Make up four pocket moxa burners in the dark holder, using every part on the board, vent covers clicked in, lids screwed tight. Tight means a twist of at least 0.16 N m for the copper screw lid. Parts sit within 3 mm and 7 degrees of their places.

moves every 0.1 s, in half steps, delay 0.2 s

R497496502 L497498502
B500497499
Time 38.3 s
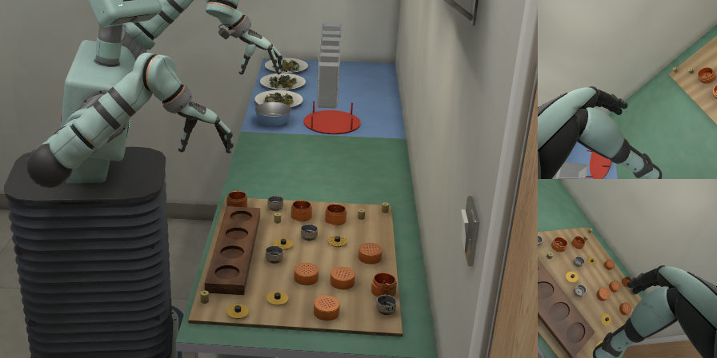C528 R467685631500600500600500509080t513490603i518589604m503590605e389684606 L495683746500600500400500491081t513510603i518411604m503410605e447636815

B501489496
L499496498 B502477493
B502466489
B502457486
B503449483
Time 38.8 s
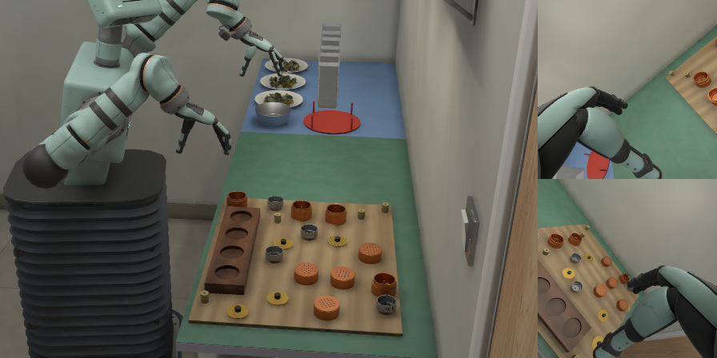C528 R467684627500600500600500508080t513490603i518589604m503590605e389684601 L495682741500600499400500492081t513510603i518411604m503410605e449636809

B504443482
B504439480
B503437479
B503436479
B504438480
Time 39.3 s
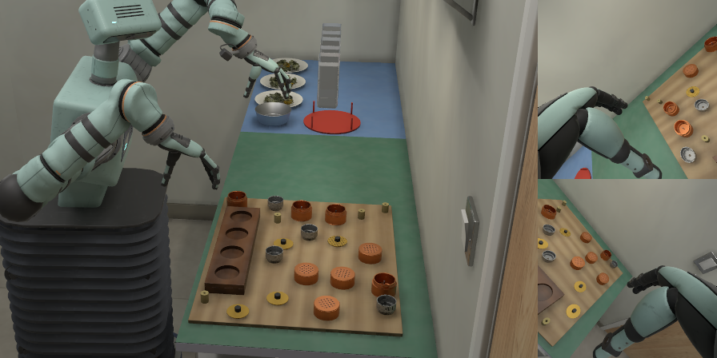C528 R463685586500600500600500501080t513490603i518589604m503590605e383684571 L500683698500600500400500499081t513510603i518411604m503410605e457636776

B504443481
B503449483
B502456486
B502465489
B502475492
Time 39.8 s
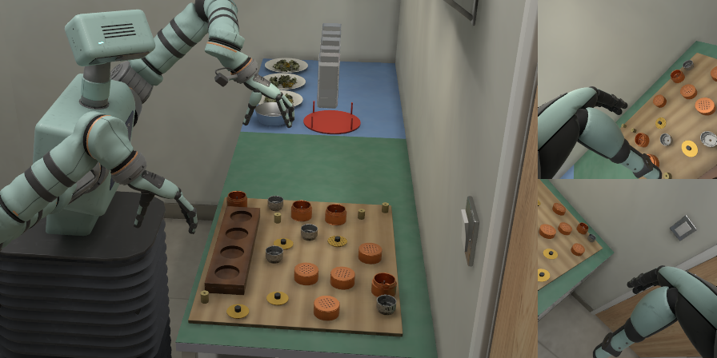C528 R456685551500600501600500494080t513490603i518589604m503590605e375684539 L501683660500600501400500506081t513510603i518411604m503410605e464636737

B501486495
hold
hold
hold
hold
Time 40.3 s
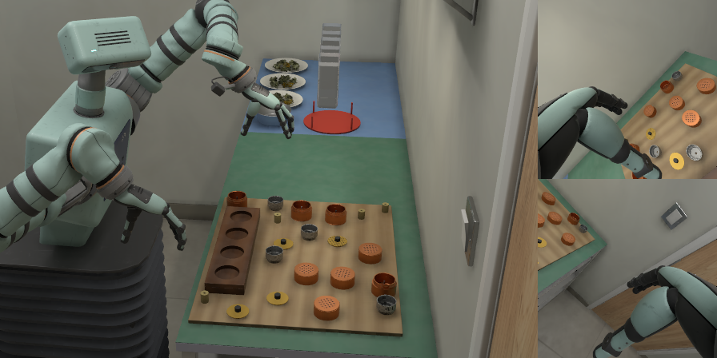C528 R453685537500600500600500491080t513490603i518589604m503590605e372683527 L500683646500600500400500509081t513510603i518411604m503410605e466636723

hold
hold
hold
hold
hold
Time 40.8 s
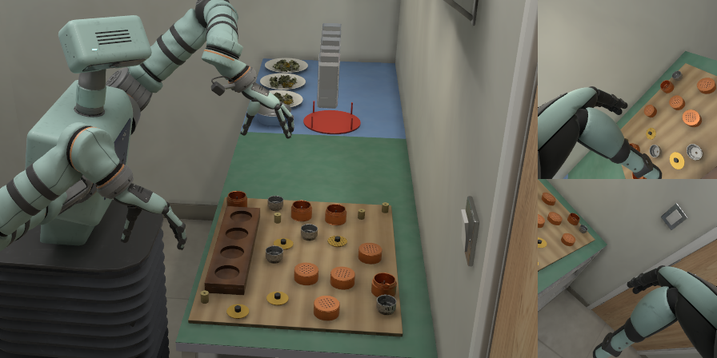C528 R453685537500600501600500491080t513490603i518589604m503590605e371684527 L500683646500600500400500509081t513510603i518411604m503410605e466636723

hold
R499502501 L499502501
R500516500e503516500 L500518500e504514496
R501530501e506530503 L501532501e504526496
R501532501e506536503 L501534504e506534497
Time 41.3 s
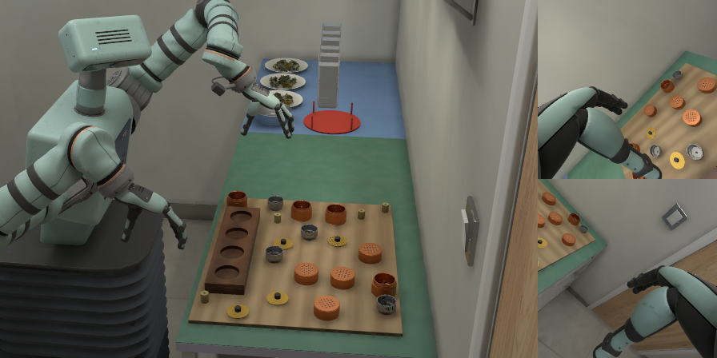C528 R453686538500600500600500491080t513490603i518589604m503590605e371684527 L500683646500600500400500509081t513510603i518411604m503410605e466636723

R497520503500500500500e501526504 L497520503e501524499
R493504504e493506504 L492502503e496506499
R492494503 L492492503
hold
L497498503
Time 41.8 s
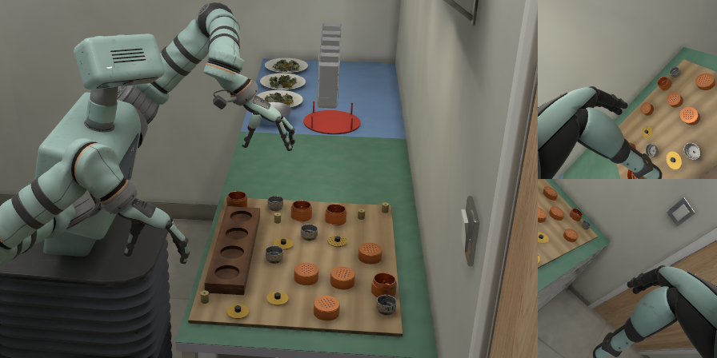C528 R454693538499600500600501491080t513490603i518589604m503590605e371691528 L501690646500600500400500509081t513510603i518411604m503410605e466642723

hold
E502500
E518498
E548495
E582492
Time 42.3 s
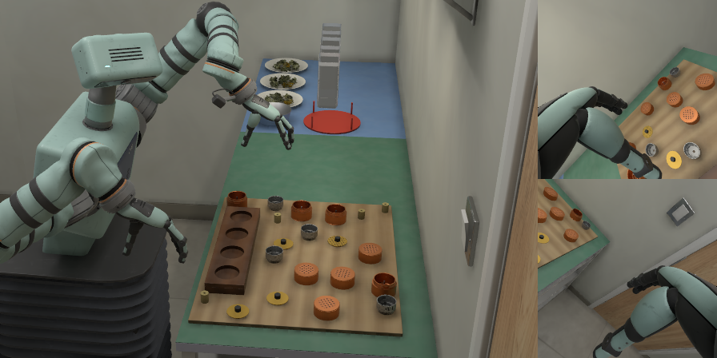C528 R453692538499600500600501491080t513490603i518589604m503590605e371690528 L501690646500600500400500509081t513510603i518411604m503410605e466641723

R497496503 E607490
E617489
E609489
E584491
E550495
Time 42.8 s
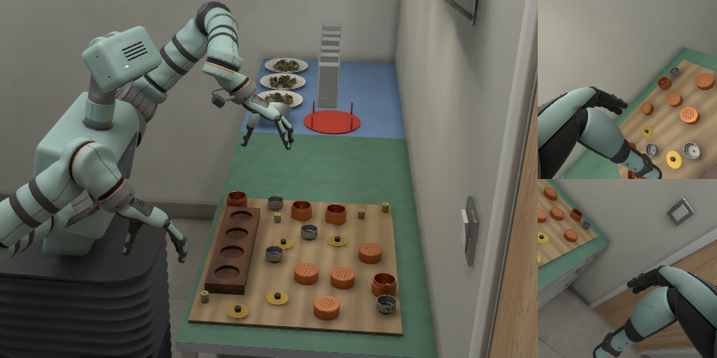C528 R453692538500600500600500491080t513490603i518589604m503590605e371690528 L500690646500600500400500509081t513510603i518411604m503410605e466641723

hold
hold
hold
hold
hold
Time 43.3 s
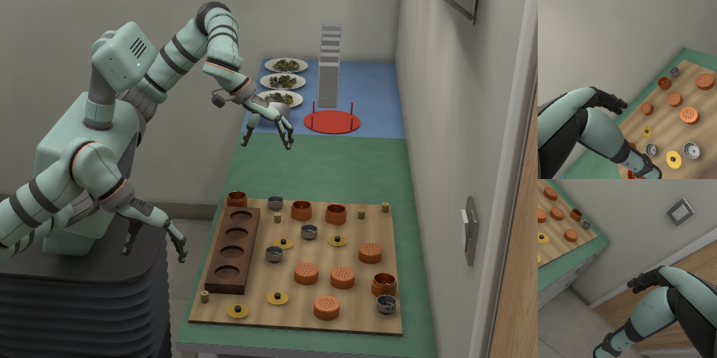C528 R453692538500600500600501491080t513490603i518589604m503590605e371690528 L500690646500600500400500509081t513510603i518411604m503410605e466641723

hold
L496498502
L494500499498500502500
L489506493493500509500
L481512486485500517500e510510503
L472516478478500524500e512514505
L463518471473498532500e519522508
L455518464465496541500e523528510
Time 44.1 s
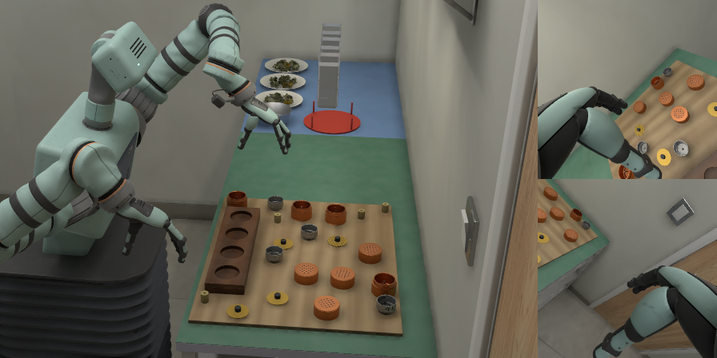C528 R453692538500600500600501491080t513490603i518589604m503590605e371690528 L499691644495600496400495509081t513510603i518411604m503410605e467642723

L446510454460492550500e525530510
L438498451455488560500e527536512
L433484447448484571500e530544518
L437464449444478579500e532552521
L450440452443470589500e530554522
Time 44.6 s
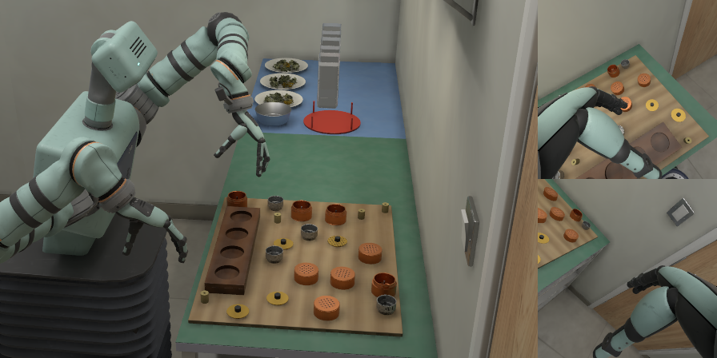C528 R453692538500600500600501491080t513490603i518589604m503590605e371690528 L484695631455581461411456511081t513510603i518411604m503410605e473650726

L466420459444464601500e530560524
L493406470445460611500e528564526
L525394484448456619500e524566528
L560396501453454628500e523572530
L594410522455454636500e519576533
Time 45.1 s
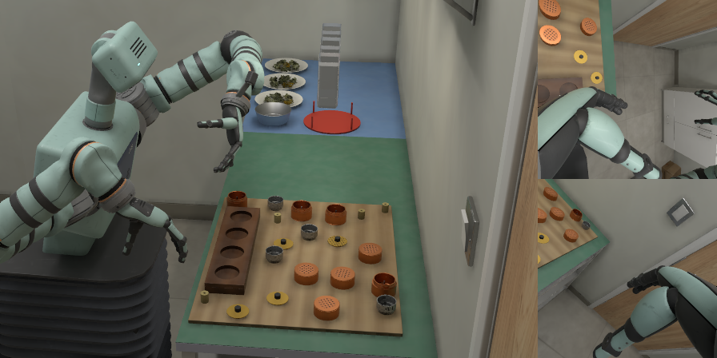C528 R453692538500600500600500491080t513490603i518589604m503590605e371690528 L472675617440495421469409529081t513510603i518411604m503410605e481664732

L624436540458454642500e515580533
L645470558462456648500
L651510572469458649500
L643552580471462649500
L624586586472464647500e495578533
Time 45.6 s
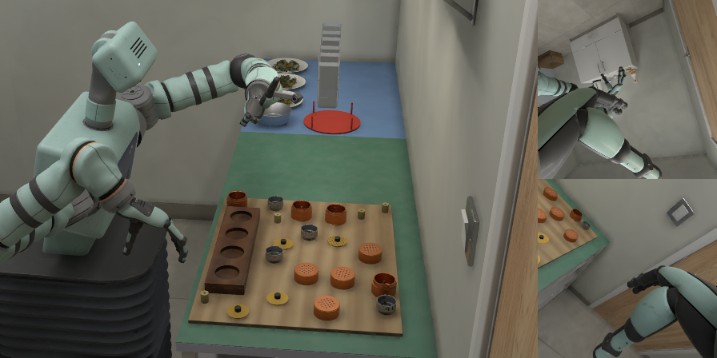C528 R453692538500600500600500491080t513490603i518589604m503590605e371690528 L504654623534439428554450568081t513510603i518411604m503410605e484682741

L598614586476466645500e491576533
L565634583480470640500e485568533
L535640581485472632500e481560532
L513632583498470615500e480548530
L497614583512472593500e484532523
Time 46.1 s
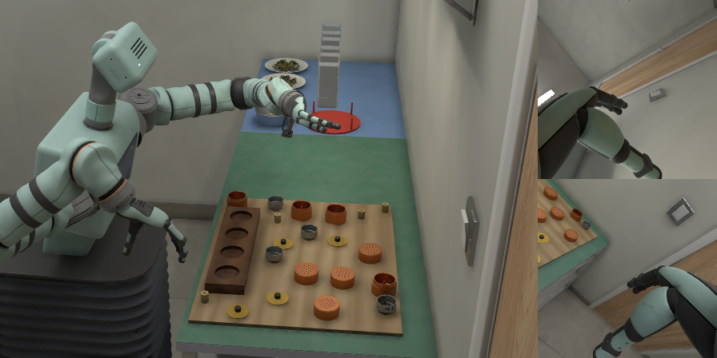C528 R453692538500600500600501492080t513490603i518589604m503590605e371690528 L537683646587526458529542586081t513510603i518411604m503410605e482701751

L482594576521480577500e487520517
L470576571524486564500e489514513
L461560566523490556500e489512513
L459546558520494548500e491510511
L460536552518498541500e493508509
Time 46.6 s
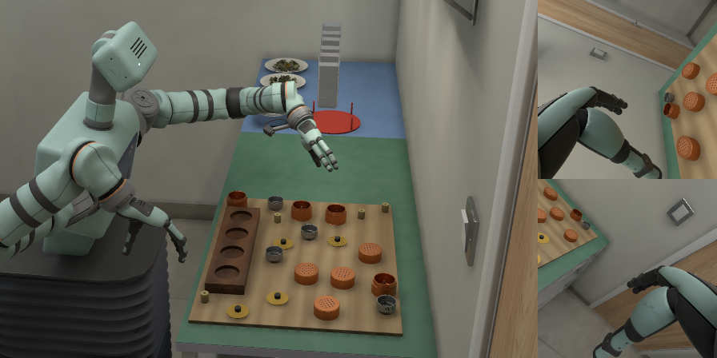C528 R453692538500600500600501491080t513490603i518589604m503590605e371690528 L534715668541589481472533590081t513510603i518411604m503410605e477710757

L464526543517500533500e495506506
L469518537514502527500e496504504
L476512528510502519500e498504502
L482506520507502513500e498504500
L489502513e500502500
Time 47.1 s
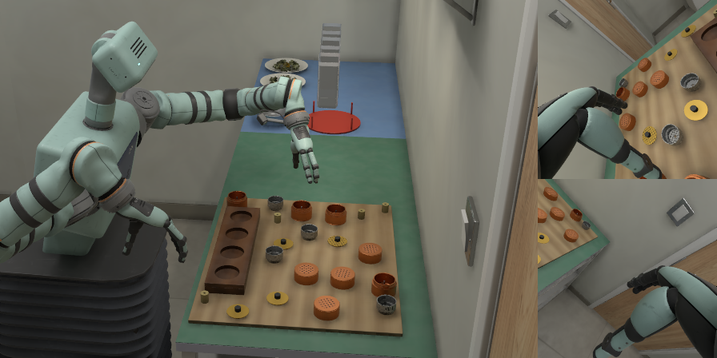C528 R453692538500600500600501491080t513490603i518589604m503590605e371690528 L522726682506600497462506592081t513510603i518411604m503410605e474713761

L495498506502500502500e502500498
Le502500498
hold
hold
hold
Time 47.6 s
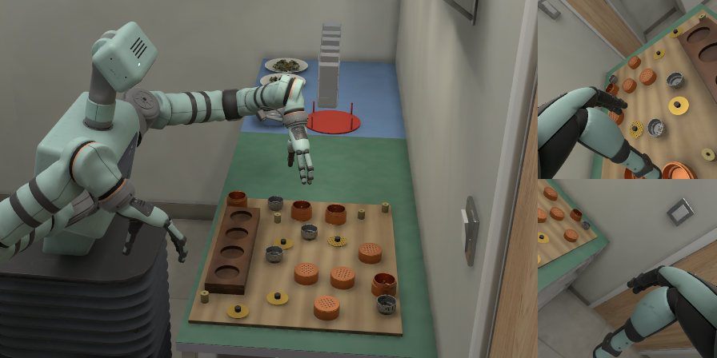C528 R453692538500600500600501491080t513490603i518589604m503590605e371690528 L520727685500600500463500593081t513510603i518411604m503410605e474713761

hold
L498496502
L498494502
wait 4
R498500500502500498500
R502506496504500498500
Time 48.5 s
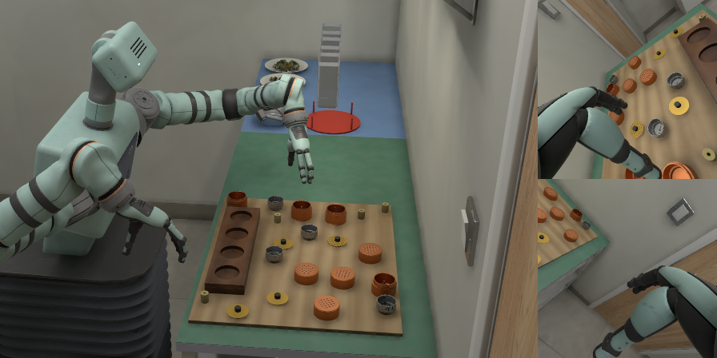C528 R453692538500600500600501491080t513490603i518589604m503590605e371690528 L520727685500600500463500593081t513510603i518411604m503410605e474713761

R505514494506498497500e508520495
R509522491508498497500e515538491
R513530489510496497500e519544490
R519538492512494497500e519544492
R528544498514490495500e525552492
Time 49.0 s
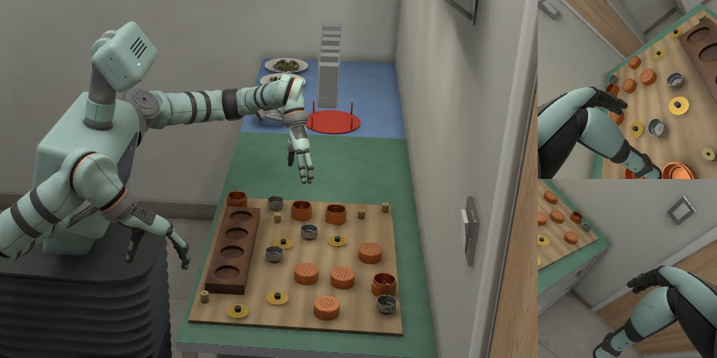C528 R454696536501600505600499492080t513490603i518589604m503590605e372695528 L520727685500600500463500593081t513510603i518411604m503410605e474713761

R538550503516488495500e539562491 Le500502498
R549554514516484497500e551564492
R560558527516480497500e566566494
R570556542514476495500e574564498
R577552560512472495500e585558503
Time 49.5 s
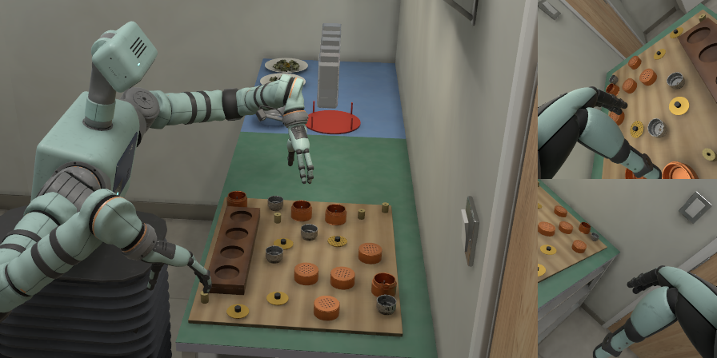C528 R463708536503598518600496501080t513490603i518589604m503590605e381711525 L520727685500600500463500593081t513510603i518411604m503410605e474713761

R585546577510468495500e597552508 L496498502
R586538593507464493500e605540513
R583530605503462494500e610530519
R580518616497460492500e614518524
R570510620493460493500e613504529
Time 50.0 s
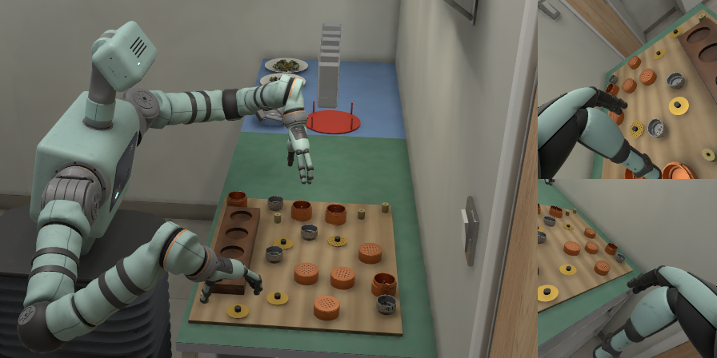C528 R487725555499595530595492531080t513490603i518589604m503590605e405725526 L520727685500600500463500593081t513510603i518411604m503410605e474713761

R558504621489460491500e607492533
R548498616487462491500e599484536
R539494607485466491500e589476537
R530492596483468489500e577472536
R521492583483472489500e565470533
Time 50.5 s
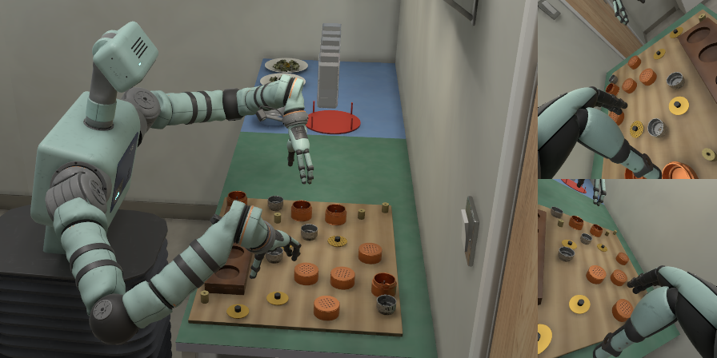C528 R506728587494598520576491565080t513490603i518589604m503590605e435724534 L520727685500600500463500593081t513510603i518411604m503410605e474713761

R514494567485478491500e553470530
R508494551487482493500e540474525 L498496500
R505494538490486495500e530480522
R502494524494492497500e519488514
R501494512498496496500e511496507
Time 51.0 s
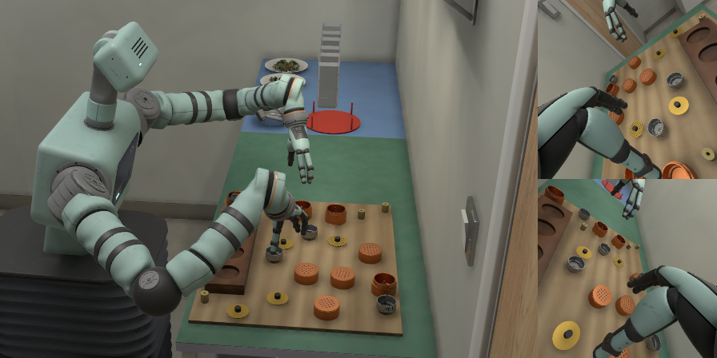C528 R512728607498600503557498582080t513490603i518589604m503590605e452715542 L520727685500600500463500593081t513510603i518411604m503410605e474713761

hold
hold
hold
hold
hold
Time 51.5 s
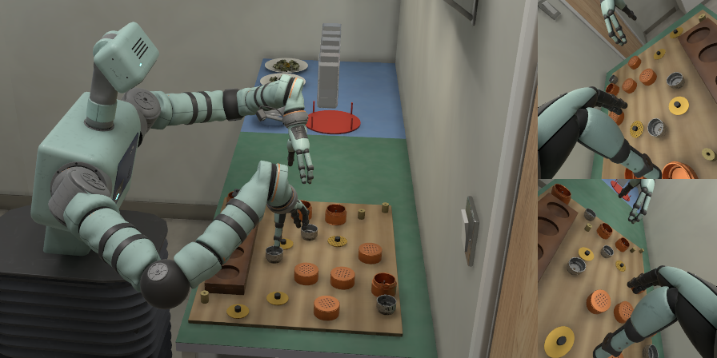C528 R513727611500600500553500585080t513490603i518589604m503590605e454713544 L520727685500600500463500593081t513510603i518411604m503410605e474713761

hold
R496496498
R496494498
R496494500
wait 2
R504502500500506500500t500501501i500499501m500498500 L498502504t500499500i500501500m500502500
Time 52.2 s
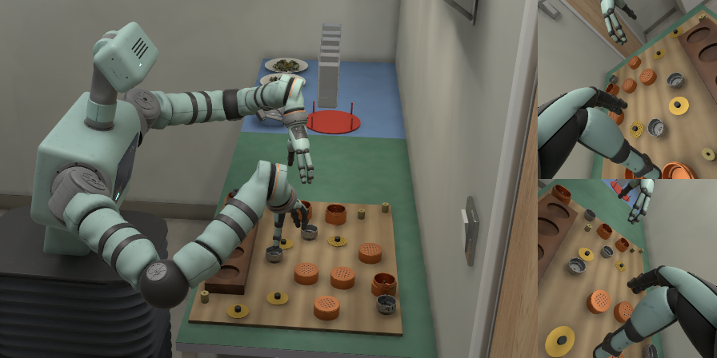C528 R513727610500600500553500585080t513490603i518589604m503590605e454713544 L520727685500600500463500593081t513510603i518411604m503410605e474713761

R512506501500512500500t500507501i500493501m500493500 L501506508500498500500t500493501i500507501m500507500
R532512503500518500500i500492501m500498500 L501514512m500502500
R555518505500524500500t500515503i500490502m500494500 L501524516500498500500t500484503i500512502m500507500
R573522506500528500500t500503500i500504499m500498500 L504530518t500497500i500502500m500502500
R587526507500532498500t500502500i500505498m500495500 L504532518500498500500t500498500i500502500m500505500
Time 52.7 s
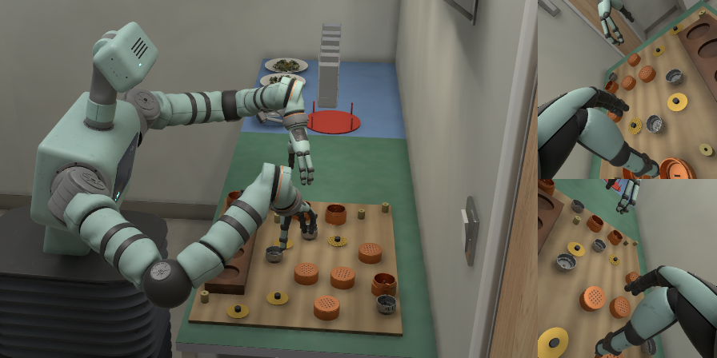C528 R519730611500600500562500579074t513496604i518579607m503586605e456713545 L520730687500600500462500592075t513504604i518418605m503415605e473714762

R591528506500532498500i500506498m500496500 L502534518t500495500i500504500m500503500
R591528506500532498500i500502498m500496500 L502534518500498500500t501470498i499520500m500512500
R591530506498532498500 L502534518t500498500i500501500m500501500
R591530506498532498500i500503498 L502534518500498498500t500509499i500494499m500499500
R589534506500532496500t500507500i500503499m500497500 L501534516
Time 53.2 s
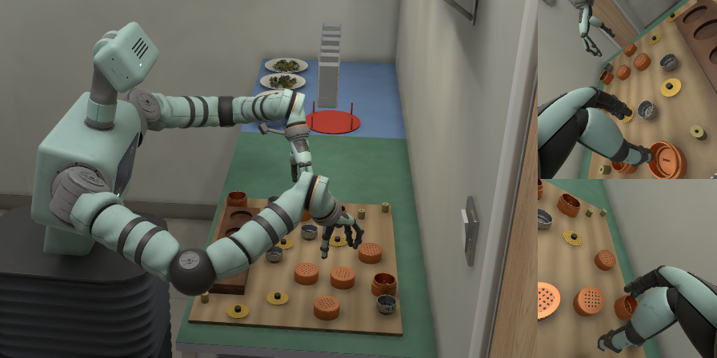C528 R543738612499600501582501557066t513500605i517579607m503579605e466715558 L521740692499600500460500592044t513485606i517432606m504424605e469720765

R585538507500532496500t501529498i500488501m500490499 L501534516500498500500m500499500
R567538504500528498500t500499500i500504498m500501500 L501530512
R544534502498522498500m500503500 L501522508500498500500
R524524500498516496500 L498512504
R510516499500510496500t500493499i501507498 L498506502
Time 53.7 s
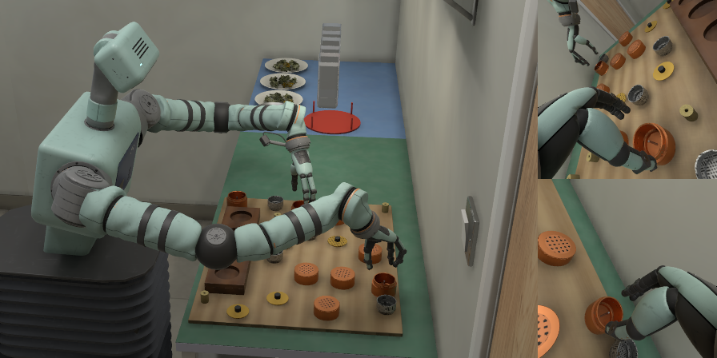C528 R566748614498600501595501532050t513511605i517573608m503575605e476714578 L523750697500600500459500591066t513500605i518422605m503421605e465726767

Ri501505498 L498502500
R496500500i500504498
Rt501518500i500495501m500494500
Rt500499500i500506498m500501500
Ri500505498
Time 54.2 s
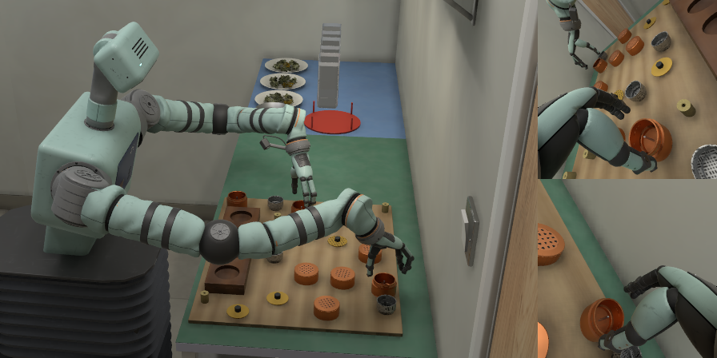C528 R569752614500600500597500526065t513501605i517579607m503578605e477714583 L523752697500600500458500591066t513500605i518422605m503421605e464727768

Ri500506498m500503500
R496496496500502500500t500496499i500503498 L498496496
Ri500503498
Ri500503498
Rt500507501m500498500
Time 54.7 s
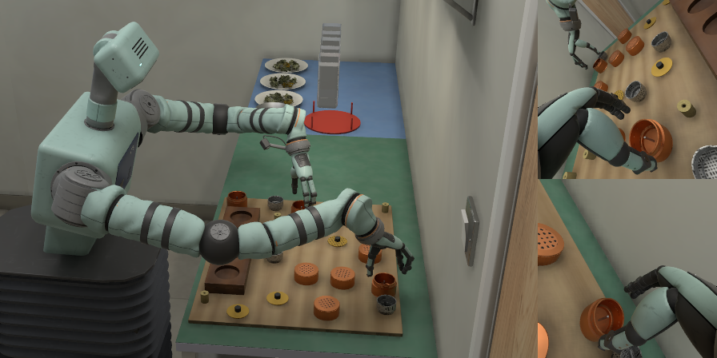C528 R569752614500600500597500525066t513500604i517579607m503578605e477714582 L523752697500600500458500591066t513500605i518422605m503421605e464727768

Rt501525499i500491501m500492500
Rt500499500i501504498m500501500
R494506501t500498500i501506498m500497500 L498504498t500496500i500505500m500505500
R492522503t500497500i501510497m500495500 L496520500
R492532503t500502500i500506498m500495500 L496532500t500496500i500505500m500505500
R494532501i500504498m500495500 L498532500t500496500i500505500m500505500
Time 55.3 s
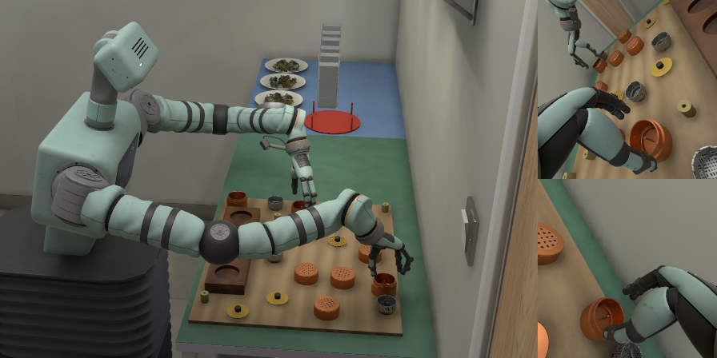C528 R568753614500600500597500525056t513507605i518576608m503576605e477715582 L523753697500600500458500591065t513500605i518423605m503422605e464727767

R496524498t500498499i500504498m500495500 L498524500t500496500i500505500m500505500
R496514498t500499500i500508498m500499500 L498512498t500496500i500505500m500505500
Rt500507500i500504499m500498500 Lt500501500i500505500m500505500
Rt501511500i500501500 L498498498t500497500i500502500m500501500
Rt501512499m500497499 Lt500491500i500503500
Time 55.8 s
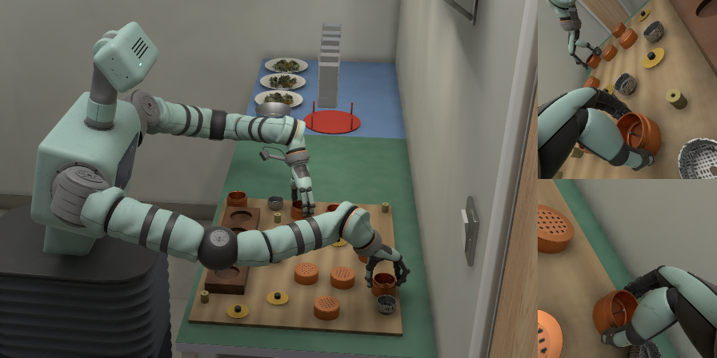C528 R568760614500600500597500525056t513506604i518580607m503570605e476719583 L523760697500600500458500591052t513495605i517430605m504430605e462732767

R496498500i500497501m500495499 L498498500t500487499i500505499m500501499
Rt500509499i500497501m500493499 Lm500502499
Rt499508499m501492499 Lt500488499i500507499m500505499
Li500508500
Ri500499500
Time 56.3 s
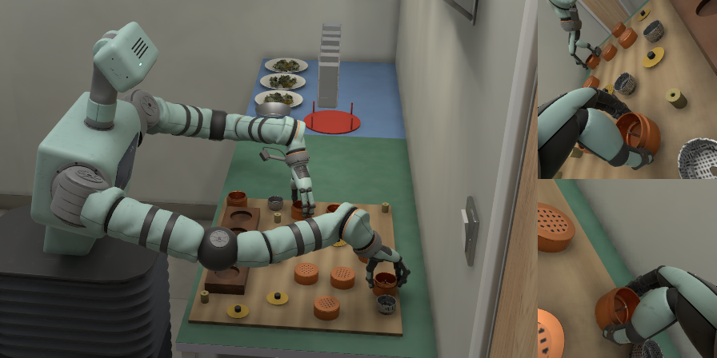C528 R568761614500600500597500525053t514511604i518580607m503573605e476719583 L523761697500600500458500591050t513493604i518431605m503430605e462732767

hold
hold
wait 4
R496480498 L498488498
R494462499500498500500 L496476498
R482452500500488500500 L489464493502504500500
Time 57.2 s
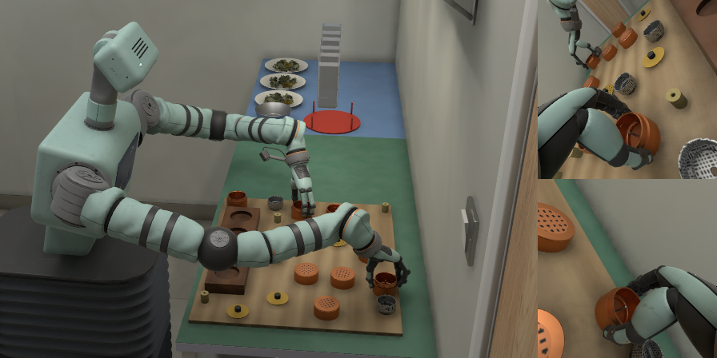C528 R568761614500600500597500525052t513511604i518578607m503573605e476719583 L523761697500600500458500591050t513493604i518431605m503430605e462732767

R466448503500478500500 L483456487500506500500
R440454503500470500500 L472454478500508500500e512488495
R416464503500464500500 L461460469500510500500
R400472502502462502500 L457468464500510500500
R392478505502462502500 L453476462500510500500
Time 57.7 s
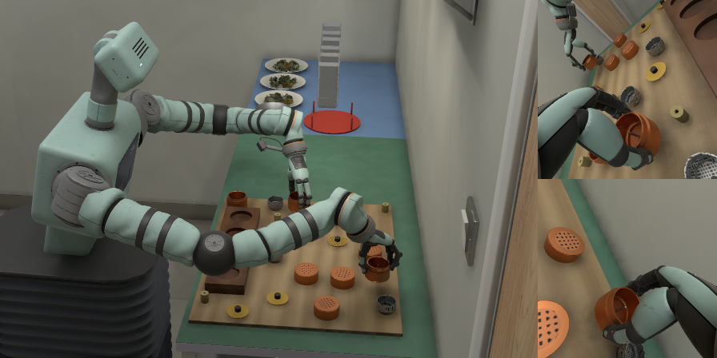C528 R561750615500600499592500540052t513511604i518578607m504573605e474718574 L519752694500600500462500592050t513493604i518431605m503430605e464727767

R388484507500462502500 L451482462500510500500
R388488507500462502500 L451486462500510500500t501489499i499507499
R388490507500464502500 L451490462500510502500
R386494508500464504500 L451494462498510502500
R386496508500462504500 L450496460498510500500
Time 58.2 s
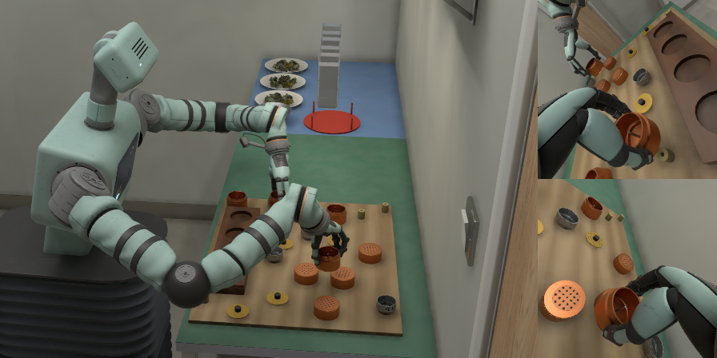C528 R532745617501600500572499569052t513511604i518578607m504573605e462722555 L507746684501600500471500596050t513493604i518431605m503430605e466725766

R388498507502462502500 L450498460500510500500
R388502509502462502500 L449502462500510500500
R390506509500462502500 L449504462500510500500e510518475
R396510507500462504500 L451508462500510500500
R404516506500462504500 L453510464500510500500
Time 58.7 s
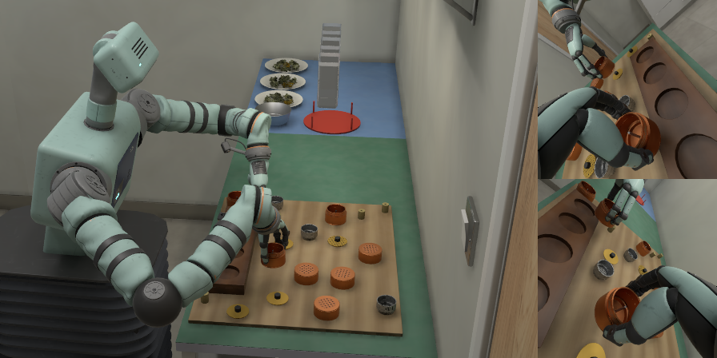C528 R501745619501600500544499590052t513511604i518578607m504573605e449723543 L493746673500600500480500598050t513493604i517432605m503430605e469726762

R426520506500468502500e477522492 L461512471500510502500
R450518504500474502500 L470512478498510502500
R472516504500482502500 L483512485498506500500
R486510503500488502500t498508499i500499500m500491499 L490510495500504500500
R494504501 L494504499
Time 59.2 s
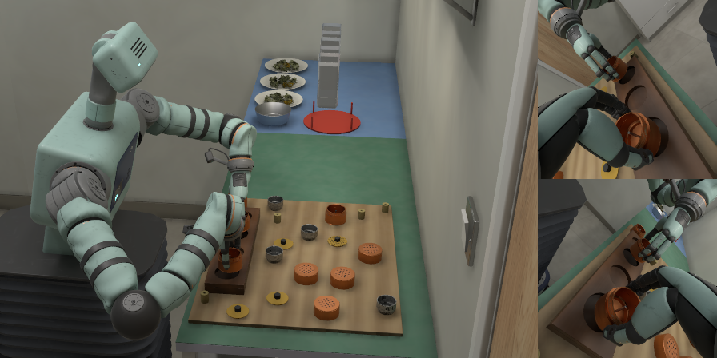C528 R479750620500600500514500599052t513511604i518578607m504573605e441727538 L482750664500600500490500599050t513493604i517432605m503430605e472731755

R496500500
hold
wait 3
R500498502 L498496502
R500498504 L498498504
L498498502
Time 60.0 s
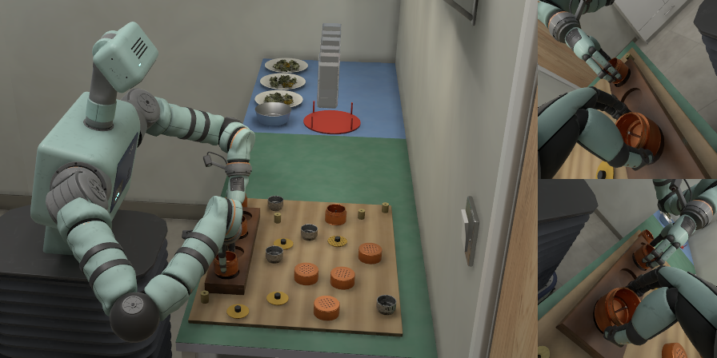C528 R478752620499600500509500600052t512510604i517577607m503572605e440728538 L481752663500600500491500600050t513493604i517432605m503430605e472732754

hold
hold
R500500500502500500500 L500500500
R500504500504500500500 L500504502
R500506500504500500500t500509500 L500506502
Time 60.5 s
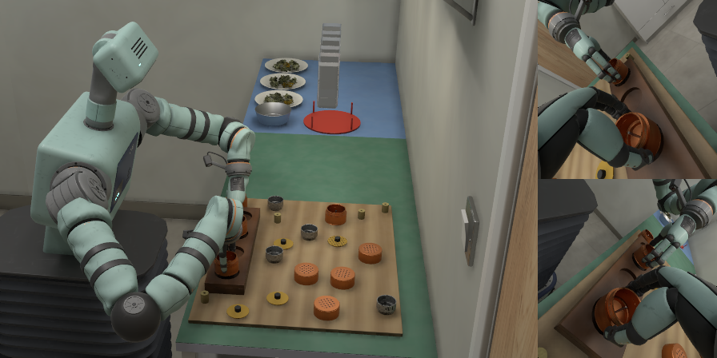C528 R478752621499600500509500600052t512510604i517577607m503572605e441728539 L481752663500600500491500600050t513493604i517432605m503430605e472732755

R498508500 L498508500
R498508500 L498508500
R498508500 L498508500
R498506500 L498506500
R498502500 L498502500
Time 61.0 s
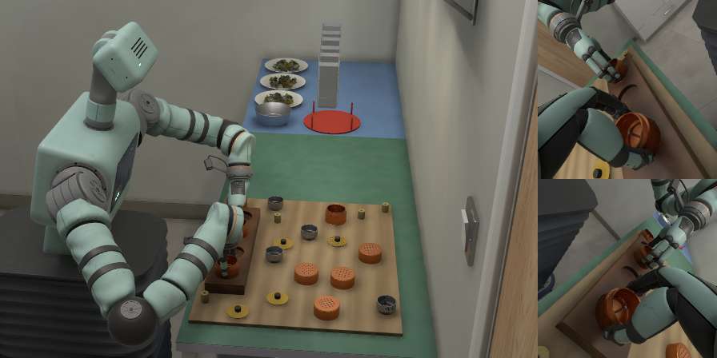C528 R478755621500600503509497600052t512510605i517577607m503572605e439731539 L481754664500600500491500600050t513493604i517432605m503430605e470734755

hold
R498498502
hold
hold
R498498500t500507499m500493499 L498500502t500491500i500505500m501503500
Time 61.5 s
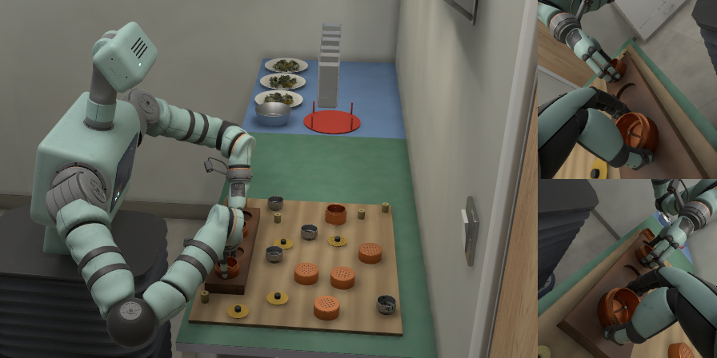C528 R478756621499600503509498600052t513510605i517577607m503572605e439731539 L481756663500600500491500600050t513493604i517432605m503430605e470735755

Rt500502500m500498500 Lt500497500i500502500m500501500
Rt500499500m500501500 Lt500501500i500499500m500499500
R498494500t500499500i500502500m500501500 L498494500t500501500i500499500m500499500
R498482500t500498500i500503500m500502500 L498484500t500502500i500498500m500498500
R498466504500502500500t500497500i500503500m500502500 L498470500t500502500i500498500m500497500
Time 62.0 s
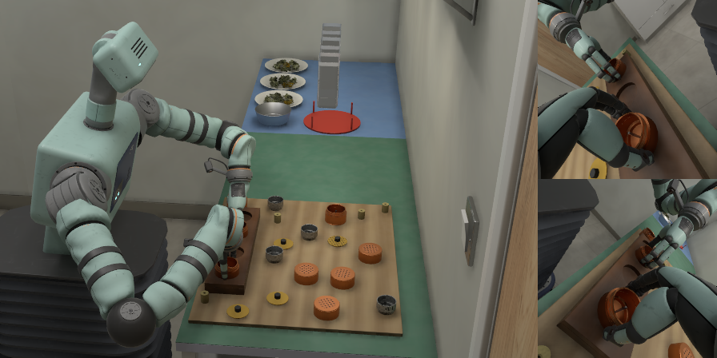C528 R478756621499600503509498600053t513509605i517577607m503574605e439731539 L481756664500600500491500600052t513495604i518430605m503429605e470735755

R498452520500508500500t500497500m500503500 L506456503500498498500t500505500i500493500m500494500
R499448540500514500500t500493500i500503499m500504500 L517450511500494500500t500505500i500492500m500493500e512470503
R500460566500518500500t500493500i500504499 L540458521500490500500m500495500
R499474588500522500500e571498558 L559470529500490500500t500501500
R500484598500522500500i500502499e577504574 L567482532500490500500
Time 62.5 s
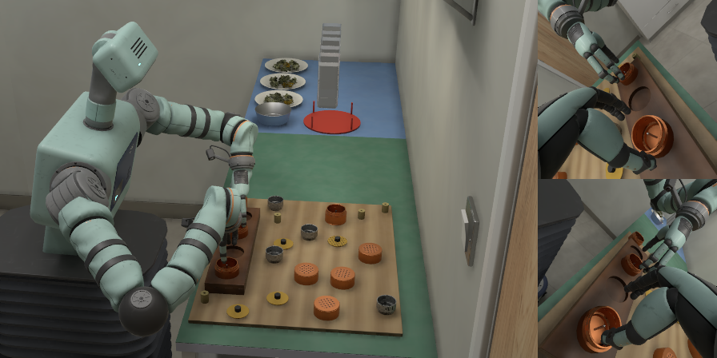C528 R478747625500600502515498599060t513505605i518580607m503577606e445726540 L483747664500600500489500599063t513499604i518424605m503424605e473729755

R498490600500520500500i500499499e571502582 L571490534500490500500
R498494600500518500500i500498499e566500589 L571494534500490498500
R499498600500518500500i500500499e558500591 L569496534500490498500
R499500600500520500500i500502498e550500596 L569500532500490498500
R498502598502520498500e541500599 L569502532500490498500
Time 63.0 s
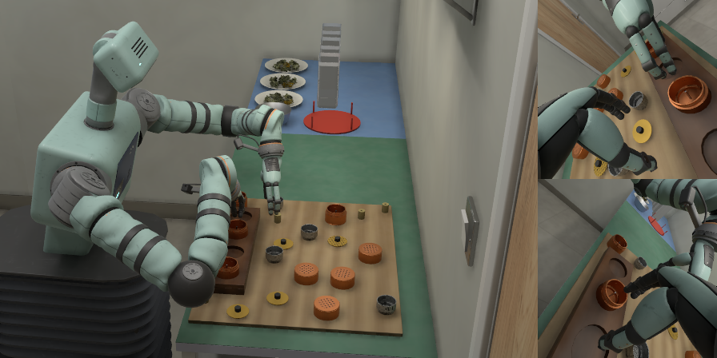C528 R479744654499600501535500594065t513500605i517578607m503579605e464724560 L504743674499600500479500598066t513500604i518421605m503422605e472725759

R498504598502518498500i500500498e533500600 L569504532500490498500
R498506598500518498500e525498600 L569506530502490498500
R498508598500520500500e515498601 L569506530502490498500
R498508598502520500500 L569508532500490498500
R498512597502520498500 L569512530500488498500
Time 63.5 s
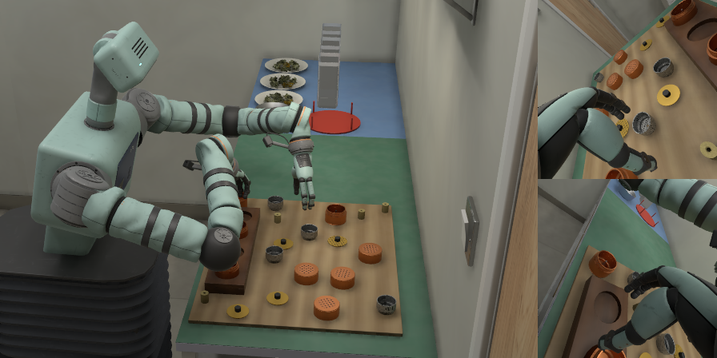C528 R479745682499600500552500586065t513500605i517578605m503579605e476722588 L524745683500600500470500595066t513500604i518421605m503422605e473725758

R500514592500520498500 L567514528502488498500
R499516578500518498500 L554516523502490500500
R497516560502516498500 L540516517502492500500
R497512536502514500500 L525512508502494498500
R497510516502508500500 L512508503500494498500
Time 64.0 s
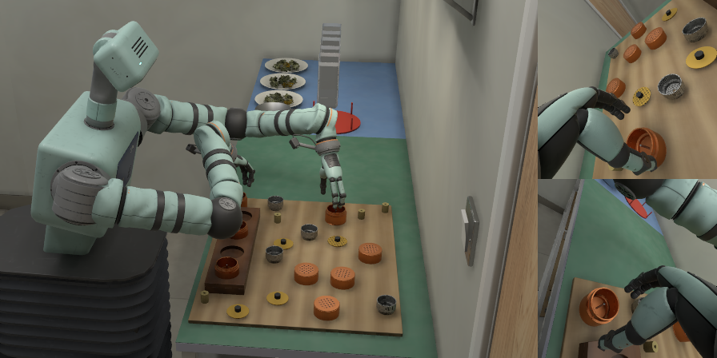C528 R480750706500600499567501575065t513500605i517578605m503579605e475720615 L542750692499600500461500592066t513500604i518421605m503422605e476724753

L504504502500496498500
hold
R498498498500502500500
hold
R498496500
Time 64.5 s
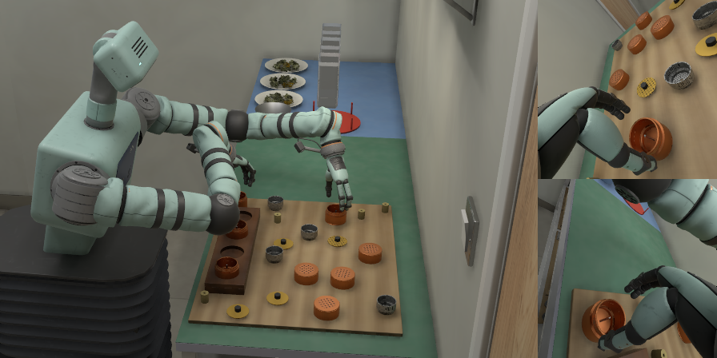C528 R480752710500600500571500571065t513500605i517578605m503579605e474721621 L545752693500600500458500591066t513500604i518421605m503422605e477725751

hold
hold
hold
R498496496 L496496496
R497496494 L496494494
hold
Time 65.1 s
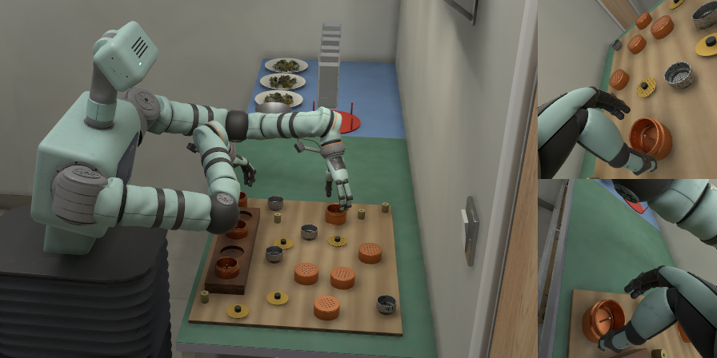C528 R480752711500600500571500570065t513500605i517578605m503579605e474721621 L545752693500600500458500591066t513500604i518421605m503422605e477725751

hold
hold
R498514498t500503500i500495500m500495500 L498514498t500494500i500505500m500505500
R498532498 L500532498
R498536498t500503500i500495500 L500534498t500494500i500505500m500505500
R498532496t500503500i500495500m500495500 L498530498t499494500i500505500m500505500
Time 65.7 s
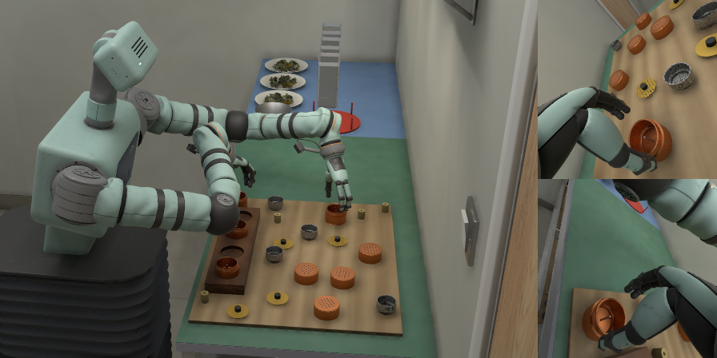C528 R480752710500600500571500570065t513500605i517578605m503579605e474722621 L545752693500600500458500591066t513500604i518421605m503422605e477726751

R498518498t500503500i500495500m500495500 L496518498t499495500i500505500m500505500
R498506498t500503500i500495500m500495500 L496506498t499500500i500505500m500505500
R498500498t500500499i500499500m500495500 Lt500497500i500501500m500501500
Rt500498500i500501500m500495500 L498500498t501492500i500503500m500501500
R498498498t500502500i500498500m500499500 Lt501487500i500505500m500502500
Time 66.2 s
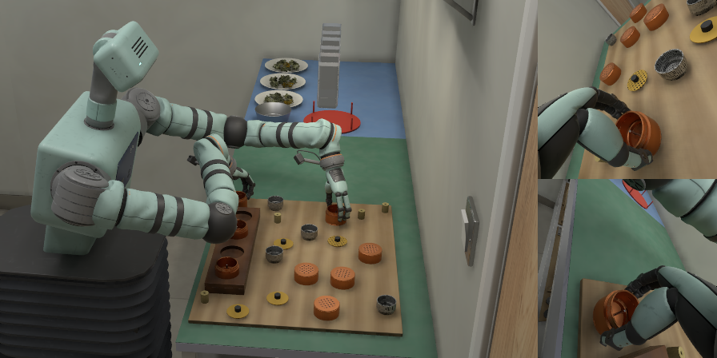C528 R480761710500600500571500570053t513504605i517570605m503570606e472726620 L545760692500600500458500591052t512493604i518429605m503429605e475729750

Rt500508501i500495500 Li500506500
Rt501513500i500493499m501499499 Lt501487499i500507500m500504499
Rm501497499 L498498498t501488499m500505499
Ri500493499m500496499
hold
R498494498 L498496498
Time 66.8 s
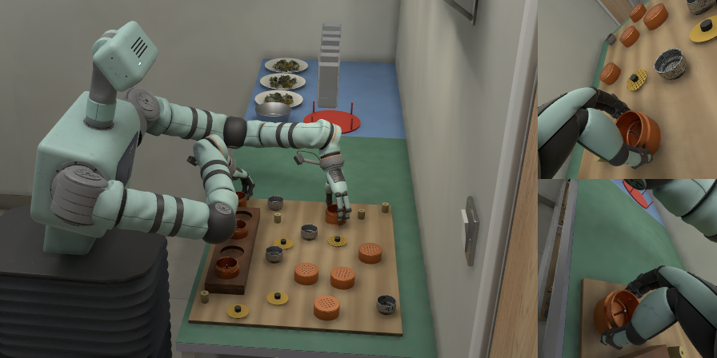C528 R480761710500600500571500570050t513506605i518569605m504569605e472726620 L545761692500600500458500591050t513492605i518429605m503429605e475730750

R498480498 L494488499500504500500
R498462496500498500500 L484478497500508500500
R498444480500492500500 L463468493500512500500
R497432460502486500500 L443466491500514500500
R496434432500482498500 L427468488500516500500
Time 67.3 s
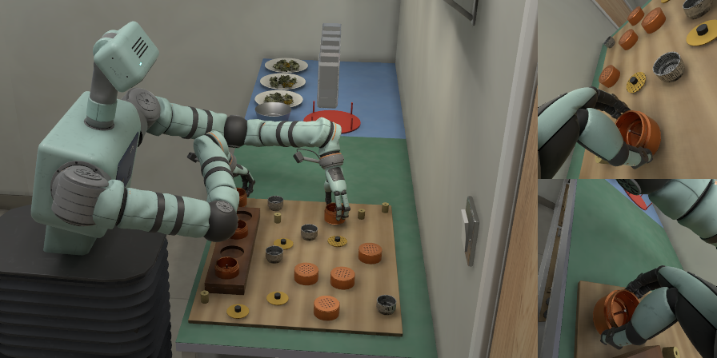C528 R480757710500600500571501571050t513506605i518569605m503568605e473724620 L544759692500600500461500592050t513492605i518429605m503429605e475729751

R498444410500480500500 L417468487500518500500
R499456398500480500500e510496401 L415472489500520500500
R499464392498480500500e499502396 L415476489500518502500
R499472392498480502500 L413480487500518502500
R497480390498480502500 L411482488500518502500e480502522
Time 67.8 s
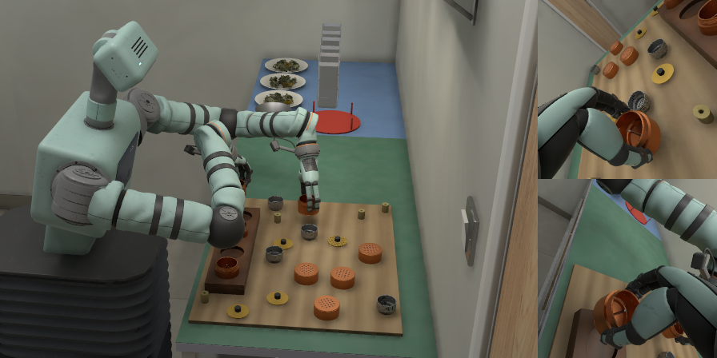C528 R480742690501600501558499582050t513506605i518569605m503568605e478719600 L524751690501600500476500597050t513492605i518429605m503429605e470727761

R497490388498478500500 L411484490498518502500
R498500388498478500500 L411488490498518502500
R499516392498478502500e443534398 L413492487500520502500
R498534402498478502500 L415498487500520502500
R500548428498482500500 L427506490500518502500
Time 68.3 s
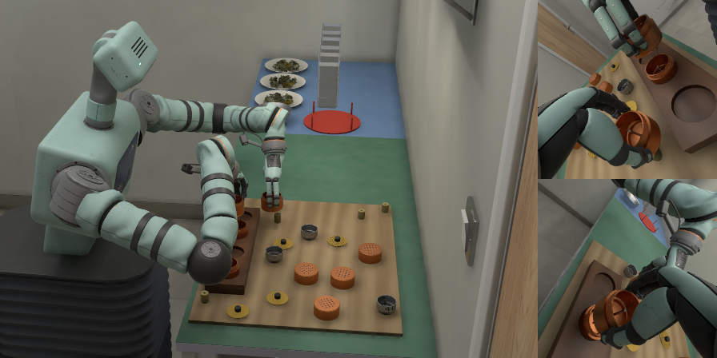C528 R480738660501600501540499591050t513506605i518569605m503568605e471721570 L501748687501600500492500600050t513492605i518429605m503429605e463726768

R498552456498488500500 L443512493500516502500
R498542478500494500500 L466514497500512502500
R499528492500496500500 L484512499
R498512498 L494508499i499508500m501504500
R498502500498500500500t499510500 L498500498500502500500
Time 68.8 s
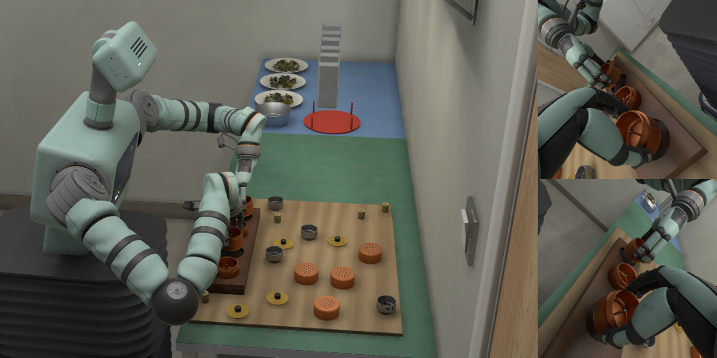C528 R480750643500600501527499596050t513506605i518569605m503568605e457732555 L484750685500600500508500600050t513492605i518429605m503429605e459728771

hold
hold
hold
hold
L498498500
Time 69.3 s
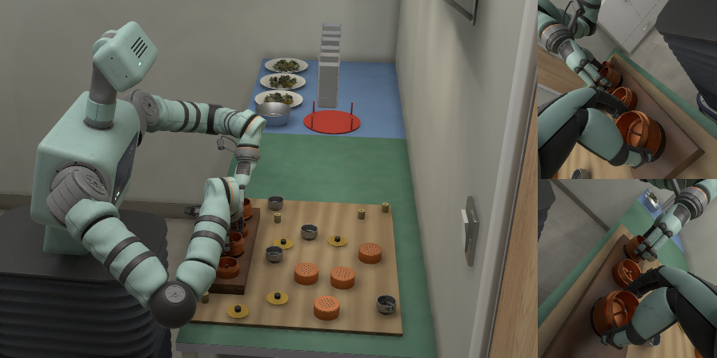C528 R480752643500600500526500597050t512505605i518568605m503568605e456733555 L483752685500600500509500600050t513492605i518429606m503429606e459729771

R498496500 L498498502
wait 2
Rt501511500m501496500
hold
R498498500 L498498500
R498502500 L498502500
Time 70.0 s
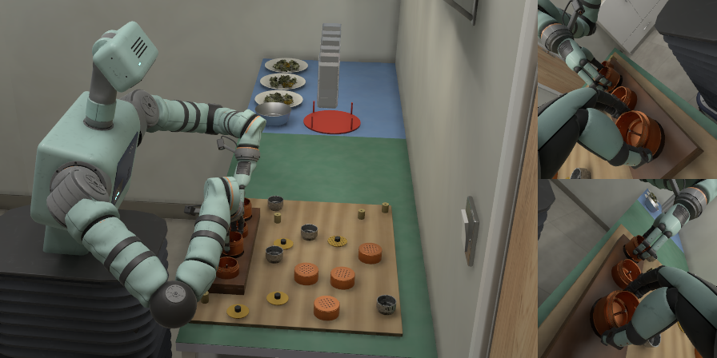C528 R480752643500600500526500596050t512505605i518568605m503568605e456733555 L483752685500600500509500600050t513492605i518429606m504429606e459729771

R498506500 L498504500
R498508500 L498506500e496516496
R498510500 L498508500
R498510500 L498510500
R498508500 L498506500
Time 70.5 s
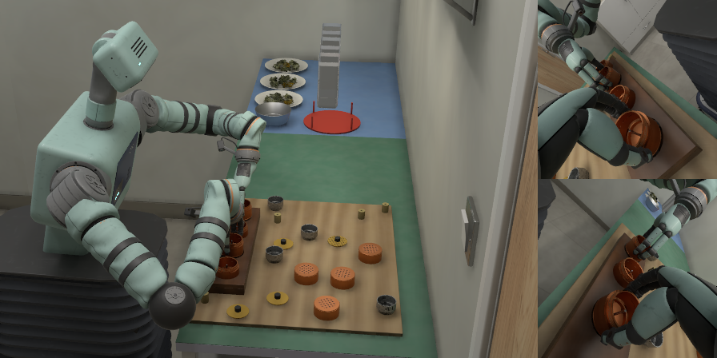C528 R480754643500600500526500597050t512506605i518568605m504568606e455734555 L483753685500600500509500600050t513492605i518429606m504429606e458730771

R498504500 L498502500
R498500498 L498500498
hold
R498498500t502511499m500496499 L498498500
hold
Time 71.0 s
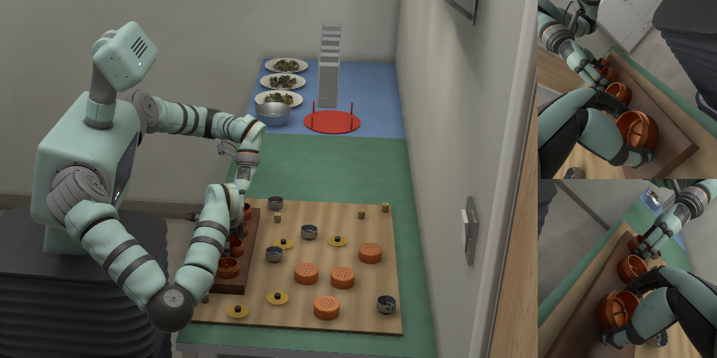C528 R480756643500600500526500597050t512506605i518568605m504568606e454736555 L483755685500600500509500600050t513492605i518429606m504429606e457732771

hold
R498498500t500505500i500496500m500498500 L498498498t500494500i499504500m500502500
Rt499500500i500499500m500500501 Lt500499500i500501500m500501500
Rt499499500i500501500m500501500 Lt500501500i500499500m500499500
R498494498t499499500i500502500m500502500 L498494500t500501500i500498500m500498500
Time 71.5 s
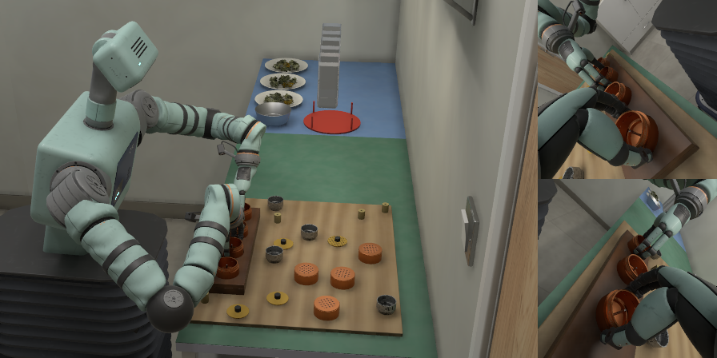C528 R480756643500600500526500596050t514505605i518568605m504568605e454736555 L483756685500600500509500600050t513492605i518429606m503429606e457732771

R498486498 L498482500t500501500i500498500m500498500
R498476500 L498468500500498500500
R504464500500504500500e514484505 L504454506500492500500t500501500
R512454501500510500500i500503500m500503500 L513448515500486500500
R530456503500514500500t500501500 L527462532500478500500
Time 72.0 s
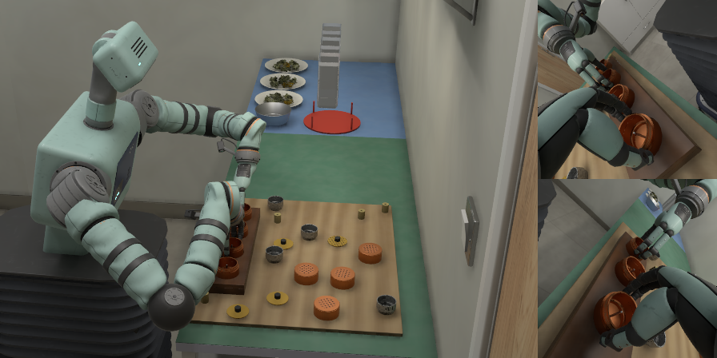C528 R480754643500600500526500596054t513503604i518571605m503570606e455734555 L483752685500600500508500600055t513494605i518427606m503427606e458730771

R547466504500518500500t500502500 L540482545500472500500
R555484507500520498500 L549500552500470500500
R559502507500520498500t500501500 L551510556500470500500
R557516505502522500500 L551516556500470498500e471508514
R555524505502520500500 L548522550502470498500e477514510
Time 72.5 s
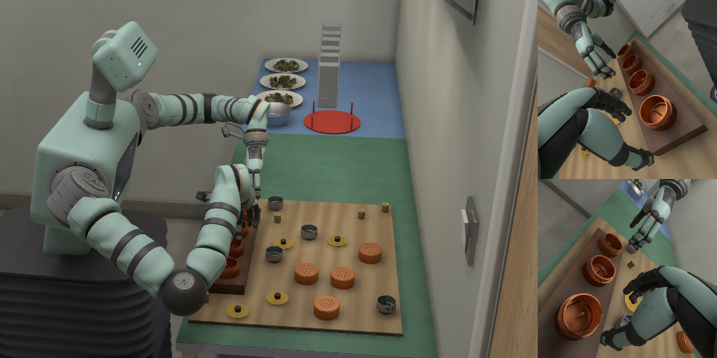C528 R488745644500600500538500593056t513504604i518573605m503573606e461727558 L491745693500600500489500599055t513494605i518427606m503426606e455722777

R543526504500516498500 L537524539502474500500e483512508
R530524501500514498500 L524522528502480500500e486512505
R516518501500510498500 L513516517502486498500
R504510500500506498500 L504510506500490498500
R500504498
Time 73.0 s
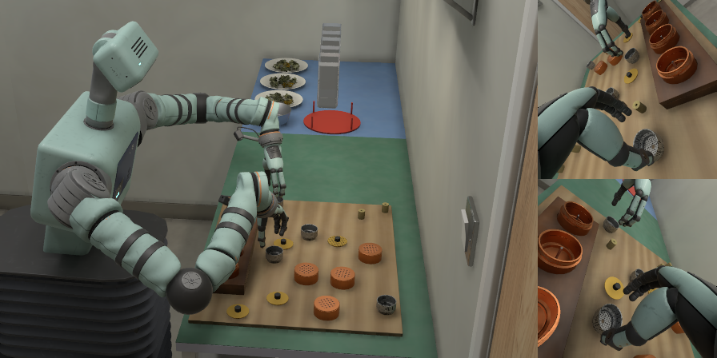C528 R503751646499600500554500584055t513505604i518573605m503573606e463731563 L504751707499600500463500593055t513495605i518427606m503426606e448724780

L498498498
L498498498
R498496500
R498498500t500503500i500496500m500497499 L498500498t500498500i500501500m500503500
R498510498t500505500i500494500m500495499 L498510498t500496500i500503500m500505500
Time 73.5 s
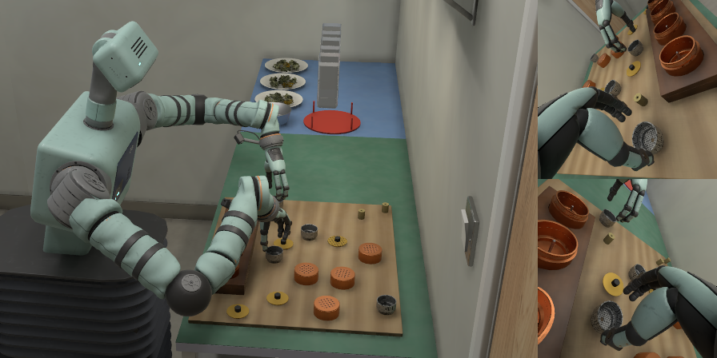C528 R505754646500600500557500582055t513505604i518573605m503573606e463732563 L505754709500600500458500591055t513495605i518427606m503426606e447725781

R498520498t500505500i500494500m500495500 L498520498t500495500
R498524500t500505500i500494500m500495500 L498524498t500496500i500503500m500505500
R500522500t500505500i500495500m500495500 L498522498t500496500i500503500m500506500
R498512498i500495500m500495500 L498514498t500496500i500503500m500506500
R498504498t500504500i500495500m500495500 L498504498t500496500i500504500m500506500
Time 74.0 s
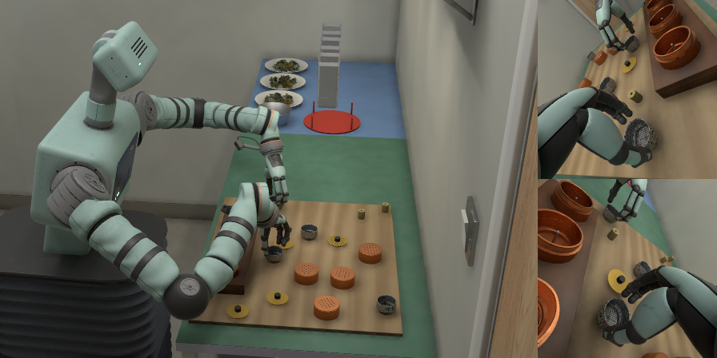C528 R505759646500600500557500582043t513511604i518566605m503567605e461735564 L505759708500600500458500591046t513490605i518430606m503432606e446728780

Rt500499500i500501500m500495500 Lt499500500i500505500
Rt500504500i500499500m500500499 Lt500501500i500506500m500501500
Rt500509499i500497500 Li500506500m500500499
Rt500510499i500495500m500500499 Li500507500
Rt500509499i500494499m500497500 Lt500498499i500502499m500502499
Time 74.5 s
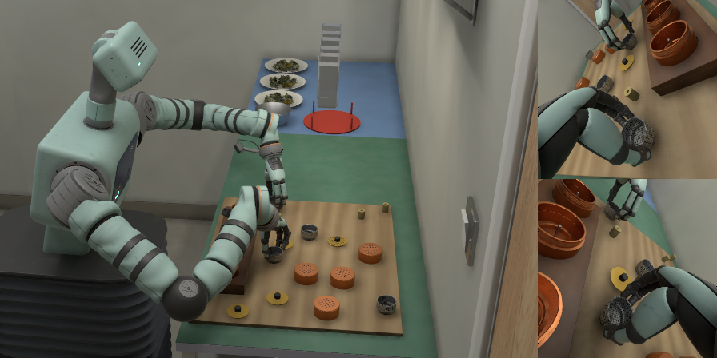C528 R505760646500600500557500582039t513512605i518563605m503563605e461736564 L505760708500600500458500591040t513489605i518437606m503437606e446729780

Rm500495500 Lt500493499i500504499m500504499
Lt501489499i500504499
Rm500496500 Li500505499
Li500506499m500504499
hold
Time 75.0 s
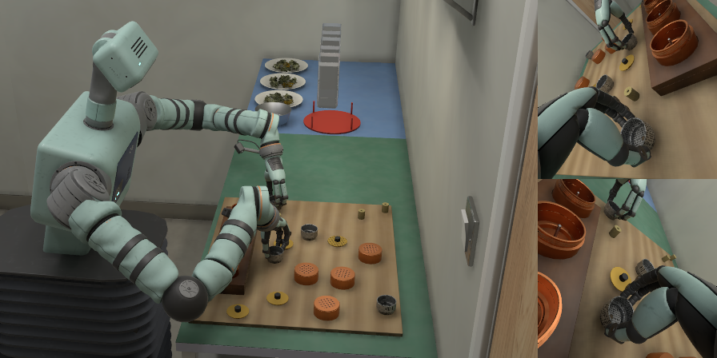C528 R505760646500600500557500582037t513513605i518563605m503563605e461736564 L505760708500600500458500591038t513489604i518439605m503438605e446729780

Lt500491499
R498496498 L498494498
R498484498e502500504 L498482498500502500500
R496470498 L496466496500506500500
R488452499500496500500 L485446483500512500500
R476436496500490498500 L469430470500520500500
R455432494498482498500 L454432452500528500500
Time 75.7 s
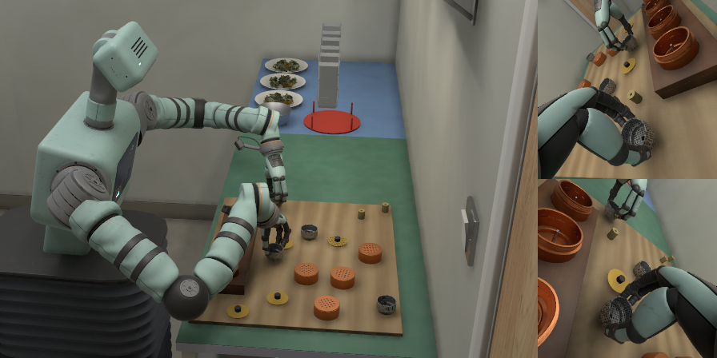C528 R505757646500600500557500582037t513513605i518563605m503563606e461735564 L505757708500600500460500592037t513489604i518439605m503438605e447727780

R435436491498476498500 L440442437500534500500e542484478
R421450491498474498500 L434460431500538500500e544498470
R415468489498472498500 L432478432500538502500e545506466
R427492492498474498500 L443496443500532502500
R445514495498480498500 L460510457500526500500
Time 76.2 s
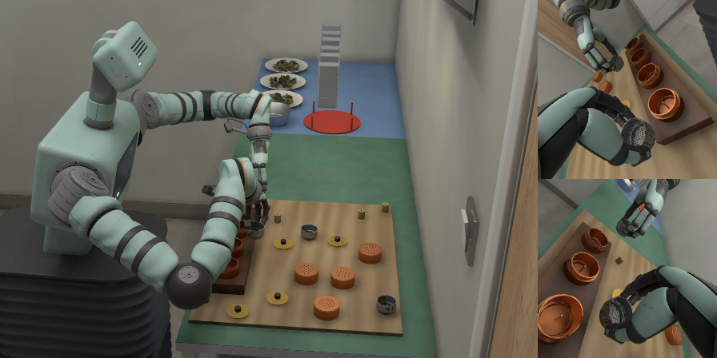C528 R491741645503600499542500591037t513513605i518563605m503563606e463724558 L492742694501600500486500599037t513489604i518439605m503438605e456720777

R468520497498486500500 L476516474498520500500
R486520499 L487518489498512500500
R494510501500498500500 L494510497
R496502500500498500500
Rt502509499i499495499m500497499
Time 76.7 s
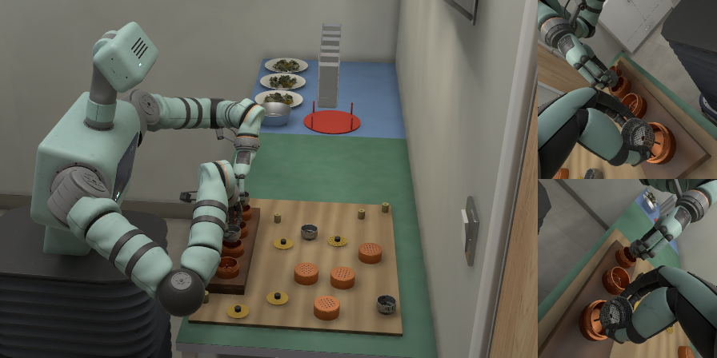C528 R479744643504600497527501596037t513513605i518563605m503563606e460726555 L483745684500600500508500600037t513489604i518439605m503438605e461725771

hold
hold
R498500498499500494500 L500500500
R498504498499500490500e492518503 L500504500
R498508500499500492500 L498510500
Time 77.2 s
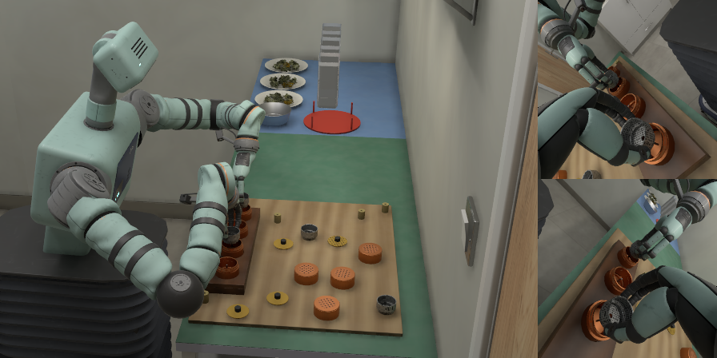C528 R479745643504600497526501597037t514513605i518563605m503563605e460727555 L483745684500600500509500600037t513489604i518439605m503438605e461725771

R498514500t499509499 L498514500
R498516500 L498516500
R498516500 L498514498
R498512498 L498510498
R498506498 L498506500
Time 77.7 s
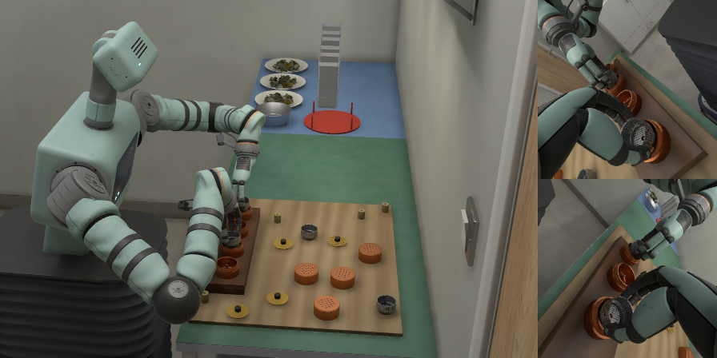C528 R479748643510600497526500597037t514513605i517563605m503563605e458731555 L483748685500600500509500600037t513489604i518439605m503438605e460727771

R498502500 L498502500
hold
hold
R498498498t500507499i500496499 L498500500t501493499i499504499
Rt500503500i500498500m500499500 Lt500497500i500502500m500501500
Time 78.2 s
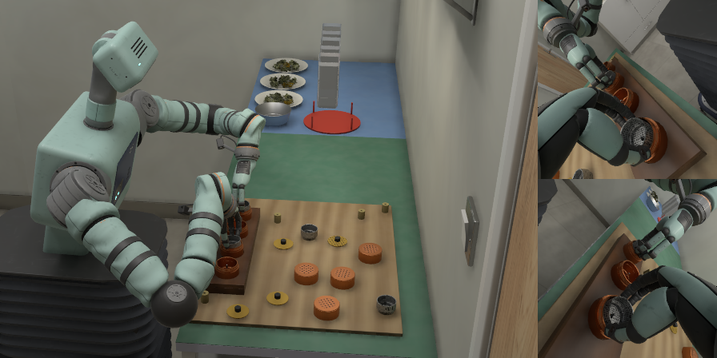C528 R479751643510599497526500597037t513513605i517563605m503563605e457733555 L483751684500600500509500600037t513489604i518439605m503439605e459729771

R498498500t500499500i500501500m500501500 Lt500501500i500499500m500499500
R500494500t500499500 L498496500t500501500m500498500
R502484498502504500500t500498500i500502500m500502500 L500492500t500501500i500498500m500497500
R509474493502510500500t500498500i500503500m500503500 L502484498500498500500t500502500i500497500m500497500
R531472481502518502500t500495500i500506500m500506500 L512480495500492500500t500505500i500494500m500494500
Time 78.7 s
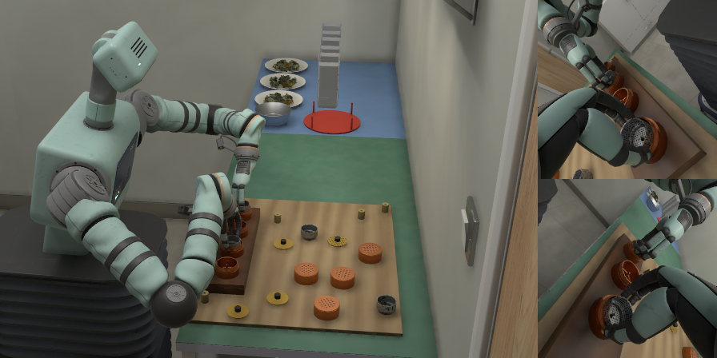C528 R479751643510600497526500597039t513512605i518564605m503564605e457733555 L483751684500600500509500600040t513490604i518438606m503438604e459729771

R556474469502526502500t500494500i500508500m500508500 L523480492500488500500t500506500i500489500m500491501
R575480460502530502500e495488488 L535482487500486500500t500503500i500491500
R586486455504530502500i500504500e495496492 L543486484500484500500e524500476
R592492450504530502500t500499500e497498494 L547488486500484500500e524502474
R594496448502528500500e502498500 L547490486500484500500e524502474
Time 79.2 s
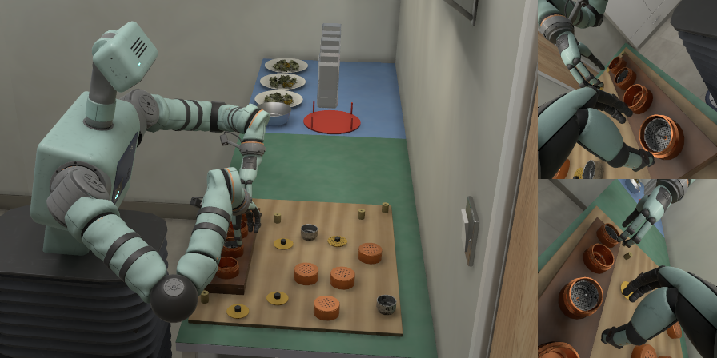C528 R491745637507600498544499590053t513506605i518572605m503572605e457728552 L489747683500600500500500600055t513496604i518428606m503429605e463726769

R594498450500528500500e506498505 L547492486500484498500
R592502450502528500500e511500511 L547496484500486498500
R592504450502528500500e513500517 L547498484500486498500
R594504450500528500500 L547498486500486500500
R592506450500528500500 L547500486500486500500
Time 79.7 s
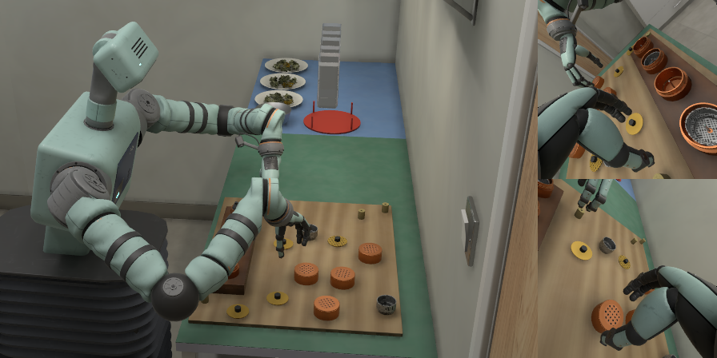C528 R515744624505600499565498576056t513505605i518573605m503573605e458726552 L501745679500600500487500599056t513496604i518426606m503427606e469726762

R592508450502528500500 L545502486500486498500
R592510452500528500500 L545504486500484498500
R592512452500528500500 L547508486500484498500
R592514452500530500500 L545512486500486498500
R588516454500532500500 L541516486500486498500
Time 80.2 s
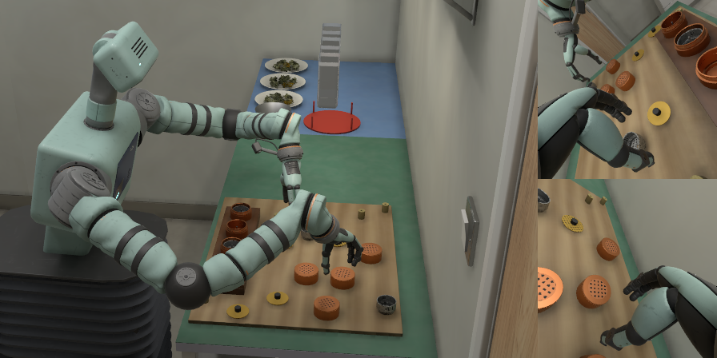C528 R542746610502600500582499557056t513505605i518573605m503573605e464724560 L515746675499600500474500596056t513495604i518426606m503427606e474726755

R571518462500528498500 L529518489500486498500
R548516474498524498500 L518520494500488498500
R525512486498518500500 L508516497500492498500
R510506495498510498500 L502508498
R502502500498504498500 L498502498500498500500
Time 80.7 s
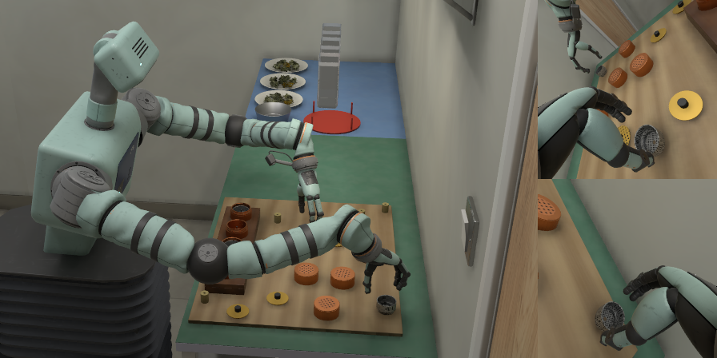C528 R566752598500600501595500530056t513505605i518573605m503573605e473718573 L527752671500600500460500591056t513495604i518426606m503427606e476728749

hold
R496496500
hold
hold
hold
hold
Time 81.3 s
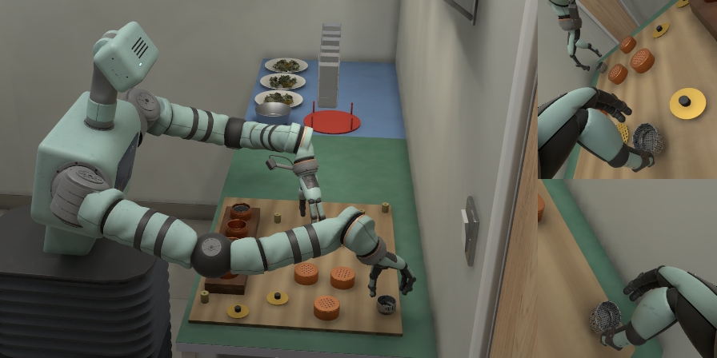C528 R568754597500600500597500526056t513505605i518573605m503573605e474717575 L527754671500600500458500591056t513495604i518426606m503427606e476729749

R494496501
hold
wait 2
R494510503t500504500i500495500m500495500 L498510502t500494500i500504500m500505500
R494522503 L498522504
R496524502t500504500i500495500m500495500 L498524502t500494500i500504500m500505500
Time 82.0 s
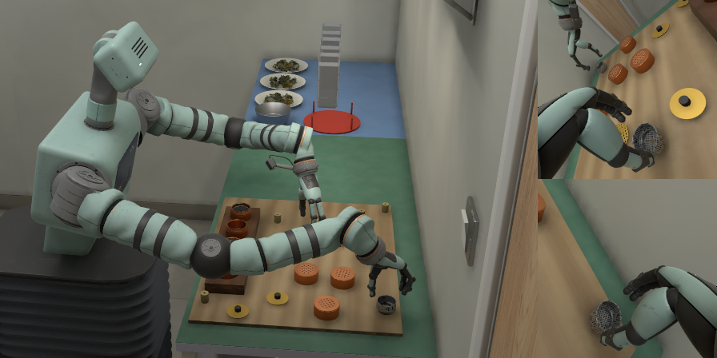C528 R567754597500600500597500526056t513505605i518573605m503573605e474718575 L527754671500600500458500591056t513495604i518426606m503427606e476729749

R496522500t500504500i500495500m500495500 L496522500t500495500i500505500m500505500
R496512500t500504500i500495500m500495500 L496514500t500496500m500505500
R496502500t500504500i500495500m500495500 L498504500t500496500i500505500m500506500
Rt500504500i500495500m500495500 Lt500496500i500505500m500506500
Rt499500500i500495500m500495500 L498498500t500501500i500506500m500500499
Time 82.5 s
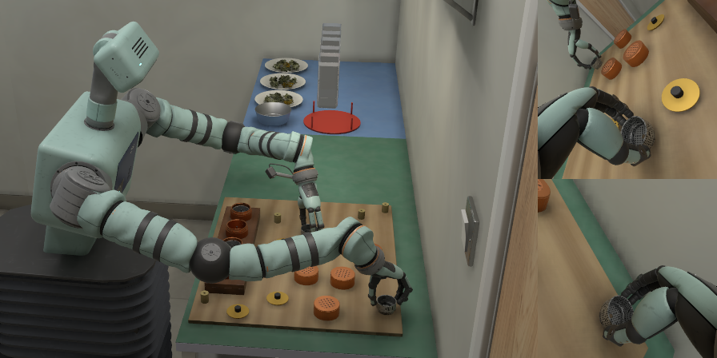C528 R567760597500600500597500526041t513511605i518565605m503565605e473720575 L527760672500600500458500591041t513488604i518433606m503435606e474733749

R496498500t500501500i500499500m500499500 Li500503500
Rt500506499i500498499m500499499 Lt500495499m501503499
Rt501511499i500497499 Lt500490499i499503499
R496496500t501510499m500498499 Lt500493499i499501499
R496494500i500495499m501496499 L498496500t500493500i500502500
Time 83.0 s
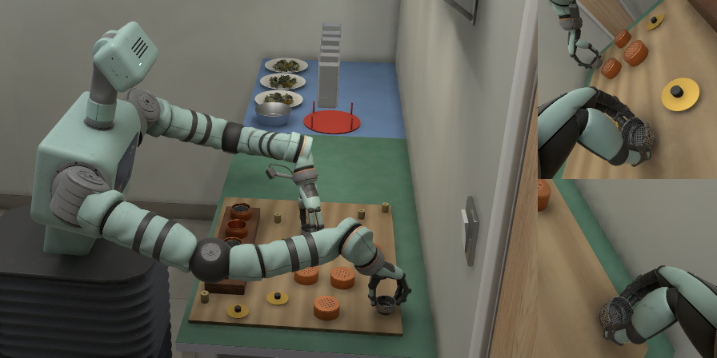C528 R567760597500600500597500526039t513511605i518563605m503562606e473721575 L527760672500600500458500591040t513489604i518437606m503436605e474733749

R492484501500496500500i500494499 L498488500i500503500
R486472503500490500500 L496478498500502500500t500494500
R469464509502482500500 L486468497500506500500
R447460513502474500500 L478462498500506500500
R425460518500468500500 L467460495500508500500e502490504
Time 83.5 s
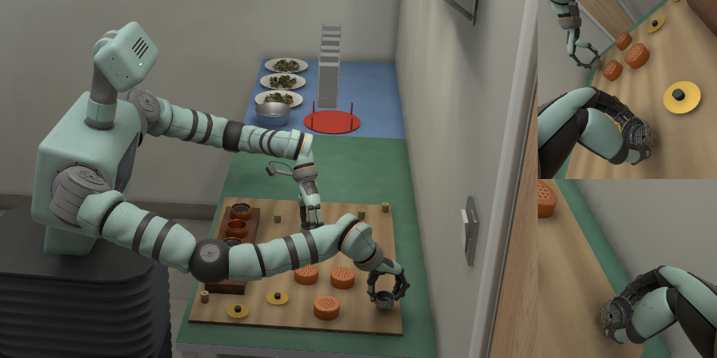C528 R565757598500600500595500531037t513512605i518563605m504563605e473720574 L527758671500600500459500591038t513487605i518437606m504437605e475732749

R410462524500466500500 L457462492500510500500
R400466527500464502500 L453466492500510500500m500504499
R398470529500464502500 L451470492500510500500t501493499i500504499
R396474529502464502500 L449474492500510500500t501492499
R396476529502466502500 L449476492500510500500t501491499
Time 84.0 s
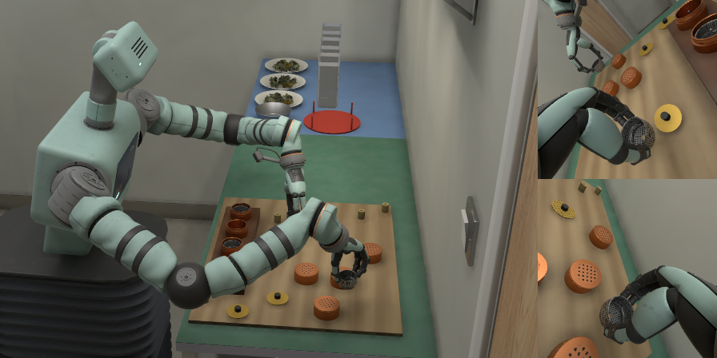C528 R543747604501600499581500559037t513512605i518562605m504563605e463724559 L516748670500600500467500594038t513488605i518437606m504437605e475728751

R396478529500466502500 L447478490500510502500
R396482529500466504500 L445480491500510502500m500504499
R394486529500464504500 L445482491500510500500
R394486529500464502500 L445484491500510500500e500500500
R396488529502464502500 L445488491500510502500
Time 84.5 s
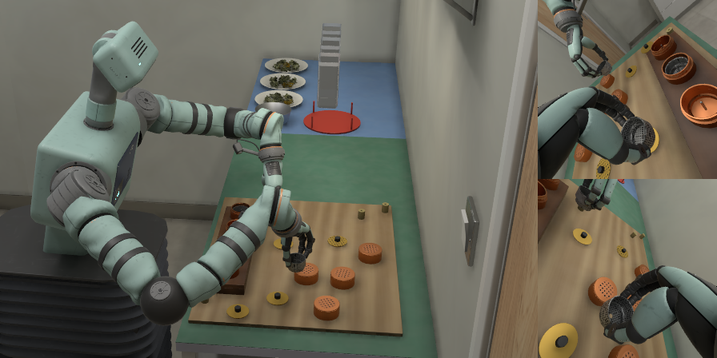C528 R518742611501600499561500580037t513512605i518562605m504563605e453725547 L503743667500600500475500597038t513487605i518437605m504437605e475724754

R396494529502464504500e481506486 L445490491500510502500
R400498529500462504500e485510491 L445496491500510500500
R408504526500464502500 L447502490500512500500
R430508522500470502500 L457508494498510502500
R453512514500474502500 L469514495498508502500t500493499
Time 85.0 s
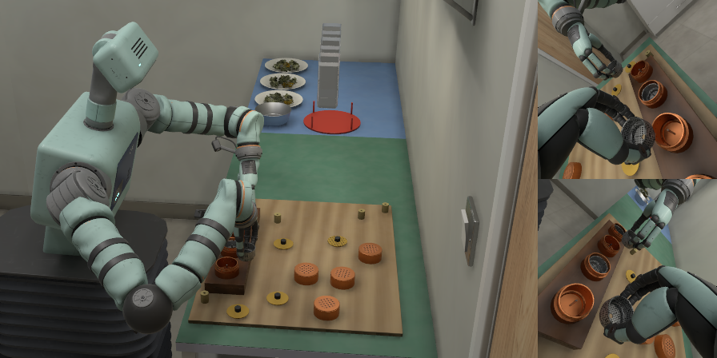C528 R487741620501600500527500596037t513512605i518562605m504563605e446725541 L487741664501600500485500599038t513487605i518437605m503437605e476724754

R473514508500482502500 L482514498500506500500t500494499i500502500
R486512505500490502500 L492510501500504500500
L496504500m500503499
R498498500500498502500 L498500500
hold
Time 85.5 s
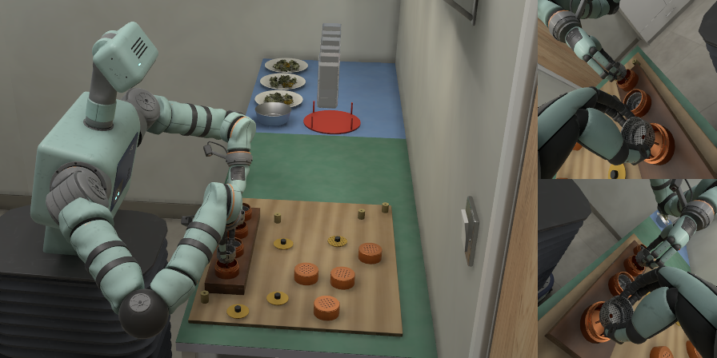C528 R478745622500600500509500600037t513512605i518562605m504563605e444728541 L481745663500600500491500600038t513487604i518437605m503437605e474727754

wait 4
R500498502
R500498502500500498500
hold
hold
R498500498 L498500504498500496500
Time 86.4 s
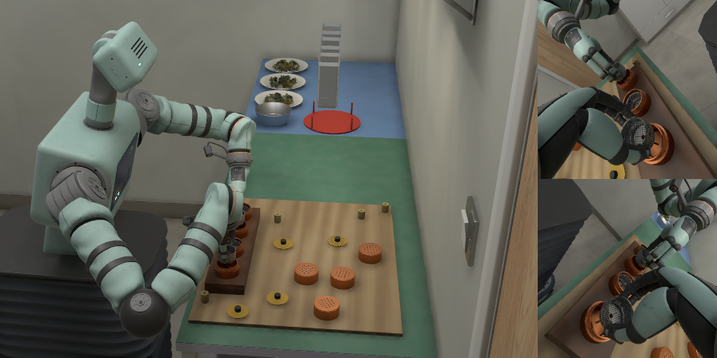C528 R478745622500600500509500600037t513512605i518562605m504563605e444728541 L481745663500600500491500600038t513487604i518437605m503437605e474727754

R500506498t502509499i499495500 L499504506494500495500
R500510500 L498508504
R498514500 L498514502
R498516500 L498516500
R498514500 L498514500
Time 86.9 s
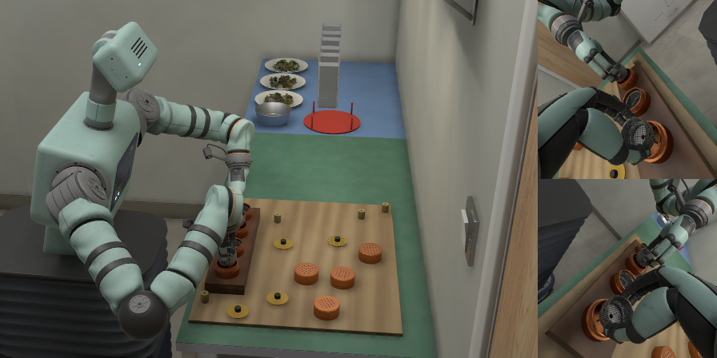C528 R478746622500600500509500600037t514512605i518563605m504563605e444729541 L481746664502600497491503600038t513487604i518437605m503437605e472730756

R498510500 L498510500
R498506500 L498506500
R498502502t499509499m499497500
hold
R498498500
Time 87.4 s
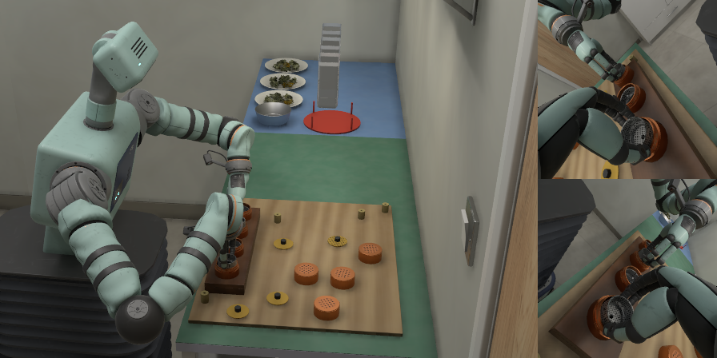C528 R478751622500600500509500600037t515512605i517563606m504563605e442732541 L481750664502600497491503600038t513487604i518437605m503437605e470732756

hold
Rt500506499i500496499 Lt499496500
Rt500502500i500499500m500499500 L498498500t500499500i500501500m500501500
R498500500t500499500i500501500m500501500 L498500500t500501500i500499500m500499500
Rt500499500i500502500m500502500 L498498502t500501500i500498500m500498500
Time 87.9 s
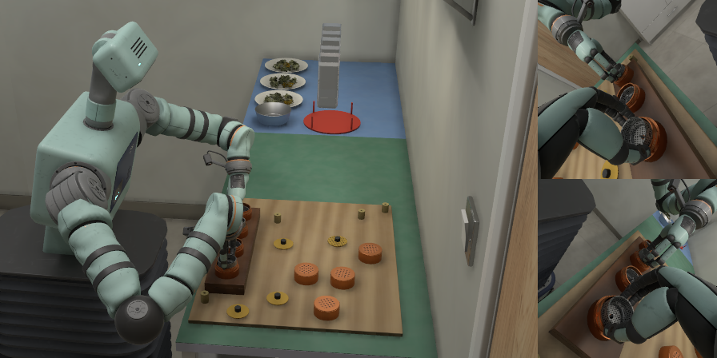C528 R478751622500600500509500600037t514512605i517563606m503562605e442732542 L481750664502600497491503600038t513487604i518437605m503437605e470733756

R498496500t500499500i500502500m500503500 L498494502t500502500i500497500m500498500
R498486500t500498500i500503500m500503500 L498484500t500502500i500497500m500497500e504498496
R498478500t500496500i500506500m500506500e508494503 L498476500t500503500i500495500m500495500
R498482500t500498500i500505500 L498482500t500501500m500496500
Rt499500500i500503500
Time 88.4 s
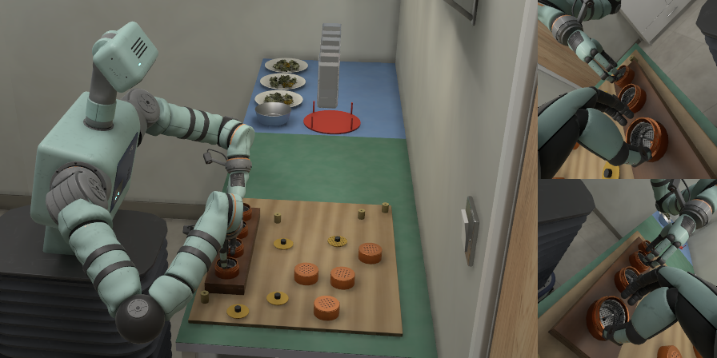C528 R478749622500600500509500600043t514510605i518566606m503565605e442731541 L481749664502600497492503600044t513490605i518433606m503434605e471732756

Rm501501500
Li499500500
Rt500503500i500498500m501497500 L498496500t500496500i499503500m500503500
R498492500500496500500t500505500i500496500m500495500 L502490502500494500500t500494500i499505500m500505500
R498488498500492500500t500505500i500496500m500495500 L510482505500488500500m500505500
R496486496500488500500t500504500i500495500m500495500 L527478514500480500500t499496500i500505500m500505500
R491486493500484500500t500504500i500495500m500496500 L546478522500472500500t500499500i500502500m500501500
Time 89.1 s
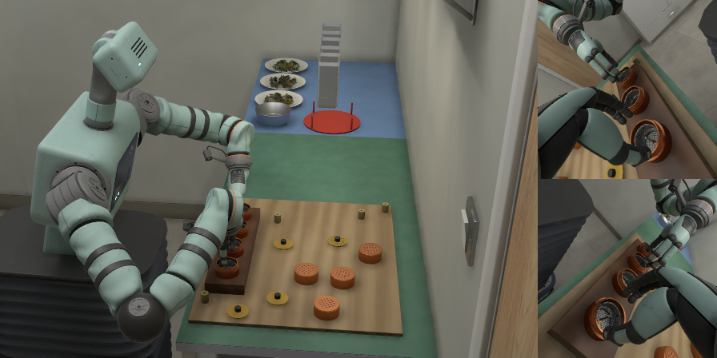C528 R478747622500600500508500600044t513511605i518568606m504567605e443730542 L482747664502600497490503599043t513488605i518432606m503433605e472730756

R489488489500480500500t500502500i500498500m500499500 L567482530500468500500t500494499i500504499m500502499
R489490485500478500500t500507499i500495499m500498499 L583488535500464502500t500500499i500501500m500501500e495490512
R488494481500478500500t499500500i500499500m500499500 L594492538500462502500t500496500i500504500m500502500e497496508
R488496481500478500500t500504500i500496500m500498500 L598496542500464500500t500501500i500501500
R486498481500478500500t500499500i500501500m500500501 L598500542500464500500t500498500i500502500
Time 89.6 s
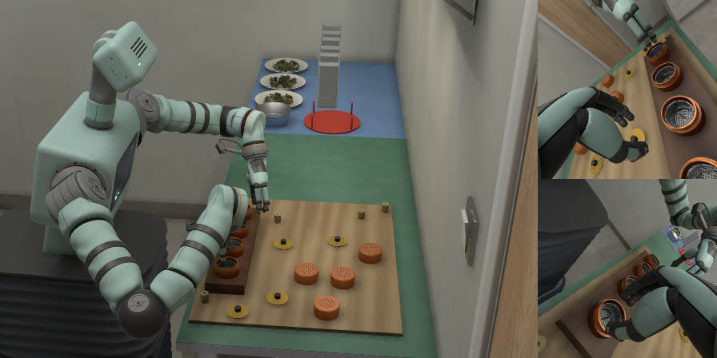C528 R476745619500600500491500600033t513516605i517562605m504562605e444728541 L497743671501600498463503593032t513483604i517438605m503437605e471725760

R486500481500478500500 L598502542500464500500t500501500i500499500
R484502481500478500500m500501500 L598504542502466498500
R484504479498478500500 L598504542502466498500
R486504479498478500500 L598506542502466500500e516504475
R486506481500478502500 L598508542502466498500
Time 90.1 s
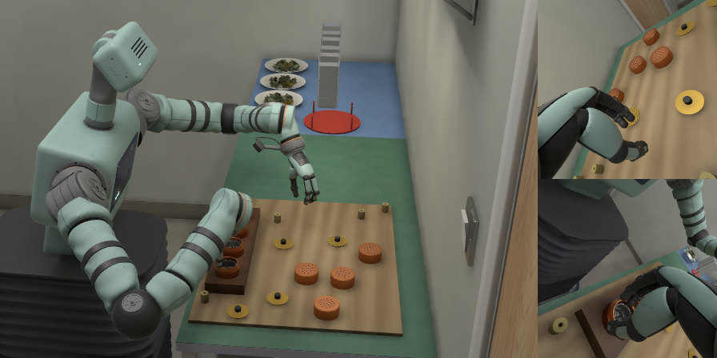C528 R473745614500600501470500595031t513517604i518561605m504561606e441726538 L525743682500600498434502575031t513483604i517439605m503439605e472723759

R486508481500478502500 L598510542502464498500
R486508479500478500500 L598512542502464498500
R486508481500478500500 L598514540502464498500
R487510483500478500500 L596516540502464498500
R489512483498478500500 L589516537502464498500
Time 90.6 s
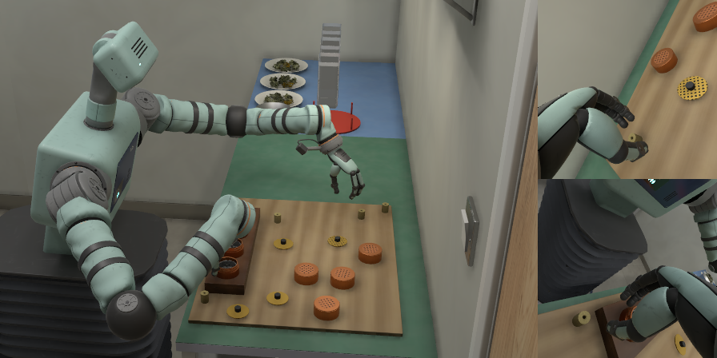C528 R470748608500600500450499587032t513517604i518562605m504562605e439725537 L553746694500600499413500550032t513483604i517438605m503439605e478722751

R489514485498478500500e500508504 L581518533502464498500
R491514489500480500500 L562518525502468498500
R491512493500486500500 L540514517502474498500
R494510497500490500500 L519508508502482498500
R498506500500494498500 L506504503502490498500
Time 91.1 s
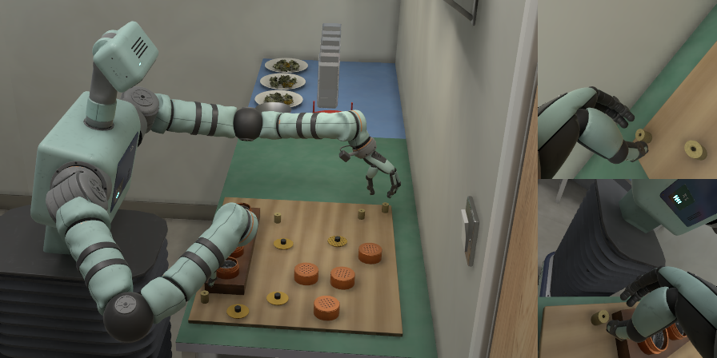C528 R467751604500600500435500576032t513517604i518562605m504562605e438726537 L576751703499600499402499521032t513483604i517438605m503439605e486717735

R498500502
hold
L496498498
hold
hold
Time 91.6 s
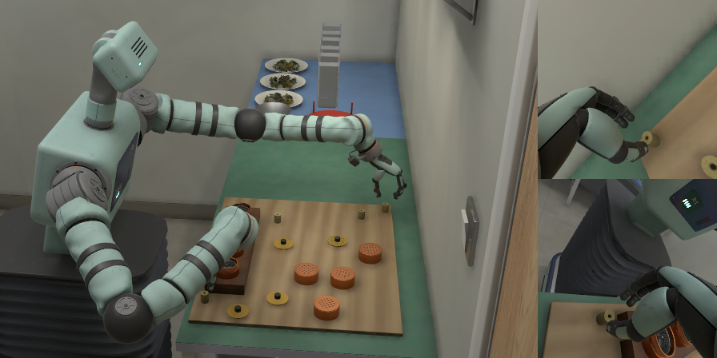C528 R467754603500600500430500571032t513517604i518562605m504562605e438727537 L580754705500600500400500509032t513483604i517438605m503439605e487715731

hold
hold
L494496503
hold
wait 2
R498512500t500505500i500496500m500495500 L494510499t500496500i500505500m500505500
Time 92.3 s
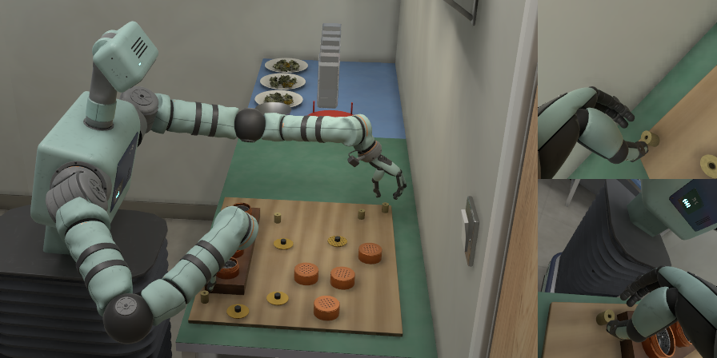C528 R467754603500600500430500571032t513517604i518562605m504562605e438727537 L580754705500600500400500509032t513483604i517438605m503439605e487716732

R498526500 L492524499
R498528500i500496500m500495500 L494528501i500505500m500505500
R498524500t500504500i500496500m500495500 L494524501t500497500i500505500m500505500
R498516500t500503500i500496500m500495500 L496514500t500497500i500505500m500505500
R498506500t500504500i500496500m500495500 L496504500i500505500m500505500
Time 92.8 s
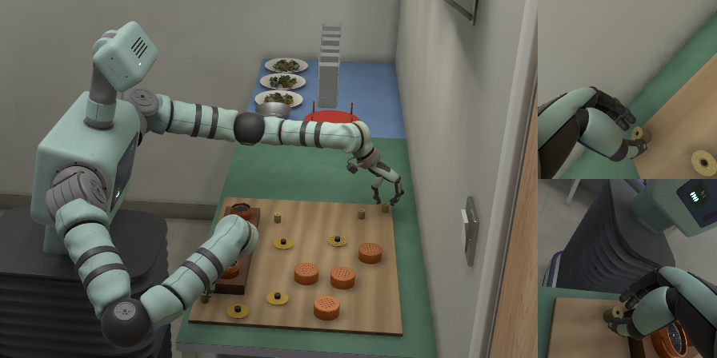C528 R467759603500600500430500571023t513521604i517558605m504557605e436730537 L579759705500600500400500509024t513480604i517443605m503443605e486718732

Ri500495500m500495500 Lt500497500i500505500m500505500
Rt500504500i500496500m500495500 Lt500497500i500505500m500505500
Rt499502500i500495500m500495500 Lt499497500i500506500m500505500
Rt500501500i500499500m500499500 Lt499501500i500506500m500501500
Rt500505499i500498499m500499499 Lt500496499i500502499
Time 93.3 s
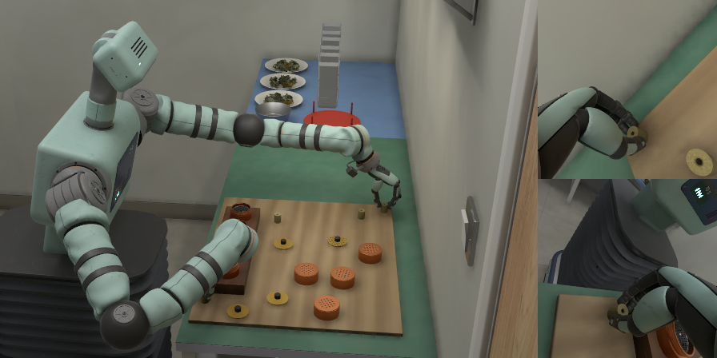C528 R467761603500600500430500571013t513525605i517552605m504550606e436732538 L579761705500600500400500509013t513476604i517451606m503451605e486719731

Rt500508497i500497498m500499498 Lt501492498i500503498m500501499
R498496502t500509498i500495499m500497499 L496496502t501494499i500500499
R498488502i500495499m500496499 L496482500t501495499i500502499m500502499
R498476500 L494468499500502500500i500503499
R498462500500502500500t501505499i500497499 L481460494500512500500t500495499i500504499m501503499
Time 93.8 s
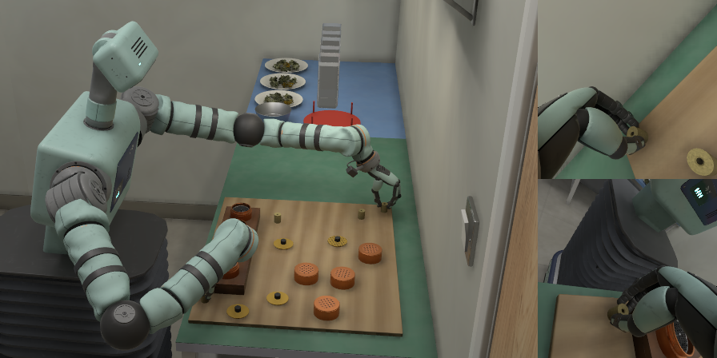C528 R467761603500600500430500571011t513526604i518551605m503550606e436732538 L579761705500600500400500509012t513475604i518451606m503451605e486719731

R498452502500506502500m500497499 L463458487500524500500
R501448508500512500500e514478497 L442460479500530500500
R503452514500518500500 L425462470498534500500t500494499i499504499
R507462515500522500500 L415466467498536500500t501493499
R509470515500522500500 L409470464500534502500t501492498i499505498
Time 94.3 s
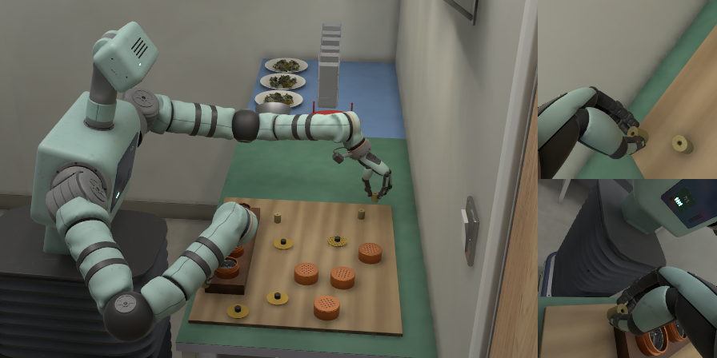C528 R467750604500600500435500576011t513526605i518551605m503549606e438726536 L570751701501600501404500528011t513476604i518452606m504452605e484720740

R509478517500522500500 L404474462500534502500
R509484517500522500500 L404476462498534502500
R510486519500522500500 L404480460498534504500
R510488519500522500500 L406482460500532502500
R510492519502522500500 L404484460500532502500
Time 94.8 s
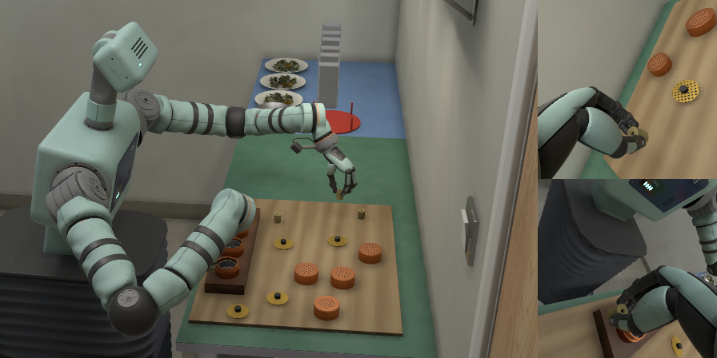C528 R470744608500600500453500588011t513526605i518551605m503549606e440723536 L545744690501600500418501557011t514475604i517452605m504452605e477723753

R510494521502522500500 L404484460498534504500
R508496521500522498500 L404486460498534504500
R510496519500522498500e507512509 L404490460500532502500
R510498519500522500500 L402492460500534502500
R510502519500522500500 L402494458498534502500
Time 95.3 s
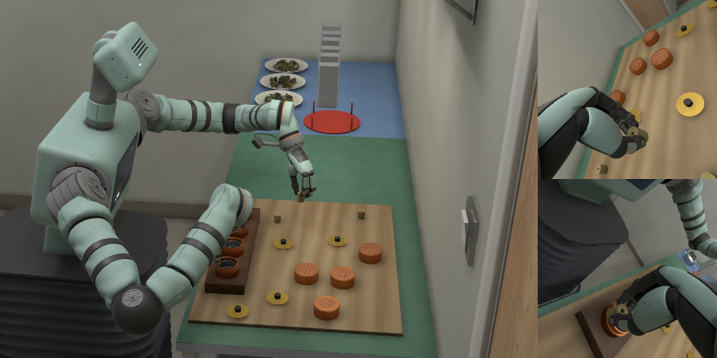C528 R473742614500600500473500596011t513526605i518551605m503549606e442724538 L519740679501600500439500579011t514475604i517452605m504452605e473723758

R510504519500522500500 L404498458498534502500
R508506517500522500500 L406504460500536502500
R507508515500522498500 L413510463500536502500
R507510515502522498500 L421516467500534502500e504528478
R505510514502518500500 L438520473498530502500
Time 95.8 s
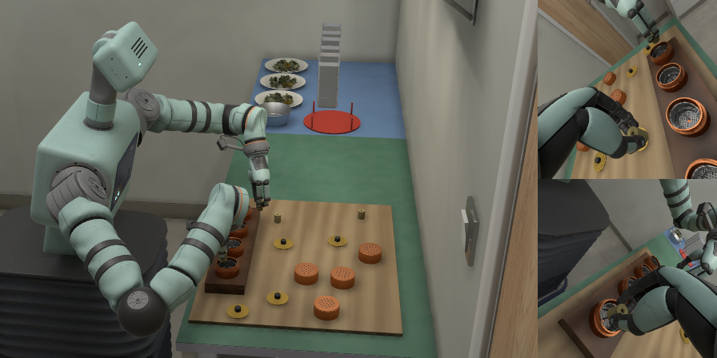C528 R477744619499600500494500600011t513526605i518551605m503549606e444726540 L493741668501600500468500595011t514475604i517452605m504452605e474723758

R503510508500514500500 L458522483498524502500
R500508504500510500500 L477522492500516502500t500494499i500504499
R498504502500506498500 L490516497500510500500t500495499i500503499
L496506498500506500500
R498498500
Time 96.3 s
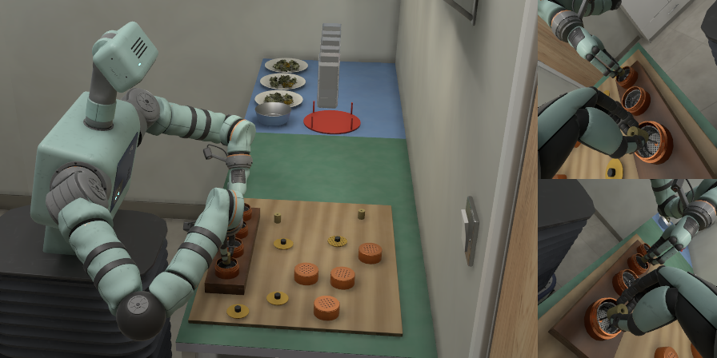C528 R478747622499600500508500600011t513526605i518551605m503549606e443729541 L481747663500600500490500599011t513476604i517452606m504452605e473730753

R498498500500500500500
hold
hold
hold
L500498502
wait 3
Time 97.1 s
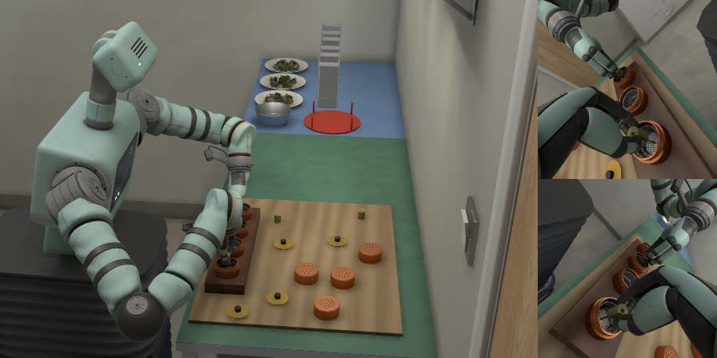C528 R478748622500600500509500600011t513526605i518551605m503549606e443729540 L481748663500600500492500600011t513476605i517452605m504452605e473731753

R498498502 L498498502502500496500
R500502502t499506499 L498502502501500494500
R500506500 L498506502
R498508500 L498508502
R498510500 L498510500502500500500
R498510500 L498512500
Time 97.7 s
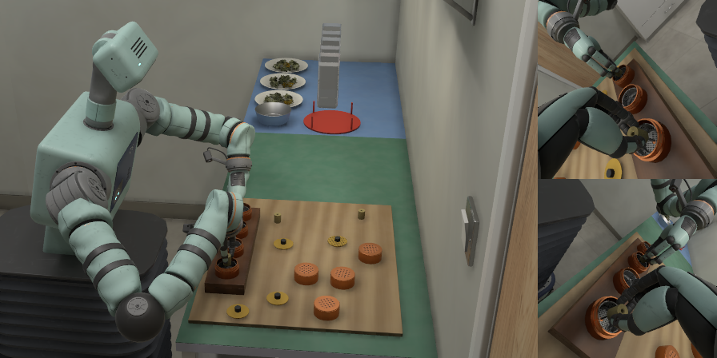C528 R478749622500600500509500600011t513526605i518551605m503549606e442730541 L482749663502600501492499600011t513476605i517452605m504452605e473731753

R498508500 L498508500
R498506502 L498504500
L498502500
Rt500507498i499496499
hold
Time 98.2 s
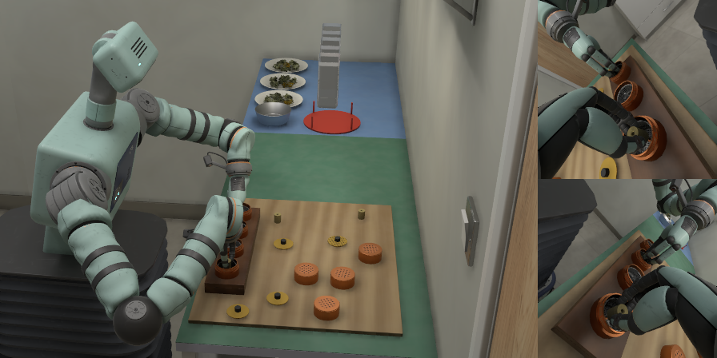C528 R478752622500600500509500600011t513526605i518551605m503549606e441732541 L482752663502600502492498600011t513476605i517452605m504452605e472733753

hold
R498498500t500503499i500498499m500498499 L498498502t500497500i500501500m500501500
Rt500499500i501500500m500499500 Lt499500500i500501500m500501500
Ri501501500m500501500 Lt500501500i500499500m500499500
R498494500t500499500i500502500m500502500 L498494500t500502500i500498500m500498500
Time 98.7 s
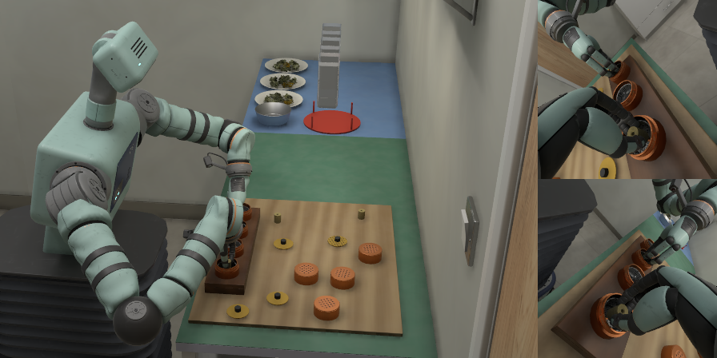C528 R478752622500600500509500600011t513526605i517551606m503549606e441732541 L482752663502600502492498600011t513476605i517452605m504452605e472733753

R498484500t500498500i500503500m500503500e506498503 L498484500t500502500i500497500m500497500
R498476500t500497500i500503500m500503500e508494503 L496476500t500503500i500497500m500497500
Ri500503500m500505500 L498482500t500502500i500494500m500495500
R498492500t500499500 Lt500499500
Li500497500
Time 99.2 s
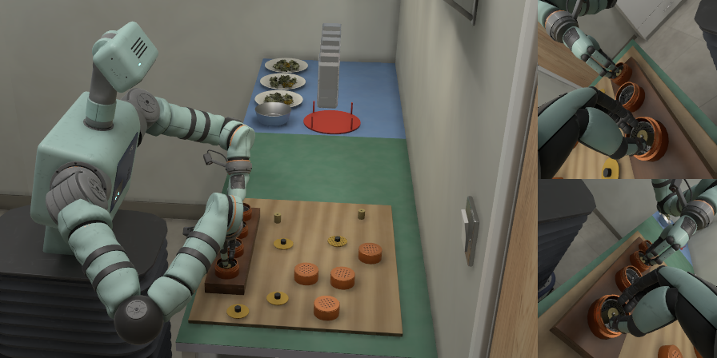C528 R478750622500600500509500600017t513523605i518554605m503552606e442731541 L482750663502600502492498600017t513479605i518449606m504448606e473731753

Rt500501499m500501499
R498496502t500500499i500502500m500501499 L498496502500498500500t499500500i500498500m500498500
R501486508500504500500t500495500i500506500m500506500 L504488504498494500500t500505500i500494500m500494500
R504478518500508500500 L515478509498490500500
R511476535500512500500 L540474519500482500500
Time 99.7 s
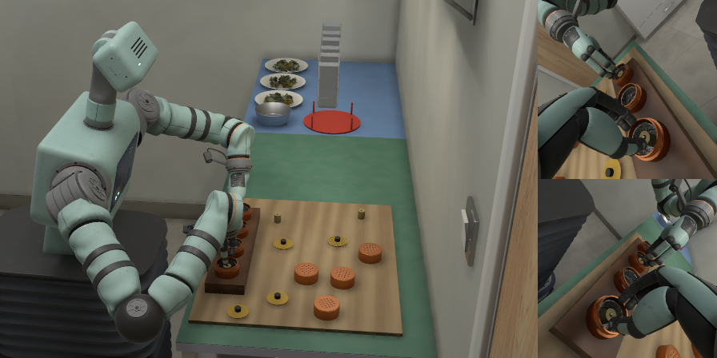C528 R478749622500600500509500600021t513522604i518556605m503556605e442731541 L482749664502600502491498600021t513478605i518444606m504444606e473731753

R521476554500514500500t500498500 L564476527500476500500m500498499e499486512
R528482570500516500500 L581484533498474500500e495494512
R533490580500516500500 L590490539498472500500e495494512
R533496581500516498500 L594494540500472498500e497496506
R531498582502516498500 L594498540500474498500
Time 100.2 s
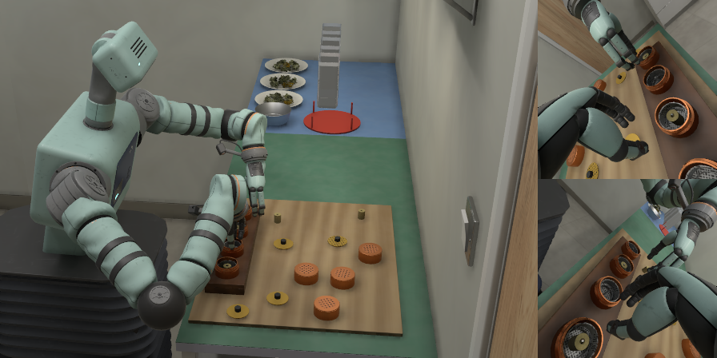C528 R483744633500600500520500598031t512517605i518562605m503562606e454728549 L496744669501600501473499596032t513483605i518438606m504438605e473727757

R529500582502516498500 L594502538500476498500
R531504582502514498500e539510577 L594506538500474498500
R533508580502514500500e533512580 L594508538500474498500
R533510580500516500500e527508578 L594508538500474498500
R531510580500516498500e523506578 L594510538500474498500
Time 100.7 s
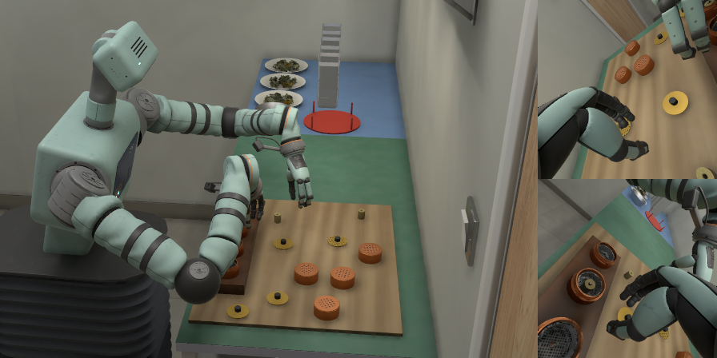C528 R493744656500600500534500594032t512517605i518562605m503562606e468728569 L522744680500600501450500587032t513483605i518438606m504438605e473725757

R529512580502516498500 L593512536500474498500
R531516580502516498500 L593516536500474498500
R531518576502516498500 L589520535502472498500
R525518562502514498500 L573520528502474498500
R518518547502512498500 L554518520500478498500
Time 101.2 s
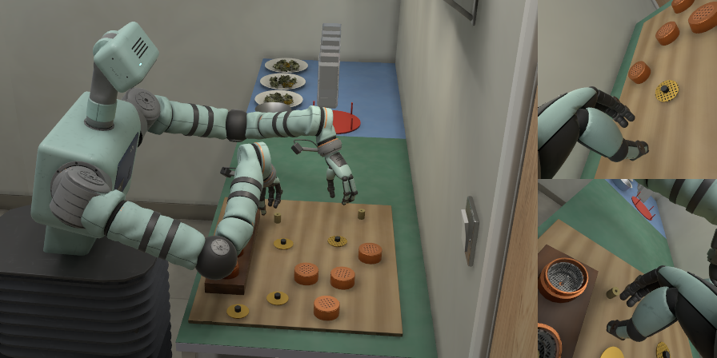C528 R502748679499600499548501588032t512517605i518562605m503562606e474728591 L549748691500600500430500572032t513483605i518438606m504438605e478725750

R511514529502510498500 L531512509500484498500
R503510514502508498500 L512508503502490498500
R498504504
hold
hold
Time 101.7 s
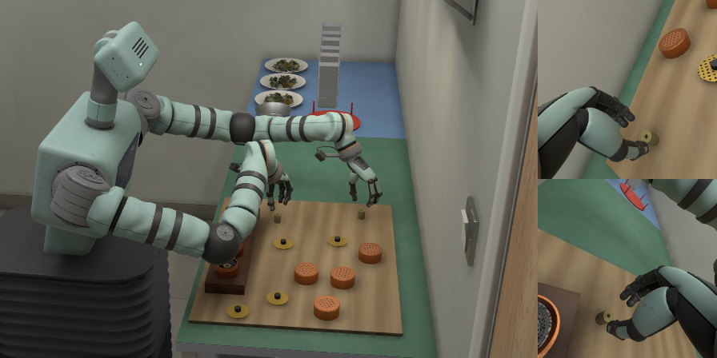C528 R507753691500600500557500582032t512517605i518562605m503562606e474729603 L563754697499600500419500558032t513483605i518438606m504438605e481724744

hold
hold
L496496496
R498498496
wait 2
R498496498
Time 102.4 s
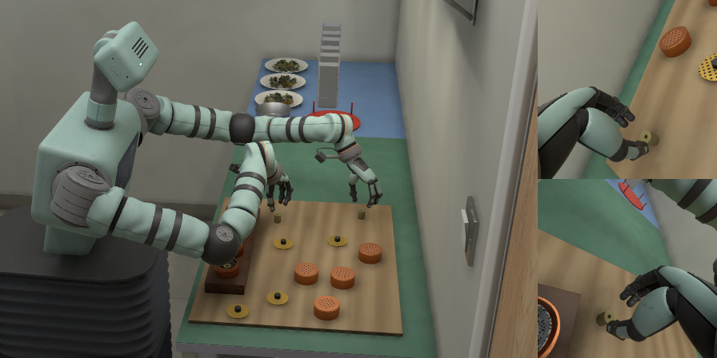C528 R507754691500600500557500582032t512517605i518562605m503562606e474729603 L563754696500600500418500558032t513483605i518438606m504438605e481724744

hold
R498504498t500506500i500494500m500494500 L496502498t500493499i500507499m500504500
R498516498 L496516496
R498524498t500506500i500494500m500494500 L496526496t500494500i500506500m500504501
R498526498t500505500i500494500m500494500 L496526498t500496500i500504500m500504500
R498520498t500504500i500494500m500494500 L496518498i500504500m500505500
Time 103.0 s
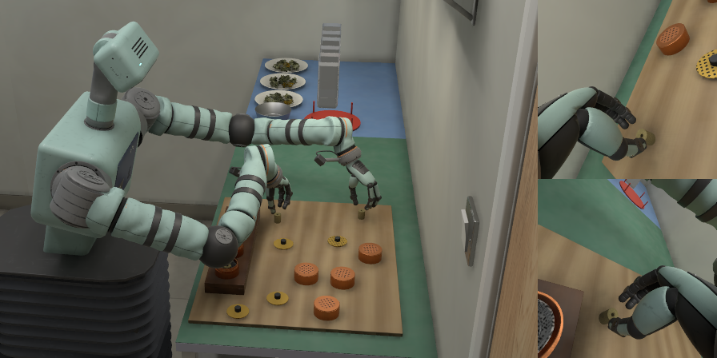C528 R507757690500600500557500582022t513522605i518557606m503557606e474730603 L563757696500600500418500558022t513477604i518444605m504441605e480725744

R498510498t500505500i500494500m500494500 L498508498t499497500i500505500m500505500
R496502498t500505500i500494500m500493500 L498500498t499496500i500505500m500505500
Rt500501499i500498499m500498499 Lt500496500i500505500m500505500
Rt500505498i499497498m501498498 Lt500501500i500502500m500503500
Rt501508497i499495498m501498498 L498498498t501496499i500503499m500501499
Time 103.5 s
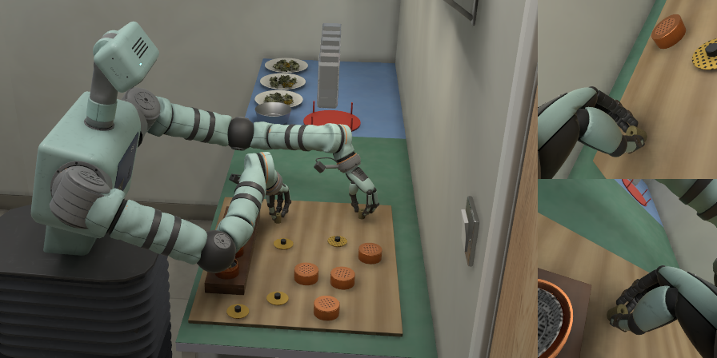C528 R507761690500600500557500582011t513526605i518550606m503550607e472733602 L562761696500600500418500558013t512474605i518450606m504448606e480727743

Ri499496499 Lt501492497i500504498
hold
Lt500492498i500504499m500503499
R498490498 L494490499500502500500
R498480498 L492482497500506500500
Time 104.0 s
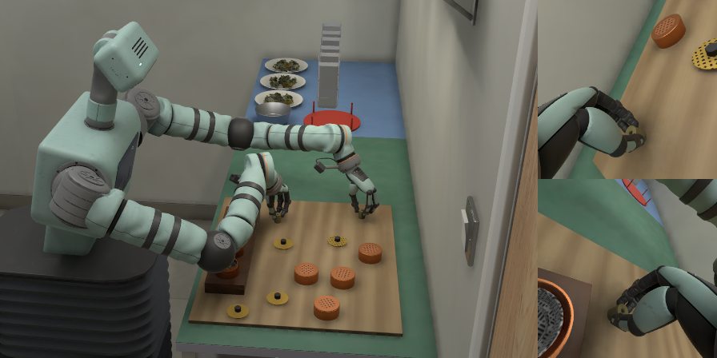C528 R507761690500600500557500582010t513527604i518550606m504550606e472733602 L563761696500600500418500558011t513473604i518451605m504448605e480728743

R493466493500498500500 L478474496500512500500
R488454481500494500500 L455466494500520500500
R481448469500492500500 L433462490500528500500
R474450456500490500500 L415462487500534500500
R467456447500488500500 L402462484500534502500
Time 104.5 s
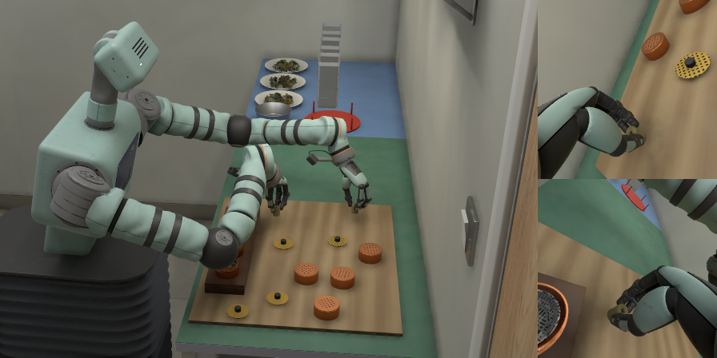C528 R506753688500600500555500584010t513527604i517550606m504550606e474730600 L556755695500600500426500567010t513473604i518451606m504448605e478727747

R465464441498490500500 L398464485500534502500
R465472439498490502500e493498444 L398466485500534502500
R463478437500488502500e487502443 L396470485500534502500
R462482435500488502500e485500439 L396472485498532502500
R460486435498488502500e481500439 L396474485498532504500
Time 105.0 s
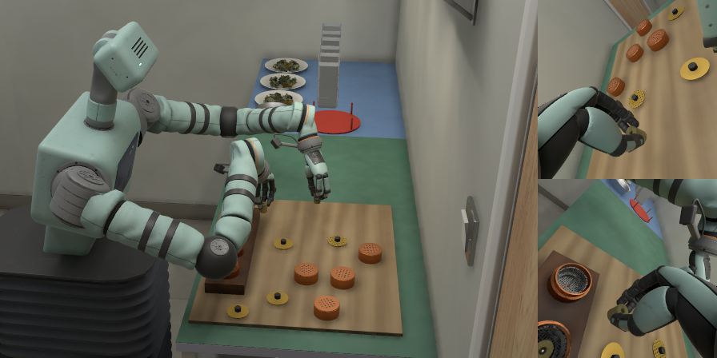C528 R497744673501600500546499589010t513527604i517550606m504550606e474727586 L529746691501600500451500587010t513473604i518451606m504448605e471726760

R460490435498488500500 L394480483500534504500
R462494433500488500500 L394484483500536502500e483498517
R460502433500488502500t500506499i500495498 L396490485500536502500e485506513
R460508435498488502500 L398498485500536502500
R467514443498488502500 L413508487500532502500
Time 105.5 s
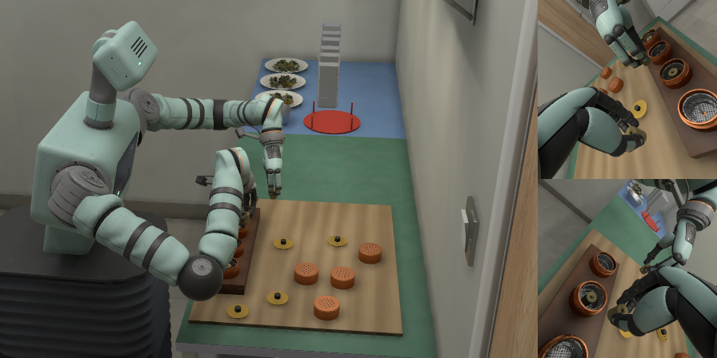C528 R487741655501600501536499593010t513527604i517550606m504550606e468727569 L501741687501600500481500598010t513473604i518451606m504448605e464724768

R474520456500490502500 L437518491500528502500
R482520471500492502500 L461522493500522502500
R491518487498494500500 L480520496500514502500
R497512494 L490514499
L496506500500502502500
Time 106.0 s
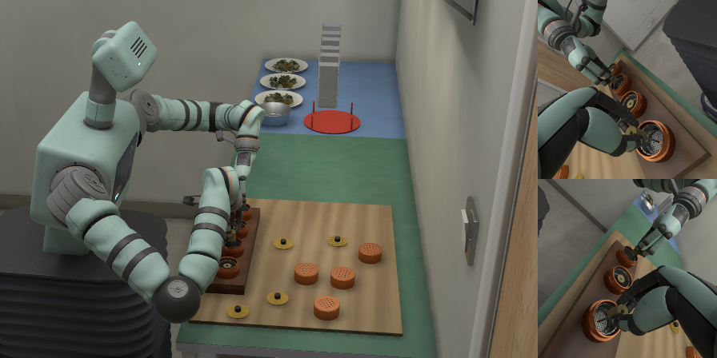C528 R480746643500600500527500596010t512526605i518550605m504550605e458730556 L483746685501600500507500600010t513473604i518451606m504448605e461727770

hold
hold
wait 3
R496498502 L500496500
hold
hold
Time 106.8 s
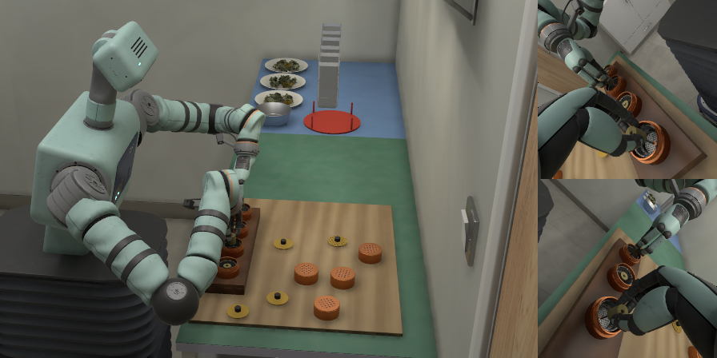C528 R480748643500600500526500596010t512526605i518550605m504550605e457731555 L483748685499600500509500600010t513473604i518451606m504448605e460728770

L498498500
hold
Li499505498
R500498500 L498500502
R500502500 L498502502
R498506500 L498504502
R498508500 L498508500
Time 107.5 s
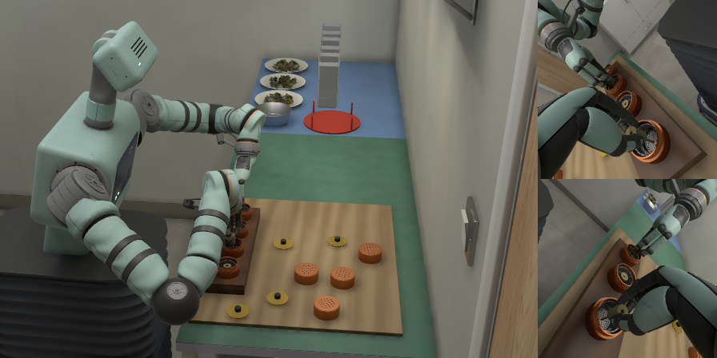C528 R480748643500600500526500596010t512526605i518550605m504550605e457731555 L483748685500600500509500600010t513473604i518452605m504448605e460728770

R498510498 L498512500
R498512498e490520503 L498512500
R498508500 L498508498
R498504500 L498504498
R498502500t501507498i500496499 L498502500
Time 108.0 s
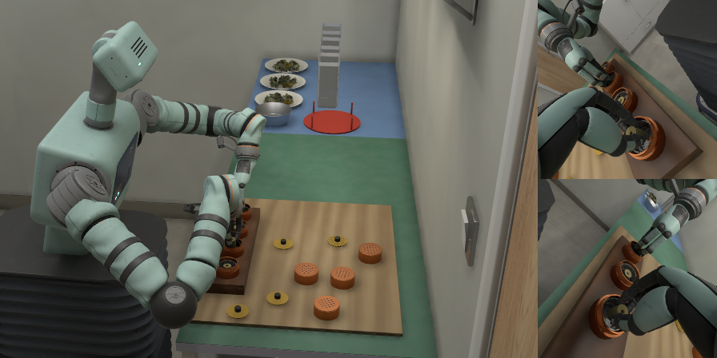C528 R480751643500600500526500596010t512526605i518550605m504550605e456734556 L483751685500600500509500600010t513473604i518452605m504449605e459730770

hold
hold
hold
Rt500503499i500498499m500499499 Lt500496499i500502499m500501499
R498498500t499500500i499500500m500499500 L498498498t500499500i500501500m500501500
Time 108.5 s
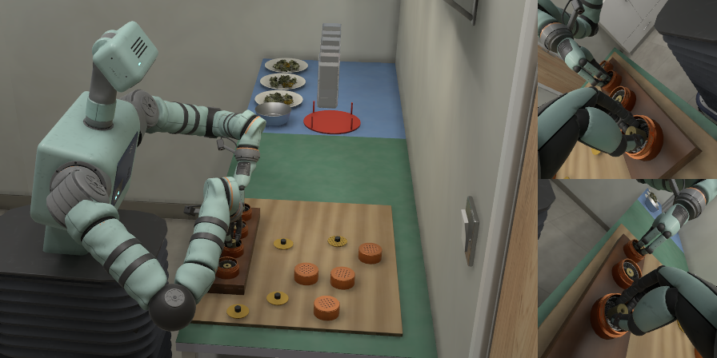C528 R480752643500600500526500596010t513527604i518550605m504550606e455735556 L483752685499600500509500600010t513473604i518452605m504449605e458731770

Rt500499500i500501500m500501500 Lt500501500i500499500m500499500
R498494498t500498500i500502500m500502500 L498494500t500502500i500498500m500498500
R498484498t500498500i500502500m500503500 L498484500t500502500i500498500m500497500e504500498
R498478500t500497500i500503500m500503500 L498476500t500503500i500497500m500497500
R496484500i500504500m500504500 L498482500t500502500i500495500
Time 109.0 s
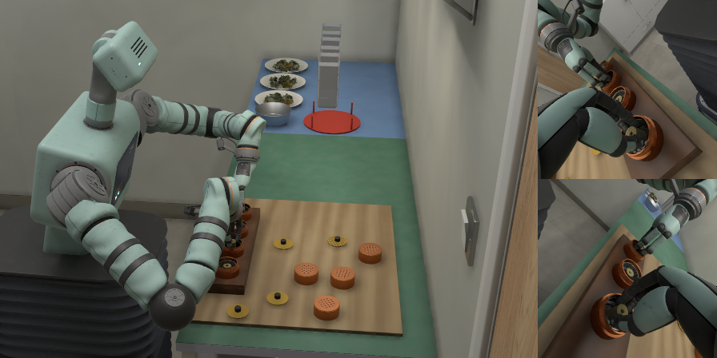C528 R480752643500600500526500596013t512525605i518551605m503551606e455735556 L483752685500600500509500600013t512475605i518450605m504447605e458731770

Rt500499500i500503500
R498496500
hold
R498494498t500498500i499502500m500502500 L498496498t500502500i500498500m500498500
R500486496500502500500t500495500i499505500m500505500 L506484496500496498500t500505500i500495500m500495500
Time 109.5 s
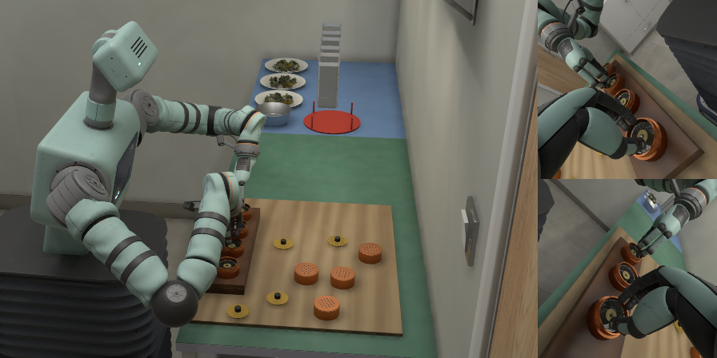C528 R480749643500600500526500596020t512523605i518556605m503556606e457733556 L483749685500600500509500600020t512477605i518445605m504444605e459730770

R505478490502504500500 L517474492500492498500
R516474475502508500500i500503500 L541474486500486500500
R529474459500512500500 L564476478500482500500
R538484447500514500500 L584484473500480500500
R541494438500514500500e473496470 L594494470500478500500e542506448
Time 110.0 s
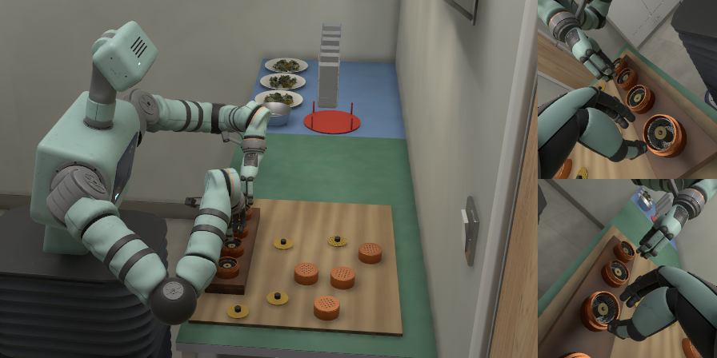C528 R482745640500600500530500596029t512518605i517560605m503561606e456730553 L488745684500600500503500600029t512481605i518440605m503440605e463727768

R543502436500514500500e472502474 L596502468500478498500
R543506438500514500500e474502476 L596506468500480498500
R543508438498514498500e474504480 L596510468500480498500
R541514438498514498500 L596512470500480496500
R541518440500514500500 L594516470500478496500
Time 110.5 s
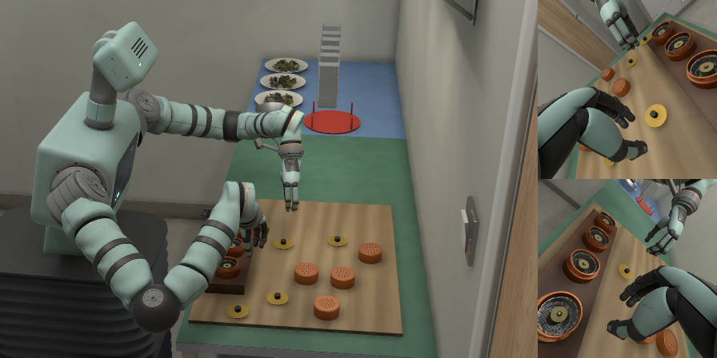C528 R495745622500600501543500590030t512518605i518560605m503561606e449728545 L517745674498600500481500598030t512482605i518440605m503439605e474727754

R539522442500514500500 L590522470500478498500
R532522453498514498500 L578522475500480498500
R523522466498512498500 L559522481500484496500
R514516481500508500500 L535518491500488496500
R505510492500506500500 L516514497500490498500
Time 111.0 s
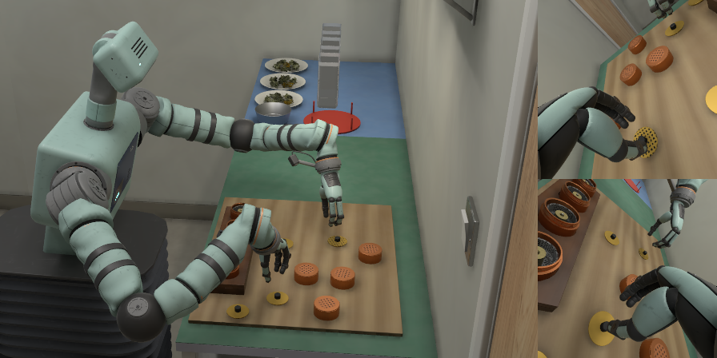C528 R506751607500600500555500584030t512518605i518560605m503561606e443730541 L541751667499600500463499593030t512482605i518440605m503439605e482726737

R500504498 L506508499500494498500
hold
hold
hold
hold
R498496502 L496496502
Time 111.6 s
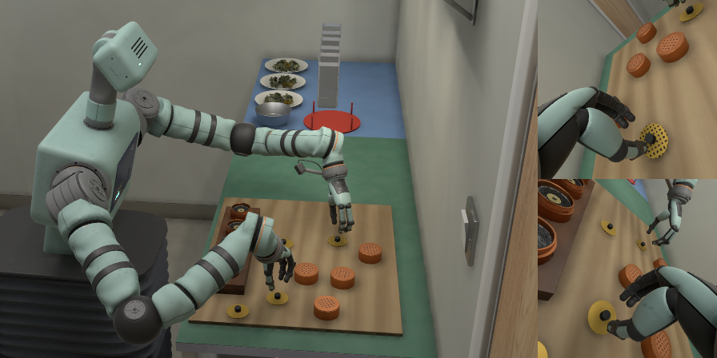C528 R507754605500600500558500582030t512518605i518560605m503561606e441731541 L545754665500600500458500591030t512482605i518440605m503439605e483727733

hold
R498496502
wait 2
R498514504t501504500i500497500m500496500 L496514502t501496500i500503500m500503500
R496532504t501506500i500495500m500494500 L496530502t501494500i500505500m500505500
R496536502t500506500i500494500 L498534502t500494500i500505500m500505500
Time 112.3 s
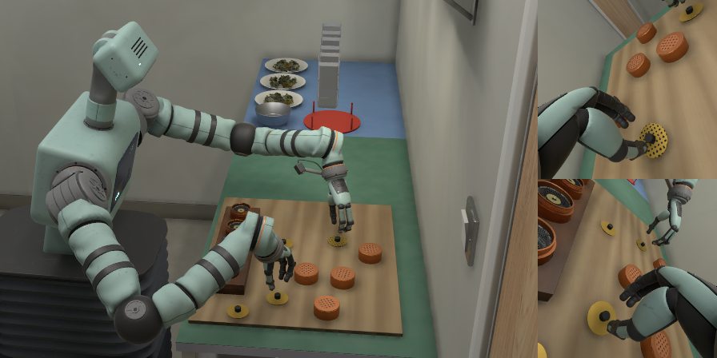C528 R507754605500600500558500582030t512518605i518560605m503561606e442731541 L545754666500600500458500591029t512482605i518440605m503440605e483727733

R498530502t500505500i500494500m500494500e495528512 L498532502t500495500i500505500m500505500
R498518502t500504500i500494500m500494500 L496520502t500496500i500505500m500505500
R498506500t500505500i500494500m500494500 L496506500t500496500i500505500m500505500
R498500500t500505500i500494500m500494500 L498500502t500495500i500505500m500506500
Rt500505500i500494500m500494500 L498498502t500495500i500506500m500506500
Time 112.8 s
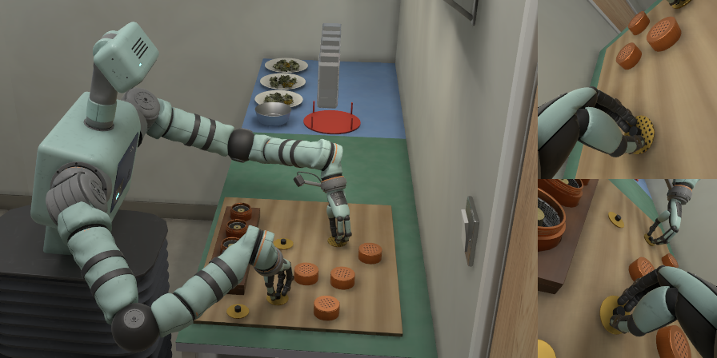C528 R507762605500600500558500582013t513526605i518552606m503552606e439737543 L545763666500600500458500591014t513474605i518447605m504447606e481732733

Rt500500499i500499499m500494499 Lt500495500i500501500m500506500
Rt500505498i500496498m500498498 Lt500496499i500503499m500501499
Rt501512496i500492497m500497498 Lt501490496i499507497m500502498
Rt502517495i499490497m500497498 Lt501484494i499511496m500504497
Rt501513496i499492497 Lt501483493m500506497
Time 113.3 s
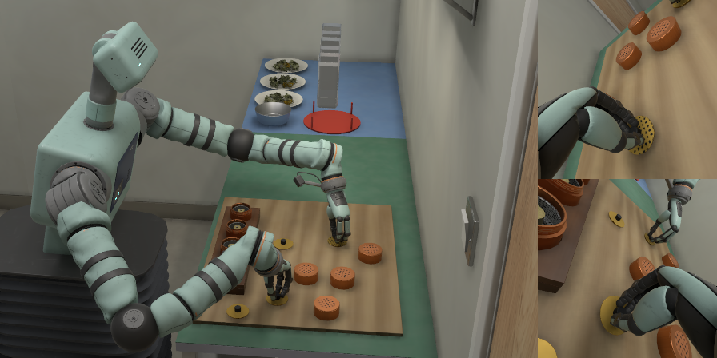C528 R507763605500600500558500582008t513527605i518548605m503547605e439737543 L545763666500600500458500591008t513471605i518450606m503452606e481732733

Li499512496
L498494500t502484494
R498484500 L494482503500502500500
R496468502 L484466505500506500500
R489454513500494500500 L463454513500512500500
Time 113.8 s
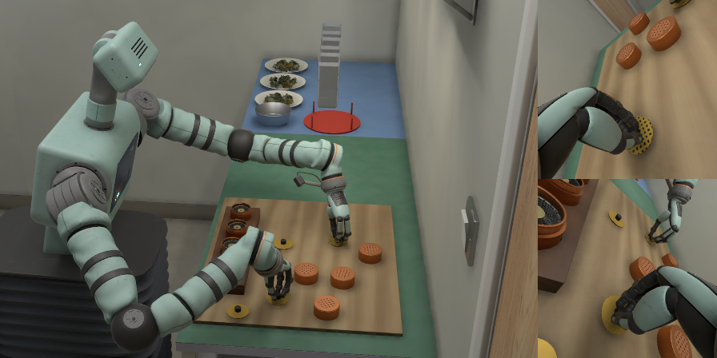C528 R507763605500600500558500582006t513529604i518548605m503547605e439737543 L545763666500600500458500591006t513470604i518451606m503452605e481732733

R480444528500490500500 L439448519500518500500
R468446545500488500500 L420452527500520500500
R457452558500484500500 L406458530500520500500
R451460564500484500500t501513496i499491497m501496498 L400462533500522502500
R449468565500486500500t501515495i499490497m501495498 L398468533500522502500e471496557
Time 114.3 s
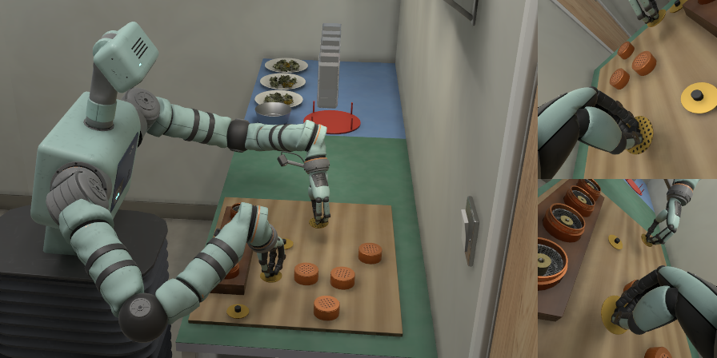C528 R502750613500600500551500586006t513529604i518548605m503547605e444731542 L530751671501600500471500596006t513470604i518451606m503452605e479729743

R449474567500484500500t501516494i499489496m501494497 L396474533500522502500e467498555
R450478569502484502500 L396480533500522504500e464494553
R448486569502484502500e535508537 L394486533500522504500e462494551
R448496569500484500500 L396492533500524502500
R457506556500484500500 L412502528500522502500
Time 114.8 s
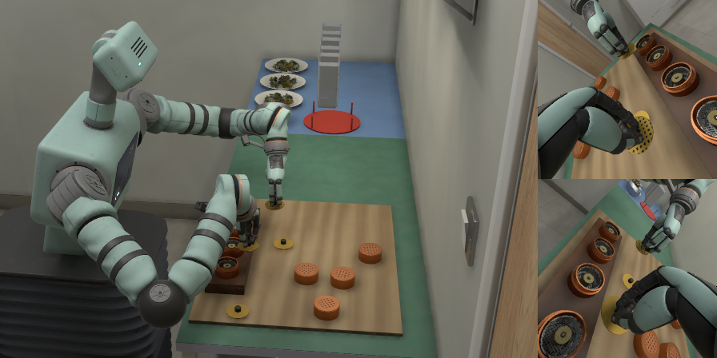C528 R488743631500600500538500593006t513529604i517548606m504547605e452727547 L502744680501600500491500600006t513470604i518451606m503452605e470727760

R469514541502488500500 L433510520500518502500
R480518524502492500500 L459516512500514502500
R491514509500494500500 L478516504500510502500
R496506500 L490508501
hold
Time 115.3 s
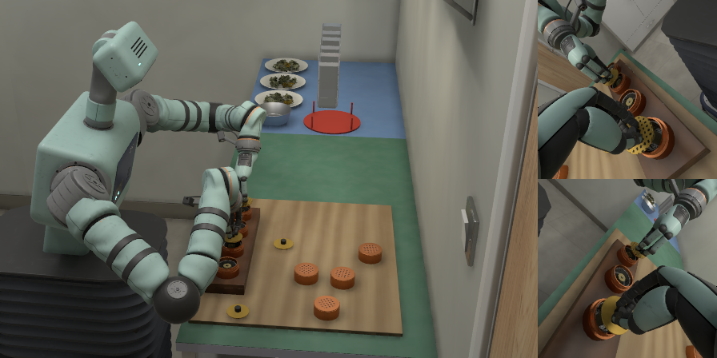C528 R480747643500600500527500596006t513529604i517548606m504547605e458731555 L484746685501600500508500600006t513470604i518451606m503452605e461727770

R498498500 L498498498500500502500
hold
R500498498500500502500 L498498500
R500500498501500506500 L498500500
R500502500501500508500 L498502498
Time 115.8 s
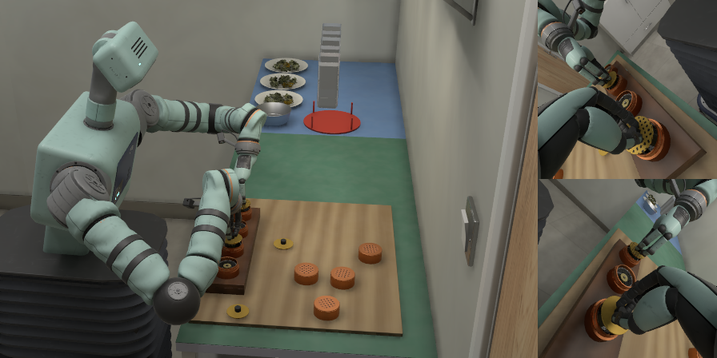C528 R480747643500600500526500597006t513529604i517548606m504547605e458732556 L483747685500600500509500600006t513470604i518451606m503452605e460728770

R500506500501500506500 L498506498
R500510498 L498508500
R498510498 L496508500
R496508500 L498508500
R498508500 L498508498
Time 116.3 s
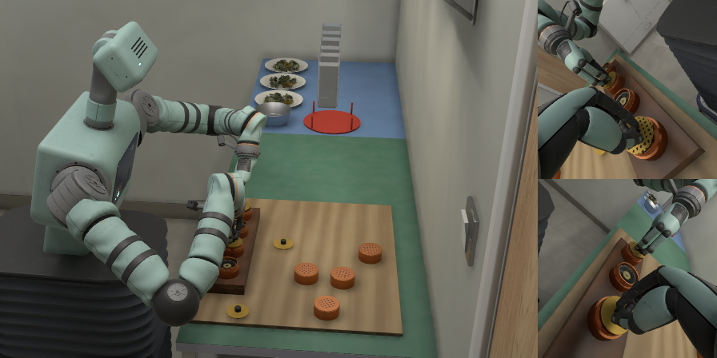C528 R480750643495600500526501597006t513529604i517548606m504547605e457732556 L483750685499600500509500600006t513470604i518451606m503452605e459729770

R498512500 L498512498
R498516500 L500516500
R500518498 L500518500
R500520498 L500520500
R500518498 L500518500
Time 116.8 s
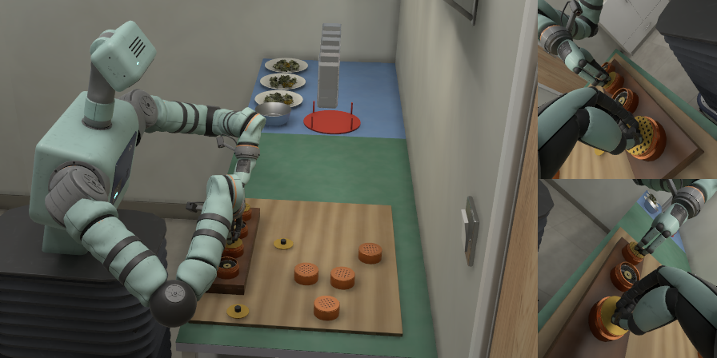C528 R480750643496600501526501597006t513528604i517547605m504547605e457733556 L483750685500600500509500600005t512470604i518452605m503452605e459730770

R500510498 L500510500e496514496
R500502498e498508502 L500502500
R500496498 L500496500
R498490498 L498490500
R498490500 L498490500
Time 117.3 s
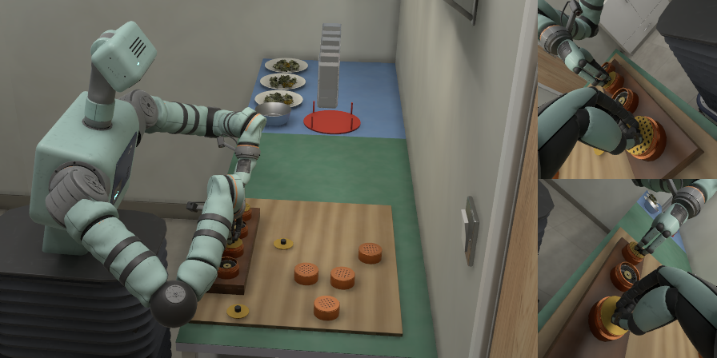C528 R480750643495600500526501597006t513528604i517547605m504547605e457734556 L483750685499600500509500600005t512470604i518452606m503452605e459731770

L496492500500500498500
hold
hold
hold
hold
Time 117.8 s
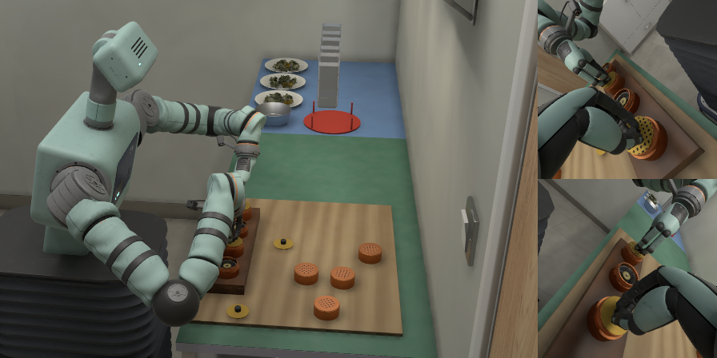C528 R480749643495600500526501597006t512528604i517547605m504547605e457733556 L483749685500600500509500600006t513470604i518452606m503452605e459730770

R498498498 L500498498
hold
R498498498 L498498498
hold
hold
R498504498t502513496i500492497m500496498 L498502498t501488496i499508497m501504499
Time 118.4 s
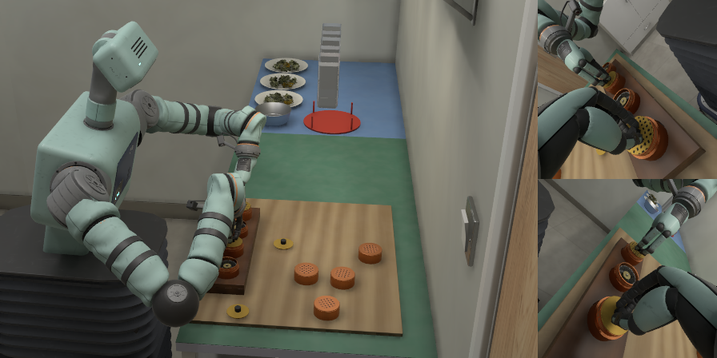C528 R480749643495600500526501597006t512528604i517547605m504547605e457733556 L483749685500600500509500600006t513470604i518452606m503452605e459730770

R498510498t500504499i500497499m500499499 L498508498t500496499i500503499m500501500
Rt500499500i500501500m500501500 Lt500501500i500499500m500499500
R500500500t500499500i500502500m500502500 L498498500t500501500i500498500
R500486500t500498500i500502500m500502500 L500488498500498500500t500501500i500497500m500498500
R499470494500502500500t500498500i500503500m500503500 L504476496500494500500t500502500i500497500m500497500
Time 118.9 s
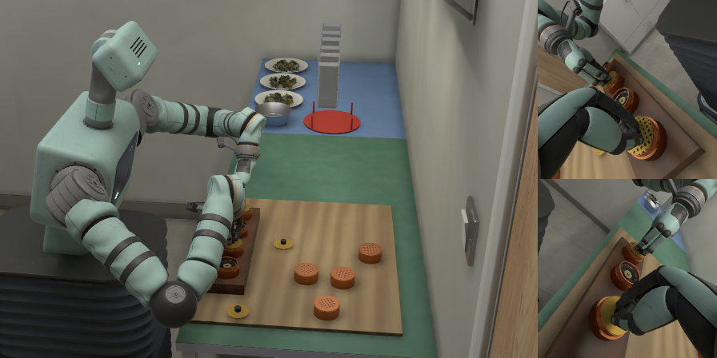C528 R480750643495600500526501597007t513527604i517547605m504547605e456734556 L483750685500600500509500600007t512472605i518452606m503452605e459731770

R501460470500508498500t500495500i499507500m500507501 L515468485500488500500t500505500i500494500m500494500
R503460442500514498500t500491500i500511500m500511501 L528470472500480500500t500510500i500490500m500490500
R507476415500518498500t500494500e449480438 L543480460500476500500t501508500
R509494399500518498500m500506500e428492434 L552494451500474500500
R509508395498518498500e418496437 L558506447500472498500
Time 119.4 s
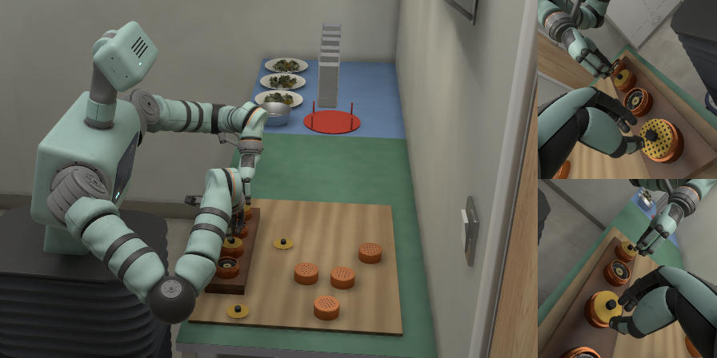C528 R481744638496600500530501595017t513523605i517553605m503553605e455727550 L486746683500600500502500600016t512475605i518446606m503447605e464727768

R509516397498518498500 L558512449500472498500m501499500
R509524399498518498500 L556518451500472498500
R510528403498516498500 L554524453500472498500e522526446
R507528417498514498500 L543526464500476498500
R505528437498514498500e449514488 L530526475500480498500
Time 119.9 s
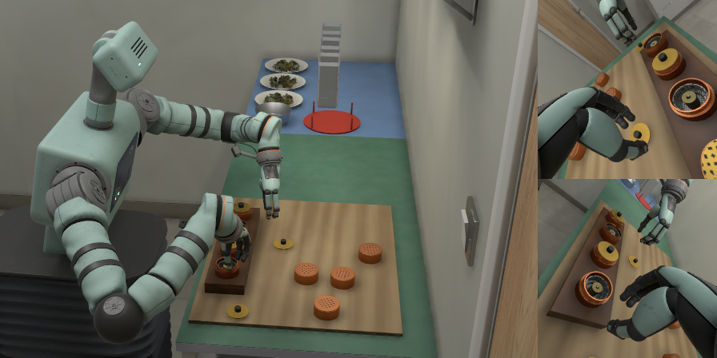C528 R484746608498600501548500588030t512518604i517560605m503561606e432725533 L503747668499600500474499596030t513482605i518439606m503440605e473729754

R503524462498510498500 L517520487500486498500
R500518482498506498500 L506512496498492498500
R499508494
R498500500500502500500 L498500502
hold
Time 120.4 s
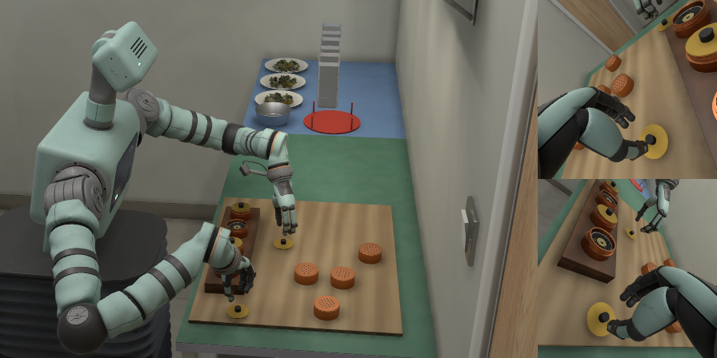C528 R486753593500600500556500583030t512518604i517560605m503561606e418727529 L511753661500600500459499591030t513482605i518439606m504440605e475733747

hold
hold
hold
R498496504 L498496504
hold
hold
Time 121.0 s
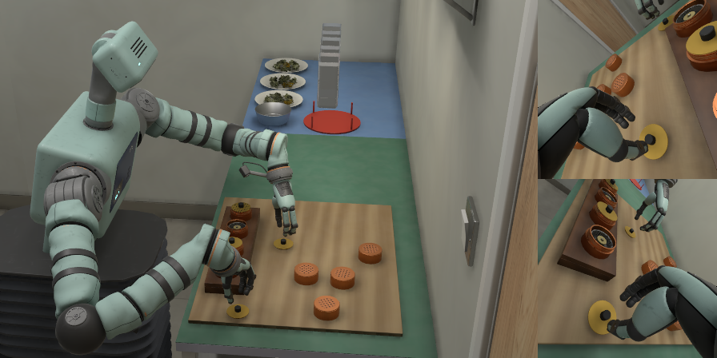C528 R486754592500600500558500582030t512518604i517560605m503561606e418728529 L511754661500600500458500591030t513482605i518439606m504440605e475734747

hold
R498514504t500506500i501495500m500494500 L496514504t500494500i500506500m500505500
R498532504 L497532506
R498536502i500495500m500494500 L496536504i500506500m500505500
R498530502t500504500i500495500m500494500 L498530502t500495500i500507500m500505500
R498518502t500504500i500495500m500494500 L498518500i500506500m500505500
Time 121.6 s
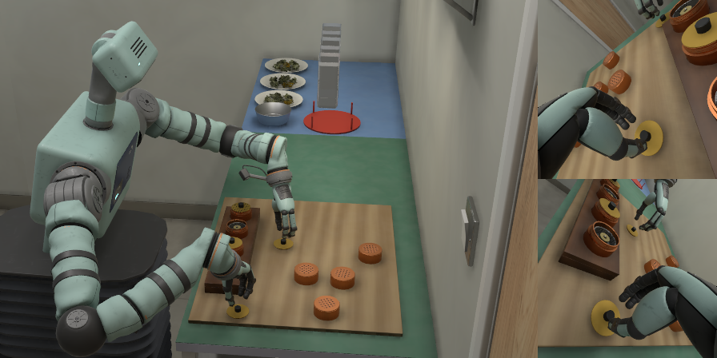C528 R486758593500600500558500582022t513522605i518557605m503557606e418730530 L511758662500600500458500591023t513478605i518443606m504443605e473736748

R498508502t500504500i500495500m500494500 L498508500t500495500i500507500m500505500
Rt500504500i500494500m500494500 Lt500495500i500507500m500506500
R498498500i500494500m500494500 Lt499495500m500506500
Rt500499500i500494500m500494500 Lt499500500i500501499m500506500
Rt501505499i500497499m500498499 Lt500495499i499506498m500501499
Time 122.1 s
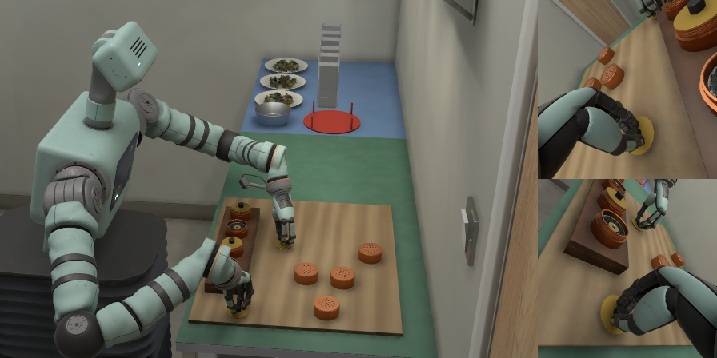C528 R486763593500600500558500582010t513527605i518550606m503549606e416733531 L511763662500600500458500591010t513473605i518451606m504450606e471739747

Rt501512496i499494497m500497497 Lt501488496i499510497m500502498
Rt502519494i499492496m500496497 Lt502482493i499513495m500504497
Rt502519493i499491495 L498498500t502481493i499514495m500505497
Ri499490496m501494498
R498494502t502517494m501494497 L498496502i498512495m500506497
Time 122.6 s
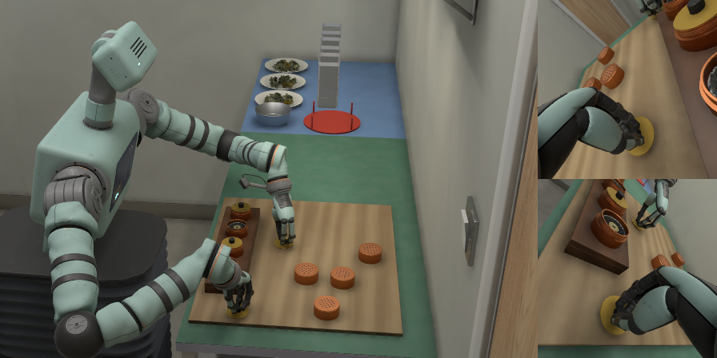C528 R486763593500600500558500582007t513527605i518547605m503546605e416733531 L511763662500600500458500591007t513472605i518453606m504452605e472739747

R498484502i499489496 L496486502
R498468504500496500500t501516494 L494472501500502500500
R495450510500490500500e522478496 L486456501500506500500
R492436521500486500500e532472497 L476444502500510500500
R489434539500480500500 L462440503500514500500
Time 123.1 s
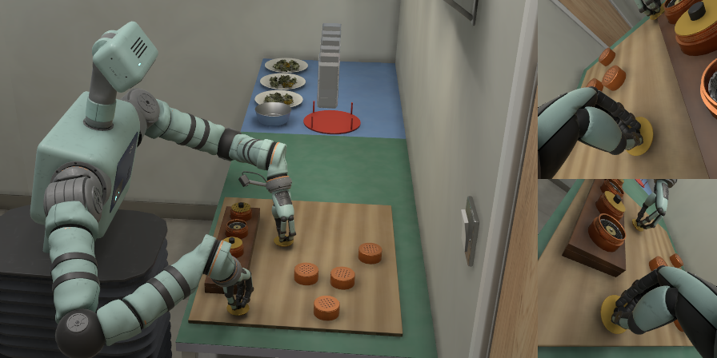C528 R486760593500600500557500582005t513529604i518548605m503546605e418731530 L510760662500600500459500591004t512471605i519455606m503452605e472737748

R485442555500474500500 L448442504500516500500
R481458564500470500500 L438450505500518502500e507476511
R480474570502468500500 L432458504500520502500e505482510
R480490570502468500500 L426472504500522502500e499488510
R480500566500470500500 L426486504500522500500
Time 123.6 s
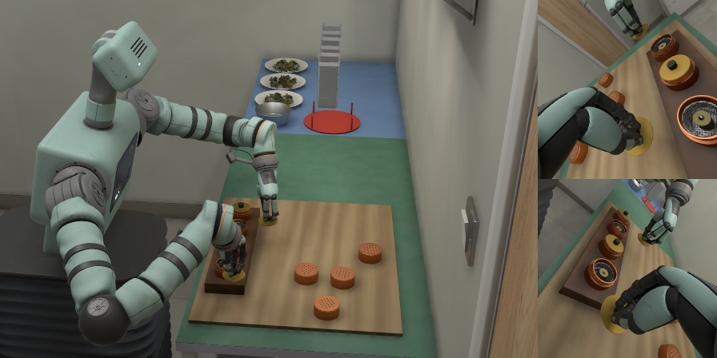C528 R483745605500600499538501593005t513529604i518548605m503546605e430724532 L499745663500600500471500596004t512471604i519455606m503452605e475729751

R482508554500476500500 L440506503500520500500
R487512537502480500500 L458522502500516502500
R494510521502486500500 L476522500500510502500
R497508508500492500500 L490516501
R496504502500496500500 L496508500
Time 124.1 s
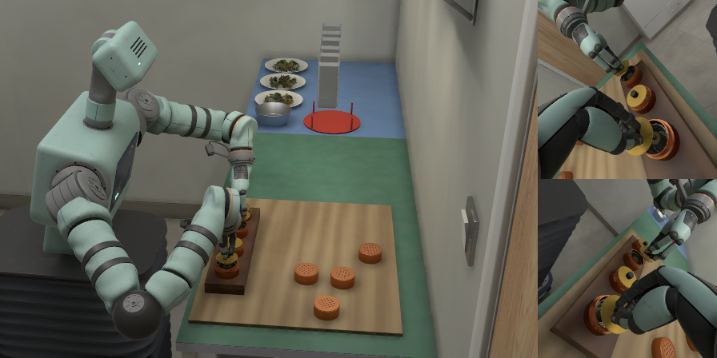C528 R478746621500600500513500599005t513529604i518548605m503546605e442728540 L482745664500600500489500599004t512471604i519455606m503452605e474729754

hold
Lt504482493m501506497
hold
hold
hold
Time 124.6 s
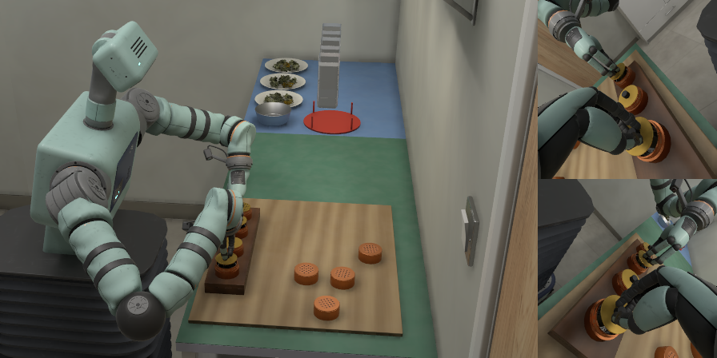C528 R478747622500600500509500600005t513529604i518548605m503546605e443729541 L481747664500600500491500600004t512471604i519455606m503452605e473731754

hold
R498498500 L500498500
hold
hold
hold
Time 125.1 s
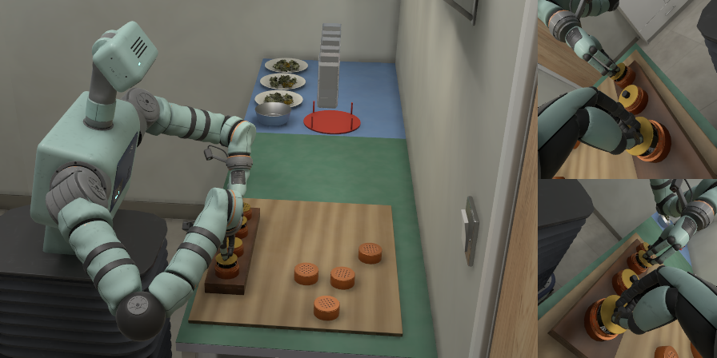C528 R478747622500600500509500600005t513529604i518548605m503546605e443729541 L482747664500600500491500600004t513470604i519455606m503452605e473731754

R500500500496500500500 L496498502
R502502500494500503500 L494502503
R500504502496500502500 L496506502
R498508502 L498508500
R498510500 L498508500
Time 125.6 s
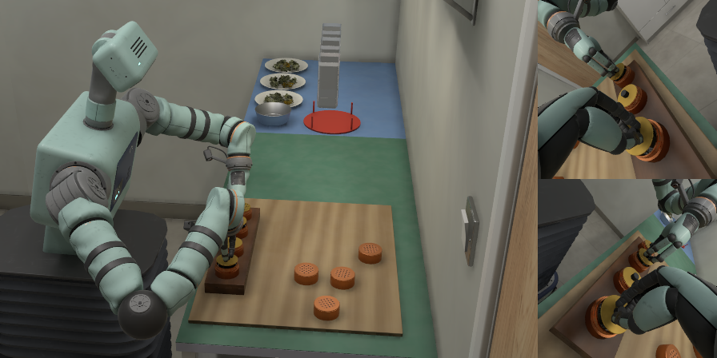C528 R478748622499600497509503600005t513529604i518548605m503546605e444728541 L481748664500600500491500600004t513470604i519455606m503452605e472731754

R498508500 L498508500
R498508500 L498508500
R498512500 L498512500
R498516500 L498516500
R500520498e495522506 L498518500
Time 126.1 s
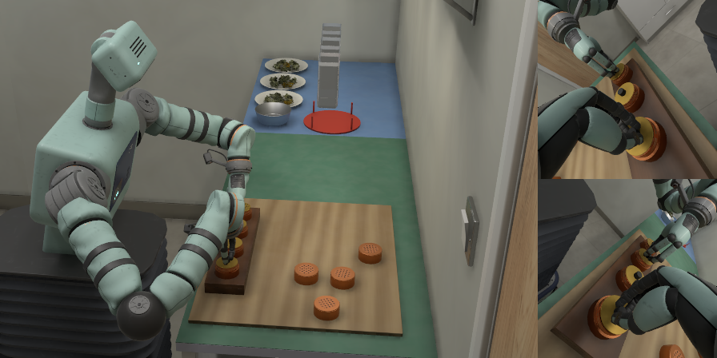C528 R478750622499600498509503600005t513528604i518547605m503546605e443730541 L481750664500600500491500600004t513471604i519455606m503453605e471733754

R500520498 Lt502483494m501505498
R500518498
R500510498 L500508500
R500500498 L500500500
R500494498 L500494502
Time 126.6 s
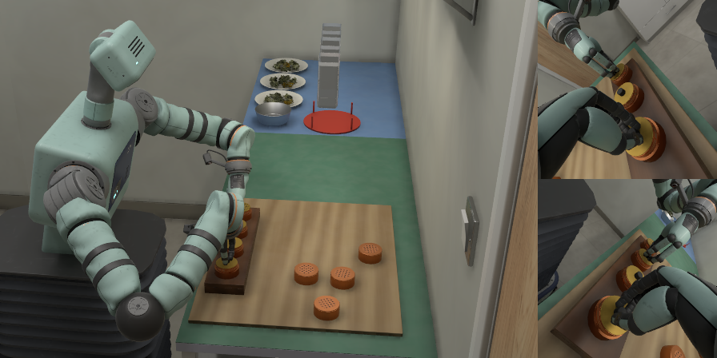C528 R478750622498600498509503600005t513528604i518546605m503545605e443731542 L481750664500600500491500600004t513471604i519455606m503452605e471733754

R500490498 L498488502
R498490500 L496488500e500502496
Le500506496
hold
hold
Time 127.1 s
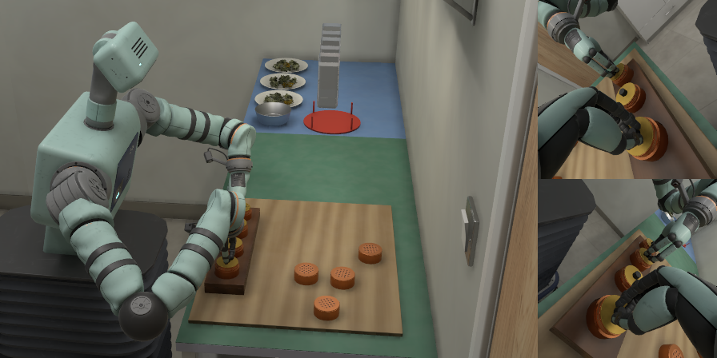C528 R478749622498600497509503600005t513528604i518547605m503546605e444730542 L481749664500600500491500600005t513471604i519455606m504452605e472732754

hold
R498502500t501512496i499492497m500496498 L498504500t501488496i498508497m500504498
R498506500t500503499i500498499m500499499 L498508500t500496499i499502499m500501499
Rt500499500i500501500m500501500 Lt500501500i500499500m500499500
R498498500t500499500i500502500m500502500 L500496500t500501500i501499500
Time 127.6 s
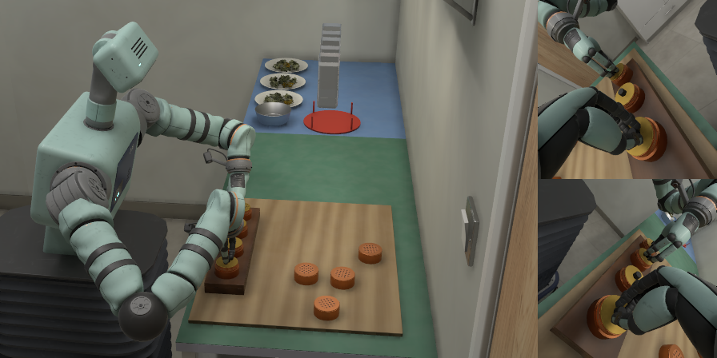C528 R478750622498600497509503600006t513528604i518547605m503546605e444730542 L481750664500600500491500600005t512471604i519455606m503452605e472733754

R502490500500504500500t500499500i500502500m500502500 L504486500500496500500t501502500i501498500m500498500
R506482499500508500500t500498500i500503500m500503500 L512474497500492500500t501502500i500498500m500497500
R522480500500514500500t500494500i500507500m500508500 L534470493500484500500t500506500i500492500m500494500
R540482503500520498500t500489500i500512500m500513500 L559472489500476500500t500510500i499486500m500489500
R560484503500526498500t500485500i500516500m500517500 L581480485500474500500t500514500i499482500m500485500
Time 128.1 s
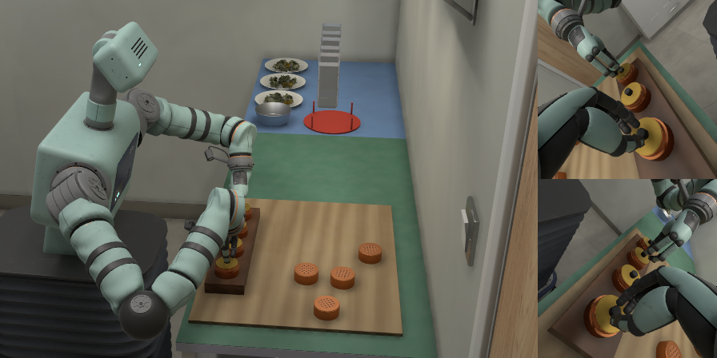C528 R480748622498600497513503599012t513525605i518551605m503549605e444729541 L484747663500600500486500599011t513474605i519452606m503449605e473731753

R574486502502528498500t500483500i500517500m500518500e528500524 L595488484500472498500t500516500i499482500m500483500e519496466
R580490501502528498500t500482500i499518500m500518500e530504528 L597494482498472498500t500518500i499482500m500482500e517504460
R582492501500528498500t500488500e533500531 L597498482498474498500i499487500e519500458
R583494503500528498500t500494500 L597502482500474498500i500492499e518498454
R585496503500528496500 L597506482500474498500i500497499
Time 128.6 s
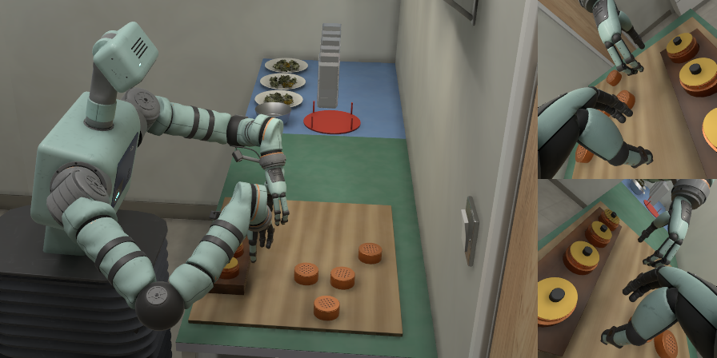C528 R499745622498600498537502593058t513503605i518575606m503574605e451727546 L508743659499600500462500592057t512495605i518426606m503426606e479727746

R584500501500528496500 L597508482500474498500
R582502501502528498500 L597508482500474498500
R583504503502528496500 L597510482500474496500
R583508503500528496500 L597512482500472496500
R580512501500530498500 L597516482500472498500
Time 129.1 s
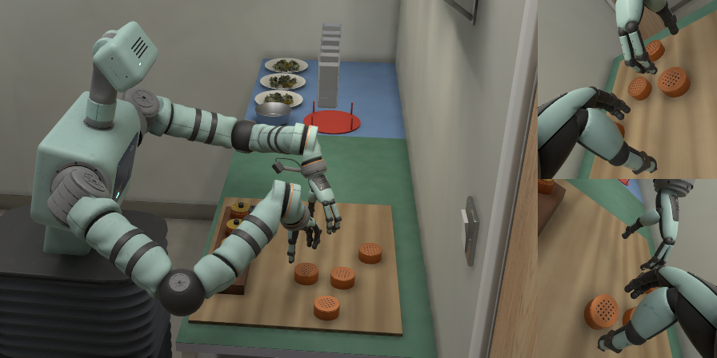C528 R523745622498600499561501580066t513500605i517579605m503578605e460726555 L536746653498600500440499580067t512501605i518421605m503422605e484724732

R574516502500530498500 L593520482500472498500
R556520501500524496500 L573520486500474496500
R538522501500520496500 L553518489502478496500
R518518500500514496500 L530514493502484496500
R506512501500508498500 L510508497500490496500
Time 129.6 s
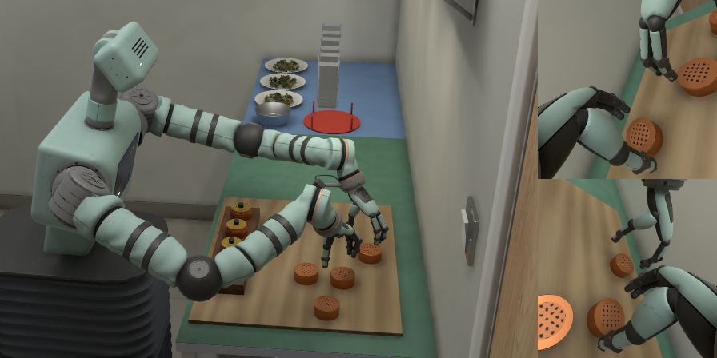C528 R543751623499600500579501562066t513500605i517579605m503578605e468725566 L560751649498600500422499563067t512501605i518421605m503422605e488718713

L502502500
R498500502500502498500
L496498502
R498496500500500500500
hold
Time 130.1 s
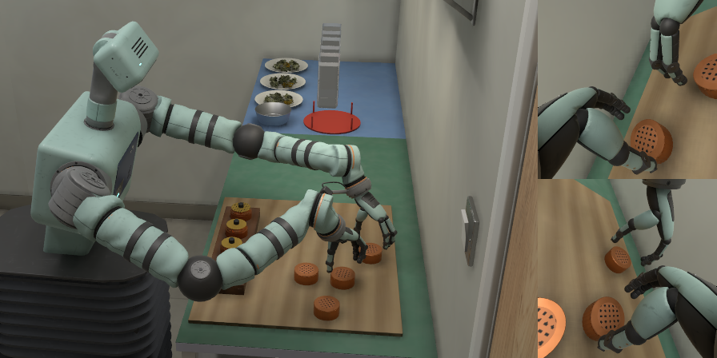C528 R545754623500600500582500557066t513500605i517579605m503578605e468726568 L564753648500600500418500558067t512501605i518421605m503422605e488717708

hold
hold
hold
L494496503
hold
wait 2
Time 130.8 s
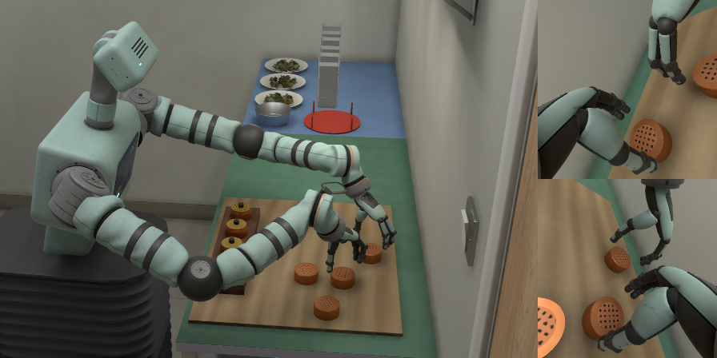C528 R545753623500600500582500557066t513500605i517579605m503578605e468726568 L564753648500600500419500558067t512501605i518421605m503422605e488717708

R496512502t500503500i500496500m500495500 L494512503t500497500i500506500m500505500
R494528503 L494526503
R496532502t500503500i500496500m500495500 L496530502t500497500i500505500m500505500
R496528502t500503500i500496500m500495500 L496528502t500497500i500505500m500505500
R496518502t500503500i500496500m500495500 L496516502t500497500i500505500m500505500
R498506500t500503500i500496500m500495500 L494506501500498500500i500505500m500505500
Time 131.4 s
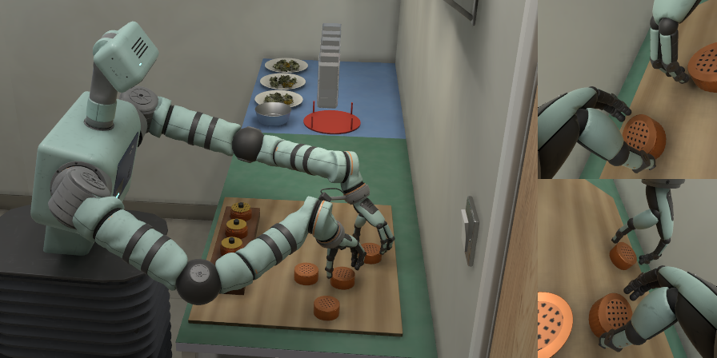C528 R545759623500600500582500557059t513502605i517575605m503574605e467729568 L563759648500600500418500558059t513498605i518427605m503426605e487720708

Rt500503500i500496500m500495500 L494500501t500497500i500501500m500505500
Rt500498500i500496500m500501500 Lt500499500i500501500m500501500
Ri500495500m500501500 Lt500493500i500504500m500501499
Rt500501500i501500500m500499500 Lt501488500i500508500m500503499
Rt500508500i500498500m500497500 Lt501486499i500509499m500504499
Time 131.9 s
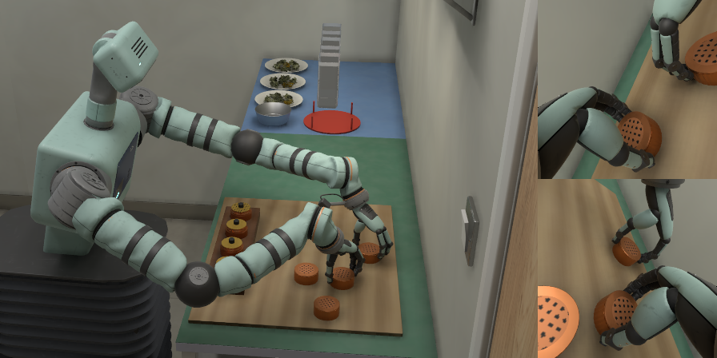C528 R545761623500600500582500557053t513504605i517570605m503569605e466730569 L563761648500600500418500557053t513496605i518430605m503431606e487721708

Rt501514499i500495499m500495499 Lt501486499i500510499m500505499
Rt501515499i500492499m500495499 Lm500506499
hold
Rt500514499i500490499m501492499 Li499509499
hold
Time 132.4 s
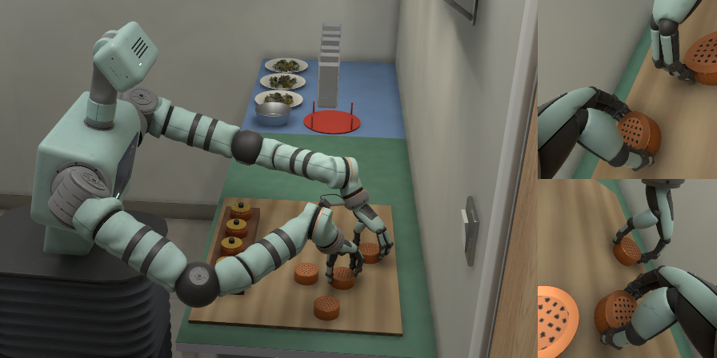C528 R545762623500600500582500557050t513506605i518568605m503569605e466731569 L563761648500600500418500557051t513495605i518432605m503432605e487721708

hold
R496484502500498500500 L494488503500504500500
R492468503500494500500 L487476507500510500500
R478454506500486500500 L467466515500518500500
R465444511500478500500 L448460524500524500500
R449442516500474500500e499490486 L429454534500528500500
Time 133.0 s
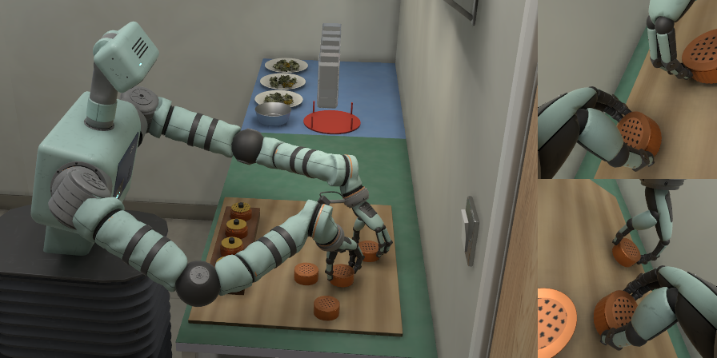C528 R544759623500600500581500559050t513505604i518567605m504568605e467729568 L562759649500600500420500560051t513495604i518432605m503432605e487721710

R436448522500470500500 L417452537500530500500
R428456522500468500500 L413456540500530502500
R424460523500468502500 L411458540500530502500
R422468523500470502500 L411460540500530502500
R420472523500470502500 L411462540500528504500
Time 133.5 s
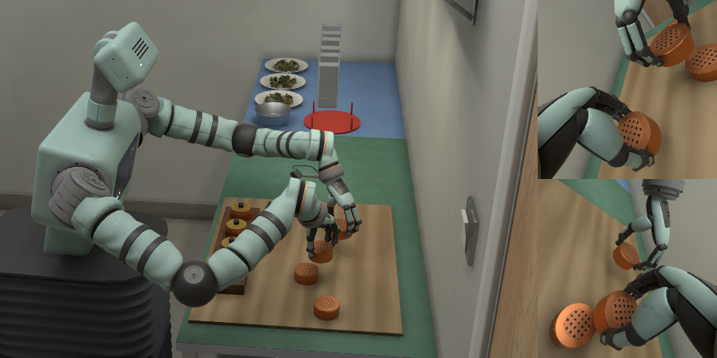C528 R530745628501600500563500577050t513505604i518567605m504568605e465726562 L543748657501600500438501579051t513495604i518432605m503432605e484725730

R418478525500468502500 L409468540500528504500t500486499
R420482525500468502500 L407470542500530502500
R420486525500470502500e494504497 L407472542500530502500
R420488523500470502500t501515499i499492499m500494499e494508499 L407476540500530504500
R420494523500468502500 L407482540500530502500
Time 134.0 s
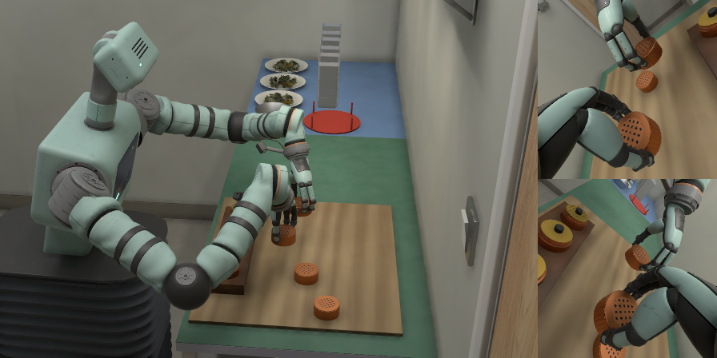C528 R508739634501600500538500593050t513505604i518567605m504568605e463724557 L519739668501600500462501592050t513495604i518432605m503432605e478724749

R422502523500468502500 L407490542500530502500
R428510522500468502500 L407502542500532502500
R435516520500470502500 L413516538500534502500e459516540
R451522514500474502500 L434530528500530504500e464528525
R467526509500480502500 L457538518502522504500e473532512
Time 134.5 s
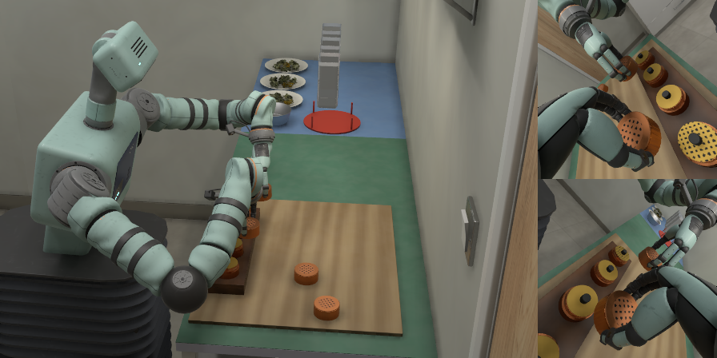C528 R487739640501600500509500600050t514505604i518568605m503568605e461726557 L493737680501600500490501599050t513495604i518432605m503432605e468722765

R480524504500486500500 L479534510502514502500e482526504
R490518501500492500500 L490522503500508500500
R496508500 L496510498500504500500
hold
hold
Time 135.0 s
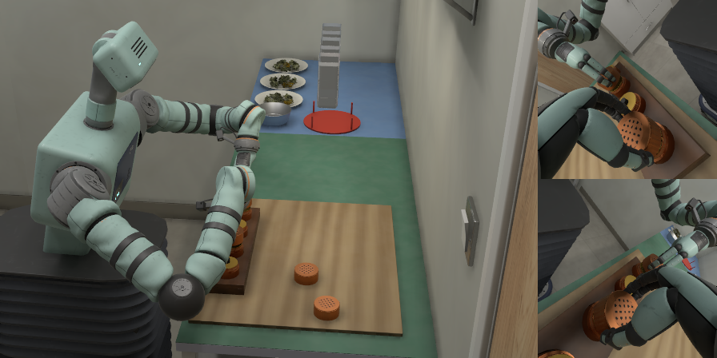C528 R479746643500600500492500600050t514505604i518568605m503568605e460731558 L483746685500600500508500600050t513495604i518432605m503432605e461729769

L498496500
hold
hold
hold
L500498498
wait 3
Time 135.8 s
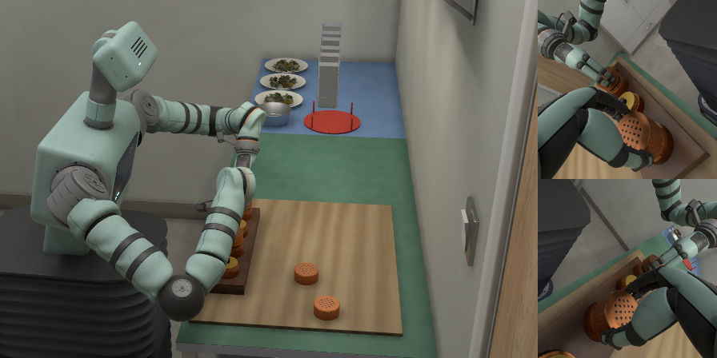C528 R479746643500600500492500600050t514505604i518568605m503568605e460731558 L483746684500600500509500600050t513495604i518432605m503432605e461730769

R498498500 L498498500
R500502500 L498500500
R500506500 L498504500t499486500m501504500
R498508500 L498508500
R496508500 L498508500
R498508500 L498506498
R498506500 L498506498
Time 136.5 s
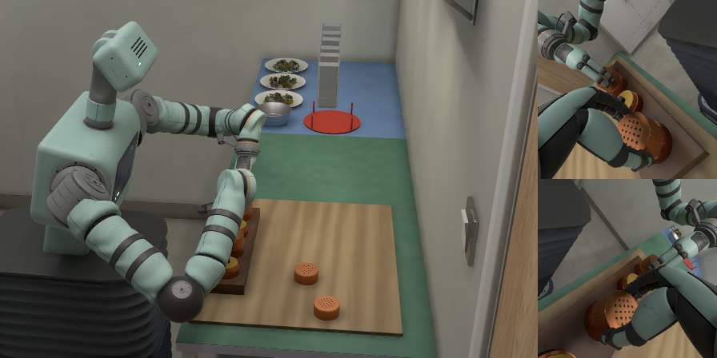C528 R480748643500600500492500600050t514505604i518568605m503568605e459733558 L483748685500600500509500600051t511495605i518432605m503431605e460731769

R498504498500502500500 L498504500500502500500t502486499m500505499
R500504498500518500500 L498504500500512500500
R500504498500540500500e487512491 L498504500500524500500
R500504500500562500500 L498502500500536500500
R502504500500576500500e491502489 L498502500502546500500
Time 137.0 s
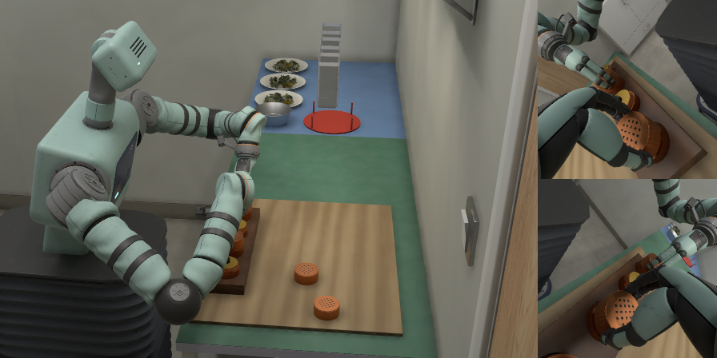C528 R479749643500600500498500600050t513505604i518568605m503568605e458734558 L483749684500600500513500599050t512495604i518432605m503432605e460732768

R502502498500582500500 L498502500502550500500
R502502498500582500500e508492505 L498502500500550500500
R500502498500570500500 L498502500500542500500
R500502498500552500500 L498502500500530500500
R500502498500528500500 L498502500500516500500
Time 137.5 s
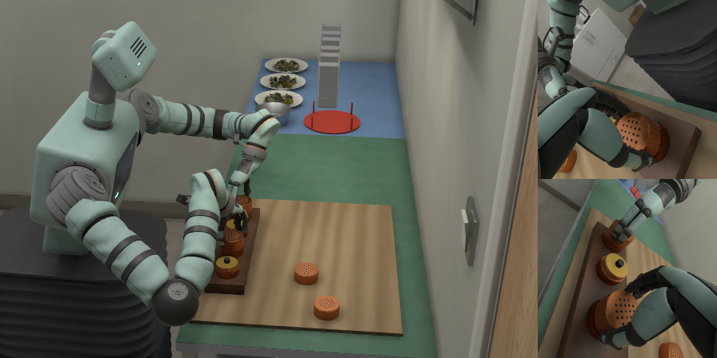C528 R480750643500600500562500578050t513505604i518568605m504568605e458733557 L483749685500600500552500586051t512495604i518432605m503432605e466730763

hold
R498502498500502500500
hold
Rt500511500i500493500m500495499 Lt501489500i500507500m500503500
R498500498t500504500i500498500m500498500 L498500500t500496500i500502500m500501500
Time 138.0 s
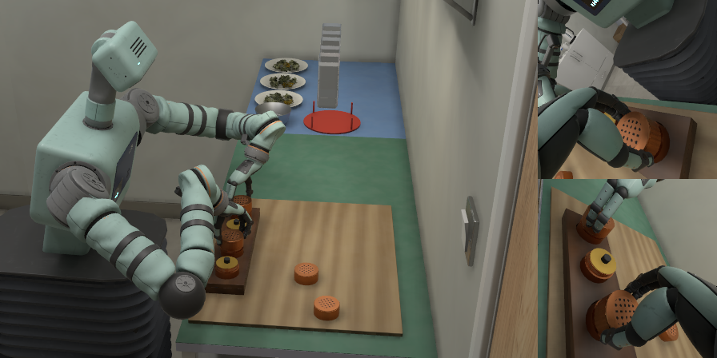C528 R480750643500600500579500561050t514505604i518568605m504568605e460730559 L483749685500600500563500578051t512495604i518432605m503432605e468729762

R498498498t500499500i500501500m500501500 L498498500t500501500i500499500m500499500
Rt500499500i500501500m500501500 Lt500501500i500499500m500499500
R498500498t500498500i500502500m500502500 L498500498t500502500i500498500m500498500
Rt500498500i500502500m500502500 L498498498t500502500i500498500m500498500
R498494500t500494500i500507500m500507500 L498492500t500506500i500493500m500493500
R498478500i500508500m500508500 L498478500i500492500m500492500
R502464496t499498500 L502466496500498500500t500502500e513484493
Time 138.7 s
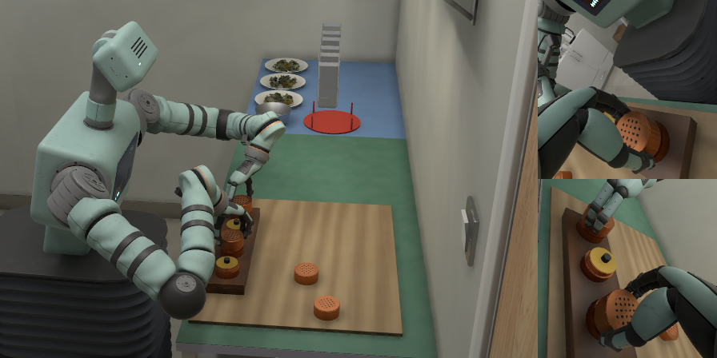C528 R480750643500600500579500561055t514503604i518571605m503571605e460730558 L483749685500600500563500578056t512498604i518430605m503430605e468729762

R520460480 L514460477500488500500t500498500e524484478
R541462460500502500500 L530460453500476500500e535484463
R559476443 L544470432500472500500e539492444
R570490432500502500500t500501500e465512465 L553484417500470500500
R574500429 L557494413500470500500
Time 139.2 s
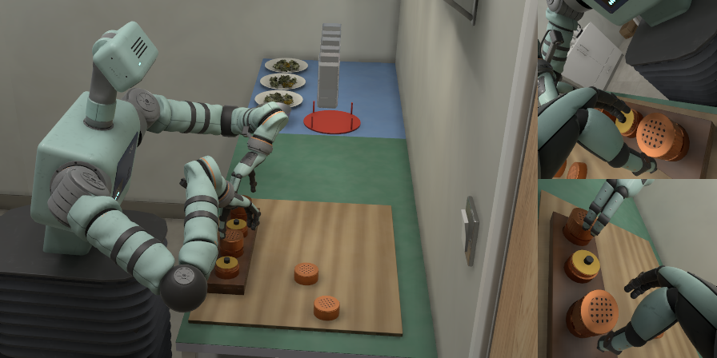C528 R485742639500600500580500561066t513499604i518578605m503578605e461724555 L487741680500600500556500583066t512501604i518422605m503422605e473724758

R574506431500502498500 L557500415500472498500
R572508432 L557504415498472498500
R572510432498502498500 L557510415498472498500
R573514434e492516501 L557514415500472498500
R573518434500502498500e497520508 L557518415500472496500
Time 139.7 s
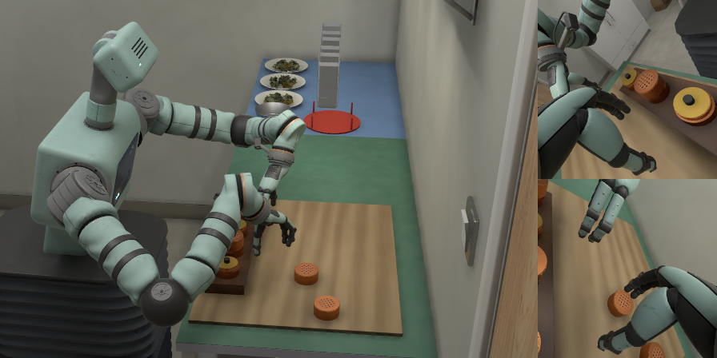C528 R504742622499600501580500560066t513500604i518578605m503579605e452726547 L501740659499600501534500594066t512500604i518422605m503422605e483724738

R571522436500504498500 L555524417498470496500
R569524438 L552528423498470498500
R558524449 L543532436500474498500
R543522462 L532532453500478496500
R526516478498502498500 L518526474498484496500
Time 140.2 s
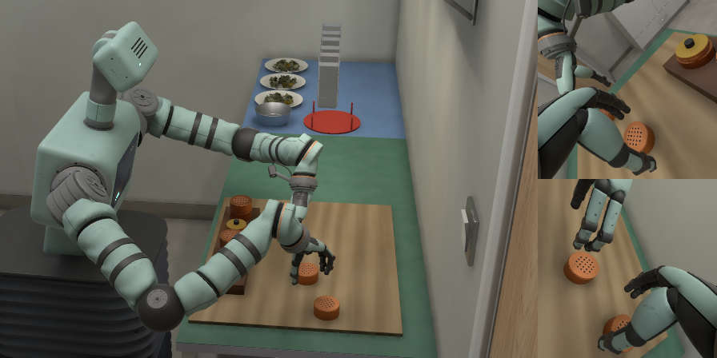C528 R527748600500600501581500558066t513500604i518578605m503579605e452729548 L519746633498600500505500600066t512500604i518422605m503422605e486723715

R513512491 L505520492498490498500
R504506498 L500510498
L498500500500498498500
R498496502500500500500
hold
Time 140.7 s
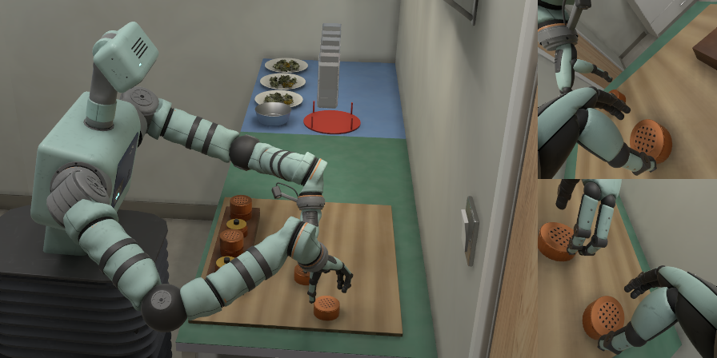C528 R534753594500600500582500557066t513500604i518578605m503579605e453731550 L524753626499600500492500600066t512500604i518422605m503422605e485725708

hold
hold
L498496504
R498494504 L499496506
hold
hold
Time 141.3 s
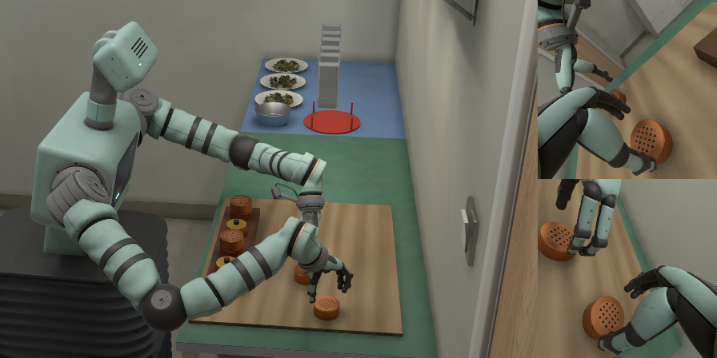C528 R534753594500600500582500557066t513500604i518578605m503579605e453731550 L524753626500600500491500600066t512500604i518422605m503422605e485725709

hold
R496514502t500506500i500494500m500495500 L496514502t500494500i500505500m500505500
R496530504 L496530502
R496532504t500506500m500495500 L496532502i500505500m500505500
R498528502t500506500i500495500m500495500 L498526502t500495500i500505500m500505500
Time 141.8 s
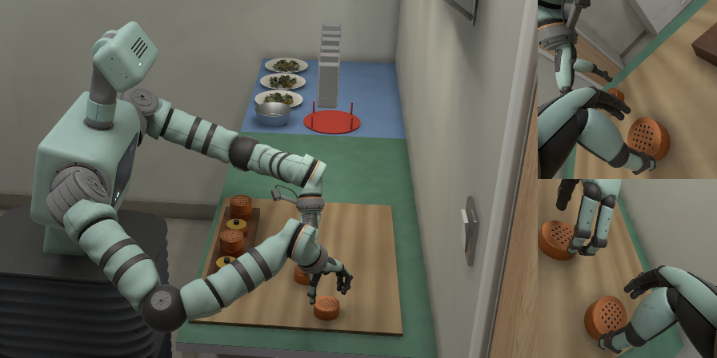C528 R534756594500600500582500557061t513502604i518575605m503576605e453731550 L524756626500600500491500600061t512497604i518424605m503424605e485726709

R498518502t500505500i500495500m500495500 L498516502t500495500i500505500m500505500
R498506502t499500500i500495500m500495500 L496508502t501500500i500501500m500505500
Rt500504500i500498500m500499500 Lt500496500i500502500m500501500
Rt500510500i499495500m500498500 Lt500490500i500505500m500501500
Rt501516499i499492500m500497499 L500498502t500484499i500508499m500503499
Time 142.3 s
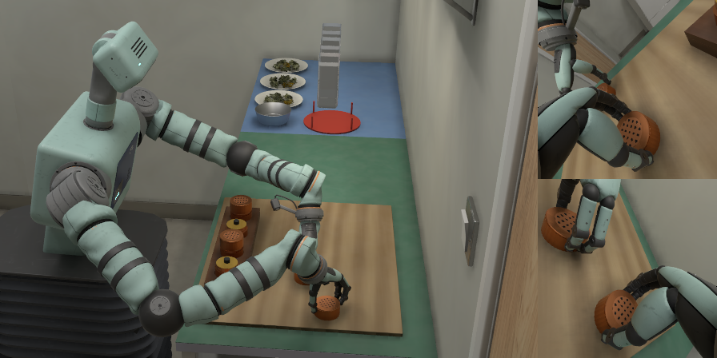C528 R534761595500600500582500557052t513506604i518570605m503571606e451735551 L523761626500600500491500600053t513495604i518429605m503430605e484729709

Rt501516499m500496499 Li500508499
Ri500491499m500495499 Lt501485499i500510499m501506499
R498498502
R498496502 L498494502
R498484502 L496484502
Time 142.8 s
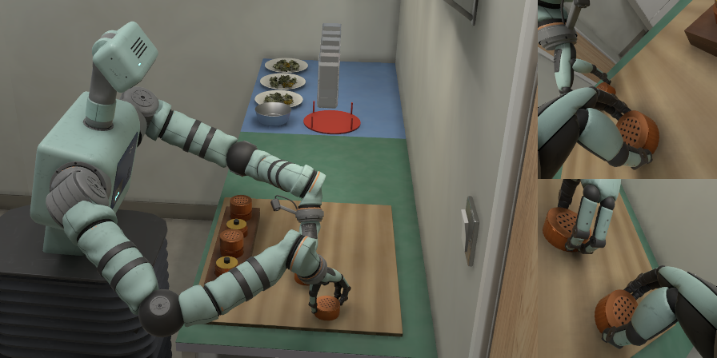C528 R534761594500600500582500557050t513508604i518570605m503571605e451735551 L524762626500600500491500600050t512492604i518430605m503429605e483730709

R494466503500498500500 L495468506
R479450510500488500500 L483450515
R461442519500476500500 L470440525
R440442529500470500500e495484486 L459438538
R425448538500468500500 L448442547
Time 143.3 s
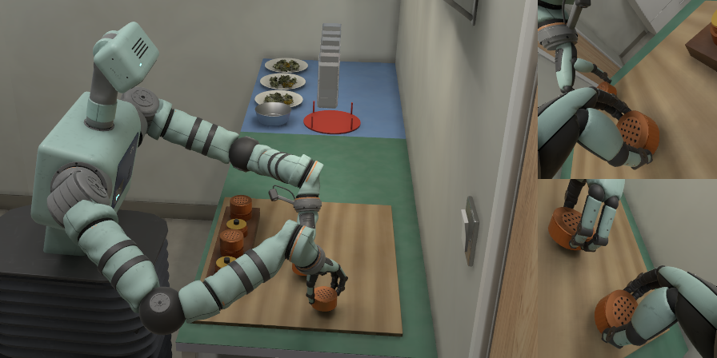C528 R531754596500600500578500563050t513508604i518570605m503571605e452732549 L521754628500600500491500600050t512492605i518430605m504429605e485727711

R417456541500466500500 L438452553e499496558
R413462543500466502500 L435460558
R411468544500466502500 L435468560
R409472544500466502500 L433474560
R409478544502466502500e491498493 L431482562
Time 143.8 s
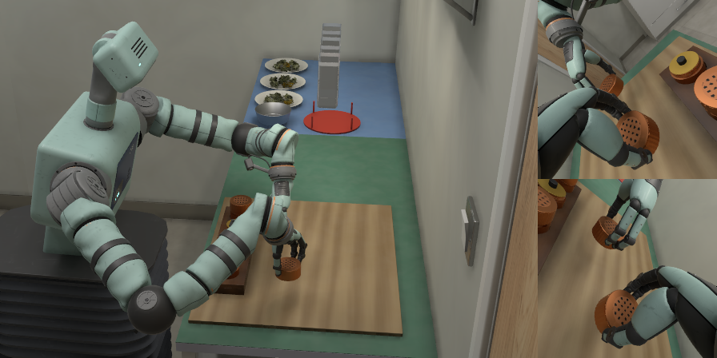C528 R510742606501600499555500583050t513508604i518570605m503571605e448727543 L506741641501600500491500600050t512492605i518430605m504429605e485724727

R410486546502466502500e494504497 L429488562
R411496544500464502500e496506500 L429500562t502485499i499509500m500506500
R417506539500466502500e498512504 L435512558
R436518531500470502500e497522506 L448524547
R456526522500476502500 L463532531
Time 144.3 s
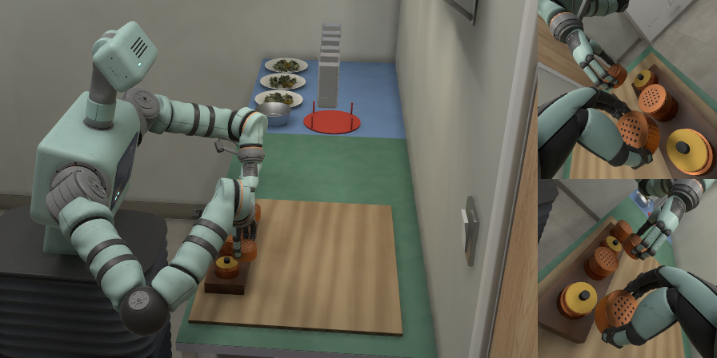C528 R488739617501600500528500596050t513508604i518570605m503571605e445726541 L489738657501600500491500600050t512492605i518430605m504429605e480723746

R475524512500484502500 L481528516
R488520505502490502500 L493520507
R496510500 L496510502
hold
hold
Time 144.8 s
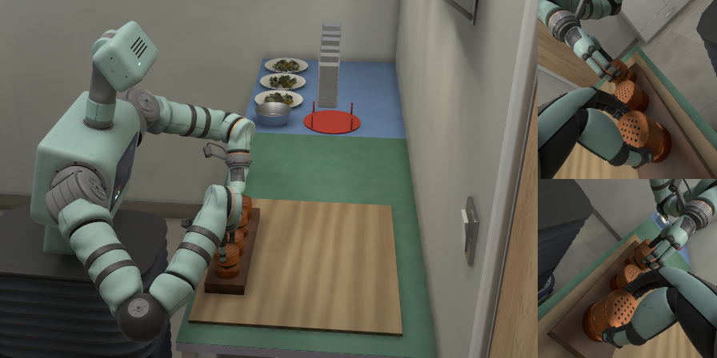C528 R478746622500600500509500600050t513508604i518570605m503571605e443731542 L481746664500600500491500600050t513492605i518430606m504429606e473728755

hold
hold
hold
R500498500 L498498498
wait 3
R498500500 L500500500502500498500
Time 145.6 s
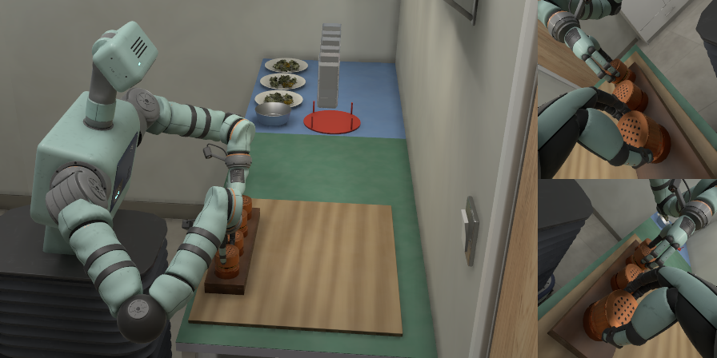C528 R478746622500600500509500600050t513508604i518570605m503571605e443732542 L481746664500600500491500600050t513492605i518430606m504429606e473729754

R498502500 L502502500504500496500
R498504500 L500504500
R498508500 L498506500
R498510500 L496508500
R498508500 L498508500e496516496
R498506500 L498506502e496514496
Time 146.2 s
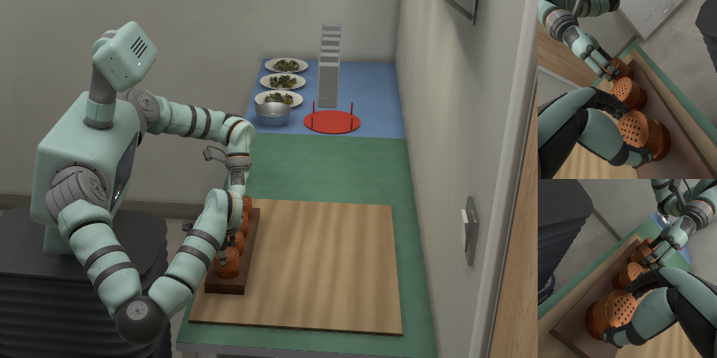C528 R478748621500600501509499600050t513508604i518570605m503571605e442733542 L481748664502600502491498600050t513492605i518430606m504429606e473729754

R498506500498502500500 L498506502500504500500
R500506500498512500500 L500506500502524500500
R500504500500524500500 L500504502502546500500
R500504500500536500500e484510495 L498504502502572500500t499485498m500505499e510506477
R500504500500544500500 L498504502500588500500
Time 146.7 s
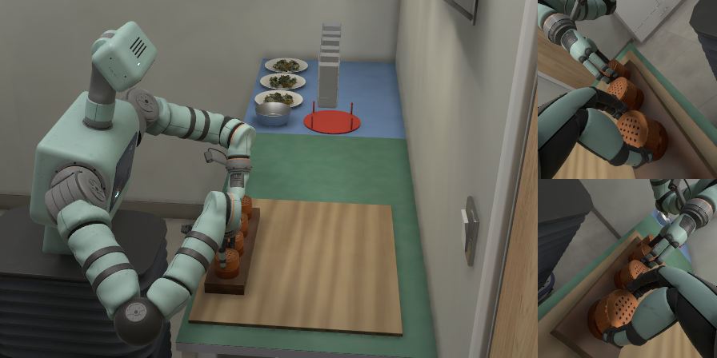C528 R478749622500600500513500599050t512508604i518570605m503571605e441734542 L481749664502600502499498600050t514492605i518430605m503429605e473731753

R500504500500540500500 L500504502500578502500
R500504500500530500500 L500504502500560500500
R500504498500516500500 L500502500500534500500
hold
hold
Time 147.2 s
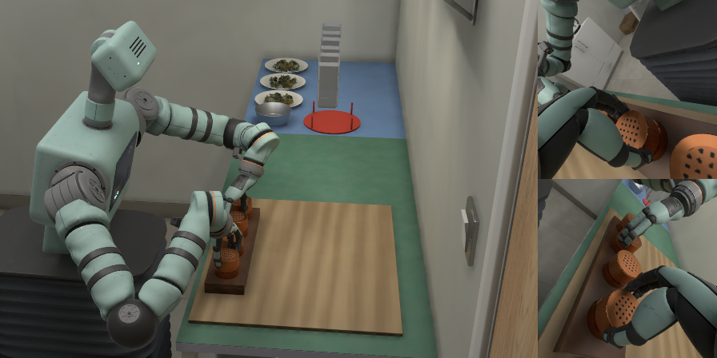C528 R478749622500600500545500589050t512508604i518570605m503571605e439733540 L481749664503600500561499579050t513492604i518430605m503429605e477729746

R498500500t502511499i499493500m501496500 L500500500t500489500i500507500m500504500
R498498500t501504500i500498500m500499500 Lt500496500i500502500m500501500
Rt500499500i500501500m500501500 Lt500501500i500499500m500499500
R500502500t500499500i500501500m500501500 Lt500501500i500499500m500499500
R498500500t500498500i500502500m500502500 Lt500502500i500498500m500498500
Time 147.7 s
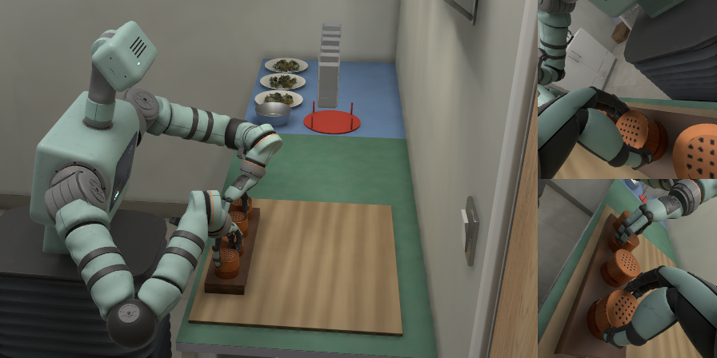C528 R478749622500600500547500588050t513508604i518570605m503571605e439733540 L481749664502600500565499576051t513493604i518430606m503429605e478729745

R498496500t500498500i500502500m500502500 L498496502t500502500i500498500m500497500
R498488500t500495500i500506500m500505500 L496488502t500506500i500494500m500494500
R498484500t500494500i500507500m500505500 L496484500i500494500m500494500
Ri499505500m500504500
hold
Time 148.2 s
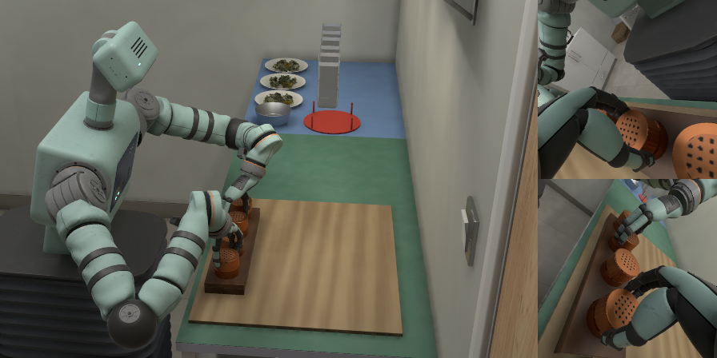C528 R478749621500600500547500588057t512504604i519574605m503575605e439733540 L481749664502600500565498576058t513497604i518426606m503425605e478728746

Lt499501500
hold
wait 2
Re493506507 Le494500495
R498500502e485502509 L500500502e486496495
Re481496510 L498500502e482492496
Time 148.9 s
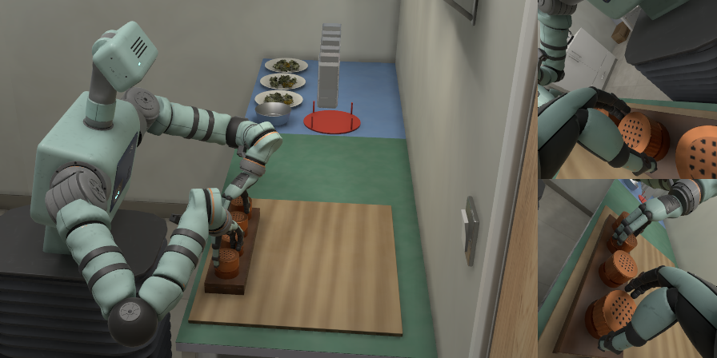C528 R478748621500600500547500588066t512500604i518579605m503578605e439732540 L481748664502600500565498576067t512501604i518421606m503421605e478728745

Re477496512 Le479490494
Re473492514 Le477486494
Re471490514 Le473482492
Re469488515 Le473482492
Re471486514 Le473482490
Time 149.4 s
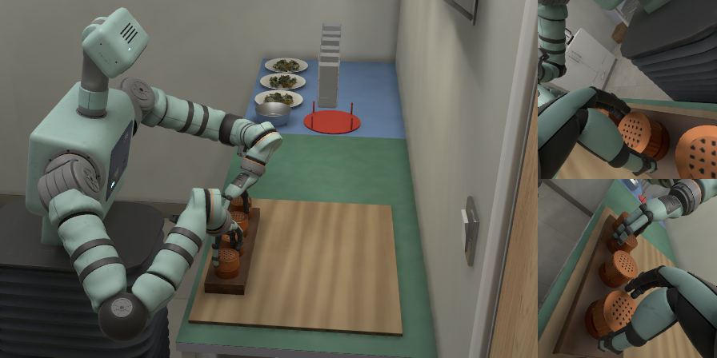C528 R478748622500600500547500588066t512500604i518579605m503579605e433730542 L481748664502600500565499576067t512501604i518421606m503421605e473725745

R498498500e471484516 Le475480490
Re473484514 Le477480490
Re477484514 L498498500e479480492
Re481486512 Le483482491
R498496500e485486511 L498496500e485486491
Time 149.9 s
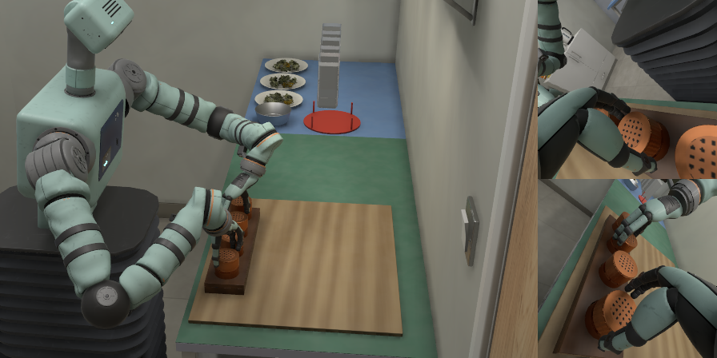C528 R478748621500600500547500588066t512500604i518579605m503579605e425726546 L481748664502600500565499576067t512501604i518421606m503421605e466719743

R498496500e489490509 L498496502e489490493
Re495492506 Le494492495
hold
hold
hold
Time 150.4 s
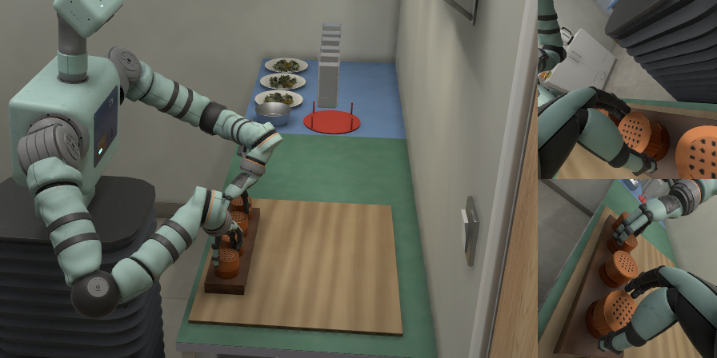C528 R478748621500600500547500588066t512500604i518579605m503579605e421722548 L481748664502600500565499576067t512501604i518421606m503421605e462715742

hold
hold
R498494500500476500500t500502500i500498500m500499500 L498496500500486500500t500498500
R498496500500450500500t500506501i500495501m500498500 L498496500500468500500t500494501i499502500m500502500
R498496500500426500500t500502500i500498500m500499500e541480509 L500496500500452500500t500498500i500501500
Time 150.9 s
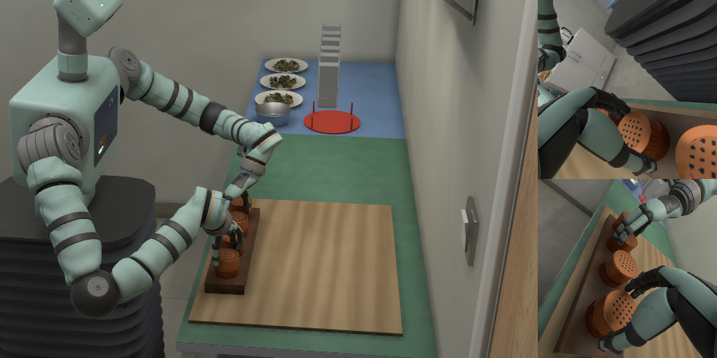C528 R478748621500600500547500588066t512500604i518579605m503579605e421722548 L481748664502600500565498576067t512501604i518421606m503421605e462715742

R498496500500406500500 L500496500500440500500t500495500i500502500
R498496502500400500500 L500496502500436498500t500501500i500501500
R498496500500400500500t500499500e571472536 L498498500500436498500e470522521
R498496500500398500500 L498498500500434500500
R498496500500398500500 L498496500500434500500
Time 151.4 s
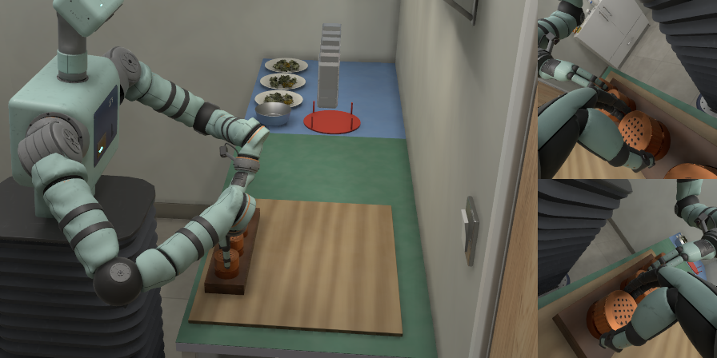C528 R478748621500600500484500599062t513502605i518577605m503577605e434715551 L481748664502600502529498596061t513496605i518423606m503423605e456719748

R498494498500398500500 L498496500500436500500e476522502
R500496498500398500500 L498496500500436500500
R500496500498400498500e558446549 L500496500500434498500
R500496502498400498500e558428543 L500498500500434498500
R498496500500400500500e554420544 L498496498500436500500
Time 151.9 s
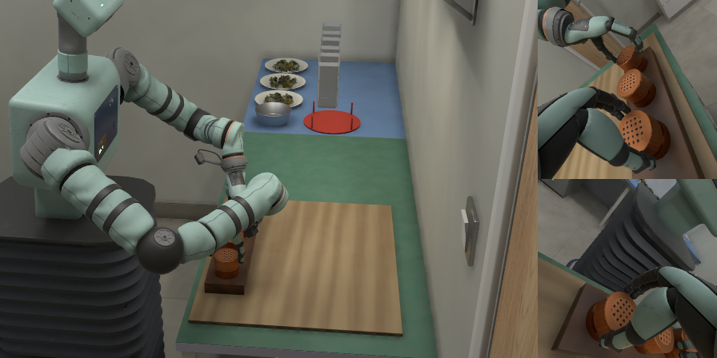C528 R478748621499600501405499532063t512502605i518577605m503577605e452705564 L482748664500600503461497592063t512499605i518423606m503423605e449725750

R500496498500400500500e544424542 L498498498500436500500
R500496500500398498500e534430543 L498496498500434500500
R498498500500398500500e525440540 L498496500500434500500
R498496500500400500500e516454529 L498498500500434500500
R498496500500402500500 L498498498502436500500
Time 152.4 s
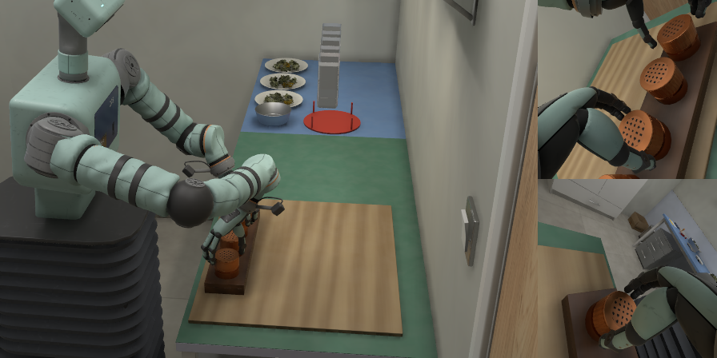C528 R479748621500600500421500439063t512502605i518577605m503577605e465685575 L482748664499600502414498551063t512499605i518423606m503423605e445732741

R500496500500418500500e502494504 L498498498502448500500
R500498500500442500500 L498498498502462500500
R498498502500468500500e500498500 L498498498502480500500
hold
hold
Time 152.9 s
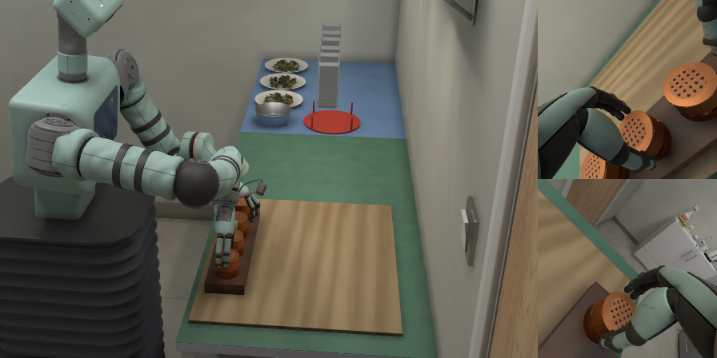C528 R479748621500600500491500400063t512502605i518577605m503577605e467679578 L482748664498600502400498501063t512499605i518423606m503423605e436742722

L498498502500500500500
Rt500502500i500496500m500497500 Lt500499500i500502500m500503500
R500500500t500504500i500494500m500495500 L496500500498500498500t500496500i500504500m500505500
R500502502t500504500i500494500m500495500 L496502500496500496500i500504500m500505500
R498504502t500504500i500494500m500495500 L498502500498500496500i500504500m500505500
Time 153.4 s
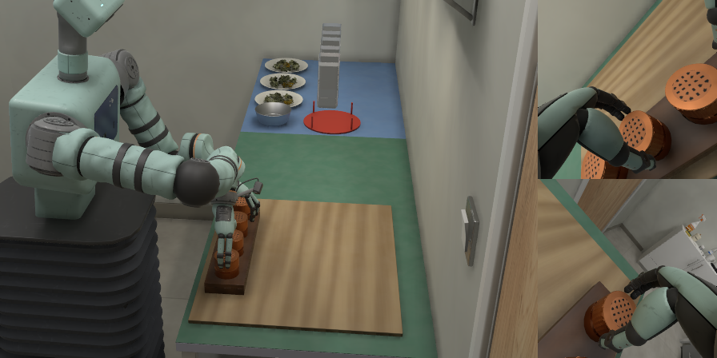C528 R479748621500600500495500400062t512502605i518576605m503577605e467679579 L482748664498600502400498498062t512498605i518424606m503424605e435743721

Rt500504500i500495500m500495500 L498502500t500497500i500504500m500505500
R498500500t500501500i500499500m500495500 Lt500496500i500504500m500505500
Rt500505500i500496500m500498500 Lt500501500i500500499m501500500
Rt501519498i500488499m500495499 Lt501488499i500507499m500504499
Rt502532494i500479497m501491498 Lt502475496i500516498m500508498
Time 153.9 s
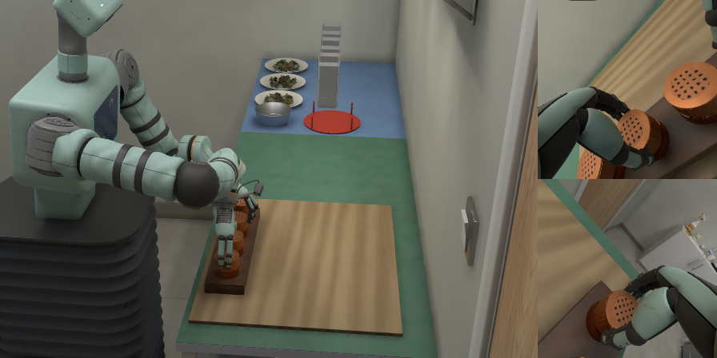C528 R479749621500600500495500400052t513505605i518570605m503570605e467680579 L482749664500600500400500498053t513495605i518429605m503430605e436742724

Rt502535493i499477496m501489498 Lt502465493i499522497m500512498
Rt502535491i499475495m501487497 L498498500t502467493
R498502500 L498502500t502465491i499524495m501515497
R498504500500504500500 L498504500500504500500
R498506500500524500500 L498506500500524500500
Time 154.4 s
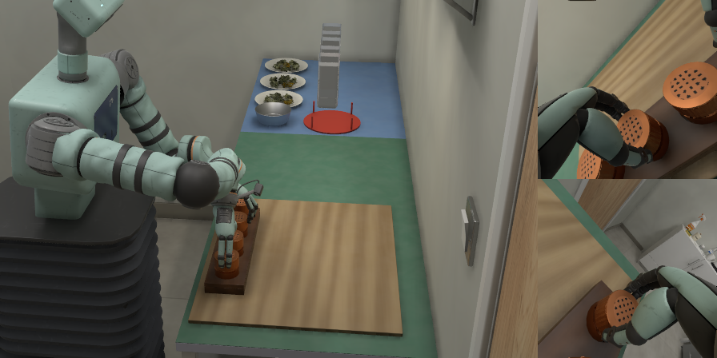C528 R479749621500600500495500400048t513508605i518569605m504570605e467680579 L482749664500600500400500498049t513492605i518430605m503431605e436742724

R498506498500550500500 L500506500500550500500
R498506498500576500500 L498506500500576502500
R496508500500596500500 L498508500500594502500
R496508500502604500500 L498508500500602502500
R496508498502606500500 L498508500500604502500
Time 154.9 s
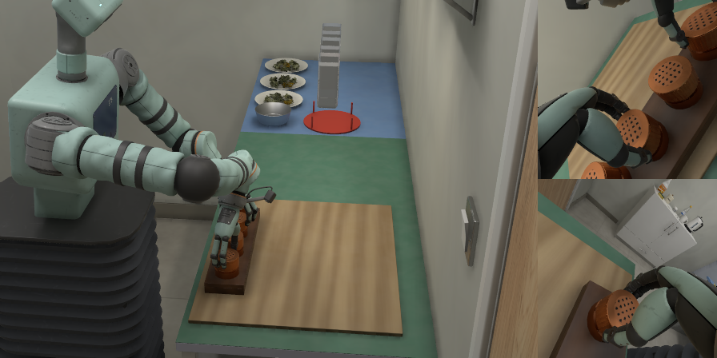C528 R479750621500600500452500412048t512508604i519568605m504570605e468678581 L482750664500600501409500542049t512492604i518431605m503431605e444734738

R496510500500606502500 L498510500500604502500e524448544
R496510500500606502500t504535492 L498510500500604502500e524458520
R496510500502608500500 L498510502500604502500e532462499
R498510500502608500500 L498510502500604502500e536470479
R498510500500606500500 L498510502500604502500t505464491i499522496m501513497e539478461
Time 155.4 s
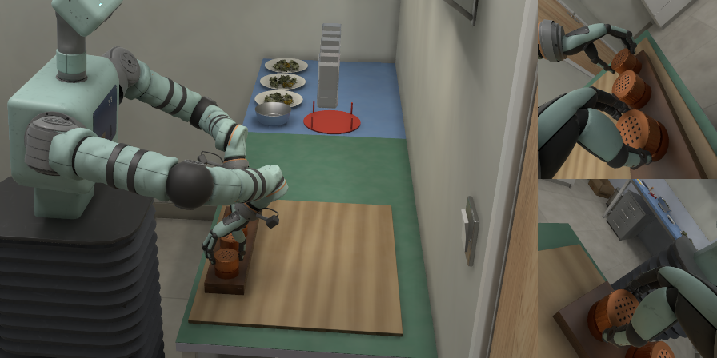C528 R478750621500600500400500494048t513507604i519568605m504569604e465677573 L482750663501600501485499599049t511493604i518431605m503432605e454717754

R498510502500606500500 L498510502500604502500e542482446
R500510502502606500500 L498510502500604502500
R500510500502606500500 L498510500500604500500
R500510500500606500500 L498510502502604500500
R500510500500602500500 L498510502502600500500
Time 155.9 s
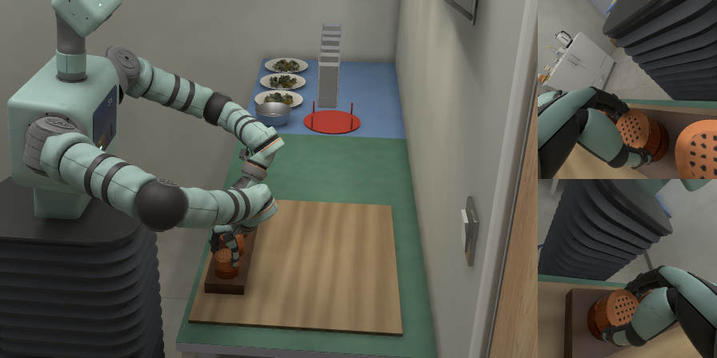C528 R478750622500600500434500575048t514507604i519568605m504569604e454677554 L481750664501600500567500574049t512493604i519432605m503432604e466709743

R500510500500588500500 L500508502502586500500
R502510500500570500500e498454498 L500508502502568500500
R500510500500562500500e507458509 L498510502500562500500
R496510500500562502500e487514489 L498510502500564500500
R496510500500568502500e463578467 L500508502502568500500
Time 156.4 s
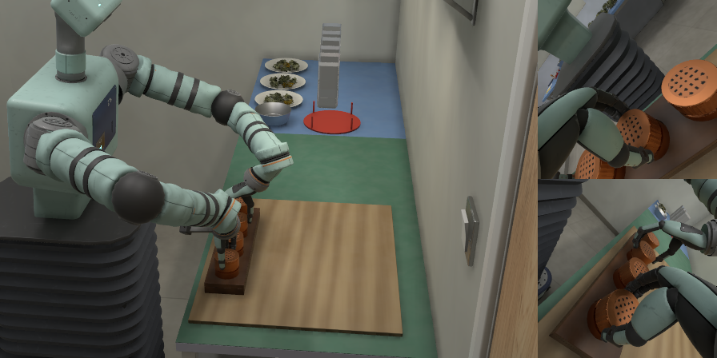C528 R478750622500600499521501598048t514507604i519568605m504569604e446668545 L481750664501600499600499493049t514493604i519432605m503432604e474701725

R500510498500576500500e461598471 L500508500502574500500e510472457
R502510498500586498500 L500508500502584500500e512456455
R502510498500598498500 L500508502500596500500e512446455
R502510498500606500500 L500510502500602500500e509452461
R502508498500608500500 L500508502500604500500t500464492e505466469
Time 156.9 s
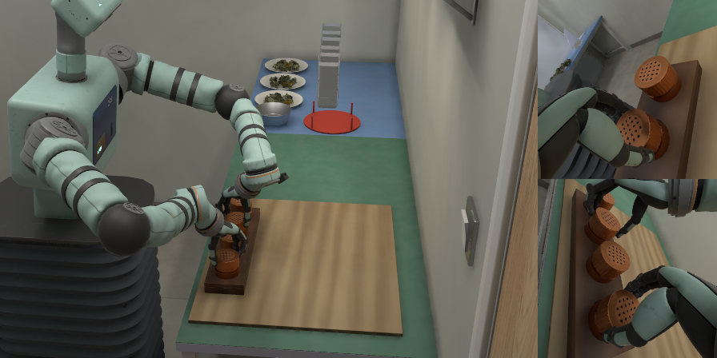C528 R478750622500600500580501559048t512507604i519568605m504569604e440682540 L481750664500600499570499429048t515493604i519431605m503432604e477692714

R502508498498592500500 L500508500500590500500e501484486
R500508500498572500500t502536491 L500508500500570500500e500500496
R498508500498544498500 L500508500502544500500e498510500
Le498512500
R498508498500504500500
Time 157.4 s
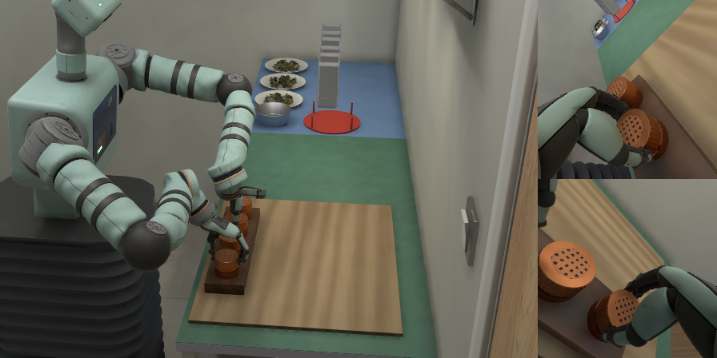C528 R479750622500600500598500481048t513507604i519568605m504569604e447698552 L482750664500600499497499400049t513493604i519431605m503432604e479682708

R498508498500502502500
hold
Rt502533493i499479496m500489499 Lt503468493i498520496m500512498
R498502498t501515499i499490499m500495500 L498504500t501485499i499509500m500505500
R498496498t500499500i500501500m500499500 L498496500t500501500i501500500m501500500
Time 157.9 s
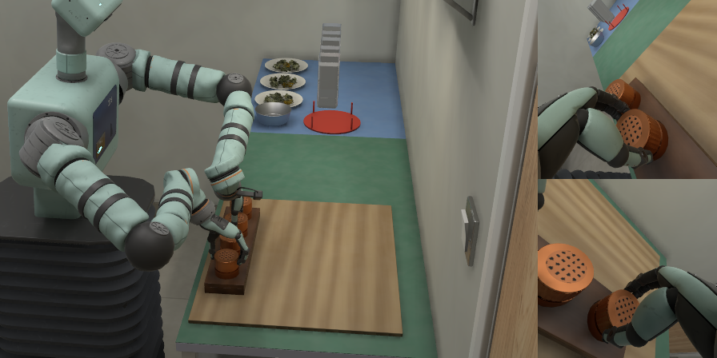C528 R479750622500600500597500477048t512507604i519568605m504569604e448699553 L482750664500600500494500400049t513493604i519431605m503432604e479683708

R498494500500498500500t500499500m500501500 L498494500500498500500i501499500m500499500
R498496500500492500500t500499500i500502500m500502500 L498496500500492500500t500501500i500499500m500499500
R498496500500476500500t500499500i500502500m500502500 L496496500500476500500t500501500i500498500m500498500
R496496500500456500500t500497500i500504500m500504500 L496496500498456500500t501503500i500496500m500497500
R496496500500432500500t500495500i499506500m500506500 L496498500498434500500t500505500i499493500m500493500
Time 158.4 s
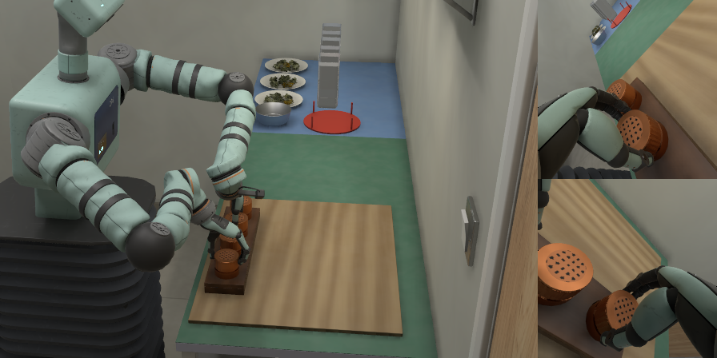C528 R479750622500600500598500482054t513504604i519570605m504571605e447698553 L482750664500600500499500400054t512495604i519429605m503430605e479682708

R496496502500410500500t500498500i499504500m500503500 L498498500500412500500t500503500i499495500
R496498502500396500500t500501500 L498496500500400500500t500501500i499499500m500498500
R496498502500394502500e483428467 L498496502500400500500t500498500
R496496502502404502500 L498498504500408500500
R498494502504416502500e521422506 L498498504498418500500
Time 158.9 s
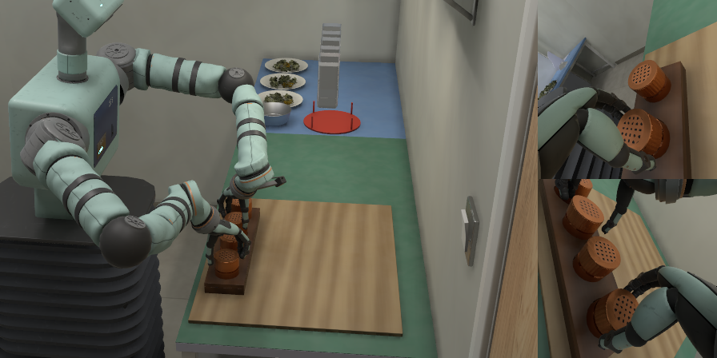C528 R478750622500600498582501557061t513501604i518575605m504575605e439688541 L481749664501600500569499428063t513499604i518423605m503424605e480679709

R498494500502422500500 L498498502498424500500
R502494498500426500500e526466520 L498498502498428502500
R502496500500426500500e515522515 L498496502498430500500
R496496502502420500500 L498498502500424500500
R494496503502410502500 L498496500500414500500
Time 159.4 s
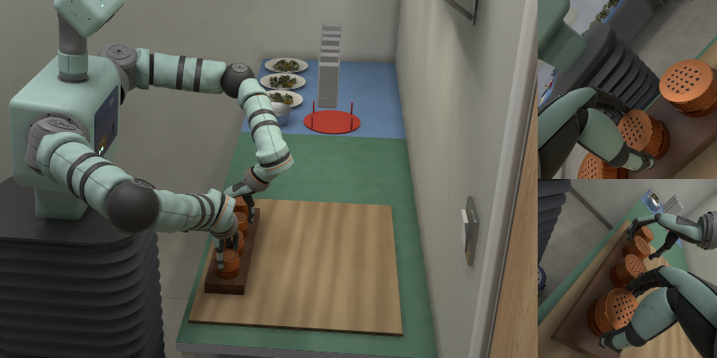C528 R478749621500600499518501598060t513502604i518575605m504575605e443671542 L481749664500600500600500497061t513497604i518424605m503424605e480680721

R496496502500400502500 L498498500498404500500
R498494502500396500500 L498498502498400500500e480490576
R498496502500396500500 L498496504498400500500
R498496500498396500500 L498498502500400498500
R500496498498400498500e548496572 L498498500500404498500e490446529
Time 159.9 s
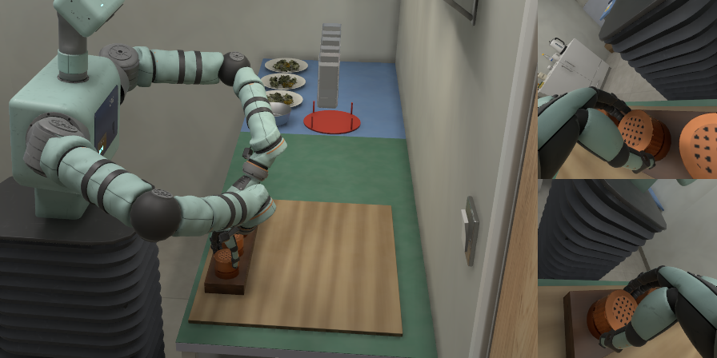C528 R478749621500600501433499574060t513502604i518575605m504575605e451680551 L482749664500600501565499576061t513497604i518424605m503424605e476679741

R500496498498418498500 L498496500498420500500e500428500
R500498498498432498500 L496496500498436500500e501448492
R500498498498436498500 L494496497500440502500e493514517
R498498498498424498500 L494498497500428502500e480586544
R500496500498408500500 L500498502500408498500
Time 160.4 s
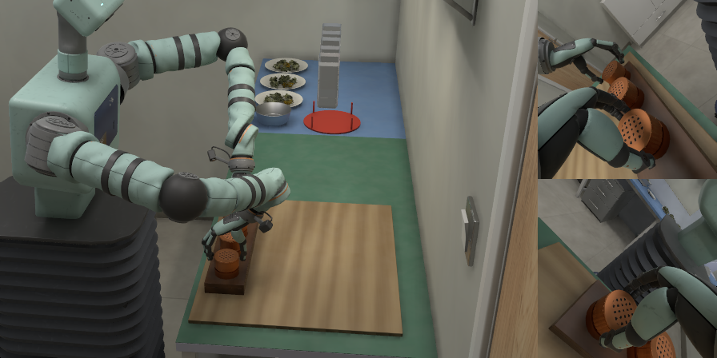C528 R478749621500600501400500502060t513502604i518575605m504575605e462680567 L482749664500600501493499600061t513497604i518424605m503424605e474665747

R500496502498400500500e518488547 L504494504500398496500
R498496502498396498500 L502494500498396496500
R500496498500396498500 L500496498500396498500
R500498498500400500500 L500496496502398498500
R500498498500414500500 L498496496502414498500
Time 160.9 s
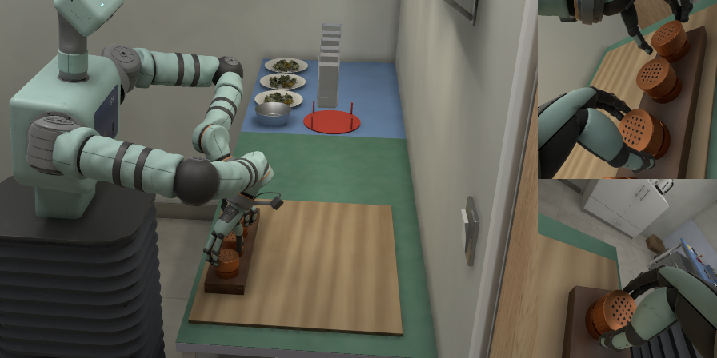C528 R479748621500600500438500421060t513502604i518575605m504575605e467678578 L482749664499600500417499556061t513497604i518424605m503424605e471686751

R498496500500434498500 L498496498502434498500e517512438
R498496502500462498500 L498498500502462498500
L498498500502486500500
hold
hold
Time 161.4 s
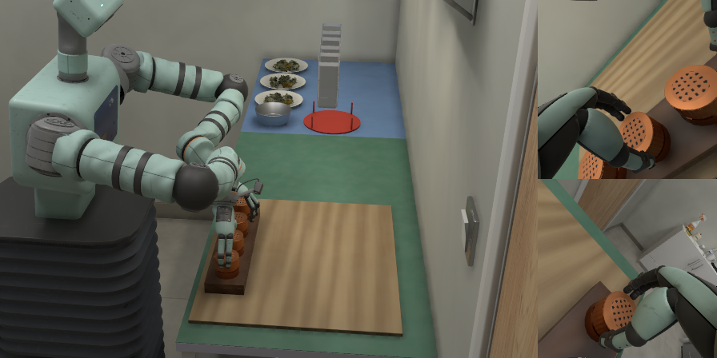C528 R479748621500600500496500400060t513502604i518575605m504575605e466681578 L482748664500600499400500499061t513497604i518424605m503424605e475693736

R498500498t500502500i500499500m500498500 L498500500t500498500i500502500m501502500
R496504498t500506500i500495500m500495500 L498504500t500495500i500505500m501505500
R496504498 L498504500t500495500i500506500
R498502500t500506500i500495500m500495500 L498502500t500499500i500505500m500505500
Rt499500500i500495500m500495500 Li500505500m500505500
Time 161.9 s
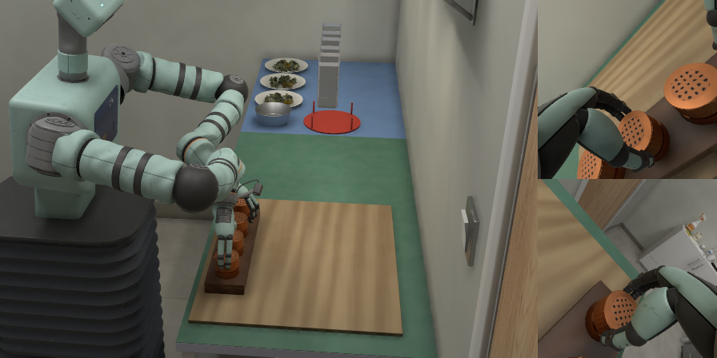C528 R479749621500600500495500400055t513505604i518573605m504572605e466681578 L482749664499600500400499498056t513495604i518427605m504427605e475693735

R498500500t500506500i500497500m500499500 Li499500500m500505500
Rt501519498i499489499m500495499 Lt500493500i500503500m500501500
Rt502533494i499481497m500491498 L496500500t501479498i499512499m500504499
R498502500t503536492i499478496m500489498 L496502500t502467494i500520497m500509498
R498506498500504500500t503536491i499476495m500487498 L498504500500504500500t503465493i499523496m500511498
R498506498500524500500 L498506500500524500500t503464492i499524495m500513498
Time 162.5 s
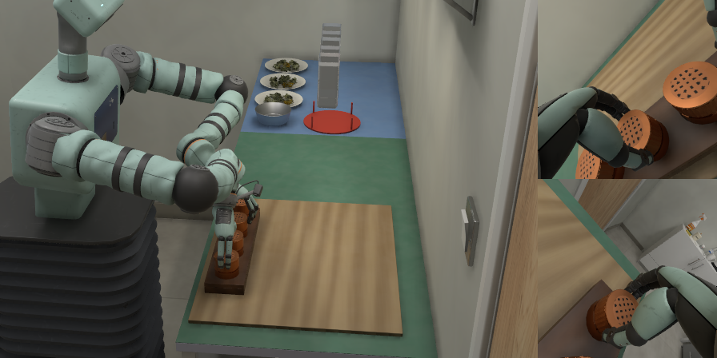C528 R479750621500600500495500400049t513508604i518569605m504570605e466682578 L482750664499600500400499498050t513493604i518430605m504431605e475694735

R498506498500550500500 L498506500500548500500i499524495
R498508498500576500500 L498508500500574500500
R498508498500596500500 L498508500500594500500m501513497e484464568
R496508496500604502500 L498510500500604502500
R496510496500606502500 L498510500500606502500
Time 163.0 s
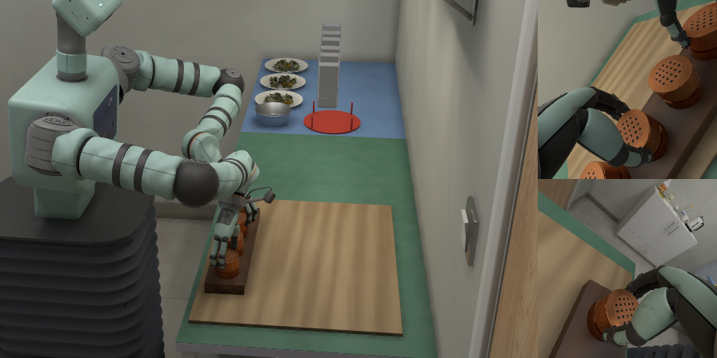C528 R479750621500600500452500412048t513508604i518569605m503569605e467680580 L482750664500600500409500541049t513492604i518431605m503432605e472692744

R496510498500608500500 L496512500500606502500
R496510498500602500500 L494512501500602502500e520404476
R498510498500582500500 L496508500498580500500e527394443
R498510498502562500500 L500506502500556500500e521426442
R496510498502552500500 L502506502502548500500e508492479
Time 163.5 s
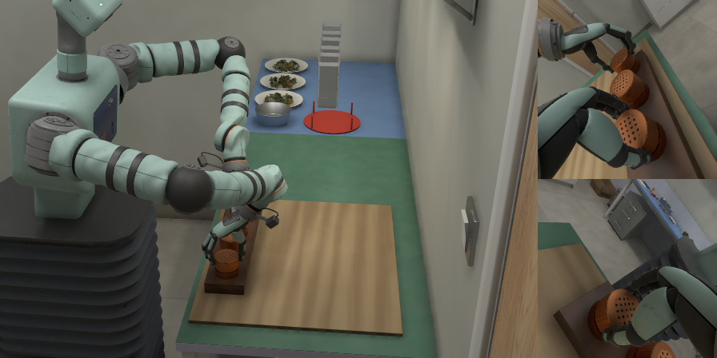C528 R478750621500600500401500483048t513508604i518569605m503569605e465679572 L481751664500600501475499597048t511492604i519431605m503431605e473672750

R498510500500550502500 L502508502500548500500
R498510502500566502500 L500508502500566500500
R496510500500590500500e463506441 L500508502500588500500
R498510500500602500500e454500434 L498508502500600502500
R498510500500606500500e450498436 L498508502500604502500
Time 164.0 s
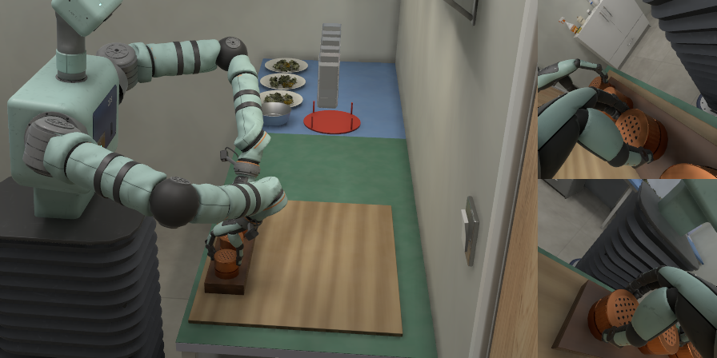C528 R478750621500600500412500548048t513507604i518568605m503569605e459680562 L481751664501600501538499593048t513492605i519431605m503432605e475671746

R498510500500606500500e451490442 L498508502500604500500
R500512500500606500500e458480453 L498506500500604500500
R500512500500596500500e471470468 L500506500500594500500
R500510498502580500500e487466487 L500506500500580500500
R498510498502572500500e489480491 L500506502502572500500
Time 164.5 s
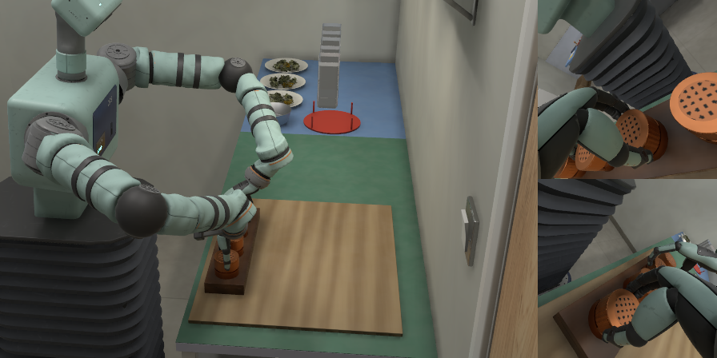C528 R478750622500600499493501600048t513508604i518569605m503569605e447676546 L481751664501600499598499521048t513493605i519432605m503432605e479680730

R496512500500572502500e476534482 L500506502502574500500
R496512500500576502500e462580473 L500508500502578500500
R500510498500584500500 L500506500502582500500t502464491m501512498
R502510498500594498500 L500506502500590500500
R502510500500604498500 L500508502500600500500
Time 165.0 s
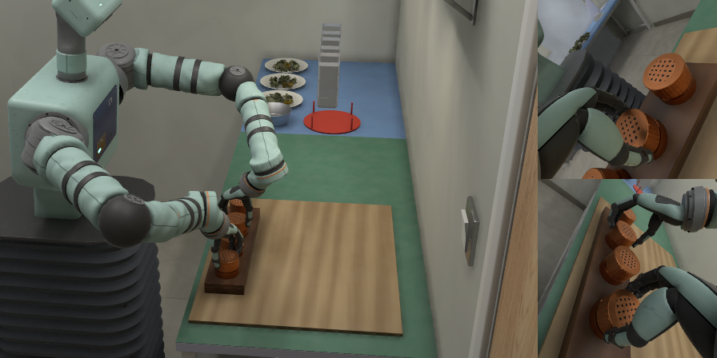C528 R478751622499600499560501580048t511508604i518569605m503570605e440677540 L481751664500600500587499451048t514493605i519432605m503432605e480680714

R502510500500608500500 L500506500500604500500e497498468
R502510498500604500500 L500506500502600500500
R500510500498584498500 L500506500502582500500
R500508500498560498500e524540546 L500506500500560500500
R500508500500532500500 L498506500500532500500
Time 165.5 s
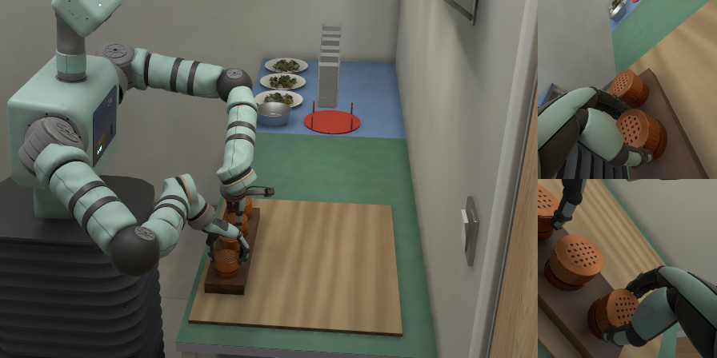C528 R478751622500600500600500498048t513508604i518569605m503569605e442698547 L482751664500600500514500401048t513493605i519431605m503432605e479679706

L498506500
R498508498498502500500 L498506500500502500500
hold
hold
hold
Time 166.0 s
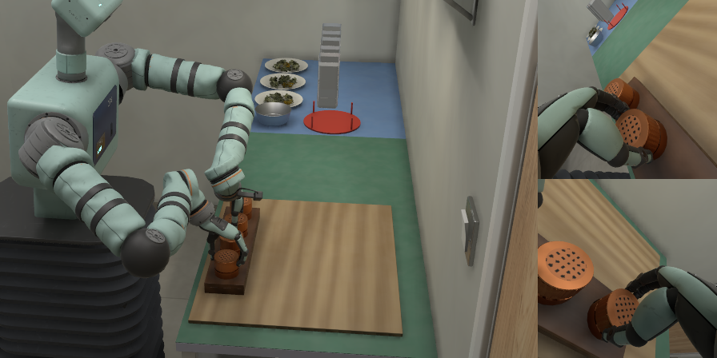C528 R479751622500600500597500477048t513508604i518569605m503569605e446702553 L482751664500600499494499400048t513493605i519432605m503432605e479680707

Le497530506
Le493548513
Rt502534492i499478496m501489498 Lt501466492i498522496m501512498e493548513
R498504500t501517498i500490499m500495499 L498502500t500483498i499511499m500506499e495534508
R498496500t500499500i500500501m500500501 L498496500t501500500i500499500m500500501e496516504
R498494500500498500500i500501500m500501500 L498494500500498500500t500501500m500499500e498506500
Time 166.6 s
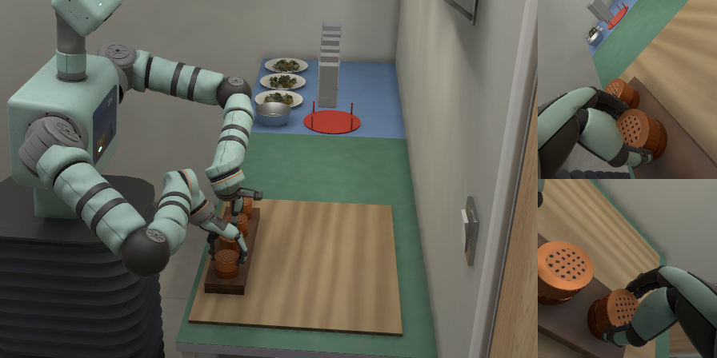C528 R479751622500600500597500477048t513508604i518569605m503569605e446702553 L482751664500600499494499400048t513493605i519432605m503432605e479686709

R498496500500494500500t500499500i500501500m500501500 L498496500500494500500t500501500i500499500m500498500
R496496500500478500500t500499500i500502500m500502500 L496496500500478500500t500501500i500498500
R496496502500458500500t500498500i500503500m500503500 L496496500500458500500t500502500i500497500m500497500
R496496502500434500500t499495500i499506500m500506500 L498496500500436500500t500505500i499493500m500494500
R496496500500410500500t499497500i499504500 L498496500500414500500t500503500i499496500m500495500
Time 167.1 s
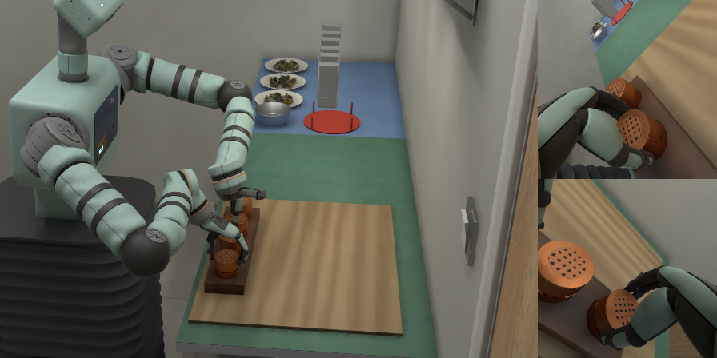C528 R479750622500600500598500482053t514505604i518571605m503571605e445701551 L482750664500600499499499400054t513495604i519429605m503429605e478687710

R496498500500398502500t499499500m501502500 L498496502500402500500t500501500m501498500
R496498502500396502500t500501500e485426467 L498496502500400500500t500499500
R498494502502402500500 L498498502498406500500
R498494502502412500500t500501500 L498498502498416500500t500499500
R498496502502418502500t500501500e531432515 L498498502500422500500t500499500
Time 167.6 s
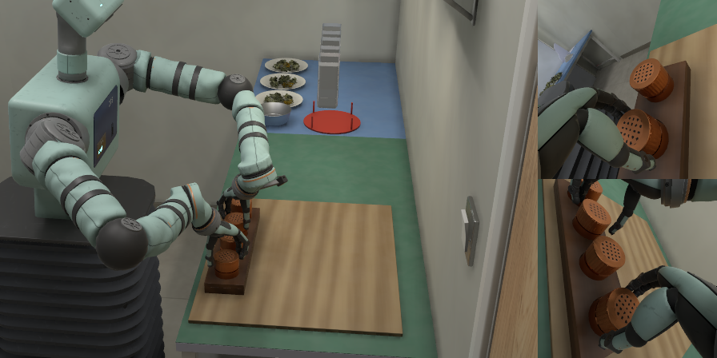C528 R478750622500600498577502563062t513501604i517576606m503576605e438686540 L481750664500600500574500433062t513499604i518424605m504424605e479684712

R500496498502422502500 L498496502500422500500
R502494500500422500500e524502520 L498496502498422500500
R500494502500414500500 L498496502498420500500
R496494502502404502500 L498498502498410500500
R496496502502398502500 L498498502498402500500
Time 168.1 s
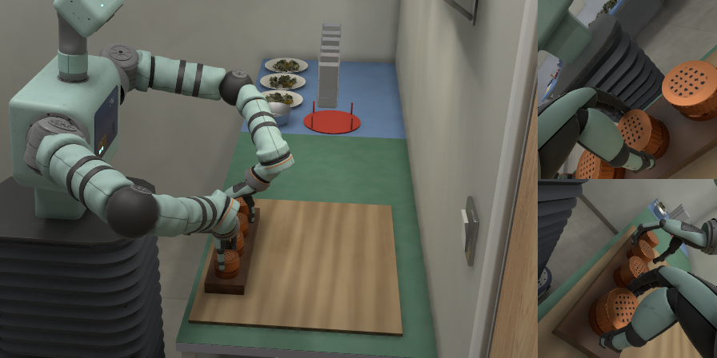C528 R478750621501600499509501600061t513502604i517576606m504576605e443674542 L482750664501600500600499506061t513498604i518424605m504425605e478687726

R498496502500396500500 L498498502500400500500
R498496500498396500500e556506570 L498498502500400500500
R498496500498396500500 L498496502498398500500
R500496500498396498500 L498496502498400498500
R500496498498398498500 L496498500500402498500e485484535
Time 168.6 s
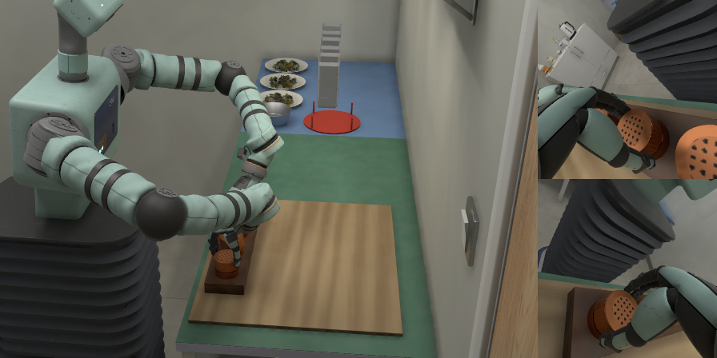C528 R478749621500600501430499571061t513502604i517576606m504576605e455681555 L482750664500600502562499578061t513498604i518424605m504425605e473687747

R500496498498400498500 L494496499500404500500
R500498498498398498500 L496496498500402500500
R500498498498396498500 L498496498500398498500
R500498500498396498500 L500496498498398498500
R500496500498396498500 L500496500498398498500
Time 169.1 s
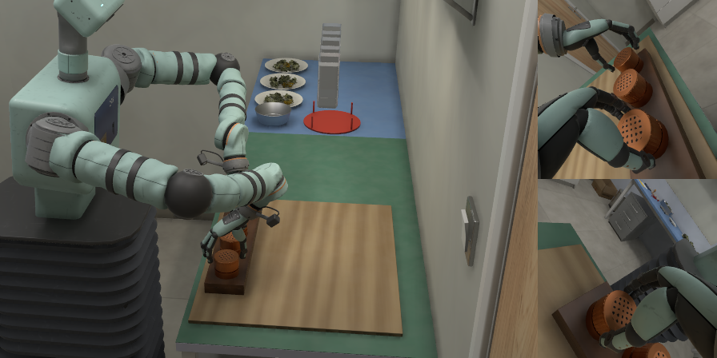C528 R478749621500600502404500471061t513502604i517576606m504576605e464681572 L482749664499600502463498593061t513498604i518424605m504425605e468687756

R500496500498396498500 L500496500502396498500
R500496500500404498500e503496510 L500496498502404498500
R500496498500424498500 L498496498502424498500
R500496500500448498500 L498496498504448498500
R498498500500474500500 L498498498504474498500
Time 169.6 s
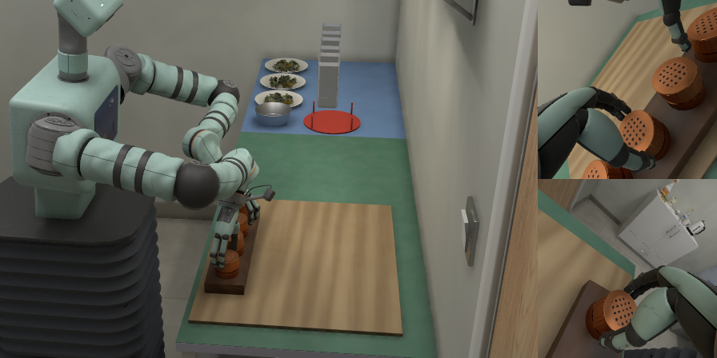C528 R479749621499600501471500404061t513502604i517576606m504576605e467680579 L482749664499600499403499522061t513498604i518424605m504425605e469702744

R498498500
hold
hold
R498500500t500506500i500496500m500495500 L496500500t500495500i500505500m500504500
R498504500 L494502501m500505500
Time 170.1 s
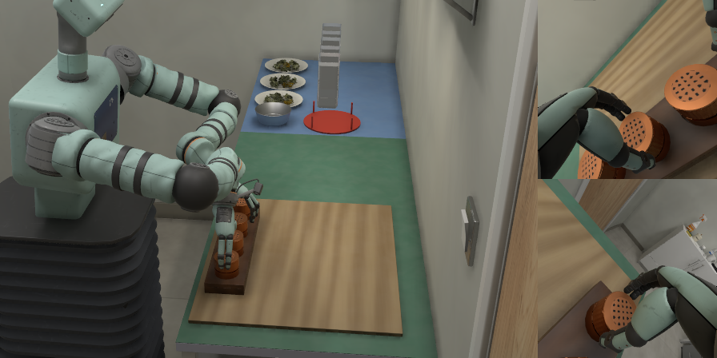C528 R479749621499600500496500400061t513502604i517576606m504576605e466681578 L482749664500600500400500498061t513498604i518424605m504425605e470705737

R498504500t500506500i500496500m500495500 L496502500t500495500i500505500m500505500
R498504500t500501500i500496500m500495500 L498500500t500501500i500505500m500505500
Ri500496500m499500500 L498500500t500501500i499500500m500505500
Rt500502500i501500500 Lt500493500i499504500m500501500
Rt500516499i500493499m500496499 Lt501478498i499512499m500504499
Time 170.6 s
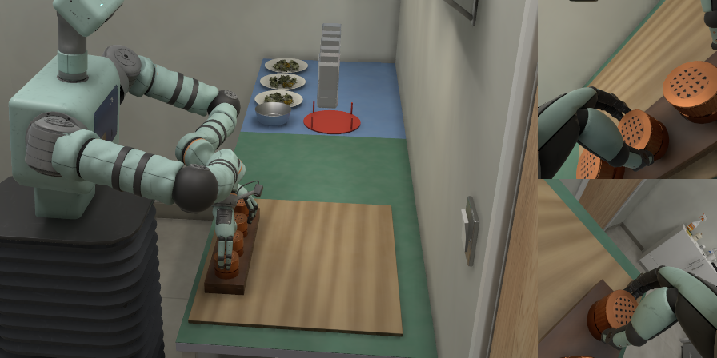C528 R479750621499600500495500400052t513506604i517572605m504571605e466682578 L482749664500600500400500498053t513495604i518429605m504430605e469705737

Rt501528495i500485498m501491498 Lt502466494i500520497m500509498
R498500500t502536492i499478497m501487498 L498502498t503465492i500522496m500511498
R498504498500504500500i499479497 L498504498500504500500t503465491i499524495m500513497
R498506498500524500500t503535491i499477496m500486498 L498504500500524502500t503465491
R498506498500550500500 L498506500500548502500
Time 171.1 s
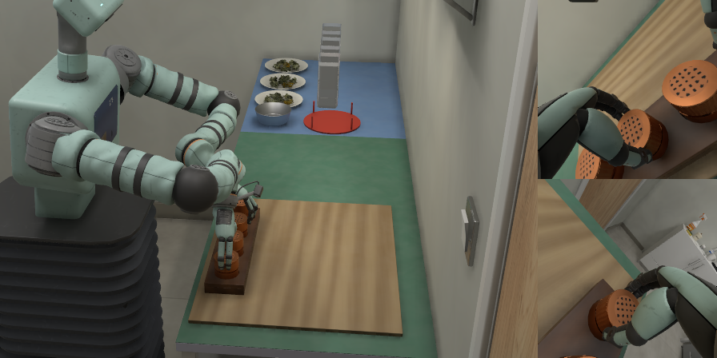C528 R479750621500600500495500400049t513509604i518570605m503571605e466682578 L482750664500600500400500498049t512492605i518430605m504431605e469706737

R496506498500576500500 L498508498500574500500
R496508498500596500500 L498508498500596500500e492452569
R496508498500606500500 L498508500500604502500
R496508498500606502500 L496510500500604502500
R496510498500604502500 L496510500500602502500
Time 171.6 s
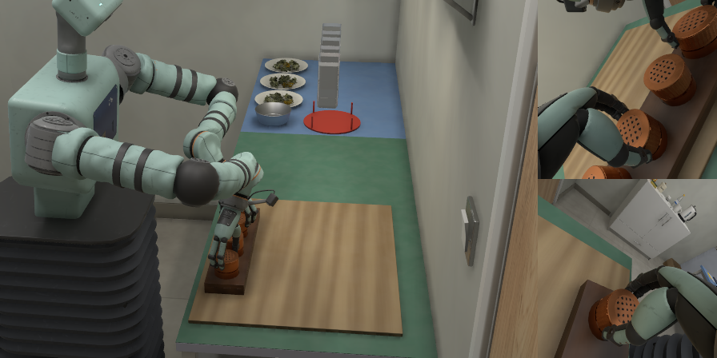C528 R479750621500600500443500418048t514509604i518570605m503570605e467679580 L482750664500600501413500550049t512492604i517430605m503431605e468699749

R496510498500602500500 L494512501500600502500
R496510500500596500500 L496510500500594502500
R496510500502592500500 L500510502500588502500
R496510500502594500500 L500510502500590502500
R496510502500600500500 L498510500500598502500
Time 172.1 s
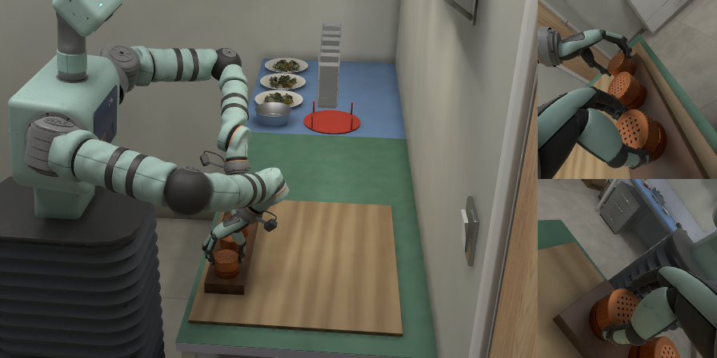C528 R478751621500600500400500492048t514509604i518570605m503570605e463680570 L481751664500600501483499598049t510492604i517430605m503431604e471680753

R498510502500604500500e454504434 L498510500498602502500
R498510502500606500500e450496434 L496510502498604502500
R498510502500606500500e451492440 L496510500500604500500
R500510502502606500500e456482450 L498510500502604500500
R502510500502598500500 L498508502502598500500
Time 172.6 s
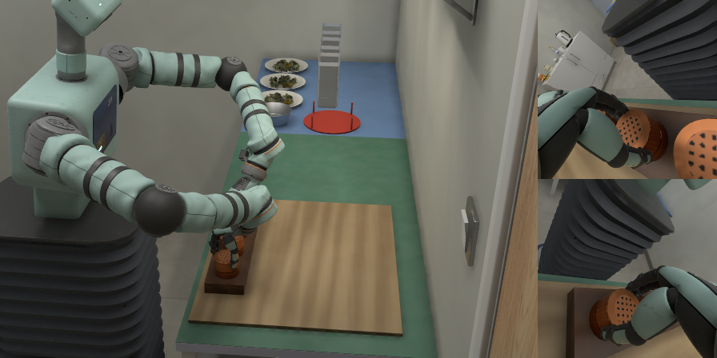C528 R478751621501600499442501582048t515508604i518569605m503569605e452679552 L481751664501600500574500567049t512492604i517431605m503432604e475684741

R502510500500584500500 L498508502500582500500
R500510502500574500500 L498508502500572502500
R498510502500572502500e478520482 L498508502502572500500
R498510502500576502500e462578473 L498508502502576500500
R500510500500582500500e464588481 L498508500502582500500
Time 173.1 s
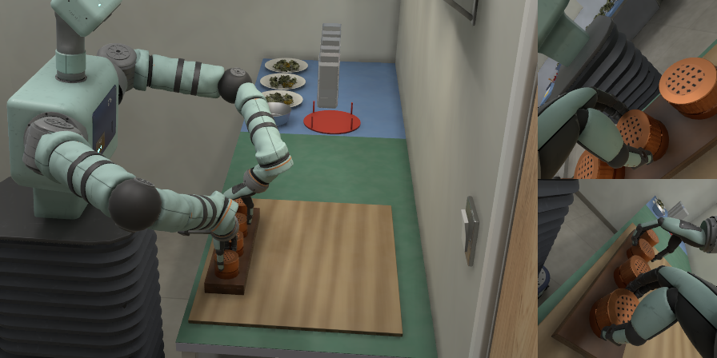C528 R478751622501600499525501597048t515508604i518569605m503569605e445670544 L481751664500600499599500489049t513493604i517431605m503432604e479685722

R502510500500592498500 L500508502500590500500
R504510500500602498500 L500508502500598500500
R504510500500608500500 L500508502500604500500
R502508500500606500500 L500508502500602500500
R502508500498588498500e531560556 L500508500502586500500e499502490
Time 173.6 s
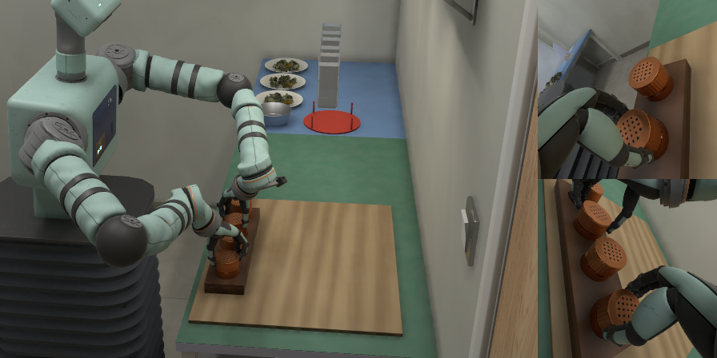C528 R478751622500600500588500547048t514508604i518569605m503570605e439690541 L481751664500600499560499420049t513493604i517431605m503432604e479683710

R502508500498566498500 L500508500502566500500e499500494
R500508498498538500500 L500508500500538500500e500504500
R500508498 Le498510500
hold
Lt501464491i500522496
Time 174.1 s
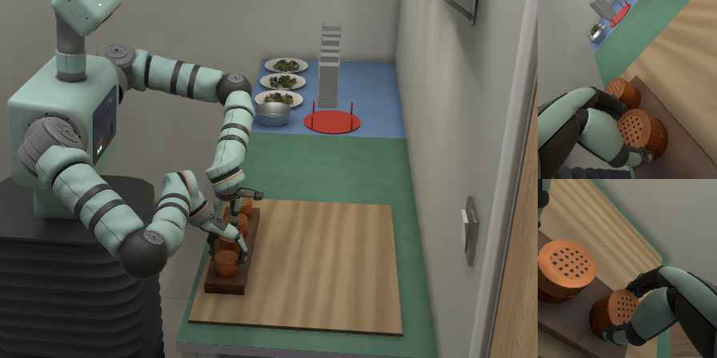C528 R478751622500600500598500478048t514508604i518569605m503570605e445703553 L481751664500600499495499400049t513493604i517431605m503432604e479682708

Rt501530493i499483497m501490498 Lt500470494i500518497m501509499
R500502498t500512499i500493500m500496500 L498502498t500488500i500507500m500503500
R500494498t500499500i500501500m500501500 L498496500t501500500i500499500m500499500
R500494500500498500500t500499500 L498494500500498500500t501501500
R498496500500490500500t500499500i500502500m500502500 L498496500500490500500t501502500i500499500m500499500
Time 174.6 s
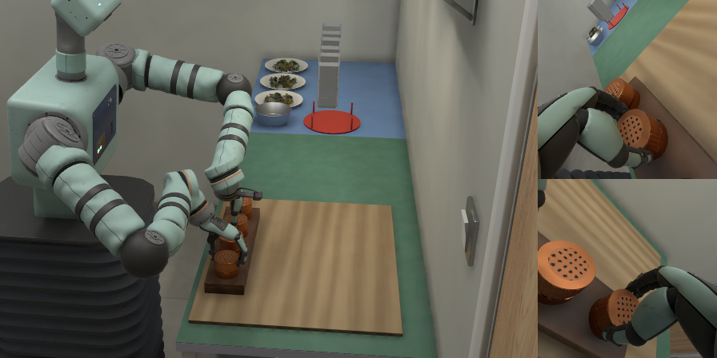C528 R478751622500600500597500478049t514508604i518569605m503570605e445703553 L481751664500600500494500400049t513493604i517430605m503432605e479682708

R496496500500472500500t500499500i500502500m500503500 L496496500500472500500t501502500i500498500m500498500
R496496502500452500500t499496500i500505500m500505500 L496496500500452500500t500505500i500495500m500495500
R496496502500426500500t498495500i500506500m500505500 L496498500500428500500i500494500m500493500
R496496500500406500500t498497500i500503500m500502500 L498498500500410500500t499501500i500497500m500496500
R496496500500396500500t499500500 L498496500500402500500
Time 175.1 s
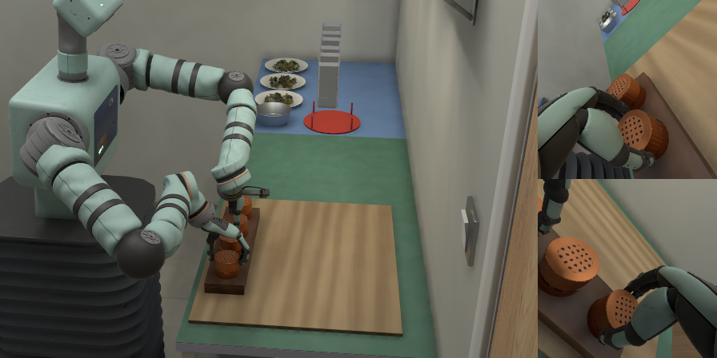C528 R479750622500600499600500498056t515504604i518573605m503573605e443700549 L481750664500600500516500401057t513497604i517427605m503428605e479680707

R496498502502396502500t499502500 L498496502500400500500t500498500
R496496502502404502500e509424489 L500498504498408500500
R498494502502414500500e529420510 L498498504498418500500
R500494500502420500500 L498498502498422500500
R502494498500422500500e523476516 L498498502498422500500
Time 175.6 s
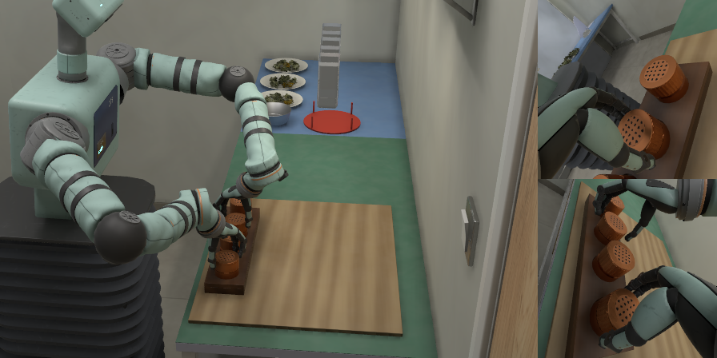C528 R478751622500600499561501580061t513502604i518576605m503576605e438682539 L481750664501600500587500452061t513498604i517424605m503424605e480679713

R500496500500420502500 L498496502500422500500
R496496502502412502500 L498496500500416500500
R496494502502402502500 L498498500498408500500
R496496502500396502500 L498498502498402500500e483496578
R498496502500396500500 L498498504498400500500
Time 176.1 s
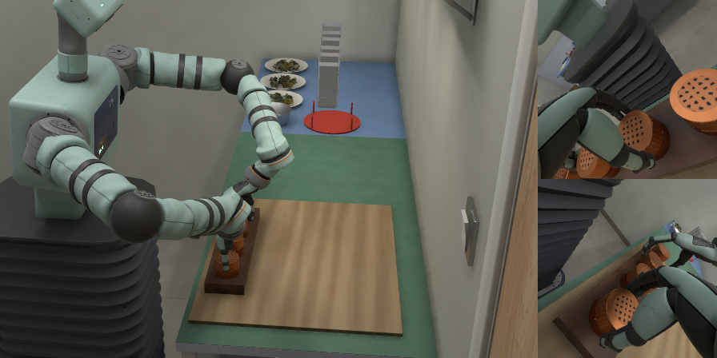C528 R478750621501600499486501599060t513502604i518576605m503576605e445678544 L481750663501600501596499528061t513498604i517424605m503424605e479680730

R498496500500396500500e554506570 L498498502498398500500
R498496500498396500500 L498498502500400498500
R500496498498410498500 L498496500500414498500e497430510
R500498498498432498500 L496494498498434500500e505422484
R500498498498444500500 L494496499498446502500e501462492
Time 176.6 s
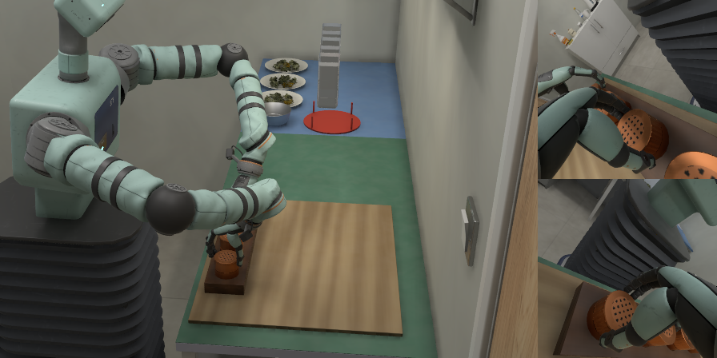C528 R478749621500600501409499542060t513502604i518576605m503576605e458682560 L482750664501600502531498595061t513498604i517424605m503424605e474674747

R498498498498444500500 L494498497500446502500e490536527
R498498500498426498500 L496498498500428500500e478600548
R500496502500408498500 L500498502500408498500
R500496502500400498500 L504496504500398496500
R500496500500396498500 L502494500500396496500
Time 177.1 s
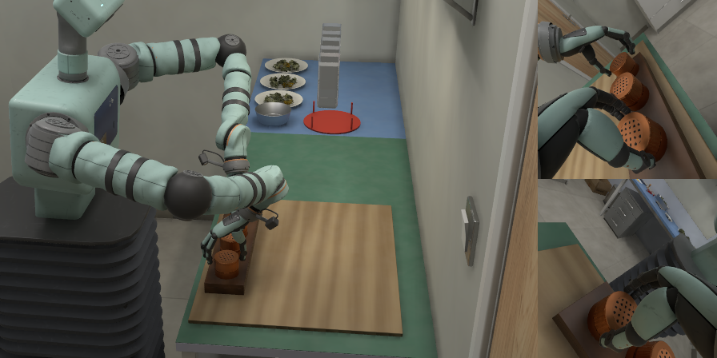C528 R478749621500600501403500478060t513502604i518576605m503576605e464681572 L481750663499600502470498595061t513498604i517424605m503424605e472674752

R500496498498396500500 L500494496500396498500
R500496498498400500500 L498496496500400498500
R500498498500416498500e500498502 L498498498502416498500
R498498500500438498500 L498498498502436498500
R498496502500466500500 L498496498502464498500
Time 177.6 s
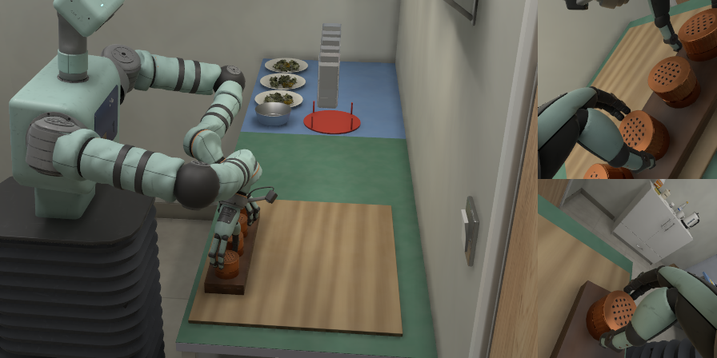C528 R479749621499600500465500406060t513502604i518576605m503576605e467681579 L482749664499600499404499529061t513498604i517424605m503424605e473692744

R498496500500488500500 L498498500502488500500
L498498502
R498498500500502500500
hold
hold
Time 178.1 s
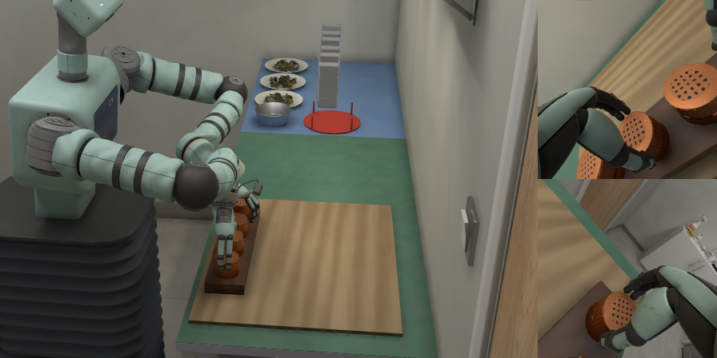C528 R479749621500600500496500400060t513502604i518576605m503576605e466680578 L482749664500600500400500498061t513498604i517424605m503424605e474694736

R496500500t500505500i500495500m501495500 L496500498t500494500i501506500m500505500
R496504500 L496502498
R496506500t500505500i500495500m500495500 L496502498i500506500m500505500
R498504500t500499500i500495500m500495500 L498502498t499500500i500502500m500505500
Rt500501500i500499500m499500500 Lt500501500i500501500m500502500
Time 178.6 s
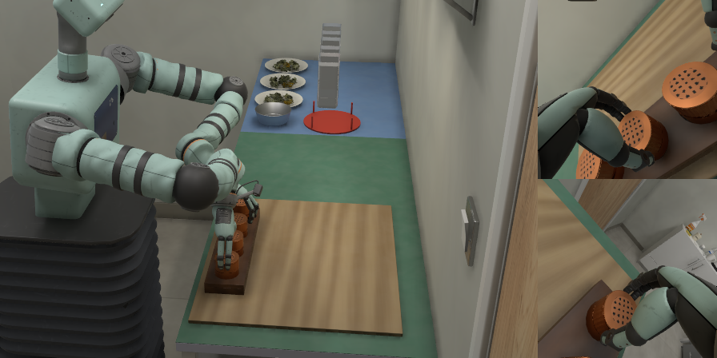C528 R479750621500600500495500400054t513505604i518572605m504572605e466681579 L482749664500600500400500498054t513494604i518428605m503427605e474695735

Rt501516499i500491499m500496499 Lt501484499i500510500m501504500
Rt502532494i499482497m500491498 Lt502468494i499520498m501508499
Rt503542488i499474494m501486497 Lt504457488i499527495m501513498
Lt504459488i499527494
Rt503541487i499472494m501484497 Lt504459487i499529493m500515497
R498502500 L498502500
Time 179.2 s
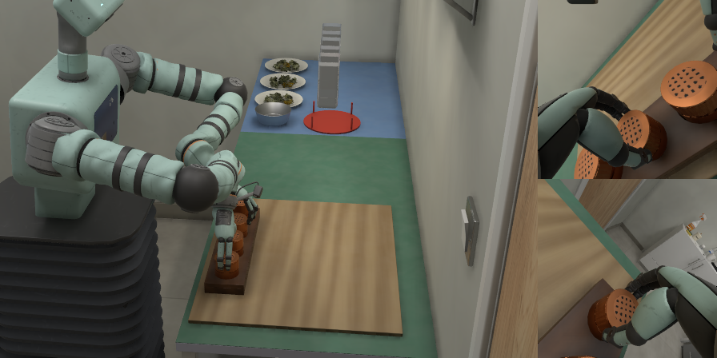C528 R479750621500600500495500400049t513508604i518570605m503570605e466682579 L482750664500600500400500498049t512492604i518430605m503430605e474695735

R498506498500504500500 L498506500500504500500t504459487
R498506498500524500500 L498506500500524500500e496496520
R498506498500550500500 L498508500500548500500
R498508498500578500500 L500508500500574502500
R496508498500598500500 L498508500500596502500
R496508498500606500500 L498510500500604500500e485454561
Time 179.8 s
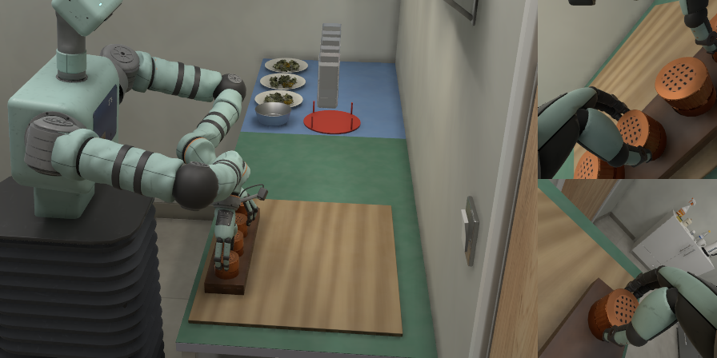C528 R479751621500600500476500403048t512508604i519569605m503569605e467681580 L481750664500600500401500517048t513491605i517430605m502430605e473694740

R496510498502608502500 L498512498500606500500e495438539
R496510498502608502500 L496512498500606502500
R496512498500602500500 L494512499500602504500e522402470
R496512498500578500500 L496512498498578502500e527400441
R496510498502554500500 L500510500498550500500e521422438
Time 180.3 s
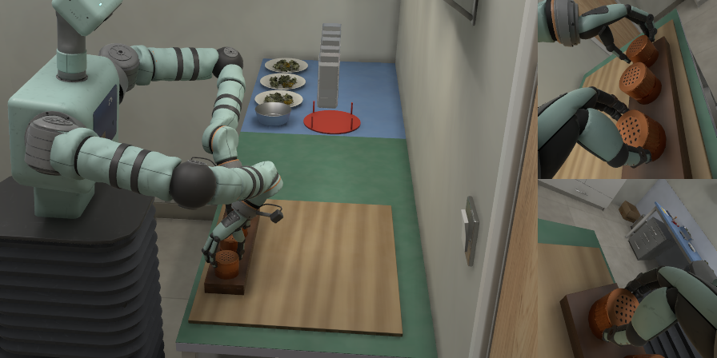C528 R478751621500600500406500467048t513508604i519569605m503569605e466679575 L481751663500600501458499591048t511492604i517431605m502431605e472678752

R496510500500544500500 L502508500502540500500e513472461
R496510500500542500500 L502508500502538500500e504530498
R498510500500544500500 L500508500500542500500e496566524
R498510500500564500500 L500510500500564500500
R496512500500590500500 L498510500500588500500
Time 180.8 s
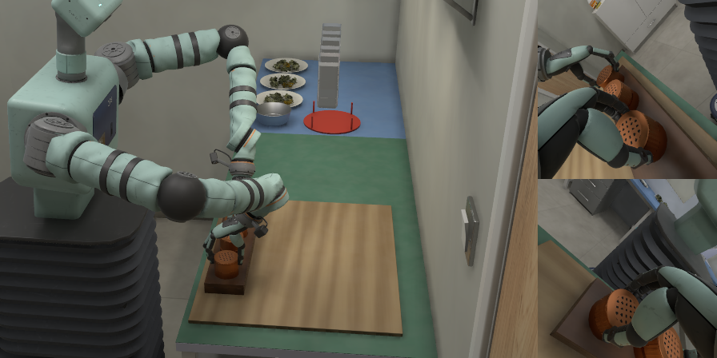C528 R478751621500600500402500518048t512507604i519568605m503569605e462680566 L481751663501600501507499600048t512493604i518432605m502432604e475663743

R496512500502604500500 L498508500500600502500
R498512500502608500500 L498508500500606502500e518538430
R498512500500608500500 L498510500500606500500e519520418
R498512500500606500500 L498510498500604500500e517514412
R500512500500594500500 L498508498502594500500
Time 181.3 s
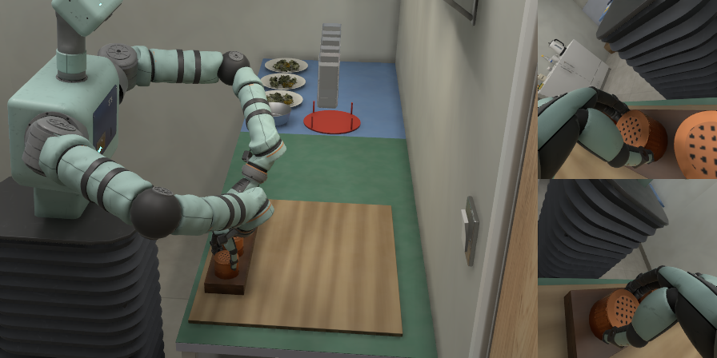C528 R478751622501600500451501587048t512507604i519568605m503568605e451680550 L481751664500600500579500561048t514493604i518432605m502433604e477679737

R500512498500580500500 L498508500502580500500
R498512500502574502500e483504485 L500508500500572500500
R496512500502578502500e464564475 L498508500500578500500
R498512500500586500500e460592479 L498508498502586500500
R502512498500588498500 L500510498502584500500
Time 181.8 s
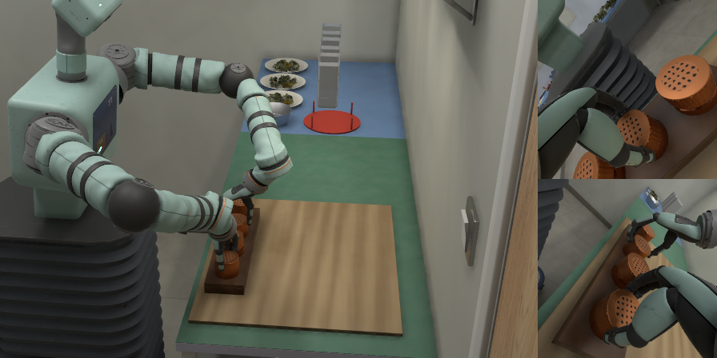C528 R478751622500600499533501594048t510507604i519568605m503569605e443673542 L481751664500600499598499482048t515493605i518432605m502433604e480680719

R502512498500578498500 L500510500500574500500
R502514498500570500500 L500512500500568500500
R504514498500566500500 L500512500500566500500t494458487
R502514496500566500500 L502512500500566500500t497458487i500527494e498500480
R502516496500566502500 L502514500502566500500
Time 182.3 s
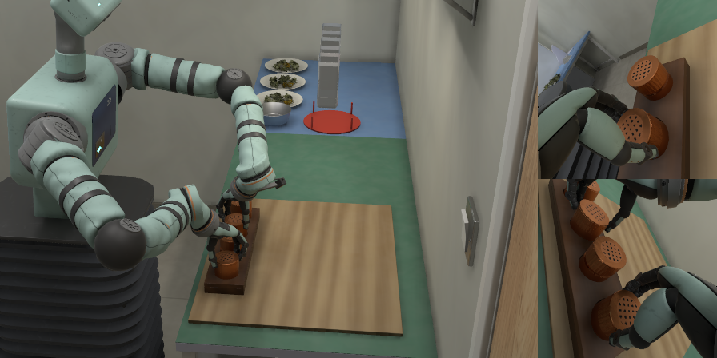C528 R478752622500600500588500547047t504509603i520568605m504570605e438692541 L481751664500600499561499421047t521493604i517431605m502434604e479680708

R502518496498566502500e522550544 L500514500502566500500
R500518496498566502500e520550548 L500514500500566500500
R500516496498552500500e511542539 L502514500500552500500
R498514496498526500500 L502512498500526500500
R497514494 L500512498
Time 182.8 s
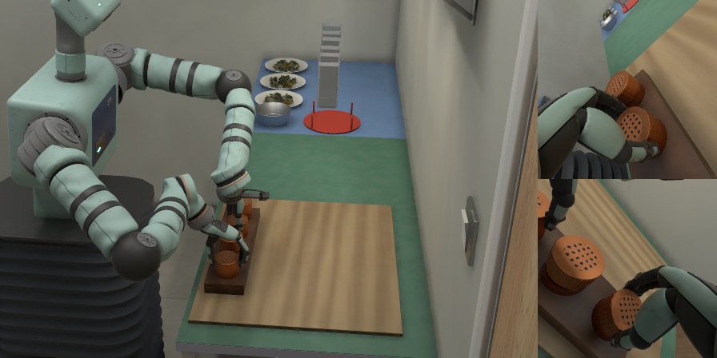C528 R478752623500600500600500495047t502509603i521567605m504570605e443704551 L481752664500600500511500401046t523492604i516431605m501434604e479680706

hold
hold
R497504494t507522498i498487498m500492499 L500502498t496478497i501514498m501505499
R497496494t499500500i500499500m500499500 L500496498t500499500i500501500m500501500
R498496496500498502500t499499500i500501500m500501500 L500496498500498500500t501501500i500499500m500499500
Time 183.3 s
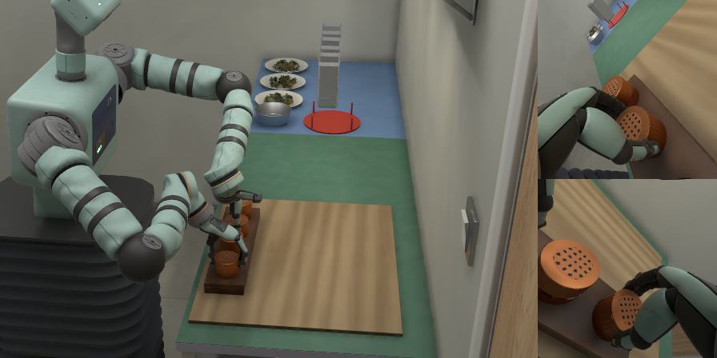C528 R478752623501600499598499479047t502509603i521567605m504571605e444706554 L481752664500600500495500400046t525491604i516431605m501434604e479680706

R498496496500492502500t499499499i500502500m500502500 L500496500500490500500t501502500i500499500m500499500
R496496498500480500500t499500499i500502500m500502500 L498496500500470500500t501502500i500499500m500499500
R496494500500468500500t499499499i500502500m500503500 L498496500500448500500t500502500i500498500m500498500
R496494500500452500500t504492500i498508500m500508500 L498494500500426500500t496507500i500493500m501492500
R498494502500438500500t508494502i497508500m499506500 L498494500498406500500t492505500m502490501
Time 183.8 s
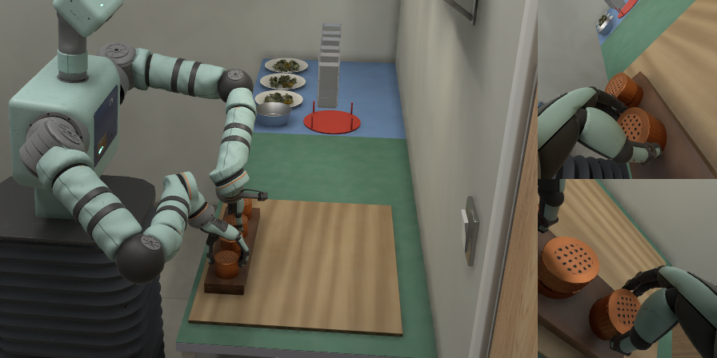C528 R478751622500600499599500486052t502506603i522570605m504572605e443704551 L481752664500600500506500400052t525494604i516428605m500431604e479679706

R496496502500434500500t509497502i497504500m499502500 L498496500498398500500t491502500i501497500m503494501
R496496502502434500500t507502502i498499500m499498500e483450465 L498496502500396500500t492499500i501501500m502500500
R498494502502432500500m500497500 L498496504500396500500i501503500m501502500
R498494502500432502500m500498500 L498496502498396500500t497499500
R496494502500432502500t501501500 L498494502498396500500
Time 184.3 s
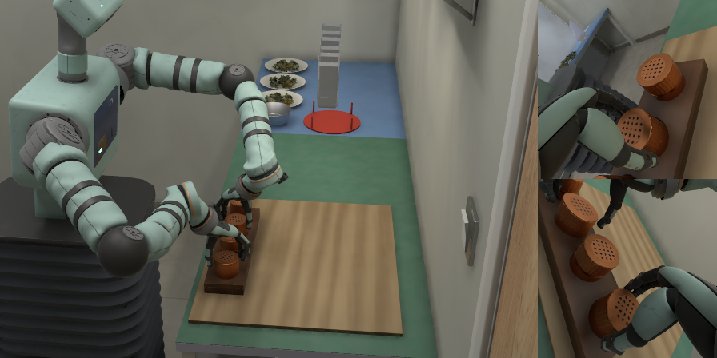C528 R478751622500600499588500547063t511501604i518576606m504577605e438694542 L481751663501600500586500450062t515498604i517423605m503423605e480677710

R496494500500432502500t501501500 L496494502500396500500e494498577
R498494500500434500500 L496496502498398500500
R498494500502436500500 L498496502498400500500e487490577
R498494502502446500500 L498496502498416500500
R500492502500460500500 L498494502498438500500
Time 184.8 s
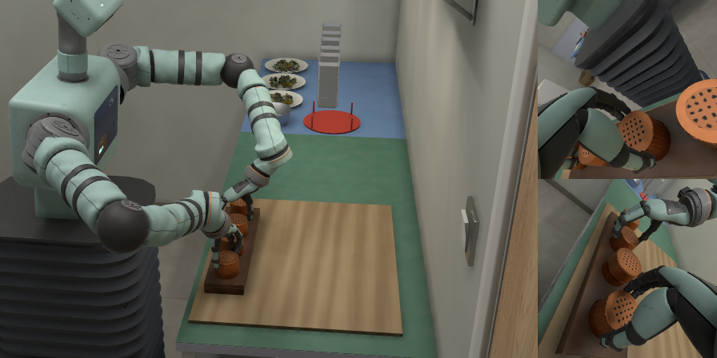C528 R477750622500600499542501591060t512503605i518576606m504576605e439679539 L481750663501600501589499546060t513497604i518425605m503424605e479677731

R498484500500476500500 L498486504498464500500
R498474502500488500500 L497476506498482500500
R497470508500486500500 L497470512500484500500
R498472518500478500500 L500468520500480500500
R500476528500472500500 L501472530500474500500e485468533
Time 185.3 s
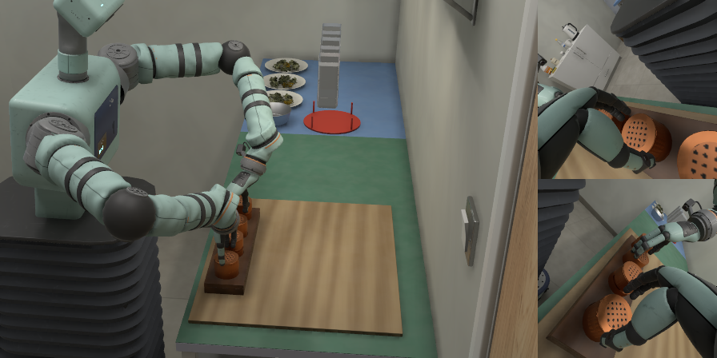C528 R478747622501600500516500599060t512503605i518576606m504576605e442674541 L481747664500600500562500579060t513497604i518425605m503424605e476672743

R501480536500470500500 L501478536500472500500
R501486538500470500500 L503484538500470500500
R501492538498470500500 L503490540500470500500
R501494538500470500500 L501494540500472500500
R501498538500468500500 L501500538500472500500
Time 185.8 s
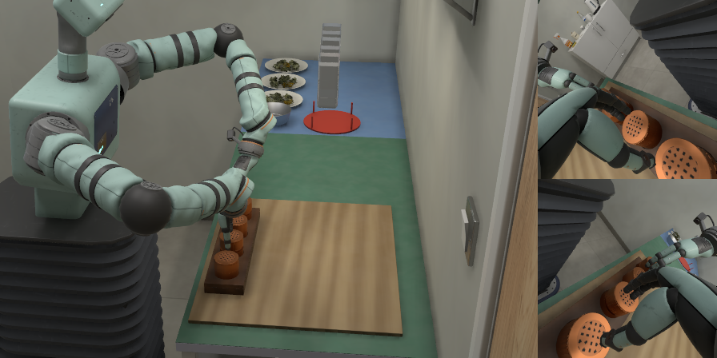C528 R478741630500600500490500600060t512503605i518576606m504576605e448675547 L482741672500600500540500592060t513497604i518425605m503424605e471664753

R501506538500468500500 L501508534500470500500
R501512534500470500500 L503512532500470500500
R500516526500476500500 L502518526500476500500
R500518518500480498500 L500520518500480500500e498496500
R499516508500486498500 L497518508500486500500
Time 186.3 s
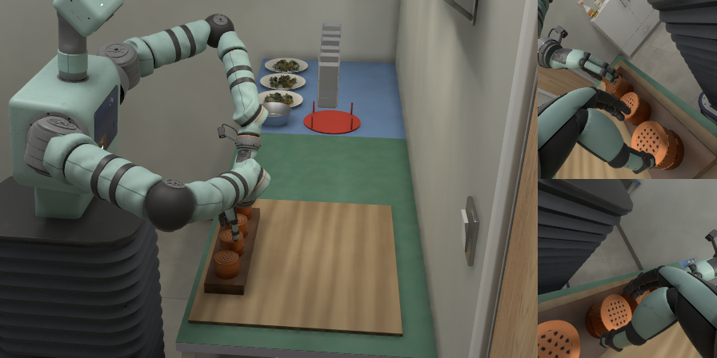C528 R479743641500600500459500591060t512503605i518576606m504576605e457680558 L484743683500600500510500600060t513497604i518425605m503424605e465660762

R498514502500488500500 L498514502500490500500
R498508498500472500500 L498508500502480500500
R496500498500452500500 L498502500502468500500e513458469
R498498498500446500500e522502542 L496498498502466500500e505476486
R500498500500448500500 L496498498500468500500
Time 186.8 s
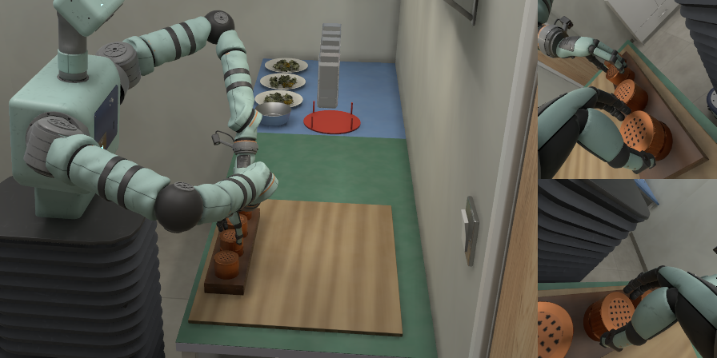C528 R479747642500600500439500579060t512503605i518576606m504576605e460684564 L484747685500600500491500600060t513497604i518425605m503424605e465657761

R498496500500448498500 L498496498500466500500
R496498500500444498500 L498498500500462500500
R498498498498426500500 L498498500500450498500
R500500498498406500500 L498500500500438498500
R500500500500398498500e519488581 L500498500498430500500
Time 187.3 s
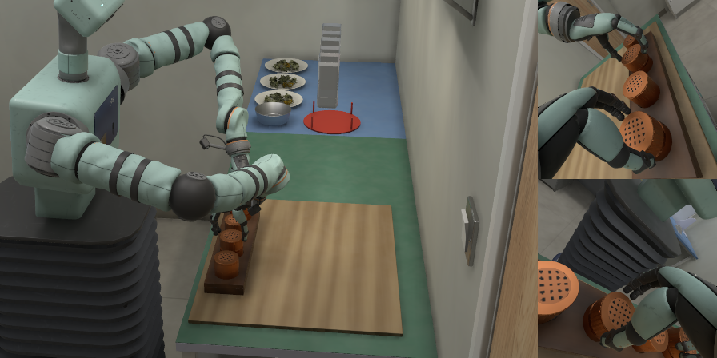C528 R479747642500600501406500535060t512503605i518576606m504576605e465685575 L484747685499600501458499591060t513497604i518425605m503424605e462663766

R500498498500396498500 L500498498498430500500
R500498498498396500500 L498498498500430498500
R500498498498396500500 L496500498500432498500e524536470
R500498498500396498500 L498500498500432500500
R500498500500398498500e502488524 L498500498502432502500
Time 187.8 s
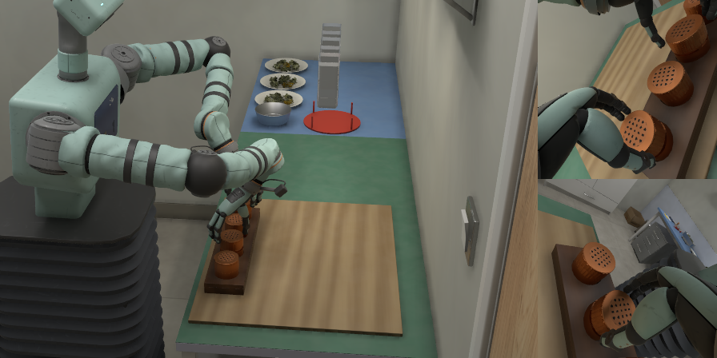C528 R480747642499600501414500450060t512503605i518576606m504576605e469682595 L484747685500600500414500552060t513497604i518425605m503424605e461677767

R500498500500416498500e504478518 L496498498502444500500e525532458
R498498498500438498500 L496500498502460500500
R496500498500466500500 L496500498502478500500
R498498500
hold
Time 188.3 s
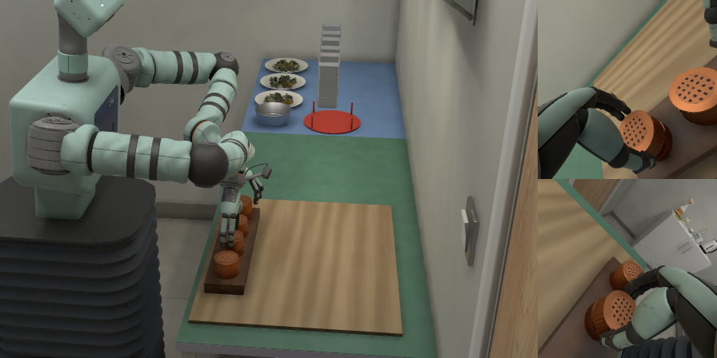C528 R480748642500600500484500401060t512503605i518576606m504576605e470679600 L484748685500600500400500497060t513497604i518425605m503424605e468685757

hold
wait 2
R498498496
L498498496
R496498496
hold
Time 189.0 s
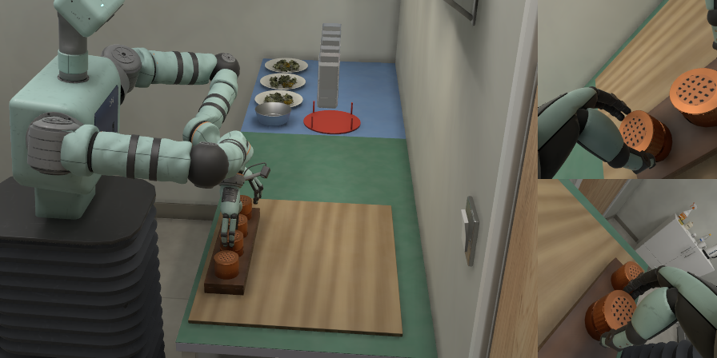C528 R480748643499600500486500401060t512503605i518576606m504576605e470680600 L484748685500600500400500496060t513497604i518425605m503424605e468686756

R498496498 L496496498
hold
R498498498t500504500i500496500m500495500 L498498498t499493500i500505500m500505500
R500502496 L498500496
R500504496i500496500m500495500 L496502496i500505500m500505500
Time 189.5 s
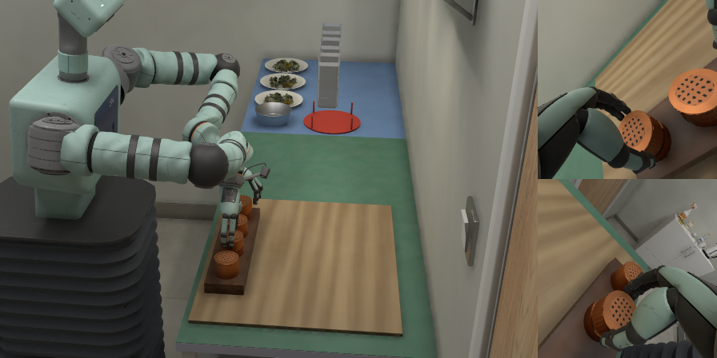C528 R480748642499600500486500401060t512503605i518576606m504576605e470680599 L484748685500600500400500496060t513497604i518425605m503424605e468686756

R498502498t500498500i500496500m500495500 Lt500500501i500501500m500505500
R498502498i500496500m500495500 L498500498t501493500i500504500m500502500
Ri500499500m499500500 Lt502479498i500513499m500506499
Rt501513499i499493499m500497499 Lt503467493i500521497m501510498
Rt502527497i499486498m500493498 Lt503465491i499523496m501511498
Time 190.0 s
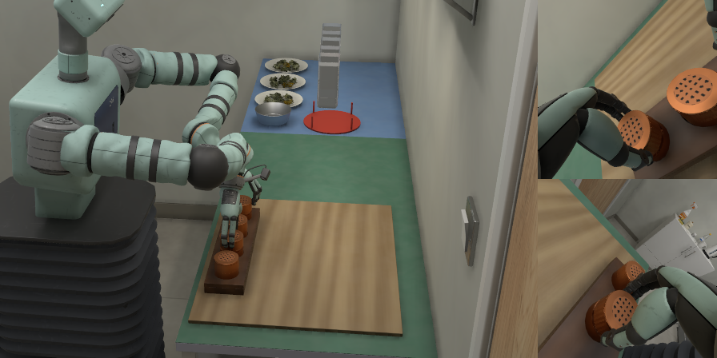C528 R480749642499600500485500401053t512504605i518570606m504570605e470681599 L484749685500600500400500496052t512494605i518428605m503429605e468686756

Rt503536493i499479496m501488497 L498500498t503465491i499524496m501513498
R498502498 L498504498
R498504498500512500500t502535492i499476495m500486497 L500506498500512500500
R498504498500536500500i499477495 L500506498500536502500
R498506498500562500500 L498508500500562502500
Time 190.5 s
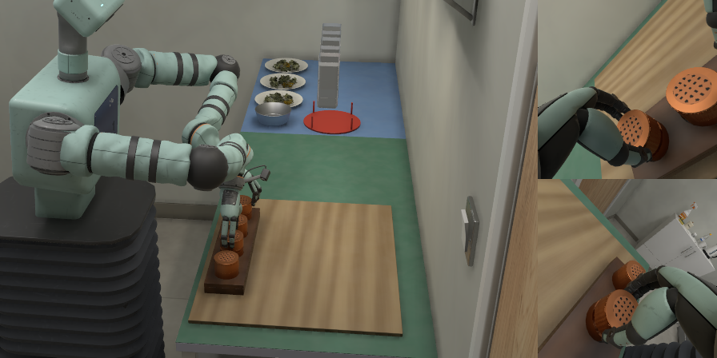C528 R480749642500600500486500401049t513507605i518569605m503569605e470681599 L483749685500600500400500496049t513491605i518430605m503430605e468687755

R498506496500586500500 L498508498500586502500e467464555
R496506496500598500500 L498510498500602500500e468450549
R496508498500602500500 L498512498500606500500
R498508498500596502500 L496512498500598502500
R498508498502584502500 L496510498500586502500
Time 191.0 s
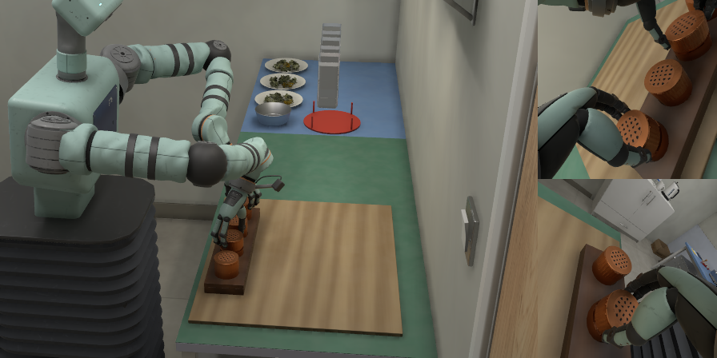C528 R480750642500600500430500429048t512507605i518568605m502568605e470679599 L483749685500600501418500557049t512491605i518430605m503430605e462678767

R498508498500574500500 L494510497498578504500e539410440
R498510498500562500500e498510478 L493512491498564504500e562374376
R498508498500548500500e493510466 L506506496500546498500e556376351
R498508496502540500500e493514466 L508500501502538496500t505462490i499518496m501510498
R498508496502538500500e493512470 L502500502502538500500e517462418
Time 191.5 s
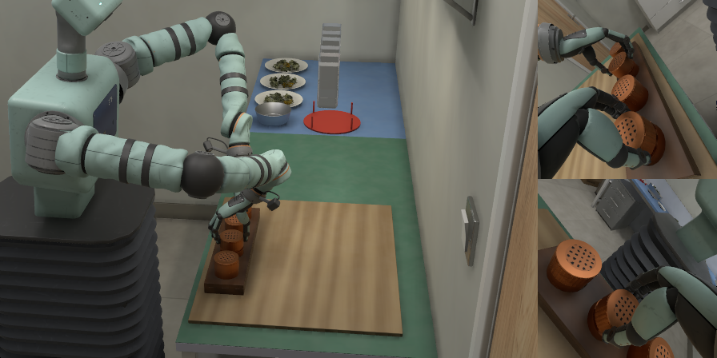C528 R480750642500600500400500492048t512507605i518568605m502568605e469680588 L482750684499600500478500598048t510492604i518432605m503430605e468654755

R500508498500538500500t504536492m501488498e492508473 L502500502502538500500e510490457
R498508500500546500500e491508467 L502502500500546500500t499463490m500509498e511502465
R498508500500568500500e483506447 L500502498500570500500e514508457
R498508498500590502500e474504432 L500502496502594500500e518520454
R500508496500602502500e470496428 L500502496502604500500t498463490i500520496e519534464
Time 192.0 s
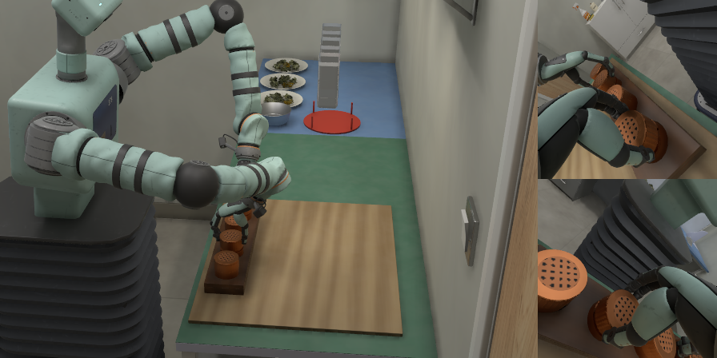C528 R479750642501600500406501535048t512507605i518568605m503568605e467681579 L483750685501600499521501598048t515493604i518432605m503431605e473642735

R498510496500604500500e470486432 L500502498502606500500e518544474
R498510496500604498500e475470446 L500502498502604500500e516550477
R500510496500598498500e488448473 L500502496502598500500t497463490m501510498e516546473
R500510498502578500500e502432504 L500502496500580500500
R500508496502558500500e510432523 L500502496500560500500
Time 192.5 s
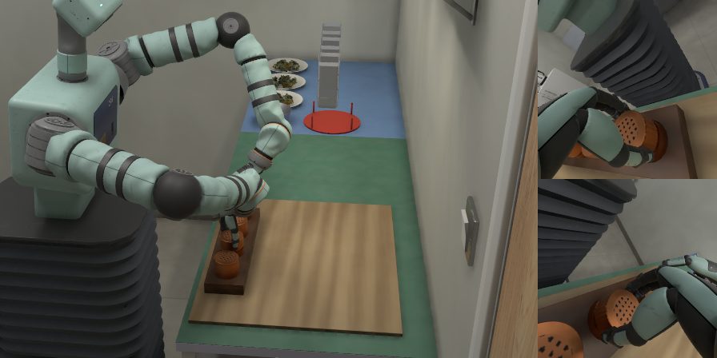C528 R479750643501600499473501596048t513507605i518568605m503568605e460676562 L483750685500600500592500540048t514492604i519432605m503431605e477650727

R496508496502548502500e502482506 L499502494500552500500e504516472
R494510497500548502500e483554467 L498502494500554500500
R496510496500568502500 L497504494500570500500
R498510496500588500500 L496502494500590498500
R500508496500600498500 L496502494500600498500
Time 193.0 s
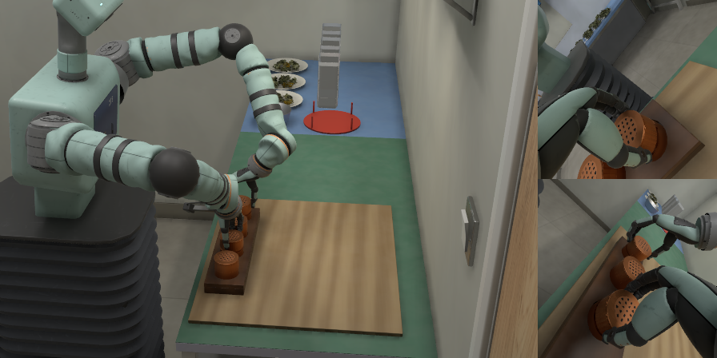C528 R479750643500600499531501595048t511507604i518567605m503568605e459668560 L483750685500600500598500480048t512492604i519432605m504430605e479654719

R500508496502604498500 L496504496500604500500
R500508496502604498500e514566547 L498504496500606500500
R500508498500602500500e524554566 L496504496500604500500
R498508498500586500500t502536492e522542564 L496504496502588500500
R498508498498568498500 L496504498500570500500
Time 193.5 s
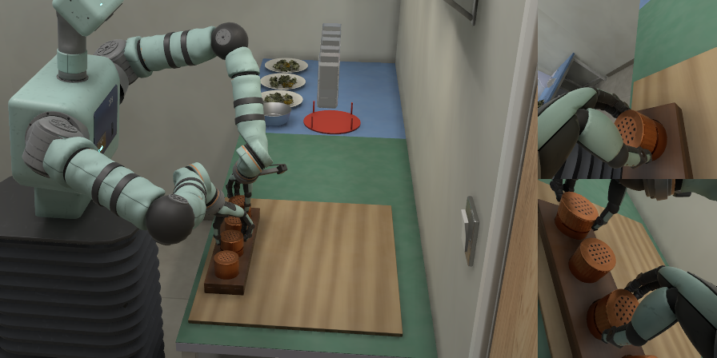C528 R480750643500600500594500533048t513507605i519568605m503568605e457690562 L484750685500600499543499410048t512492604i519432605m504430605e476648702

R498508498498540500500 L494504499500542502500
R496506498500514500500 Lm500513497
hold
hold
R496500498t500522497i499487498m501493499 L494498501t500478497i499513499m500508499
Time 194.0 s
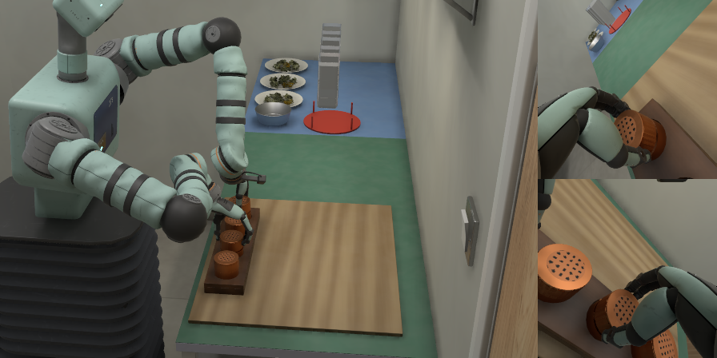C528 R480750643500600500599500483048t513507605i519568605m503568605e461695573 L484750685500600500492500400048t511491604i519431605m504429605e472643695

R496494498t500504500i500498500m500499500 L494494501t500496500i500502500m500501500
R496494498498496500500t500499500i500501500m500501500 L494494501498496500500t500501500i500499500m500499500
R498496500500488500500t500499500i500501500m500501500 L496496498498490500500t500501500i500499500m500499500
R498496500500472500500t500499500i500502500m500502500 L496496498500470500500t500501500i500498500m500498500
R496496500500452500500t500498500i500502500m500502500 L496496500500448500500t500502500i500498500m500498500
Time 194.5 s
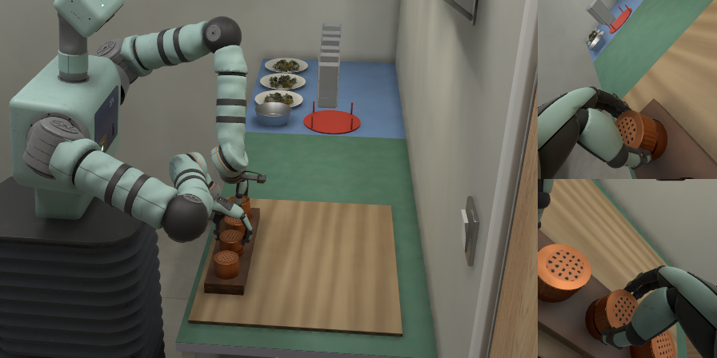C528 R480750642500600500599500484051t513505605i519569605m503569605e461695573 L483750685500600500493500400052t511493604i520430605m504428605e472642695

R496498500500426500500t500495500i500506500m500506500e477476442 L498498500500426500500t501508500i499493500m500493500
R496498500500408500500t500498500i499505500 L498498500500408500500t501505500i498493500m499495500
R496496500500400500500i499503500m501503500 L498498500500400500500t501502500m499498500
R496496500502398502500t500502500m501501500 L498498502500398500500i499500500m499502500
R496496502502398502500e500424480 L498498502498398500500t501498500i499503500
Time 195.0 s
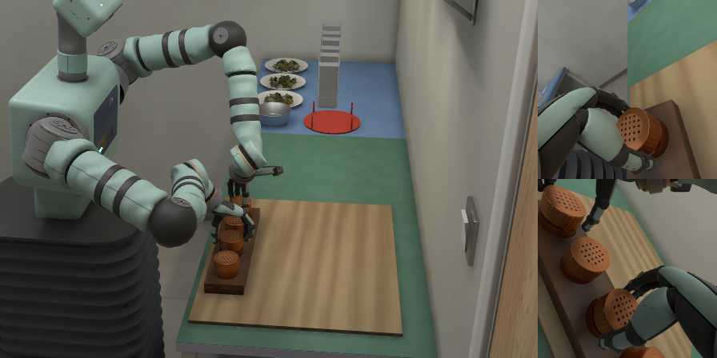C528 R480750642500600499592501539061t513501605i519575605m503575605e456690561 L483750684500600500548500412064t512499604i519423605m504422605e476648703

R494496503502400502500e524398518 L498496504498402500500m500502500
R498496500502416502500 L498496504500416500500t500499500i500502500
R504494500500436500500e518454529 L498498502500430500500
R502494500500442498500e502522504 L496498500498438500500
R498496498500426500500 L496496498498428500500
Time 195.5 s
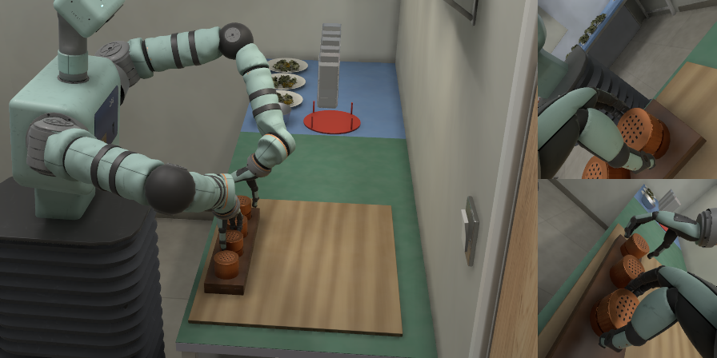C528 R479750642500600499530501595060t513502605i518576605m504575605e458668559 L483749685500600500598500480061t513498604i517424605m503424605e479654721

R496496498500408502500 L498496498500410500500
R494496501502400502500 L500498500500400500500
R496496502502400500500 L500498502500398500500e476488568
R498496502500400500500 L498496502498398500500
R498496500498398500500e533504585 L496496502498398498500
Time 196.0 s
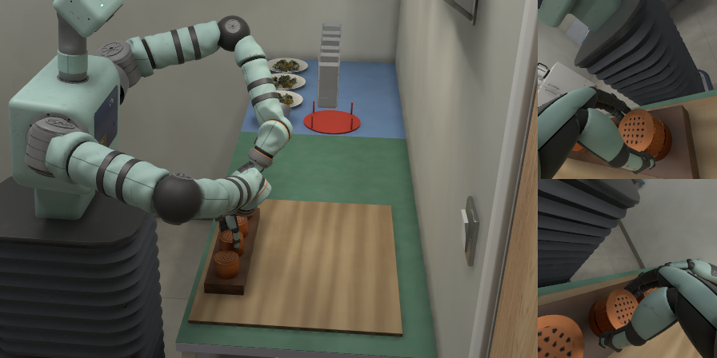C528 R479749642500600500459501591060t513502605i518576605m504575605e460679564 L483749684500600501585499553061t513498604i518424605m503424605e475654739

R498496498498398498500 L498496500500398498500
R500496498498398498500 L498496498500398500500
R500498496498398498500 L498496498500398500500
R500498496498400498500e514488571 L500494498500398498500
R500498498498400498500 L500494498500398498500e504518506
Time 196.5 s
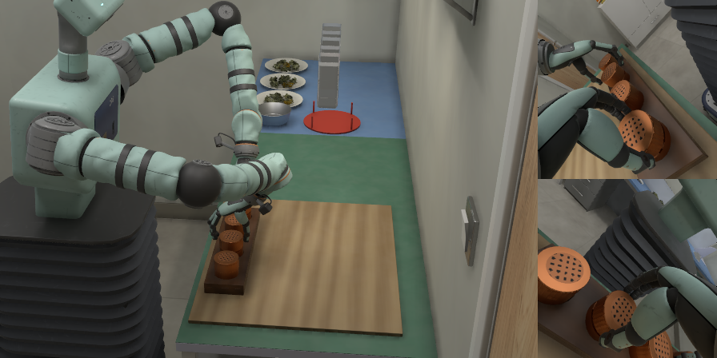C528 R479749642500600501400499508060t513502605i518576605m504575605e468681584 L483749685499600500491500600061t513498604i518424605m503424605e469647749

R502496498498398496500 L500496498500398498500e509548511
R502494500498398496500 L498498502502398500500t500499500
R500498500498400498500e502496526 L496498500502400500500e528540455
R500498498498414498500 L498496496502414498500e528538453
R498496496500434498500 L497496494502432498500e521538466
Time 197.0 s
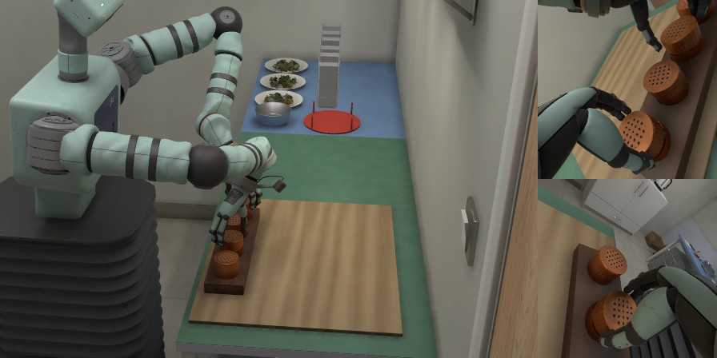C528 R480748642499600501438500422060t513502605i518576605m504575605e470679598 L484749685499600500412499547061t512498604i518424605m503424605e471653749

R498496500500460500500 L498496494500458498500
hold
hold
R498500500t500501500i500498500m500499500 L498500498t500498500i500501500m500501500
R496504498t500505500i500494500m500495500 L496502498t500494500i500505500m500505500
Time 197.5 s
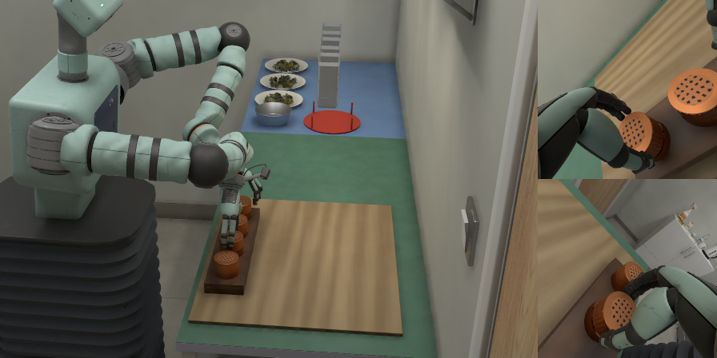C528 R480748642499600500486500401060t513502605i518576605m504575605e470680600 L484748685500600500400500495060t512497604i518424605m503424605e476659741

R496504498 L496502498t500494500
R498502498t500505500i500494500m500495500 Lt500494500i500505500m500505500
Rt500499500i500499500m500495500 L498500498t500500501i499500500m500505500
Rt499500500m499500500 Lt500499500m500501500
Rt500514500i500492500m500497500 Lt501486499i500508499m500504499
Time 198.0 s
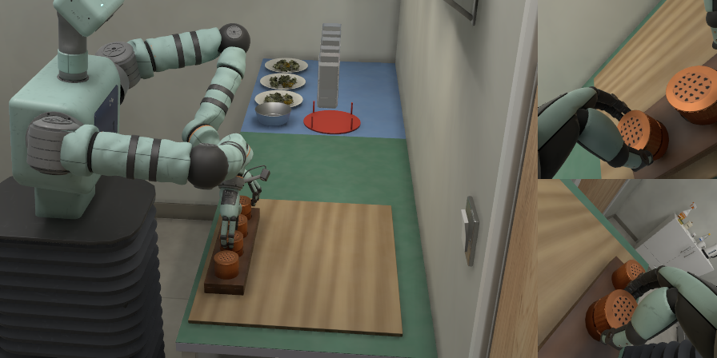C528 R480749642499600500485500401053t513505605i518571605m504571605e470681600 L483749685500600500400500496053t512494604i518428605m503429605e476660741

R498500500t501528496i499483498m500493499 Lt502472495i500517498m500507498
R498502500t503536492i499477496m501489498 L498500498t503464491i500523496m500511497
R498506498500504500500m500488498 L498504498500504500500
R498506496500524500500t503535491i499476495m501487497 L500504498500524500500t503464491i499523496m501513498
R498506496500548500500 L500504498500548500500e485496539
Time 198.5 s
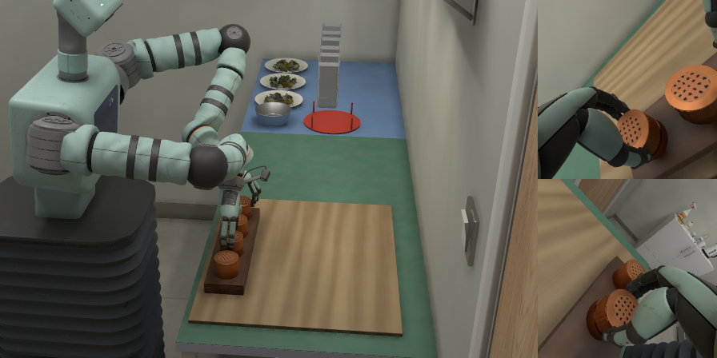C528 R480750642499600500485500401049t512508605i518570605m503570605e470681600 L483750685500600500400500496049t512491604i518430605m503430605e476661740

R498508496500574500500 L500506498500574500500
R496508496500592500500 L500506498500594500500e472472551
R496508496500602500500 L500508498500604500500
R498510496502604500500 L500508498500606500500
R498510496502602500500 L500508498500606500500
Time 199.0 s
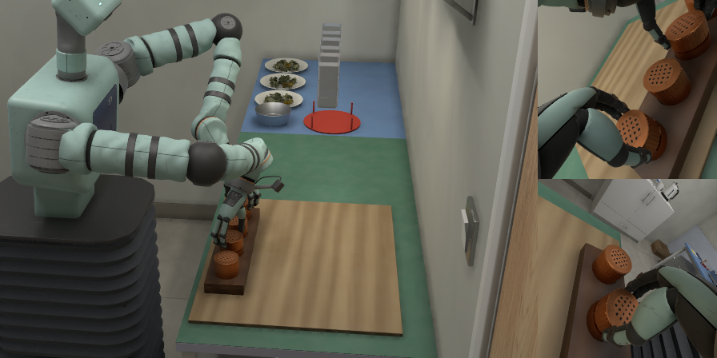C528 R480750642500600500430500429048t513508605i519569605m504569605e470679600 L483750685500600500417500556049t512492604i518430605m503430605e471656751

R496510498500602500500 L500510498500606500500
R496510498500604502500 L500508498500606502500
R498510498502604502500 L498508498502604502500
R498510498502602500500 L498508498502604500500e526514454
R498510498500602500500e473502420 L498508498500606500500
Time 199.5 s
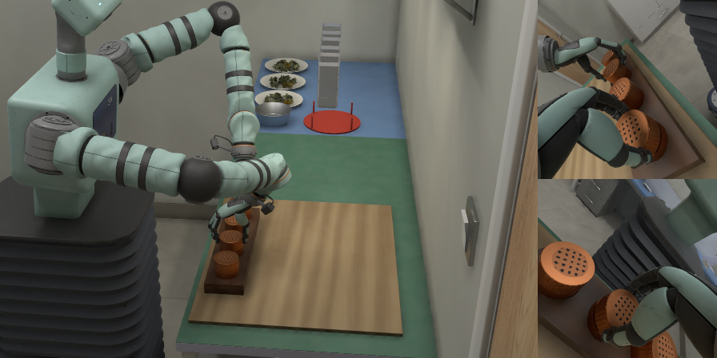C528 R479750642500600500400500510049t513507604i519568605m504568604e468681585 L483750685500600500494500600049t512492604i518431605m503431605e470648749

R498510498500604500500e470494426 L498508498500606500500
R498510498502604500500e468486432 L498508498502604500500
R498510498502602500500e476472448 L498508498502604500500e524530432
R500510498500600500500 L498508498502602500500
R500510500500582500500e502434502 L498508500502584500500
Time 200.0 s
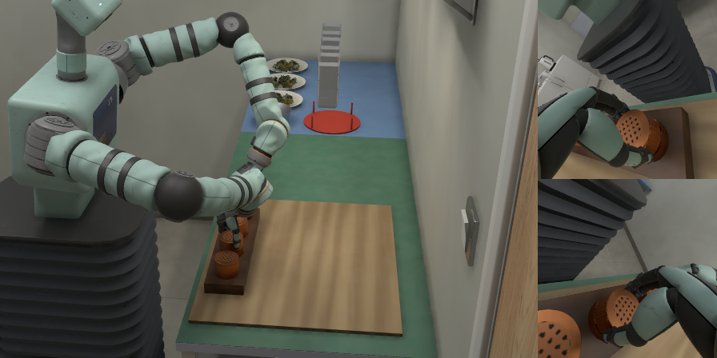C528 R479750643501600499453501588048t512507604i519568605m504569604e461679564 L483750685501600500581500559049t513493605i518431605m503432605e476651734

R500510498502562500500 L498508500500564502500
R496510498502552502500e498492496 L498508500500556500500
R494510501500554504500e481564463 L498508500502558500500
R498510498498574502500 L498508498502576500500e502510454
R500510498500592500500 L498508498500592500500e499506446
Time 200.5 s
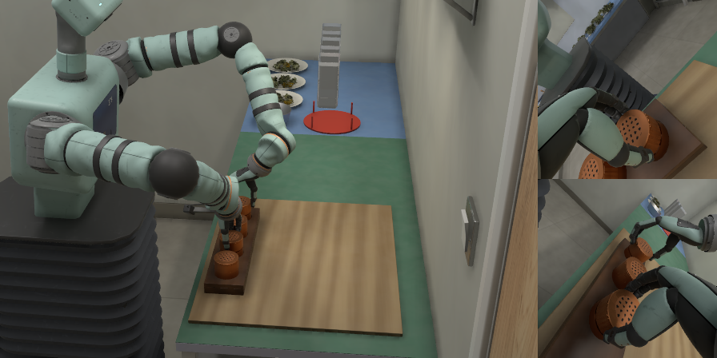C528 R479751643500600500527500596048t510508604i518568605m503569604e460665562 L483750685500600499599499484049t514493605i518431605m503432605e479653720

R502510498500602498500 L498508500500600500500
R502508498500604498500 L498508500500604500500
R502508498500604498500 L500508500500606500500
R500508498500600500500e520556565 L500508500500602500500
R500508500500584500500e517540563 L498508498500586500500
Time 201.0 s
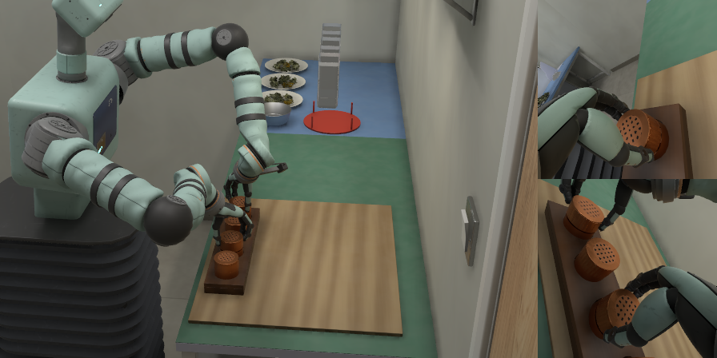C528 R480751643500600500592501539048t512508604i519569605m504569604e456689559 L483750685500600499548500413049t514492605i518431605m503432605e477650705

R500508500498562498500e514526551 L498508498500564500500
R500508498498534498500 L498508498500536500500
R498508498500512500500
Rt502535491
hold
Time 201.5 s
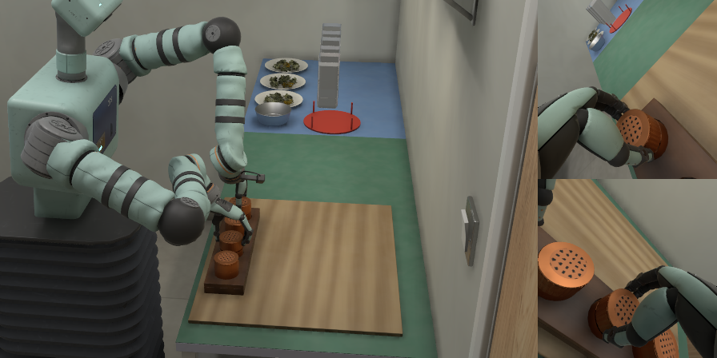C528 R480751643500600500599500483048t512508604i519569605m504569604e460697573 L483750685500600500491500400049t514492605i518431605m503431605e473643696

R498506500t501527495i499483497m500491499 Lt501472495i499517498m500509499
R498500500t500509500i499494500m500497500 L498502500t500490500i500506500m500503500
R498494498t500499500i500501500m500501500 L498494500t500501500i500499500m500499500
R498494498500496500500t500499500i500501500 L498496498500496500500t500501500i500499500
R498496500500488500500t500499500i500502500m500502500 L496496498500488500500t500501500i500498500m500498500
R496496500500470500500t500499500i500502500m500502500 L496496500500470500500t500502500i500498500m500498500
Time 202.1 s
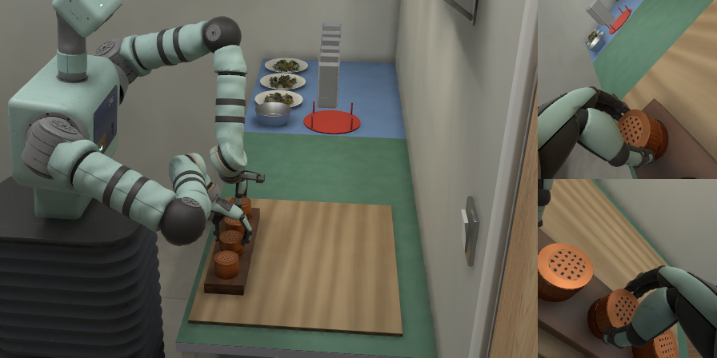C528 R480750643500600500598500482050t512507604i519569605m503570605e461697573 L483750685500600500491500400050t514493605i518430605m503431605e473643696

R496496500500450500500t500495500i500505500m500506500 L496498500500450500500t500506499i500495500m500495500
R496498500500428500500i499505500 L496498500500426500500t500504500i499494500m501494500
R496498500500408500500t501498500i499503500e476460436 L498498500498406500500t499502500i499496500m501496500
R498496500500400500500t501501500m500500501 L498498500498400500500t499499500i500501500m500499500
R496496500500398502500 L498498502500398500500i500502500m500501500
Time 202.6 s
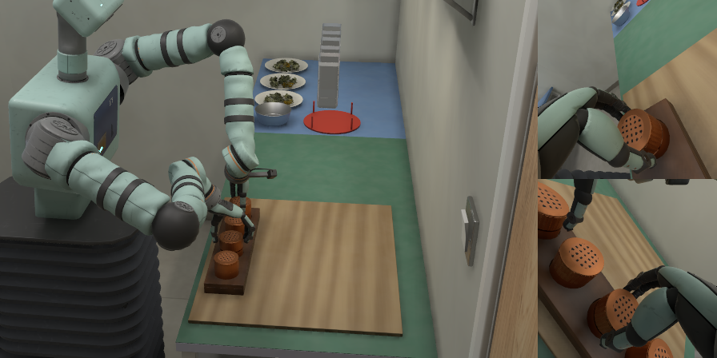C528 R480750643500600499598500521061t512501604i519575605m503576605e457694564 L483750685500600500531500405062t514499604i518424605m503425605e475646701

R494498501500398502500 L498496502500398500500
R494496501502400502500t500501500e521400514 L498496502498402500500
R498494500502416502500 L498498502498416500500
R506494499502434500500e518454529 L498498502500430500500
R504496500500438500500e502524504 L496498502500434500500
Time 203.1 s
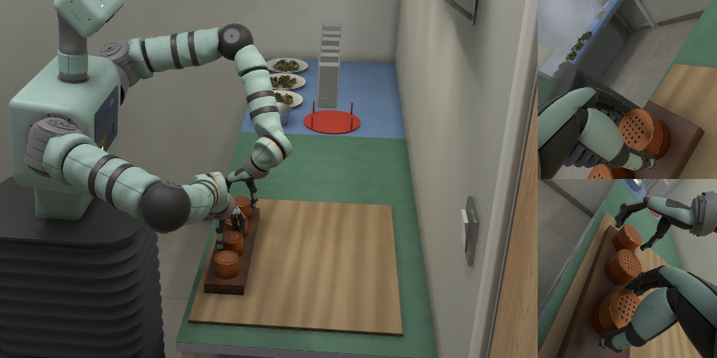C528 R478750642500600498546502589061t513502604i518576605m503576605e456675556 L483749684501600500593500463061t513498604i518424605m503424605e479653719

R498496498500424502500 L496498498498424500500
R494496499500408502500 L498498498498408500500e486502569
R496494500502400500500 L500496502500400500500
R496496502502398500500 L498498502500398500500
R496498502500398500500 L496498502498398500500
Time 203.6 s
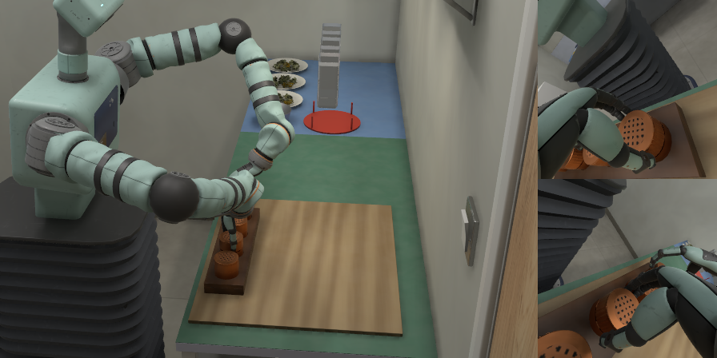C528 R479750642500600499467501594060t513503604i518576605m503576606e459677561 L483749684500600500589500546061t513498604i518424605m503424605e476654736

R498496500498400500500e533502583 L496496500498398498500
R500496498498400500500 L498496498500398498500
R500498496498398498500 L498496498500398500500
R500498496498398498500 L498496498500398500500
R500496498498400498500e512488571 L500496498500398498500
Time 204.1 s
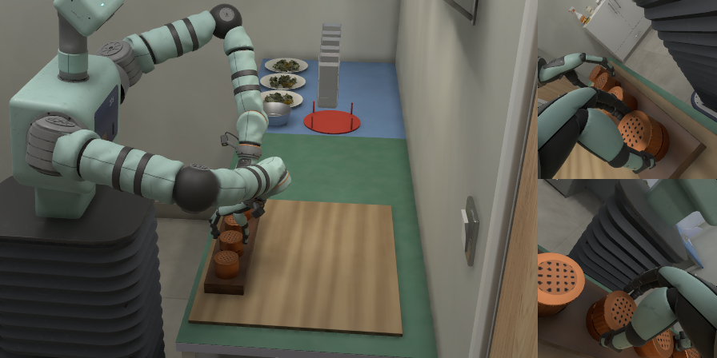C528 R479749642499600501403499525060t513503604i518576605m503576606e467682580 L483749685500600501509499600061t513498604i518424605m503424605e470649750

R500496498498400496500 L500496498500398498500e506524503
R502496498498398496500e506486550 L498496498500400498500
R502496500498398498500 L498498502502400500500t500499500
R500496498498402498500 L500496498502400500500e526556474
R500498498500416498500 L498496496502414498500
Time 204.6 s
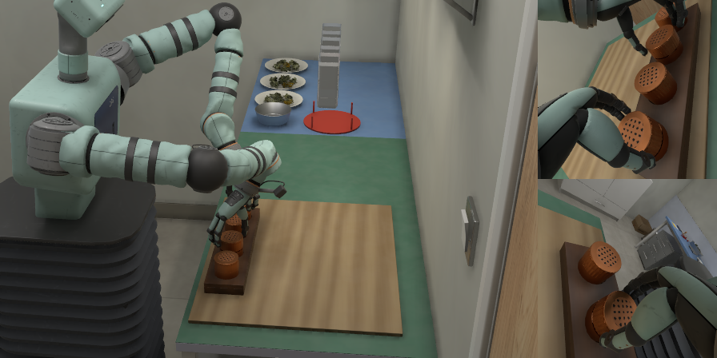C528 R480749642499600501425500434060t513503604i518576605m503576606e470680597 L483749685499600500422499562061t513498604i518424605m503424605e471650748

R500496498500436498500 L496496496500434498500
R498498498500464498500 L497498494500462498500
R498498500500488500500
hold
L498496500500500500500
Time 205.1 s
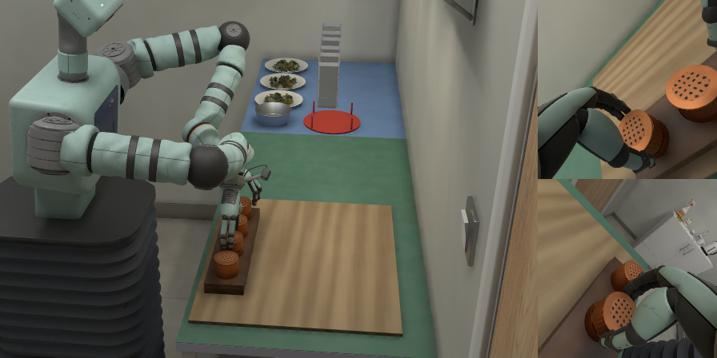C528 R480749642500600500483500401060t513503604i518576605m503576606e470680599 L483749685499600500400499498060t513497604i518424605m503424605e476659740

hold
Rt500502500i500498500m500499500 Lt500497500i500502500m500502500
R496500498t500506500i500494500m500495500 L500498496t500494500i500505500m500505500
R496504498 L500500498i500505500
R498504498t500506500i500494500m500495500 L498502498t500494500i500505500m500505500
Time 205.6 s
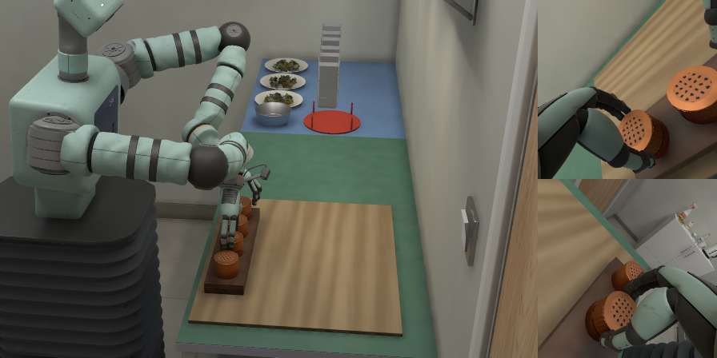C528 R480749642499600500485500401060t513503604i518576605m503576606e470680599 L483749685499600500400499496060t513497604i518424605m503424605e476659740

R498502498t499500500i500499500m500495500 Lt499500500i500501500m500505500
Rm500495500 Lt500496500i500502500m500501500
R498500498t500511500i499493500m500497499 Lt501482498i500511499m500505499
Rt502525497i499485498m500494498 Lt502469495i500519498m500509499
Rt503537492i499478496m500490498 Lt503464492i499523497m500511498
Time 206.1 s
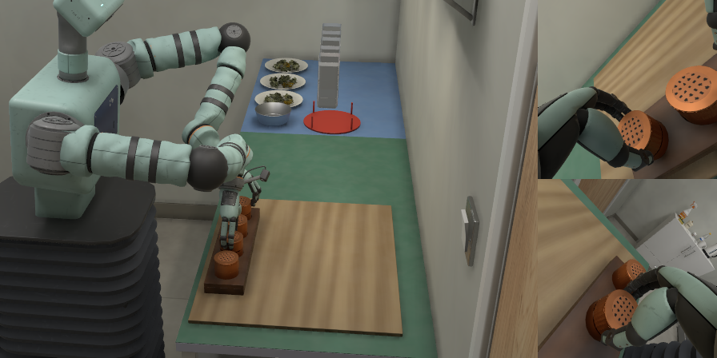C528 R480750642499600500485500401052t513505604i518571605m503570606e470681599 L483749685499600500400499496053t513494604i518428605m503430605e476659740

R498502500i499478496m500489498 L498502500i499522496
R498506498t503536491i499477496m501488498 L498506498t503464490i499524495m501513497
R498506498500518500500i499477495 L498506498500518500500
R498506498500544500500 L500506500500544500500
R498508496500570500500 L500508500500572500500e478490550
R498508496500590500500 L498508498500592500500e473478555
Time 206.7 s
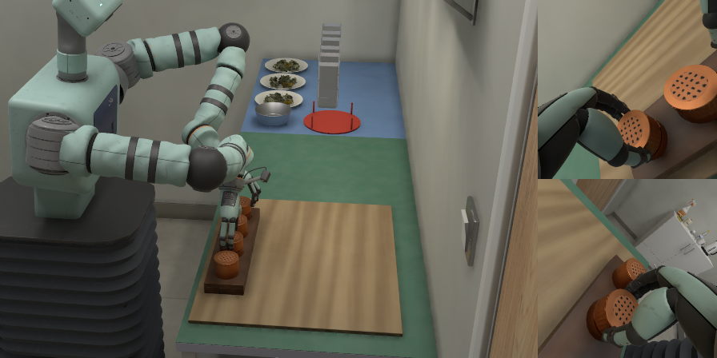C528 R480750642500600500480500402048t513508604i518569605m503569605e470682600 L483749685500600500400500502049t512491604i518430605m503430605e476660741

R496508496500600500500 L498510498500602500500e473474542
R496510496500604500500 L500510498500606500500e482470520
R498510496502604502500 L498510498500606500500
R498510496502602502500 L498510498500606502500i499522496m500511498
R496512498500604500500 L498510498502606502500
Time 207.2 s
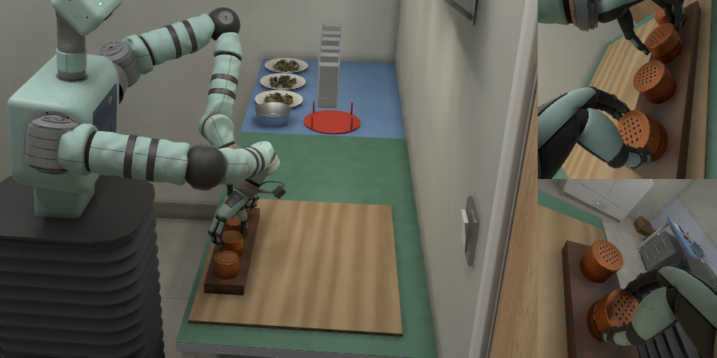C528 R480750642501600500414500449048t513507604i518569605m503569605e470680596 L483750685501600500435500576049t512492604i518431605m504431604e469652752

R496510498500604500500 L498510498502604500500
R498510498500602502500e477508422 L498510500500604500500
R498510498500602502500e473502422 L498510500500606502500
R498510498500604500500e469500422 L498510500502606500500
R498512498502604500500e468492428 L496510500502604500500
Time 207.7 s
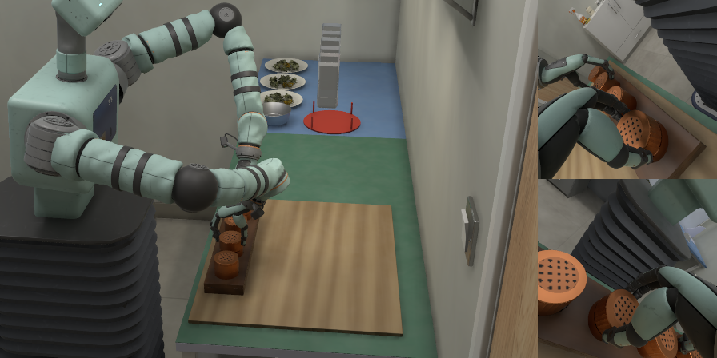C528 R479751642501600500406501534048t512507604i518568605m503568605e466682577 L483750684501600500519500598049t513493604i517431605m503432604e472649746

R498512498502602500500 L498510500502604500500
R500512498500602500500 L498510500502604500500e520528432
R500510498500588500500e499436494 L498510500502590500500
R498510498500568500500 L498510500502570500500
R496510498500558502500e498492498 L498510500500560500500
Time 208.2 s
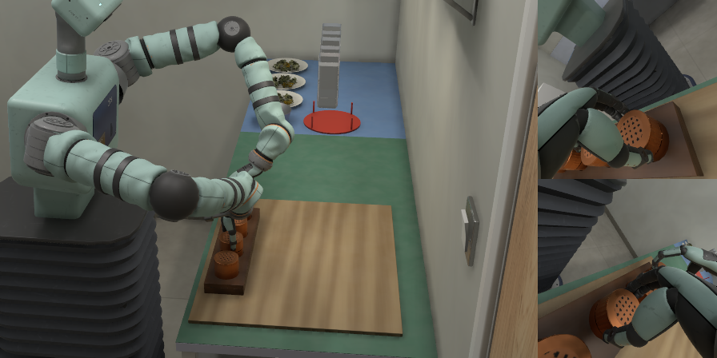C528 R479751643501600499486501599048t512508604i518569605m503569605e459674561 L483750685501600499596499527049t514493604i517431605m503432604e478653729

R494510501500560502500e477570462 L498508500500564500500
R498510498500578500500 L498508498502580500500
R500510498500594500500 L498510498502596500500
R500510498500600500500 L498510500500602500500
R500510498500604498500 L498510500500604500500
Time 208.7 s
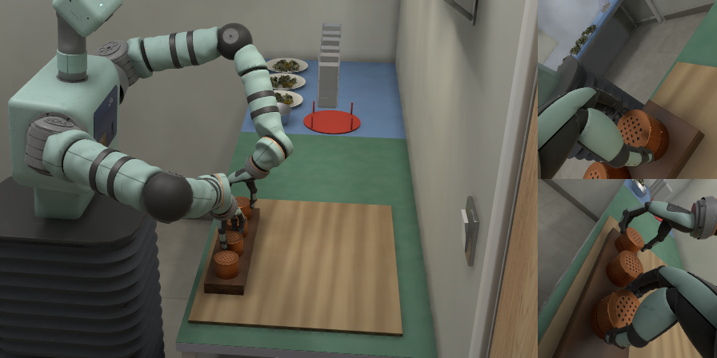C528 R479751643500600499549501587048t510508604i518569605m503570605e456678556 L483750685500600499592500461049t514493604i517431605m503432604e478652714

R500510498500604498500 L498510500500606500500
R500508498500598500500e520554567 L500508500500602500500
R500508498500582500500e519538563 L500508500500584500500
R500508500500560500500e512528549 L498510500500560500500
R498508500498532500500 L498508498500532500500
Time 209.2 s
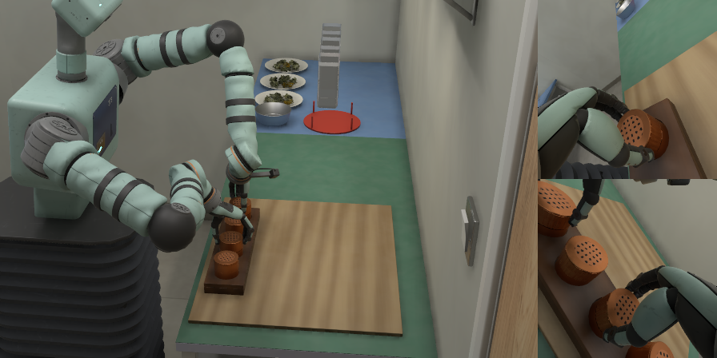C528 R480751643500600500598500519048t512508604i518569605m503570605e458696566 L483750685500600499528499404049t515492604i517431605m503432604e474645698

hold
hold
R498506498500500500500t502534492i499478496 L498508500500502500500t501466492i500522496
R498500498t501517498i499489499m500494499 L498502500t500483498i500511499m500505499
R498496498t500499500i499500500m500500501 L498496500t500500499i500499500m500500501
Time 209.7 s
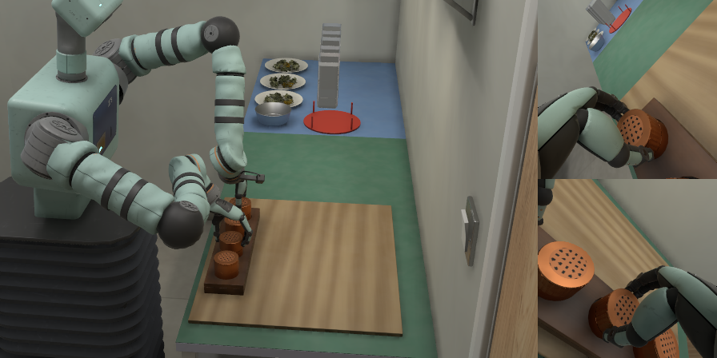C528 R480751643500600500598500482048t512508604i518569605m503569605e460699573 L483750685500600500492500400049t515492604i517430605m503431604e472643694

R498496500500496500500i500501500m500501500 L498496500500496500500t500501500m500499500
R498496500500488500500t500499500i500502500m500502500 L498496500500488500500t500501500i500499500m500499500
R496496500500472500500t500499500i500502500m500502500 L496496500500470500500t500501500i500498500m500498499
R496496500500450500500t500498500i500503500m500503500 L496496500498448500500t500502500i500497500m500497500
R496496500500426500500t500495500i500506500m500506500 L498496500498424500500t499506500i500494500m500493500
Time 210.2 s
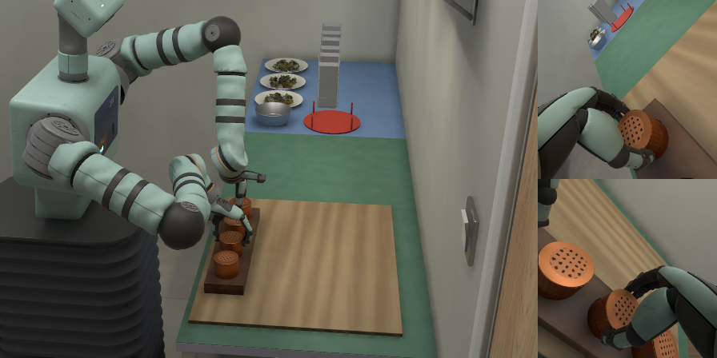C528 R480751643500600500599500487053t512505604i518571605m503571605e459698572 L483750685500600500495500400053t515495604i517428605m503429604e472642695

R496498500500408500500t500497500i500504500e476456436 L498498500500408500500t499504500i500496500m501495501
R496498500500400500500t500499500i499501500m500502500 L498500500500400500500t499501500i500499500m501498500e524544566
R496496500500398502500 L496500502500398500500t499499500m501501500
R496496502500398502500t500501500 L496498504500398500500m500501500
R496496502502402502500e523402512 L498498502498402500500
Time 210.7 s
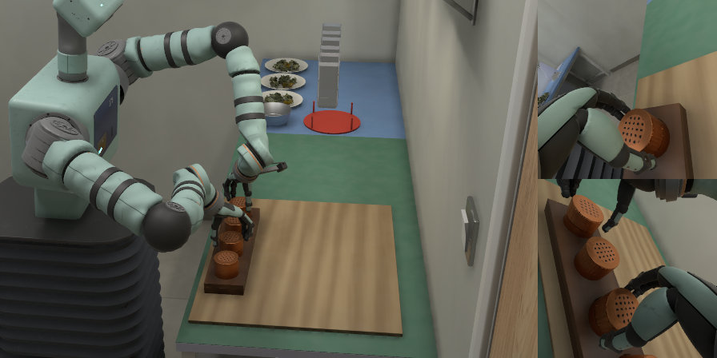C528 R479750642500600499588501548062t512501604i518576605m503577605e454690557 L483749684501600500557499418063t514499604i517423605m503423605e477650707

R498496500502414502500 L498498502498414500500t499499500
R504494498502430500500e520450528 L498498502498428500500
R504494500500436500500e503524506 L498498500498432500500
R498496498500422502500 L496498498500420500500
R494496499502406502500 L498498498500406500500
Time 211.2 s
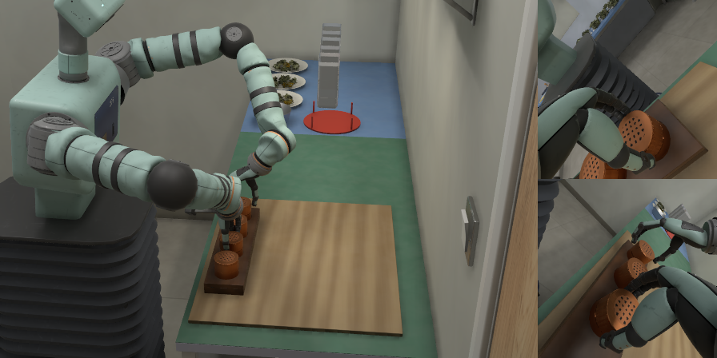C528 R479750642501600499517501598061t512502604i517575605m503576605e458669559 L483749685501600500600499494061t513498604i517424605m503424605e479655726

R496496500502400502500 L498498500498400500500
R498496502500398500500 L498496502498398500500
R498496502500398500500 L498498502500398500500e474480552
R498496498498398500500 L498498500500398500500
R498496496498400498500e529494586 L498496498500398498500
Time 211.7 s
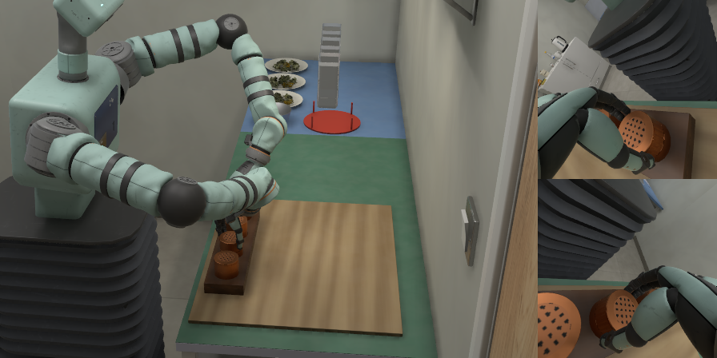C528 R479750642500600500439500579061t512502604i517575605m503576605e462682568 L483749684500600500570499572061t512497604i517424605m503424605e473654745

R500496498498400498500 L496496498498398498500
R500498498498398498500 L498496498498400498500
R500498498498398498500 L500496498500398500500e506490479
R500496498498400498500 L500496498500398500500e508520499
R500496498498400498500e506484550 L500496500502398498500e511554511
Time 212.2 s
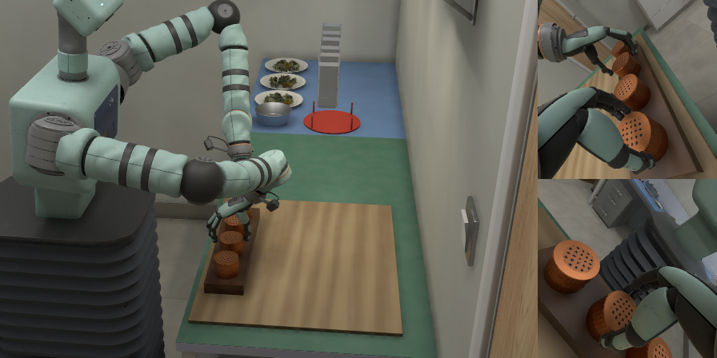C528 R479749642499600501401499485061t512502604i517575605m503576605e469682589 L483749684500600500468500595061t512497604i517424605m503424605e469646749

R502496500498398496500 L498498502502398500500
R500496500500400498500 L498498500502400500500
R500496498500418498500 L498496496502416498500e527544458
R500498496500440498500 L497496492502438498500
R498498498500466500500 L499498494500466498500
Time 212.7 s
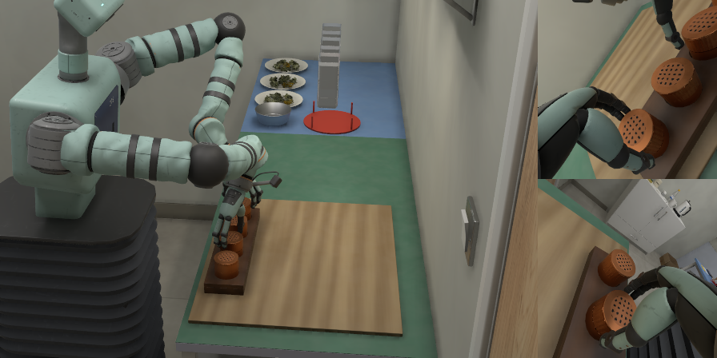C528 R480749642499600500457500410061t512502604i517575605m503576605e470680599 L483749686498600500403499525061t512497604i517424605m503424605e473656746

L498498496500488498500
hold
hold
R498498500500500498500
hold
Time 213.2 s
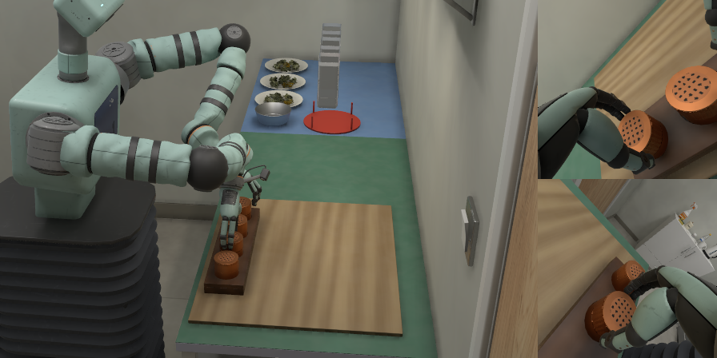C528 R480749642499600500486500401061t512502604i517575605m503576605e470681599 L483749685500600500400500495061t512497604i517424605m503424605e476660740

R498498498t500506500i500494500m500495500 L500498498t500493500i500506500m500505500
R498500498 L500500498
R500502498t500506500i500494500m500495500 L500502498t500494500i500506500m500505500
R500502498t501500500i500498500m500495500 L500502500t500499500i500501500m500505500
R498502498i500499500m500495500
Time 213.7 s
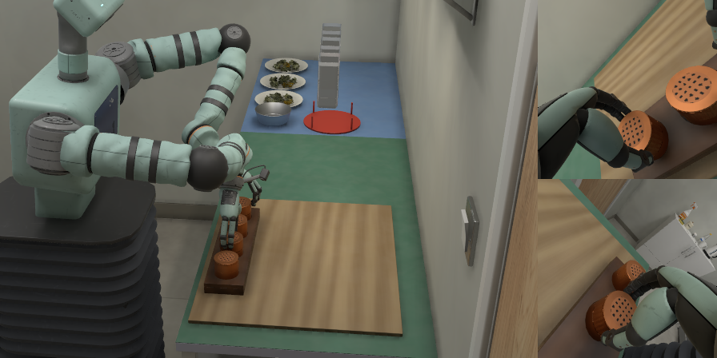C528 R480749642500600500486500401054t512505604i517571605m503573605e470681599 L483749685500600500400500495054t512494604i517428605m503428605e476660740

Rt501507500i500496500m500499499 Lt501486500i500509500
Rt501524498i500486499m501495499 Lt502470495i500519498m500507499
Rt502538492i500477496m501490498 Lt504457487i500527494m500512497
Rt503542488i499474494m501487497 Lt504458487
Rt503542487i499473493m500485497 Lt504458486i499528493m501514497
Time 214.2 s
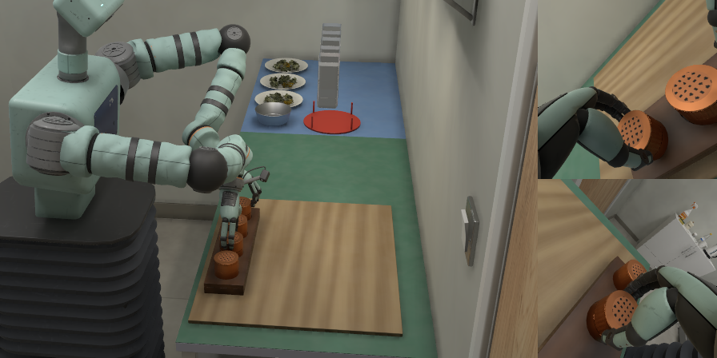C528 R480750642500600500486500401050t513506604i518569605m503570605e470682599 L483750685500600500400500495050t512493604i518430605m503430605e476661740

R498500498 L500500498
R498504498i499472493 L500504498
R498506498500512500500 L500506498500512500500
R498506496500534502500 L500506498500534500500
R498508496500558502500 L500508498500560500500
R498508496500584500500 L500508498500586500500e474482552
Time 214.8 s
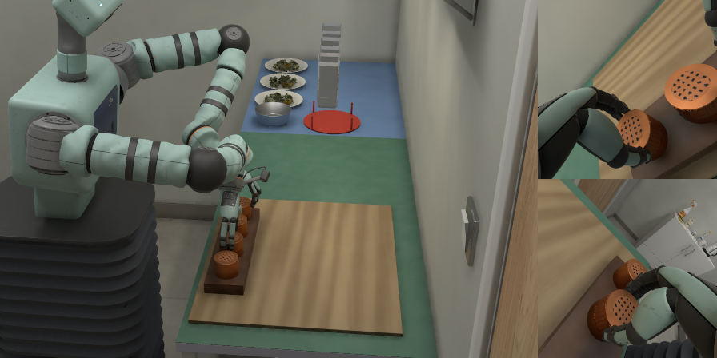C528 R480750642500600500482500402048t512508605i518569605m503570605e470682599 L483750685500600500400500499048t512492604i518430605m504431605e476661741

R496508496500598500500 L498508498500602500500e472470547
R496510496500602500500 L498510496500606500500e478466530
R496510496500604500500 L500510496500606502500
R496512498500604500500 L498510498500606502500
R496512498502604502500 L498510498500608500500
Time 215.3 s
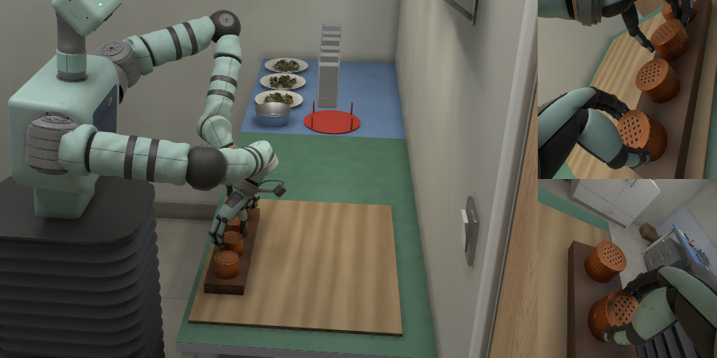C528 R480750642500600500424500435048t513508604i519569605m503569605e470681597 L483750685500600500423500564048t511492604i518431605m504431604e470654753

R496510498502602502500 L498510498500606500500
R498512498500602500500e479512423 L498510498502606500500
R498512500500604500500e475506422 L498510500502606500500
R498510500500604500500e469502420 L498510500502606502500
R498510500502604500500e468496426 L498510500502606502500
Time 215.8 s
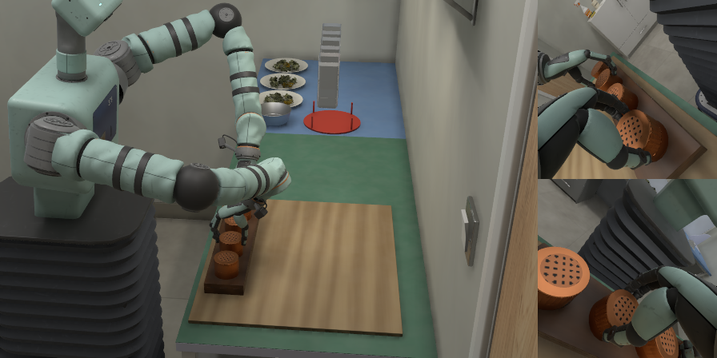C528 R479751642501600500407501537048t512508604i519568605m503569605e466682579 L483751684501600500524500597048t511493604i518432605m504432604e472649746

R500512500502602500500e470484436 L498510500500606500500e524532434
R500512498500604500500 L498510500500606500500e521532436
R502512500500596500500 L498510500502598500500
R502510498500580500500e500448498 L498510500502584500500
R498510498500566502500e493498491 L500510500502572500500
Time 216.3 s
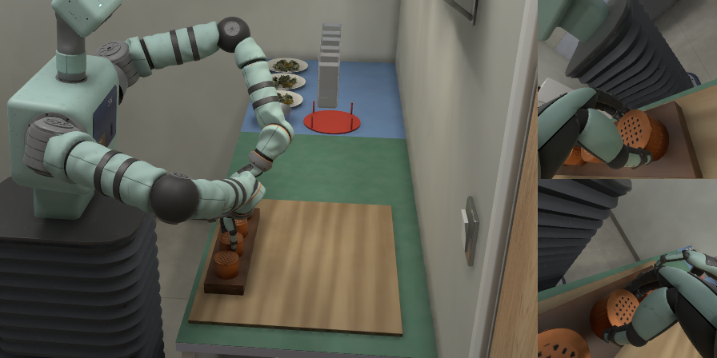C528 R479751642501600499480501598048t512508604i519568605m503569605e459676561 L483751685501600499595500532048t512493604i518432605m504432604e478654729

R496512500500566502500e473572464 L498510500502572500500
R498512498500584500500e465610465 L498510500500586500500e502508448
R504510498500596498500 L500510500500596500500e497502444
R506510498500586498500 L500512502500586498500e495498446
R504512498500572498500 L500514502500572498500e494496454
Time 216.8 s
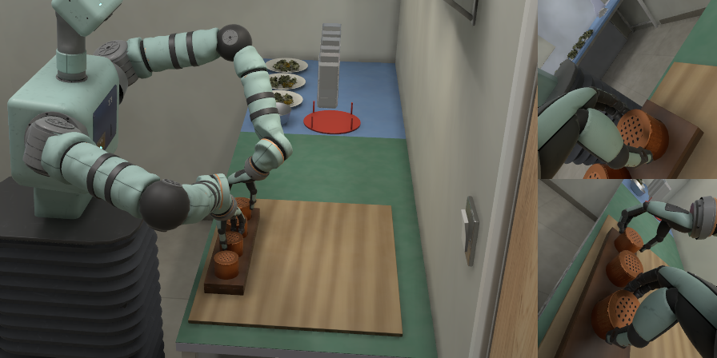C528 R479751643499600499543501590048t508509604i519568605m503570605e455681555 L483751685500600499594500465048t513493604i518431605m504432604e479653714

R504514496500568500500 L502514502502566500500
R504514496500566500500 L502514502502566500500
R501516494498566500500 L502514500500566500500
R501516494498566502500 L502514500500566500500
R501516494498566502500e506538552 L502514498500566500500
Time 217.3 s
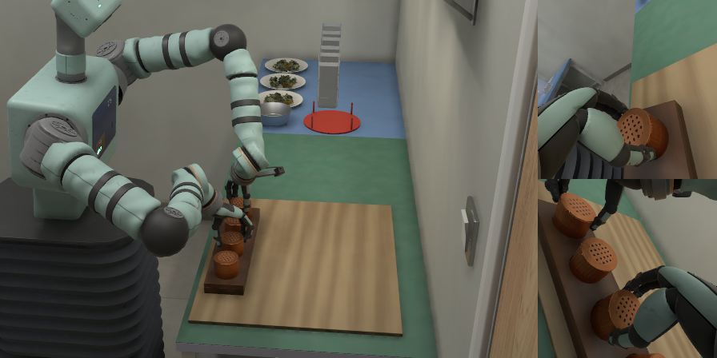C528 R480751643500600501594499533047t505509604i520568605m503571605e455696561 L483751685500600500541500409048t517492604i517431605m503433604e476649702

R501516494498560500500e506530548 L502514498500558502500
R499516494498534500500 L502514498500534502500
hold
L502512496498504500500
R499514492500504502500
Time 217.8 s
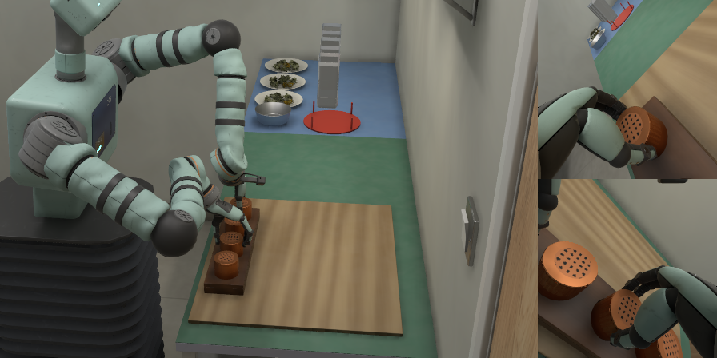C528 R480752643501600500599499484047t503510603i521568605m504571605e457704572 L483752685500600500493500400048t519492604i516431605m503433604e473645695

hold
R499512494t508528495i497483497m500489498 L502510498t498471494i501518497m501507499
R499502494t502507500i499496500m500497500 L502502498t499493500i500504500m500502500
R499494492t500499500i500501500m500501500 L502494496t500501500i500499500m500499500
R499494494t500499500i500501500m500501500 L502494498t500501500i500499500m500499500
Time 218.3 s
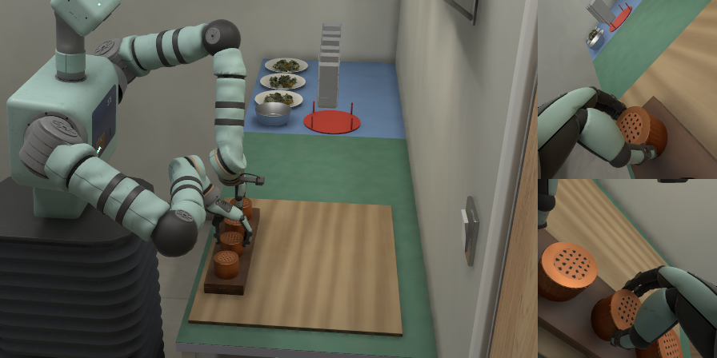C528 R480752643501600500599499484047t503509603i521568605m504571605e457704572 L483752685500600500492500400048t519492604i516430605m503433604e473645695

R498494496t500499500i499502500m500502500 L500494498t500501500i500499500m500499500
R496494498t500499500i500502500m500503500 Lt501502500i500498500m500498500
R496490500t502493500i499507500m500507500 L496490498t499507499i500494500m501493500
R498478500t506491500i498510500m500510500 L496478500t497508500i501490501m501488501
R498462500500498500500t507494501i497507500m500506500 L498464502500498500500t495505501i501493501m501487501
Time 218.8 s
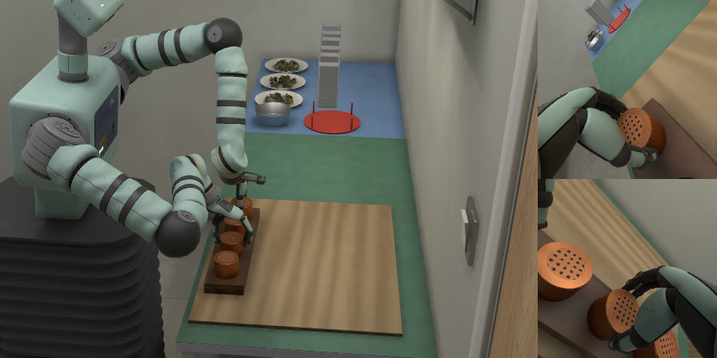C528 R480751642500600500598500482054t503506603i521571605m504573605e457703572 L483751685500600500491500400054t519495604i516427605m502430604e473643696

R496450498500490500500t507498501i497502500m500502500 L498450504500490500500t496501501i502498501m501495501
R497444494498482500500t504501501m500498500 L499444510500482500500t497498500i501503500m500502500
R497450486498474500500t503502500m500497500 L499450516500474500500t498498500m500504500
R496458480500468500500 L500458520500466500500
R496464478500464502500t501501500 L500464522500464502500
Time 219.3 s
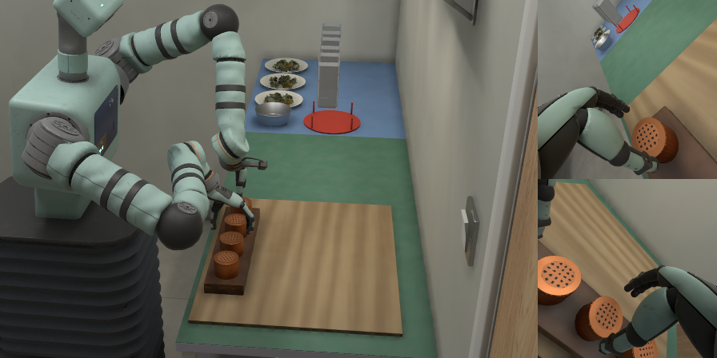C528 R480740641500600500599500490068t511498604i518579605m504581605e459697569 L483740686500600499499499400069t514501605i517420606m504419605e470635700

R496468476500464502500 L500468524500466502500
R496470476500466500500 L500472524502466500500e503498540
R496472480500466500500 L500474522502466500500e506504544
R497476486500470500500 L500478520500472500500
R497482490500478500500 L499482514500478500500
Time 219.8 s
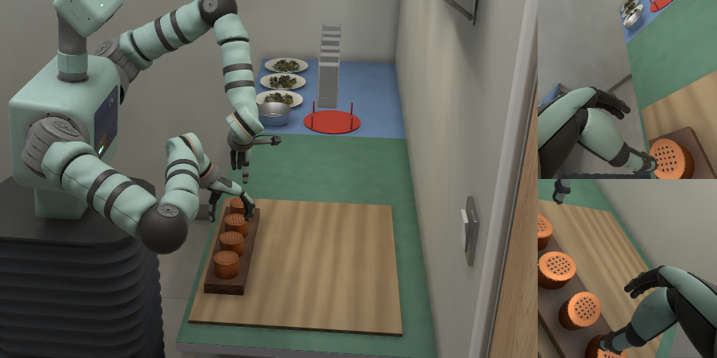C528 R480731635500600500597500522066t512500604i518578605m504579605e453691555 L484731692500600499531499405066t513500604i517422605m503421605e470631710

R496488494500486500500 L499486508500484500500
R498492498500492500500 L498492504500492500500
R498496500
L498498500
hold
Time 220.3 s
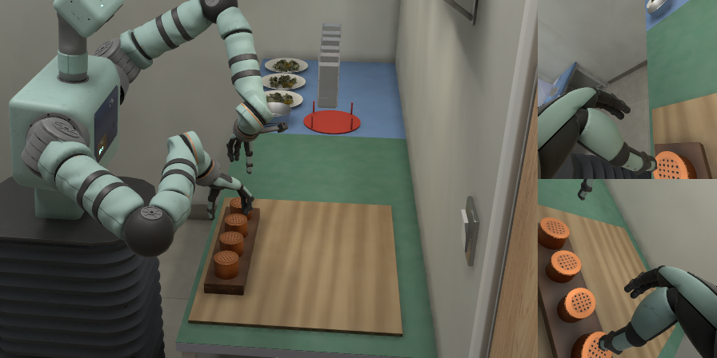C528 R479726632500600500591500541066t512500604i518578605m504579605e448688549 L484726695500600499549499413066t513500604i517422605m503421605e469630717

hold
hold
hold
R498498502 L498498504
R498498504
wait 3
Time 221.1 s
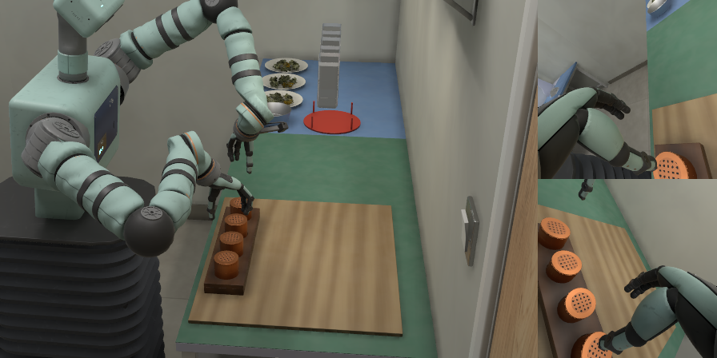C528 R479727633500600500591500541066t512500604i518578605m504579605e448688549 L484726695500600499549499413066t513500604i517422605m503421605e469630717

hold
hold
hold
hold
hold
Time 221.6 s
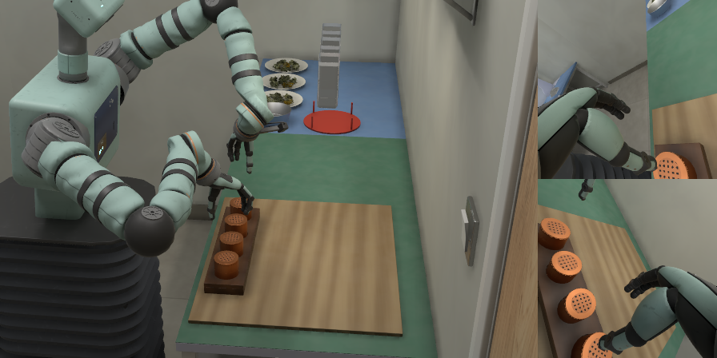C528 R479727633500600500591500541066t512500604i518578605m504579605e449688549 L484727695500600499548499413066t513500604i517422605m503421605e469630717

hold
hold
hold
hold
hold
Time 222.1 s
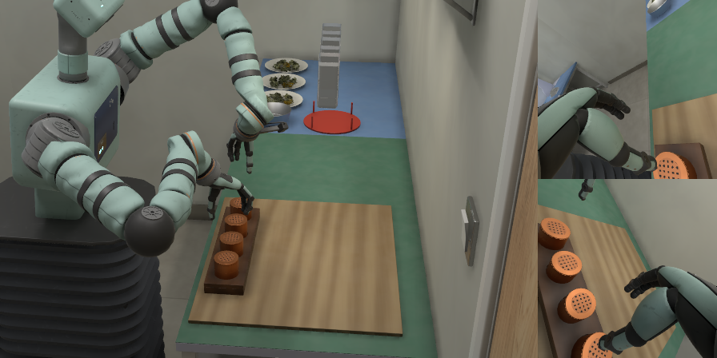C528 R479727633500600500591500541066t512500604i518578605m504579605e449688549 L484727695500600499548499413066t513500604i517422605m503421605e469630717

done
